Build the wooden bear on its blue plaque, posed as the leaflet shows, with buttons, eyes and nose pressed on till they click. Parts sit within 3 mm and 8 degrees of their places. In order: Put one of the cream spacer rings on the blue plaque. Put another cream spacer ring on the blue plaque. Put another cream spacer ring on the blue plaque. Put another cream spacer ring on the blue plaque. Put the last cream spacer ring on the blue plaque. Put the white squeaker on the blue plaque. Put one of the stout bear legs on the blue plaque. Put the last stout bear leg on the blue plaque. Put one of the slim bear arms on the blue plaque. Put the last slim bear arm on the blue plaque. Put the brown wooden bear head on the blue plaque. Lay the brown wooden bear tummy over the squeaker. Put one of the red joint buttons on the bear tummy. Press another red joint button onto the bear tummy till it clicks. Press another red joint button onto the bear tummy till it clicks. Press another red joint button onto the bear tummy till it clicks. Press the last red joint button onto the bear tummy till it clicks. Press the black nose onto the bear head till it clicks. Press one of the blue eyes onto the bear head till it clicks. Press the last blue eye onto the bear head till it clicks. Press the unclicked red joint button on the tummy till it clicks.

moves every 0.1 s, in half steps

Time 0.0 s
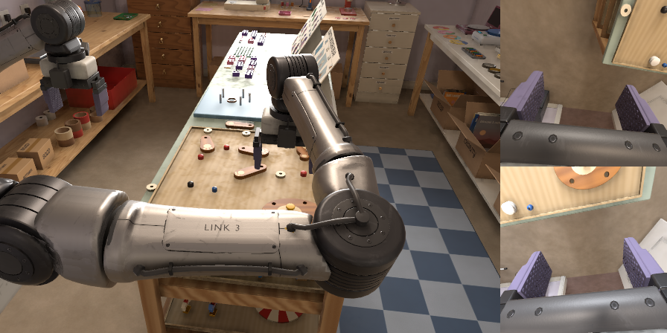C533 R516603411500600500599500488094e529580333 L407590442500600500599500488094e333577444

hold
R500496500 L500496500
R500488500e500488500 L500488500e500488500
R500476500e500476500 L500476500e500476500
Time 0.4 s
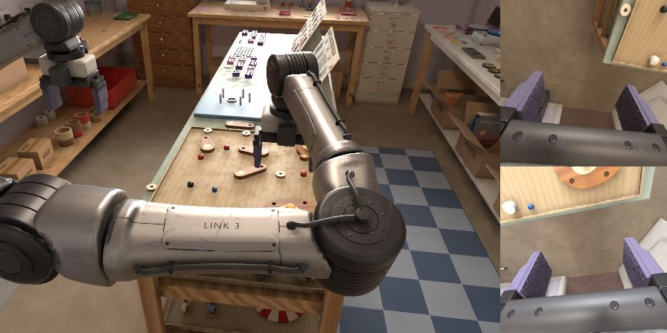C533 R516601411500600500599500488094e529579333 L407588442500600500599500488094e333577444

R500464500e500464500 L500464500e500464500
R500454500e500454500 L500454500e500456500
R500444500e500444500 L500444500e502448500
R500446500e500446500 L500446500e502448500
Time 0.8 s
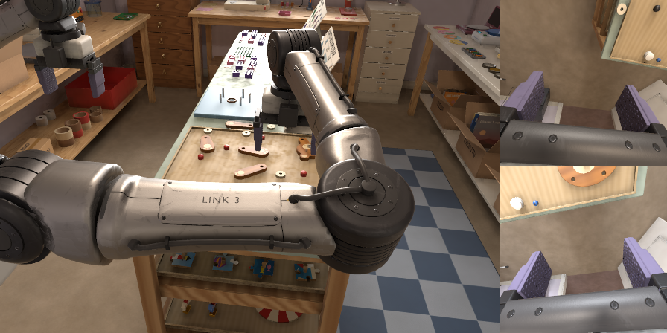C533 R516591411500600500599500488094e529570333 L407578442500600500599500488094e333568444

R500452500e500452500 L500452500e500452500
R500458500e500456500 L500458500e500456500
R500456500e500456500 L500458500e500456500
R500456500e500456500 L500456500e500456500
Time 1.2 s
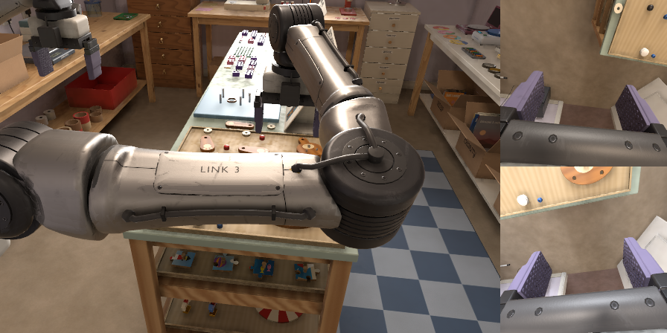C533 R516582411500600500599500488094e529560333 L407569442500600500599500488094e333558444

R500456500e500456500 L500454500e500456500
R500456500e500456500 L500456500e500456500
R500456500e500456500 L500458500e500456500
R500456500e500456500 L500458500e500456500
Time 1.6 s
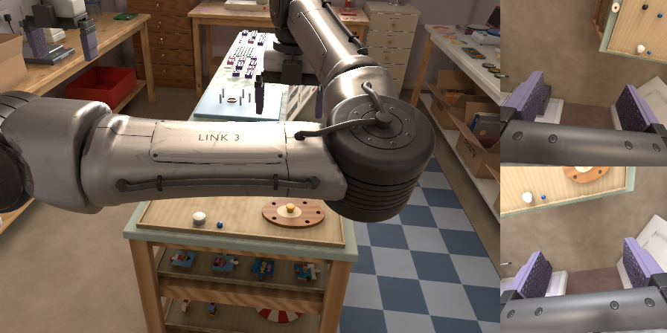C533 R516572411500600500599500488094e529551333 L407559442500600500599500488094e333549444

R500460500e500460500 L500458500e500458500
R500462500e500462500 L500462500e500462500
R500462500e500462500 L500462500e500462500
R500462500e500462500 L500464500e500464500
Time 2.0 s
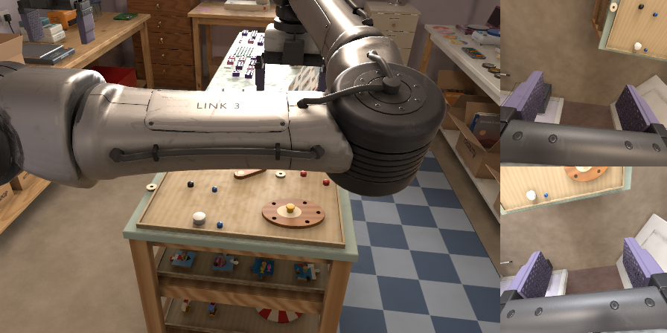C533 R516564411500600500599500488094e529542333 L407551442500600500599500488094e333540444

R500462500e500462500 L500462500e500462500
R500466500e500466500 L500466500e500464502
R500474500e500474500 L500472500e500468502
R500486500 L500486500e500484500
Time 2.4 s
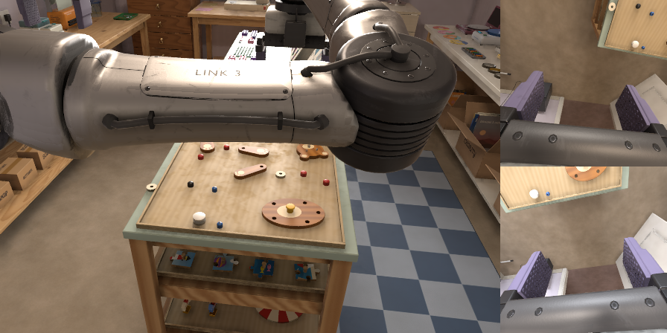C533 R516558411500600500599500488094e529536333 L407545442500600500599500488094e333533444

Re500496500 Le500494500
hold
hold
hold
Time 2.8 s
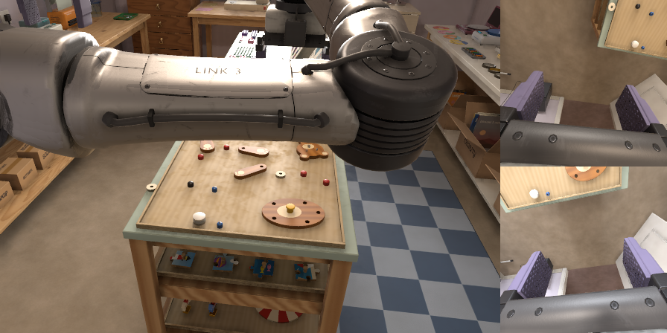C533 R516558411500600500599500488094e529535333 L407545442500600500599500488094e333532444

hold
B501500498
B503500493
B505500486
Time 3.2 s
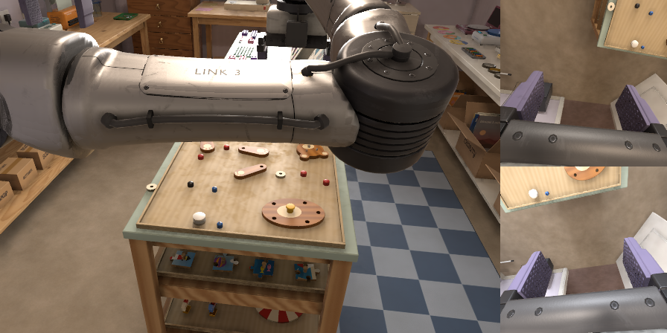C533 R517558410500600500599500487094e529535332 L409545442500600500599500487094e334532445

B508500479
B511500472
B515501465
B518501458
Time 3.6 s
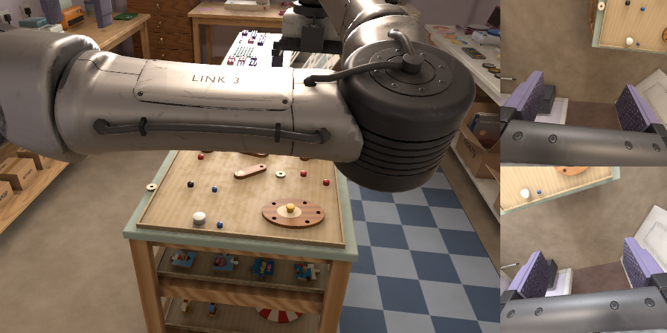C533 R524558402500600500598500478094e529535325 L418545444500600500598500478094e343532452

B521501452
B523503446
B526505440
B529506435
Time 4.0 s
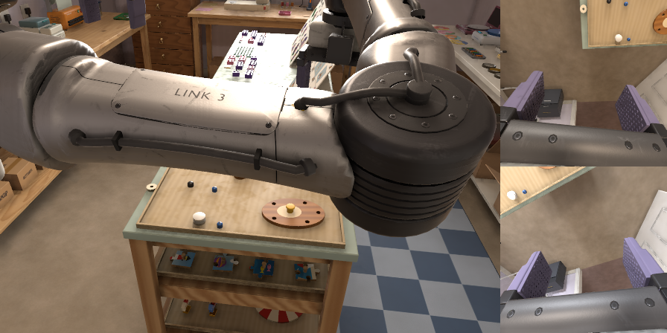C533 R533558388500600500593500463094e526535312 L435545446500600500593500463094e361532465

B533507431
B535510427
B537513422
B538516418
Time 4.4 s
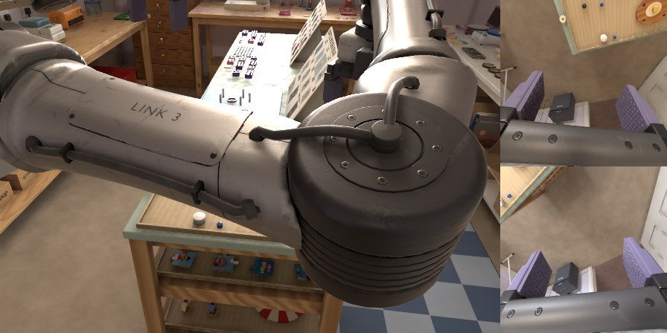C533 R539558369500600501583500444094e517535296 L457545446500600500583500444094e388532481

B539518416
B540521414
B539525413
B538529411
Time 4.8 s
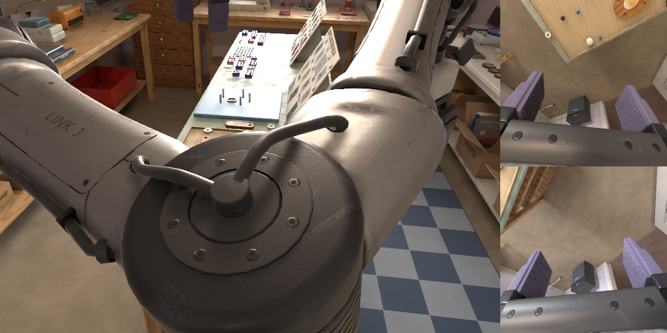C533 R538558348500600501566500425094e499535283 L477545443500600500566500425094e419532493

B537531411
B535532410
B532534412
B529535413
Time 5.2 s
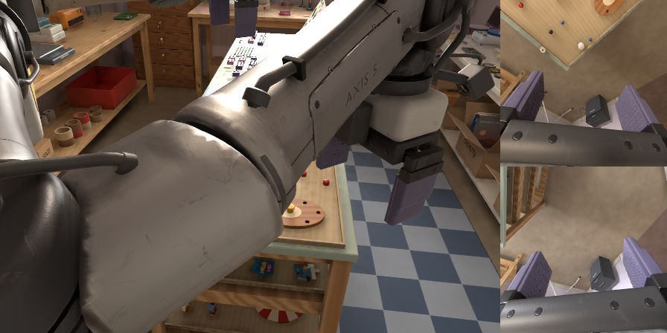C533 R526558329500600500545500411094e472535276 L491545437500600500545500411094e448532499

B526536415
B522536417
B519535421
B516533424
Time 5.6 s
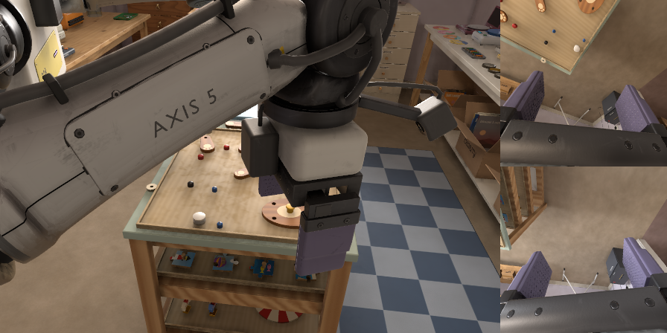C533 R507558315500600500523500403094e442535276 L498545428500600500523500403094e472532499

B513532428
B510530432
B507527438
B505524443
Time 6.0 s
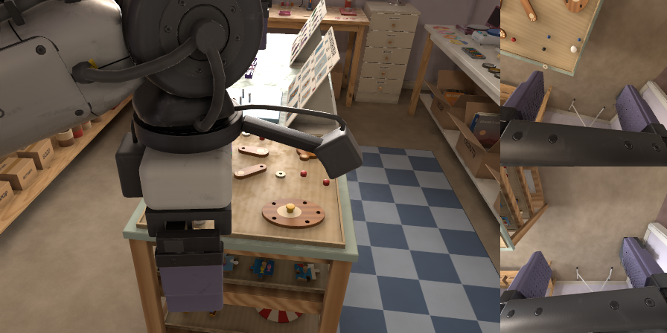C533 R486558306501600500504500400094e414535281 L499545419500600500504500400094e488532494

B504521449
B503518455
B502515461
B501512468
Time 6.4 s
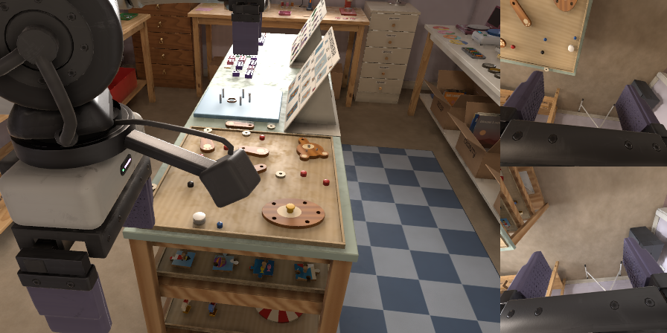C533 R470558302500600500492500400094e395535286 L497545412500600500492500400094e496532487

B500510475
B500507482
B500504489
hold
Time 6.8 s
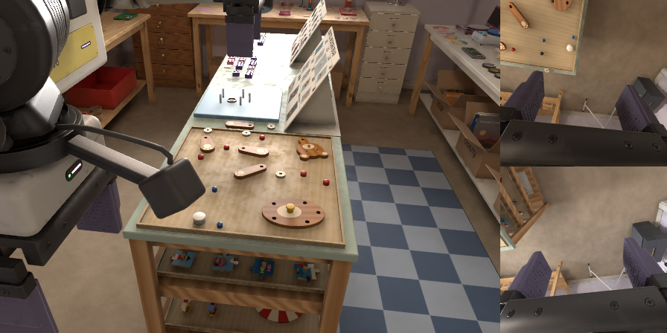C533 R464558301500600500487500401094e386535289 L496545410500600500487500401094e499532484

hold
hold
hold
hold
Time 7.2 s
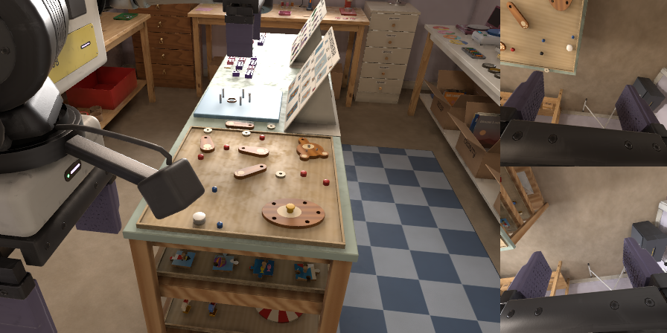C533 R464558301500600500487500401094e386535289 L496545410500600500487500401094e499532484

L509514521500500500460e504488531
L518530545500500500460e507482568
L527546570500500500460e506472594
L532556581500500500460e500468605
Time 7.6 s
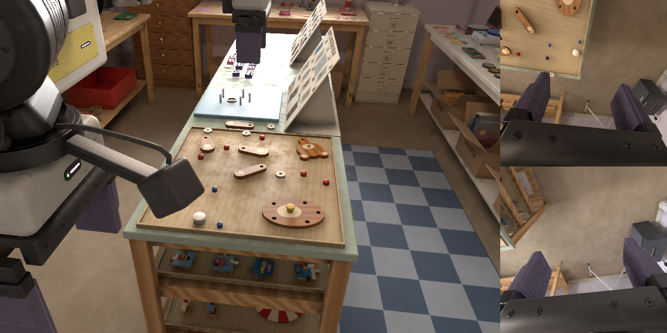C533 R464558301500600500487500401094e386535289 L500552420500600500487500401075e500529496

L535560589500500500460e496486610
L535560589500500502468e493512598
L531562589e488532593
L529562590
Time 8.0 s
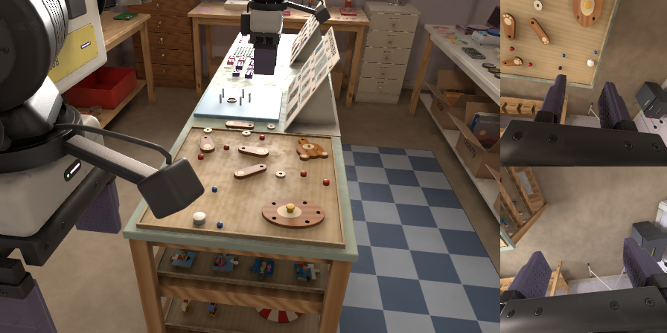C533 R464558301500600500487500401094e386535289 L507565438500600500487500401040e499530516

L526562592
L524558592
L520562591
L518562593
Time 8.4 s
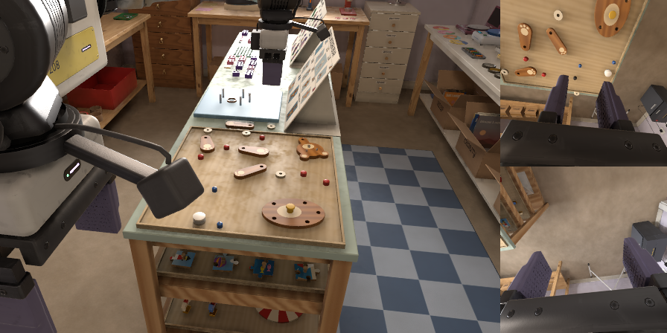C533 R464558301500600500487500401094e386535289 L512577458500600500487500401039e493538534

L516564595e459526583
L514562595500502498500
L512562594
L508564594
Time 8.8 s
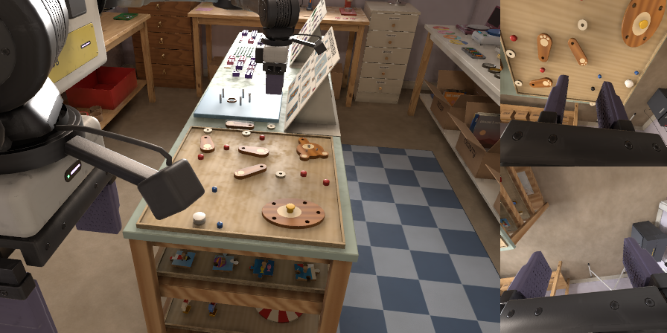C533 R464558301500600500487500401094e386535289 L514590477500600500486500401039e484544551

L506562594
L506560596
L506560596
L506562596
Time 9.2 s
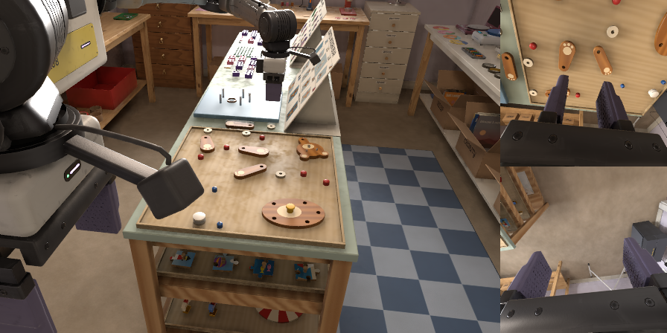C533 R464558301500600500487500401094e386535289 L516603497500600500486500401039e473548564

L506562596
L506562596
L508562596500500500500
L506562594
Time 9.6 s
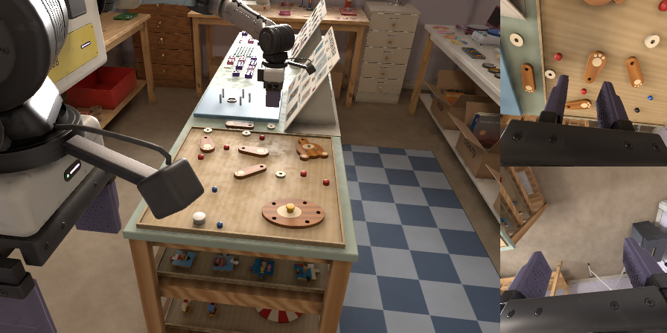C533 R464558301500600500487500401094e386535289 L517616517500600500486500401039e463551573

L506560594
L506562594
L506562594
L506564594
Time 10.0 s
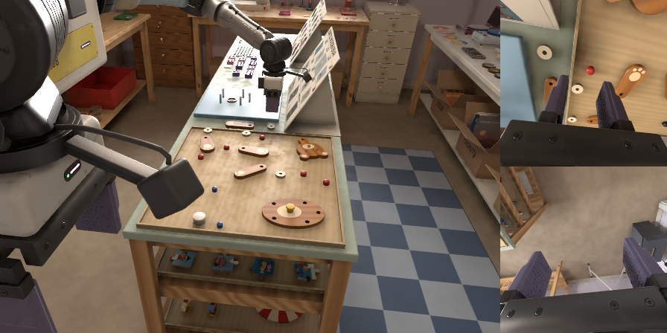C533 R464558301500600500487500401094e386535289 L518629536500600500486500401039e455553578

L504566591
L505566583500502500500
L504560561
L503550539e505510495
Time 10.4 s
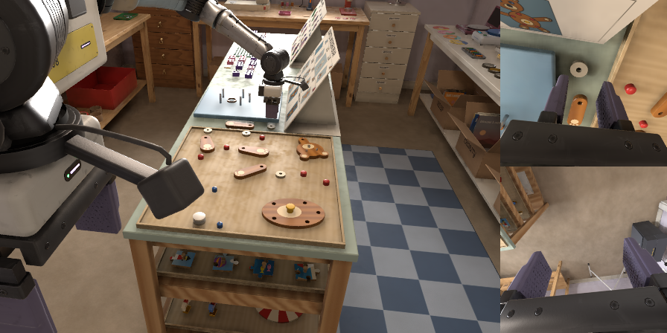C533 R464558301500600500487500401094e386535289 L519642551500600500485500401039e453556578

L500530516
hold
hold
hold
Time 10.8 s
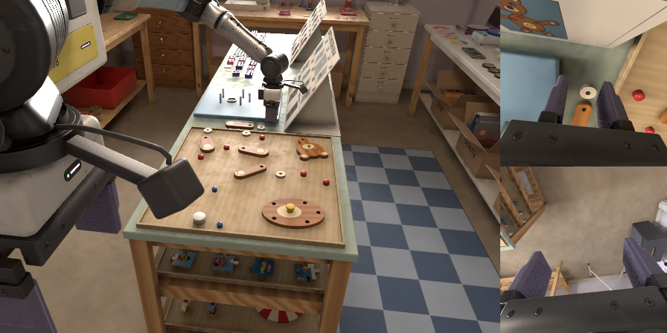C533 R464558301500600500487500401094e386535289 L519644553500600500485500401039e453556578

hold
L481494493
L461492489500502500500
L455502490500504500500
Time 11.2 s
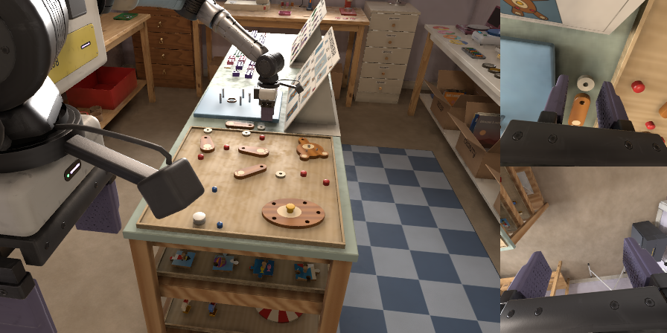C533 R464558301500600500487500401094e386535289 L514643551500600500484500401039e451555580

L465514491
L481514493
hold
hold
hold
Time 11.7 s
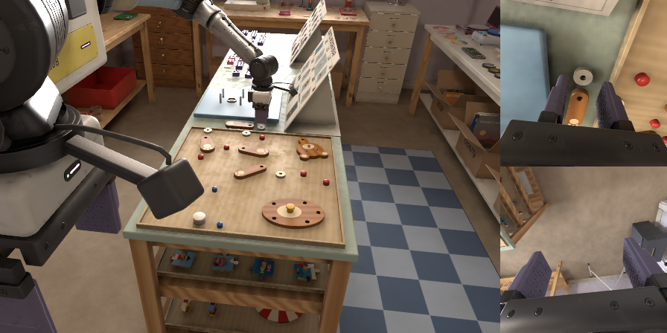C533 R464558301500600500487500401094e386535289 L510646550500600500483500401039e449555581

L500520500
L500540500
L498544500
L500532500
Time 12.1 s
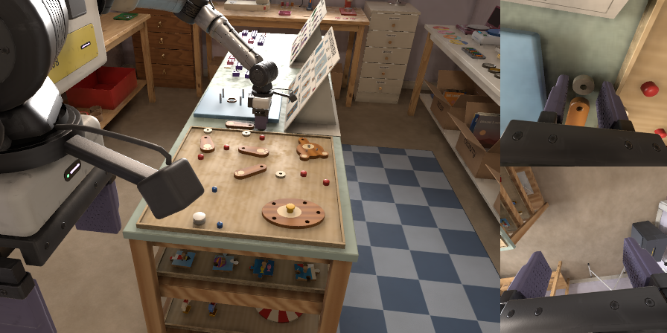C533 R464558301500600500487500401094e386535289 L510652550500600500483500401039e450558579

L500516502
hold
L500500500
L500500500500500500461
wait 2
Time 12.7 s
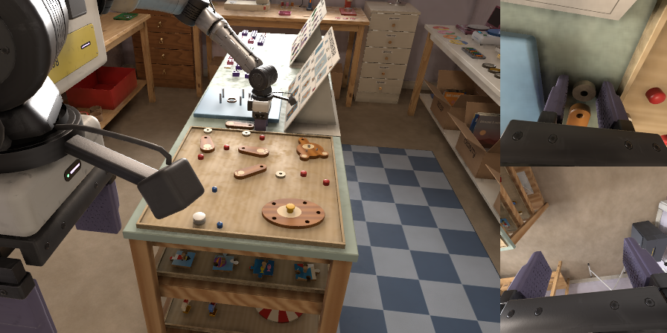C533 R464558301500600500487500401094e386535289 L510654550500600500483500401039e451559579

hold
hold
hold
hold
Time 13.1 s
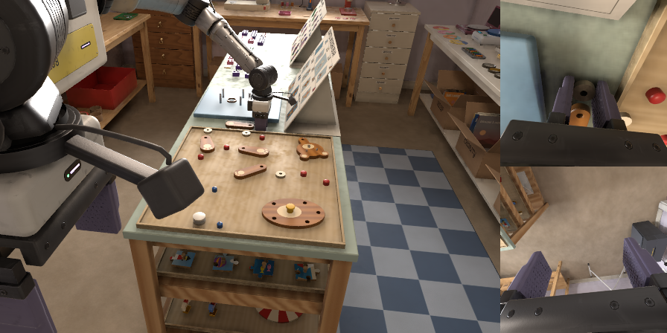C533 R464558301500600500487500401094e386535289 L510654550500600500483500401026e451559579

hold
L500498500
L502482500
L502464500
L502448500
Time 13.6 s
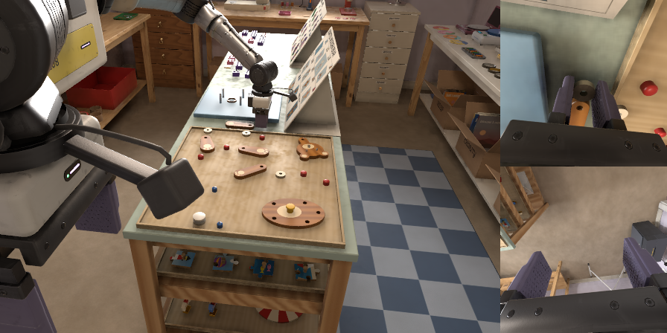C533 R464558301500600500487500401094e386535289 L510649550500600500483500401026e450557580

L500444500
L498462500
hold
hold
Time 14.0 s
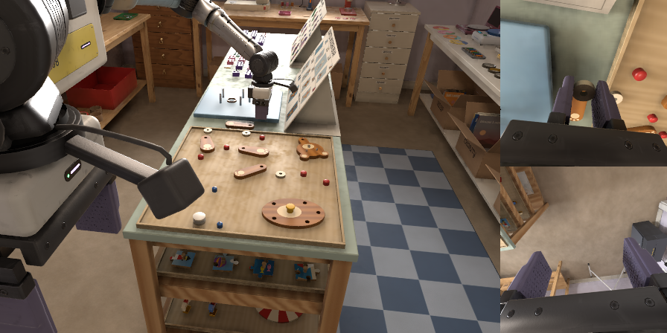C533 R464558301500600500487500401094e386535289 L510643550500600500483500401026e447554582

hold
L495486526
L489470555
L483460586
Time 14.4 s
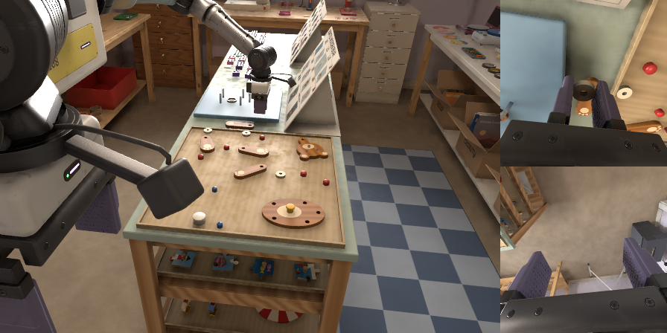C533 R464558301500600500487500401094e386535289 L509639558500600500483500401026e444552584

L479460600
L476468610
L475478614
L475490614
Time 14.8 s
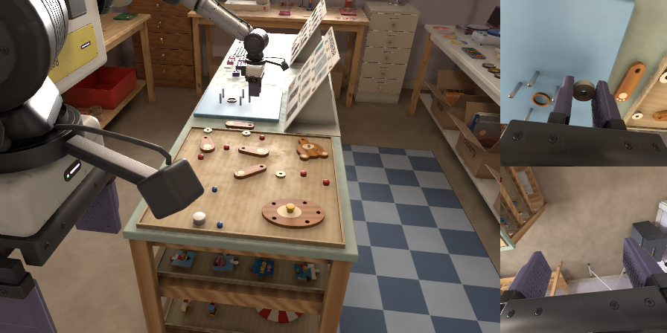C533 R464558301500600500487500401094e386535289 L504633580500600500483499401026e435546588

L478496610
L480500590
L485500567
L493500535
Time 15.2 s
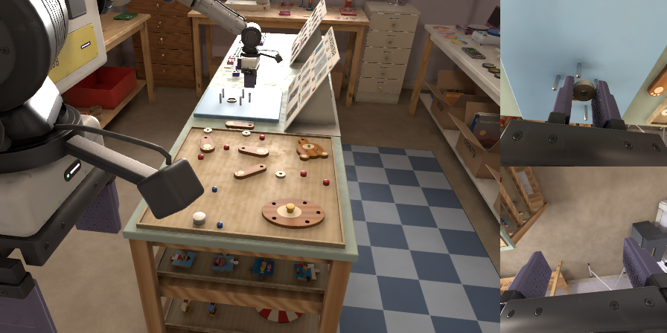C533 R464558301500600500487500401094e386535289 L500633597500600500483500401026e431544590

hold
hold
hold
hold
L500518500
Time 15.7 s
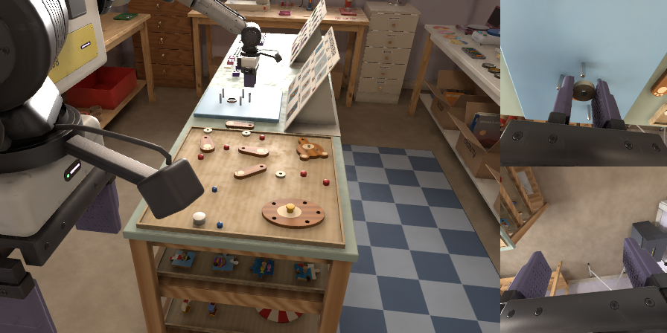C533 R464558301500600500487500401094e386535289 L500633598500600500483500401026e431544590

L498536502
L498540500
L500530500
L500524502
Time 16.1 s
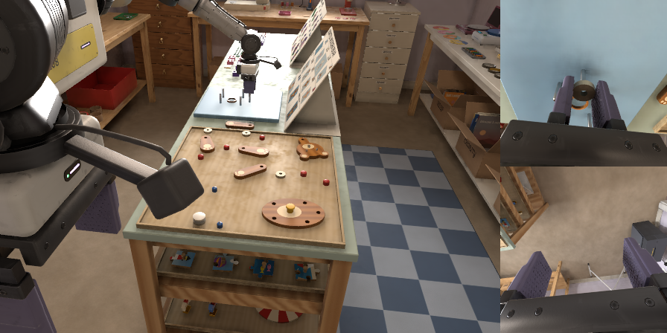C533 R464558301500600500487500401094e386535289 L500640598500600500483500401026e433547589

L500526500
L500534498e519510492
L500540500
L502532500
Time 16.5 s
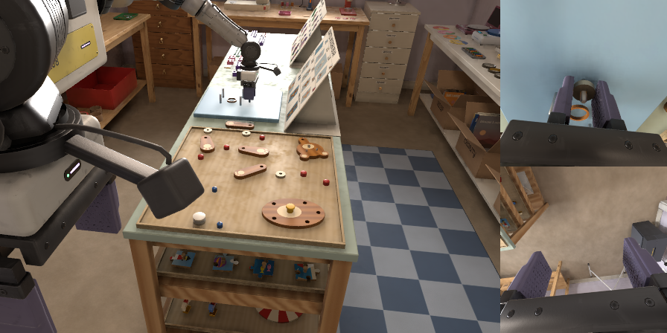C533 R464558301500600500487500401094e386535289 L500646598500600500483500401026e437549587

L500524500
L500512500
L500504500
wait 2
L500500500500498500515
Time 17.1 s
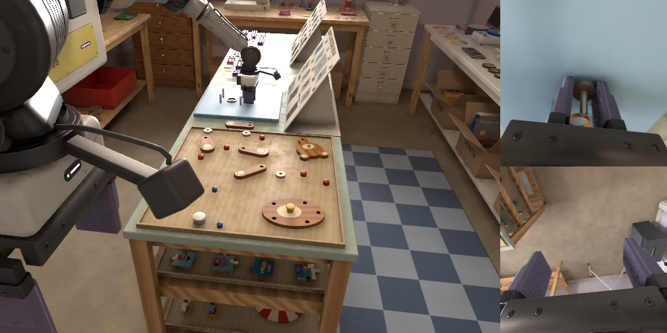C533 R464558301500600500487500401094e386535289 L500649598500600500483500401026e438551586

L500500500500498500507
hold
hold
hold
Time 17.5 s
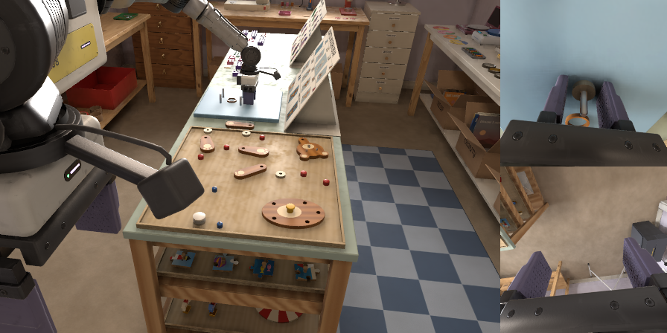C533 R464558301500600500487500401094e386535289 L500649598500600500484500401041e438551586

hold
hold
hold
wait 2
L500472500
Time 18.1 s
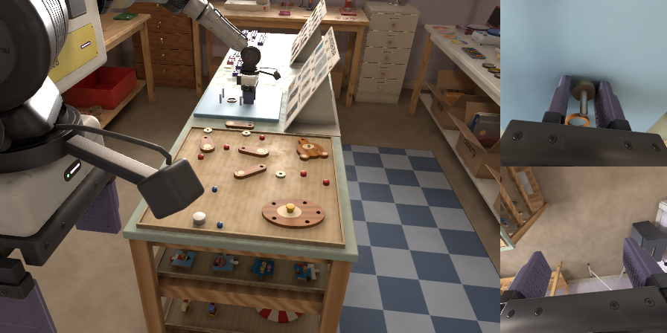C533 R464558301500600500487500401094e386535289 L500649598500600500484500401033e438551586

L501444496500502500506
L505430476500504500500
L509440447500508500500
L515464415500512500500
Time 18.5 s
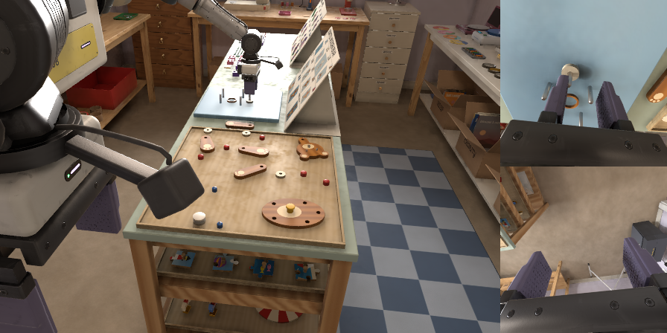C533 R464558301500600500487500401094e386535289 L501636591500600500480500402039e433545589

L517488399500514500500
L520502390500516500500
L520506390500514500500
L520506390500514500500
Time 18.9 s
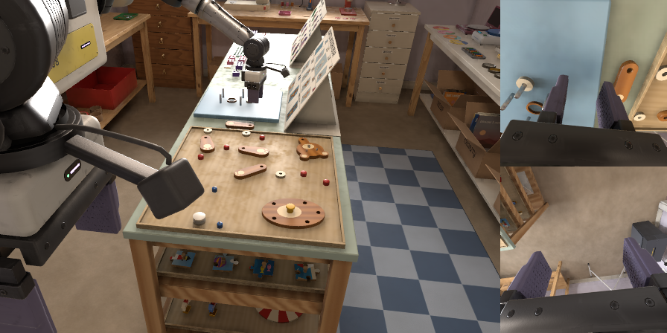C533 R464558301500600500487500401094e386535289 L505636568500600500470501405039e437547587

L518506389500514502500
L520506390498514502500e545522478
L520506390498512500500e550520474
L520506392500512500500e554522469
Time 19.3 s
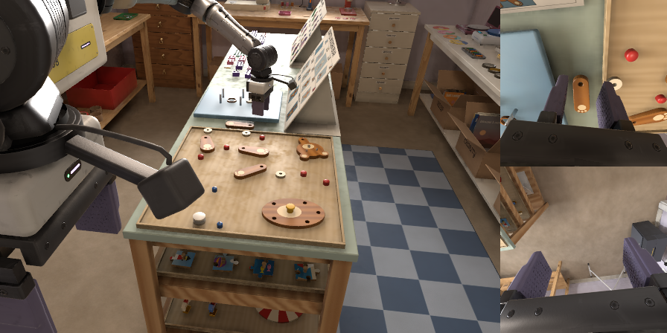C533 R464558301500600500487500401094e386535289 L509637546500600500461500408039e446551583

L518506389500514500500e555526465
L518506389500514500500e558528459
L518506389500514500500
L520506390500514500500
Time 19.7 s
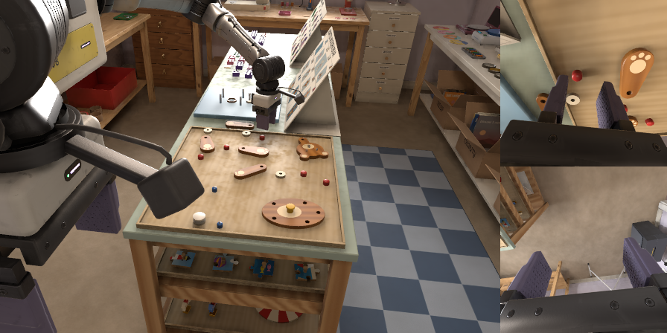C533 R464558301500600500487500401094e386535289 L513639523500600500452500412039e458557575

L520504390500514500500
L520504390500512500500
L520506390498512500500e559524435
L520508390498514500500e560522429
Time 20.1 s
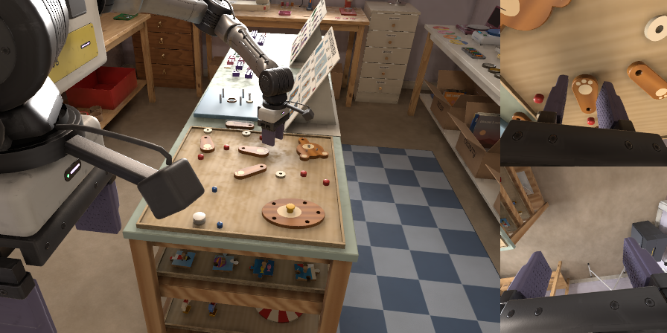C533 R464558301500600500487500401094e386535289 L518640500500600500444500417039e470563562

L520510392500516500500e556522425
L518518393500516500500
L517528401500516500500
L511538429500512500500
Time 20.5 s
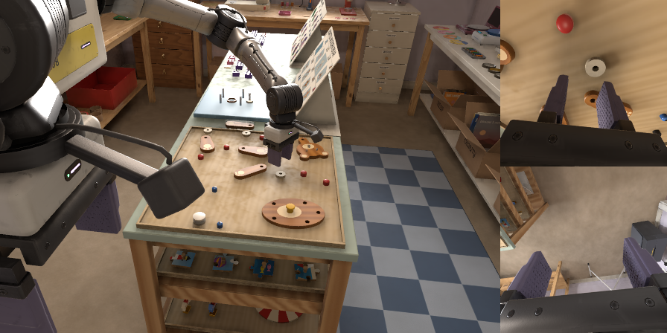C533 R464558301500600500487500401094e386535289 L521644479500600500435500424039e481569546

L507540461500508500500
L502528486
hold
hold
hold
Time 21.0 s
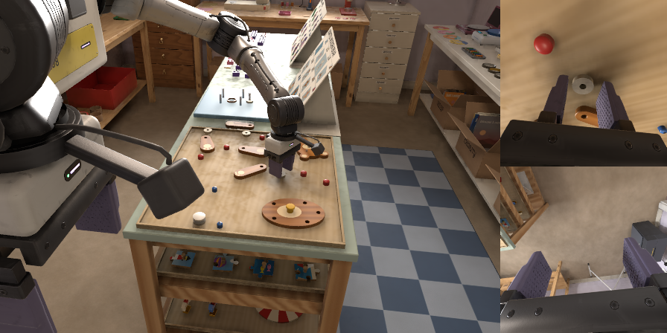C533 R464558301500600500487500401094e386535289 L522649476500600500433500425039e482572540

hold
L500510500
L500518500
L500518500
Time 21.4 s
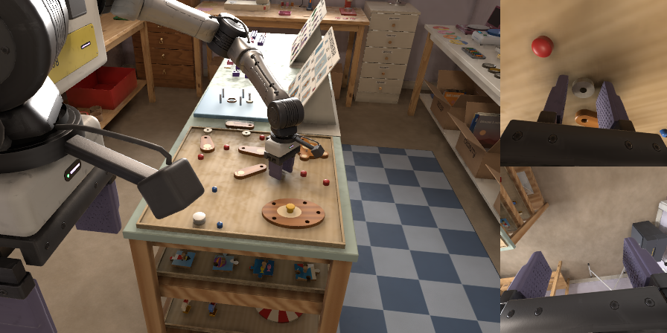C533 R464558301500600500487500401094e386535289 L522651476500600500433500425039e482573540

L500512502
L500508502
hold
hold
L500498498500500500461
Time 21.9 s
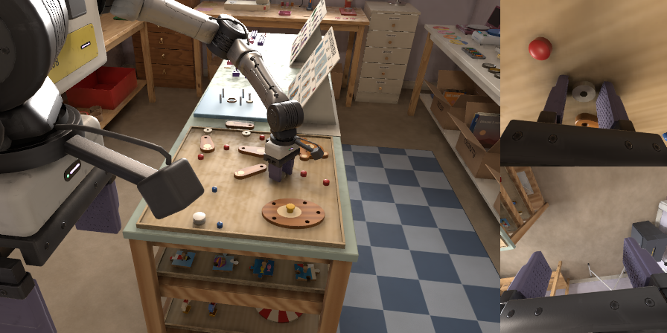C533 R464558301500600500487500401094e386535289 L522653476500600500433500425039e482574539

hold
hold
hold
hold
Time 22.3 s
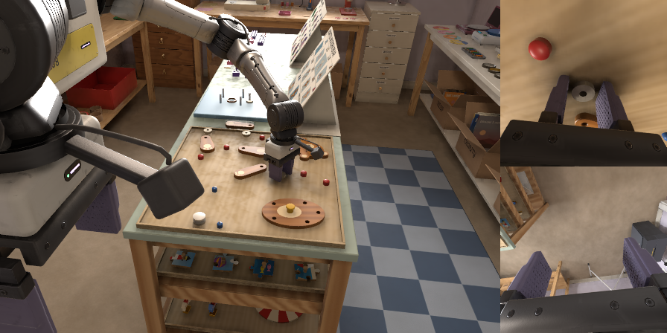C533 R464558301500600500487500401094e386535289 L522652476500600500433500425033e482574539

hold
hold
hold
L500498502
L500484502
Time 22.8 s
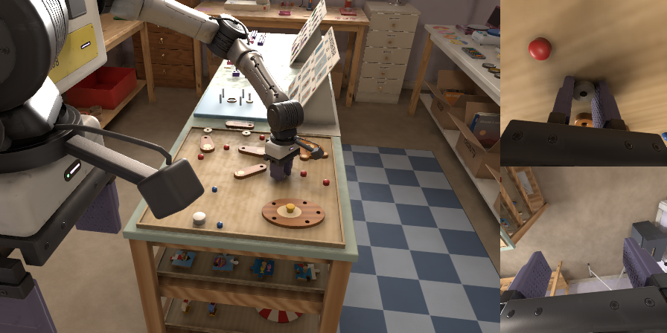C533 R464558301500600500487500401094e386535289 L522652476500600500433500425026e482574539

L502464500
L502448500
L500444500e506468515
L500462500
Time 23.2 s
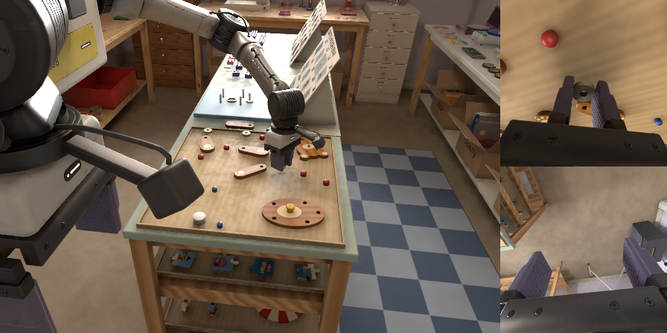C533 R464558301500600500487500401094e386535289 L522643476500600500433500425026e483569542

L500484500500500500500
hold
hold
L492490527
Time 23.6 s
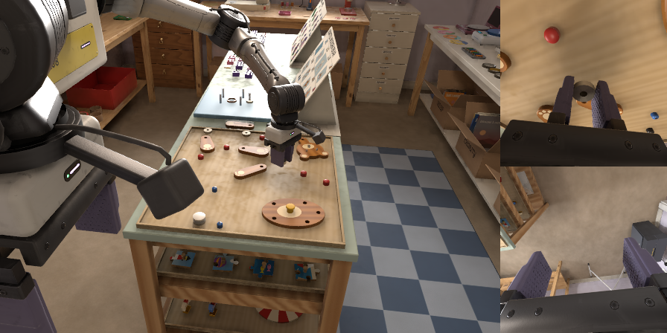C533 R464558301500600500487500401094e386535289 L522641476500600500433500425026e483568543

L483478556
L473470587
L467472601
L463478610
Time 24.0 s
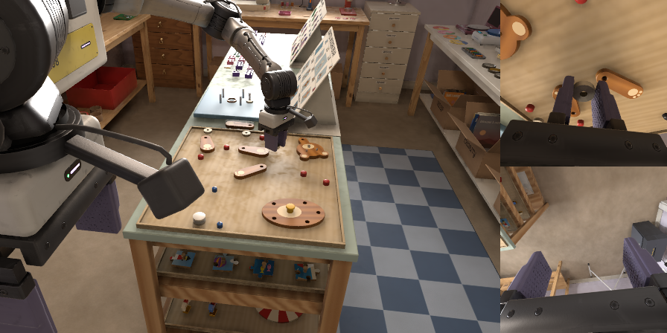C533 R464558301500600500487500401094e386535289 L517636491500600500433500425026e475563557

L463484614
L463492612e432464576
L463498612e431466568
L463500612e427466563
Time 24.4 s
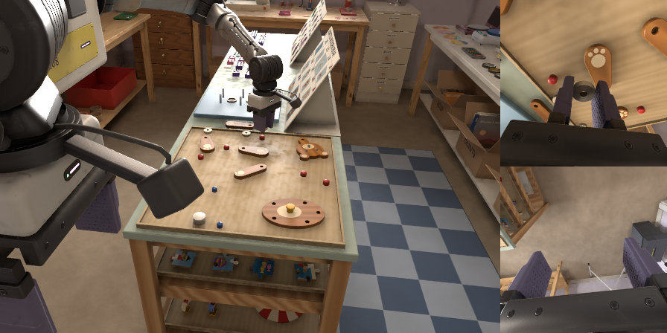C533 R464558301500600500487500401094e386535289 L509634515500600500433500426026e461556573

L463500614e426466557
L465498614
L465500614
L467500615
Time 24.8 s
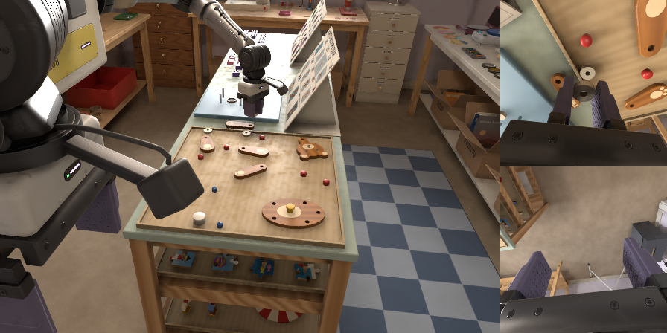C533 R464558301500600500487500401094e386535289 L502634538500600500433500426026e445550584

L471500615
L475500616
L479500618
L481500618
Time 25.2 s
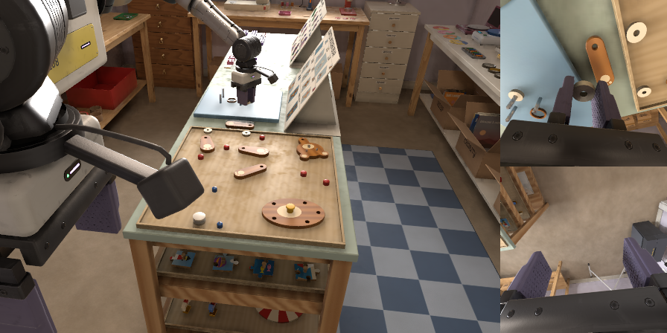C533 R464558301500600500487500401094e386535289 L496634562500600500433500426026e433544589

L485500619
L489500618
L493500618
L499500617
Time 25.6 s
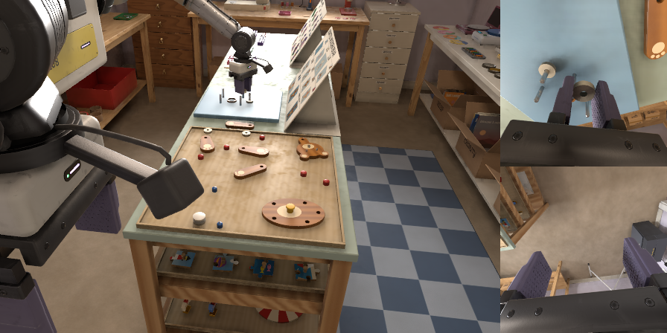C533 R464558301500600500487500401094e386535289 L494634587500600500433500426026e427541591

L499500613
L502500593
L501500567
L502500534
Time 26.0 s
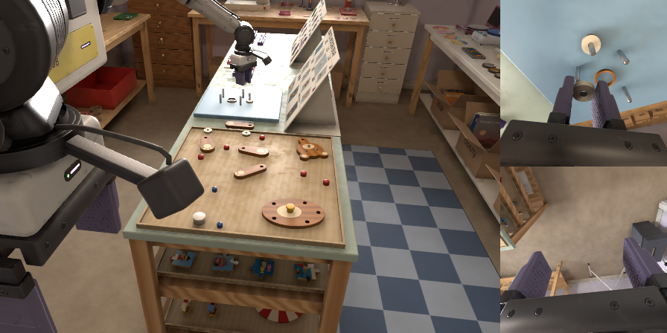C533 R464558301500600500487500401094e386535289 L494634606500600500433500425026e428542591

hold
L500500500
hold
L500504500
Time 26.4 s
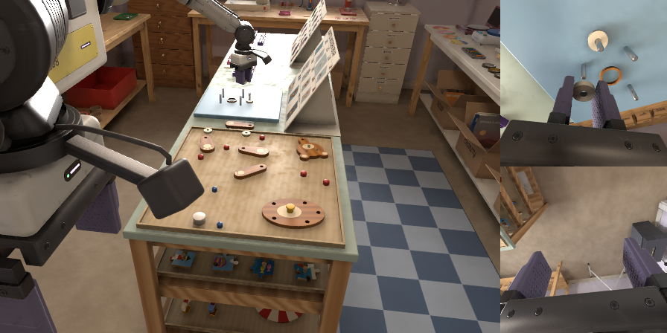C533 R464558301500600500487500401094e386535289 L494634608500600500433500426026e428542591

L500518500
L500534500
L500534498
L500526500
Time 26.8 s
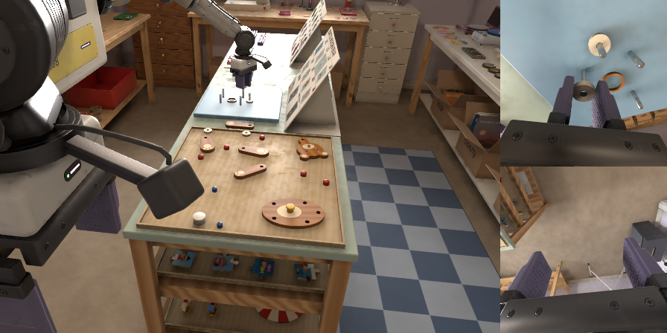C533 R464558301500600500487500401094e386535289 L494639608500600500433500426026e430544590

L500522500
L500526500
L500534498
L500538500
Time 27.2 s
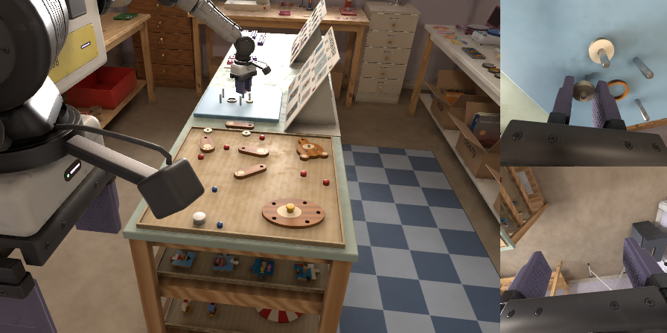C533 R464558301500600500487500401094e386535289 L494644608500600500433500425026e433547589

L500532500e519512492
L500522500
hold
L500504500
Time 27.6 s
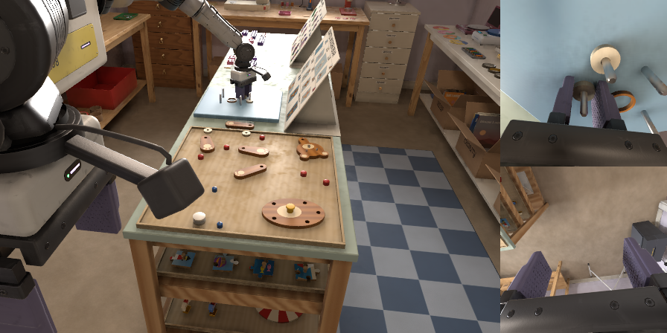C533 R464558301500600500487500401094e386535289 L494649608500600500433500425026e436549587

hold
hold
L500500500500500500515
L500500500500500500507
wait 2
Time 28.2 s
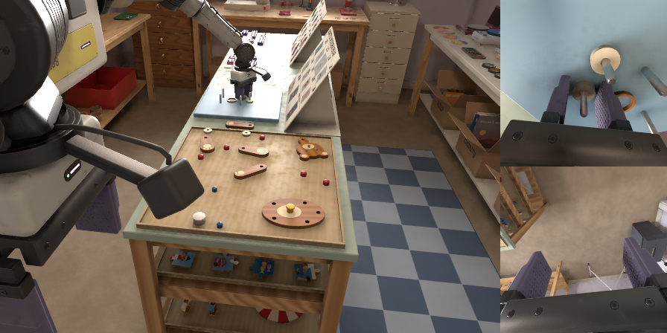C533 R464558301500600500487500401094e386535289 L494649608500600500433500425037e436549587

hold
hold
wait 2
L500472500
L499442496500502500506
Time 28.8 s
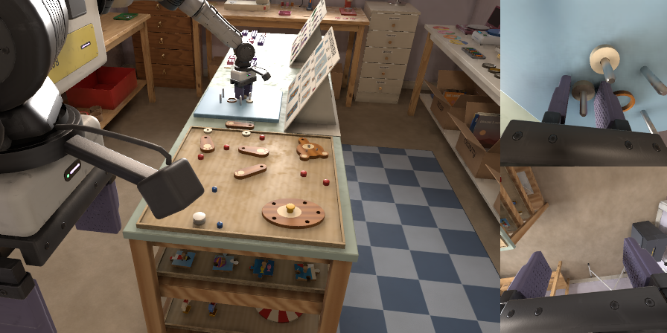C533 R464558301500600500487500401094e386535289 L494648607500600500433500426033e435548588

L491430479500508500500
L480442455500518500500
L471468430500530500500
L465490415498536500500
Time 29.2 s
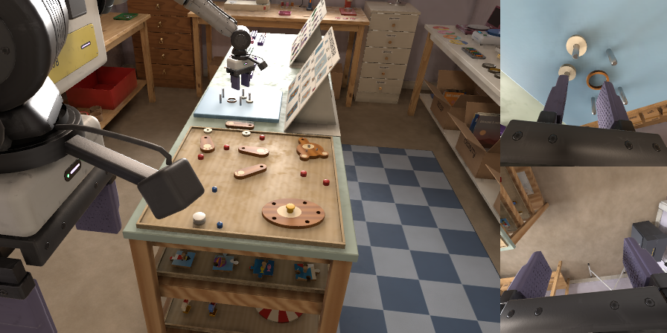C533 R464558301500600500487500401094e386535289 L490636599500600501425501434039e425540591

L461506400498538500500
L455510395500538500500
L453510393500538500500
L456510391498538502500
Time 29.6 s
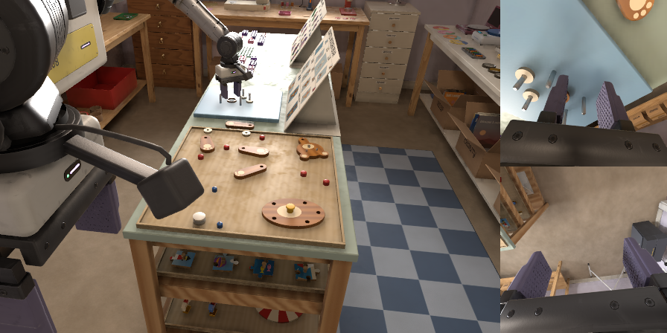C533 R464558301500600500487500401094e386535289 L481637578501600501410501457039e421538592

L456510391498536502500
L455510393500536500500
L457512396500538500500
L459514400500540502500
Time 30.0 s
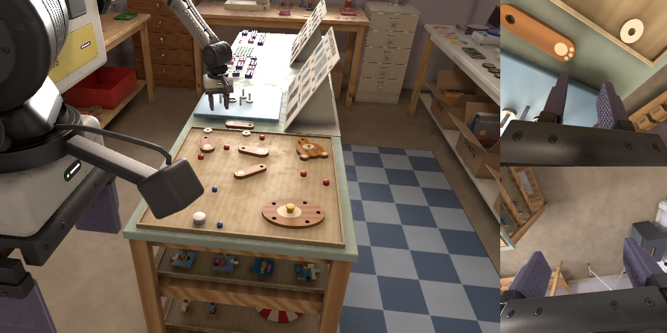C533 R464558301500600500487500401094e386535289 L472639556500600501402501482039e422539592

L464520409498538502500
L468526423498534500500
L475534442500528500500
L483538461500520500500
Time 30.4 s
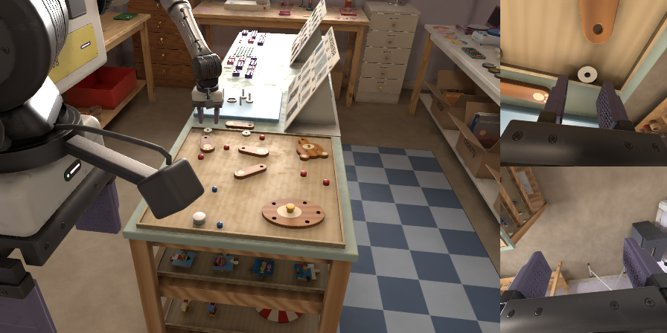C533 R464558301500600500487500401094e386535289 L466645540500600500400500507039e428546590

L492526481500512500500
L497510494
hold
hold
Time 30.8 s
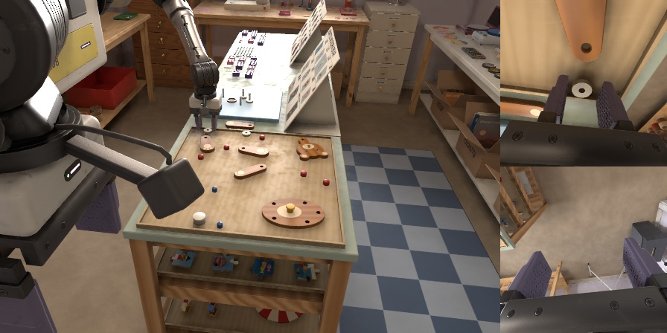C533 R464558301500600500487500401094e386535289 L465648537500600500401500512039e431548589

L502512502e510500497
L502522502
L502522500
L498516500
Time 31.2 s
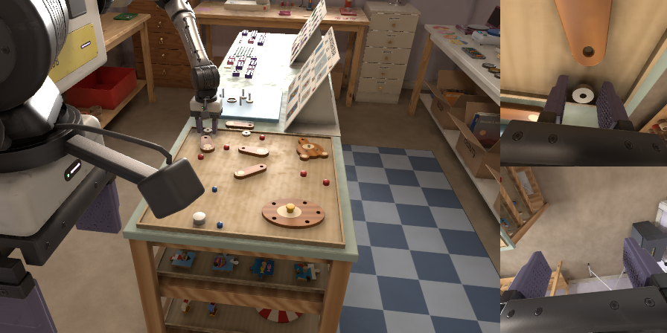C533 R464558301500600500487500401094e386535289 L465651538500600500401500512039e433550588

L500508502
hold
L500500500
L500500500500500500461
hold
L500500500
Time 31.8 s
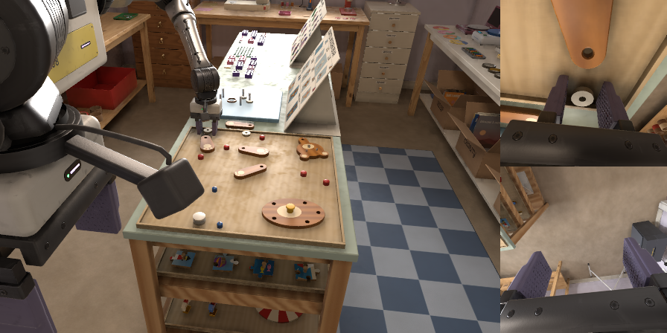C533 R464558301500600500487500401094e386535289 L465652538500600500401500512039e433550588

hold
hold
hold
hold
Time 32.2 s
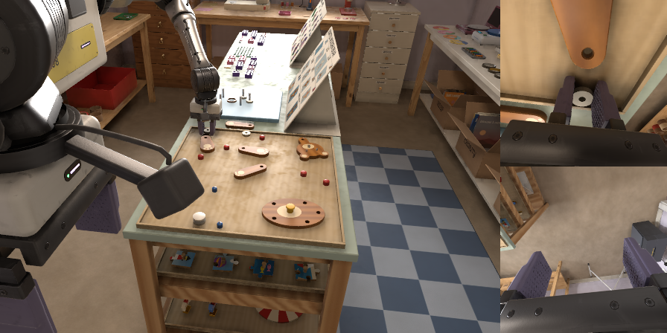C533 R464558301500600500487500401094e386535289 L465652538500600500401500512025e433550588

hold
L500498500
L500482500
L500464500
L500448500
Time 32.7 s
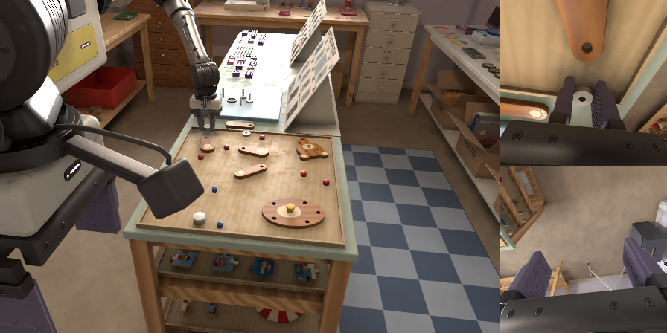C533 R464558301500600500487500401094e386535289 L465647538500600500401500512025e431548589

L500444500
L500462500
L500486500
hold
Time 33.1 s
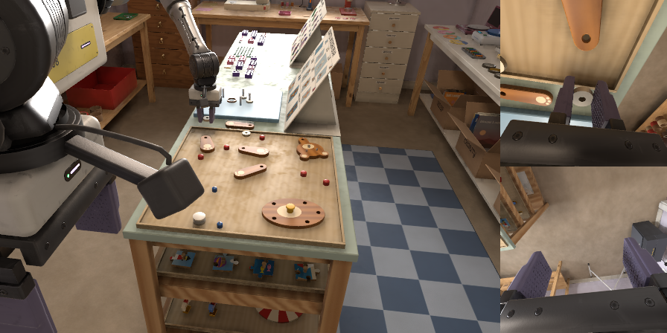C533 R464558301500600500487500401094e386535289 L465641538500600500401500512025e428544590

hold
L513490522500494500500
L526480548500490500500
L539472574500484500500
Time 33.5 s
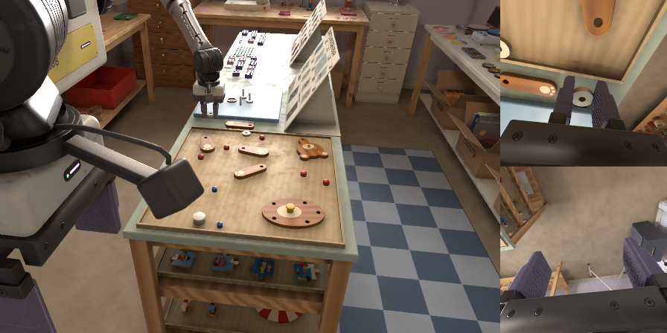C533 R464558301500600500487500401094e386535289 L468638544500600500400500508025e426542591

L545472585500482500500
L553476592500480500500
L554482596500480500500
L554490598500480500500
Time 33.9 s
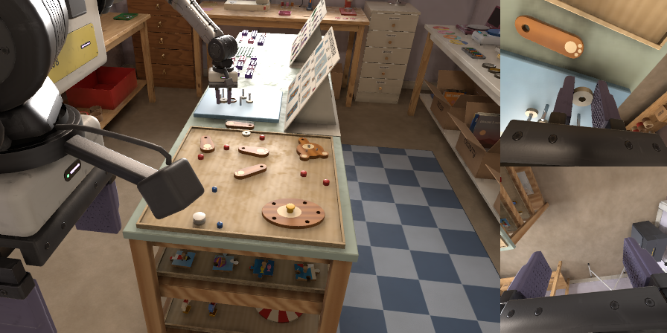C533 R464558301500600500487500401094e386535289 L479634563500600500400500493025e421538592

L554496596500480500500
L552498594500480498500
L549498589502482498500
L539500574502486500500
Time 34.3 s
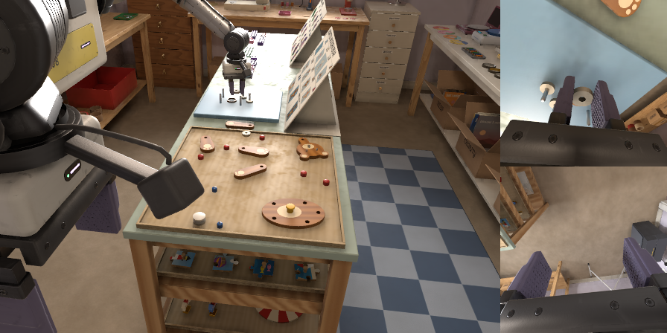C533 R464558301500600500487500401094e386535289 L489634582500600500402500480025e423539592

L530500552500490500500
L517500526
L505500511
hold
hold
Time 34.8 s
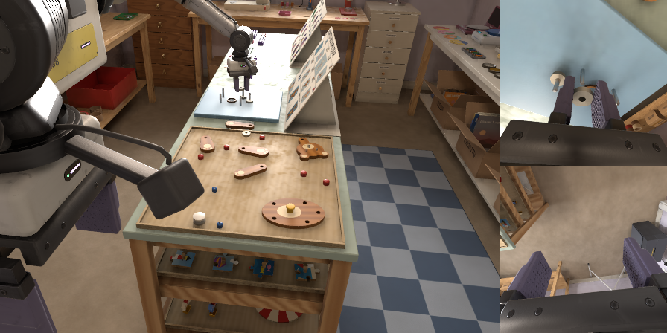C533 R464558301500600500487500401094e386535289 L492634587500600500403500477025e425540591

L500520502
L500536502
L500536502
L500524500
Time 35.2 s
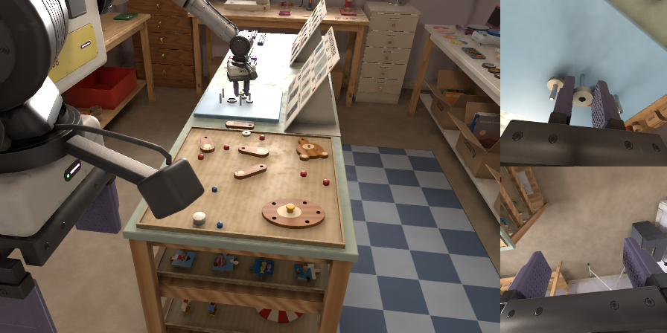C533 R464558301500600500487500401094e386535289 L492639588500600499403500477025e428542591

L500522502
L500526500
L500534500
L500538500
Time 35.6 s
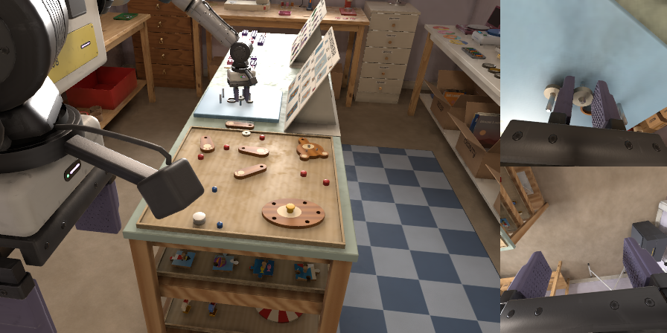C533 R464558301500600500487500401094e386535289 L492644588500600500403500477025e430545590

L500532500
L500522500
L500510500
L500504500
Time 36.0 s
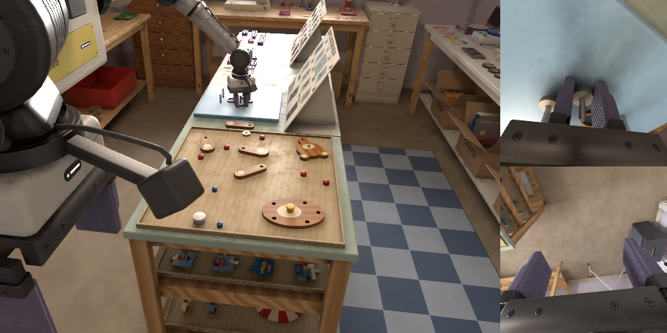C533 R464558301500600500487500401094e386535289 L492649588500600500403500477025e432547589

hold
hold
L500502500500500500514
L500502500500500500508
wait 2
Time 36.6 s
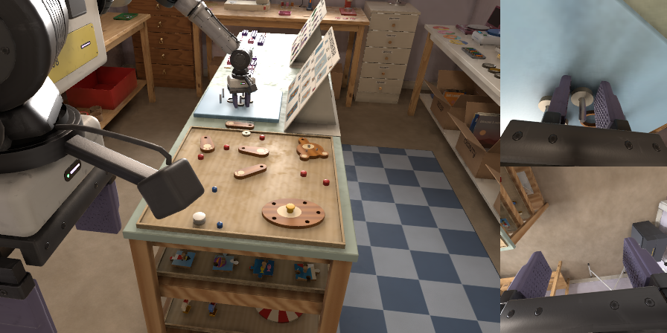C533 R464558301500600500487500401094e386535289 L492650588500600500403500477033e432547589

hold
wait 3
L500472500
L501444496500500500506
L503432476500504500500
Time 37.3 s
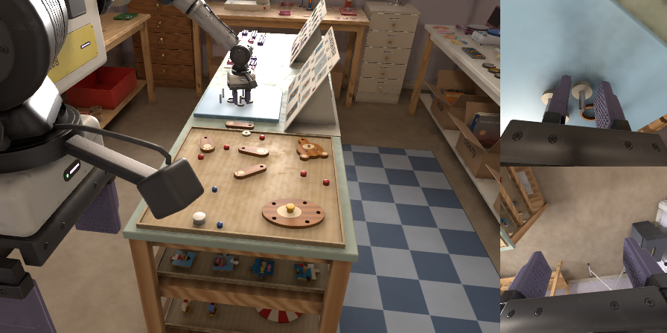C533 R464558301500600500487500401094e386535289 L492644587500600500403500477033e430545590

L505442446500510500500
L507468414500516500500
L509492398500518500500
L510510388500518500500
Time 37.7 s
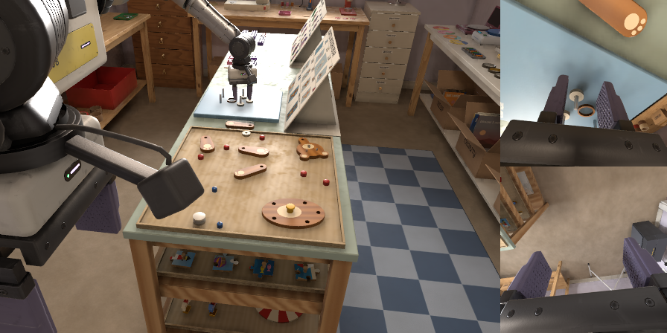C533 R464558301500600500487500401094e386535289 L493637572500600500401500486039e429543590

L510514388500518500500e544522486
L510514388500518500500e553522481
L512516391500518500500
L510526394500520502500
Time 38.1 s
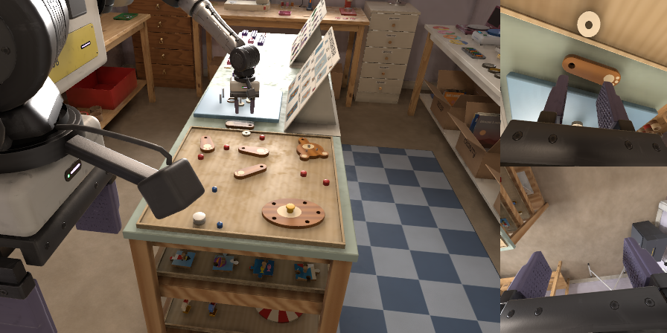C533 R464558301500600500487500401094e386535289 L496639549500600501400500499039e439548587

L507536402498520502500
L505542430498516500500
L503544460500510500500
L500530486
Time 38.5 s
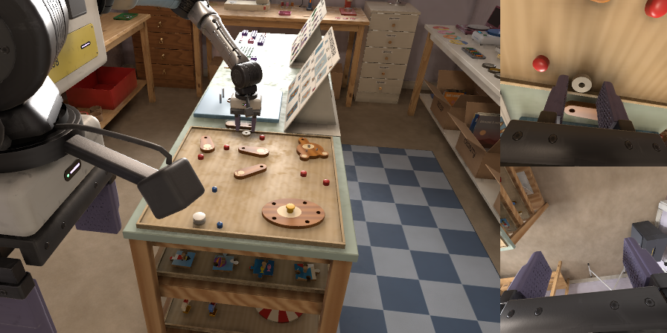C533 R464558301500600500487500401094e386535289 L497648534500600500401500510039e448555581

L501510494
hold
hold
hold
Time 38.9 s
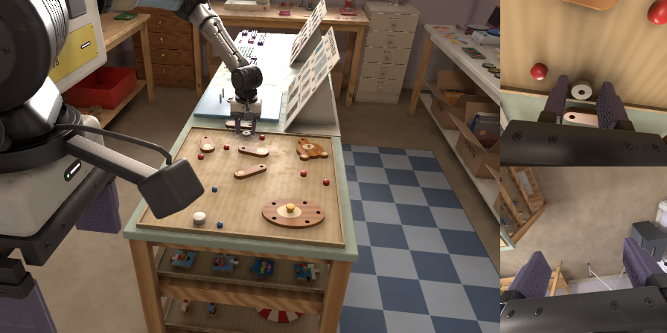C533 R464558301500600500487500401094e386535289 L497649534500600500401500511039e449556580

L502508500
L502518500
L500520500
L498514500
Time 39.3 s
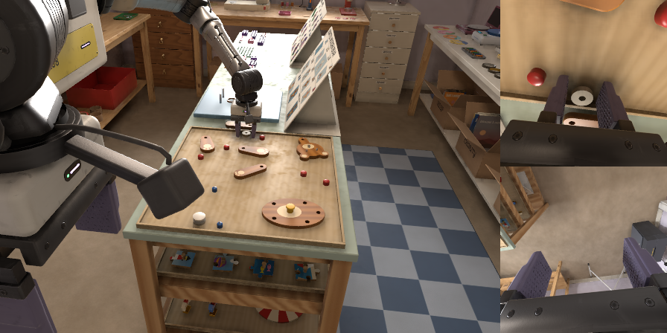C533 R464558301500600500487500401094e386535289 L497652534500600500401500511039e450557580

hold
hold
L502500500500502500461
hold
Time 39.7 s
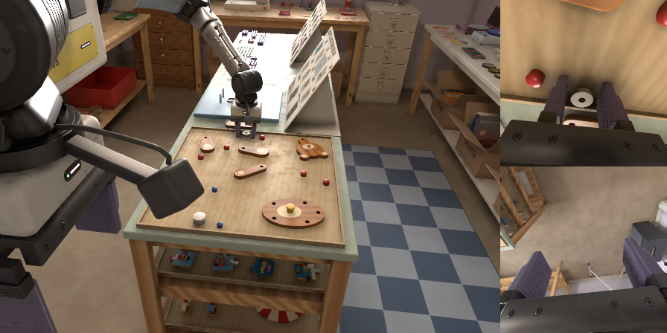C533 R464558301500600500487500401094e386535289 L497653534500600500401500512039e450558579

hold
hold
hold
hold
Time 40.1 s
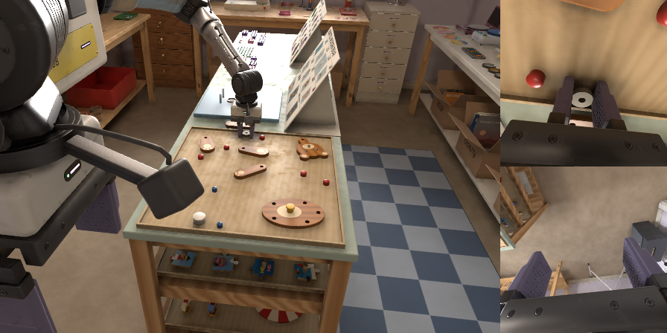C533 R464558301500600500487500401094e386535289 L497653534500600500401500512026e450558579

hold
hold
L500496500
L500482500
L500464500
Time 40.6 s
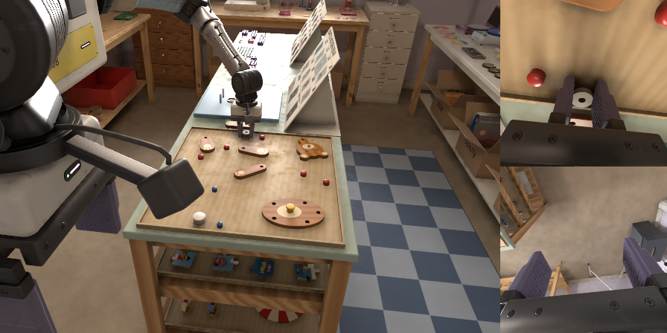C533 R464558301500600500487500401094e386535289 L497651534500600500401500512025e450557580

L500448500
L500444500
L498462500
L500486500
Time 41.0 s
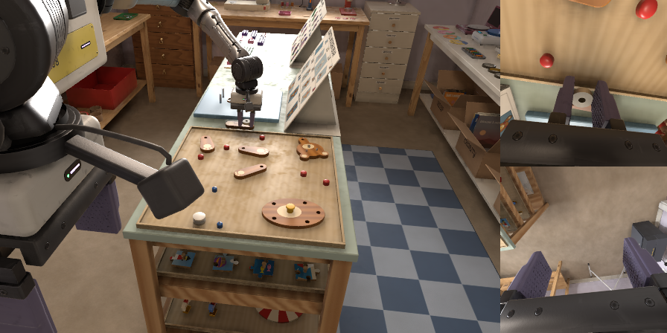C533 R464558301500600500487500401094e386535289 L497641534500600500401500512026e447553582

hold
hold
L493490523500490500500
L486480549500480500500
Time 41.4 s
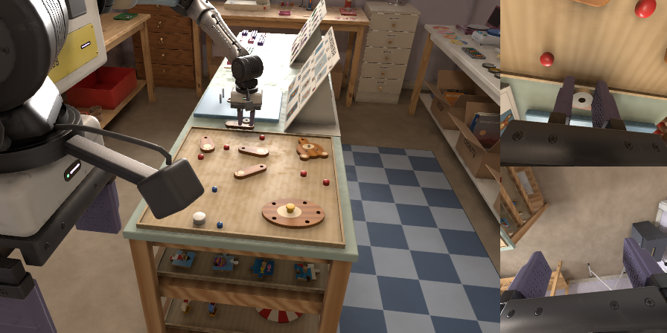C533 R464558301500600500487500401094e386535289 L497641535500600500400500510026e446552583

L478474576500472500500
L474474587500466500500
L471476597500464500500
L471482601500464500500
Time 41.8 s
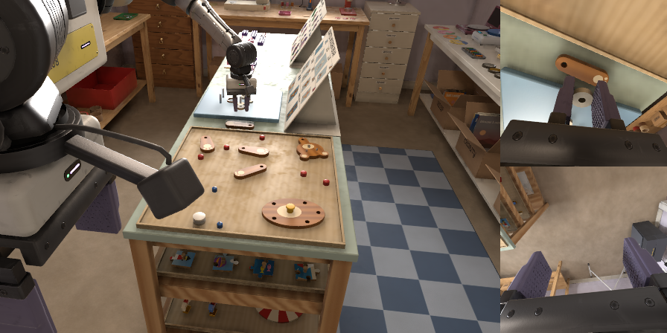C533 R464558301500600500487500401094e386535289 L492635552500600500401500487026e433545589

L471488601500462500500
L471494601500462500500
L470498603500462500500
L470500603502464500500
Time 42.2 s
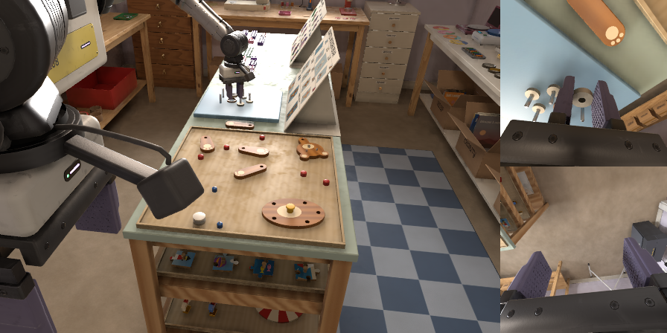C533 R464558301500600500487500401094e386535289 L486634573500600500408500461026e423538592

L470500603502464500500
L470500603500464500500
L471500601500464500500
Re500498500 L471500595500466500500e477496503
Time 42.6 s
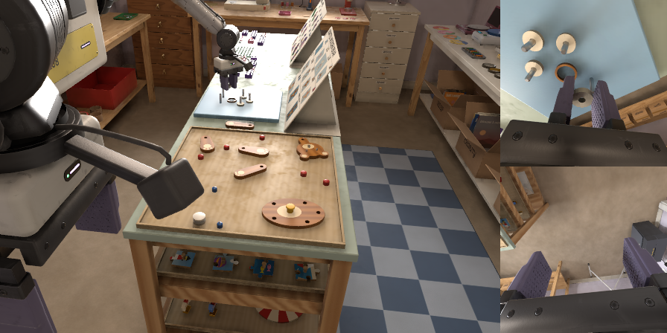C533 R464558301500600500487500401094e386535289 L479634595500600500421500438026e417535593

L478500574502472500500
L485500553502480500500
L492500527
L497500510500498500500
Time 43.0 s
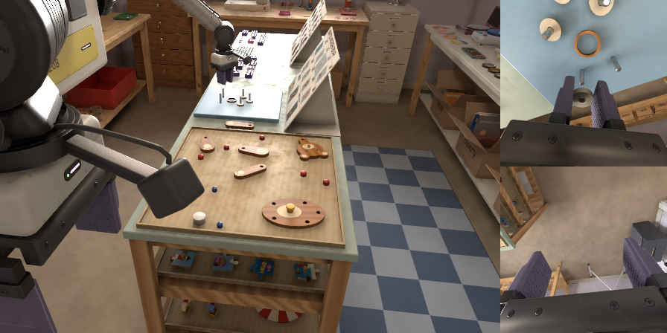C533 R464558301500600500487500401094e386535289 L476634606500600500431500427026e415535593

hold
hold
L500518498
L500536498
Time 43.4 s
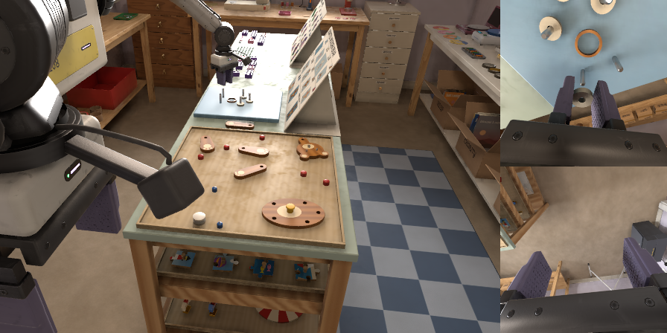C533 R464558301500600500487500401094e386535289 L476636606500600500431500427026e415535593

L500536498
L500526500
L500522502
L500526500
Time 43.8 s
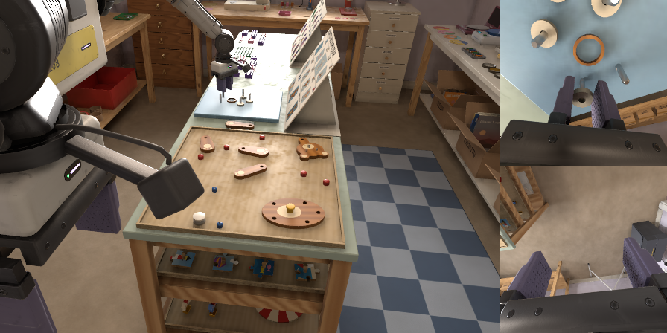C533 R464558301500600500487500401094e386535289 L476642606500600500431500427026e419538592

L502534500
L500538500
L500532500
L500522500
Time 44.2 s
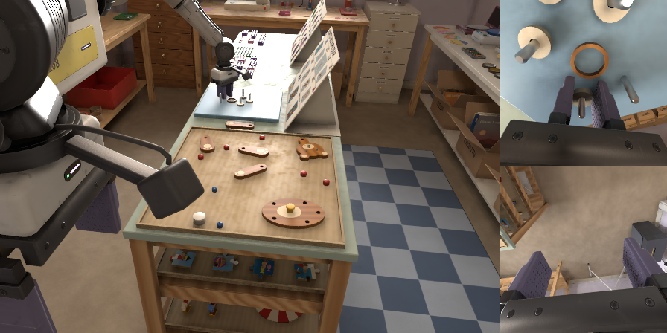C533 R464558301500600500487500401094e386535289 L476649606500600500431500427026e423541592

L500510500
L500504500
hold
hold
L500500500500500500514
L500500500500500500508
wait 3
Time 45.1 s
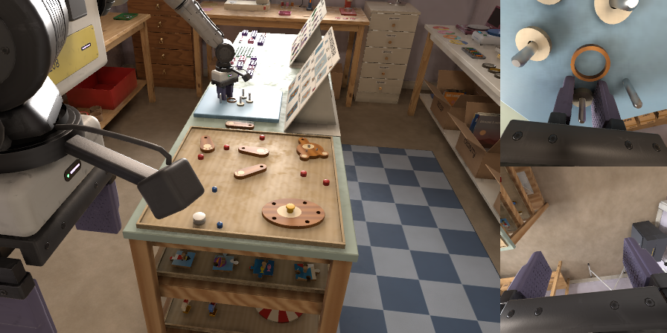C533 R464558301500600500487500401094e386535289 L476650606500600500431500427026e424542591

hold
hold
hold
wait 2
L500472500
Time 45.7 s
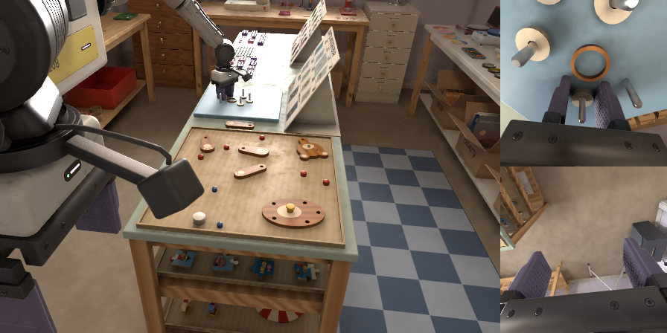C533 R464558301500600500487500401094e386535289 L476650606500600500431500427034e424542591

L499444494500498500506
L497430475500496500500
L493438447500494500500
L489462416498490500500
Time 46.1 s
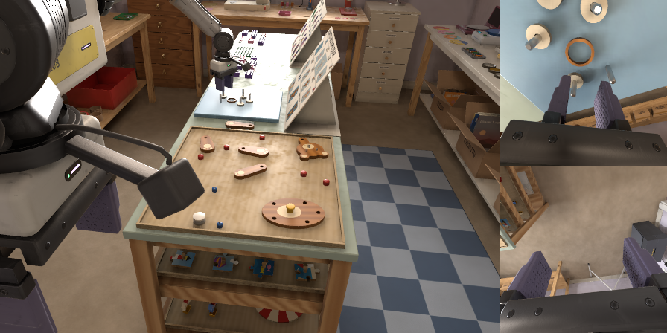C533 R464558301500600500487500401094e386535289 L475637601500600500433500426035e416535593

L485486397498488500500
L484502387500488500500
L482506387500488500500
L482506387498488500500
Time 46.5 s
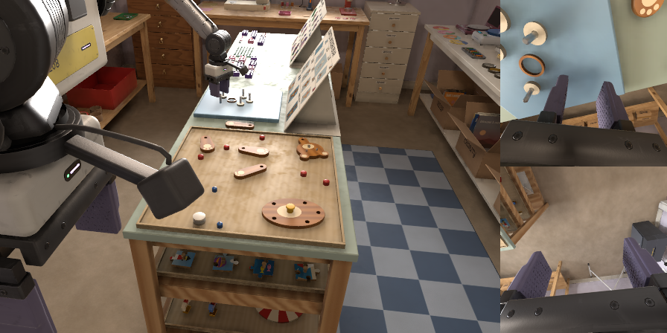C533 R464558301500600500487500401094e386535289 L472636579500600501440501420040e414533593

L484506387498488500500
L484506387500488502500
L484504387500488502500
L484504387500488500500
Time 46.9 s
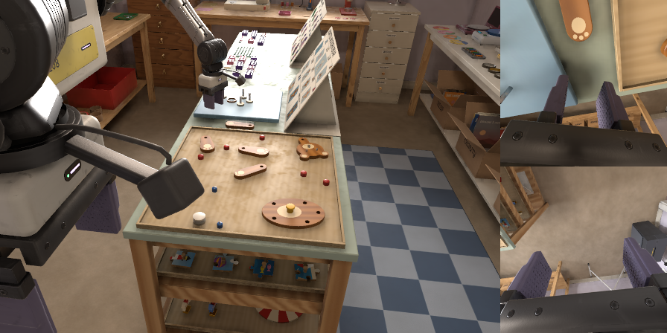C533 R464558301500600500487500401094e386535289 L469637556500600500447500415040e419537592

L484504389500490500500
L482506389498490500500e554538489
L482506389498488500500e565540480
L486504387500488500500e574548473
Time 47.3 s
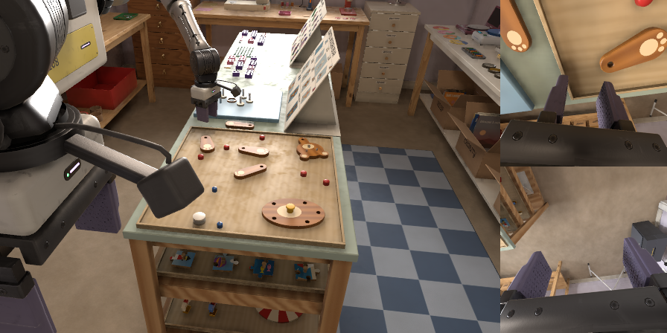C533 R464558301500600500487500401094e386535289 L465638533500600500454500411040e430545590

L484506387500488502500
L482504387500488500500
L482504389500488500500
L484504387500490500500
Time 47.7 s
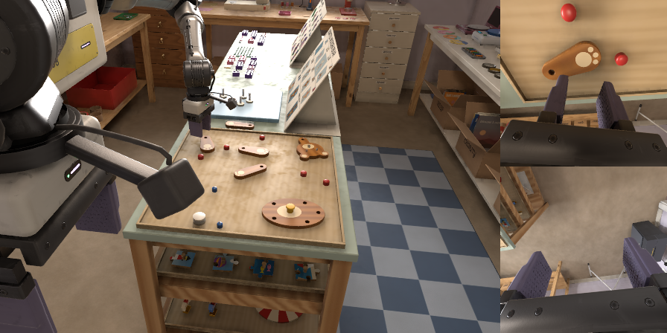C533 R464558301500600500487500401094e386535289 L462639509500600501461501408040e446558582

L482506387498490500500e580570430
L478506388498488500500
L474504390500486500500
L468504393500486502500
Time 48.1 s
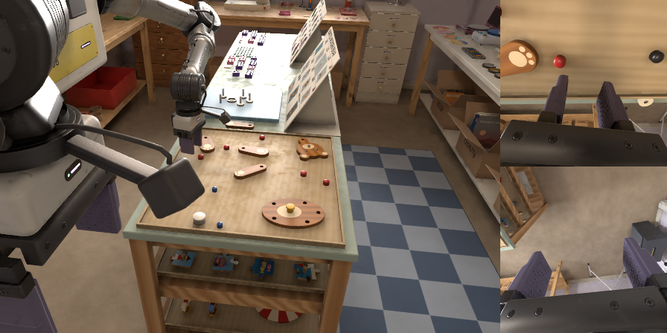C533 R464558301500600500487500401094e386535289 L458640486500600500469500405040e461573565

L459504396500486500500
L444504406500488500500e533574401
L428506416500490500500e518572406
L415514437500490500500e494574421
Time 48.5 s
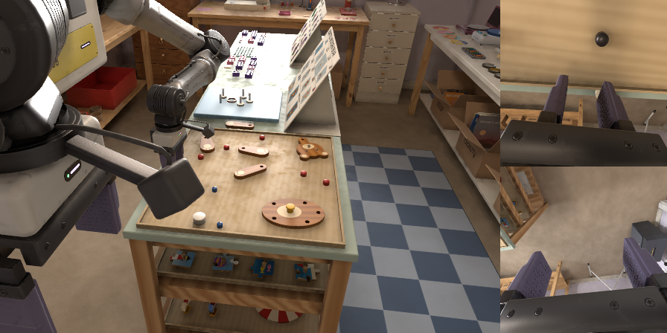C533 R464558301500600500487500401094e386535289 L447641467500600500478500402040e468589545

L411526456500488500500e474572438
L433538475500490500500
L465542487500492500500
L488530496
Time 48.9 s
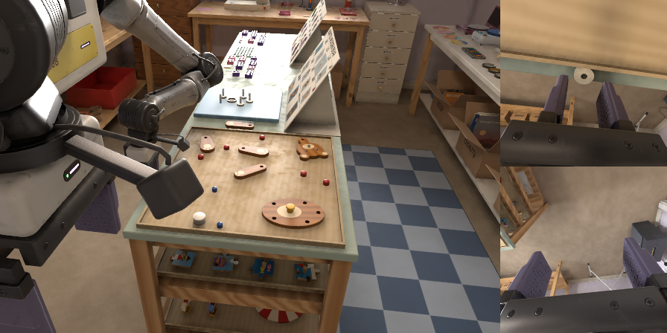C533 R464558301500600500487500401094e386535289 L433648460500600501485501401040e463601536

hold
hold
hold
hold
L502514502
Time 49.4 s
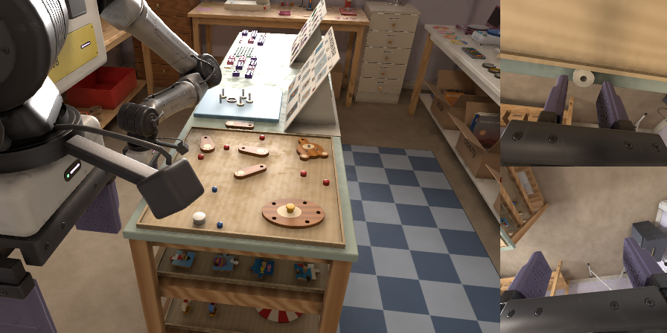C533 R464558301500600500487500401094e386535289 L433649460500600500486500401040e462601536

L502526502
L502526502
L500518500
hold
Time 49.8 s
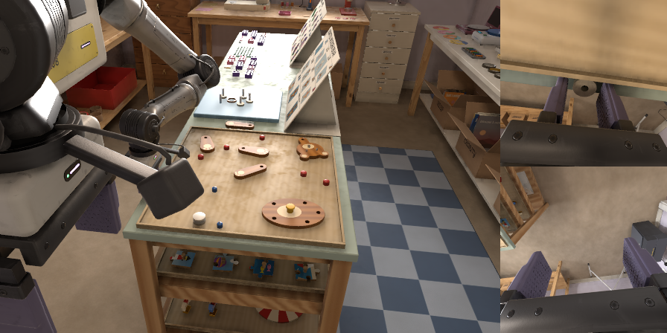C533 R464558301500600500487500401094e386535289 L433654460500600501486501401040e460602537

L500502500
hold
L502500500500500500461
hold
L500500500
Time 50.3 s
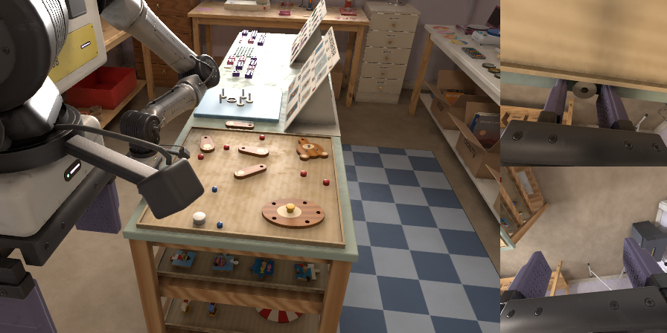C533 R464558301500600500487500401094e386535289 L433654460500600500486500401040e460602537

hold
hold
hold
L500490500
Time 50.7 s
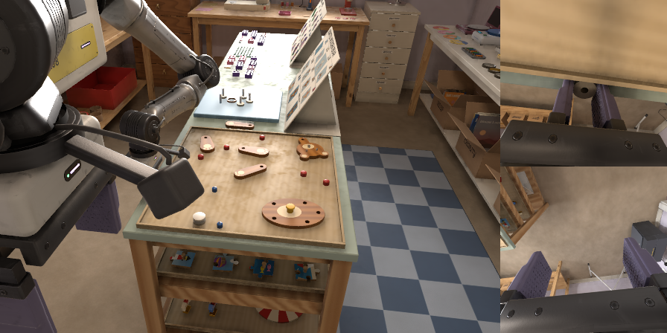C533 R464558301500600500487500401094e386535289 L433654460500600500486500401026e460602537

L500474500
L500456500e514490498
L500444500e519488494
L500452500e517490494
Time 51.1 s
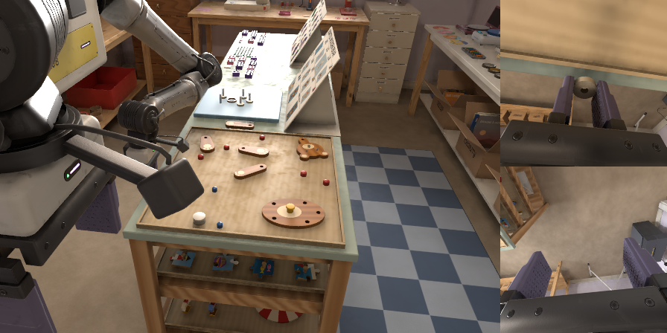C533 R464558301500600500487500401094e386535289 L433646460500600500486500401026e463600536

L500474500
L500494500500500500500
hold
hold
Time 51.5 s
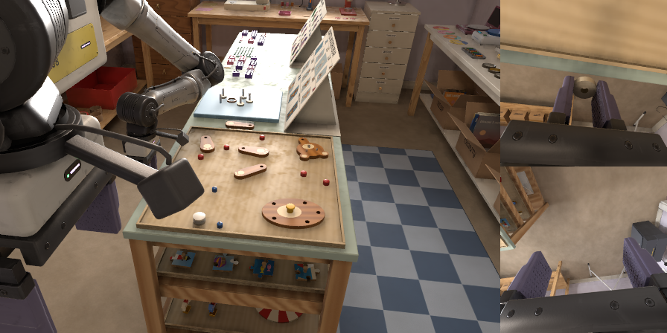C533 R464558301500600500487500401094e386535289 L433643460500600500486500401026e464600536

L525486509
L552472521
L582462533
L596462539
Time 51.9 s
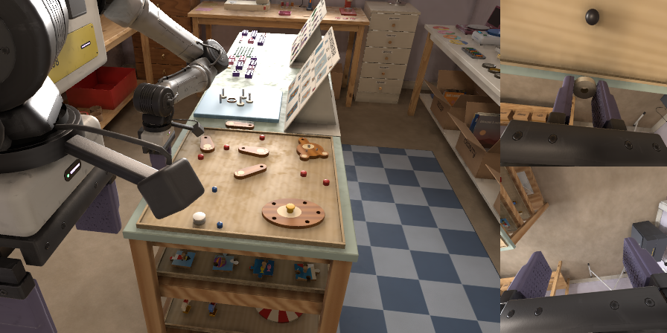C533 R464558301500600500487500401094e386535289 L445637465500600500485500401026e467593542

L603470546
L600482555e505424569
L583492575e485424581
L566498593
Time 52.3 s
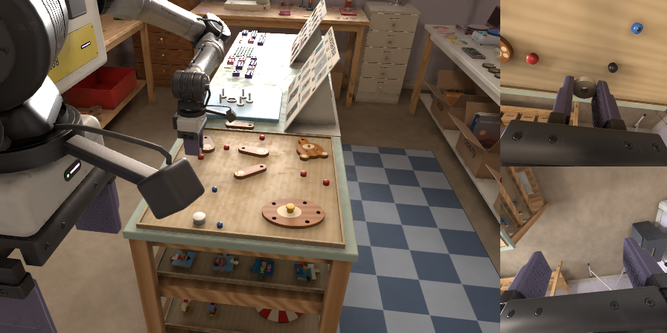C533 R464558301500600500487500401094e386535289 L464633478500600500485500401026e468577557

L553500608
L544500611500502500500
L538500612
L536500614
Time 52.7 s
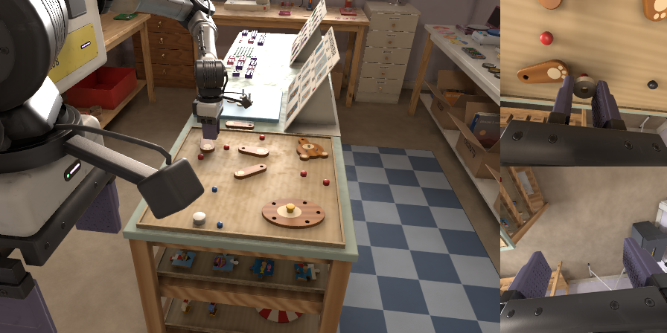C533 R464558301500600500487500401094e386535289 L473634501500600500484500401026e455564574

L533500615
L533500615
L531500615
L531500615
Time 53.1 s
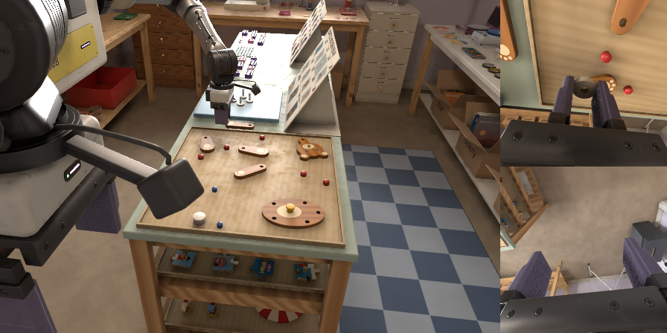C533 R464558301500600500487500401094e386535289 L480634525500600500484500401026e441552585

L529500615
L527500615
L519500615
L511500618
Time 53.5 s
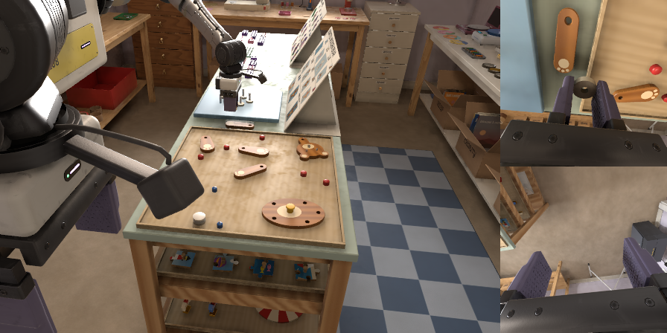C533 R464558301500600500487500401094e386535289 L485634549500600500484500401026e431544590

L499500619
L489500618
L477500616
L467500615500502500500
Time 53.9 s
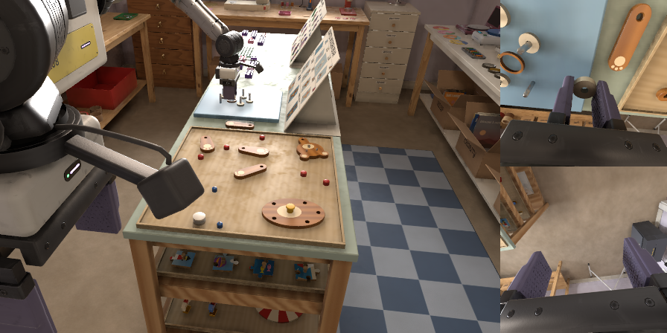C533 R464558301500600500487500401094e386535289 L482634573500600500484500401026e422537592

L458500609e455472508
L451500600e455476506
L453500579
L463500556
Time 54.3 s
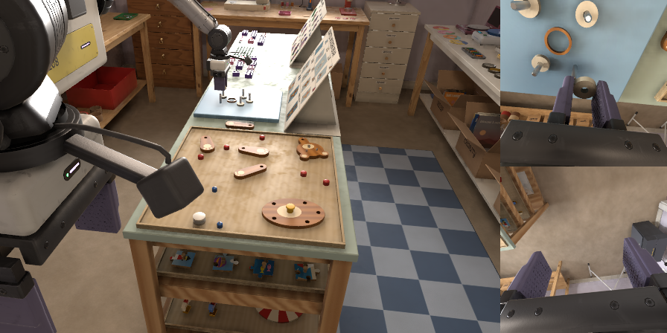C533 R464558301500600500487500401094e386535289 L472634592500600500484500401026e413532593

L480502530
hold
hold
hold
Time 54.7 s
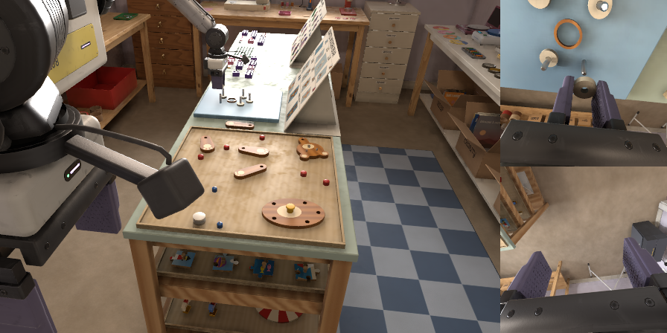C533 R464558301500600500487500401094e386535289 L471634594500600500484500401026e412531593

L500518500
L502534500
L502536498
L502526498
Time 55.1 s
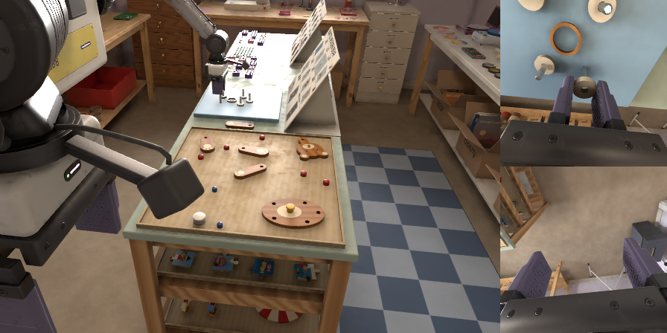C533 R464558301500600500487500401094e386535289 L471639594500600500484500401026e415533593

L500522500
L500526500
L500534500
L500538500
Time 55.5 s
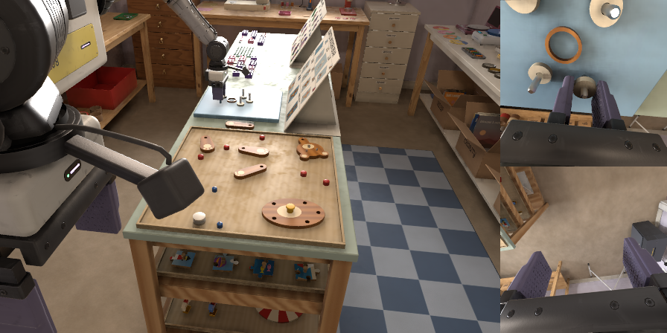C533 R464558301500600500487500401094e386535289 L471646594500600500484500401026e418536593

L500532500
L500522500
L500510500
hold
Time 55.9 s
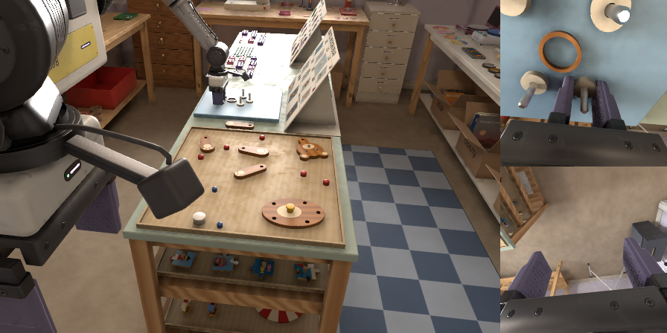C533 R464558301500600500487500401094e386535289 L471649594500600500484500401026e421539592

hold
L500500500500500500514
L500500500500500500507
hold
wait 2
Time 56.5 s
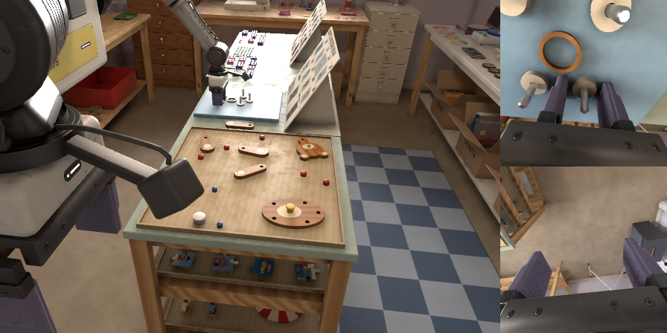C533 R464558301500600500487500401094e386535289 L471649594500600500484500401040e421539592

hold
hold
hold
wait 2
L500470500
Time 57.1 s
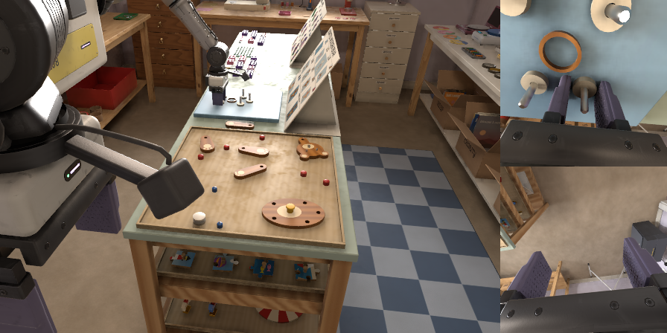C533 R464558301500600500487500401094e386535289 L471649594500600500484500401033e421539592

L501440496500502500508
L499428474500508500500
L500442441500516500500
L500466409500524500500
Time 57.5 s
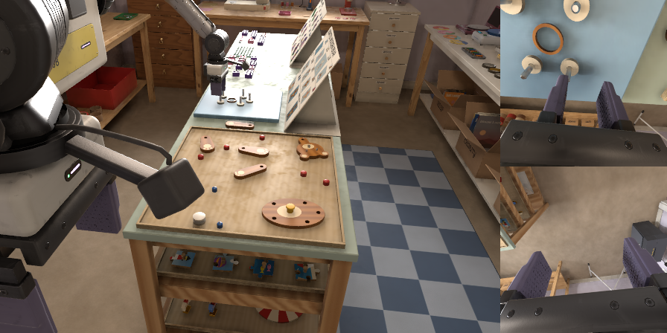C533 R464558301500600500487500401094e386535289 L471636587500600500476500403041e414532593

L500488391500530500500
L499500381500530500500
L500504379500530500500
L499506381498528502500
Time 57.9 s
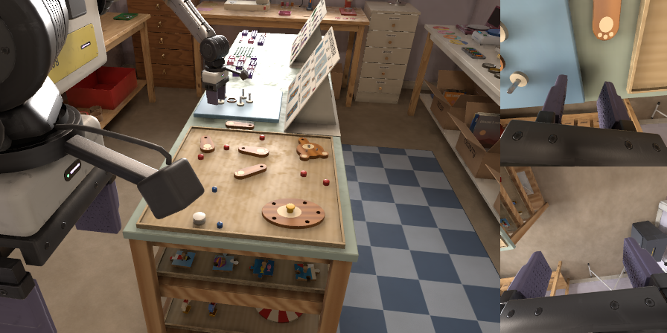C533 R464558301500600500487500401094e386535289 L471636562500600501456501410041e417534593

L499506383498528502500
L499504381500528500500
L499504381500528500500
L499504381500526500500e565550480
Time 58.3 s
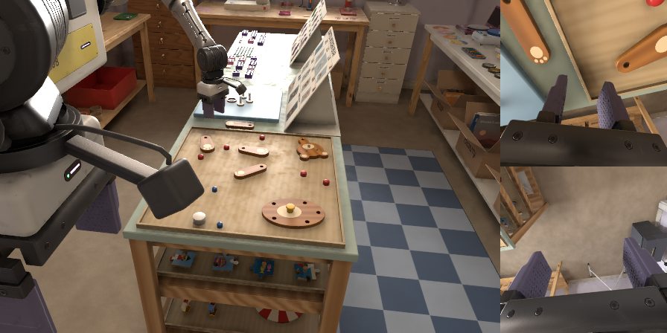C533 R464558301500600500487500401094e386535289 L471637538500600500439500421041e427543591

L501506383500526500500e572552475
L501504381498528500500e579556464
L497506381498528502500
L499504381500528500500
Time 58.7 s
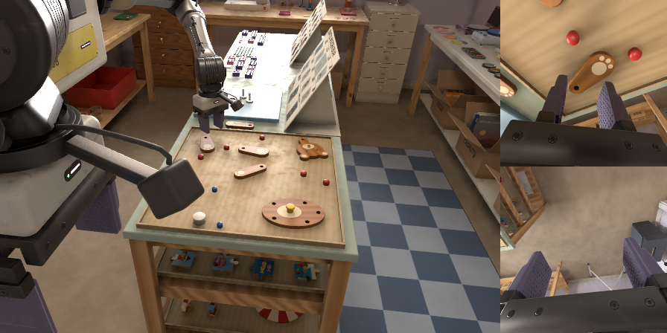C533 R464558301500600500487500401094e386535289 L471638514500600500425500434041e442554584

L501504383500528500500
L499504381500528500500
L499504383500526500500
L499504381500526500500e582554410
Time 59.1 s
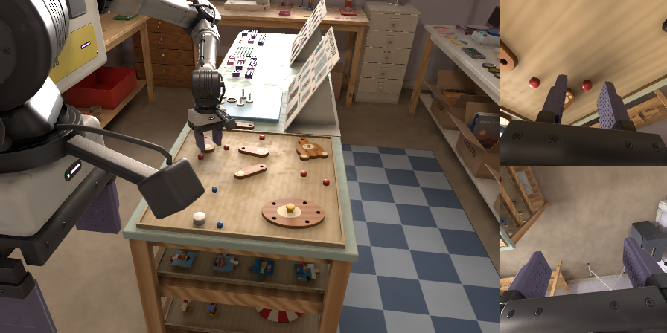C533 R464558301500600500487500401094e386535289 L471639489500600500413500450041e460568569

L499504383500528500500e579548401
L501504383500528500500e572544394
L499506383500528500500e563540391
L499504381498528500500e555534386
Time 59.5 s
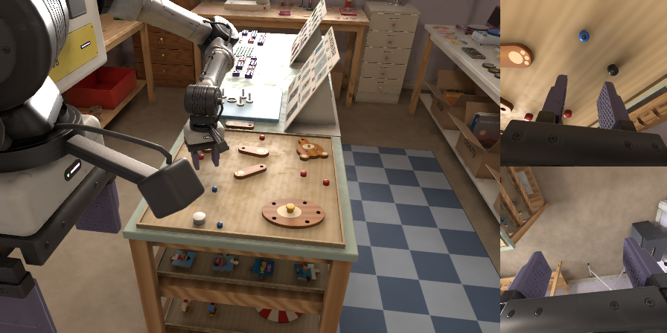C533 R464558301500600500487500401094e386535289 L471640465500600501405500469041e475578548

L499504381498528500500e549528383
L499504381500528500500
L499506383500528500500
L499510385500530500500
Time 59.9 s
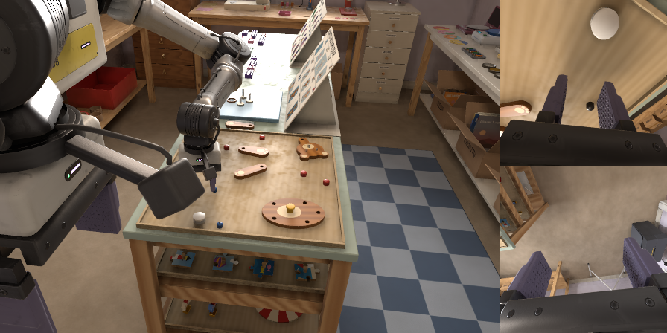C533 R464558301500600500487500401094e386535289 L471641440500600500401500488041e484583523

L500516395500532500500
L499524417498526500500
L499528445498516500500
L499522476
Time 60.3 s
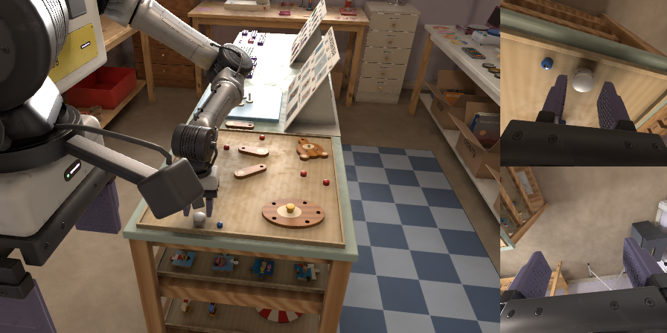C533 R464558301500600500487500401094e386535289 L470646425500600500400500504041e485586505

L501508492500502500500
hold
hold
L499512504
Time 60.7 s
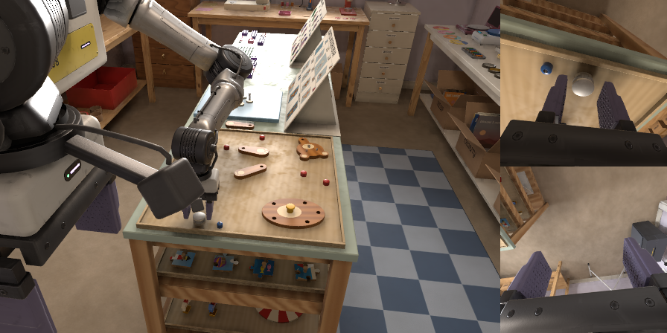C533 R464558301500600500487500401094e386535289 L470646424500600500400500505041e485586504

L501524508
L501526508
L500518502
hold
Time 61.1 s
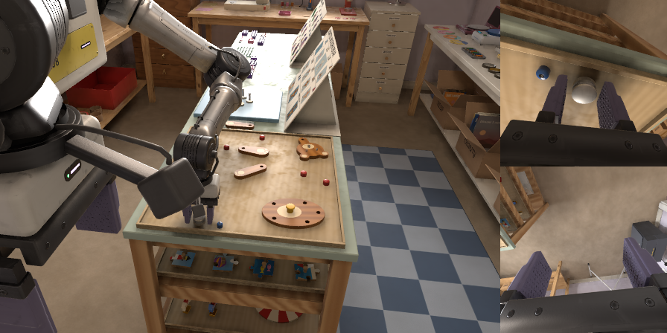C533 R464558301500600500487500401094e386535289 L471651425500600500400500505041e484588505

hold
hold
L502500502500500500460
hold
L500500500
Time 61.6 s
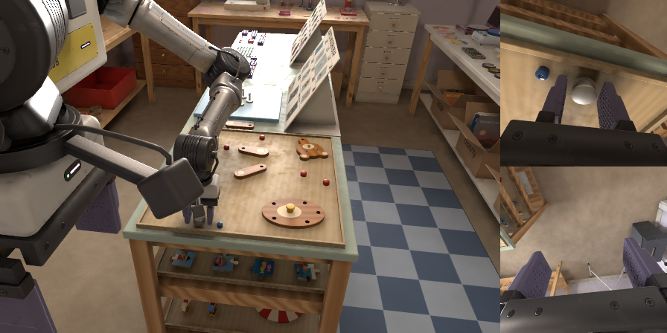C533 R464558301500600500487500401094e386535289 L471651426500600500400500505039e484588505

hold
hold
hold
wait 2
L500492500
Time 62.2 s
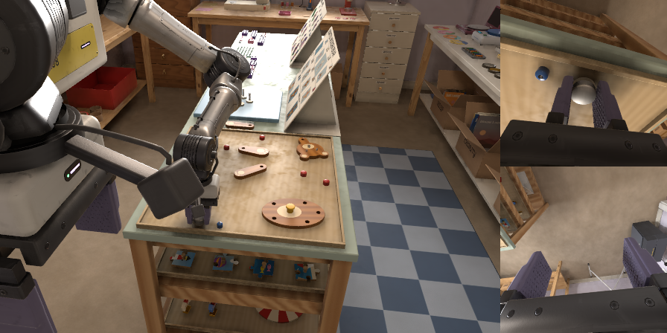C533 R464558301500600500487500401094e386535289 L471651426500600500400500505028e484588504

L500474500
L500456500
L502444500e518470500
L500450500
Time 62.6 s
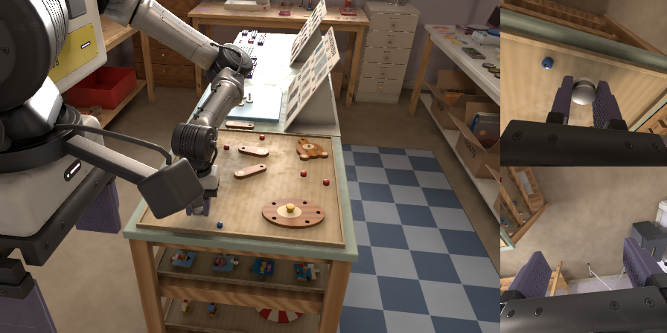C533 R464558301500600500487500401094e386535289 L470643426500600500400500505028e486585505

hold
L498494500
hold
hold
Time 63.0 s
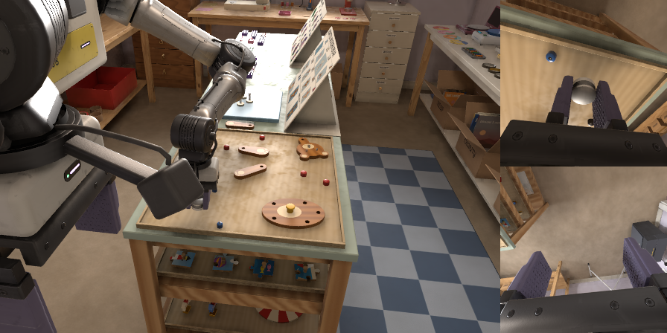C533 R464558301500600500487500401094e386535289 L470639426500600500400500505028e487583505

L503494527500498500500
L505486557500496500500
L508480590500494500500
L509480604500492500500
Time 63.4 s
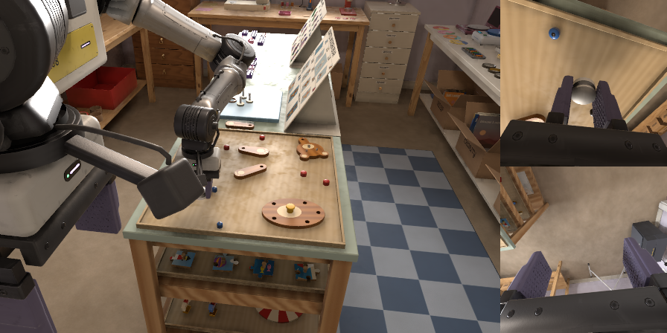C533 R464558301500600500487500401094e386535289 L471637436500600500400500502028e487581515

L508486612500492500500
L507490614500492500500
L507494614502492500500
L508498612502492500500e461462610
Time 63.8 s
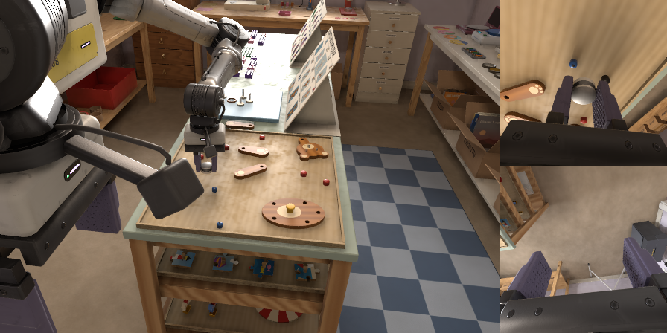C533 R464558301500600500487500401094e386535289 L473634459500600500400500496028e481575539

L509500614500492500500
L509500614500492502500
L507500614500492502500
L508502612500492500500
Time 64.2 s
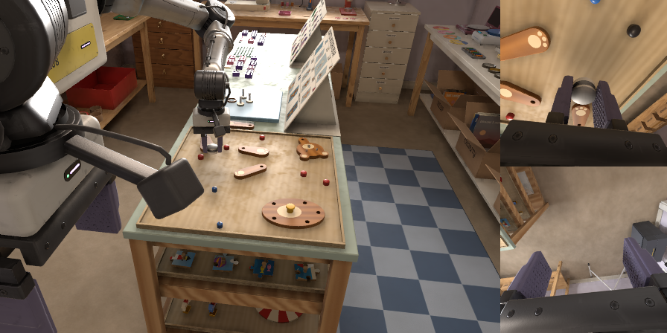C533 R464558301500600500487500401094e386535289 L475634483500600500400500491028e469567561

L507500614502492500500
L509500614502492500500
L509500614500492500500
L509500614500492500500
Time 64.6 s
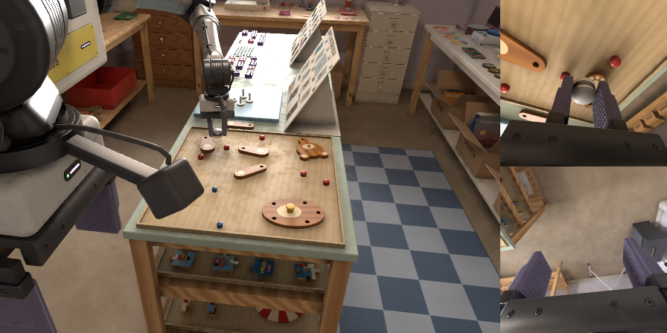C533 R464558301500600500487500401094e386535289 L476634506500600500401500485028e453557578

L507500614500492500500
L507500614500492498500
L507500614500492498500
L509500614502492500500
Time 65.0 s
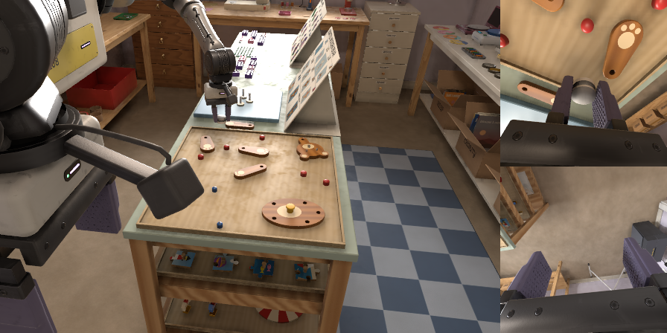C533 R464558301500600500487500401094e386535289 L478635530500600500402500479028e437547587

L509500614502492500500
L510500612500492500500
L507500614500492500500
L507500614500492500500
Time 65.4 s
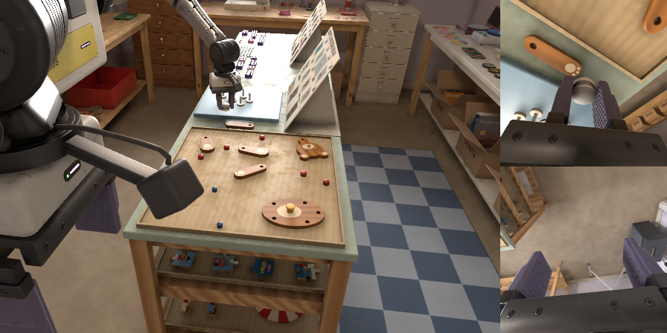C533 R464558301500600500487500401094e386535289 L480635553500600500403500474028e425540591

L507500614500492500500
L510500612500492500500
L510500612502492498500
L510500612502492498500
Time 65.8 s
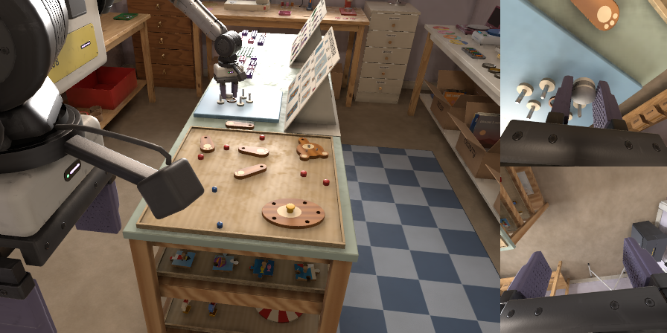C533 R464558301500600500487500401094e386535289 L481635577500600500405500468028e420537592

L506500610500492500500
L507500600500492500500
L506498575
L504500547
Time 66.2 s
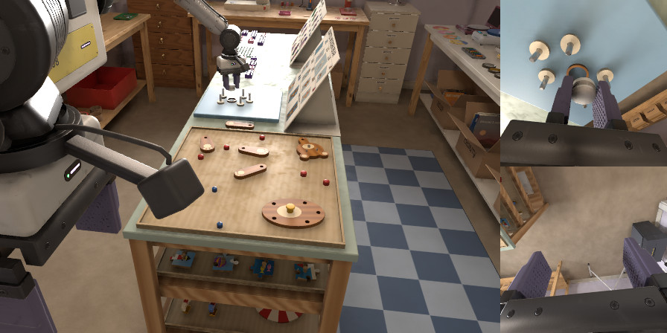C533 R464558301500600500487500401094e386535289 L483634597500600500407500464028e419536592

L503500523500498500500
hold
hold
hold
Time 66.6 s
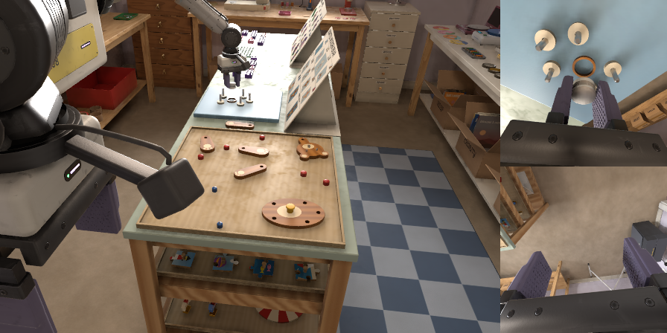C533 R464558301500600500487500401094e386535289 L483634600500600500407500463028e420537592

L498518500
L498536500
L498548500
L500544500
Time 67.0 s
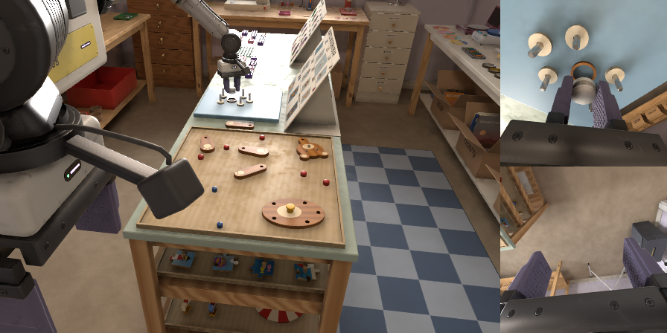C533 R464558301500600500487500401094e386535289 L483640600500600500407500463028e423539592

L500536500
L500526500
L500520500
L500516500
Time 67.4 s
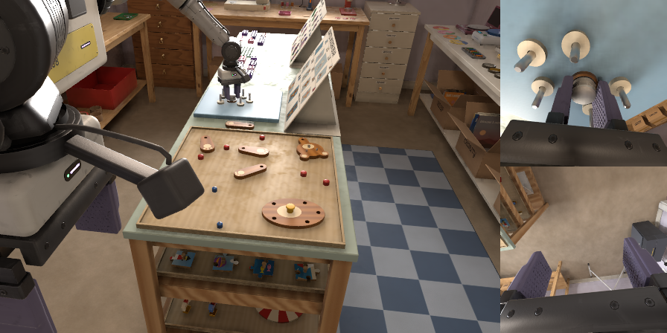C533 R464558301500600500487500401094e386535289 L483647600500600500407500463028e426542591

L500510500
hold
hold
L500502500500500500515
L500502500500500500507
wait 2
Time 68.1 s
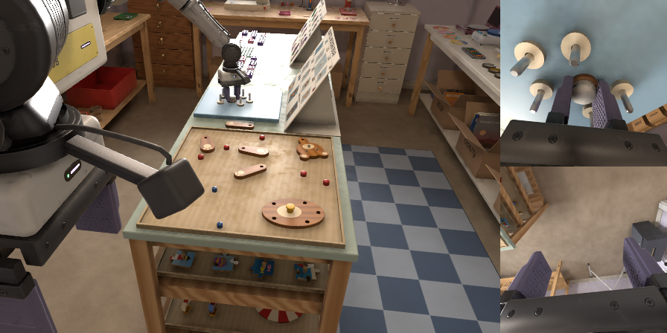C533 R464558301500600500487500401094e386535289 L483648600500600500407500463028e426543591

hold
hold
hold
hold
L500472500
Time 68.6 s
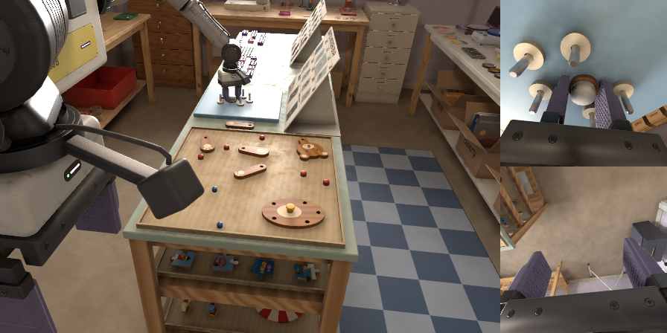C533 R464558301500600500487500401094e386535289 L483648600500600500407500463035e427543591

L499446496500500500512
L491438473500502500500
L485450442500506500500
L481474415500508500500
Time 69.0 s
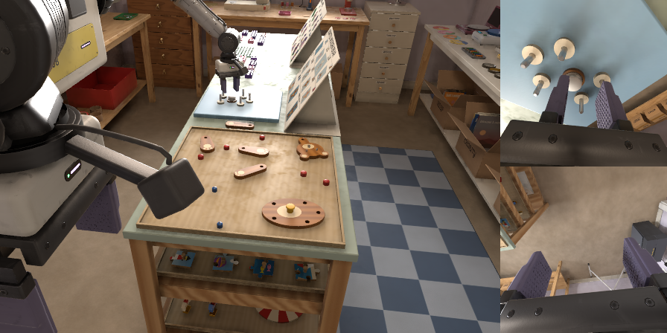C533 R464558301500600500487500401094e386535289 L481636592500600500406501465042e420537592

L476494404500508500500
L473506396500506502500
L474508394500506502500
L475510394498506500500
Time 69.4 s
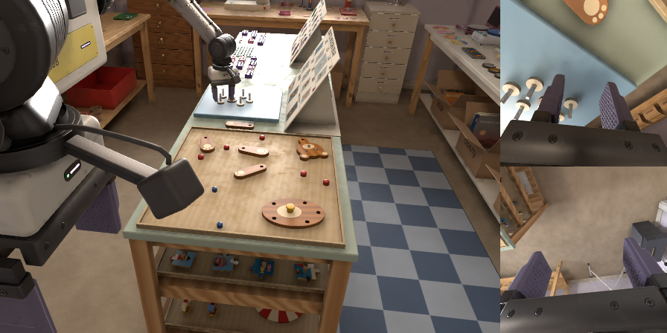C533 R464558301500600500487500401094e386535289 L476637571500600501405500470047e419536592

L475510396498506500500
L473510396498508500500
L473510396500508500500
L473510396500508500500
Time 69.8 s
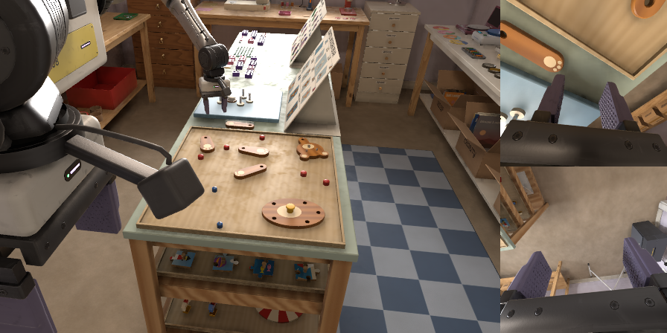C533 R464558301500600500487500401094e386535289 L470639549500600500403501475047e423540592

L475512396500506502500
L475520398500508502500
L478528406500508500500e555550479
L482536433500506500500
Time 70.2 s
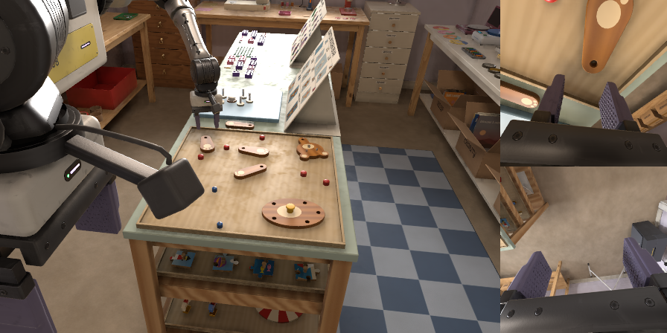C533 R464558301500600500487500401094e386535289 L465644529500600500402500480047e432549589

L491536461498504500500
L494526483
hold
hold
hold
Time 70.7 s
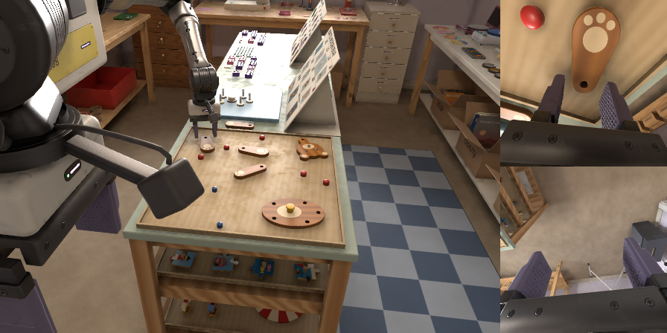C533 R464558301500600500487500401094e386535289 L465648526500600500402500481047e437554586

L500512500
L500522500
L498524500
L500516500
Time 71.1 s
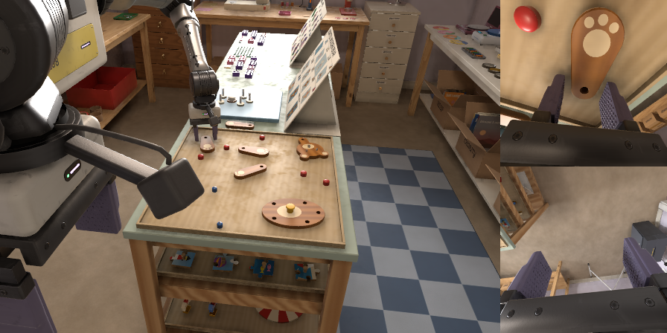C533 R464558301500600500487500401094e386535289 L465651526500600499402500481047e438556585

L500508500
hold
hold
L500500500500502500460
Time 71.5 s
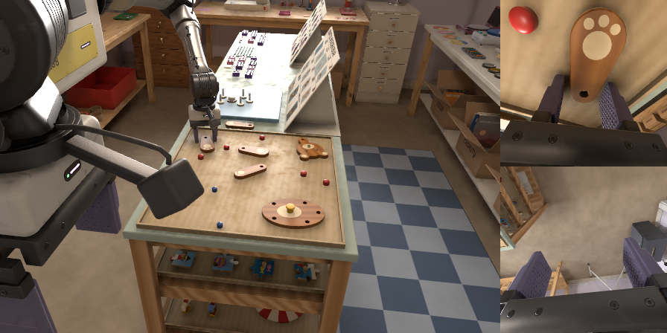C533 R464558301500600500487500401094e386535289 L464652526500600500402500481047e438556585

L500500500500502500460
L500500500500500500460
hold
L500500500500500500461
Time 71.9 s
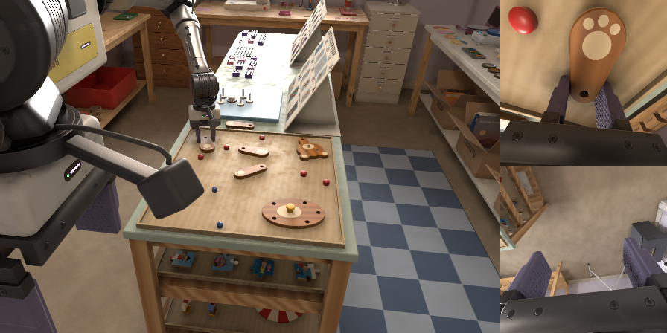C533 R464558301500600500487500401094e386535289 L465652526500600500402500481035e438556585

hold
L500496500
L500482500
L500464500
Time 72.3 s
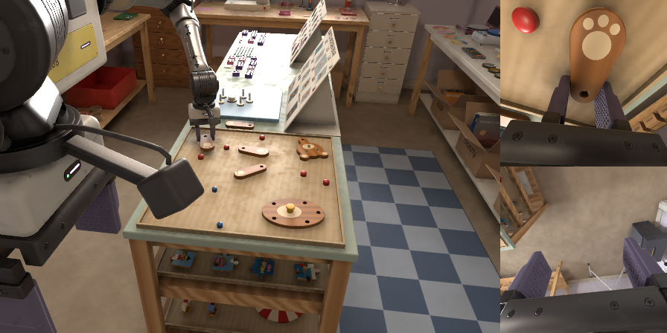C533 R464558301500600500487500401094e386535289 L464650526500600500402500482034e438556585

L500448502
L500444500
L500462500
hold
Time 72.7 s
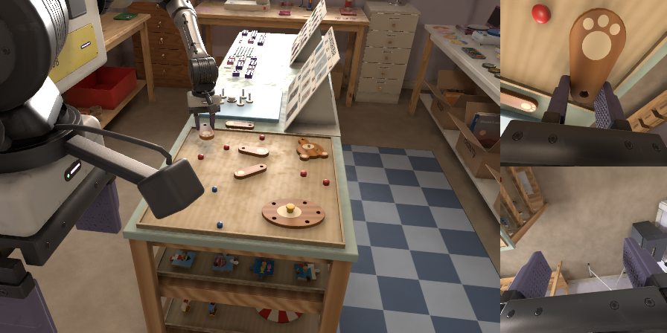C533 R464558301500600500487500401094e386535289 L464641526500600500402500482034e434551588

hold
hold
L504496517500510500500
L506490533500520500500
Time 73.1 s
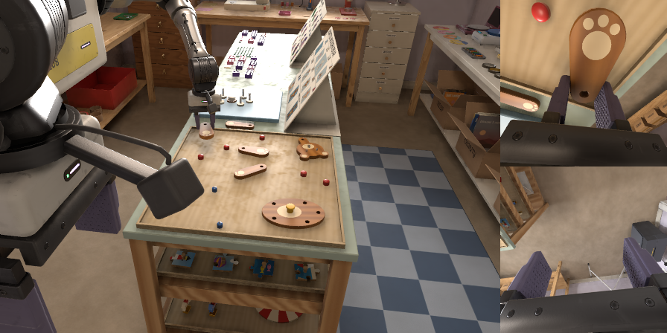C533 R464558301500600500487500401094e386535289 L465641528500600500401500486034e434550588

L508484549500530500500
L507484557500536500500
L506486561500540500500
L508488564500540500500
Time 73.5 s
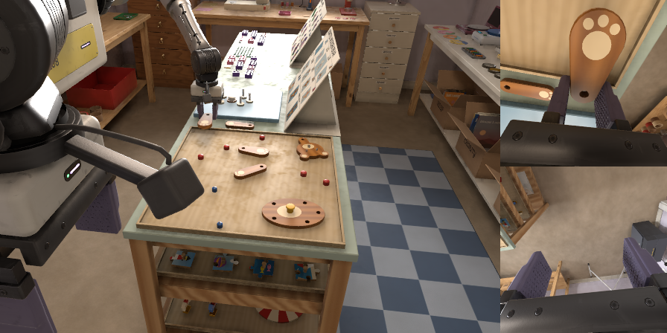C533 R464558301500600500487500401094e386535289 L466638539500600500401500512034e427543591

L508488564500540500500
L508490564500540498500
L508492564500540498500
L508494564500540500500
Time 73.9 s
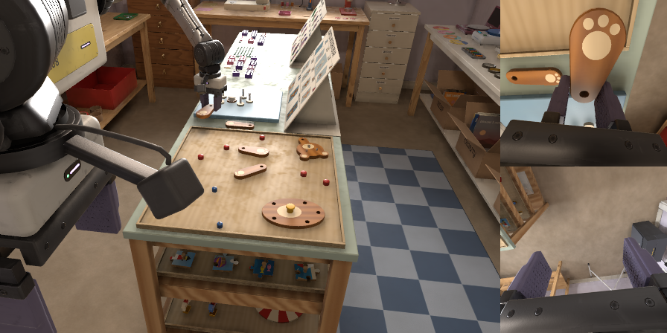C533 R464558301500600500487500401094e386535289 L468636553500600500408500540034e420537592

L510496566502540500500
L508498566502540500500
L508500566500540500500
L510500564500540500500
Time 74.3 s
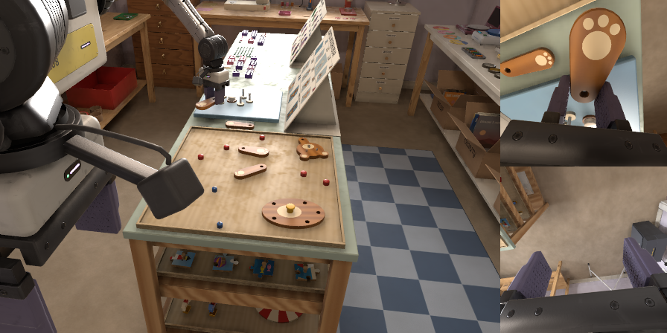C533 R464558301500600500487500401094e386535289 L470635566500600500423500564034e416534593

L510500564500540500500
L508500564500540500500
L508500566500540500500
L508500566500540500500
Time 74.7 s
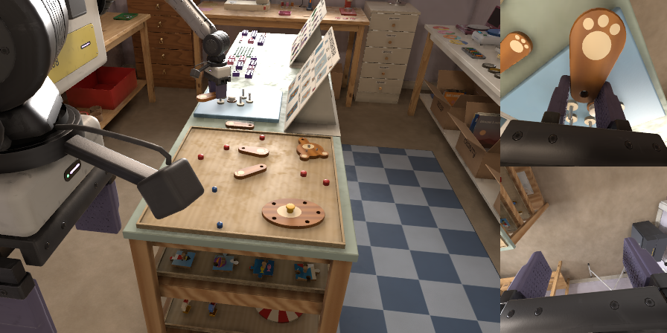C533 R464558301500600500487500401094e386535289 L471635580500600500444500583034e415532593

L510498564500540498500
L508498560500538498500
L506500547502530500500e496504501
L504500533502522500500e496508501
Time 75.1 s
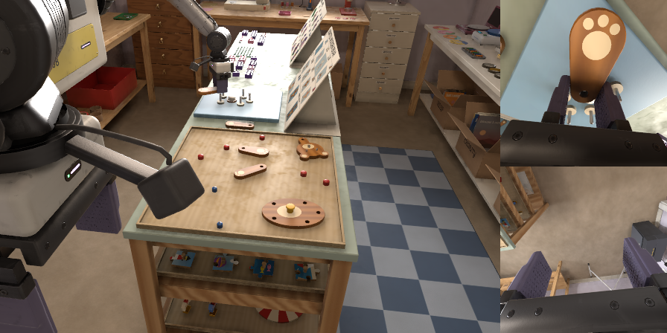C533 R464558301500600500487500401094e386535289 L473635591500600500465500594034e414532593

L502500516
L499500506500504500500
hold
L500500500
L502500502
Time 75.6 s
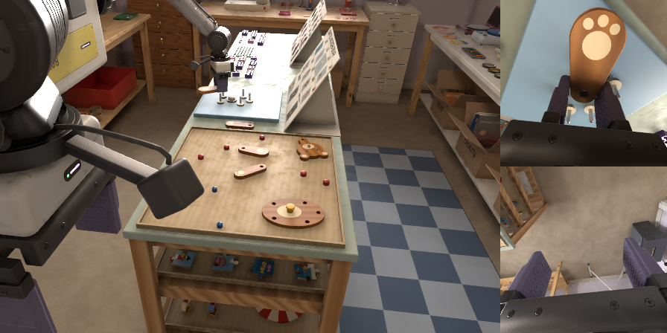C533 R464558301500600500487500401094e386535289 L473635592500600500469500595034e414533593

L503508510
L502516516
L500522514
L501522506
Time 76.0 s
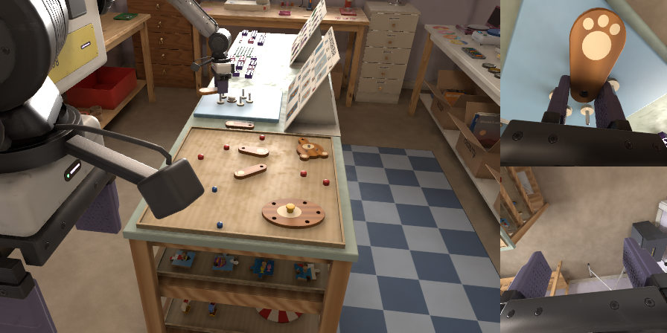C533 R464558301500600500487500401094e386535289 L473638595500600500469500595034e415534593

L500522500
L500522500
L500526500
L500530500
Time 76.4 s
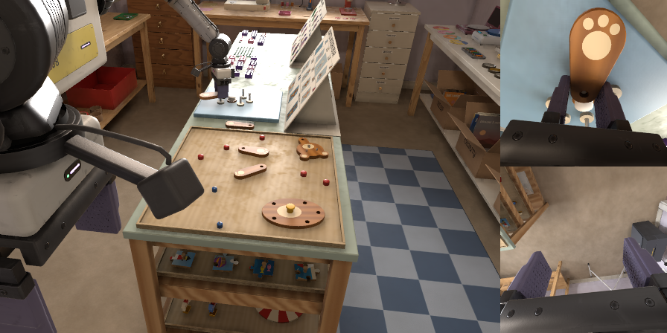C533 R464558301500600500487500401094e386535289 L473643595500600500469500595034e418536593

L500526500
L500520500
L500510500
L500504500
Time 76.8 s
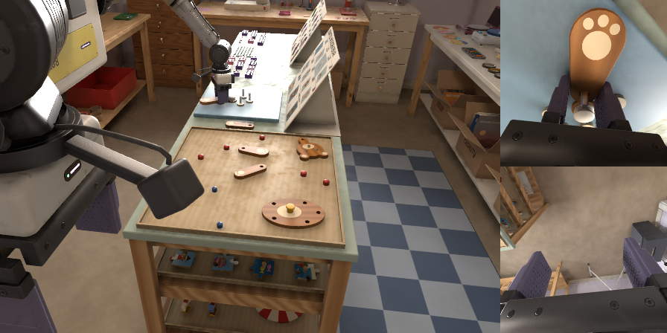C533 R464558301500600500487500401094e386535289 L473647595500600500469500595034e421539592

hold
hold
hold
L500500500500500500514
L500500500500500500507
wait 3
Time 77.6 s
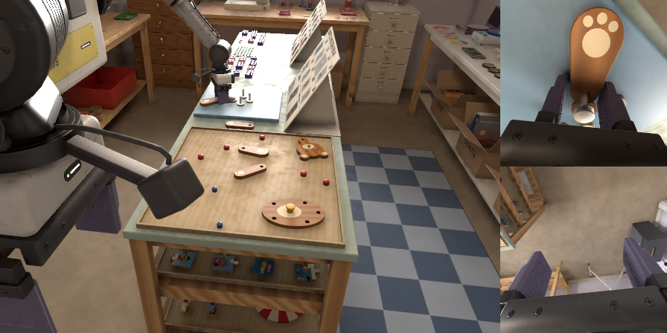C533 R464558301500600500487500401094e386535289 L473647595500600500469500595041e421539592

hold
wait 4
L500470500
L501442494500502500505
L509436463500508500500
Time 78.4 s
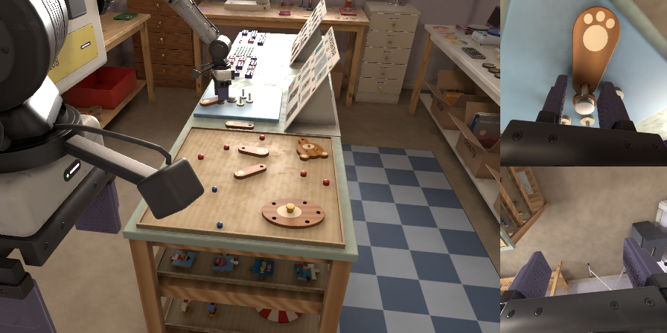C533 R464558301500600500487500401094e386535289 L473642594500600500469500595041e417536593

L518456424500516500500
L526482394498522502500
L527498387500522502500
L527508383500520500500
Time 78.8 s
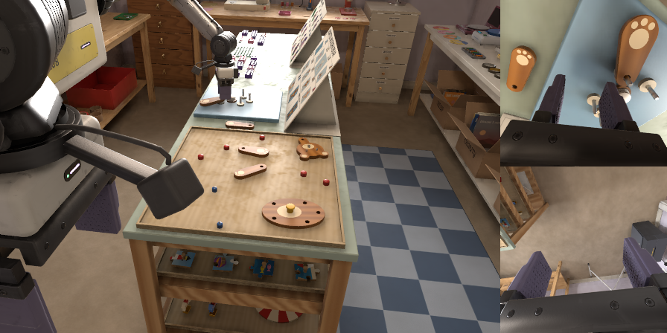C533 R464558301500600500487500401094e386535289 L478636576500600500482500598046e419536592

L527508383500520500500
L525510384498520500500
L527508385498518500500
L527510383500518500500
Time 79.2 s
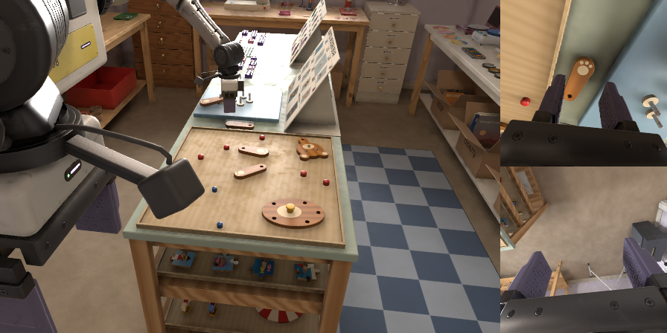C533 R464558301500600500487500401094e386535289 L483638552500600500496500600046e429544590

L527508383500520500500e572546471
L527508383500520500500e577542466
L527510387500520500500
L527518387500522500500
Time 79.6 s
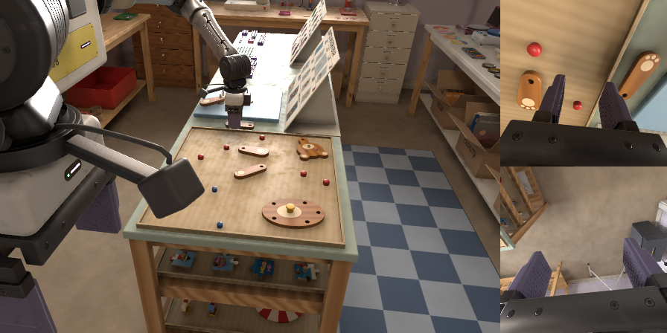C533 R464558301500600500487500401094e386535289 L489640527500600500510500600046e445554583

L524526392500524500500
L519536418498518500500
L510540451498512500500
L503526480500506500500
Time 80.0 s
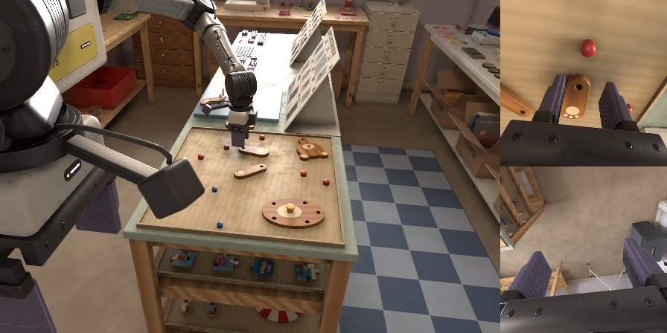C533 R464558301500600500487500401094e386535289 L493647510500600500523500597046e456563574

L501510494
hold
hold
L500512502500502500500
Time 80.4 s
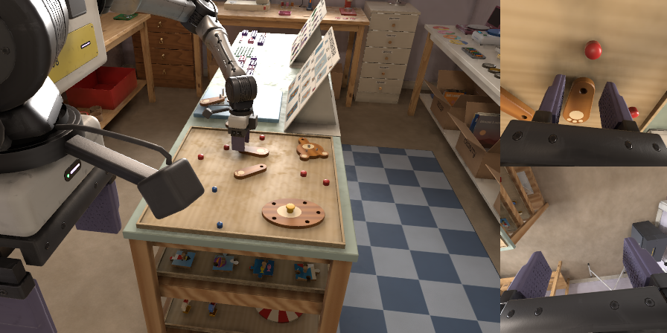C533 R464558301500600500487500401094e386535289 L493648509500600500524500597046e457564573

L502522502500504500500
L502524502
L500516500
L500508500
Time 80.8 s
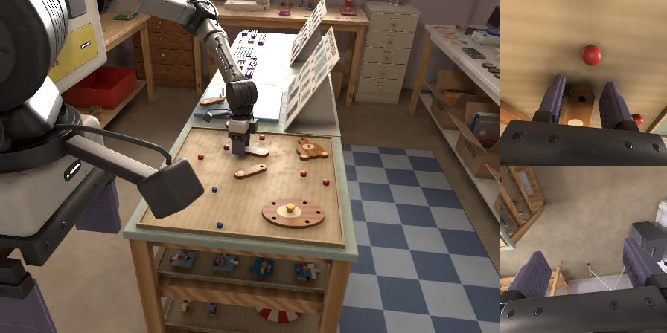C533 R464558301500600500487500401094e386535289 L493652510500600500525500597046e458566572

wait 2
L500500500500500500460
L500500500500500500460
L500500500500500500460
hold
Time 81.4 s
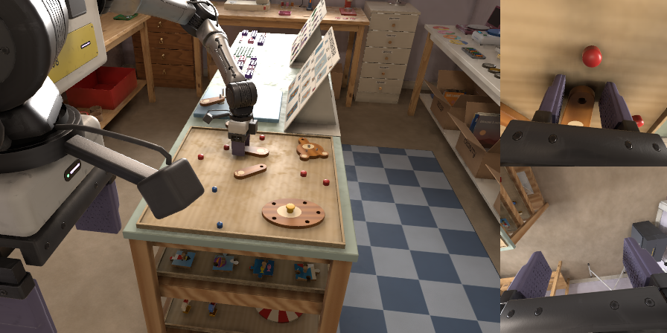C533 R464558301500600500487500401094e386535289 L493652510500600500525500597043e458566572

hold
L500500500500500500462
hold
hold
L500490500
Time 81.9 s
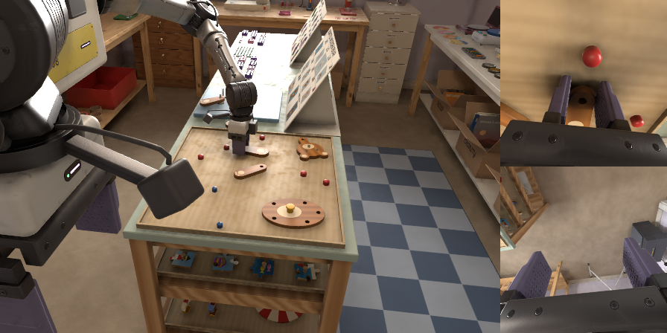C533 R464558301500600500487500401094e386535289 L493652510500600500525500597033e458566572

L500474500
L502456500
L502444500
L500452502
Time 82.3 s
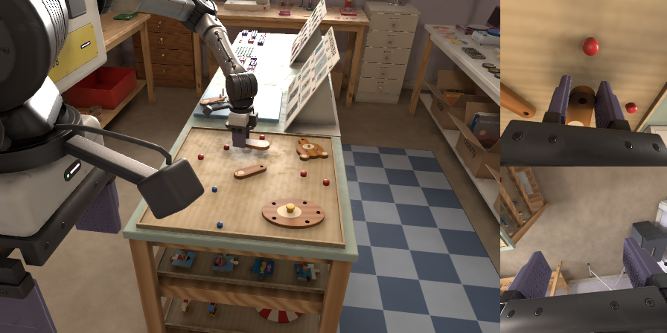C533 R464558301500600500487500401094e386535289 L493645510500600500525500597033e457563574

L500474500
hold
hold
L500500500
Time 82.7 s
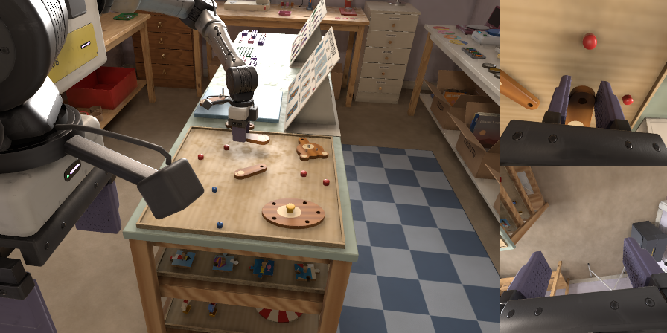C533 R464558301500600500487500401094e386535289 L493641510500600500525500597033e456561574

L499498506500496500500
L496494516500486500500
L494490529500476500500
L493488539500466500500
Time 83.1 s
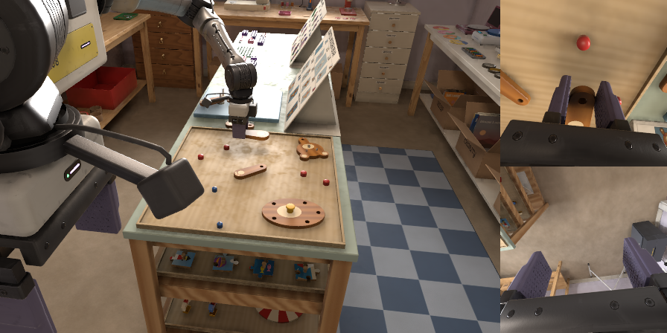C533 R464558301500600500487500401094e386535289 L493640514500600500514500599033e454560576

L492488545500462500500
L492488545500460500500
L492490547500460500500
L492490547500460500500
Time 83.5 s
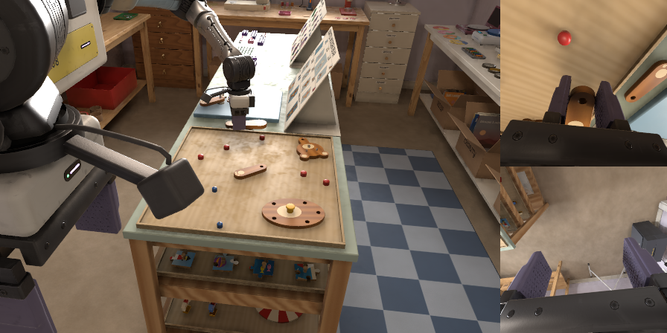C533 R464558301500600500487500401094e386535289 L491638523500600500485500599033e447556581

L490492547500460500500
L492492545500460500500
L492494547500460500500
L492494547500460500500
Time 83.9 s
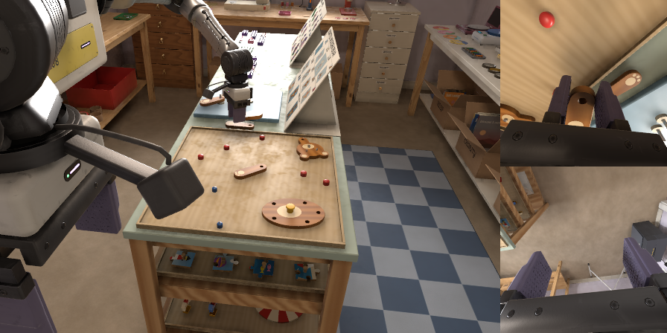C533 R464558301500600500487500401094e386535289 L489636533500600500457500590033e441552585

L492496547500462500500
L492498547500462500500
L492498547500460500500
L492498549500460500500
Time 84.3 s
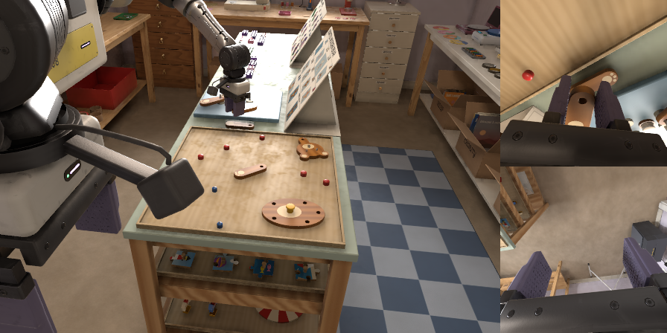C533 R464558301500600500487500401094e386535289 L487635543500600500434500575033e435548588

L492498547500460500500
L490500547500460500500
L492500549502460500500
L492500549502460500500
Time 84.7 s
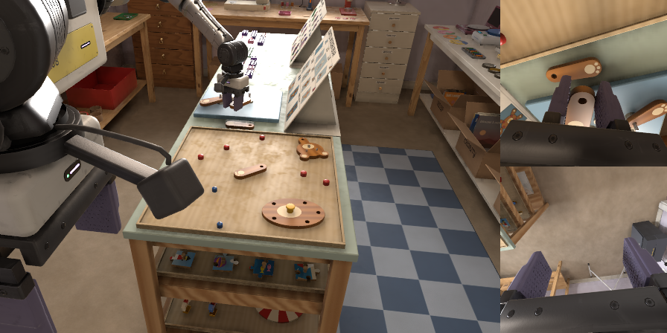C533 R464558301500600500487500401094e386535289 L486635553500600500415500553033e430544590

L492500547500460500500
L490500547500460500500
L490500549500462500500
L492500549500462500500
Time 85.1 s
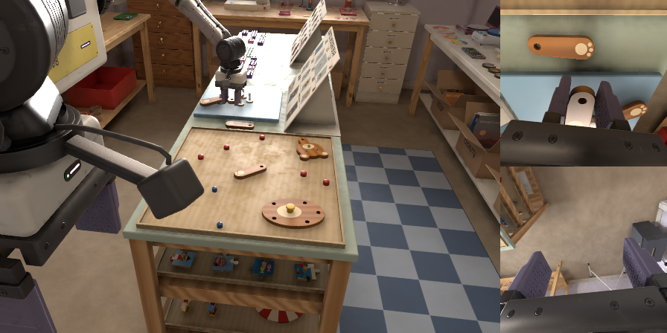C533 R464558301500600500487500401094e386535289 L484635563500600500404500527033e425540591

L492500547500460500500
L492500547500460500500
L492500547500460500500
L492500549500460500500
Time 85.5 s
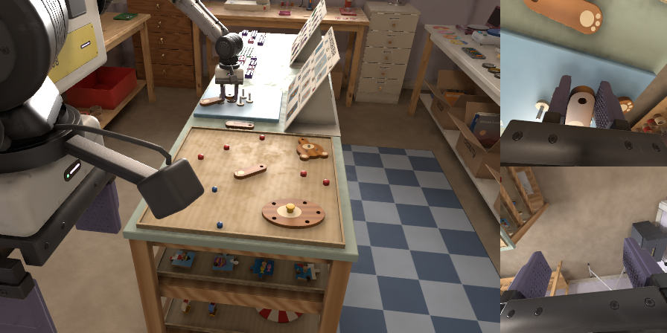C533 R464558301500600500487500401094e386535289 L482635573500600500400500498033e422538592

L492500547500460500500
L492500549502460500500
L492498549502460500500
L492498547500462500500
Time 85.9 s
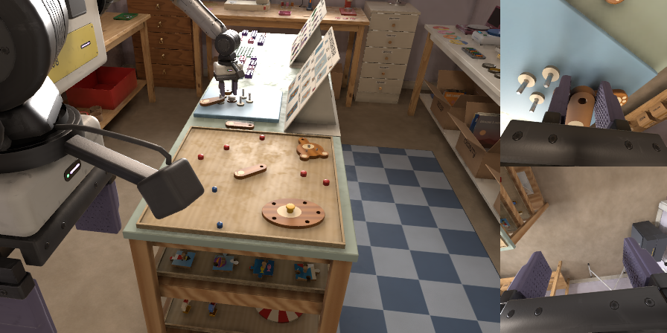C533 R464558301500600500487500401094e386535289 L480635583500600500405500470033e420535592

L490500547500462500500
L490500547500460500500
L492500547500460500500
L492500549500460500500
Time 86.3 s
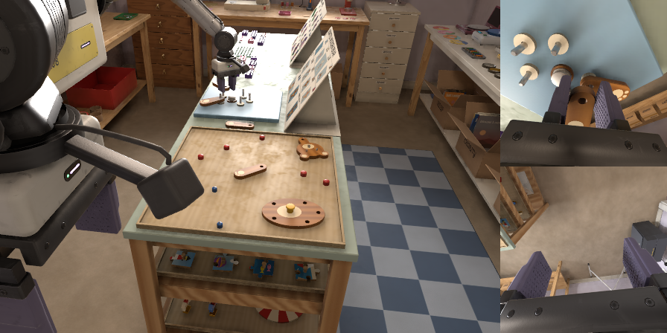C533 R464558301500600500487500401094e386535289 L478635593500600500417500444033e418534593

L492500549500460500500
L492500547500460500500e492502503
L492500545502462500500
L492500543502464500500
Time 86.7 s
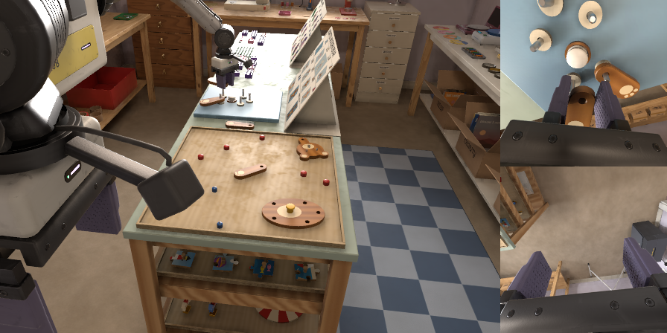C533 R464558301500600500487500401094e386535289 L476635602500600500436500423033e417534593

L493498537500472500500
L497500526500480500500
L498500514500488500500
hold
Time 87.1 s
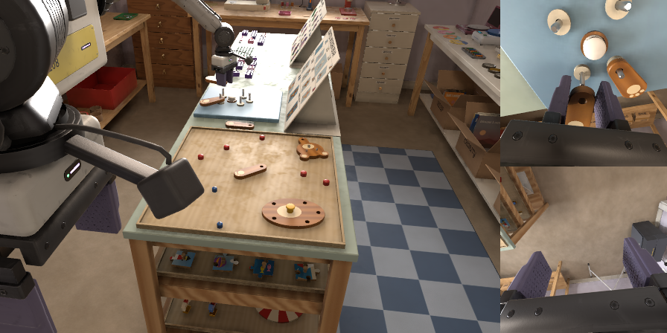C533 R464558301500600500487500401094e386535289 L476635607500600500447500415033e417534593

hold
hold
L500516500
L500530500500498500500
L500532498
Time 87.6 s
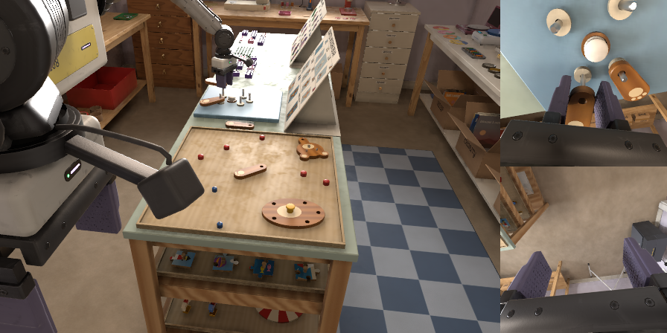C533 R464558301500600500487500401094e386535289 L476638607500600500447500415033e418536593

L500524500
L500526502
L500532500
L500530498
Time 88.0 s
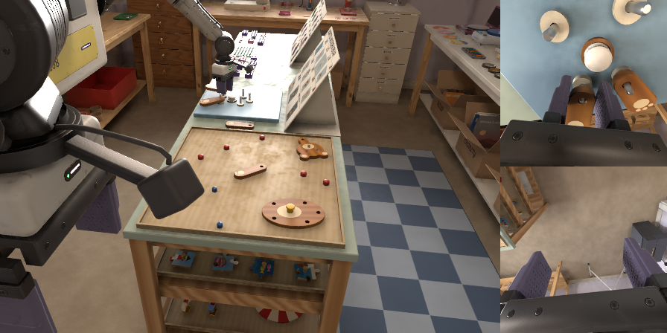C533 R464558301500600500487500401094e386535289 L476644607500600500448500415033e421539592

L500524500
hold
L500504500
hold
hold
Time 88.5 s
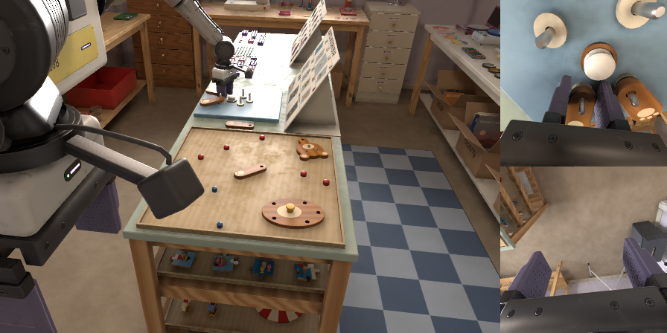C533 R464558301500600500487500401094e386535289 L476647607500600500448500415033e423541592

L500500500500500500514
L500500500500500500507
hold
hold
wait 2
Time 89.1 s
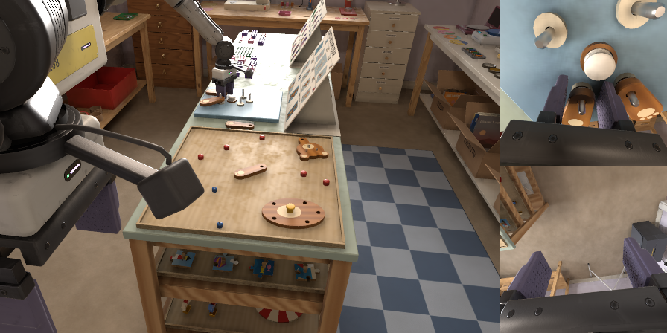C533 R464558301500600500487500401094e386535289 L476647607500600500448500415040e423541592

hold
hold
L500470500
L503442494500498500505
L517438466500492500500
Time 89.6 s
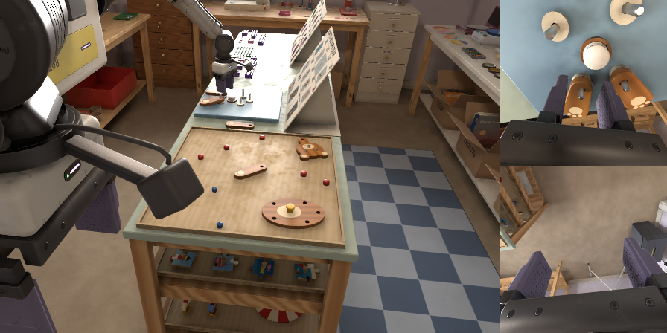C533 R464558301500600500487500401094e386535289 L476640606500600500449500414040e420537592

L531460429500486500500
L545484401500482500500
L548502395500482500497
L550510392500482500500
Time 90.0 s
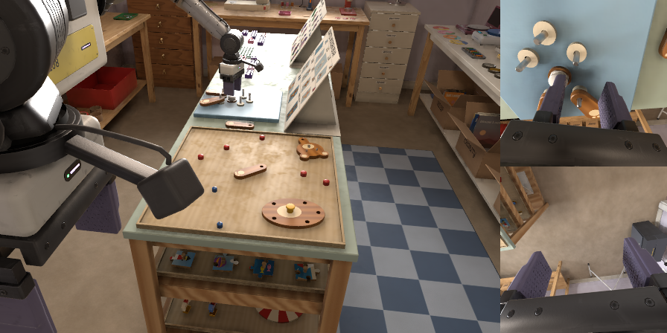C533 R464558301500600500487500401094e386535289 L485637587500600501459500409045e421538592

L550512392498482500500
L550514392498482500500e554534487
L548516393500482500500
L550522396500480500500
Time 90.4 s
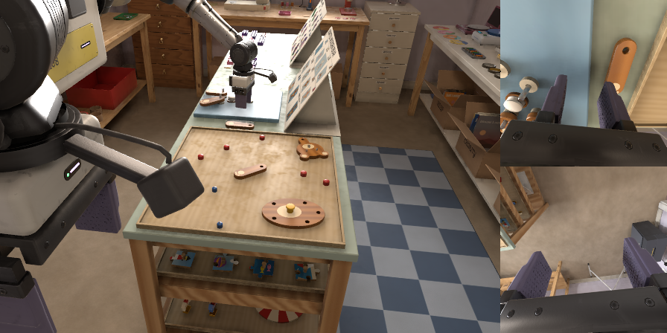C533 R464558301500600500487500401094e386534289 L496640564500600500472500404042e432545589

L543536403500480500500
L531544429500484500500
L518544458500488500500
L506530483
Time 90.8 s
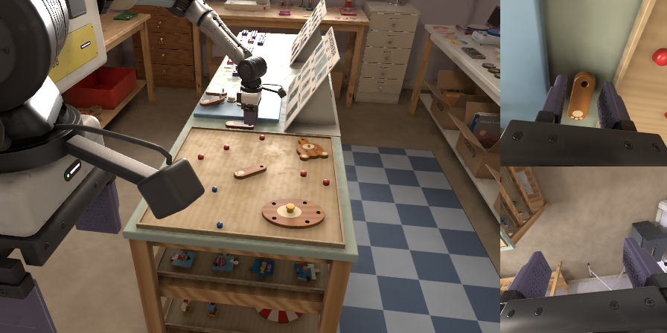C533 R464558301500600500487500401094e386535289 L501648551500600500482500402042e443554584

hold
hold
hold
hold
L502512500
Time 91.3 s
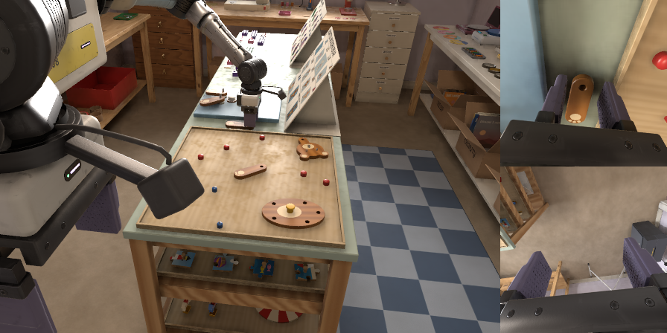C533 R464558301500600500487500401094e386535289 L501649551500600500482500402042e443555583

L502524500
L500526500
L500518500
hold
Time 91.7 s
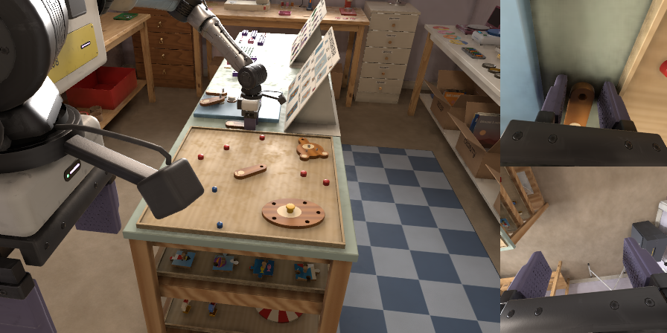C533 R464558301500600500487500401094e386535289 L502653551500600500482500402042e445557582

hold
L500500500
L500500500500500500460
L500500500500500500460
L500500500500500500460
hold
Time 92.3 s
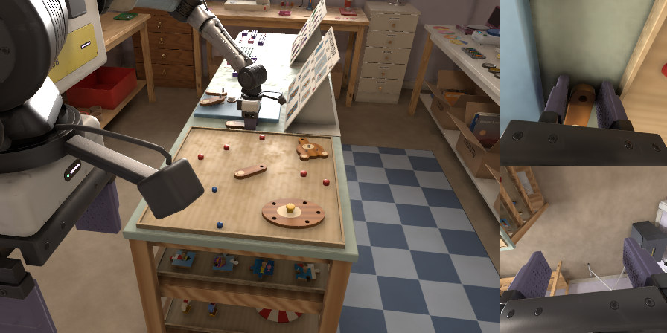C533 R464558301500600500487500401094e386535289 L502654551500600500482500402033e445557582

L500500500500500500462
hold
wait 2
L500492500
L500474500
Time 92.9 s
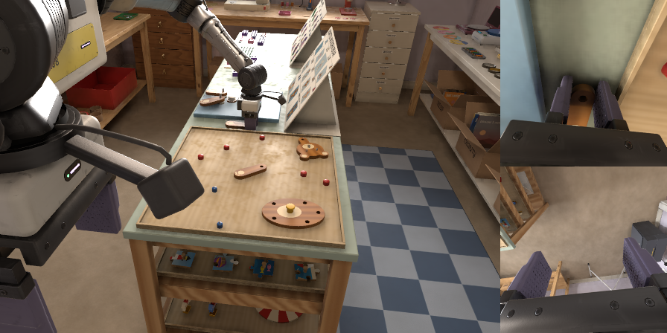C533 R464558301500600500487500401094e386535289 L502653551500600500482500402030e445557582

L500456500
L500442500
L500450500
L500474500
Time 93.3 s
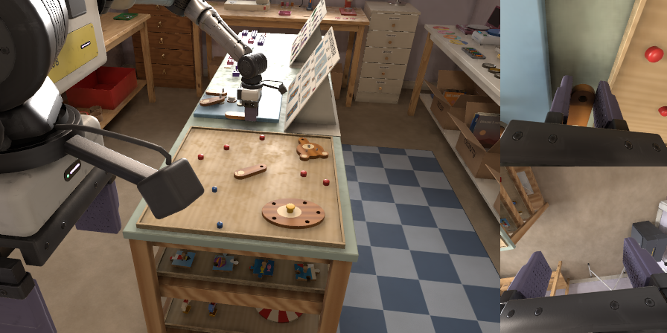C533 R464558301500600500487500401094e386535289 L502643551500600500482500402030e442552585

hold
L500500500
hold
hold
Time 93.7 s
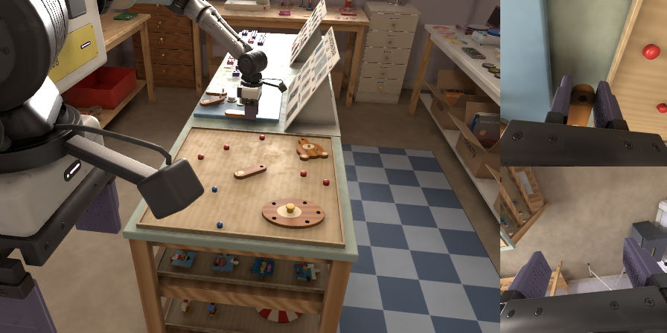C533 R464558301500600500487500401094e386535289 L501643551500600500482500402030e441552585

L500490502500512500500
L499480508500522500500
L497472520500532500500
L496474530500536500500
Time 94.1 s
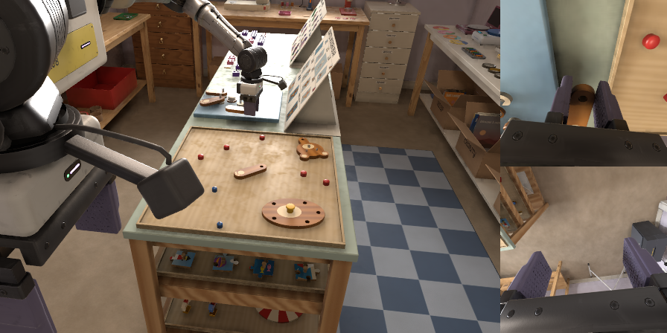C533 R464558301500600500487500401094e386535289 L501639553500600500469500405030e440550586

L496480532500540500500
L496488530500540500500
L496492528500540500500
L496494532500540500500
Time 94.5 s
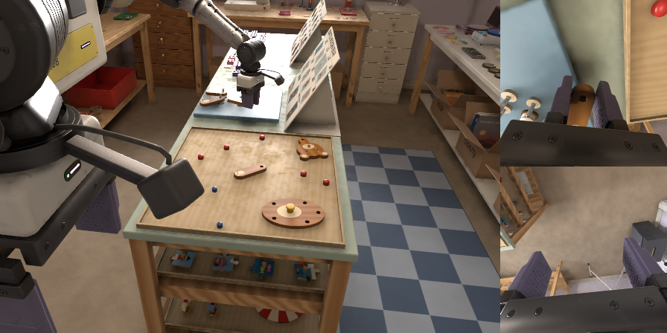C533 R464558301500600500487500401094e386535289 L500636559500600500443500418030e436547588

L495496536500542500500
L495498538500542500500
L495498540500540500500
L494500544500540500500
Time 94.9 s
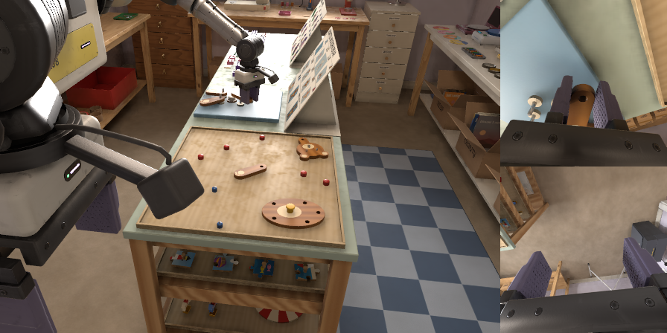C533 R464558301500600500487500401094e386535289 L499635567500600500422500438030e434546589

L494500546500540500500
L494500546500540500500
L496498546502540500500
L496500546502542500500
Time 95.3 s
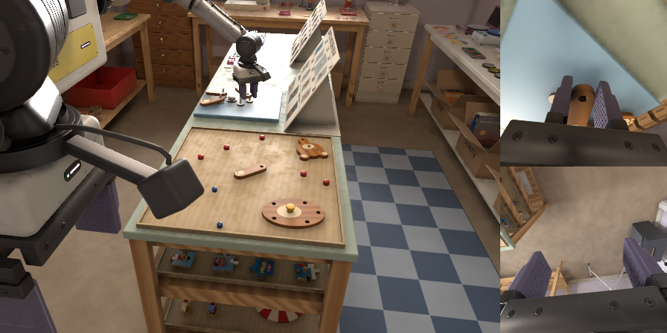C533 R464558301500600500487500401094e386535289 L498635577500600500407500463030e431544590

L494500544500542500500
L492500545500540500500
L494500546500540500500
L496500546500540500500
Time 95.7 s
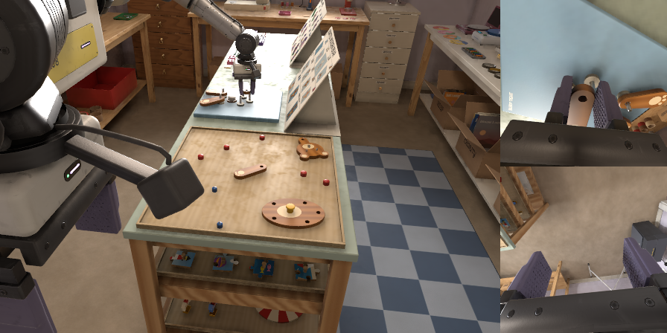C533 R464558301500600500487500401094e386535289 L497635586500600500400500491030e430543590

L496500544500542500500
L494498546500542500500
L494500546500540500500
L494500546502540500500
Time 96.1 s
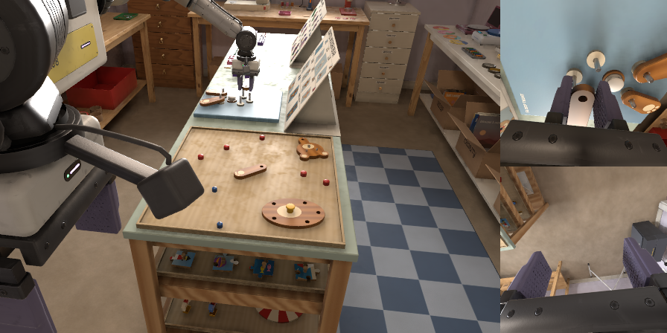C533 R464558301500600500487500401094e386535289 L496635595500600500402500521030e429543590

L494500544502540498500
L495500540500536500500
L496500532500528500500
L497500520500518500500
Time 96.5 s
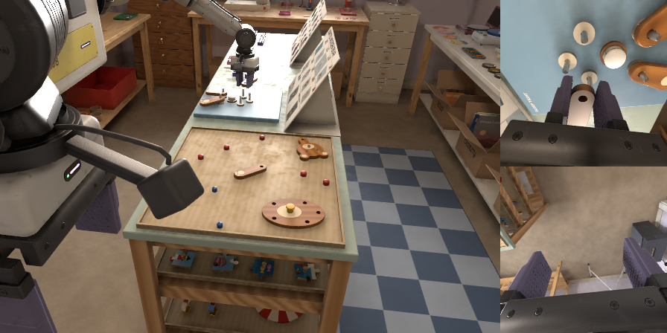C533 R464558301500600500487500401094e386535289 L495635603500600500410500545030e429543590

L499500510500510500500
hold
L500500500
hold
L498502502
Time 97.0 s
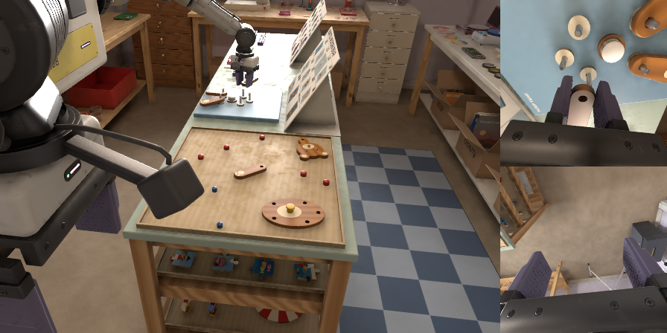C533 R464558301500600500487500401094e386535289 L495635605500600500413500548030e429543590

L493508507
L488516513
L491520511
L497520506
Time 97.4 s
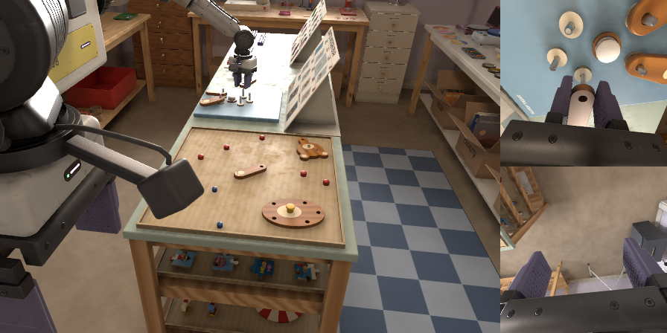C533 R464558301500600500487500401094e386535289 L493638607500600500412500548030e429544590

L500522500
L500522500
L500526502
L500530500
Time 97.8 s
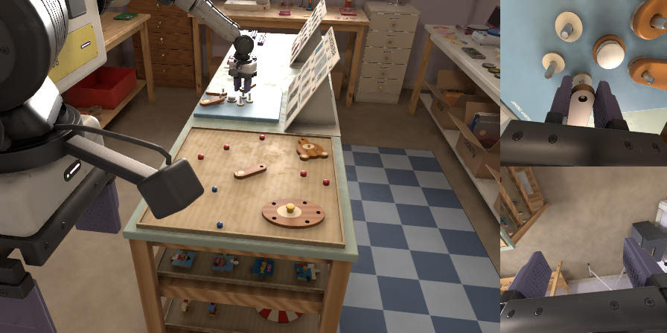C533 R464558301500600500487500401094e386535289 L493643607500600500412500548030e431546589

L500528500
L500520500
L500510500e508500497
hold
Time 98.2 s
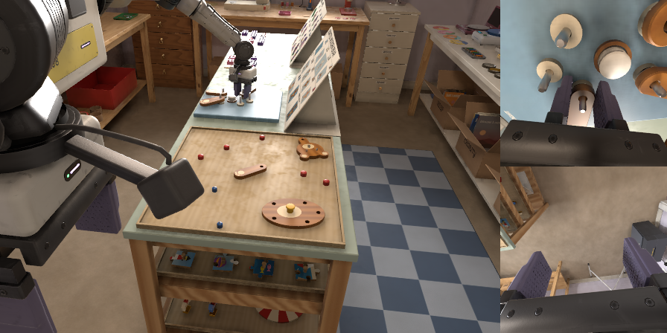C533 R464558301500600500487500401094e386535289 L493647607500600500412500548030e433549588

hold
hold
L500500500500500500515
L500500500500500500507
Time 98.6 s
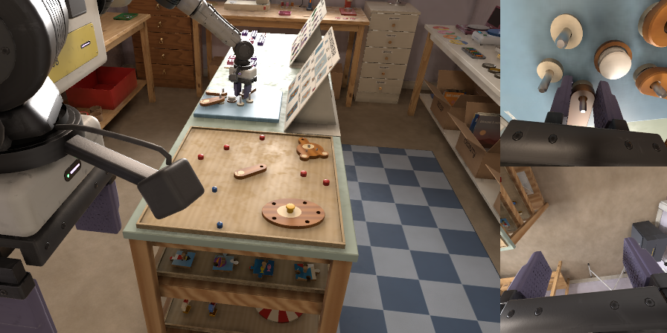C533 R464558301500600500487500401094e386535289 L493647607500600500412500548030e433548588

hold
hold
hold
hold
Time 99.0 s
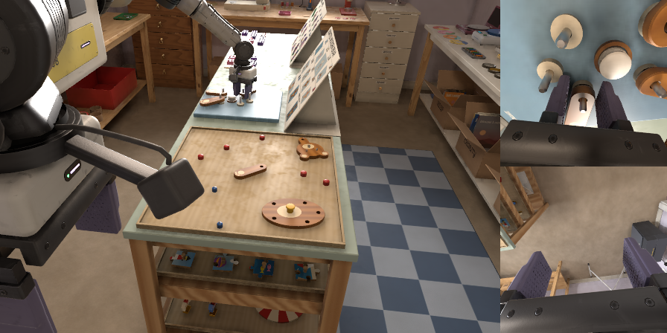C533 R464558301500600500487500401094e386535289 L493647607500600500412500548037e433548588

hold
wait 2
L500470500
L501442494500500500506
L505436464500506500500
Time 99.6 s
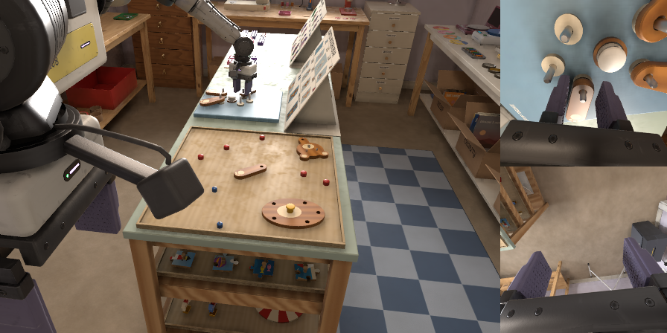C533 R464558301500600500487500401094e386535289 L493642606500600500412500548037e431545590

L512456423500512500500
L514480393500514500500
L515496383500514500500
L515504383500514500500
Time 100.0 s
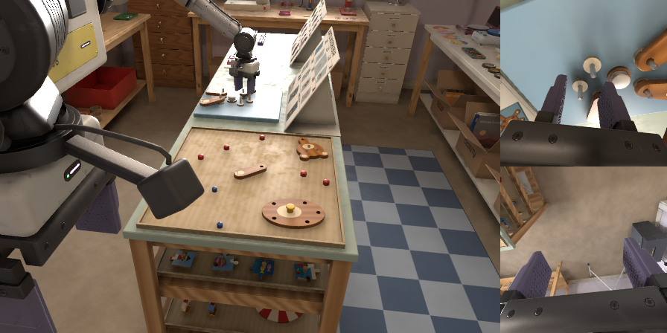C533 R464558301500600500487500401094e386535289 L495636587500600501417500556043e429542590

L517506381498514500500
L515506381498514502500
L515506381500514502500
L515508381500514500500
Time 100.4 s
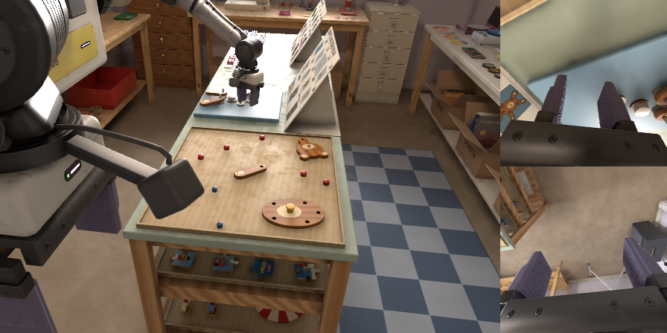C533 R464558301500600500487500401094e386535289 L499637563500600500423500564043e435547588

L517506383498514500500e549528478
L515506383498514500500e556526473
L517504383500514500500
L515506381500514500500
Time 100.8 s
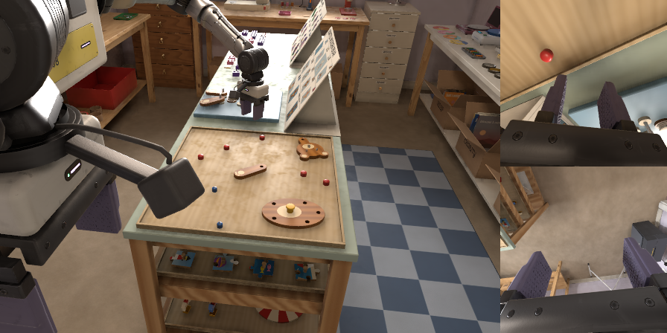C533 R464558301500600500487500401094e386535289 L502638539500600500430500571043e446553583

L515508381500514500500
L515506383500514500500
L515506383500512500500
L515506383500514500500e566534440
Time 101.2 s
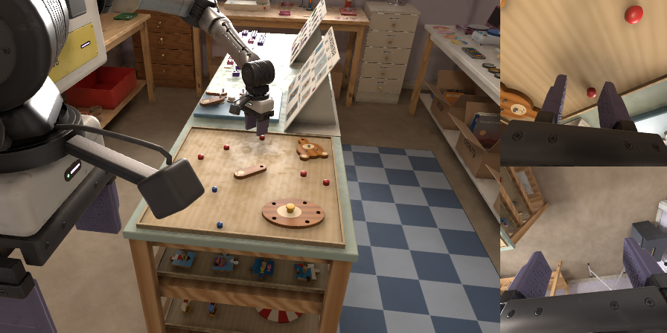C533 R464558301500600500487500401094e386535289 L506639514500600500437500578043e459561573

L515510383500514500500e567532432
L517516385500516500500
L514524393500516500500
L509534418498514500500
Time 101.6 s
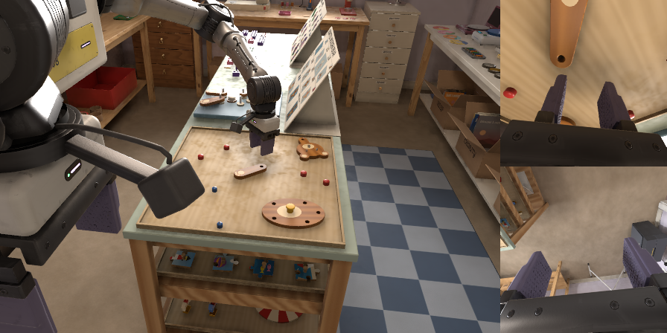C533 R464558301500600500487500401094e386535289 L509643491500600501446500584043e472568558

L506538450498508500500
L503528480500504500500
hold
L500500500
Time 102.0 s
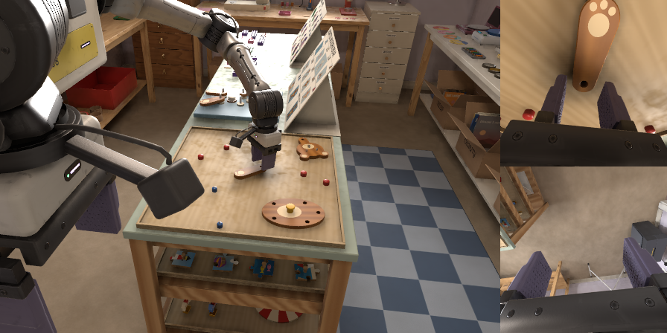C533 R464558301500600500487500401094e386535289 L510648484500600500450500586043e475573552

hold
L500502500
L500512500
L500522500500502500500
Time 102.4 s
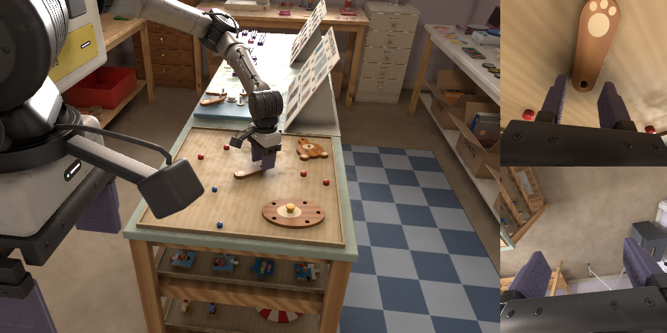C533 R464558301500600500487500401094e386535289 L510649484500600500450500586043e475573552

L500522500
L500516500
L500508500
hold
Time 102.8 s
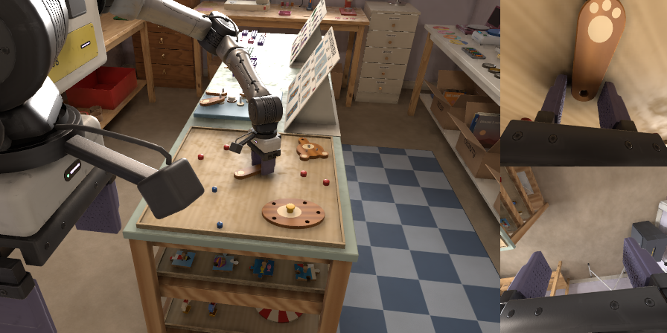C533 R464558301500600500487500401094e386535289 L510652484500600500451500587043e474575551

hold
L500500500500500500460
L500500500500500500460
L500500500500500500460
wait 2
L500500500500500500466
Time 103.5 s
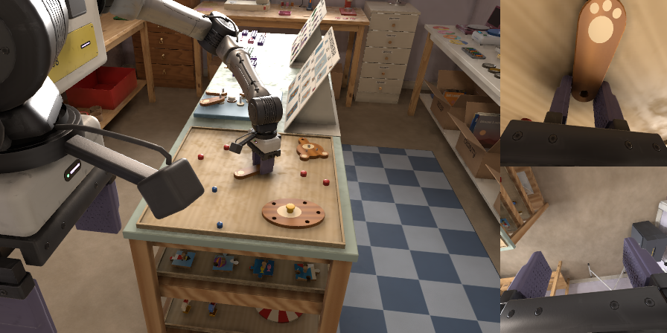C533 R464558301500600500487500401094e386535289 L510652484500600500451500587030e474575550

hold
hold
L500490500
L500474500
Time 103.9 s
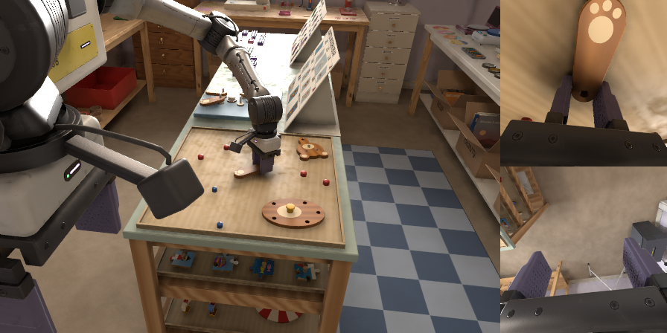C533 R464558301500600500487500401094e386535289 L509651484500600500451500587030e474574551

L502454500
L500442500
L500450500
L500474500
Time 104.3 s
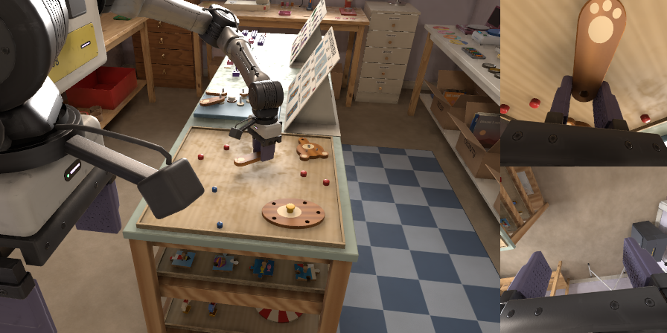C533 R464558301500600500487500401094e386535289 L510641484500600500451500587030e475570553

hold
hold
hold
L496492528500490500500
L491484557500478500500
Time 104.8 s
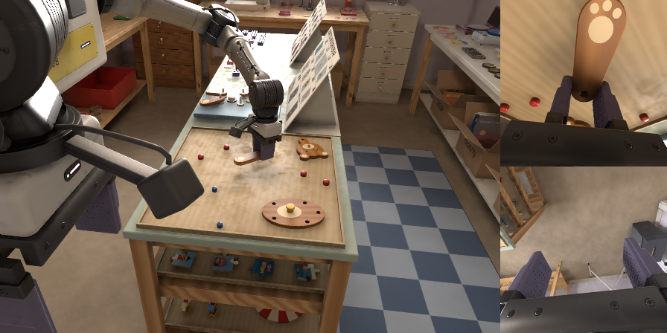C533 R464558301500600500487500401094e386535289 L509641485500600500449500586030e474569555

L484478589500468500500
L483478601500462500500e446462574
L482482609500460500500
L481486613500460502500
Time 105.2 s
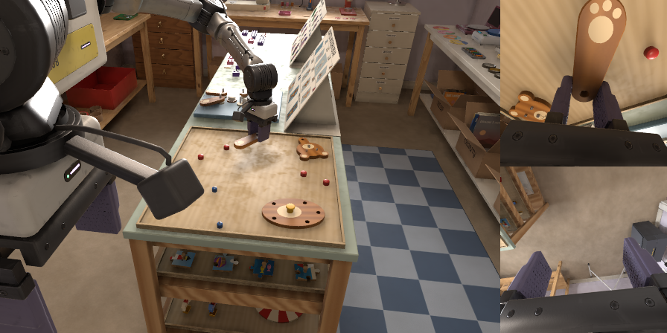C533 R464558301500600500487500401094e386535289 L506636505501600500429500570030e463562569

L481492613500460502500
L479498612500460500500
L481500613500460500500
L481500615500460500500
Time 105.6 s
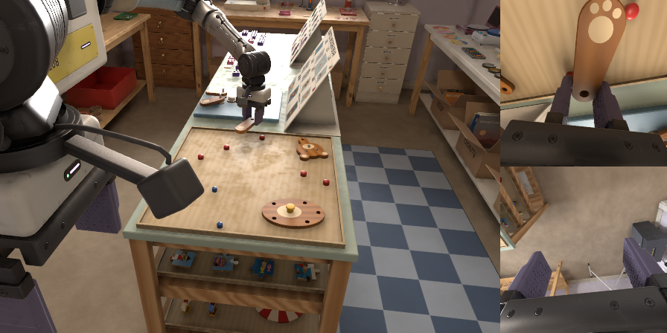C533 R464558301500600500487500401094e386535289 L502635528500600500411500547030e449555581

L481500613500460500500
L479500614500460500500
L481500615500460500500
L483500615502460500500
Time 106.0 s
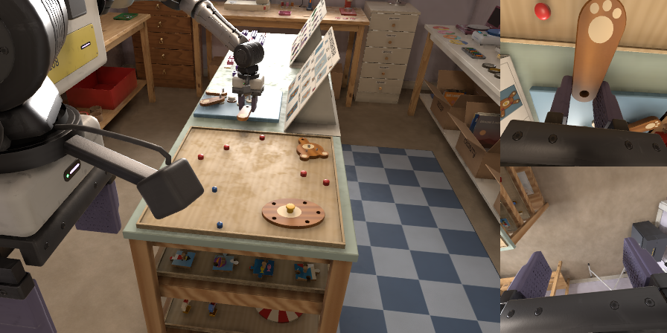C533 R464558301500600500487500401094e386535289 L498635552500600500402500519030e436548587

L481500613502458500500
L479500612500460500500
L482500611500460500500
L482500605500462500500
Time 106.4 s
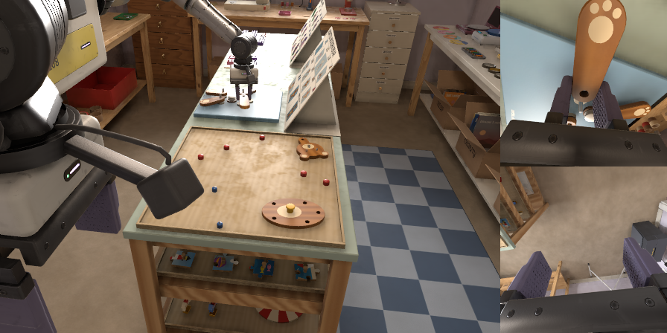C533 R464558301500600500487500401094e386535289 L494635575500600500400500490030e428543590

L487500583500470500500
L490500559502480500500
L496500528
hold
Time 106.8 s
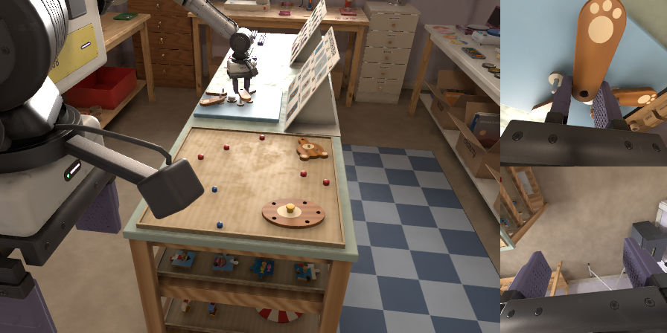C533 R464558301500600500487500401094e386535289 L492635588500600500403500475030e426541591

L500500500500500500500
hold
L500500502
L497508510
L496516518
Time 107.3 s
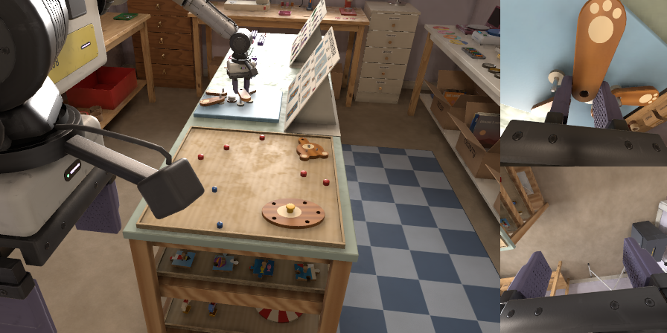C533 R464558301500600500487500401094e386535289 L491636590500600500403500475030e426541591

L496522514500498500500
L498522504
L500522500
L500522500
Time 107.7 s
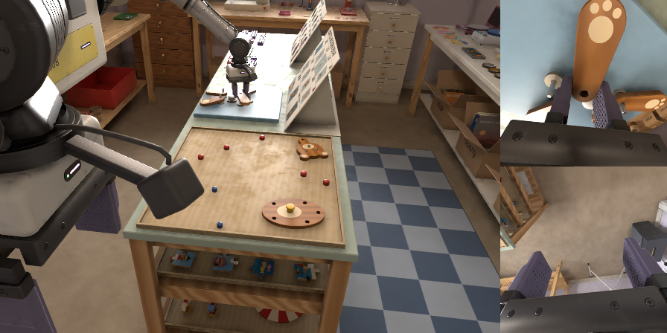C533 R464558301500600500487500401094e386535289 L491641591500600500404500474030e427543591

L500524500
L500528500
L500528500
L500522500
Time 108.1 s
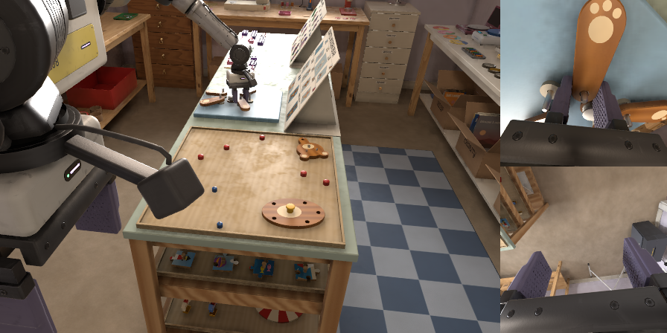C533 R464558301500600500487500401094e386535289 L491647591500600500403500474030e430546590

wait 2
L500500500
hold
L500500500500500500515
L500500500500500500507
hold
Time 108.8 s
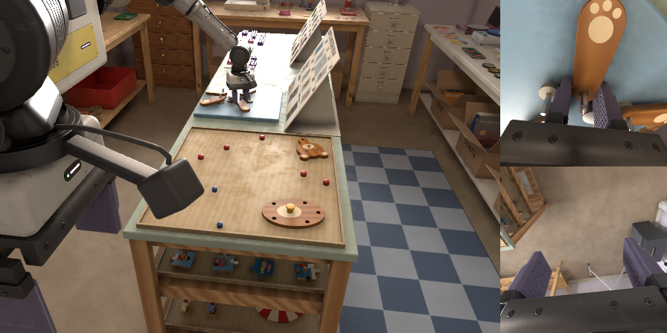C533 R464558301500600500487500401094e386535289 L491647591500600500404500474030e430547590

hold
hold
hold
hold
hold
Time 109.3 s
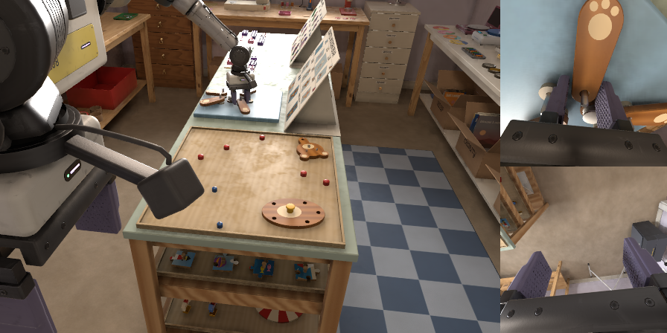C533 R464558301500600500487500401094e386535289 L491647591500600500404500474037e430547590

L500470500
L503444494500500500504
L516438468
L529456433
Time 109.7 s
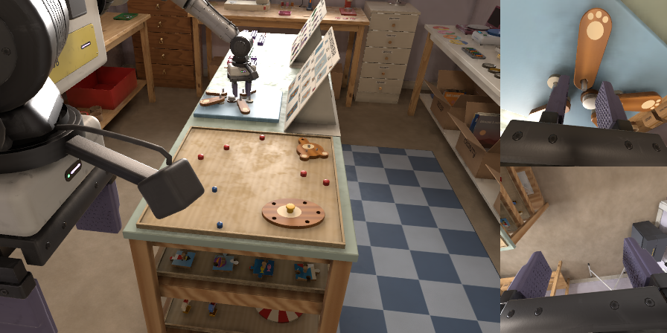C533 R464558301500600500487500401094e386535289 L493638587500600500404500474037e427543591

L538478406
L543496399e540522487
L546506395e555526481
L546508393e557528477
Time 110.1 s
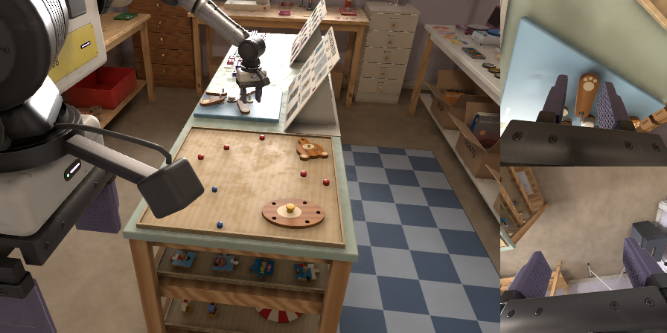C533 R464558301500600500487500401094e386535289 L502637566500600500404500474041e435546588

L544510395500502500500e558536473
L544510395
L546508395
L550506398
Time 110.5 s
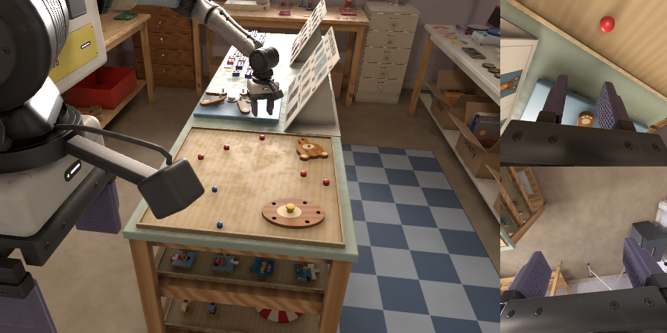C533 R464558301500600500487500401094e386535289 L511638544500600500403500474041e447554582

L553508400
L559508403
L570508410
L580508426
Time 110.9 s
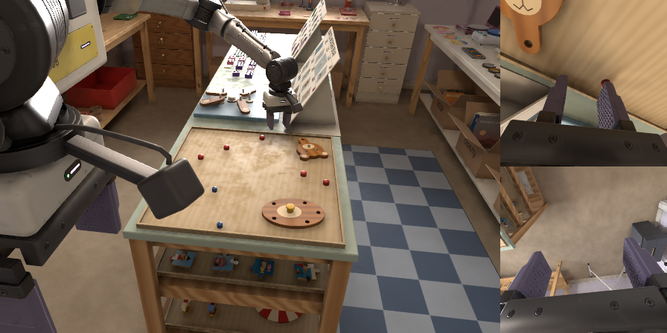C533 R464558301500600500487500401094e386535289 L525640525500600500403500474041e461562571

L594510462e563522434
L597514497e557514437
L575524514
L547532512
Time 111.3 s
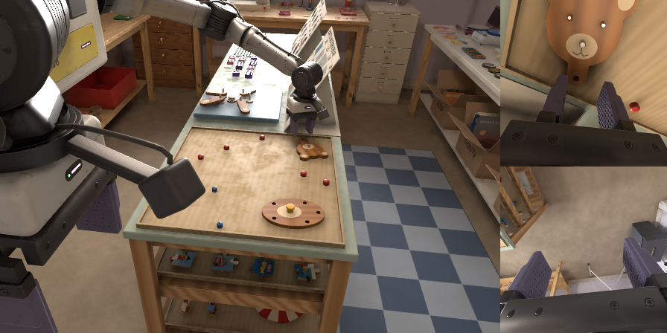C533 R464558301500600500487500401094e386535289 L542644523500600500403500474041e473566557

L519528509
hold
hold
hold
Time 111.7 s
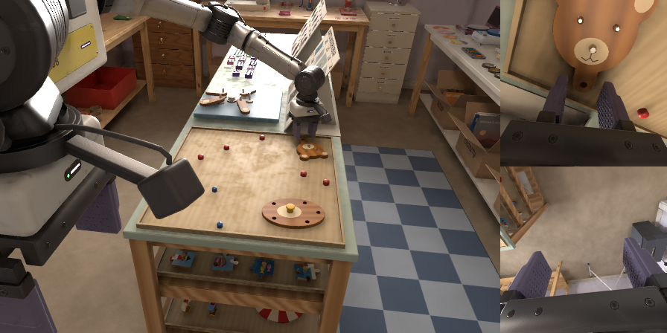C533 R464558301500600500487500401094e386535289 L543646524500600500403500475041e475568555

L500516500
L500532500
L498534500
L498522500
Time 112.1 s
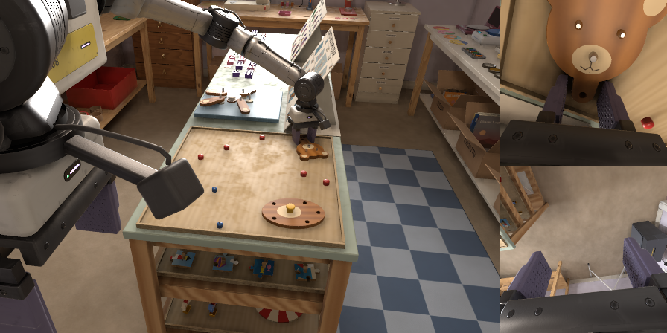C533 R464558301500600500487500401094e386535289 L543652524500600500403500474041e475570553

L500510502
hold
hold
L500500500500502500460
hold
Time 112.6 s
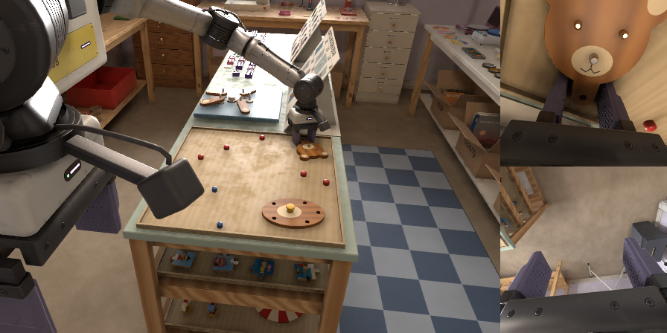C533 R464558301500600500487500401094e386535289 L543652524500600500403500475041e475571552

hold
hold
hold
hold
L500496500
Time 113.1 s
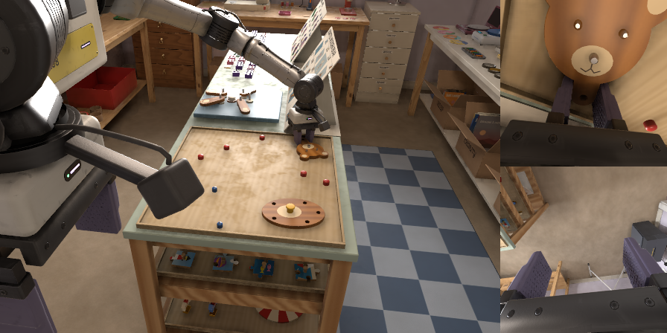C533 R464558301500600500487500401094e386535289 L543652524500600500403500475028e475571552

L500482500
L502464500
L502448500
L500444500
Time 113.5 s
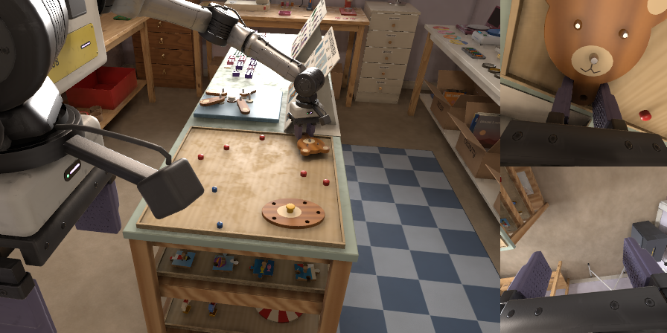C533 R464558301500600500487500401094e386535289 L543646524500600501403500475028e475568555

L500460500
hold
hold
hold
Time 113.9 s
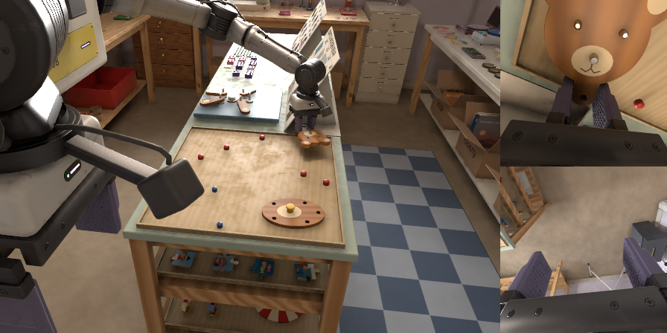C533 R464558301500600500487500401094e386535289 L543641524500600500403500475028e474566557

hold
L471496504498496500500
L438490508498494500500e463480550
L408486522500492500500
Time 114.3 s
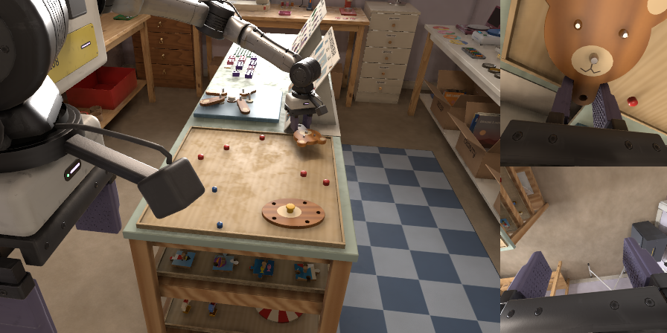C533 R464558301500600500487500401094e386535289 L537640525500600500404500473028e470564561

L397482529500490500500
L395484545500488502500
L404484558500484502500
L427488563498474502500
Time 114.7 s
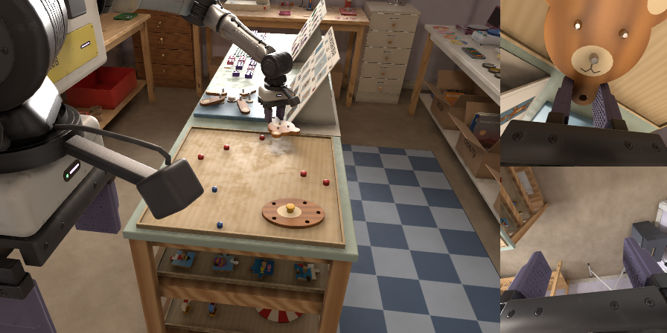C533 R464558301500600500487500401094e386535289 L517637533500600501406500465028e456558576

L448492562498466500500
L461496564500460500500
L469496569500458500500
L476496578500460502500
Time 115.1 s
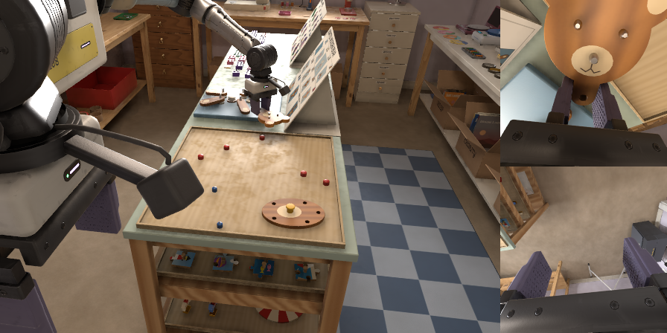C533 R464558301500600500487500401094e386535289 L508636546500600500419500441028e445553583

L483498585500460500500
L487500587500460500500
L488500589500458500500
L488498589500458500500
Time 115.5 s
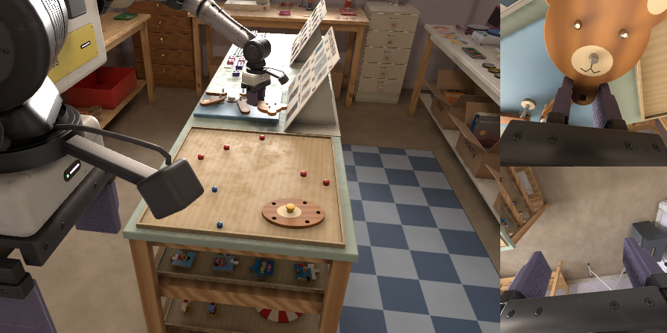C533 R464558301500600500487500401094e386535289 L505635564500600500439500421028e437549587

L490498590500460500500
L490500590500460500500
L490500590500460500500
L489500587502460498500
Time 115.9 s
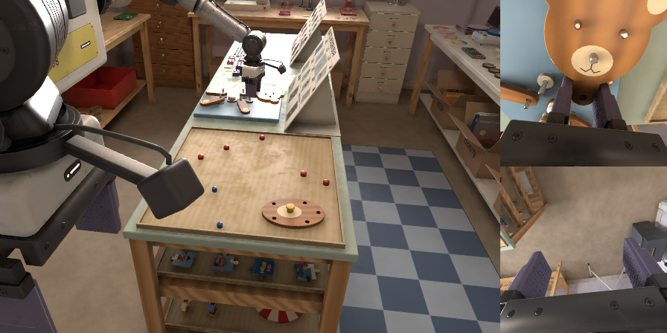C533 R464558301500600500487500401094e386535289 L502635583500600499465499406028e433546589

L489498581502462500500
L491500565500470500500
L496500546500480500500
L499500524500490498500
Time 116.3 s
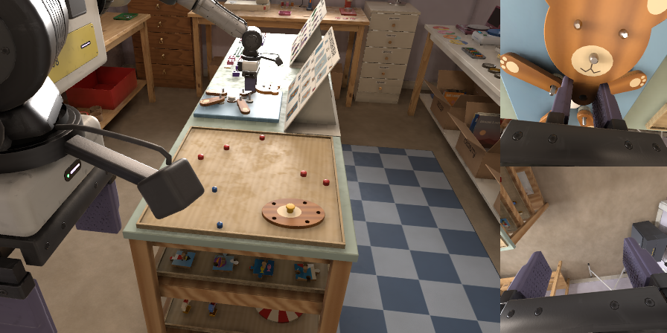C533 R464558301500600500487500401094e386535289 L501635597500600500486500401028e432546589

hold
hold
hold
L500514500
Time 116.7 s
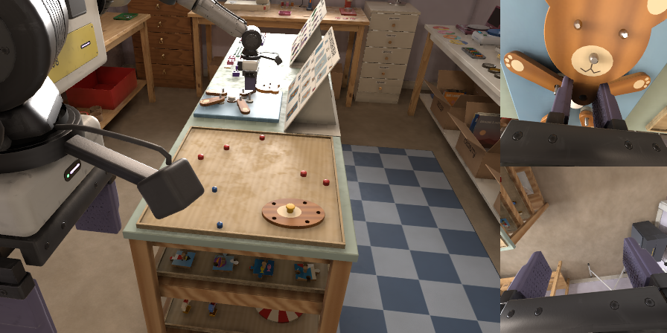C533 R464558301500600500487500401094e386535289 L501635598501600500488500401028e432546589

L500530502
L498532500
L498526500
L500526500
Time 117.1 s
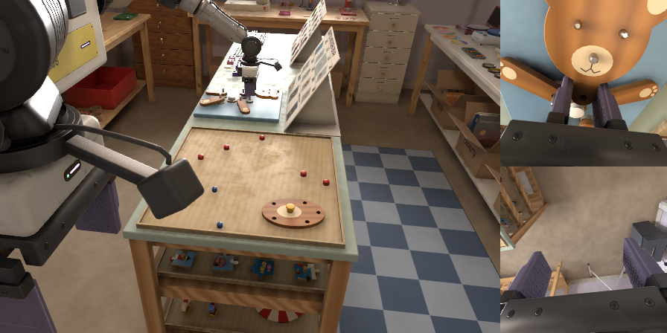C533 R464558301500600500487500401094e386535289 L500642598500600500488500401028e434548588

L500532500e515512494
L500530498
L502522500
L500512500
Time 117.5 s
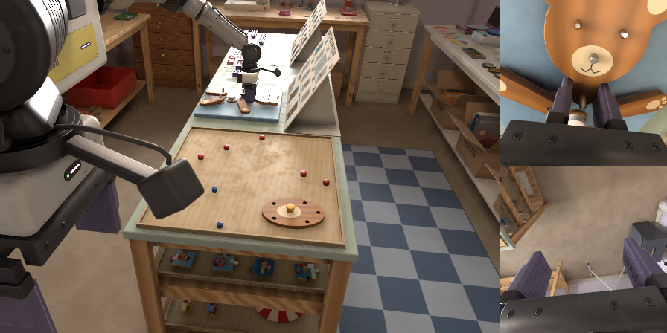C533 R464558301500600500487500401094e386535289 L501647598500600500488500401028e436551587

L500504500
hold
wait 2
L500500500500500500515
L500500500500500500506
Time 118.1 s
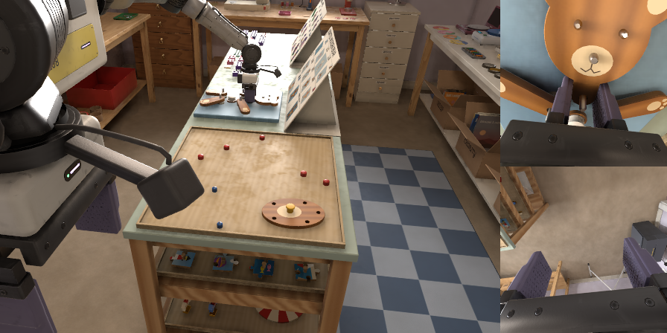C533 R464558301500600500487500401094e386535289 L501647598500600500488500401028e437551587

hold
hold
hold
hold
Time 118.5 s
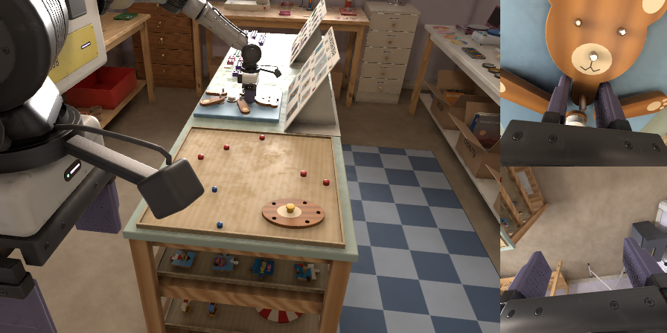C533 R464558301500600500487500401094e386535289 L501647598500600500488500401034e437551587

hold
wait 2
L500472500
L501444494500500500497
L506436469500498500507
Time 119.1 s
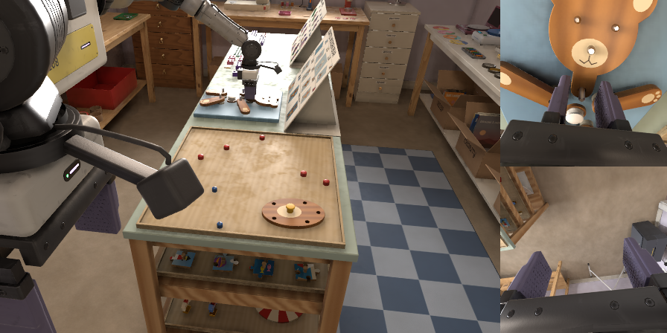C533 R464558301500600500487500401094e386535289 L501642597501600500488500401034e434548588

L509452433
L515474403
L516492391500498502500
L517500387
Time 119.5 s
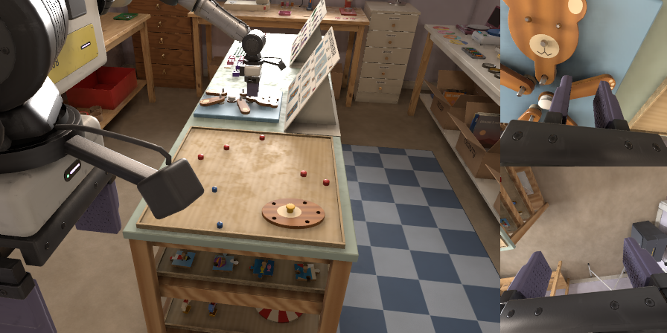C533 R464558301500600500487500401094e386535289 L503635580500600500489500401031e434546588

L517504385500498500500
L517504387
L517504387e541520481
L516502389498498500500
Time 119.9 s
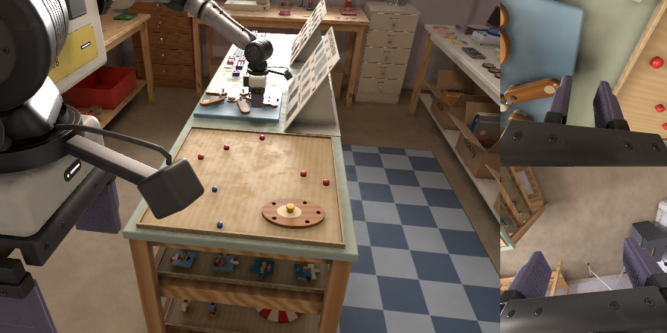C533 R464558301500600500487500401094e386535289 L507636557500600500490500401031e441551585

L516502389
L515504387500498500500
L517504387
L517504387500498502500
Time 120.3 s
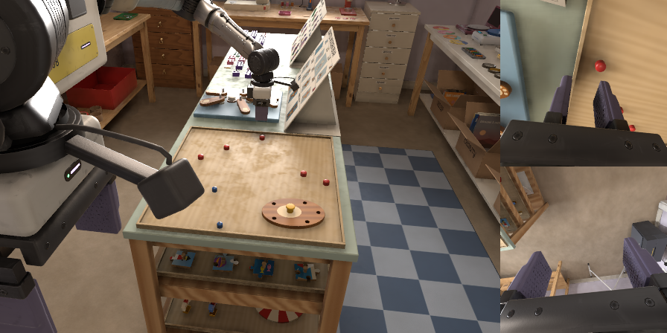C533 R464558301500600500487500401094e386535289 L510636534500600500491500400031e451557579

L517504387
L517504387500498500500e559532447
L517502387e560526443
L516502389500498500500e558528439
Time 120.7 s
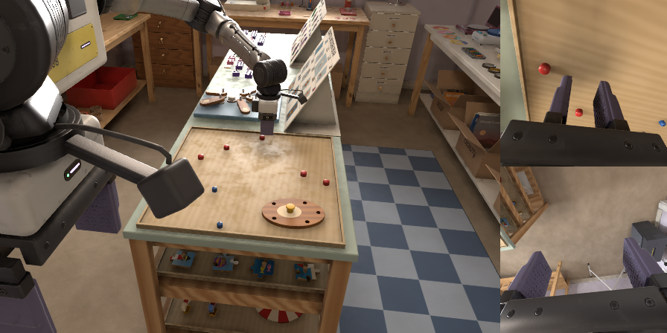C533 R464558301500600500487500401094e386535289 L514637510500600500493500400031e463564568

L515504387e557530433
L515504387500498500500
L517502387
L517502387498498500500
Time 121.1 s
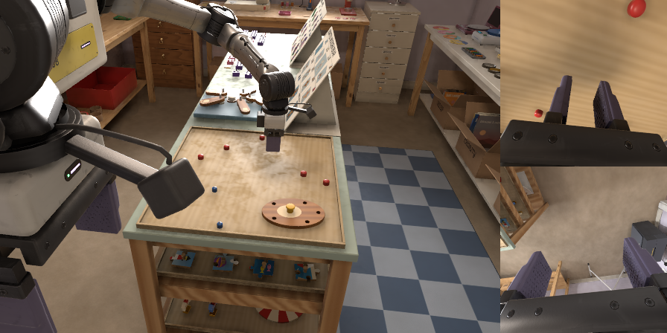C533 R464558301500600500487500401094e386535289 L517638487500600501494501400031e475570553

L516504389
L516504389500498500500e544518409
L517502387e543514405
L517502387500498498500e537514402
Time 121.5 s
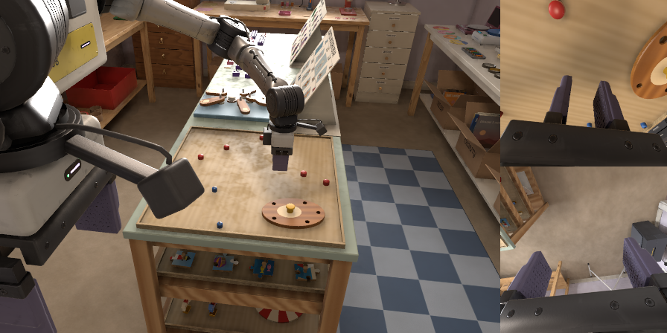C533 R464558301500600500487500401094e386535289 L520639464499600500495500400031e484574535

L516504389e529514399
L514508391500498500500e522514396
L516514395e515514397
L511524419498498500500e507514416
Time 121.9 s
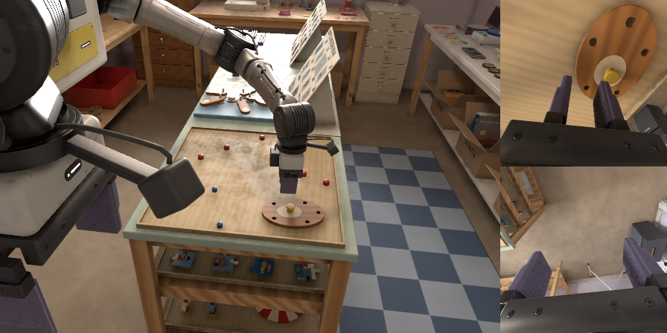C533 R464558301500600500487500401094e386535289 L524640441499600501497501400031e489577513

L507528446
L503520476
hold
hold
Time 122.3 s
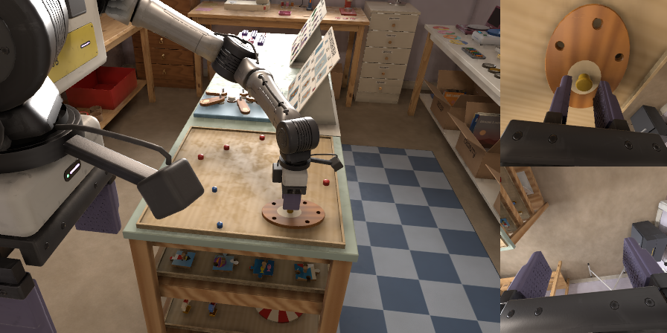C533 R464558301500600500487500401094e386535289 L525644434500600500497500400031e489579505

hold
L500516498500502500500
L502528498
L500530498500502500500
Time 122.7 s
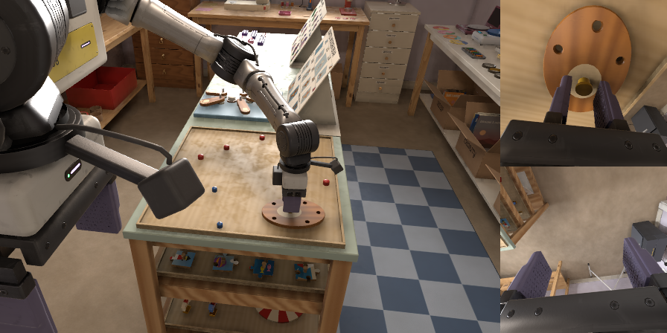C533 R464558301500600500487500401094e386535289 L525647434500600500497500400031e488580504

L500518500
L500510502
hold
hold
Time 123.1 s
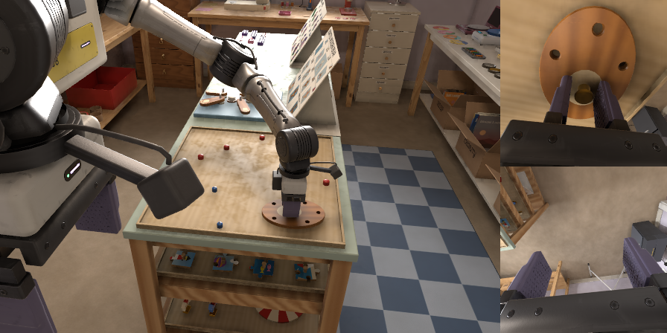C533 R464558301500600500487500401094e386535289 L525650434500600500496500400031e488582503

L500500500500500500469
hold
hold
hold
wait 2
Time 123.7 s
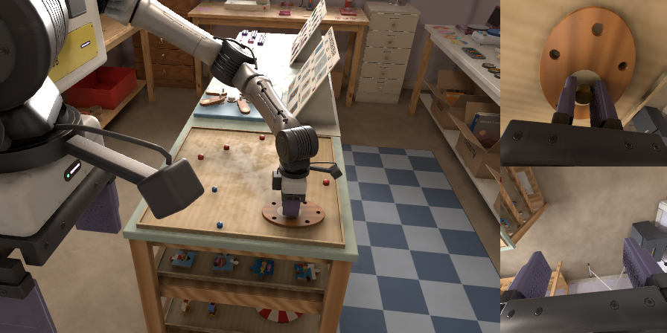C533 R464558301500600500487500401094e386535289 L525650434500600500496500400021e488582503

L500496500
L500482500
L502464500
L502448500
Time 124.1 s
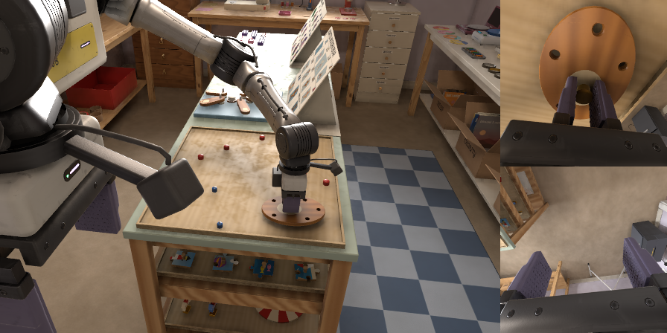C533 R464558301500600500487500401094e386535289 L525646434500600500496500400020e488580504

L500442500
L500460498
hold
hold
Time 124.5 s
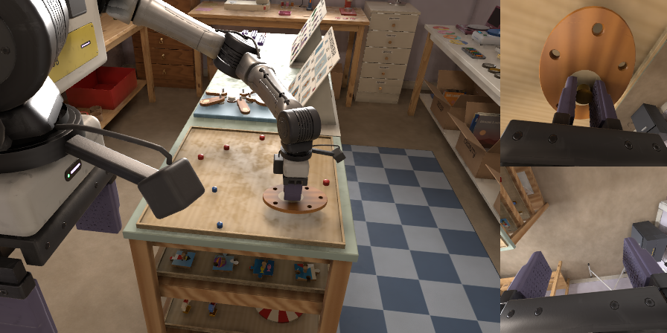C533 R464558301500600500487500401094e386535289 L525638434500600500496500400020e490577506

L500500500
hold
L496494516
L489486539
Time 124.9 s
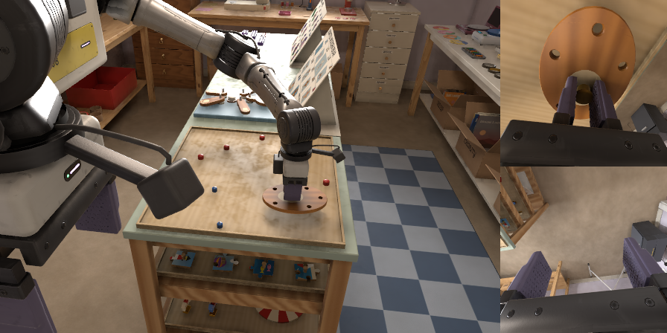C533 R464558301500600500487500401094e386535289 L525638434500600500496500400020e490577507

L483480570500502500500e496486576
L476478592e489482599
L472480605e480482610
L470484609e472484607
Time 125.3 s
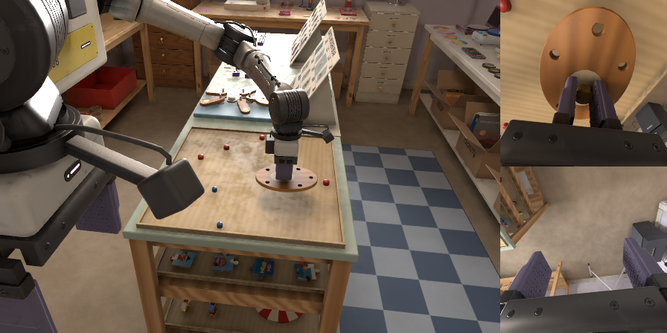C533 R464558301500600500487500401094e386535289 L520634452500600499495500400020e488574526

L469490611502502500500e464484604
L469496611e459482601
L469500611500502502500e453480599
L469500611500502502500e447478594
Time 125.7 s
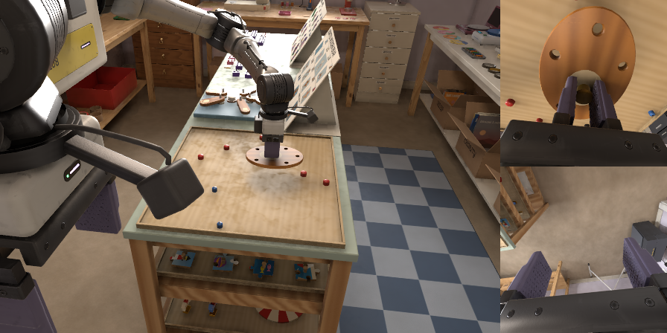C533 R464558301500600500487500401094e386535289 L514633475500600500494500400020e479571547

L471500611e442474591
L471500611500502500500e438470587
L469500611
L469500611
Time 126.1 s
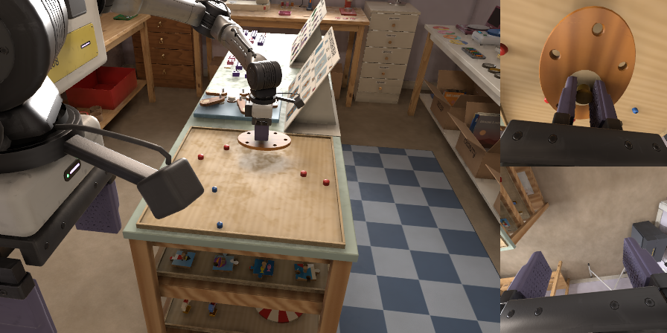C533 R464558301500600500487500401094e386535289 L508633497500600499492499400020e466565565

L469500611502502500500
L472500609
L470500609500502500500
L471500611
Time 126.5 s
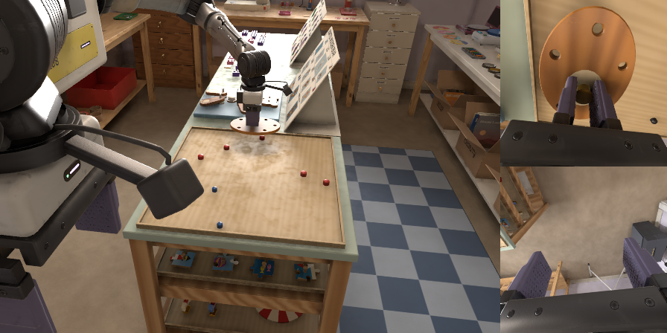C533 R464558301500600500487500401094e386535289 L501633520500600500491500400020e452557579

L469500613
L471498611500502500500
L472498609
L472500609
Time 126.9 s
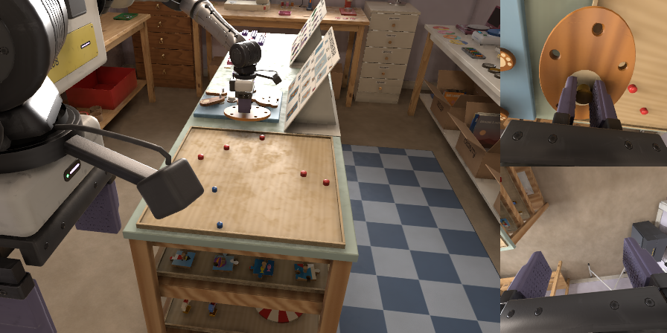C533 R464558301500600500487500401094e386535289 L495632543500600500490500401020e437549587

L469500611502502500500
L469500611
L469498611
L470498609
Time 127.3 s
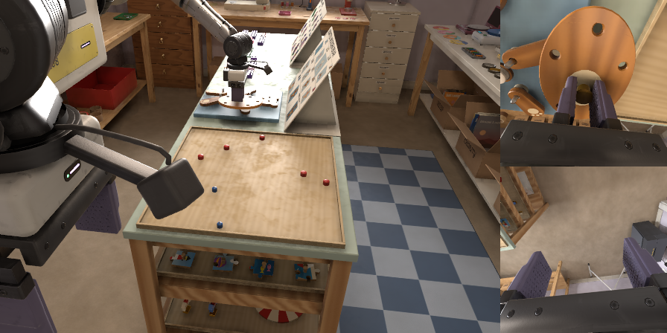C533 R464558301500600500487500401094e386535289 L489633566500600500489500401020e426540591

L470500607500502500500
L472500603
L476500588
L484498562
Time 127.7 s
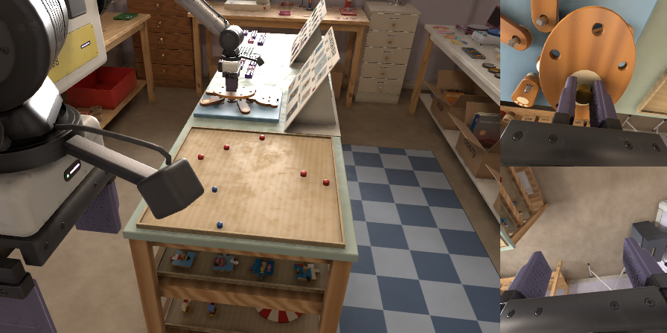C533 R464558301500600500487500401094e386535289 L483633587500600500488500401020e420535592

L491500535
hold
hold
hold
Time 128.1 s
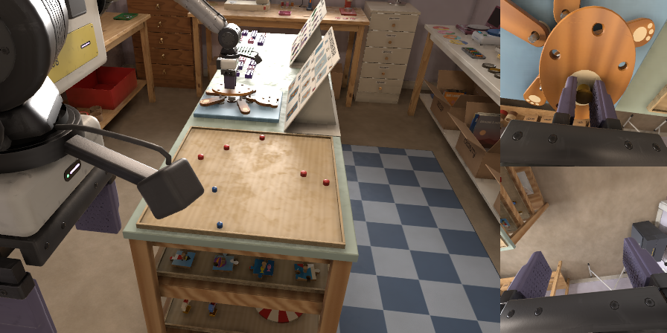C533 R464558301500600500487500401094e386535289 L482633592500600500488500401020e419534592

L503502521
L505506541
L506510545
L504514533
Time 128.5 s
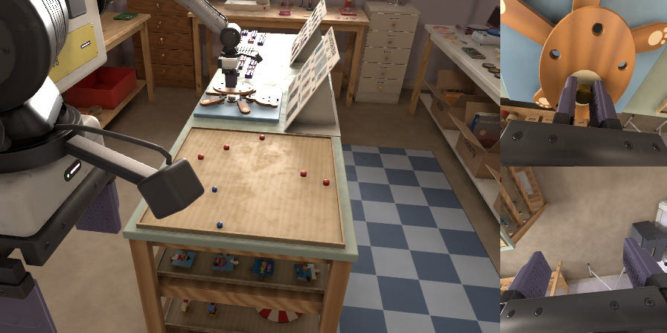C533 R464558301500600500487500401094e386535289 L483634598500600500488500401020e420535592

L502518516500502500500
L501520506
L502520502
L500522500
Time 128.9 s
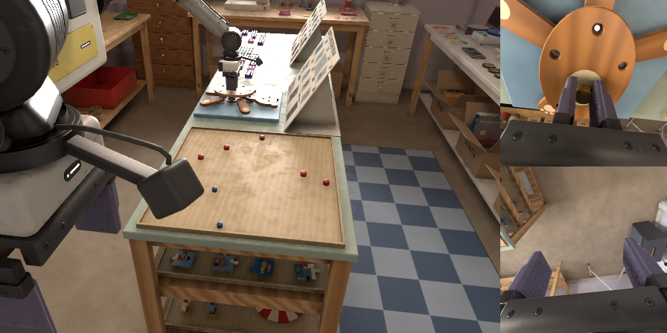C533 R464558301500600500487500401094e386535289 L483638600500600500487500401020e422538592

L500522500
L500518500
L500510500
hold
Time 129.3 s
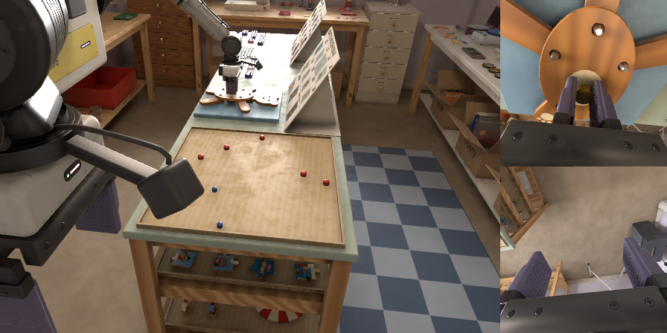C533 R464558301500600500487500401094e386535289 L483641600500600500487500401020e423540592

hold
hold
L500502500500500500515
L500502500500500500505
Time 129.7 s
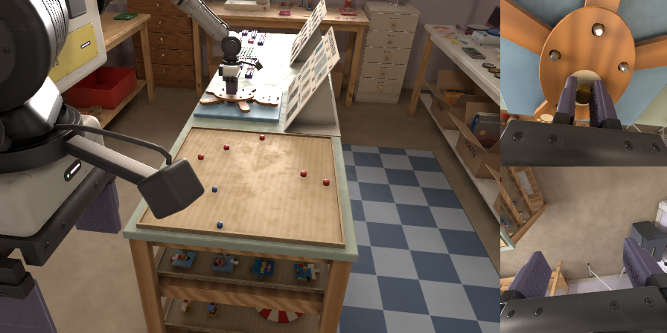C533 R464558301500600500487500401094e386535289 L483642600500600500487500401020e423540592

hold
hold
hold
hold
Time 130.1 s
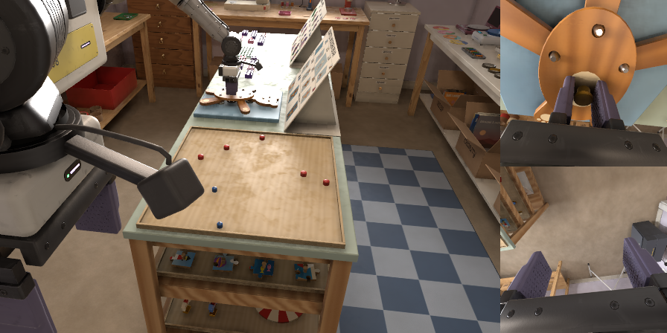C533 R464558301500600500487500401094e386535289 L483642600500600500487500401025e424540592

hold
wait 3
L503472494500500500504
L506450483
L521456450
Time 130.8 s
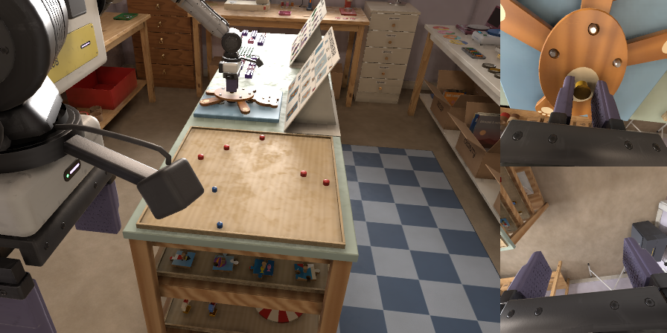C533 R464558301500600500487500401094e386535289 L483637599500600500487500401025e422537592

L534484412
L542502391
L542510391
L542512395
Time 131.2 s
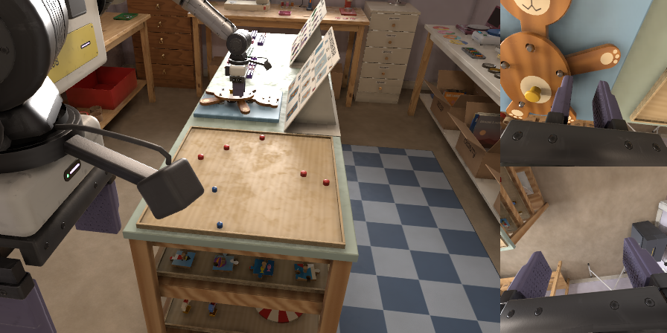C533 R464558301500600500487500401094e386535289 L491635579500600500487500401029e426541591

L540514392e552534485
L541512390
L542510391
L540514392
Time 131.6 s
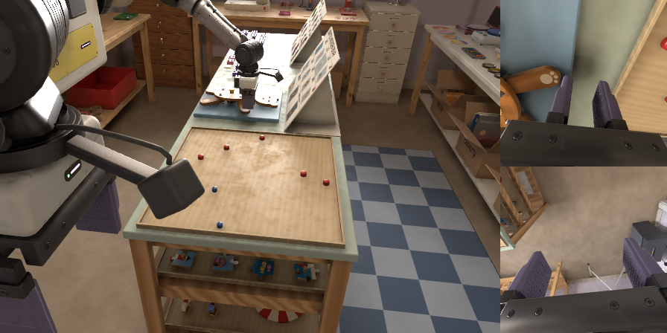C533 R464558301500600500487500401094e386535289 L500638557500600500487500401029e437548587

L540518394
L542522397500502500500
L539530402
L528538425
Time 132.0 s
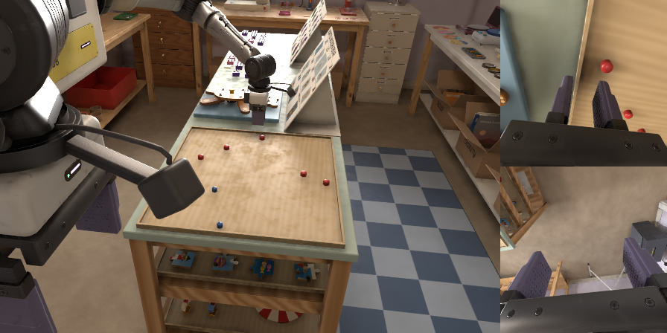C533 R464558301500600500487500401094e386535289 L508642535500600500487500401029e451558579

L516540454
L506526483
L501510496
hold
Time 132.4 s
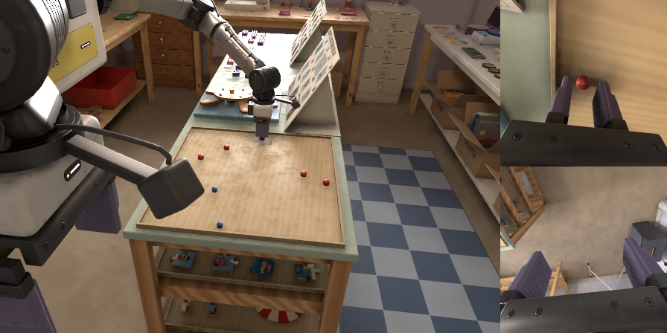C533 R464558301500600500487500401094e386535289 L510648529500600500487500401029e455563575

L500500500
L500502500
L500512500
L500522502
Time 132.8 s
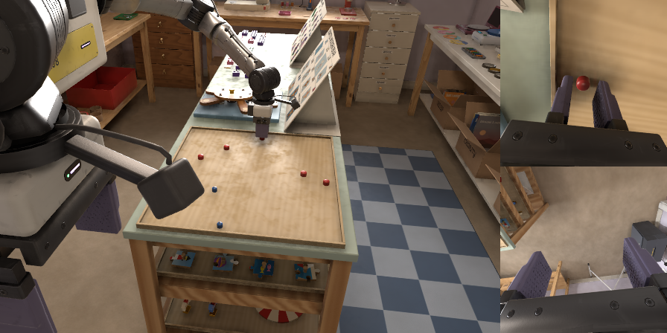C533 R464558301500600500487500401094e386535289 L510649529500600500487500401029e455563575

L500522500
L500514500
L500508500
hold
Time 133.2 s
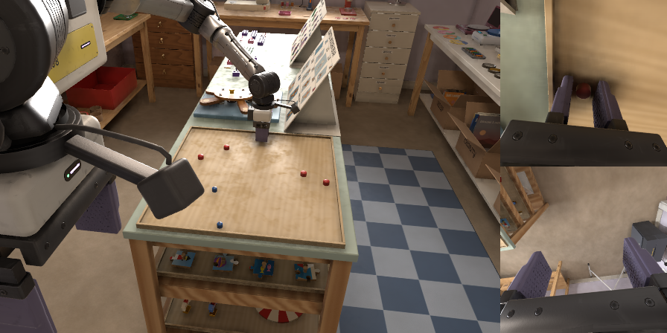C533 R464558301500600500487500401094e386535289 L510652529500600500487500401029e455565574

hold
L500500500500500500471
hold
hold
hold
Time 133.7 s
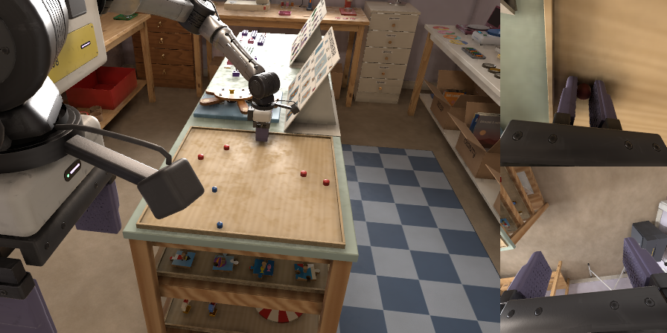C533 R464558301500600500487500401094e386535289 L510652529500600500487500401018e456565574

hold
hold
L500496500
L500482500
L502464500
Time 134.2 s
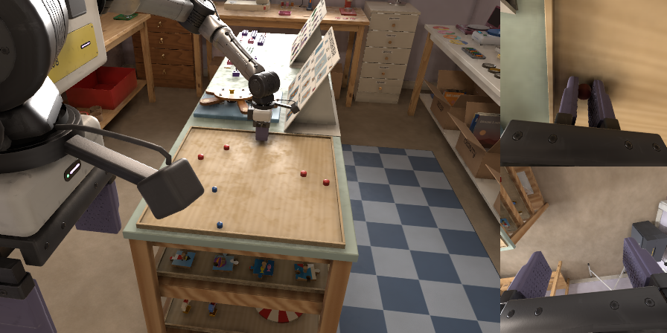C533 R464558301500600500487500401094e386535289 L510651529500600500486500401017e455564574

L502448502
L500444502
L500462500
L500486500
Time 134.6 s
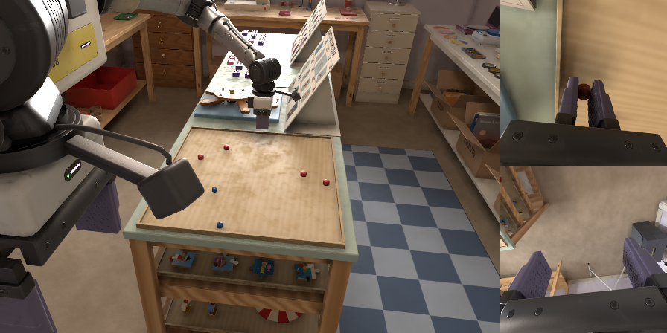C533 R464558301500600500487500401094e386535289 L510641530500600500487500401017e454560577

hold
hold
L497490526
L491478553
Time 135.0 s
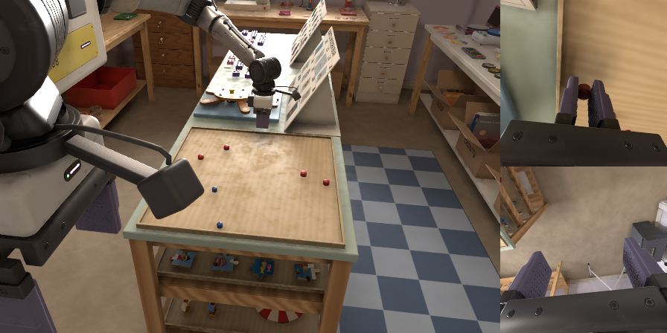C533 R464558301500600500487500401094e386535289 L510640531500600500486500401017e453559577

L487470583
L485472599
L484476607
L484482611
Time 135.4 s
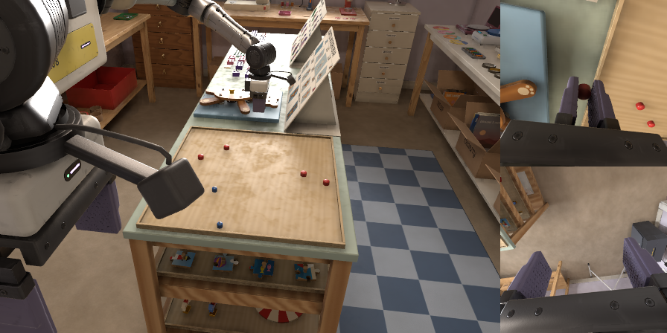C533 R464558301500600500487500401094e386535289 L507635550500600500486500401017e443552584

L484490611
L484496611
L484498611
L483500613
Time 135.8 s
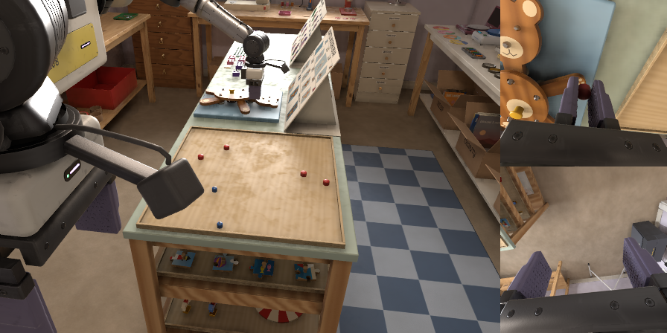C533 R464558301500600500487500401094e386535289 L504633573500600500486500401017e435546588

L484500611
L485500603
L487500583
L492500559
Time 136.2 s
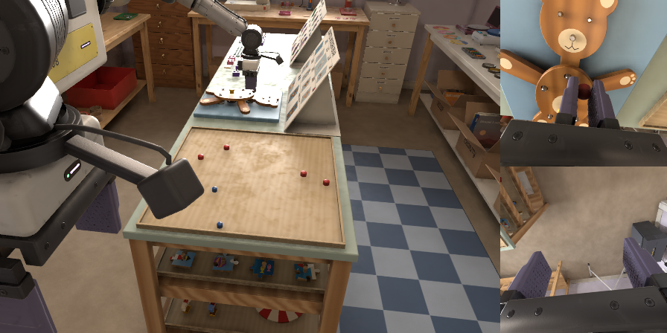C533 R464558301500600500487500401094e386535289 L501633594500600500487500401017e431544590

L496500530
L499500510
hold
hold
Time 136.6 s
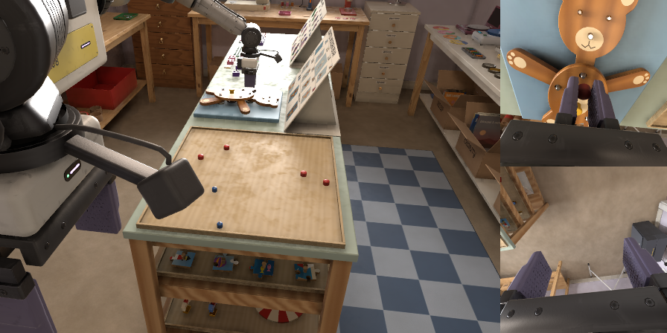C533 R464558301500600500487500401094e386535289 L500633598500600500487500401017e431544590

L498518500
L498532500
L498534500
L500524500
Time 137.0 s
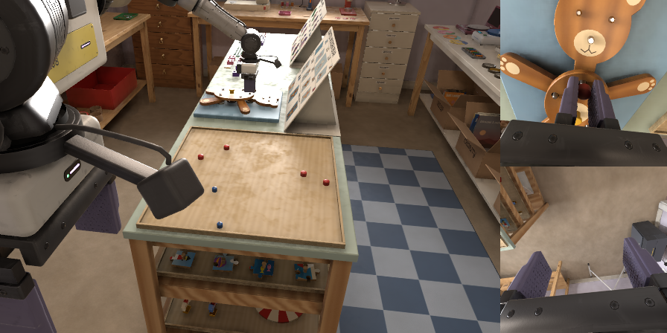C533 R464558301500600500487500401094e386535289 L500639598500600500487500401017e432547589

L500518502
L500516500e508504497
L500514498e510500497
L500512500
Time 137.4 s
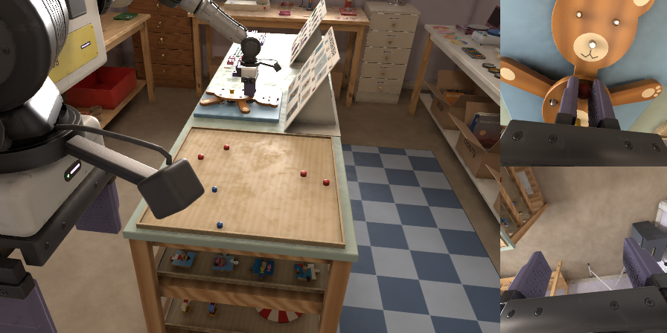C533 R464558301500600500487500401094e386535289 L500642598500600500487500401017e434548588

L500510500
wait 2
L500504500
L500502500
L500500500
L500498500
hold
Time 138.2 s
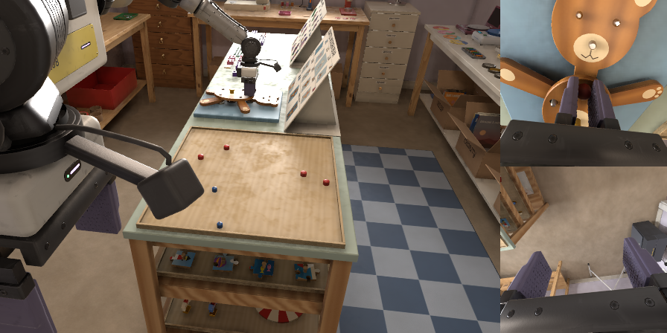C533 R464558301500600500487500401094e386535289 L500642598500600500486500401017e434548588

hold
L500498500500502500514
L500498500500502500506
hold
hold
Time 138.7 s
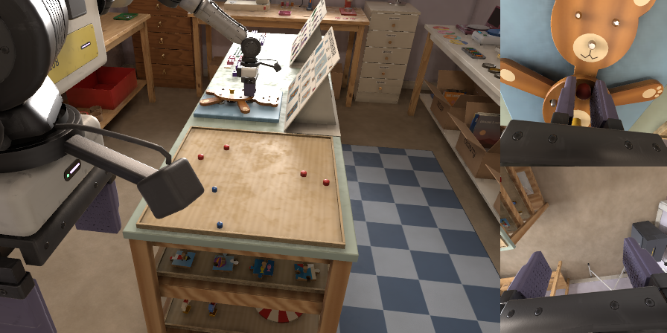C533 R464558301500600500487500401094e386535289 L500641598500600500486500401023e434547588

hold
hold
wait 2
L497476490500500500506
L495456475
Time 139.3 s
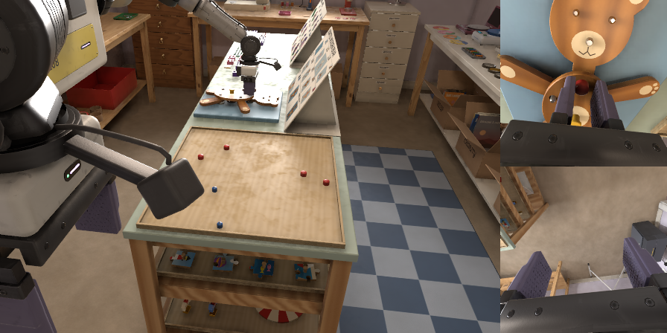C533 R464558301500600500487500401094e386535289 L499639597500600501486501401023e433547589

L487462442
L482484409
L476502388
L476508388
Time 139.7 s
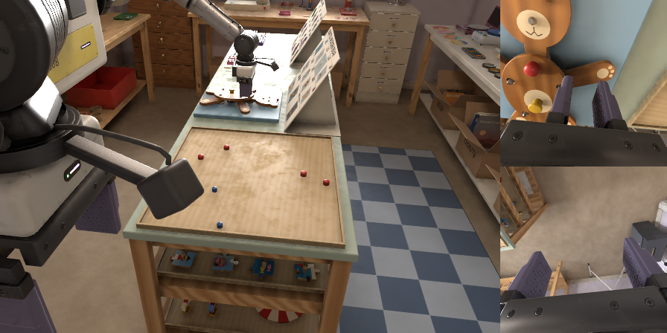C533 R464558301500600500487500401094e386535289 L496635578500600501486501401029e429543590

L476510388
L477510386
L476510388
L478510390
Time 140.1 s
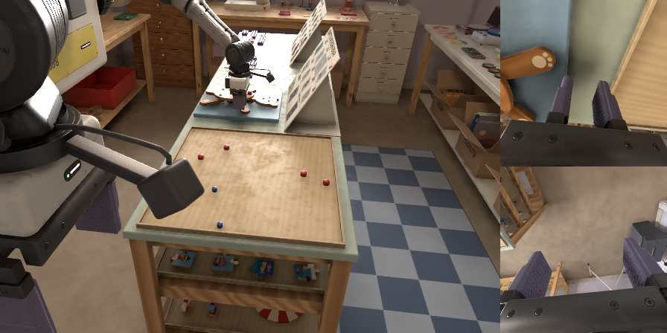C533 R464558301500600500487500401094e386535289 L491637555500600501486501401029e431545589

L478510388
L476510388
L476510388498502500500e543534477
L476512390e548536474
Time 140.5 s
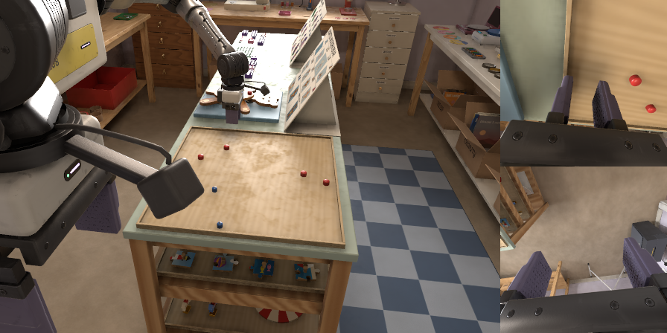C533 R464558301500600500487500401094e386535289 L486639532501600500485500401029e438552586

L480518392
L479528398
L484536425
L490538454
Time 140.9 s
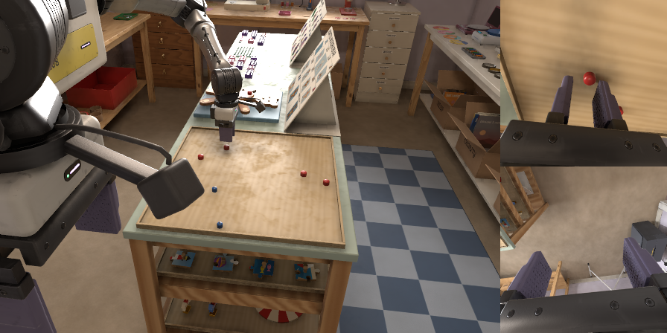C533 R464558301500600500487500401094e386535289 L482645514500600500485500401029e448561579

L494526481
hold
hold
hold
hold
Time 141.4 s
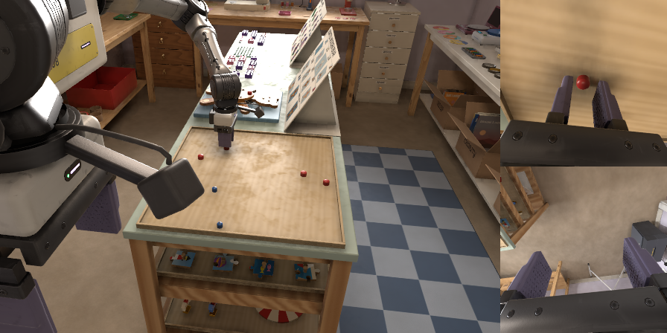C533 R464558301500600500487500401094e386535289 L482648512500600500485500401029e450564578

L502512500
L502524500
L500524500
L500516500
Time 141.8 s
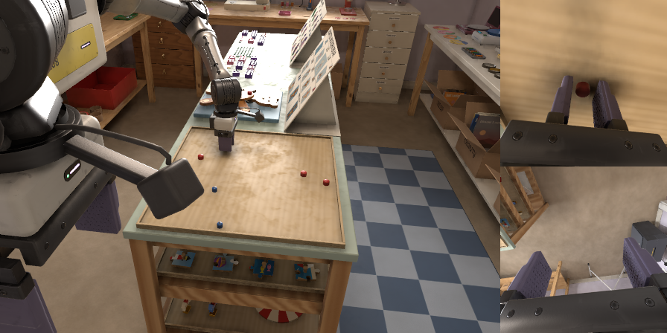C533 R464558301500600500487500401094e386535289 L482652512500600500485500401029e450566577

hold
hold
hold
L500500500500500500471
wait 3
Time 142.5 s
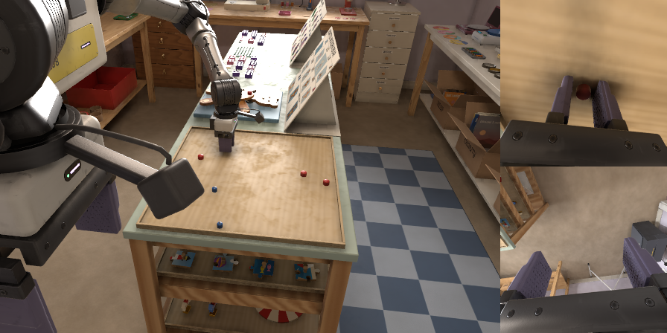C533 R464558301500600500487500401094e386535289 L482652512500600500485500401024e450566576

hold
hold
hold
hold
L500490500
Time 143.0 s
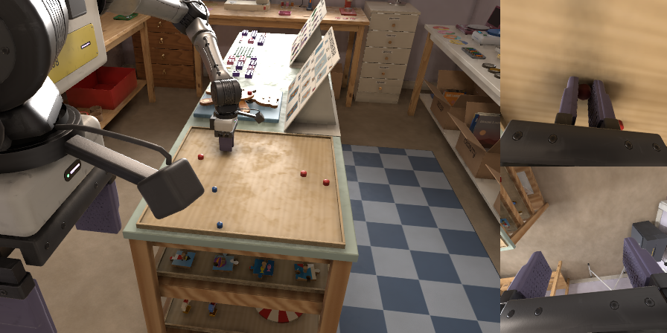C533 R464558301500600500487500401094e386535289 L482652512500600500485500401017e450566576

L500474500
L500456500
L500444500
L500452500
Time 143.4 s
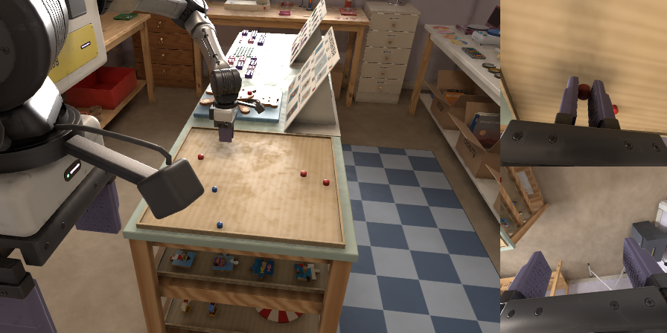C533 R464558301500600500487500401094e386535289 L482643512501600500485500401017e449563578

L500474500
L500494500
hold
hold
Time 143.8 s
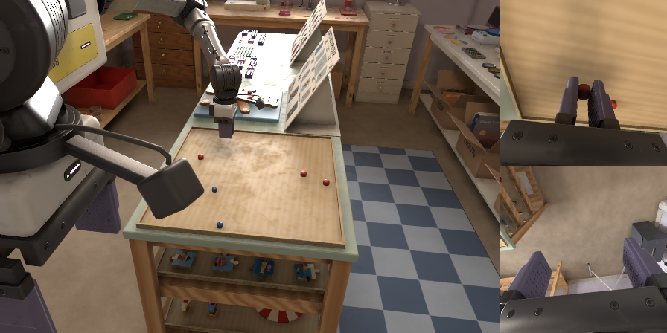C533 R464558301500600500487500401094e386535289 L482641512500600500485500401017e448561579

L505488527
L507478557
L511470588
L513472603
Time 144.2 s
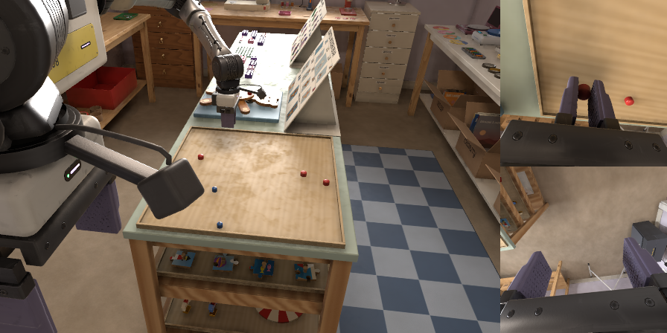C533 R464558301500600500487500401094e386535289 L484636525500600500485500401017e442555584

L514476611
L513482615
L513490617
L515496617502500500500
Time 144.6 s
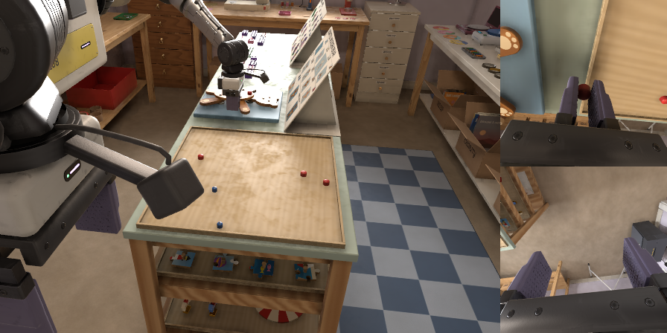C533 R464558301500600500487500401094e386535289 L487633549500600500485500401017e431545589

L515500617
L515500615
L513500617
L513500617
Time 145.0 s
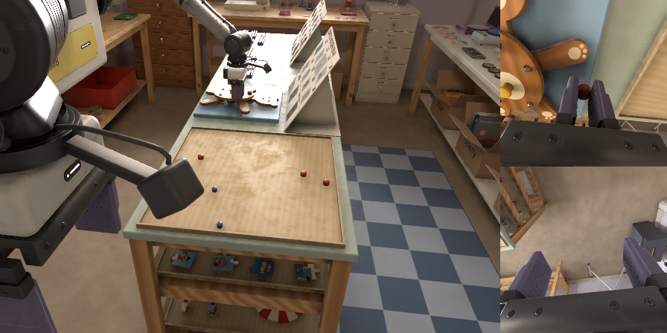C533 R464558301500600500487500401094e386535289 L490633573500600500485500401017e426540591

L513500617
L515500615
L516500613
L514500607
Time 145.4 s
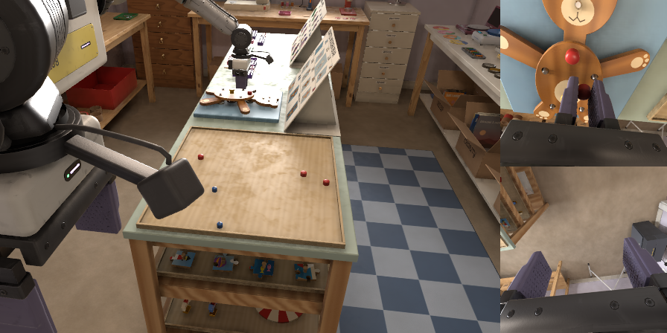C533 R464558301500600500487500401094e386535289 L493633597500600500485500401017e425540591

L509500586
L506500559
L504500531
hold
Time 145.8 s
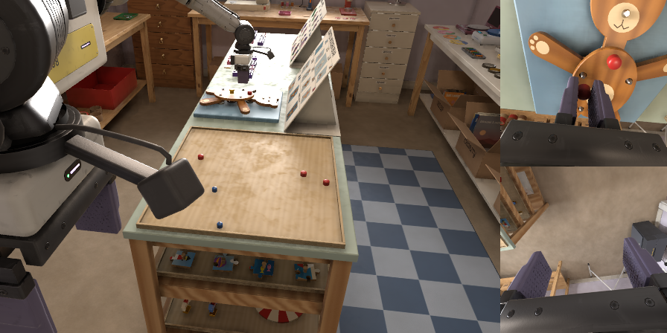C533 R464558301500600500487500401094e386535289 L494633608500600500485500401017e427542591

hold
hold
L500518500
L500532500
L500534498
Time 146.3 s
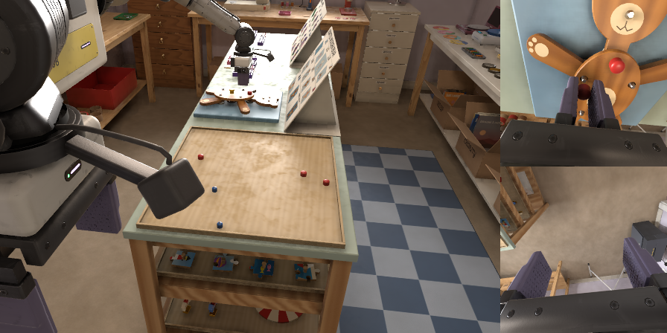C533 R464558301500600500487500401094e386535289 L494636608500600500485500401017e429544590

L500526498
L500520500
L500516500
L500514500e510502497
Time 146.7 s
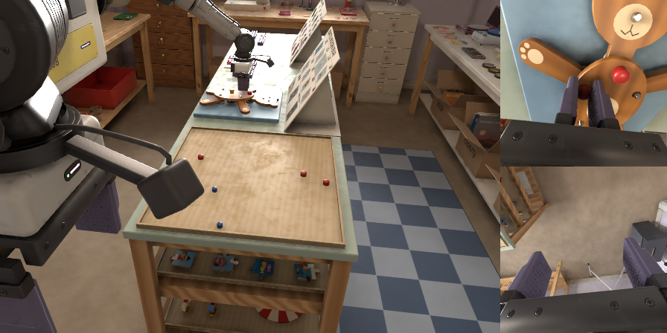C533 R464558301500600500487500401094e386535289 L494641608500600500485500401017e430546589

L500512500
L500510500
hold
hold
L500506500
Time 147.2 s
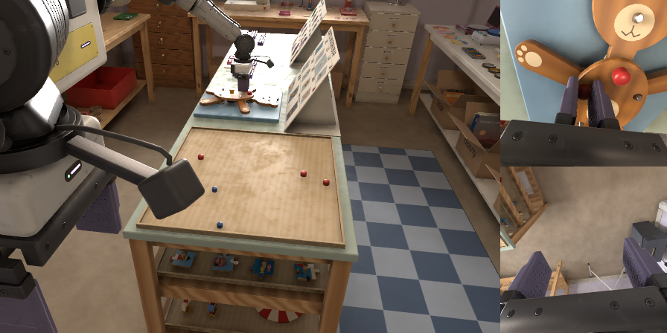C533 R464558301500600500487500401094e386535289 L494642608500600500485500401017e431546589

L500502500
L500500500
L500498500
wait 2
L500498500500500500515
L500498500500500500506
hold
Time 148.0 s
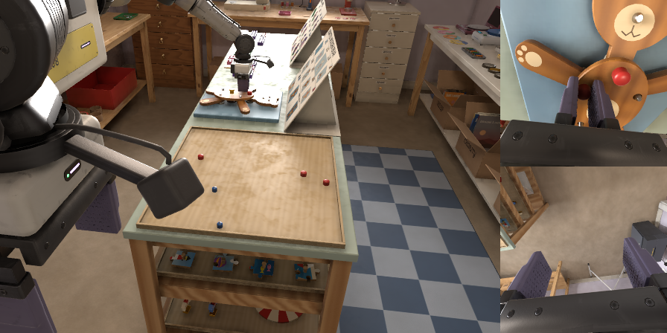C533 R464558301500600500487500401094e386535289 L494642608500600500485500401017e431546589

hold
hold
hold
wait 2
L499474492500500500506
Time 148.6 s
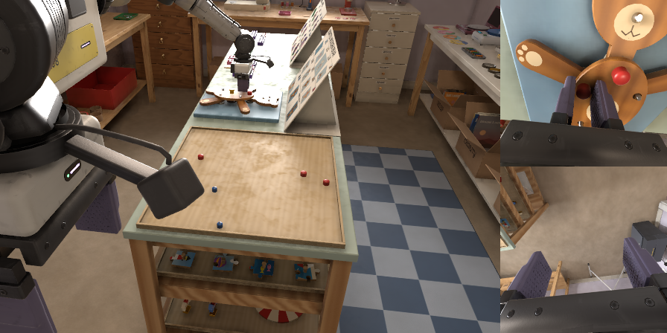C533 R464558301500600500487500401094e386535289 L494641607500600500485500401023e431546589

L495452479
L485456446500502500500
L473482410
L468500387498504500500
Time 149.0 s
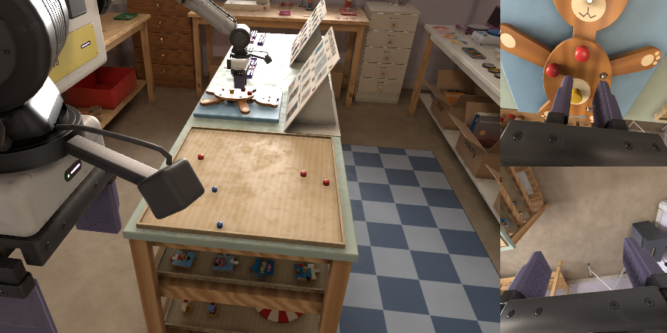C533 R464558301500600500487500401094e386535289 L490634594500600501484501401029e425540591

L469506385
L469508385500502502500
L469508385500502502500
L469510385
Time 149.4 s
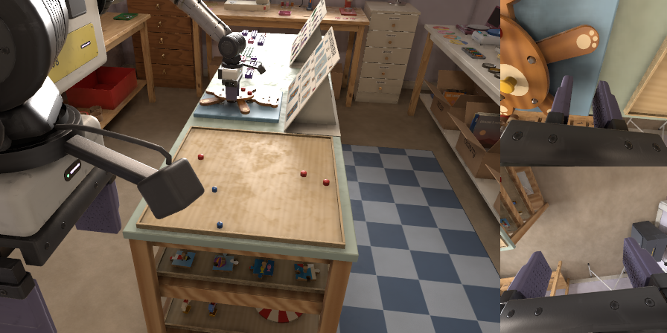C533 R464558301500600500487500401094e386535289 L484635570500600501482501402029e423538592

L468510387498502500500
L468510387
L468510387500502500500
L469508385500504500500
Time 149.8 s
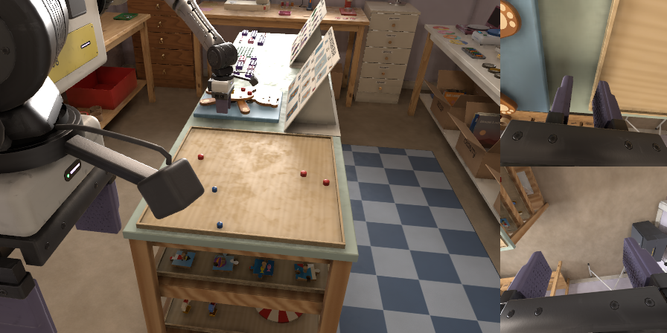C533 R464558301500600500487500401094e386535289 L477637547500600501481501402029e427542591

L470508387
L468508387e547542482
L468510387500502502500e558546475
L470510387e560554470
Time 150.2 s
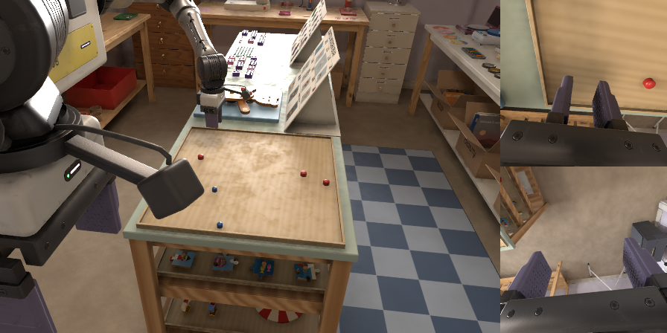C533 R464558301500600500487500401094e386535289 L471639524500600501479501402029e436551587

L468512387
L468518389498504500500
L471526395
L480534423
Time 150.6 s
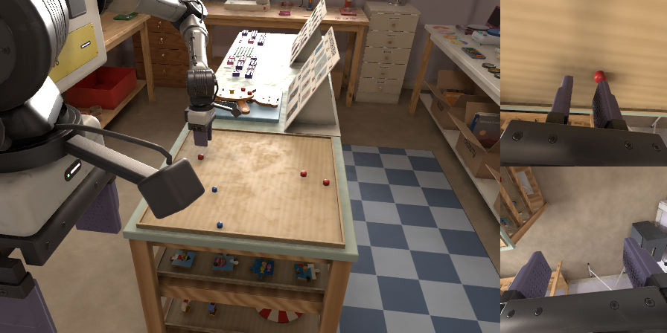C533 R464558301500600500487500401094e386535289 L465643501500600500477500403029e448566578

L486538452
L492526481
L497510494
hold
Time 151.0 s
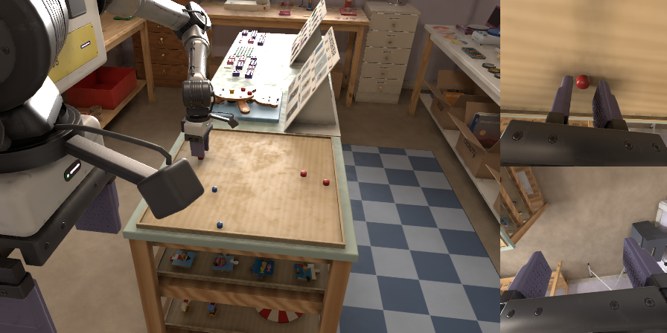C533 R464558301500600500487500401094e386535289 L464648497500600500477500403029e451572573

hold
L502512502
L502524502
L500524500
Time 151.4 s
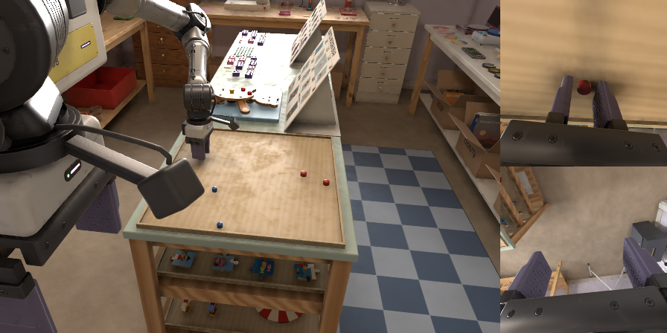C533 R464558301500600500487500401094e386535289 L464651498500600500477500403029e451573572

L500516500
hold
L500502500
hold
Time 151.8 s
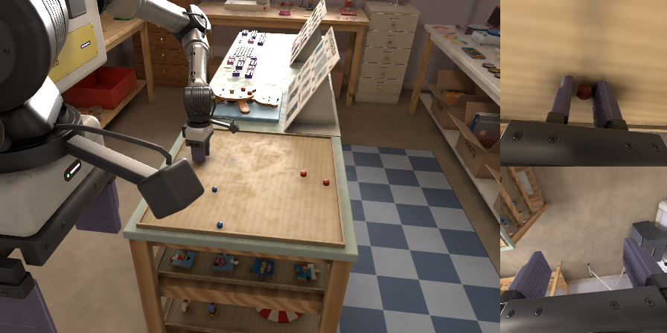C533 R464558301500600500487500401094e386535289 L464652498500600500477500403029e451574572

L500500500500502500471
hold
hold
hold
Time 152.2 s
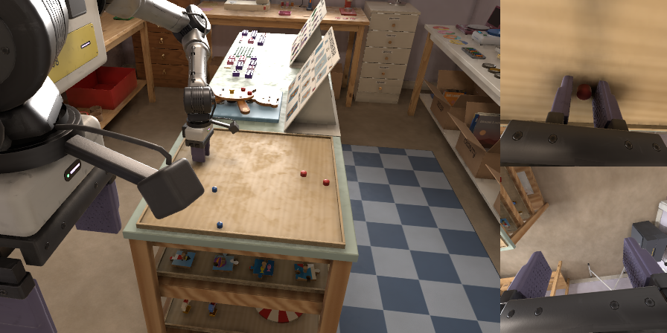C533 R464558301500600500487500401094e386535289 L464652498500600500476500403025e451574572

hold
hold
hold
hold
L500490500
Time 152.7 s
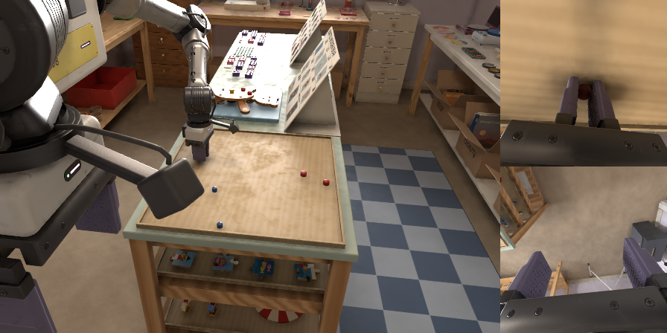C533 R464558301500600500487500401094e386535289 L464652498500600500476500403017e451574572

L500474500
L500456500
L500444500
L500452500e505476509
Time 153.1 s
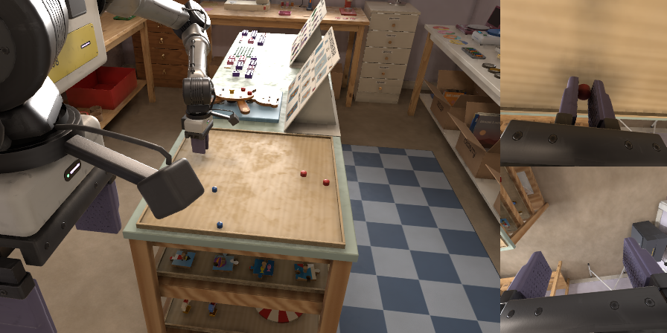C533 R464558301500600500487500401094e386535289 L464644498500600500476500403017e451571574

L500474500e508484501
Le504496499
hold
hold
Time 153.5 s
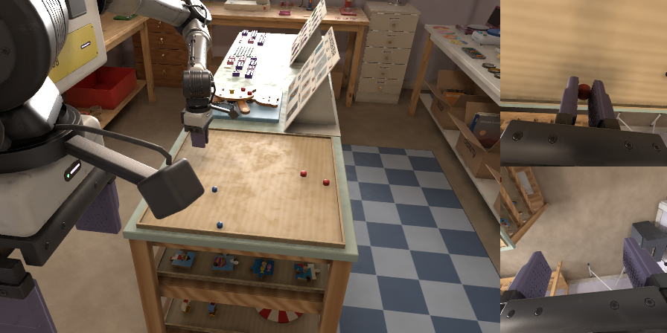C533 R464558301500600500487500401094e386535289 L464641498500600500476500403017e452569574

L509490525
L517478555
L525470586
L529470601
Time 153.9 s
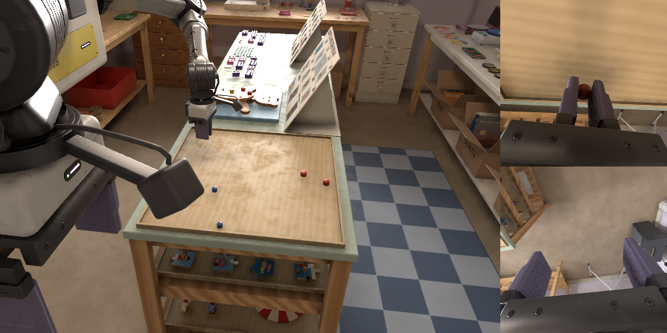C533 R464558301500600500487500401094e386535289 L467637507500600500476500403017e446561581

L532476609
L534482611
L534490611
L534496611
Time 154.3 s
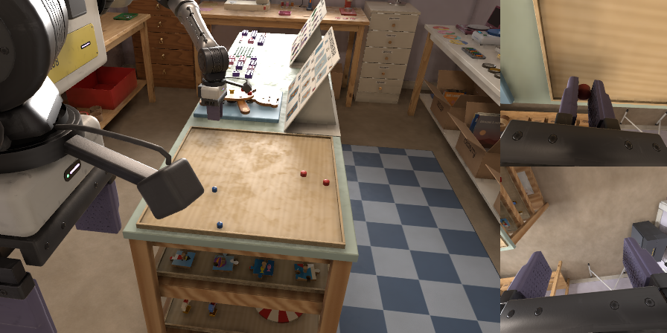C533 R464558301500600500487500401094e386535289 L473633530500600500476500403017e433547589

L534500611
L534500613
L534500613
L534500611
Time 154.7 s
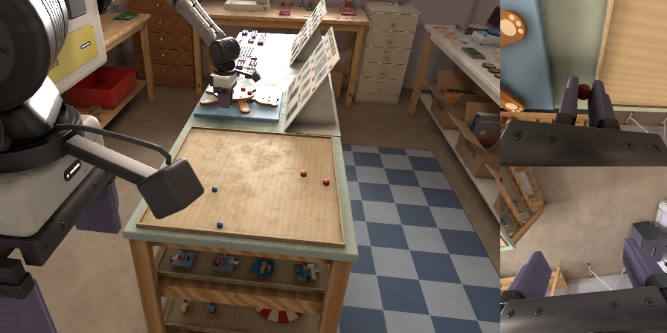C533 R464558301500600500487500401094e386535289 L480633553500600499476499403017e425540591

L534500611
L534500611
L534500611
L533500605
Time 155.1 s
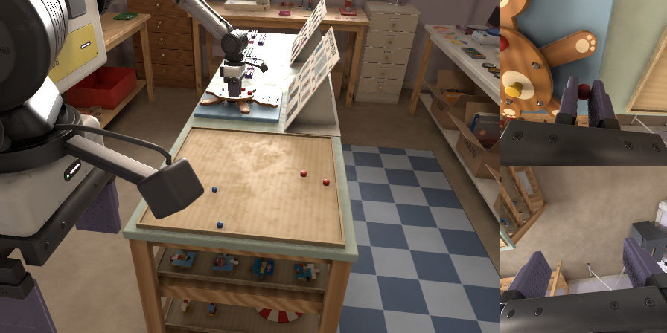C533 R464558301500600500487500401094e386535289 L487633577500600499476499403017e423539592

L526500582
L517500557
L509500527
L503500510
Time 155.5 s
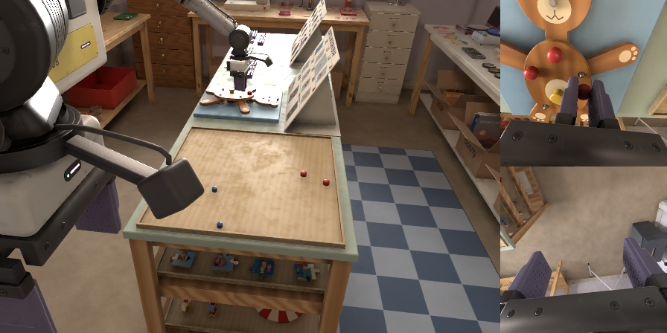C533 R464558301500600500487500401094e386535289 L491633590500600500476500403017e425540591

L500500500
hold
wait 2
L502516500
L502532500
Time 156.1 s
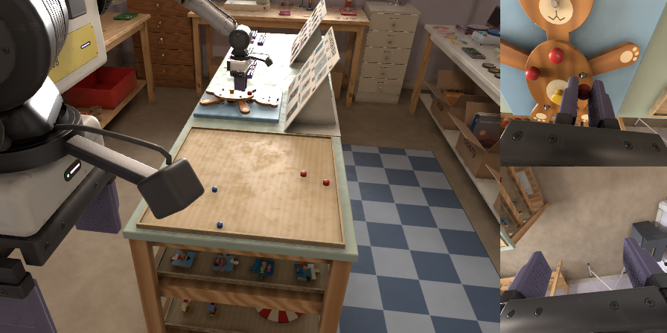C533 R464558301500600500487500401094e386535289 L491634590500600500476500403017e425540591

L500536500
L498526500
L500518500
L500514500
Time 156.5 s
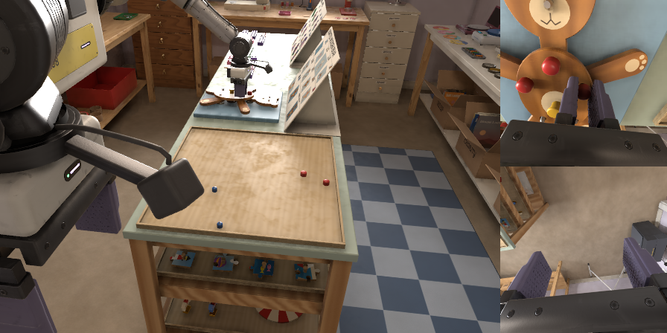C533 R464558301500600500487500401094e386535289 L492640590500600500476500403017e428543591

L500514502
L500514500
hold
hold
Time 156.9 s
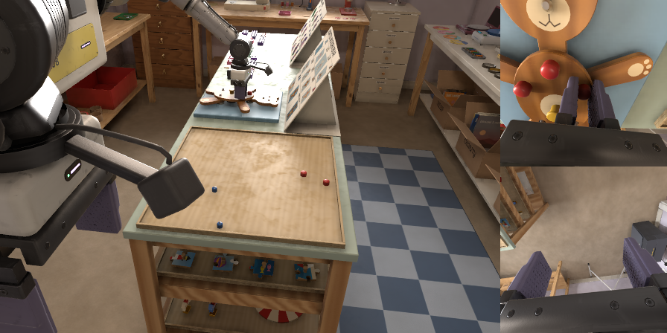C533 R464558301500600500487500401094e386535289 L492642590500600500476500403017e428544590

L500504500
L500502500
L500500500
L500498500
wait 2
L500498500500500500515
L500498500500500500506
hold
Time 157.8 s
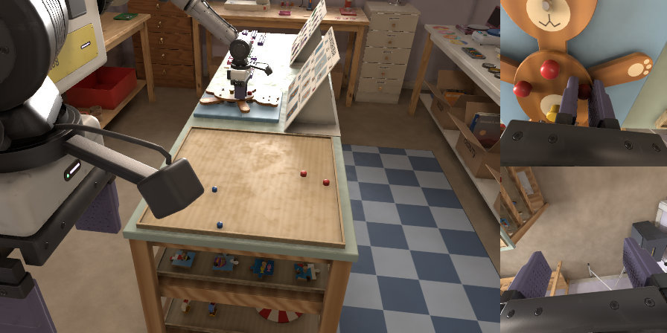C533 R464558301500600500487500401094e386535289 L492642590500600500476500403017e428544590

hold
hold
hold
hold
hold
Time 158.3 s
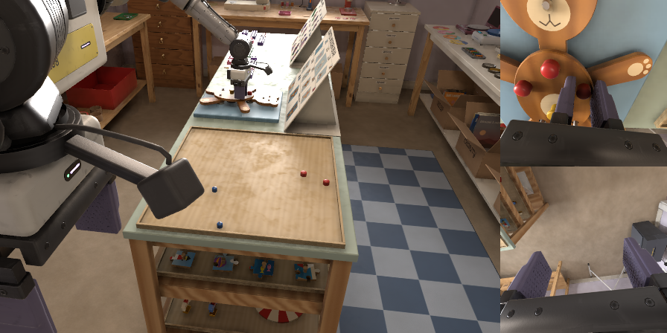C533 R464558301500600500487500401094e386535289 L491641590500600500476500403023e428543590

L503474494500500500506
L508452483
L520456452
L535480416
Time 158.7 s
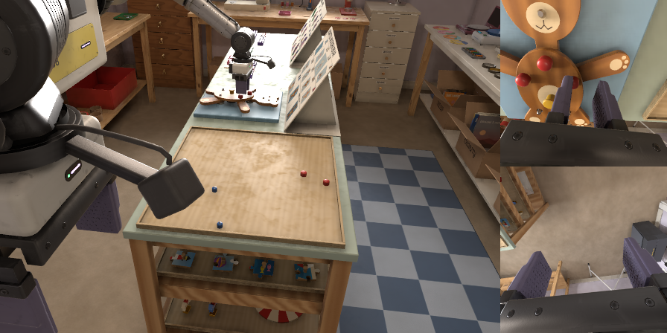C533 R464558301500600500487500401094e386535289 L494634583500600500476500403029e427541591

L542498393
L544504393e550524484
L544508397e557526479
L546506395
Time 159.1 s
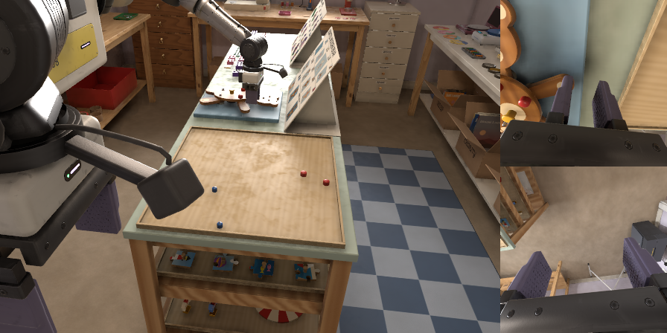C533 R464558301500600500487500401094e386535289 L504635561500600500476500403029e436546588

L542510393
L542508395
L544508395
L544508395500502500500
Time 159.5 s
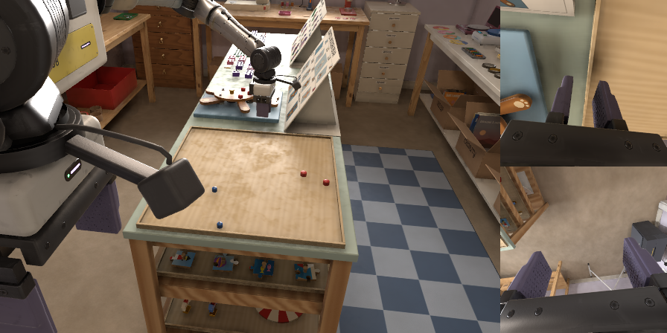C533 R464558301500600500487500401094e386535289 L512636539500600500476500403029e449554581

L544508395
L544506395
L544506395
L542508395e567526434
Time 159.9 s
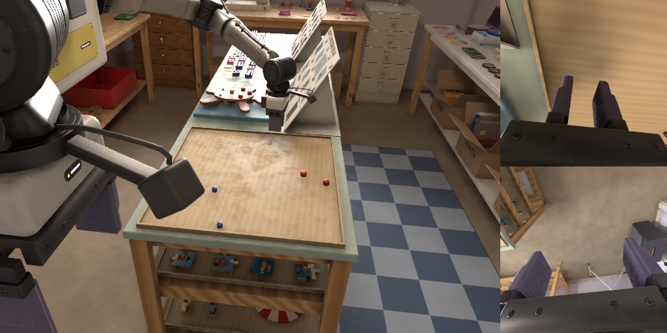C533 R464558301500600500487500401094e386535289 L522638517500600500476500403029e463562570

L542508395
L544508397
L544510397
L542512397
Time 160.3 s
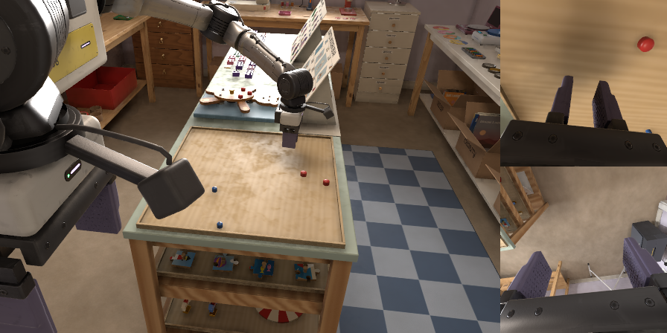C533 R464558301500600500487500401094e386535289 L531640496500600500475500403029e476567554

L542516397
L539524402
L529532429e532520425
L518538458e517516448
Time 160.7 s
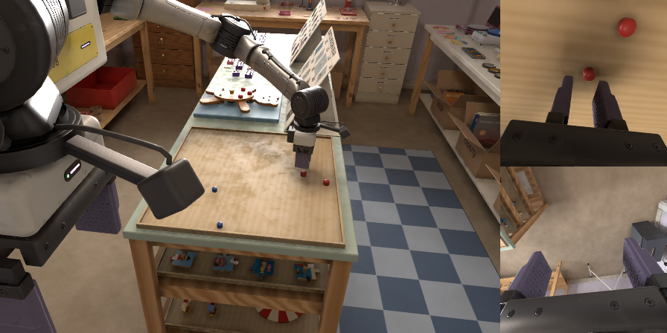C533 R464558301500600500487500401094e386535289 L538645478500600500475500403029e484572536

L508526485
L501510494
hold
hold
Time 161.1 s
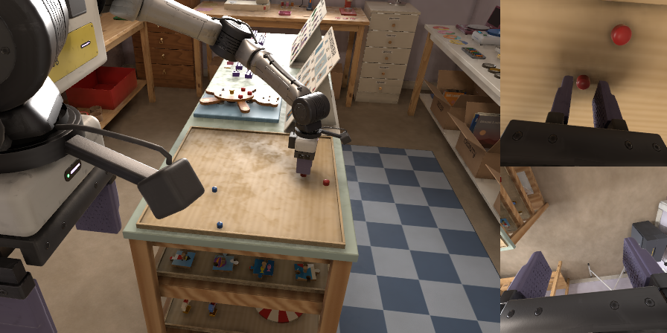C533 R464558301500600500487500401094e386535289 L538648477500600500475500403029e485574533

L502512500
L502522500
L500524500
L500516502
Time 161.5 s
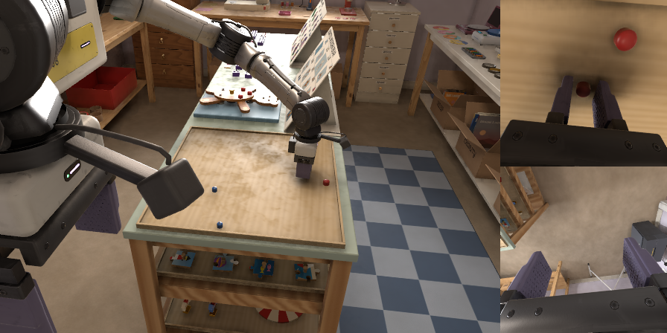C533 R464558301500600500487500401094e386535289 L538652477500600500475500403029e485575531

L502508500
hold
hold
L498500500500500500471
hold
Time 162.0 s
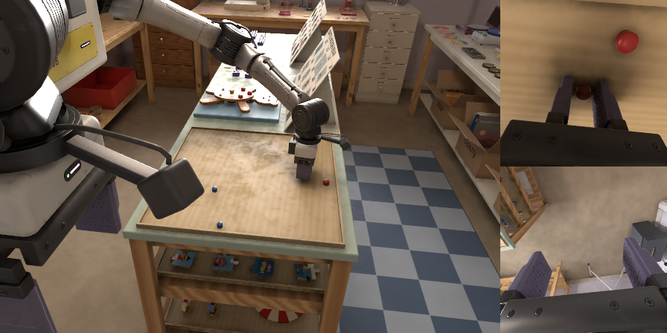C533 R464558301500600500487500401094e386535289 L538652477500600500475500403029e485576531

hold
hold
hold
hold
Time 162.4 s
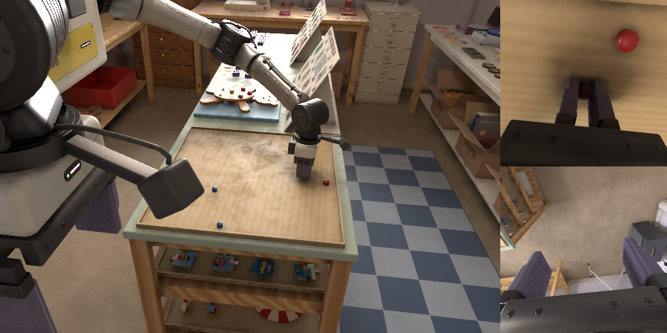C533 R464558301500600500487500401094e386535289 L538652477500600500475500403016e485576531

L502496500
L502482500
L500464500
L500448502
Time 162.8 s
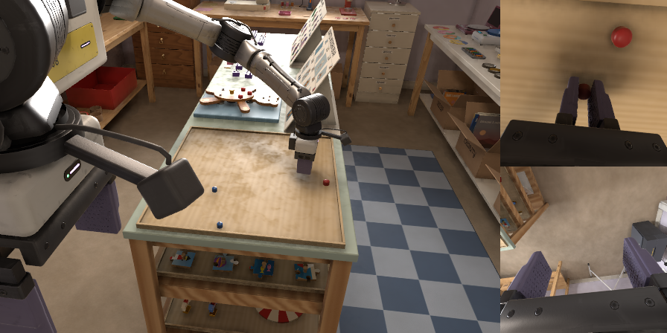C533 R464558301500600500487500401094e386535289 L538647477500600500475500403016e485574532

L500444502
L500462500
hold
hold
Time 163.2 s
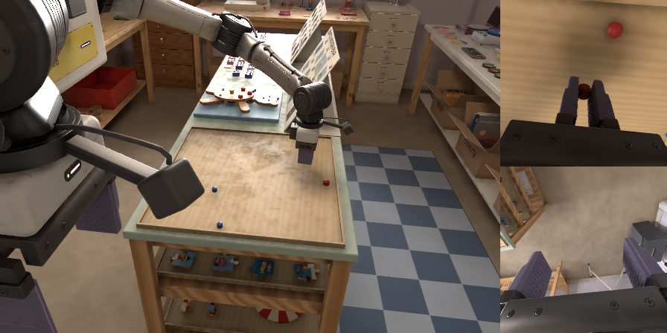C533 R464558301500600500487500401094e386535289 L538641477500600500475500403016e485571535

hold
L489488525
L473478553
L461470584e467472584
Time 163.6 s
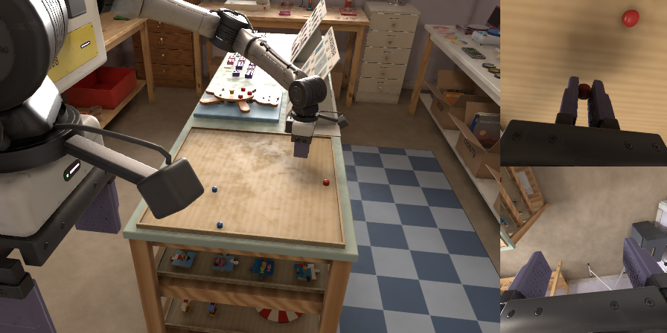C533 R464558301500600500487500401094e386535289 L535638484500600500475500403016e483570541

L453472595e456468593
L450476602e445468596
L448484606e438472591
L448492608e433476584
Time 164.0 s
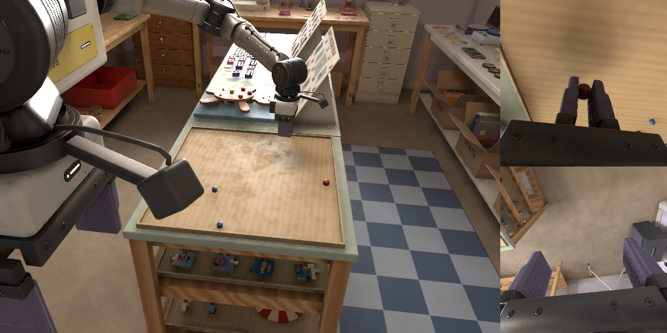C533 R464558301500600500487500401094e386535289 L525633505500600500475500403016e473563560

L448496606500498502500e432474576
L448500606e428470571
L448500608e427468565
L448502606e426468559
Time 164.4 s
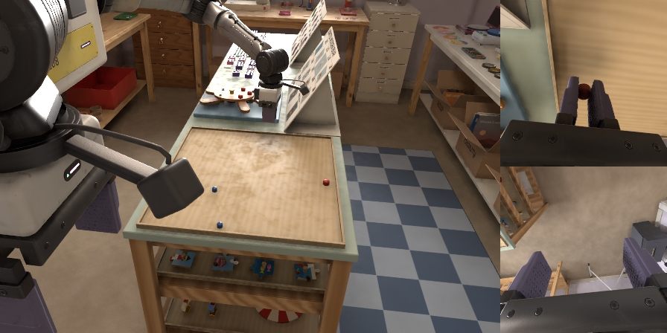C533 R464558301500600500487500401094e386535289 L514633528500600500476500403016e458557575

L448500606e427464553
L448500606
L448500608500498500500
L448500606
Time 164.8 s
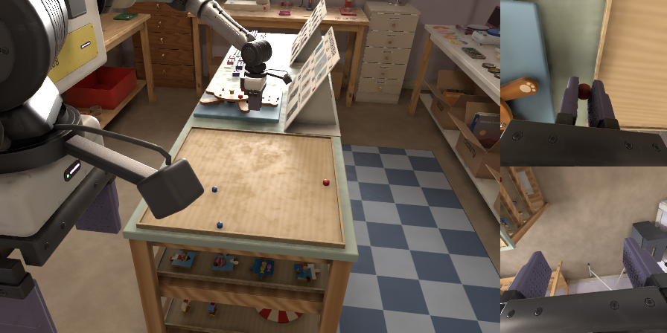C533 R464558301500600500487500401094e386535289 L503633550500600500477500403016e442550585

L448500606
L448500606
L448500608
L450500608
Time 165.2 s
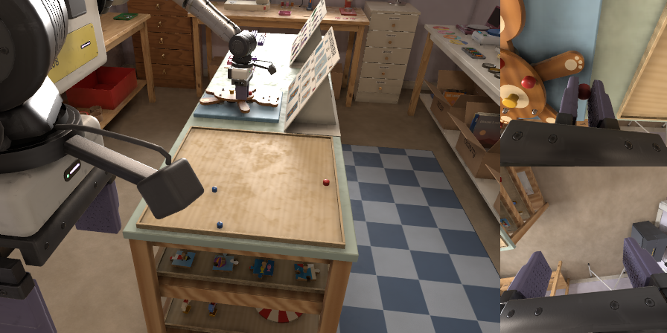C533 R464558301500600500487500401094e386535289 L492633572500600500477500403016e429542590

L450500606
L448500606502498500500
L448500606
L448500604
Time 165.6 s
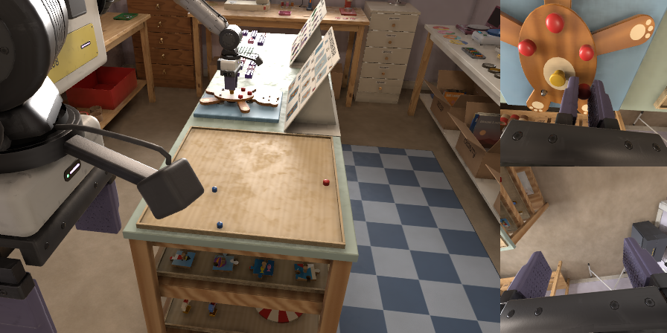C533 R464558301500600500487500401094e386535289 L481633594500600500478500402016e419535592

L453500597
L464500574
L475500549
L489500525
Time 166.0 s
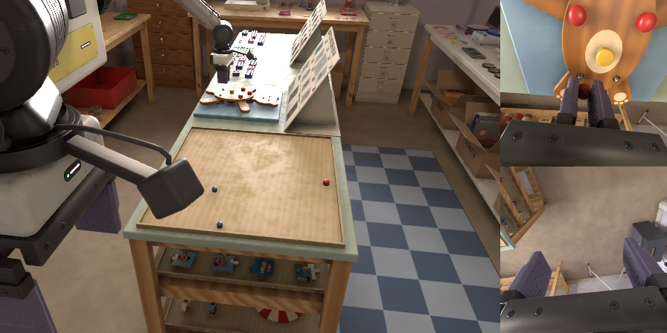C533 R464558301500600500487500401094e386535289 L474633608500600500478500402016e416532593

hold
L500500500
hold
L500502500
L500516498
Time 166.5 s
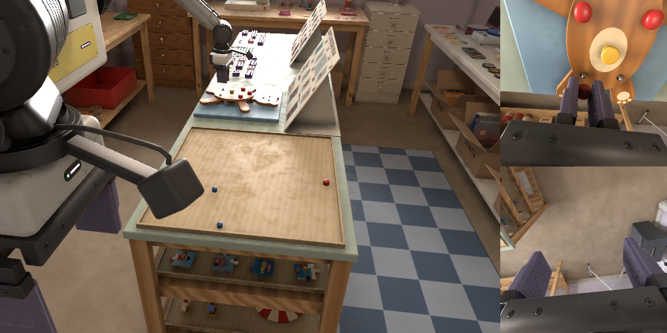C533 R464558301500600500487500401094e386535289 L474634608500600501478500402016e415532593

L498532498
L498534498
L500524502
L502516500
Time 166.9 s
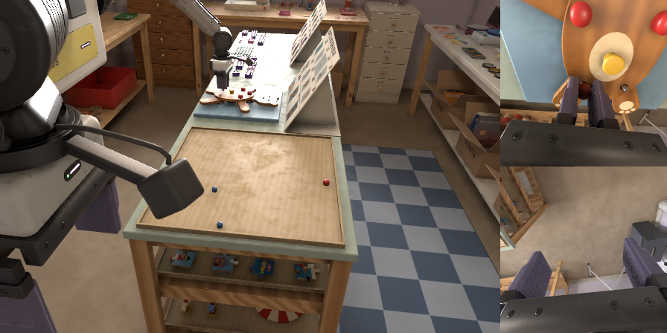C533 R464558301500600500487500401094e386535289 L474640608500600500478500402016e418535593

L500516500
L498516500
L500514500
L500510500
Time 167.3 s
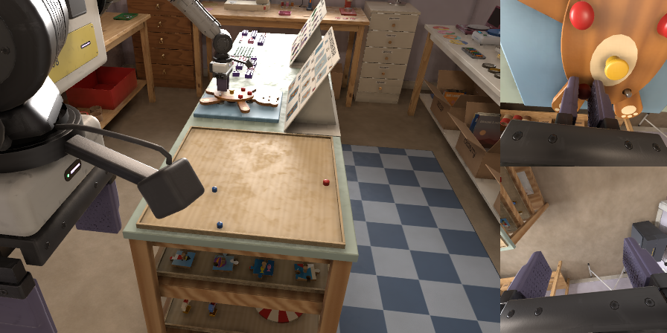C533 R464558301500600500487500401094e386535289 L474642608500600500478500402016e419537592

hold
hold
L500506498
L500502498
L500500498
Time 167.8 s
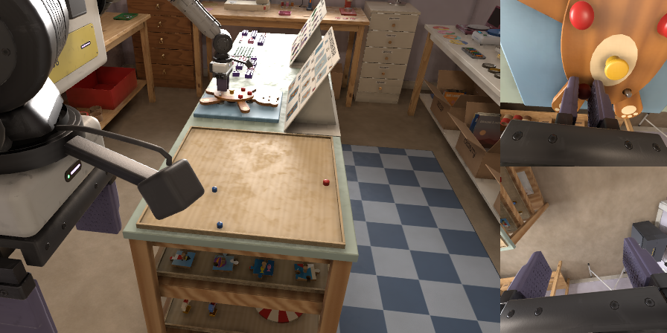C533 R464558301500600500487500401094e386535289 L474642608500600501478500402016e419537592

L500498500
hold
hold
L500498500498500500514
L500498500498500500507
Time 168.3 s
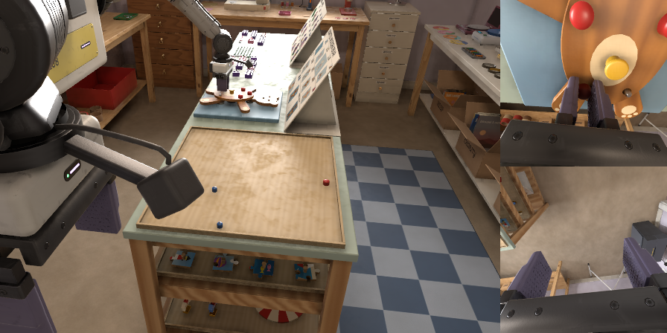C533 R464558301500600500487500401094e386535289 L474642608500600500478500402016e419537592

hold
hold
L500498500
hold
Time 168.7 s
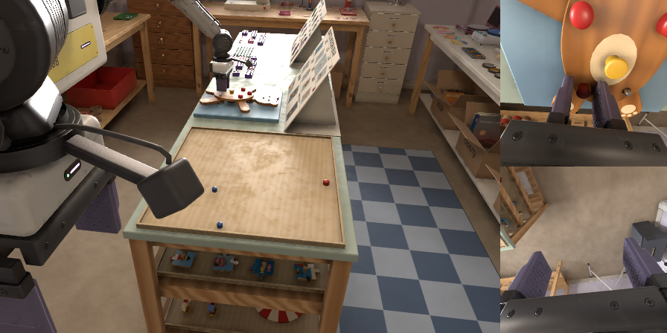C533 R464558301500600500487500401094e386535289 L474641608500600500478500402023e419536592

hold
hold
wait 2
L503474492500500500506
L509452479
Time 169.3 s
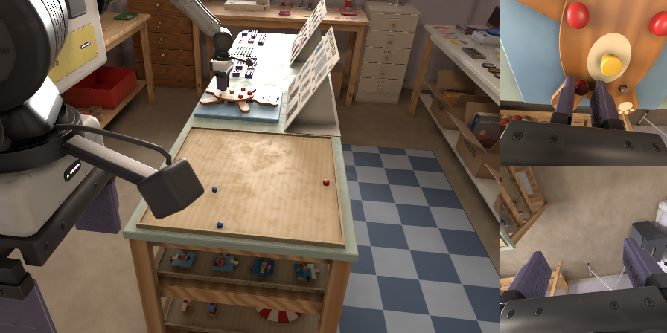C533 R464558301500600500487500401094e386535289 L474638607500600500478500403023e419535593

L523456449
L535480414500498500500
L544496391
L544502391
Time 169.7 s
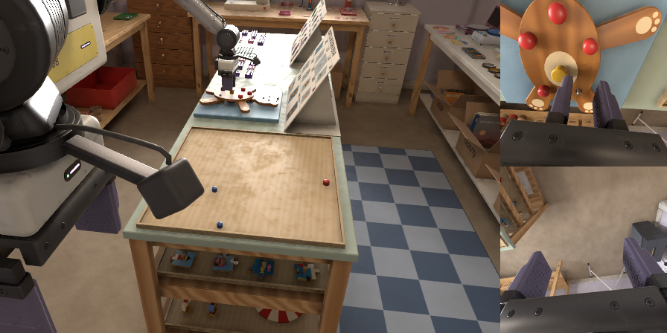C533 R464558301500600500487500401094e386535289 L482634589500600500479500402029e418534593

L544506391
L544506391
L544506391
L542506393500500500500
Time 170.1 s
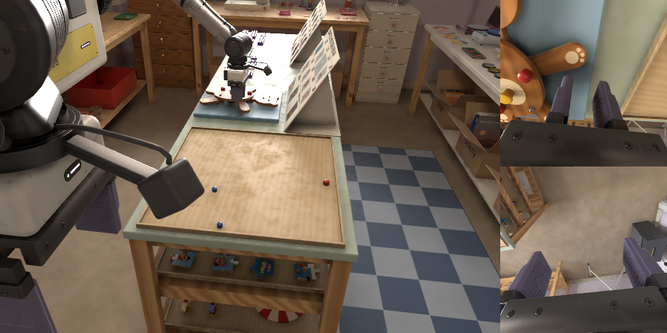C533 R464558301500600500487500401094e386535289 L491635567500600500479500402029e427541591

L544506391e563538480
L546506393
L552504394
L550508396
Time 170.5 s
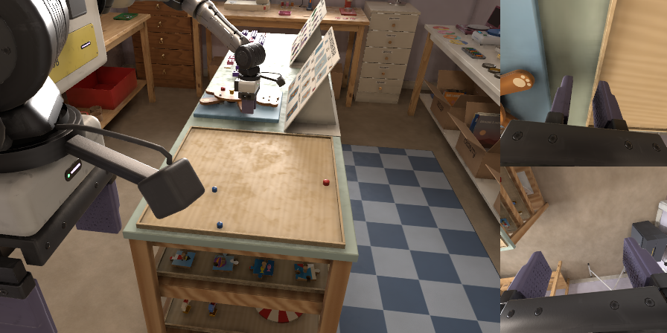C533 R464558301500600500487500401094e386535289 L501636545500600500479500402029e440549586

L554508394
L556506398
L558506399
L560506399
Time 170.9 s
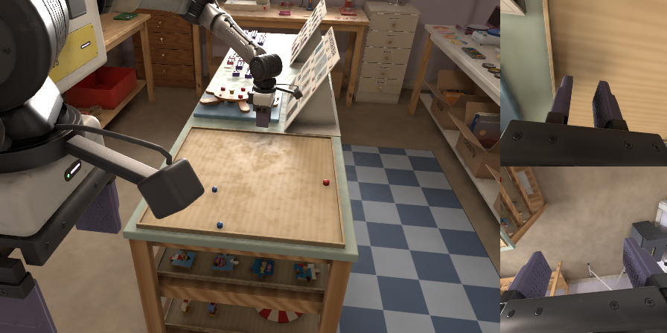C533 R464558301500600500487500401094e386535289 L512638524500600500479500402029e455558576

L563506401500498500500
L565506404
L567504404e573524421
L567504404e570520414
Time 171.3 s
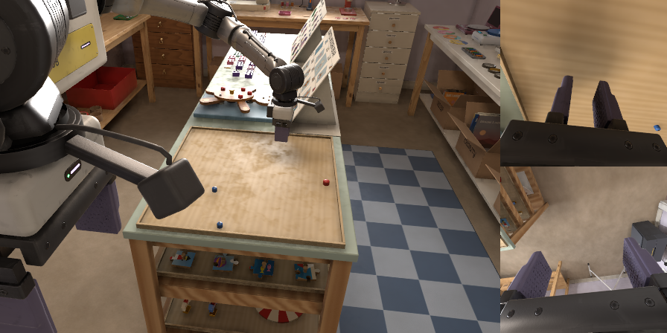C533 R464558301500600500487500401094e386535289 L526639503500600500480500402029e470565561

L569504406e564518412
L569508406e559520405
L569508406e556518398
L569508404e550514392
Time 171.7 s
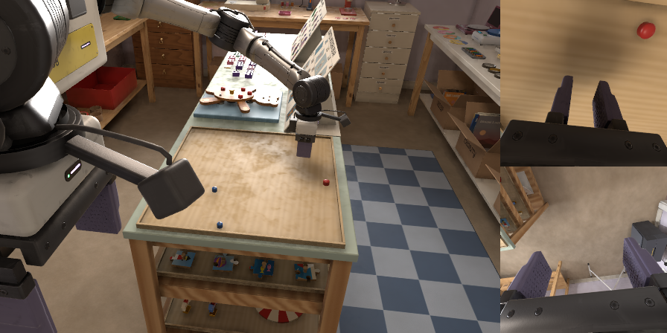C533 R464558301500600500487500401094e386535289 L540640484499600500480500402029e483569541

L567514406
L562522413
L547534435
L529538461
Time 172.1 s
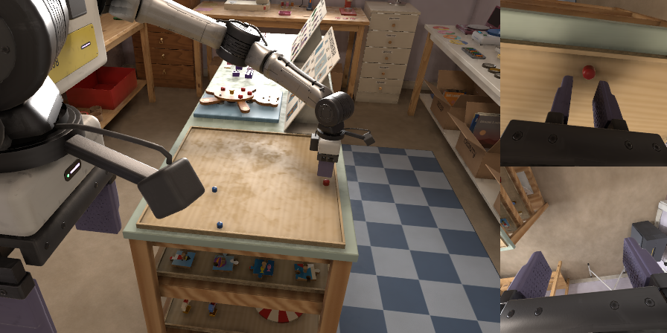C533 R464558301500600500487500401094e386535289 L552645468499600500480500402029e491572518

L512528485
hold
hold
hold
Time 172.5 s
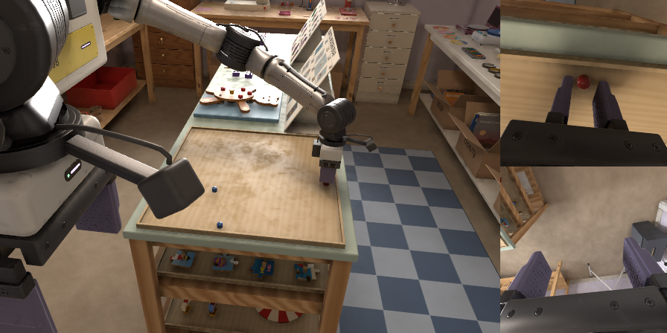C533 R464558301500600500487500401094e386535289 L552648467500600500480500402029e491574513

L502512500
L502524500
L500526498
L500518500
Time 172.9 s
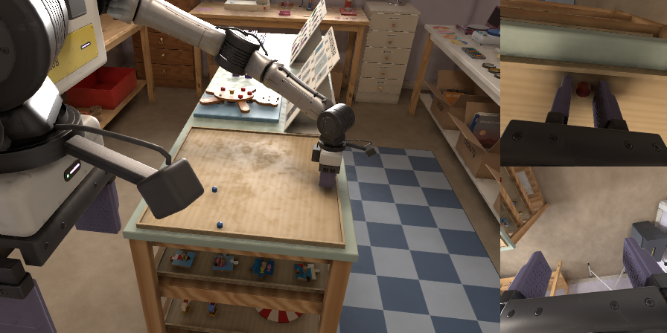C533 R464558301500600500487500401094e386535289 L553652467500600500480500402029e490576511

hold
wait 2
L500500500500500500471
hold
hold
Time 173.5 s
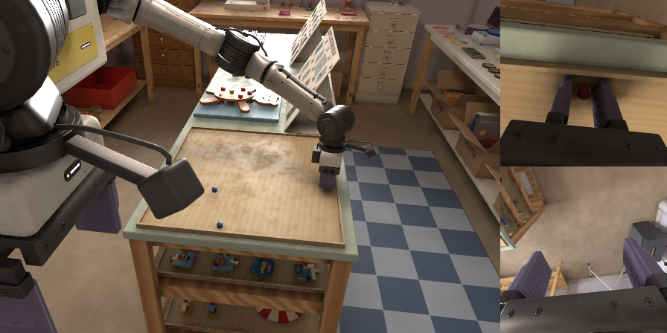C533 R464558301500600500487500401094e386535289 L553652467500600500480500402029e490576510

hold
hold
hold
L500490500
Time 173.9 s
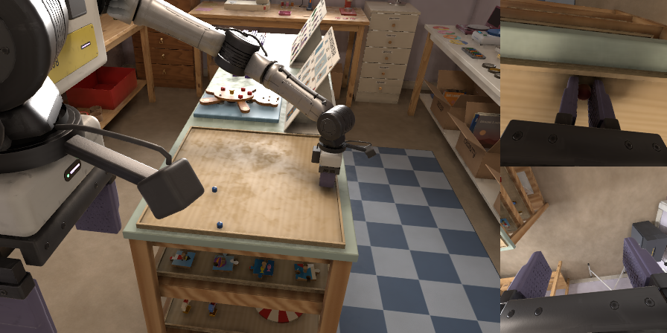C533 R464558301500600500487500401094e386535289 L553652467500600500480500402017e490576510

L500474500
L500456502
L500444502
L500450500
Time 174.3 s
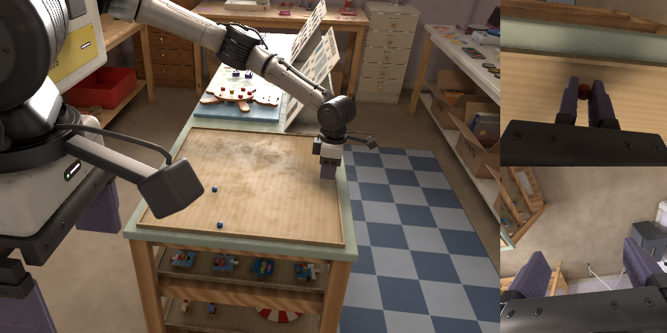C533 R464558301500600500487500401094e386535289 L553644467500600500480500402017e491573515

hold
L500494500
Le502492500
L500500500
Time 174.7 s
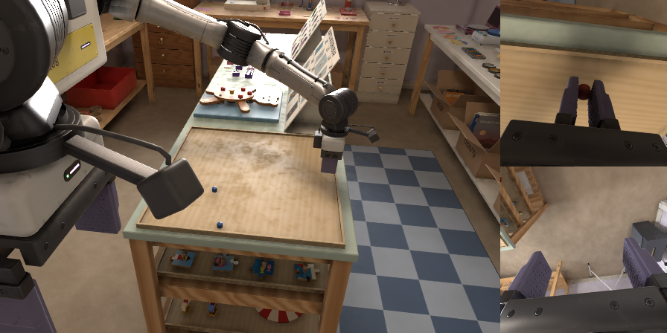C533 R464558301500600500487500401094e386535289 L553641467500600500480500402017e492571516

hold
hold
hold
L487488523
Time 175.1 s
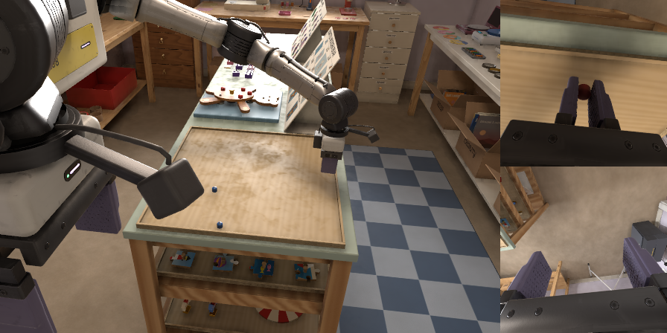C533 R464558301500600500487500401094e386535289 L553641467500600500480500402017e492571516

L472478547
L456472575
L446472586
L441476593
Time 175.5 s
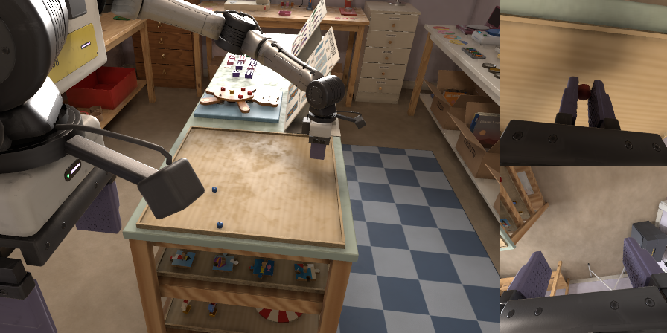C533 R464558301500600500487500401094e386535289 L545636480500600500480500402017e487568534

L439482597
L439490597e447478600
L437496597e443476593
L439500597
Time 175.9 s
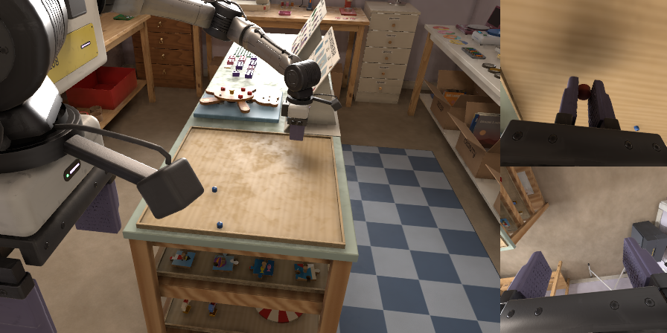C533 R464558301500600500487500401094e386535289 L532633499500600500480500402017e477564555

L439502597
L439500597
L439500597
L439500597
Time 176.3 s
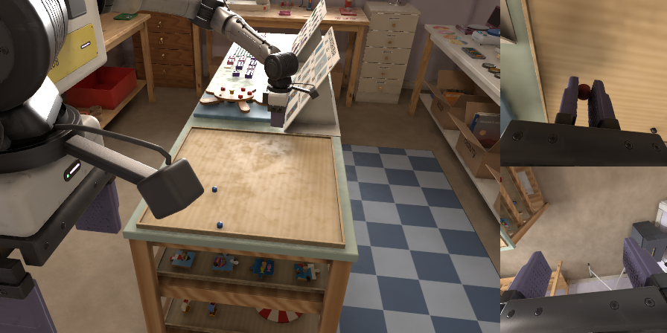C533 R464558301500600500487500401094e386535289 L520633519500600500480500402017e462560571

L439502597
L439500597
L439500597
L439500595
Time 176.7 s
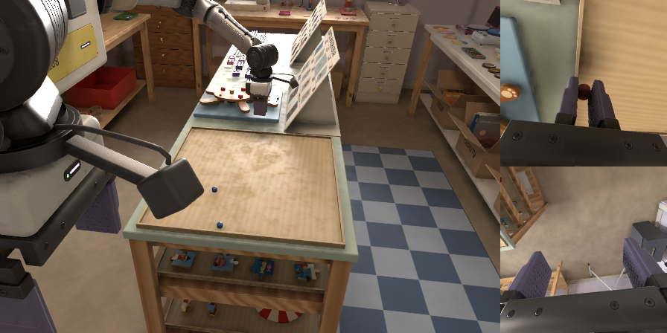C533 R464558301500600500487500401094e386535289 L507633539500600500480500402017e446553583

L439500595
L439500597500502500500
L441500597
L441500597
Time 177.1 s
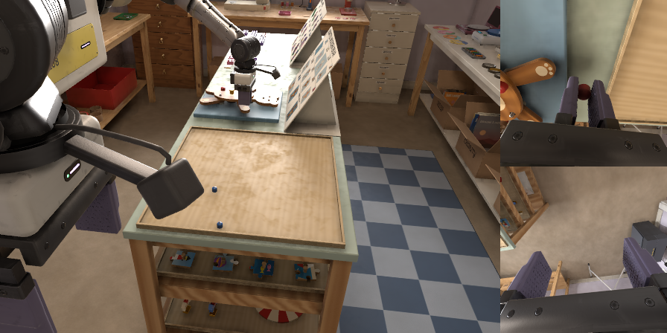C533 R464558301500600500487500401094e386535289 L494633559500600500479500402017e431544589

L439500597
L439500597
L439500595
L442500591
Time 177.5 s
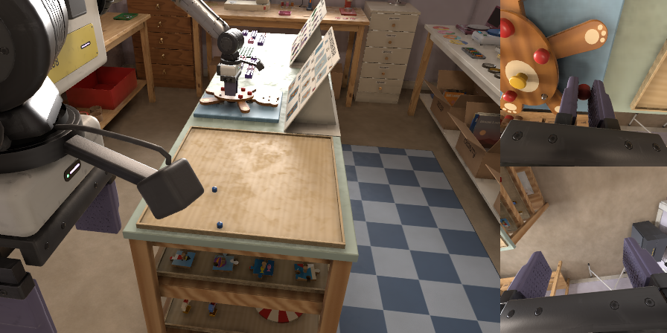C533 R464558301500600500487500401094e386535289 L482633579500600500479500402017e420535592

L446500586
L459500565e469484504
L472500543
L487500521
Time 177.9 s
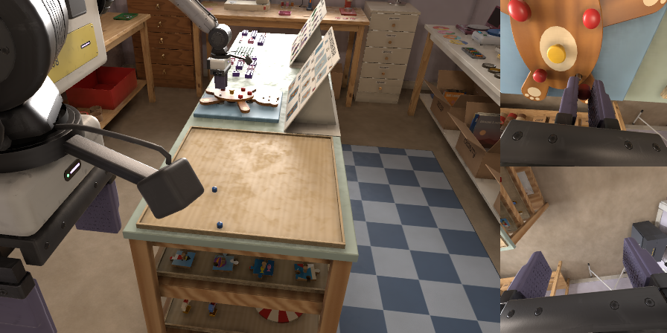C533 R464558301500600500487500401094e386535289 L473633593500600500479500402017e413531593

hold
hold
hold
hold
L502518500
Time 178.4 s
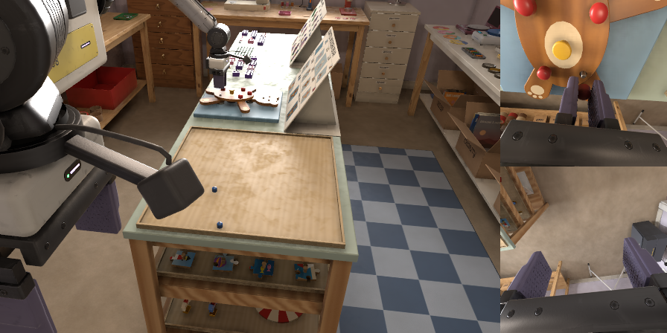C533 R464558301500600500487500401094e386535289 L472633594500600500479500402017e413531593

L502532500
L502534498
L500524500
L500518500
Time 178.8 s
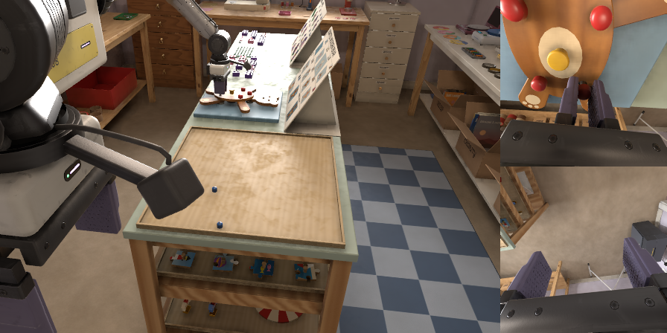C533 R464558301500600500487500401094e386535289 L473639594500600500479500402017e416534593

L500516500
L500514500
L500514500
hold
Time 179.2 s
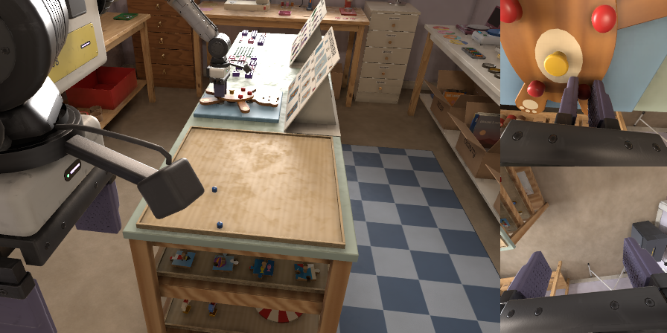C533 R464558301500600500487500401094e386535289 L472642594500600500479500402017e417535593

hold
L500506500
L500502500
L500500500
L502498500
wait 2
L502498500500500500515
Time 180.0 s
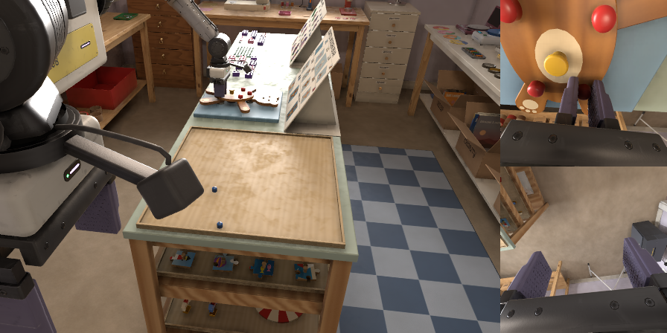C533 R464558301500600500487500401094e386535289 L472642594500600500479500402017e417535593

L502498500500500500506
hold
hold
L498500500
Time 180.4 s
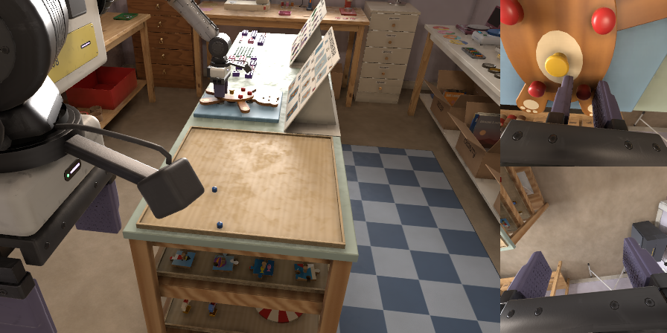C533 R464558301500600500487500401094e386535289 L473641594500600500479500402024e417535593

hold
hold
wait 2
L499474494500502500505
L498452482500504500500
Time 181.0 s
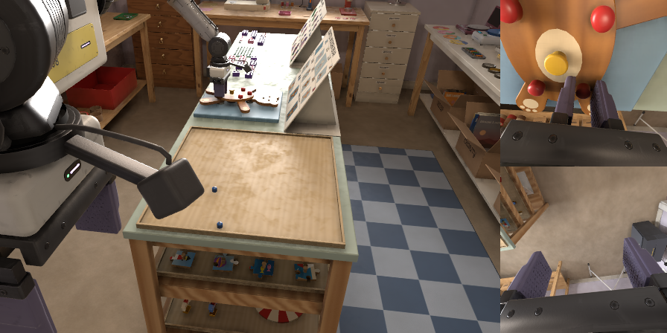C533 R464558301500600500487500401094e386535289 L472640593500600500478500402023e416534593

L495456447500512500500
L492480410500518500500
L490498390500520500500
L490504388500520500500
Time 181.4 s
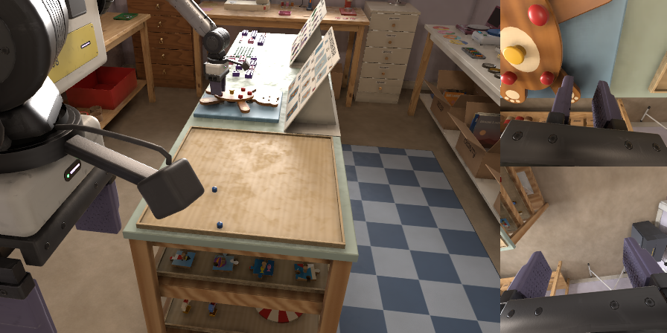C533 R464558301500600500487500401094e386535289 L471634578500600500468500405028e414531593

L490506388500520500500
L491506386498520500500
L489508386498520500500
L488508388500518500500
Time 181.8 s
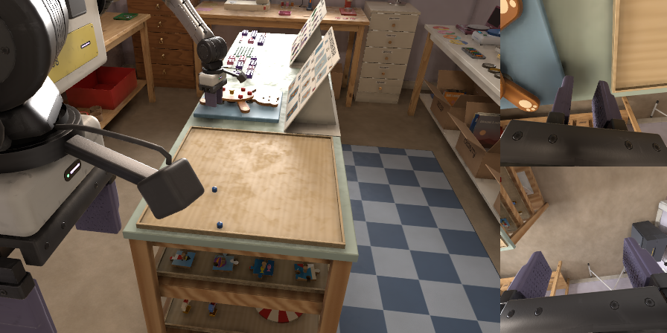C533 R464558301500600500487500401094e386535289 L469635555500600500455500411028e419536592

L490508388500518500500
L490508388500518500500
L490508388500520502500
L488508388500520502500e570558473
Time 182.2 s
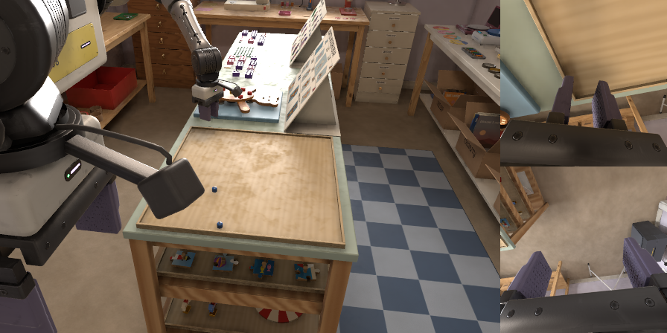C533 R464558301500600500487500401094e386535289 L467637531500600500443500418028e430547590

L490506388500518500500e575560465
L492506388498518500500
L488508388498520500500
L488508388500520500500
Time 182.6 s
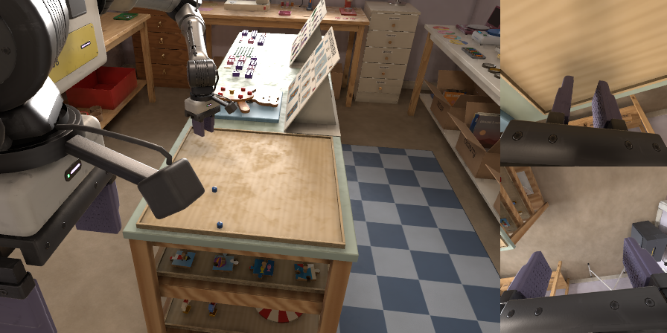C533 R464558301500600500487500401094e386535289 L465638508500600500433500426028e446560581

L488506388500518500500
L491506386500518500500
L490508388500520500500
L490512388500520500500e569562402
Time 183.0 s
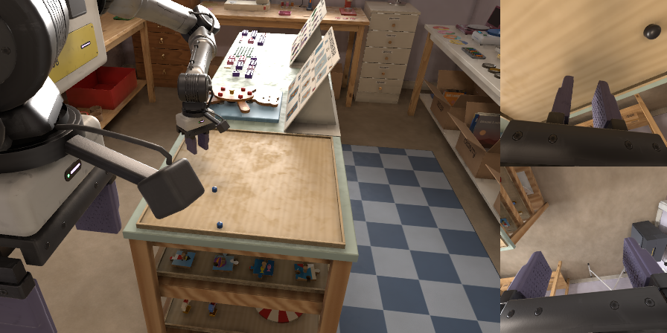C533 R464558301500600500487500401094e386535289 L463640485500600500423500436028e461575565

L488518392500522500500e562556397
L491524398500522500500e549550400
L494532425500518500500
L496536453500512500500
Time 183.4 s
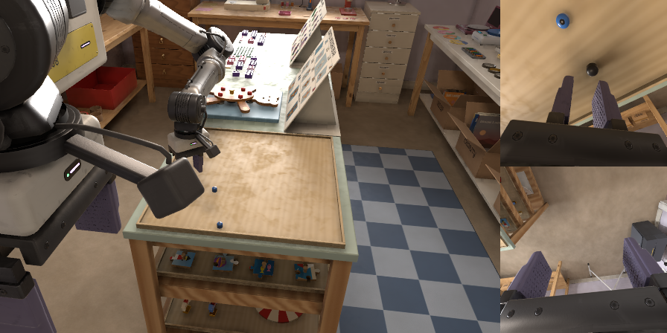C533 R464558301500600500487500401094e386535289 L461644464500600500415501448028e471586545

L496526481
hold
hold
hold
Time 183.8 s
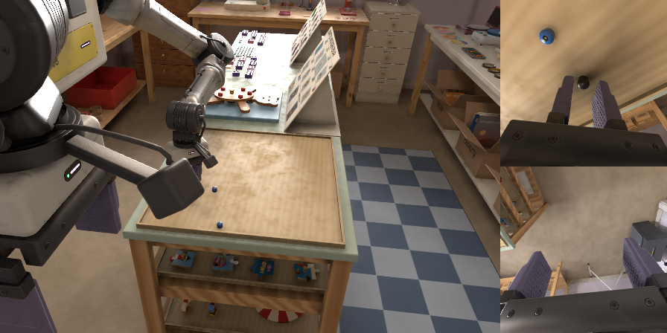C533 R464558301500600500487500401094e386535289 L461648462500600501413501450028e471588542

hold
L500512500
L500524500
L500526500
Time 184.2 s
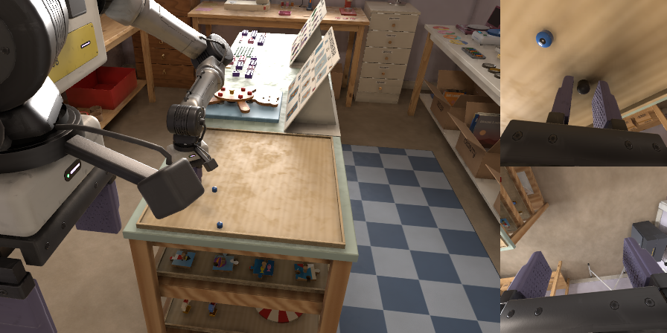C533 R464558301500600500487500401094e386535289 L461651462500600500414500450028e470589542

L500518500
L500508500
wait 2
L500500500500500500472
hold
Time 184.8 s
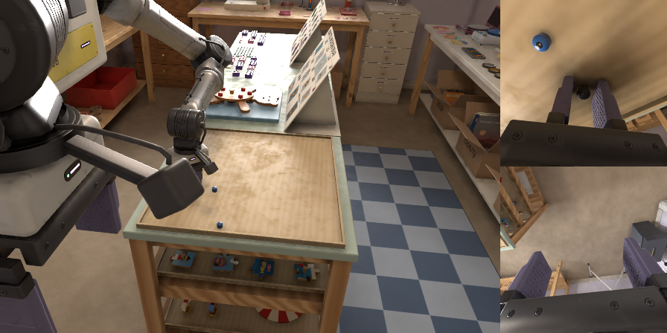C533 R464558301500600500487500401094e386535289 L461652462500600500414501450028e470590541

hold
hold
hold
hold
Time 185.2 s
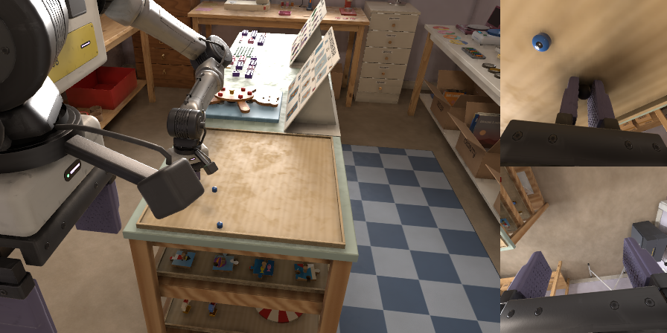C533 R464558301500600500487500401094e386535289 L461652462500600500414501450016e470590541

L500490500
L500474500
L502456500
L502444500
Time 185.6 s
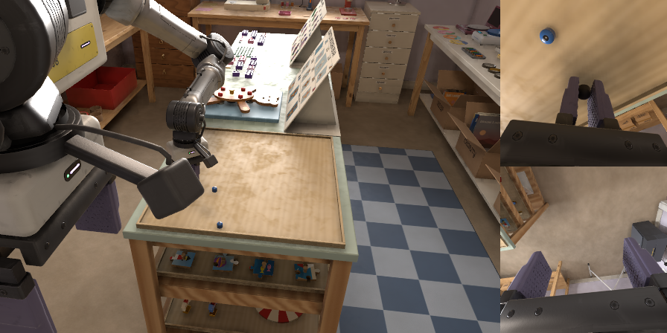C533 R464558301500600500487500401094e386535289 L461646462500600500414501450016e471588542

L500452500
L500474500
hold
hold
hold
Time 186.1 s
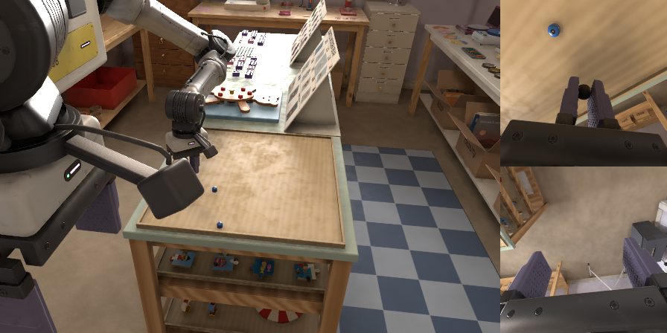C533 R464558301500600500487500401094e386535289 L461641462500600500414501450016e472586542

L509490525
L521480553e493460558
L533474585e481440584
L540476598500500502500
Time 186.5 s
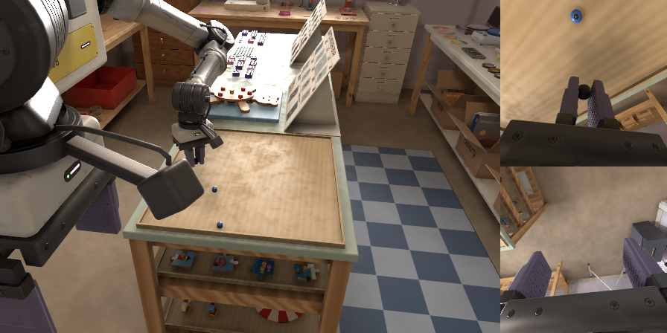C533 R464558301500600500487500401094e386535289 L465638472500600500413501450016e470579552

L541478606
L542484608500500500500
L542492610
L542498608
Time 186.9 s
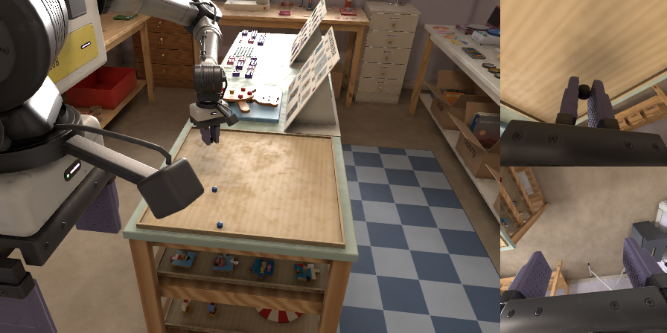C533 R464558301500600500487500401094e386535289 L473634494500600500413500450016e459565571

L544500609
L542500608
L542500610
L542500610
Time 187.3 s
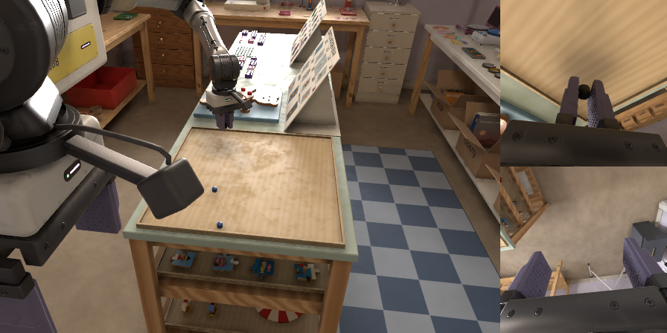C533 R464558301500600500487500401094e386535289 L482634516500600500413500450016e446555582

L544500609
L542500608
L542500608
L542500608
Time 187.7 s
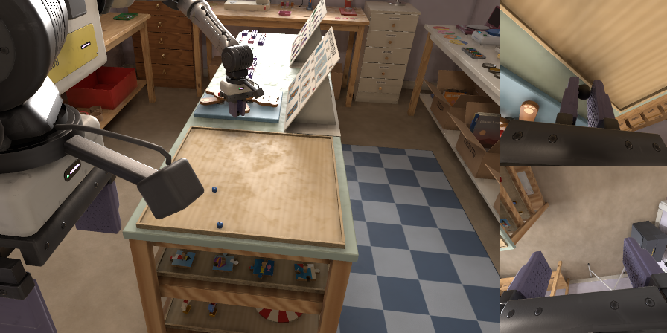C533 R464558301500600500487500401094e386535289 L491634539500600500413500450016e438548587

L544500609
L542500610
L542500610
L542500608e502492500
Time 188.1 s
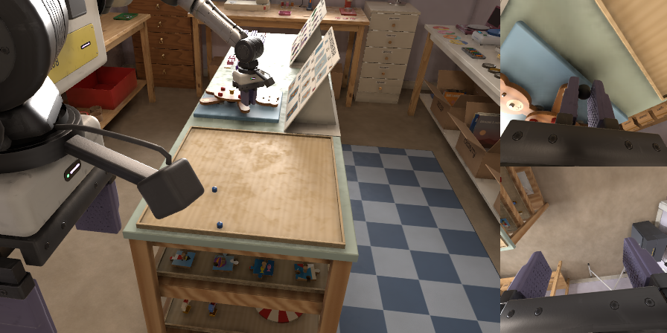C533 R464558301500600500487500401094e386535289 L500634562500600500413500450016e435546588

L544500609e515496496
L545498607
L541500606
L538500598
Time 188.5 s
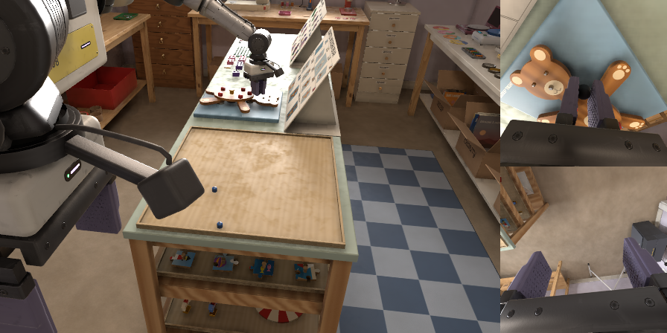C533 R464558301500600500487500401094e386535289 L508634584500600500413500450016e438546587

L531500575
L520500549
L509502523
hold
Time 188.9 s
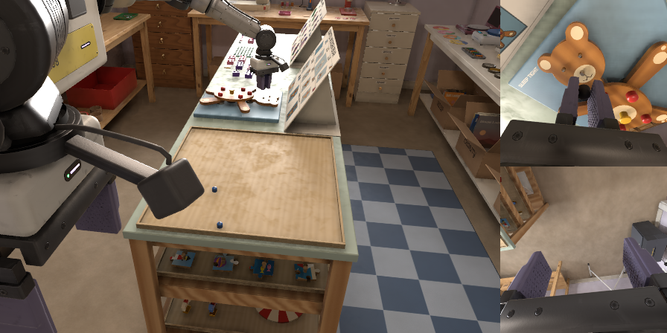C533 R464558301500600500487500401094e386535289 L513634596500600500414500450016e442549585

L502500500
hold
L500502500
L500518500
L500534500
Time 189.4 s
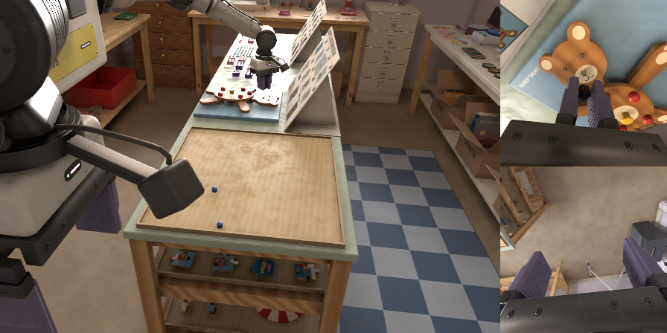C533 R464558301500600500487500401094e386535289 L513636596500600500413500450016e443549585

L500540500
L500534500
L500524500
L500518500
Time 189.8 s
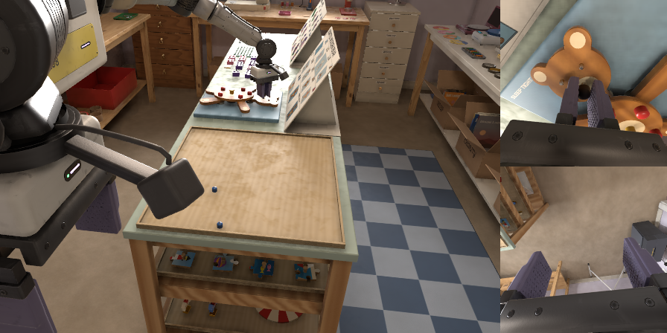C533 R464558301500600500487500401094e386535289 L513643596500600500413500450016e445553583

L500516502
L500514500
hold
L500504500
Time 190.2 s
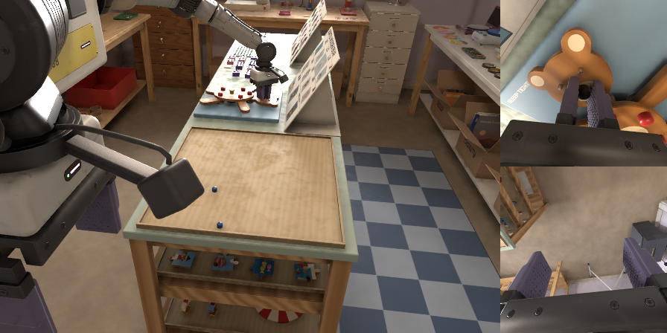C533 R464558301500600500487500401094e386535289 L513645596500600500413500450016e446554582

hold
hold
L500498498
L500494498
L500494500
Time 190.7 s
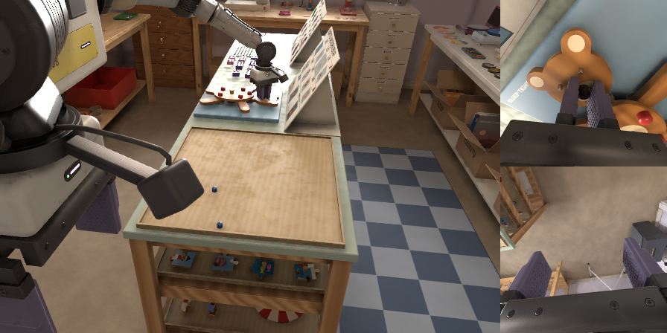C533 R464558301500600500487500401094e386535289 L513644596500600500413500450016e446554583

hold
hold
L500500500
L500502500500500500514
L500502500500500500506
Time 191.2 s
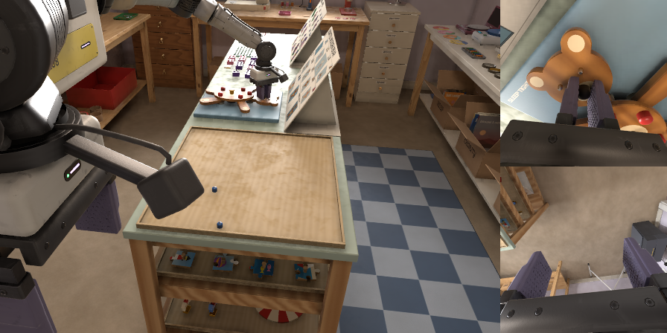C533 R464558301500600500487500401094e386535289 L513644596500600500413500450016e445554583

hold
hold
hold
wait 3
L500472500500500500503
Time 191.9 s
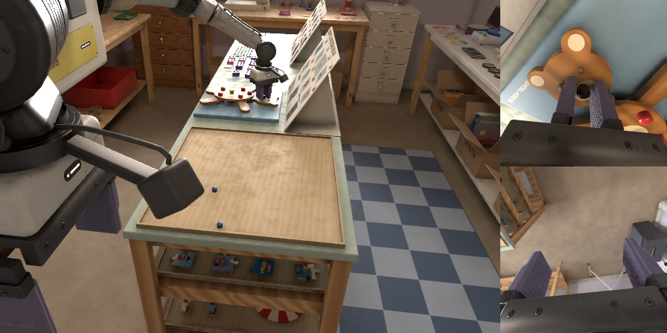C533 R464558301500600500487500401094e386535289 L513644596500600500413500450022e445554583

L499446492
L491444461
L480466421
L474486394
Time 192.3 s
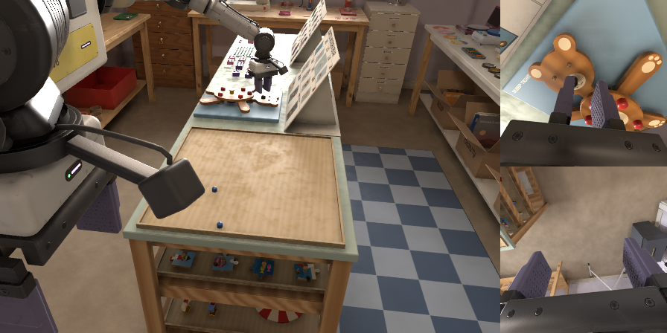C533 R464558301500600500487500401094e386535289 L511635588500600500413500450025e440548586

L472498389
L472504387
L470508387
L470508387e511504495
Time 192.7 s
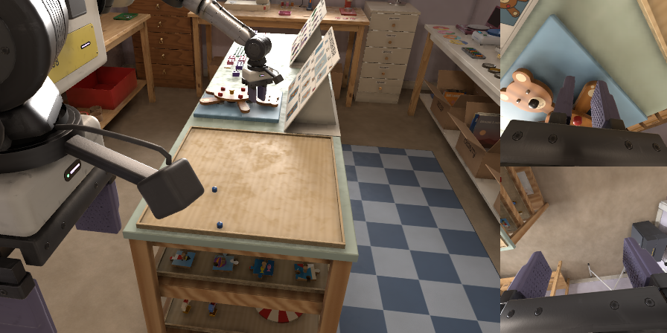C533 R464558301500600500487500401094e386535289 L505635565500600501413501450025e438548587

L470506389e519502492
L472506389e524510489
L472506387
L470508389
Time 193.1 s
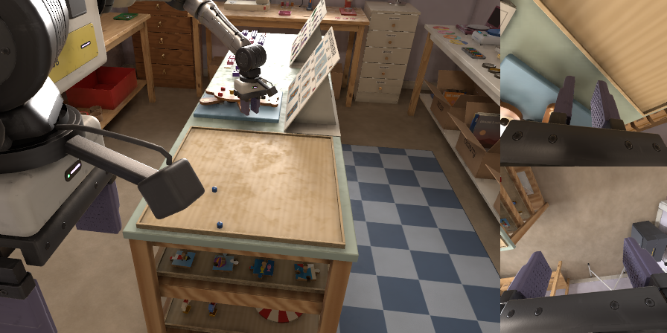C533 R464558301500600500487500401094e386535289 L499637542500600500414501450025e443550585

L472506389
L472506389
L472506387500502500500
L472506387e554534461
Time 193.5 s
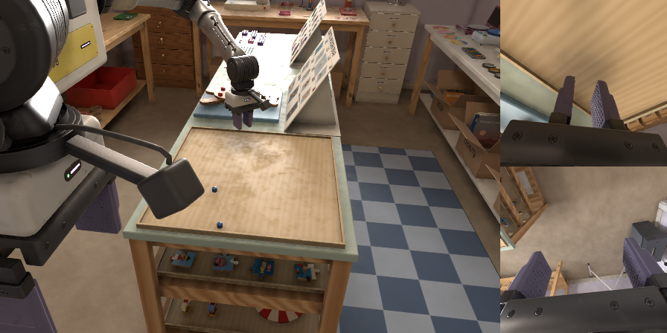C533 R464558301500600500487500401094e386535289 L493638519500600500413501450025e451556579

L472506387e556536455
L472504389e557540447
L472506389e556544441
L472506389
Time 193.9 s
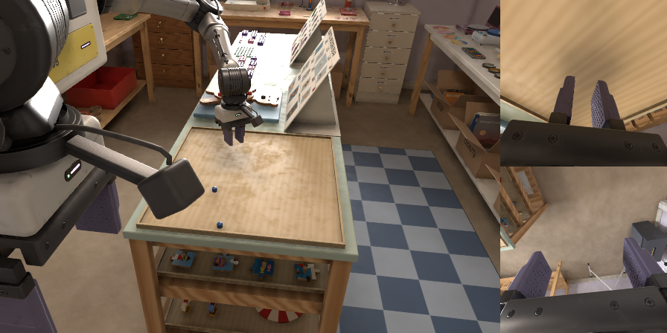C533 R464558301500600500487500401094e386535289 L488639496501600500413501450025e463565568

L472506389
L472508389
L470510389
L472516391e542546407
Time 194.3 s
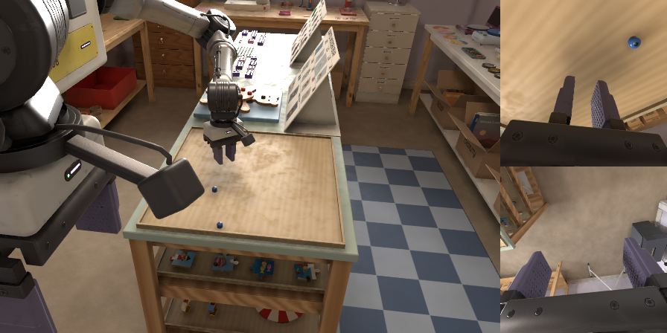C533 R464558301500600500487500401094e386535289 L482641473500600500413501450025e473575552

L475524398e534544408
L482534425e519538428
L486538454
L494526483
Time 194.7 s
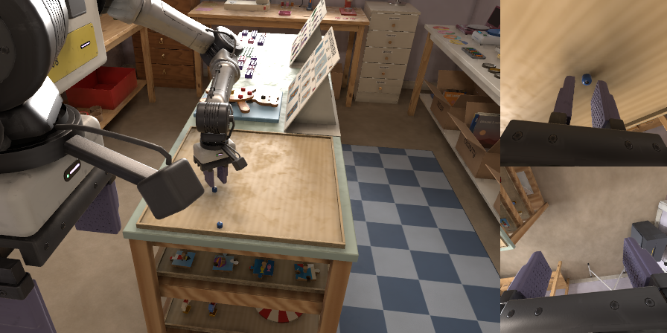C533 R464558301500600500487500401094e386535289 L478647457500600501413500450025e478583537

hold
L502500500
hold
L500502500
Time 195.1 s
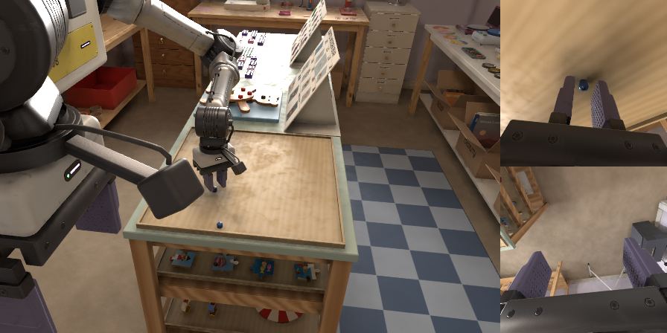C533 R464558301500600500487500401094e386535289 L478648456500600500413500450025e478584536

L500510500
L500520500
L498522500
L500516500
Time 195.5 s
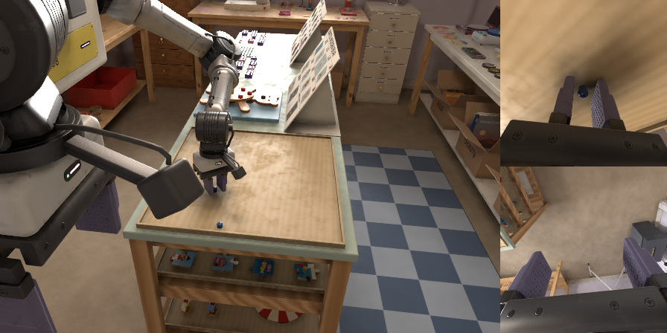C533 R464558301500600500487500401094e386535289 L477652456500600500413500450025e477585535

L500508500
hold
hold
L500500500500502500475
hold
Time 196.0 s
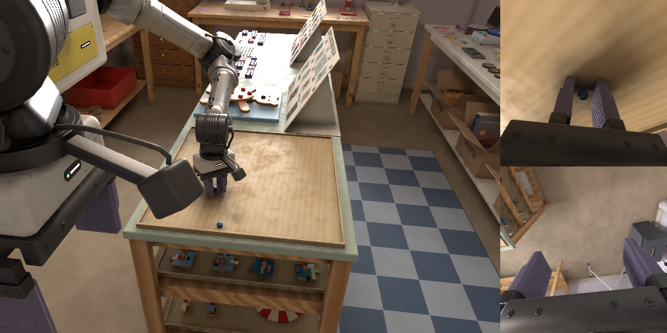C533 R464558301500600500487500401094e386535289 L478652456500600500413500451025e477586535

hold
hold
hold
hold
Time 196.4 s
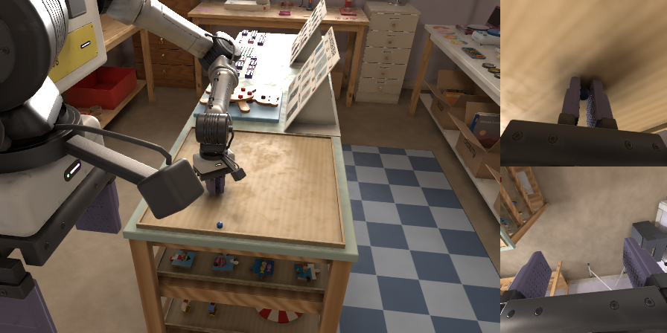C533 R464558301500600500487500401094e386535289 L478652456500600500413500451013e477586535

L500496500
L500482500
L500466500
L500450502
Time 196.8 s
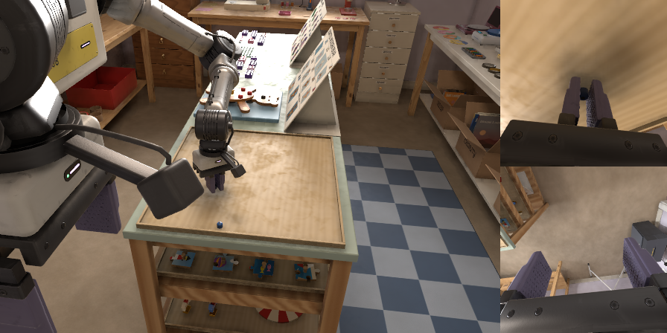C533 R464558301500600500487500401094e386535289 L477649456500600500413500451013e477584536

L500444502
L502460500
hold
hold
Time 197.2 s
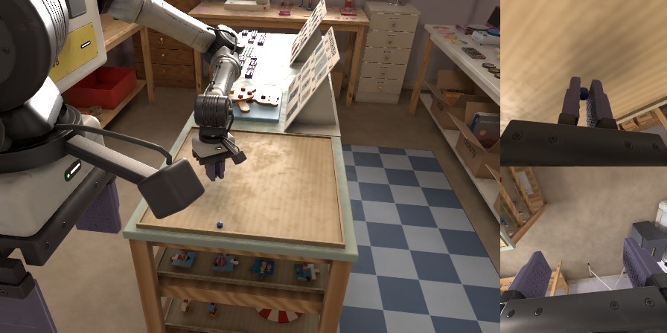C533 R464558301500600500487500401094e386535289 L478641456500600500413500451013e479581537

hold
L507492525500492500500
L515482554500482500500
L523476584500472500500
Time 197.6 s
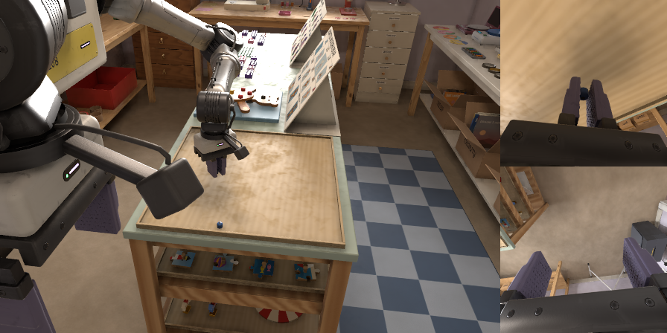C533 R464558301500600500487500401094e386535289 L479639461500600500416500446013e477580542

L530476599500468500500e464458590
L531480605500466500500e458452591
L532486607500466500500
L532492607500466502500
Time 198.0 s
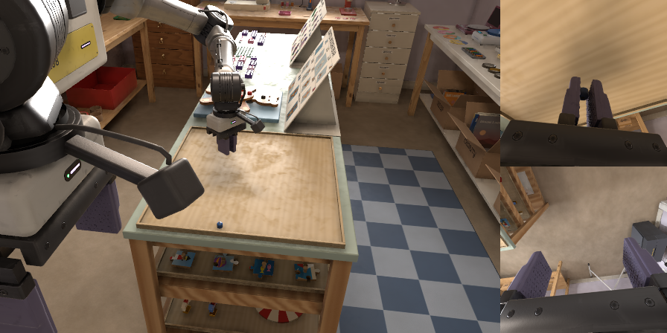C533 R464558301500600500487500401094e386535289 L485635482500600500431500428013e469571560

L532498609500466500500
L532500609500468500500
L530500609500468500500
L534500607500466500500
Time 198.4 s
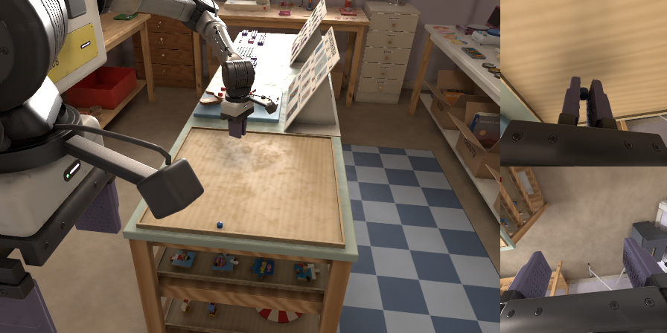C533 R464558301500600500487500401094e386535289 L492635505500600500450500414013e457563574

L532500607500466500500
L532500609502466500500
L532500609502466498500
L532500609500466498500
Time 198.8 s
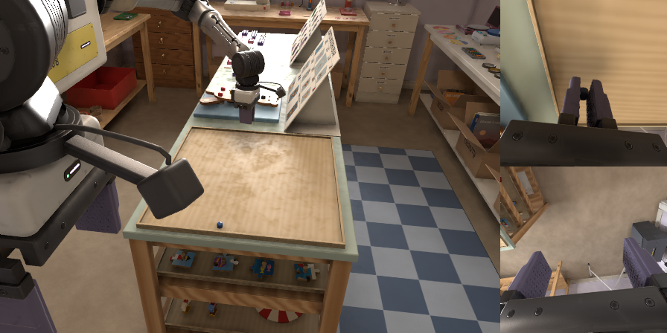C533 R464558301500600500487500401094e386535289 L499635527500600500472500404013e447556581

L532500607500468500500e471470520
L532500609500468500500e478474515
L534498607500466500500
L532500609500466500500
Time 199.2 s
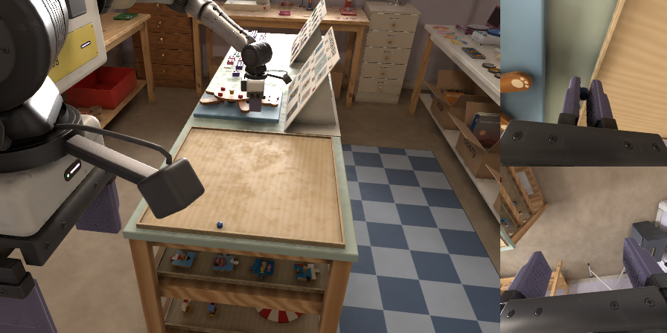C533 R464558301500600500487500401094e386535289 L505635549500600500496500400013e442551585

L530500609502466500500
L532500609502466498500
L532500607500466498500
L532500607500466500500
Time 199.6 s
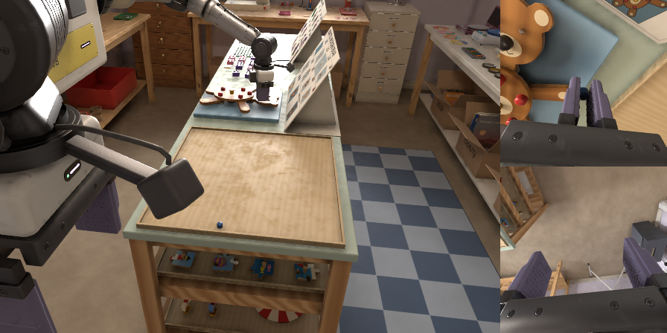C533 R464558301500600500487500401094e386535289 L512635572500600500520500402013e441550585

L532500607500468500500
L533500603502470500500
L528500596502470500500
L523500572502476500500e528510484
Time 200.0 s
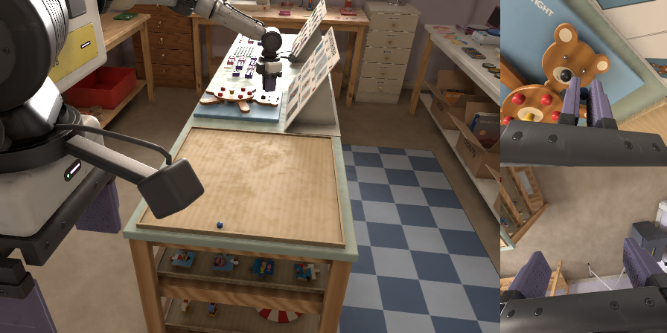C533 R464558301500600500487500401094e386535289 L518635593499600500542500409013e445554583

L516500548502484498500
L509500523
hold
hold
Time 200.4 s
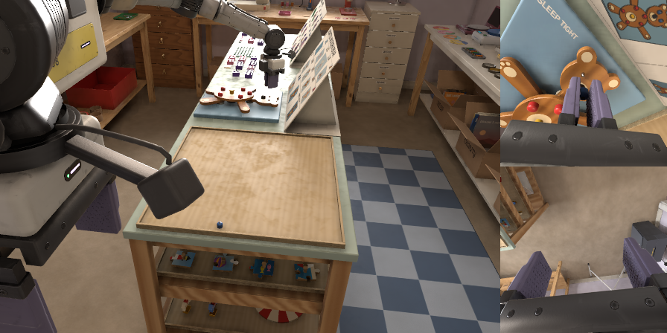C533 R464558301500600500487500401094e386535289 L520635600500600501548500412013e448554581

hold
L500516500
L502534500
L500540500
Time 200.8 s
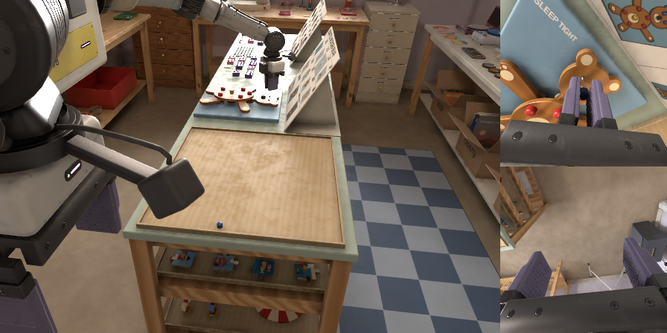C533 R464558301500600500487500401094e386535289 L520638600500600501548500412013e449556580

L500534500
L500524502500500500500
L500518500
L500516500
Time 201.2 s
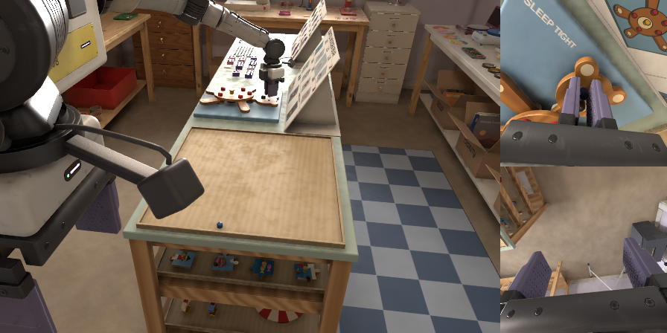C533 R464558301500600500487500401094e386535289 L520644600500600500548500412013e451559578

L500514500
L500508500
hold
hold
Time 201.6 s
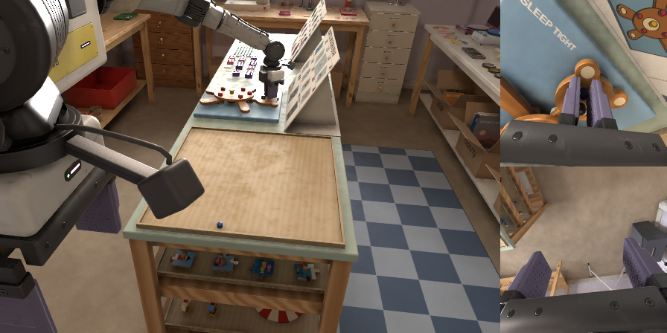C533 R464558301500600500487500401094e386535289 L520645600500600500548500412013e451560578

L502496498
L502492498
L502492500
hold
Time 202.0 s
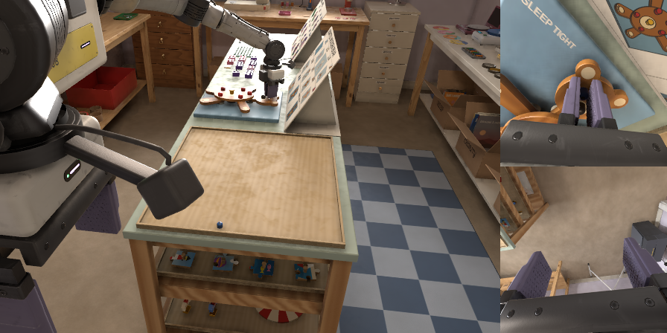C533 R464558301500600500487500401094e386535289 L520644600500600500548500412013e451560578

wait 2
L502502500
L502504500500500500515
L502504500500500500506
hold
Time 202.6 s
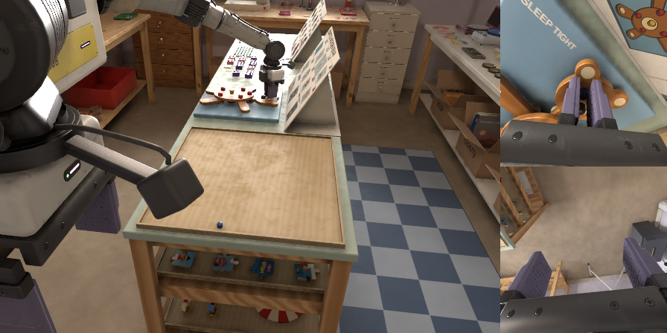C533 R464558301500600500487500401094e386535289 L520645600500600500548500412017e452560578

L500500500
hold
hold
hold
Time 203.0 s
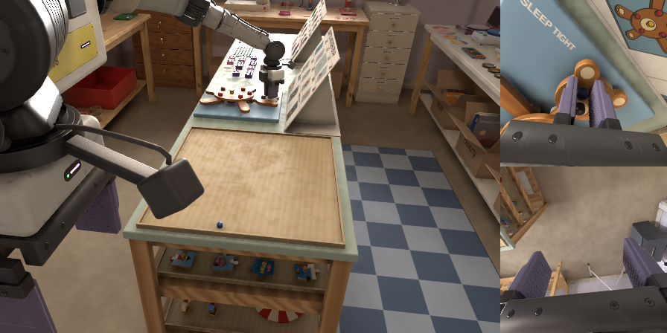C533 R464558301500600500487500401094e386535289 L520645600500600500548500412019e451560578

L499472494500504500506
L496446481500510500500
L492448457500522500500
L485472427498532500500
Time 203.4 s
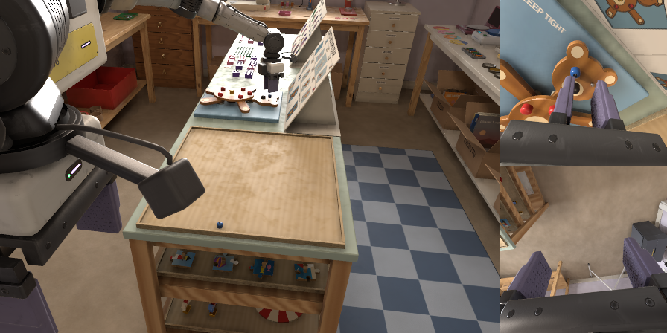C533 R464558301500600500487500401094e386535289 L519636594500600501538500408025e447555582

L478490402498538500500
L476498392500538500500
L475502386500538500500e491488507
L475504384500538502500e504492501
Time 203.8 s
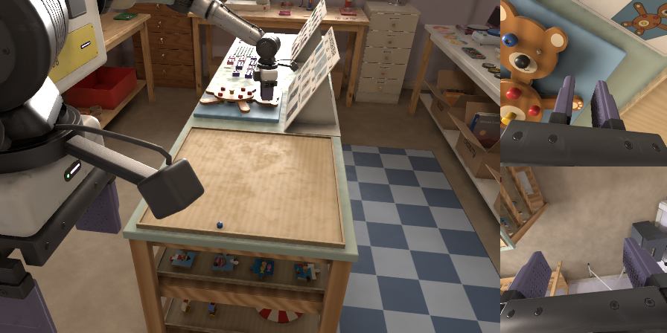C533 R464558301500600500487500401094e386535289 L514636572501600501512500401025e443552584

L477504382498540502500
L477506382498540502500
L475506382498538500500
L475504382500538500500
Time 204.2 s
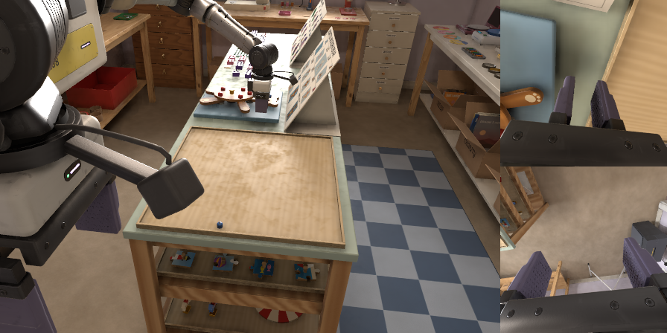C533 R464558301500600500487500401094e386535289 L509637547501600500484500401025e445553583

L475504384500538500500
L475506384500538500500
L475506384500538502500
L477504382500538502500
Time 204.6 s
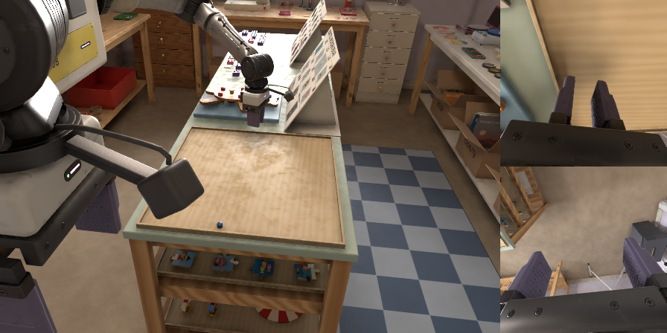C533 R464558301500600500487500401094e386535289 L504638523500600501458500409025e451558579

L477504384500538500500e550528460
L475504384498538500500e552528454
L475504384498538500500e553532446
L477504384500538500500e554536439
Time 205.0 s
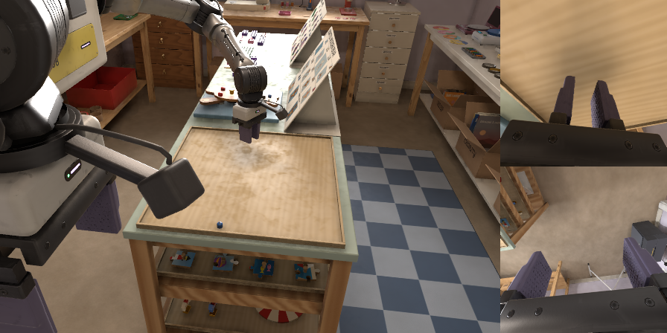C533 R464558301500600500487500401094e386535289 L499638499500600500435500424025e462564569

L477504384500538500500e555536433
L475504382500538500500e556536425
L475504384500538500500e555534418
L475504384500540500500e552532412
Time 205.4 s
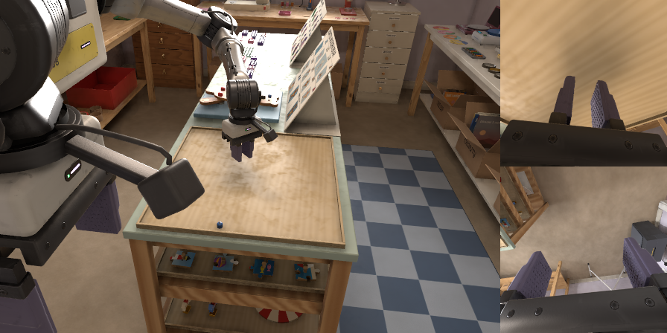C533 R464558301500600500487500401094e386535289 L494639475500600500416501445025e473572554

L477504384500538502500e548528407
L477504384500538502500e545526401
L475502384500538500500e542522397
L475504384498538500500
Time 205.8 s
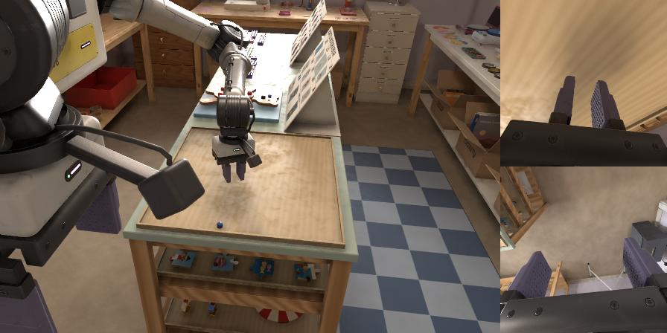C533 R464558301500600500487500401094e386535289 L489640451500600500405500470025e483577534

L477506386498540500500
L478508392500540500500
L478512402500538500500
L481520417500536500500
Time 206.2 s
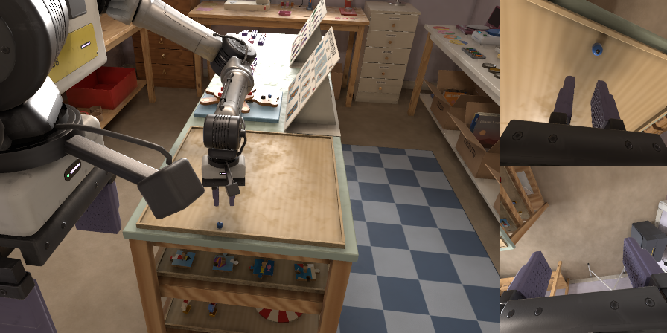C533 R464558301500600500487500401094e386535289 L484642429500600500400500498025e488581512

L486530438498530500500
L492536457498522500500
L495526479
L499510494500504500500
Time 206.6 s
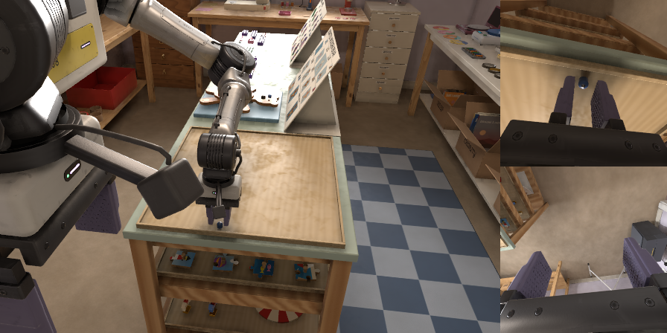C533 R464558301500600500487500401094e386535289 L483648422500600500401500511025e487584501

hold
hold
L500512500
L500522500
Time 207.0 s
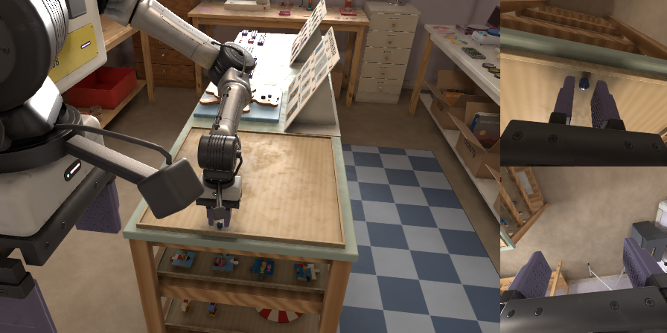C533 R464558301500600500487500401094e386535289 L483649422500600500401500511025e487584501

L498522500
L500514500
hold
hold
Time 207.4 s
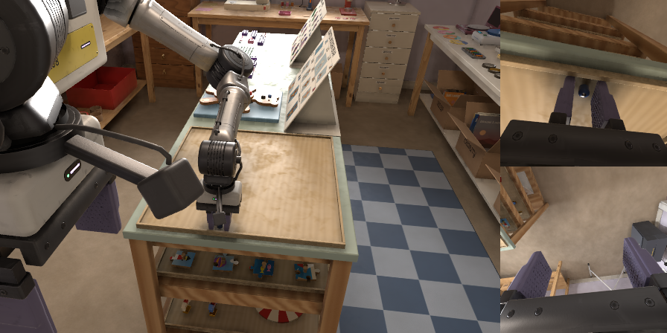C533 R464558301500600500487500401094e386535289 L483652422500600500401500511025e486585501

hold
L500502500500500500475
hold
hold
hold
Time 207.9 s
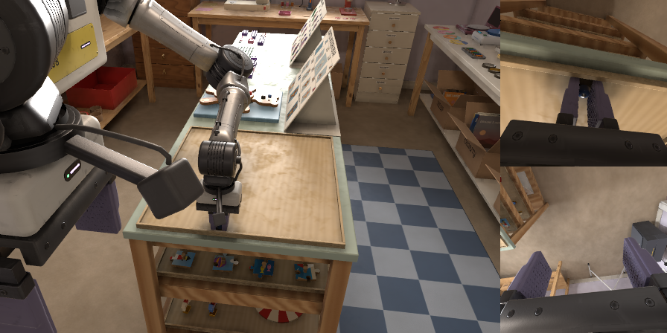C533 R464558301500600500487500401094e386535289 L483652422500600500401500511014e486586501

hold
hold
L500490502e506490501
L500474502e512482502
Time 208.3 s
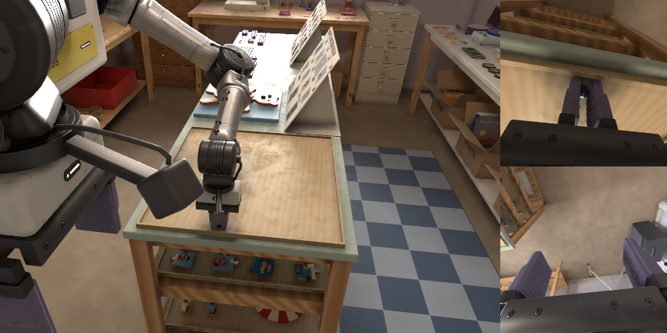C533 R464558301500600500487500401094e386535289 L483651422500600500401500511013e486585501

L502454500
L500442498
L500450500
L500474500
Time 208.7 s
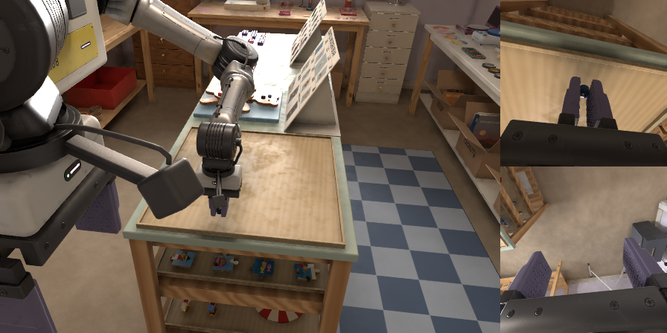C533 R464558301500600500487500401094e386535289 L483641422500600500401500511013e489580502

hold
hold
hold
L505492525500494500500
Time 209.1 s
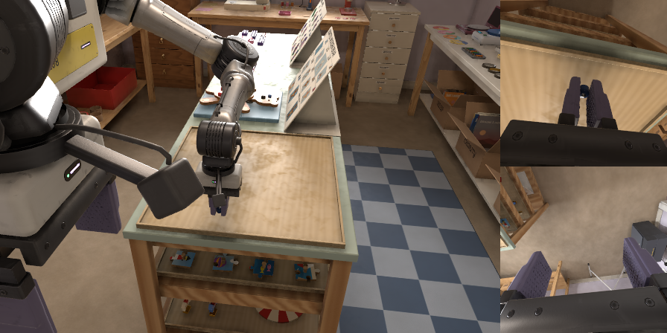C533 R464558301500600500487500401094e386535289 L483641422500600500401500511013e489580502

L511482554500490500500
L519476585500486500500
L521478600500484500500
L522482608500480500500
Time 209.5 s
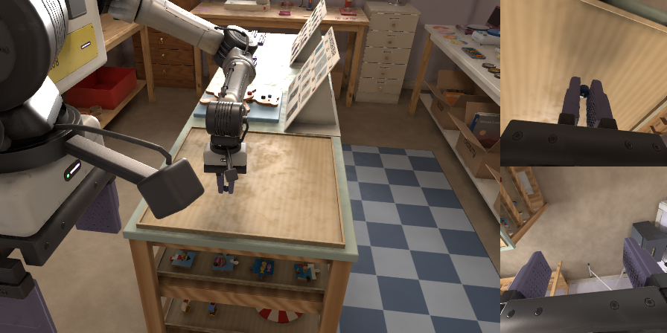C533 R464558301500600500487500401094e386535289 L487636440500600499400500500013e489577518

L524486610500480500500e480472606
L524492612502482500500e474470604
L524496612502482500500e467472601
L522500612500482500500e459474598
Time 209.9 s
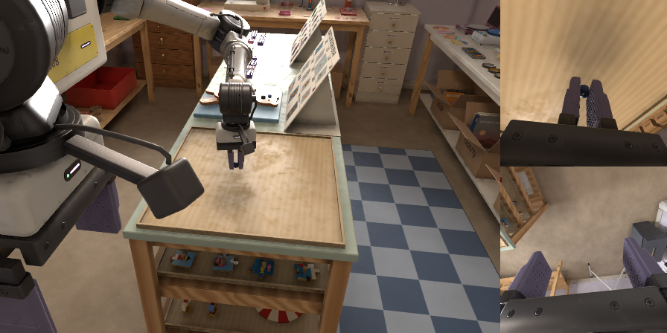C533 R464558301500600500487500401094e386535289 L492635463500600500401500487013e483571539

L522502610500482500500
L524500610500482500500
L524500610502480500500
L524500610500480500500
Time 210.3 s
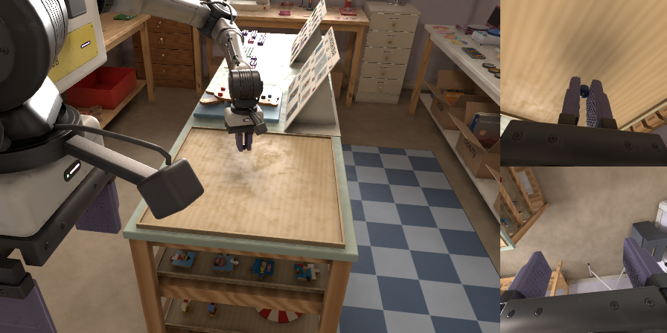C533 R464558301500600500487500401094e386535289 L496635486500600500404500473013e473566558

L524500610500482500500
L524500612500482500500
L524500612502482500500
L522500610502480500500e451464550
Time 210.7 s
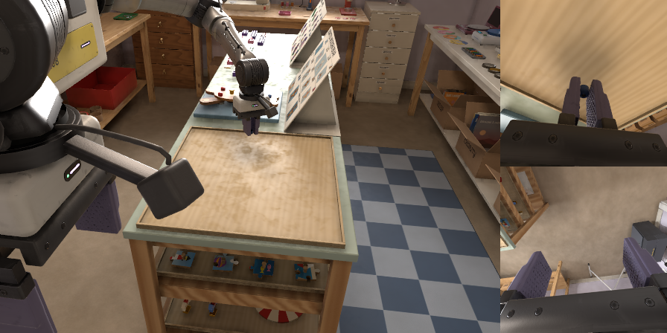C533 R464558301500600500487500401094e386535289 L501635509500600500408500461013e461560571

L522502610500480500500
L524500610500482500500
L524500612500482500500
L524498610500482498500
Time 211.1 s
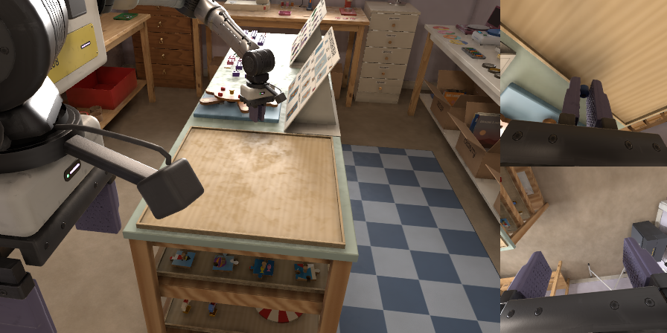C533 R464558301500600500487500401094e386535289 L506635532500600500414500449013e452554580

L524500610500482498500
L524500610500482500500
L524500610500480500500
L524500612502480500500
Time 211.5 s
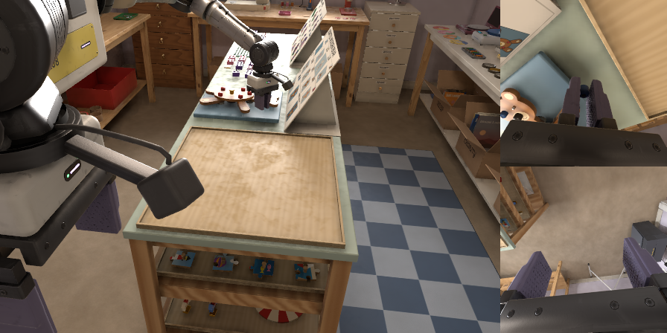C533 R464558301500600500487500401094e386535289 L511635554500600500422500438013e445550584

L524500612502482500500
L524500610500482500500
L522500610500482500500e502494500
L521500606500482498500
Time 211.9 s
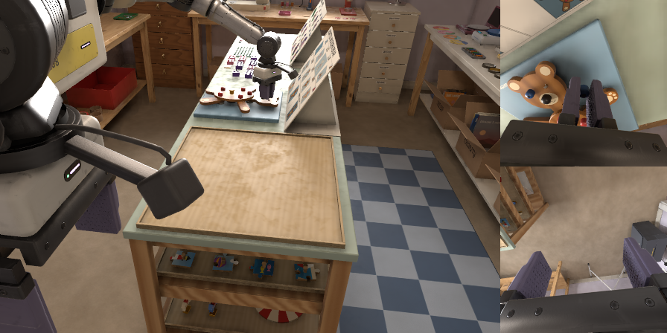C533 R464558301500600500487500401094e386535289 L515635577500600500431499428013e444550584

L522498596502484498500
L515500573502488500500
L510502546502492500500
L505502521
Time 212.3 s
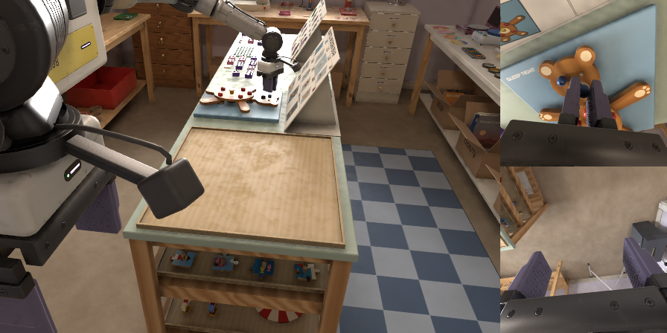C533 R464558301500600500487500401094e386535289 L518635591500600500437500423013e446551583

L501500506
L500498500500500500500
hold
L500502500
L500518500
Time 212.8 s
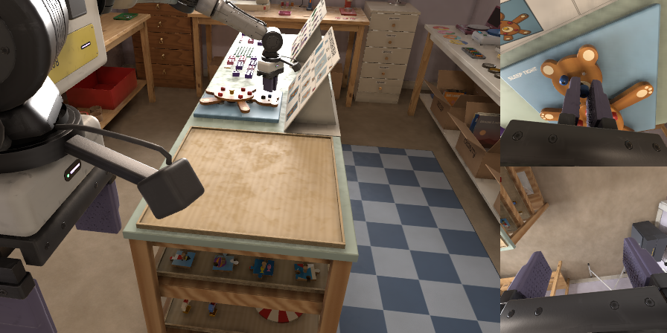C533 R464558301500600500487500401094e386535289 L518635591500600500437500423013e446551583

L500534500
L500540498
L500534498
L500524500
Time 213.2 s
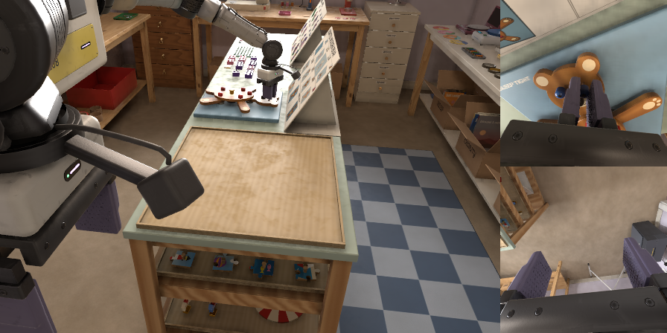C533 R464558301500600500487500401094e386535289 L518642591500600500437500423013e448554581

L500518500
L500514500
L500514500
hold
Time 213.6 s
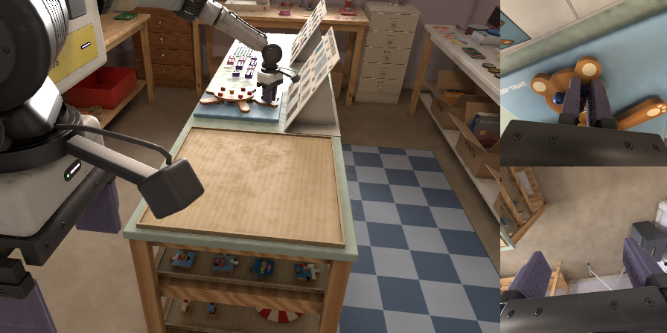C533 R464558301500600500487500401094e386535289 L518645591500600500437500423013e449556580

L500504500
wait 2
L500496498
L500492498
L500492500
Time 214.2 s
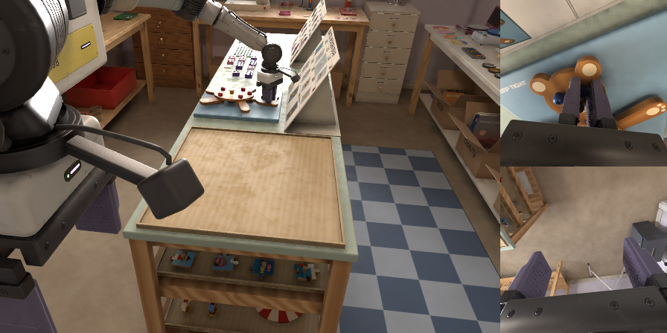C533 R464558301500600500487500401094e386535289 L518644591500600500437500423013e449556581

hold
L502498500
hold
hold
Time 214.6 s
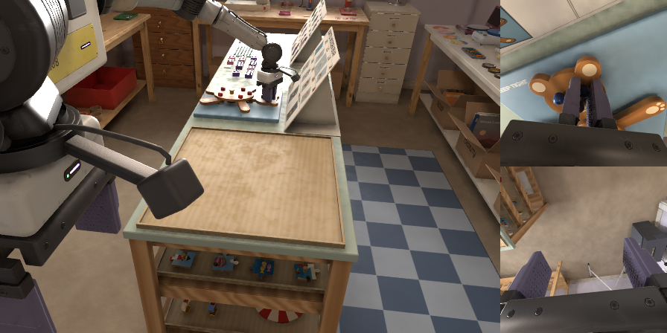C533 R464558301500600500487500401094e386535289 L518644591500600500437500423013e449556581

L502502500
L500504500500500500514
L500504500500500500506
hold
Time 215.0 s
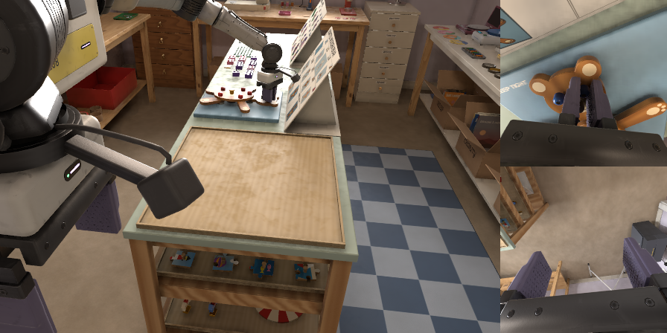C533 R464558301500600500487500401094e386535289 L518645591500600500437500423015e449556580

hold
hold
L500500500
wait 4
L500474500500500500540
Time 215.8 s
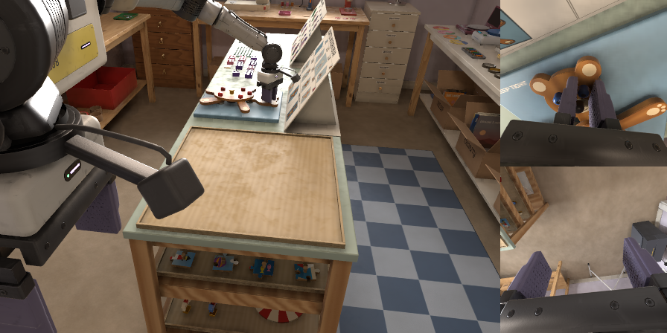C533 R464558301500600500487500401094e386535289 L518644591500600500437500423019e449556580

L498446502500500500540
L485420510500500500540
L468414516498500500540
L444422527498500500540
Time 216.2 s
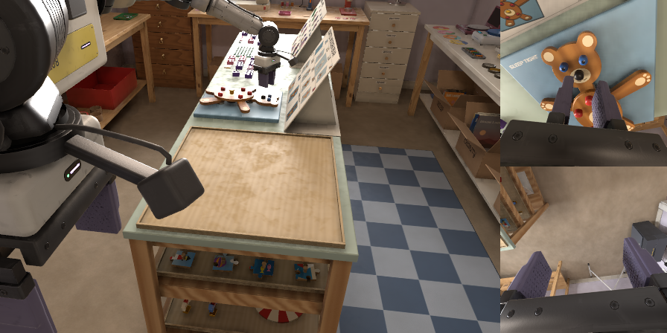C533 R464558301500600500487500401094e386535289 L514628593501600500437500423032e442548585

L427440535500500500540
L412460541500500502540
L407470544500500500540
L405476546500500500540
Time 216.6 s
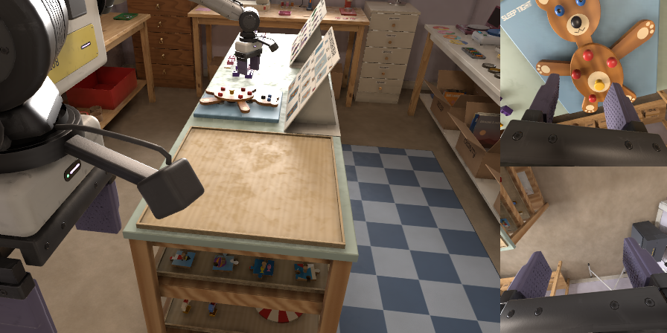C533 R464558301500600500487500401094e386535289 L496620602501600501437501423064e425539591

L405476546
L409478545e426462509
L416480541e433466503
L431484531e445474501
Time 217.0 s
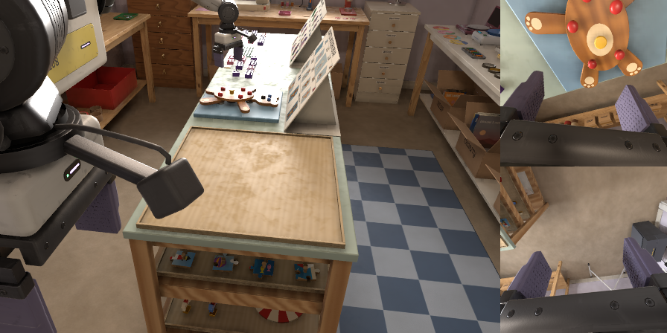C533 R464558301500600500487500401094e386535289 L478615611500600501437501423094e410530593

L451488524e462480499
L476494513e480492499
L491498505
hold
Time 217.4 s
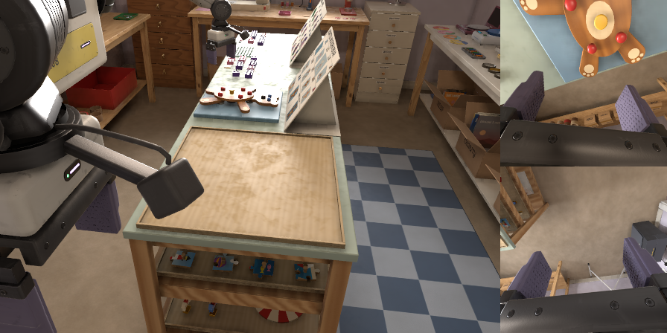C533 R464558301500600500487500401094e386535289 L473614613500600500437501423094e404528593

hold
L522516489500496500460
L546534474500492500460
L570552459500488500460
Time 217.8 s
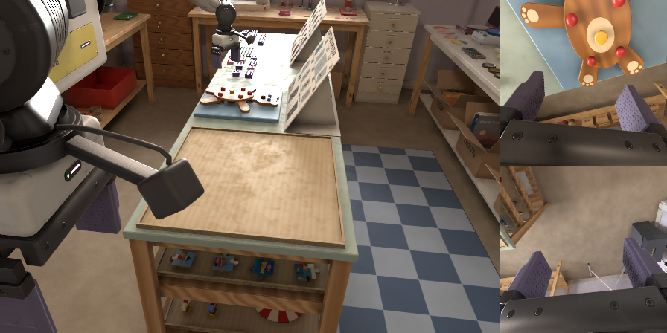C533 R464558301500600500487500401094e386535289 L479619610500600500440500420089e409530593

L581560454500484500500
L585566451500480500460
L581566452500480500460
L563560462500486500460
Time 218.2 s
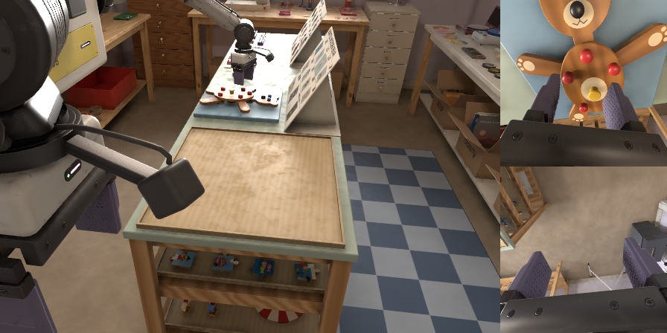C533 R464558301500600500487500401094e386535289 L496632600500600500451500413053e426540591

L546546474500492500468
L524526489
hold
hold
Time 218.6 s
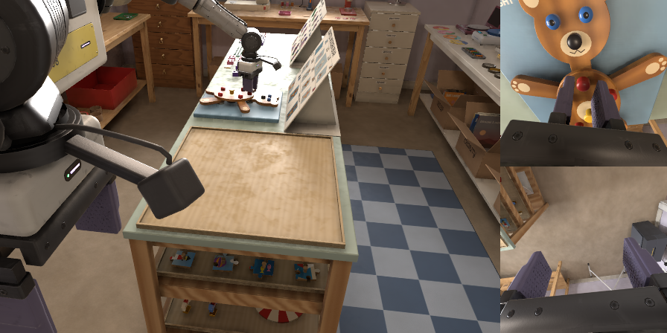C533 R464558301500600500487500401094e386535289 L500637598500600500453500412025e433545589

hold
L500512500
L498522500
L498524500
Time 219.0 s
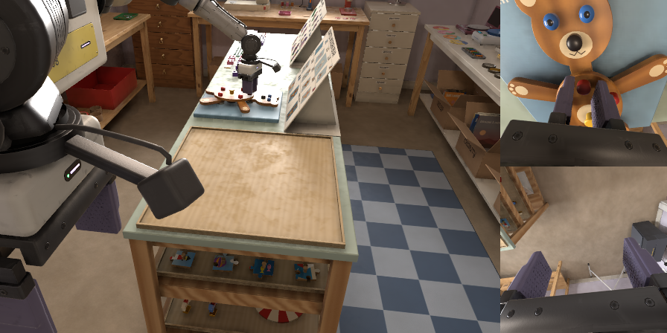C533 R464558301500600500487500401094e386535289 L500640598500600500453500412025e434546588

L500516500
hold
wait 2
L500500500500500500475
hold
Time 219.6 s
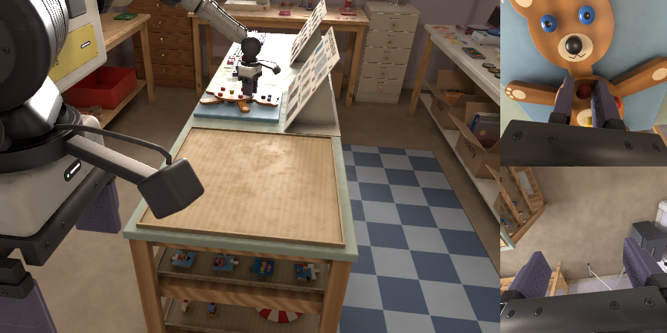C533 R464558301500600500487500401094e386535289 L500641598500600500453500412025e435547588

hold
hold
hold
hold
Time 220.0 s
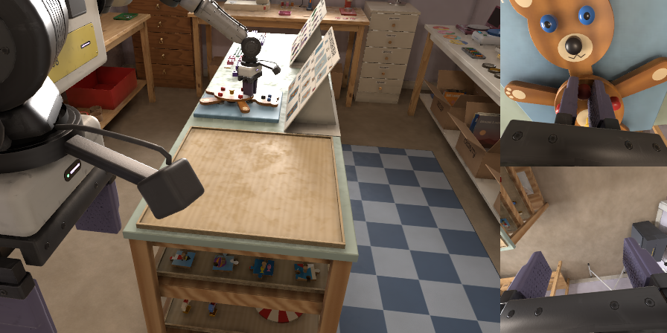C533 R464558301500600500487500401094e386535289 L500641598500600500453500412017e435547588

hold
hold
L500506500
L500510500
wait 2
L500504500
L500502500
L500500500
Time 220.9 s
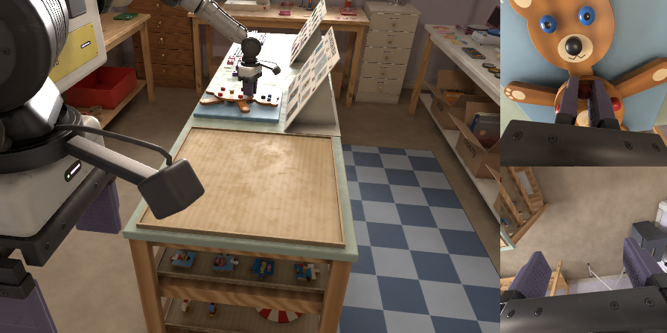C533 R464558301500600500487500401094e386535289 L500642598500600500453500412017e435547588

L500498500
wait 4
L500496500
hold
hold
L500496500500500500514
L500496500500500500506
hold
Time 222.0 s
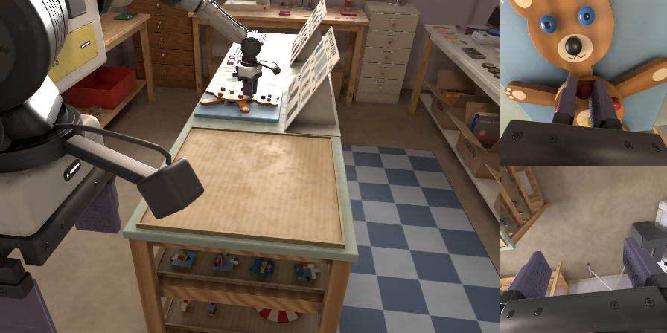C533 R464558301500600500487500401094e386535289 L500641598500600500453500412025e435547588

hold
L498500500
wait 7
L500502500
hold
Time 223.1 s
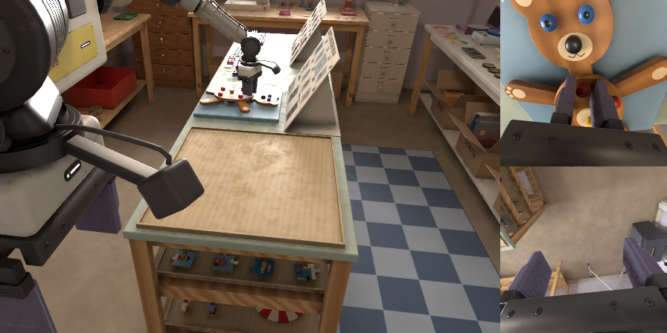C533 R464558301500600500487500401094e386535289 L500641598500600500453500412023e435547588

hold
hold
L500472500500500500540
L496444501500500500540
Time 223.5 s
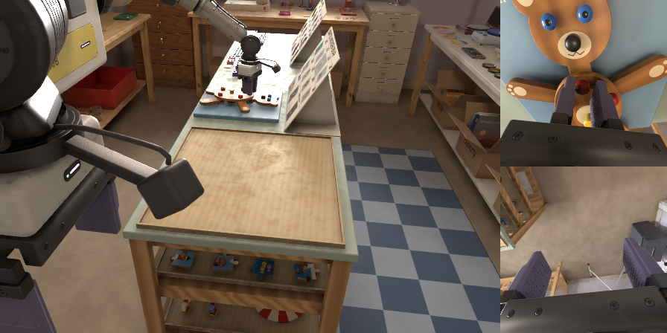C533 R464558301500600500487500401094e386535289 L500638597500600500453500412023e434546589

L478422511500500500540
L455418520500500500540
L430426527500500500540
L415442533500500500540
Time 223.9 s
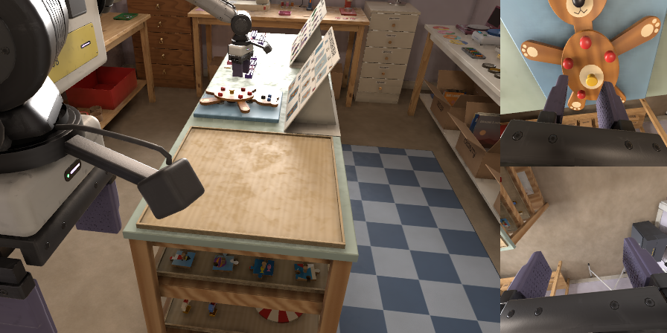C533 R464558301500600500487500401094e386535289 L489622602500600501453501412044e421536592

L409456536498500500540e414456509
L413464535498500500540e421466504
L428472529500500502536
L447480519
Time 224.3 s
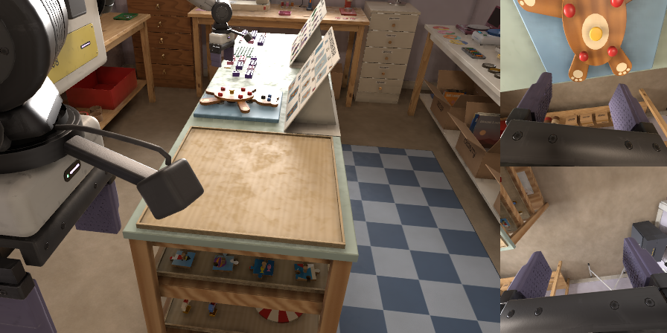C533 R464558301500600500487500401094e386535289 L473615608500600500453500412080e405528593

L472490511
hold
hold
hold
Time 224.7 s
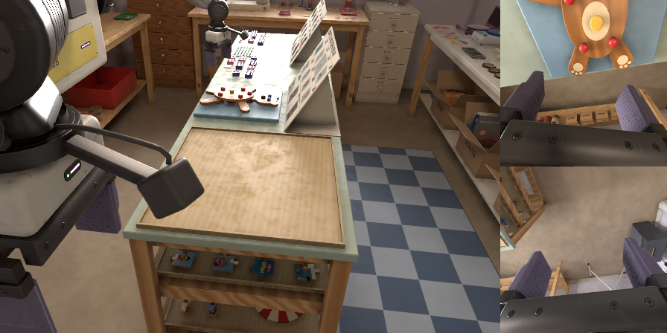C533 R464558301500600500487500401094e386535289 L471614609500600500453500412094e402527593

hold
hold
hold
hold
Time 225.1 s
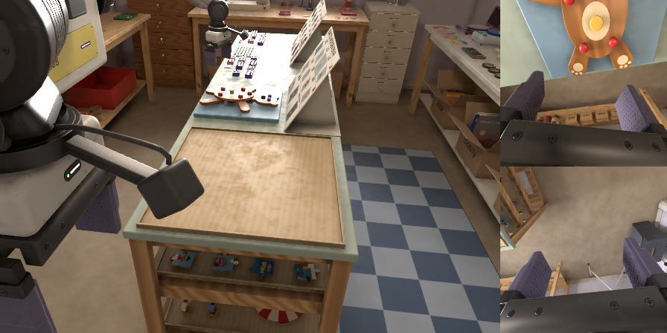C533 R464558301500600500487500401094e386535289 L471614609500600500453500412094e402527593

hold
hold
hold
hold
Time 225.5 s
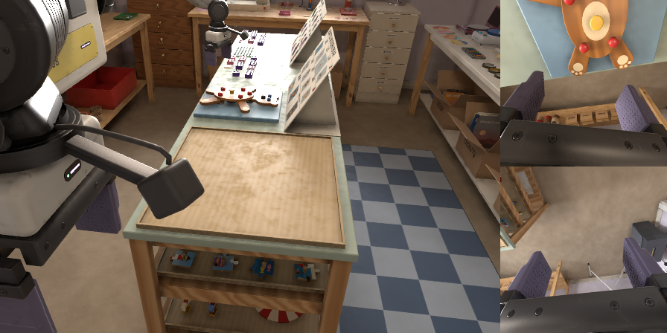C533 R464558301500600500487500401094e386535289 L471614609500600500453500412094e402527593

done
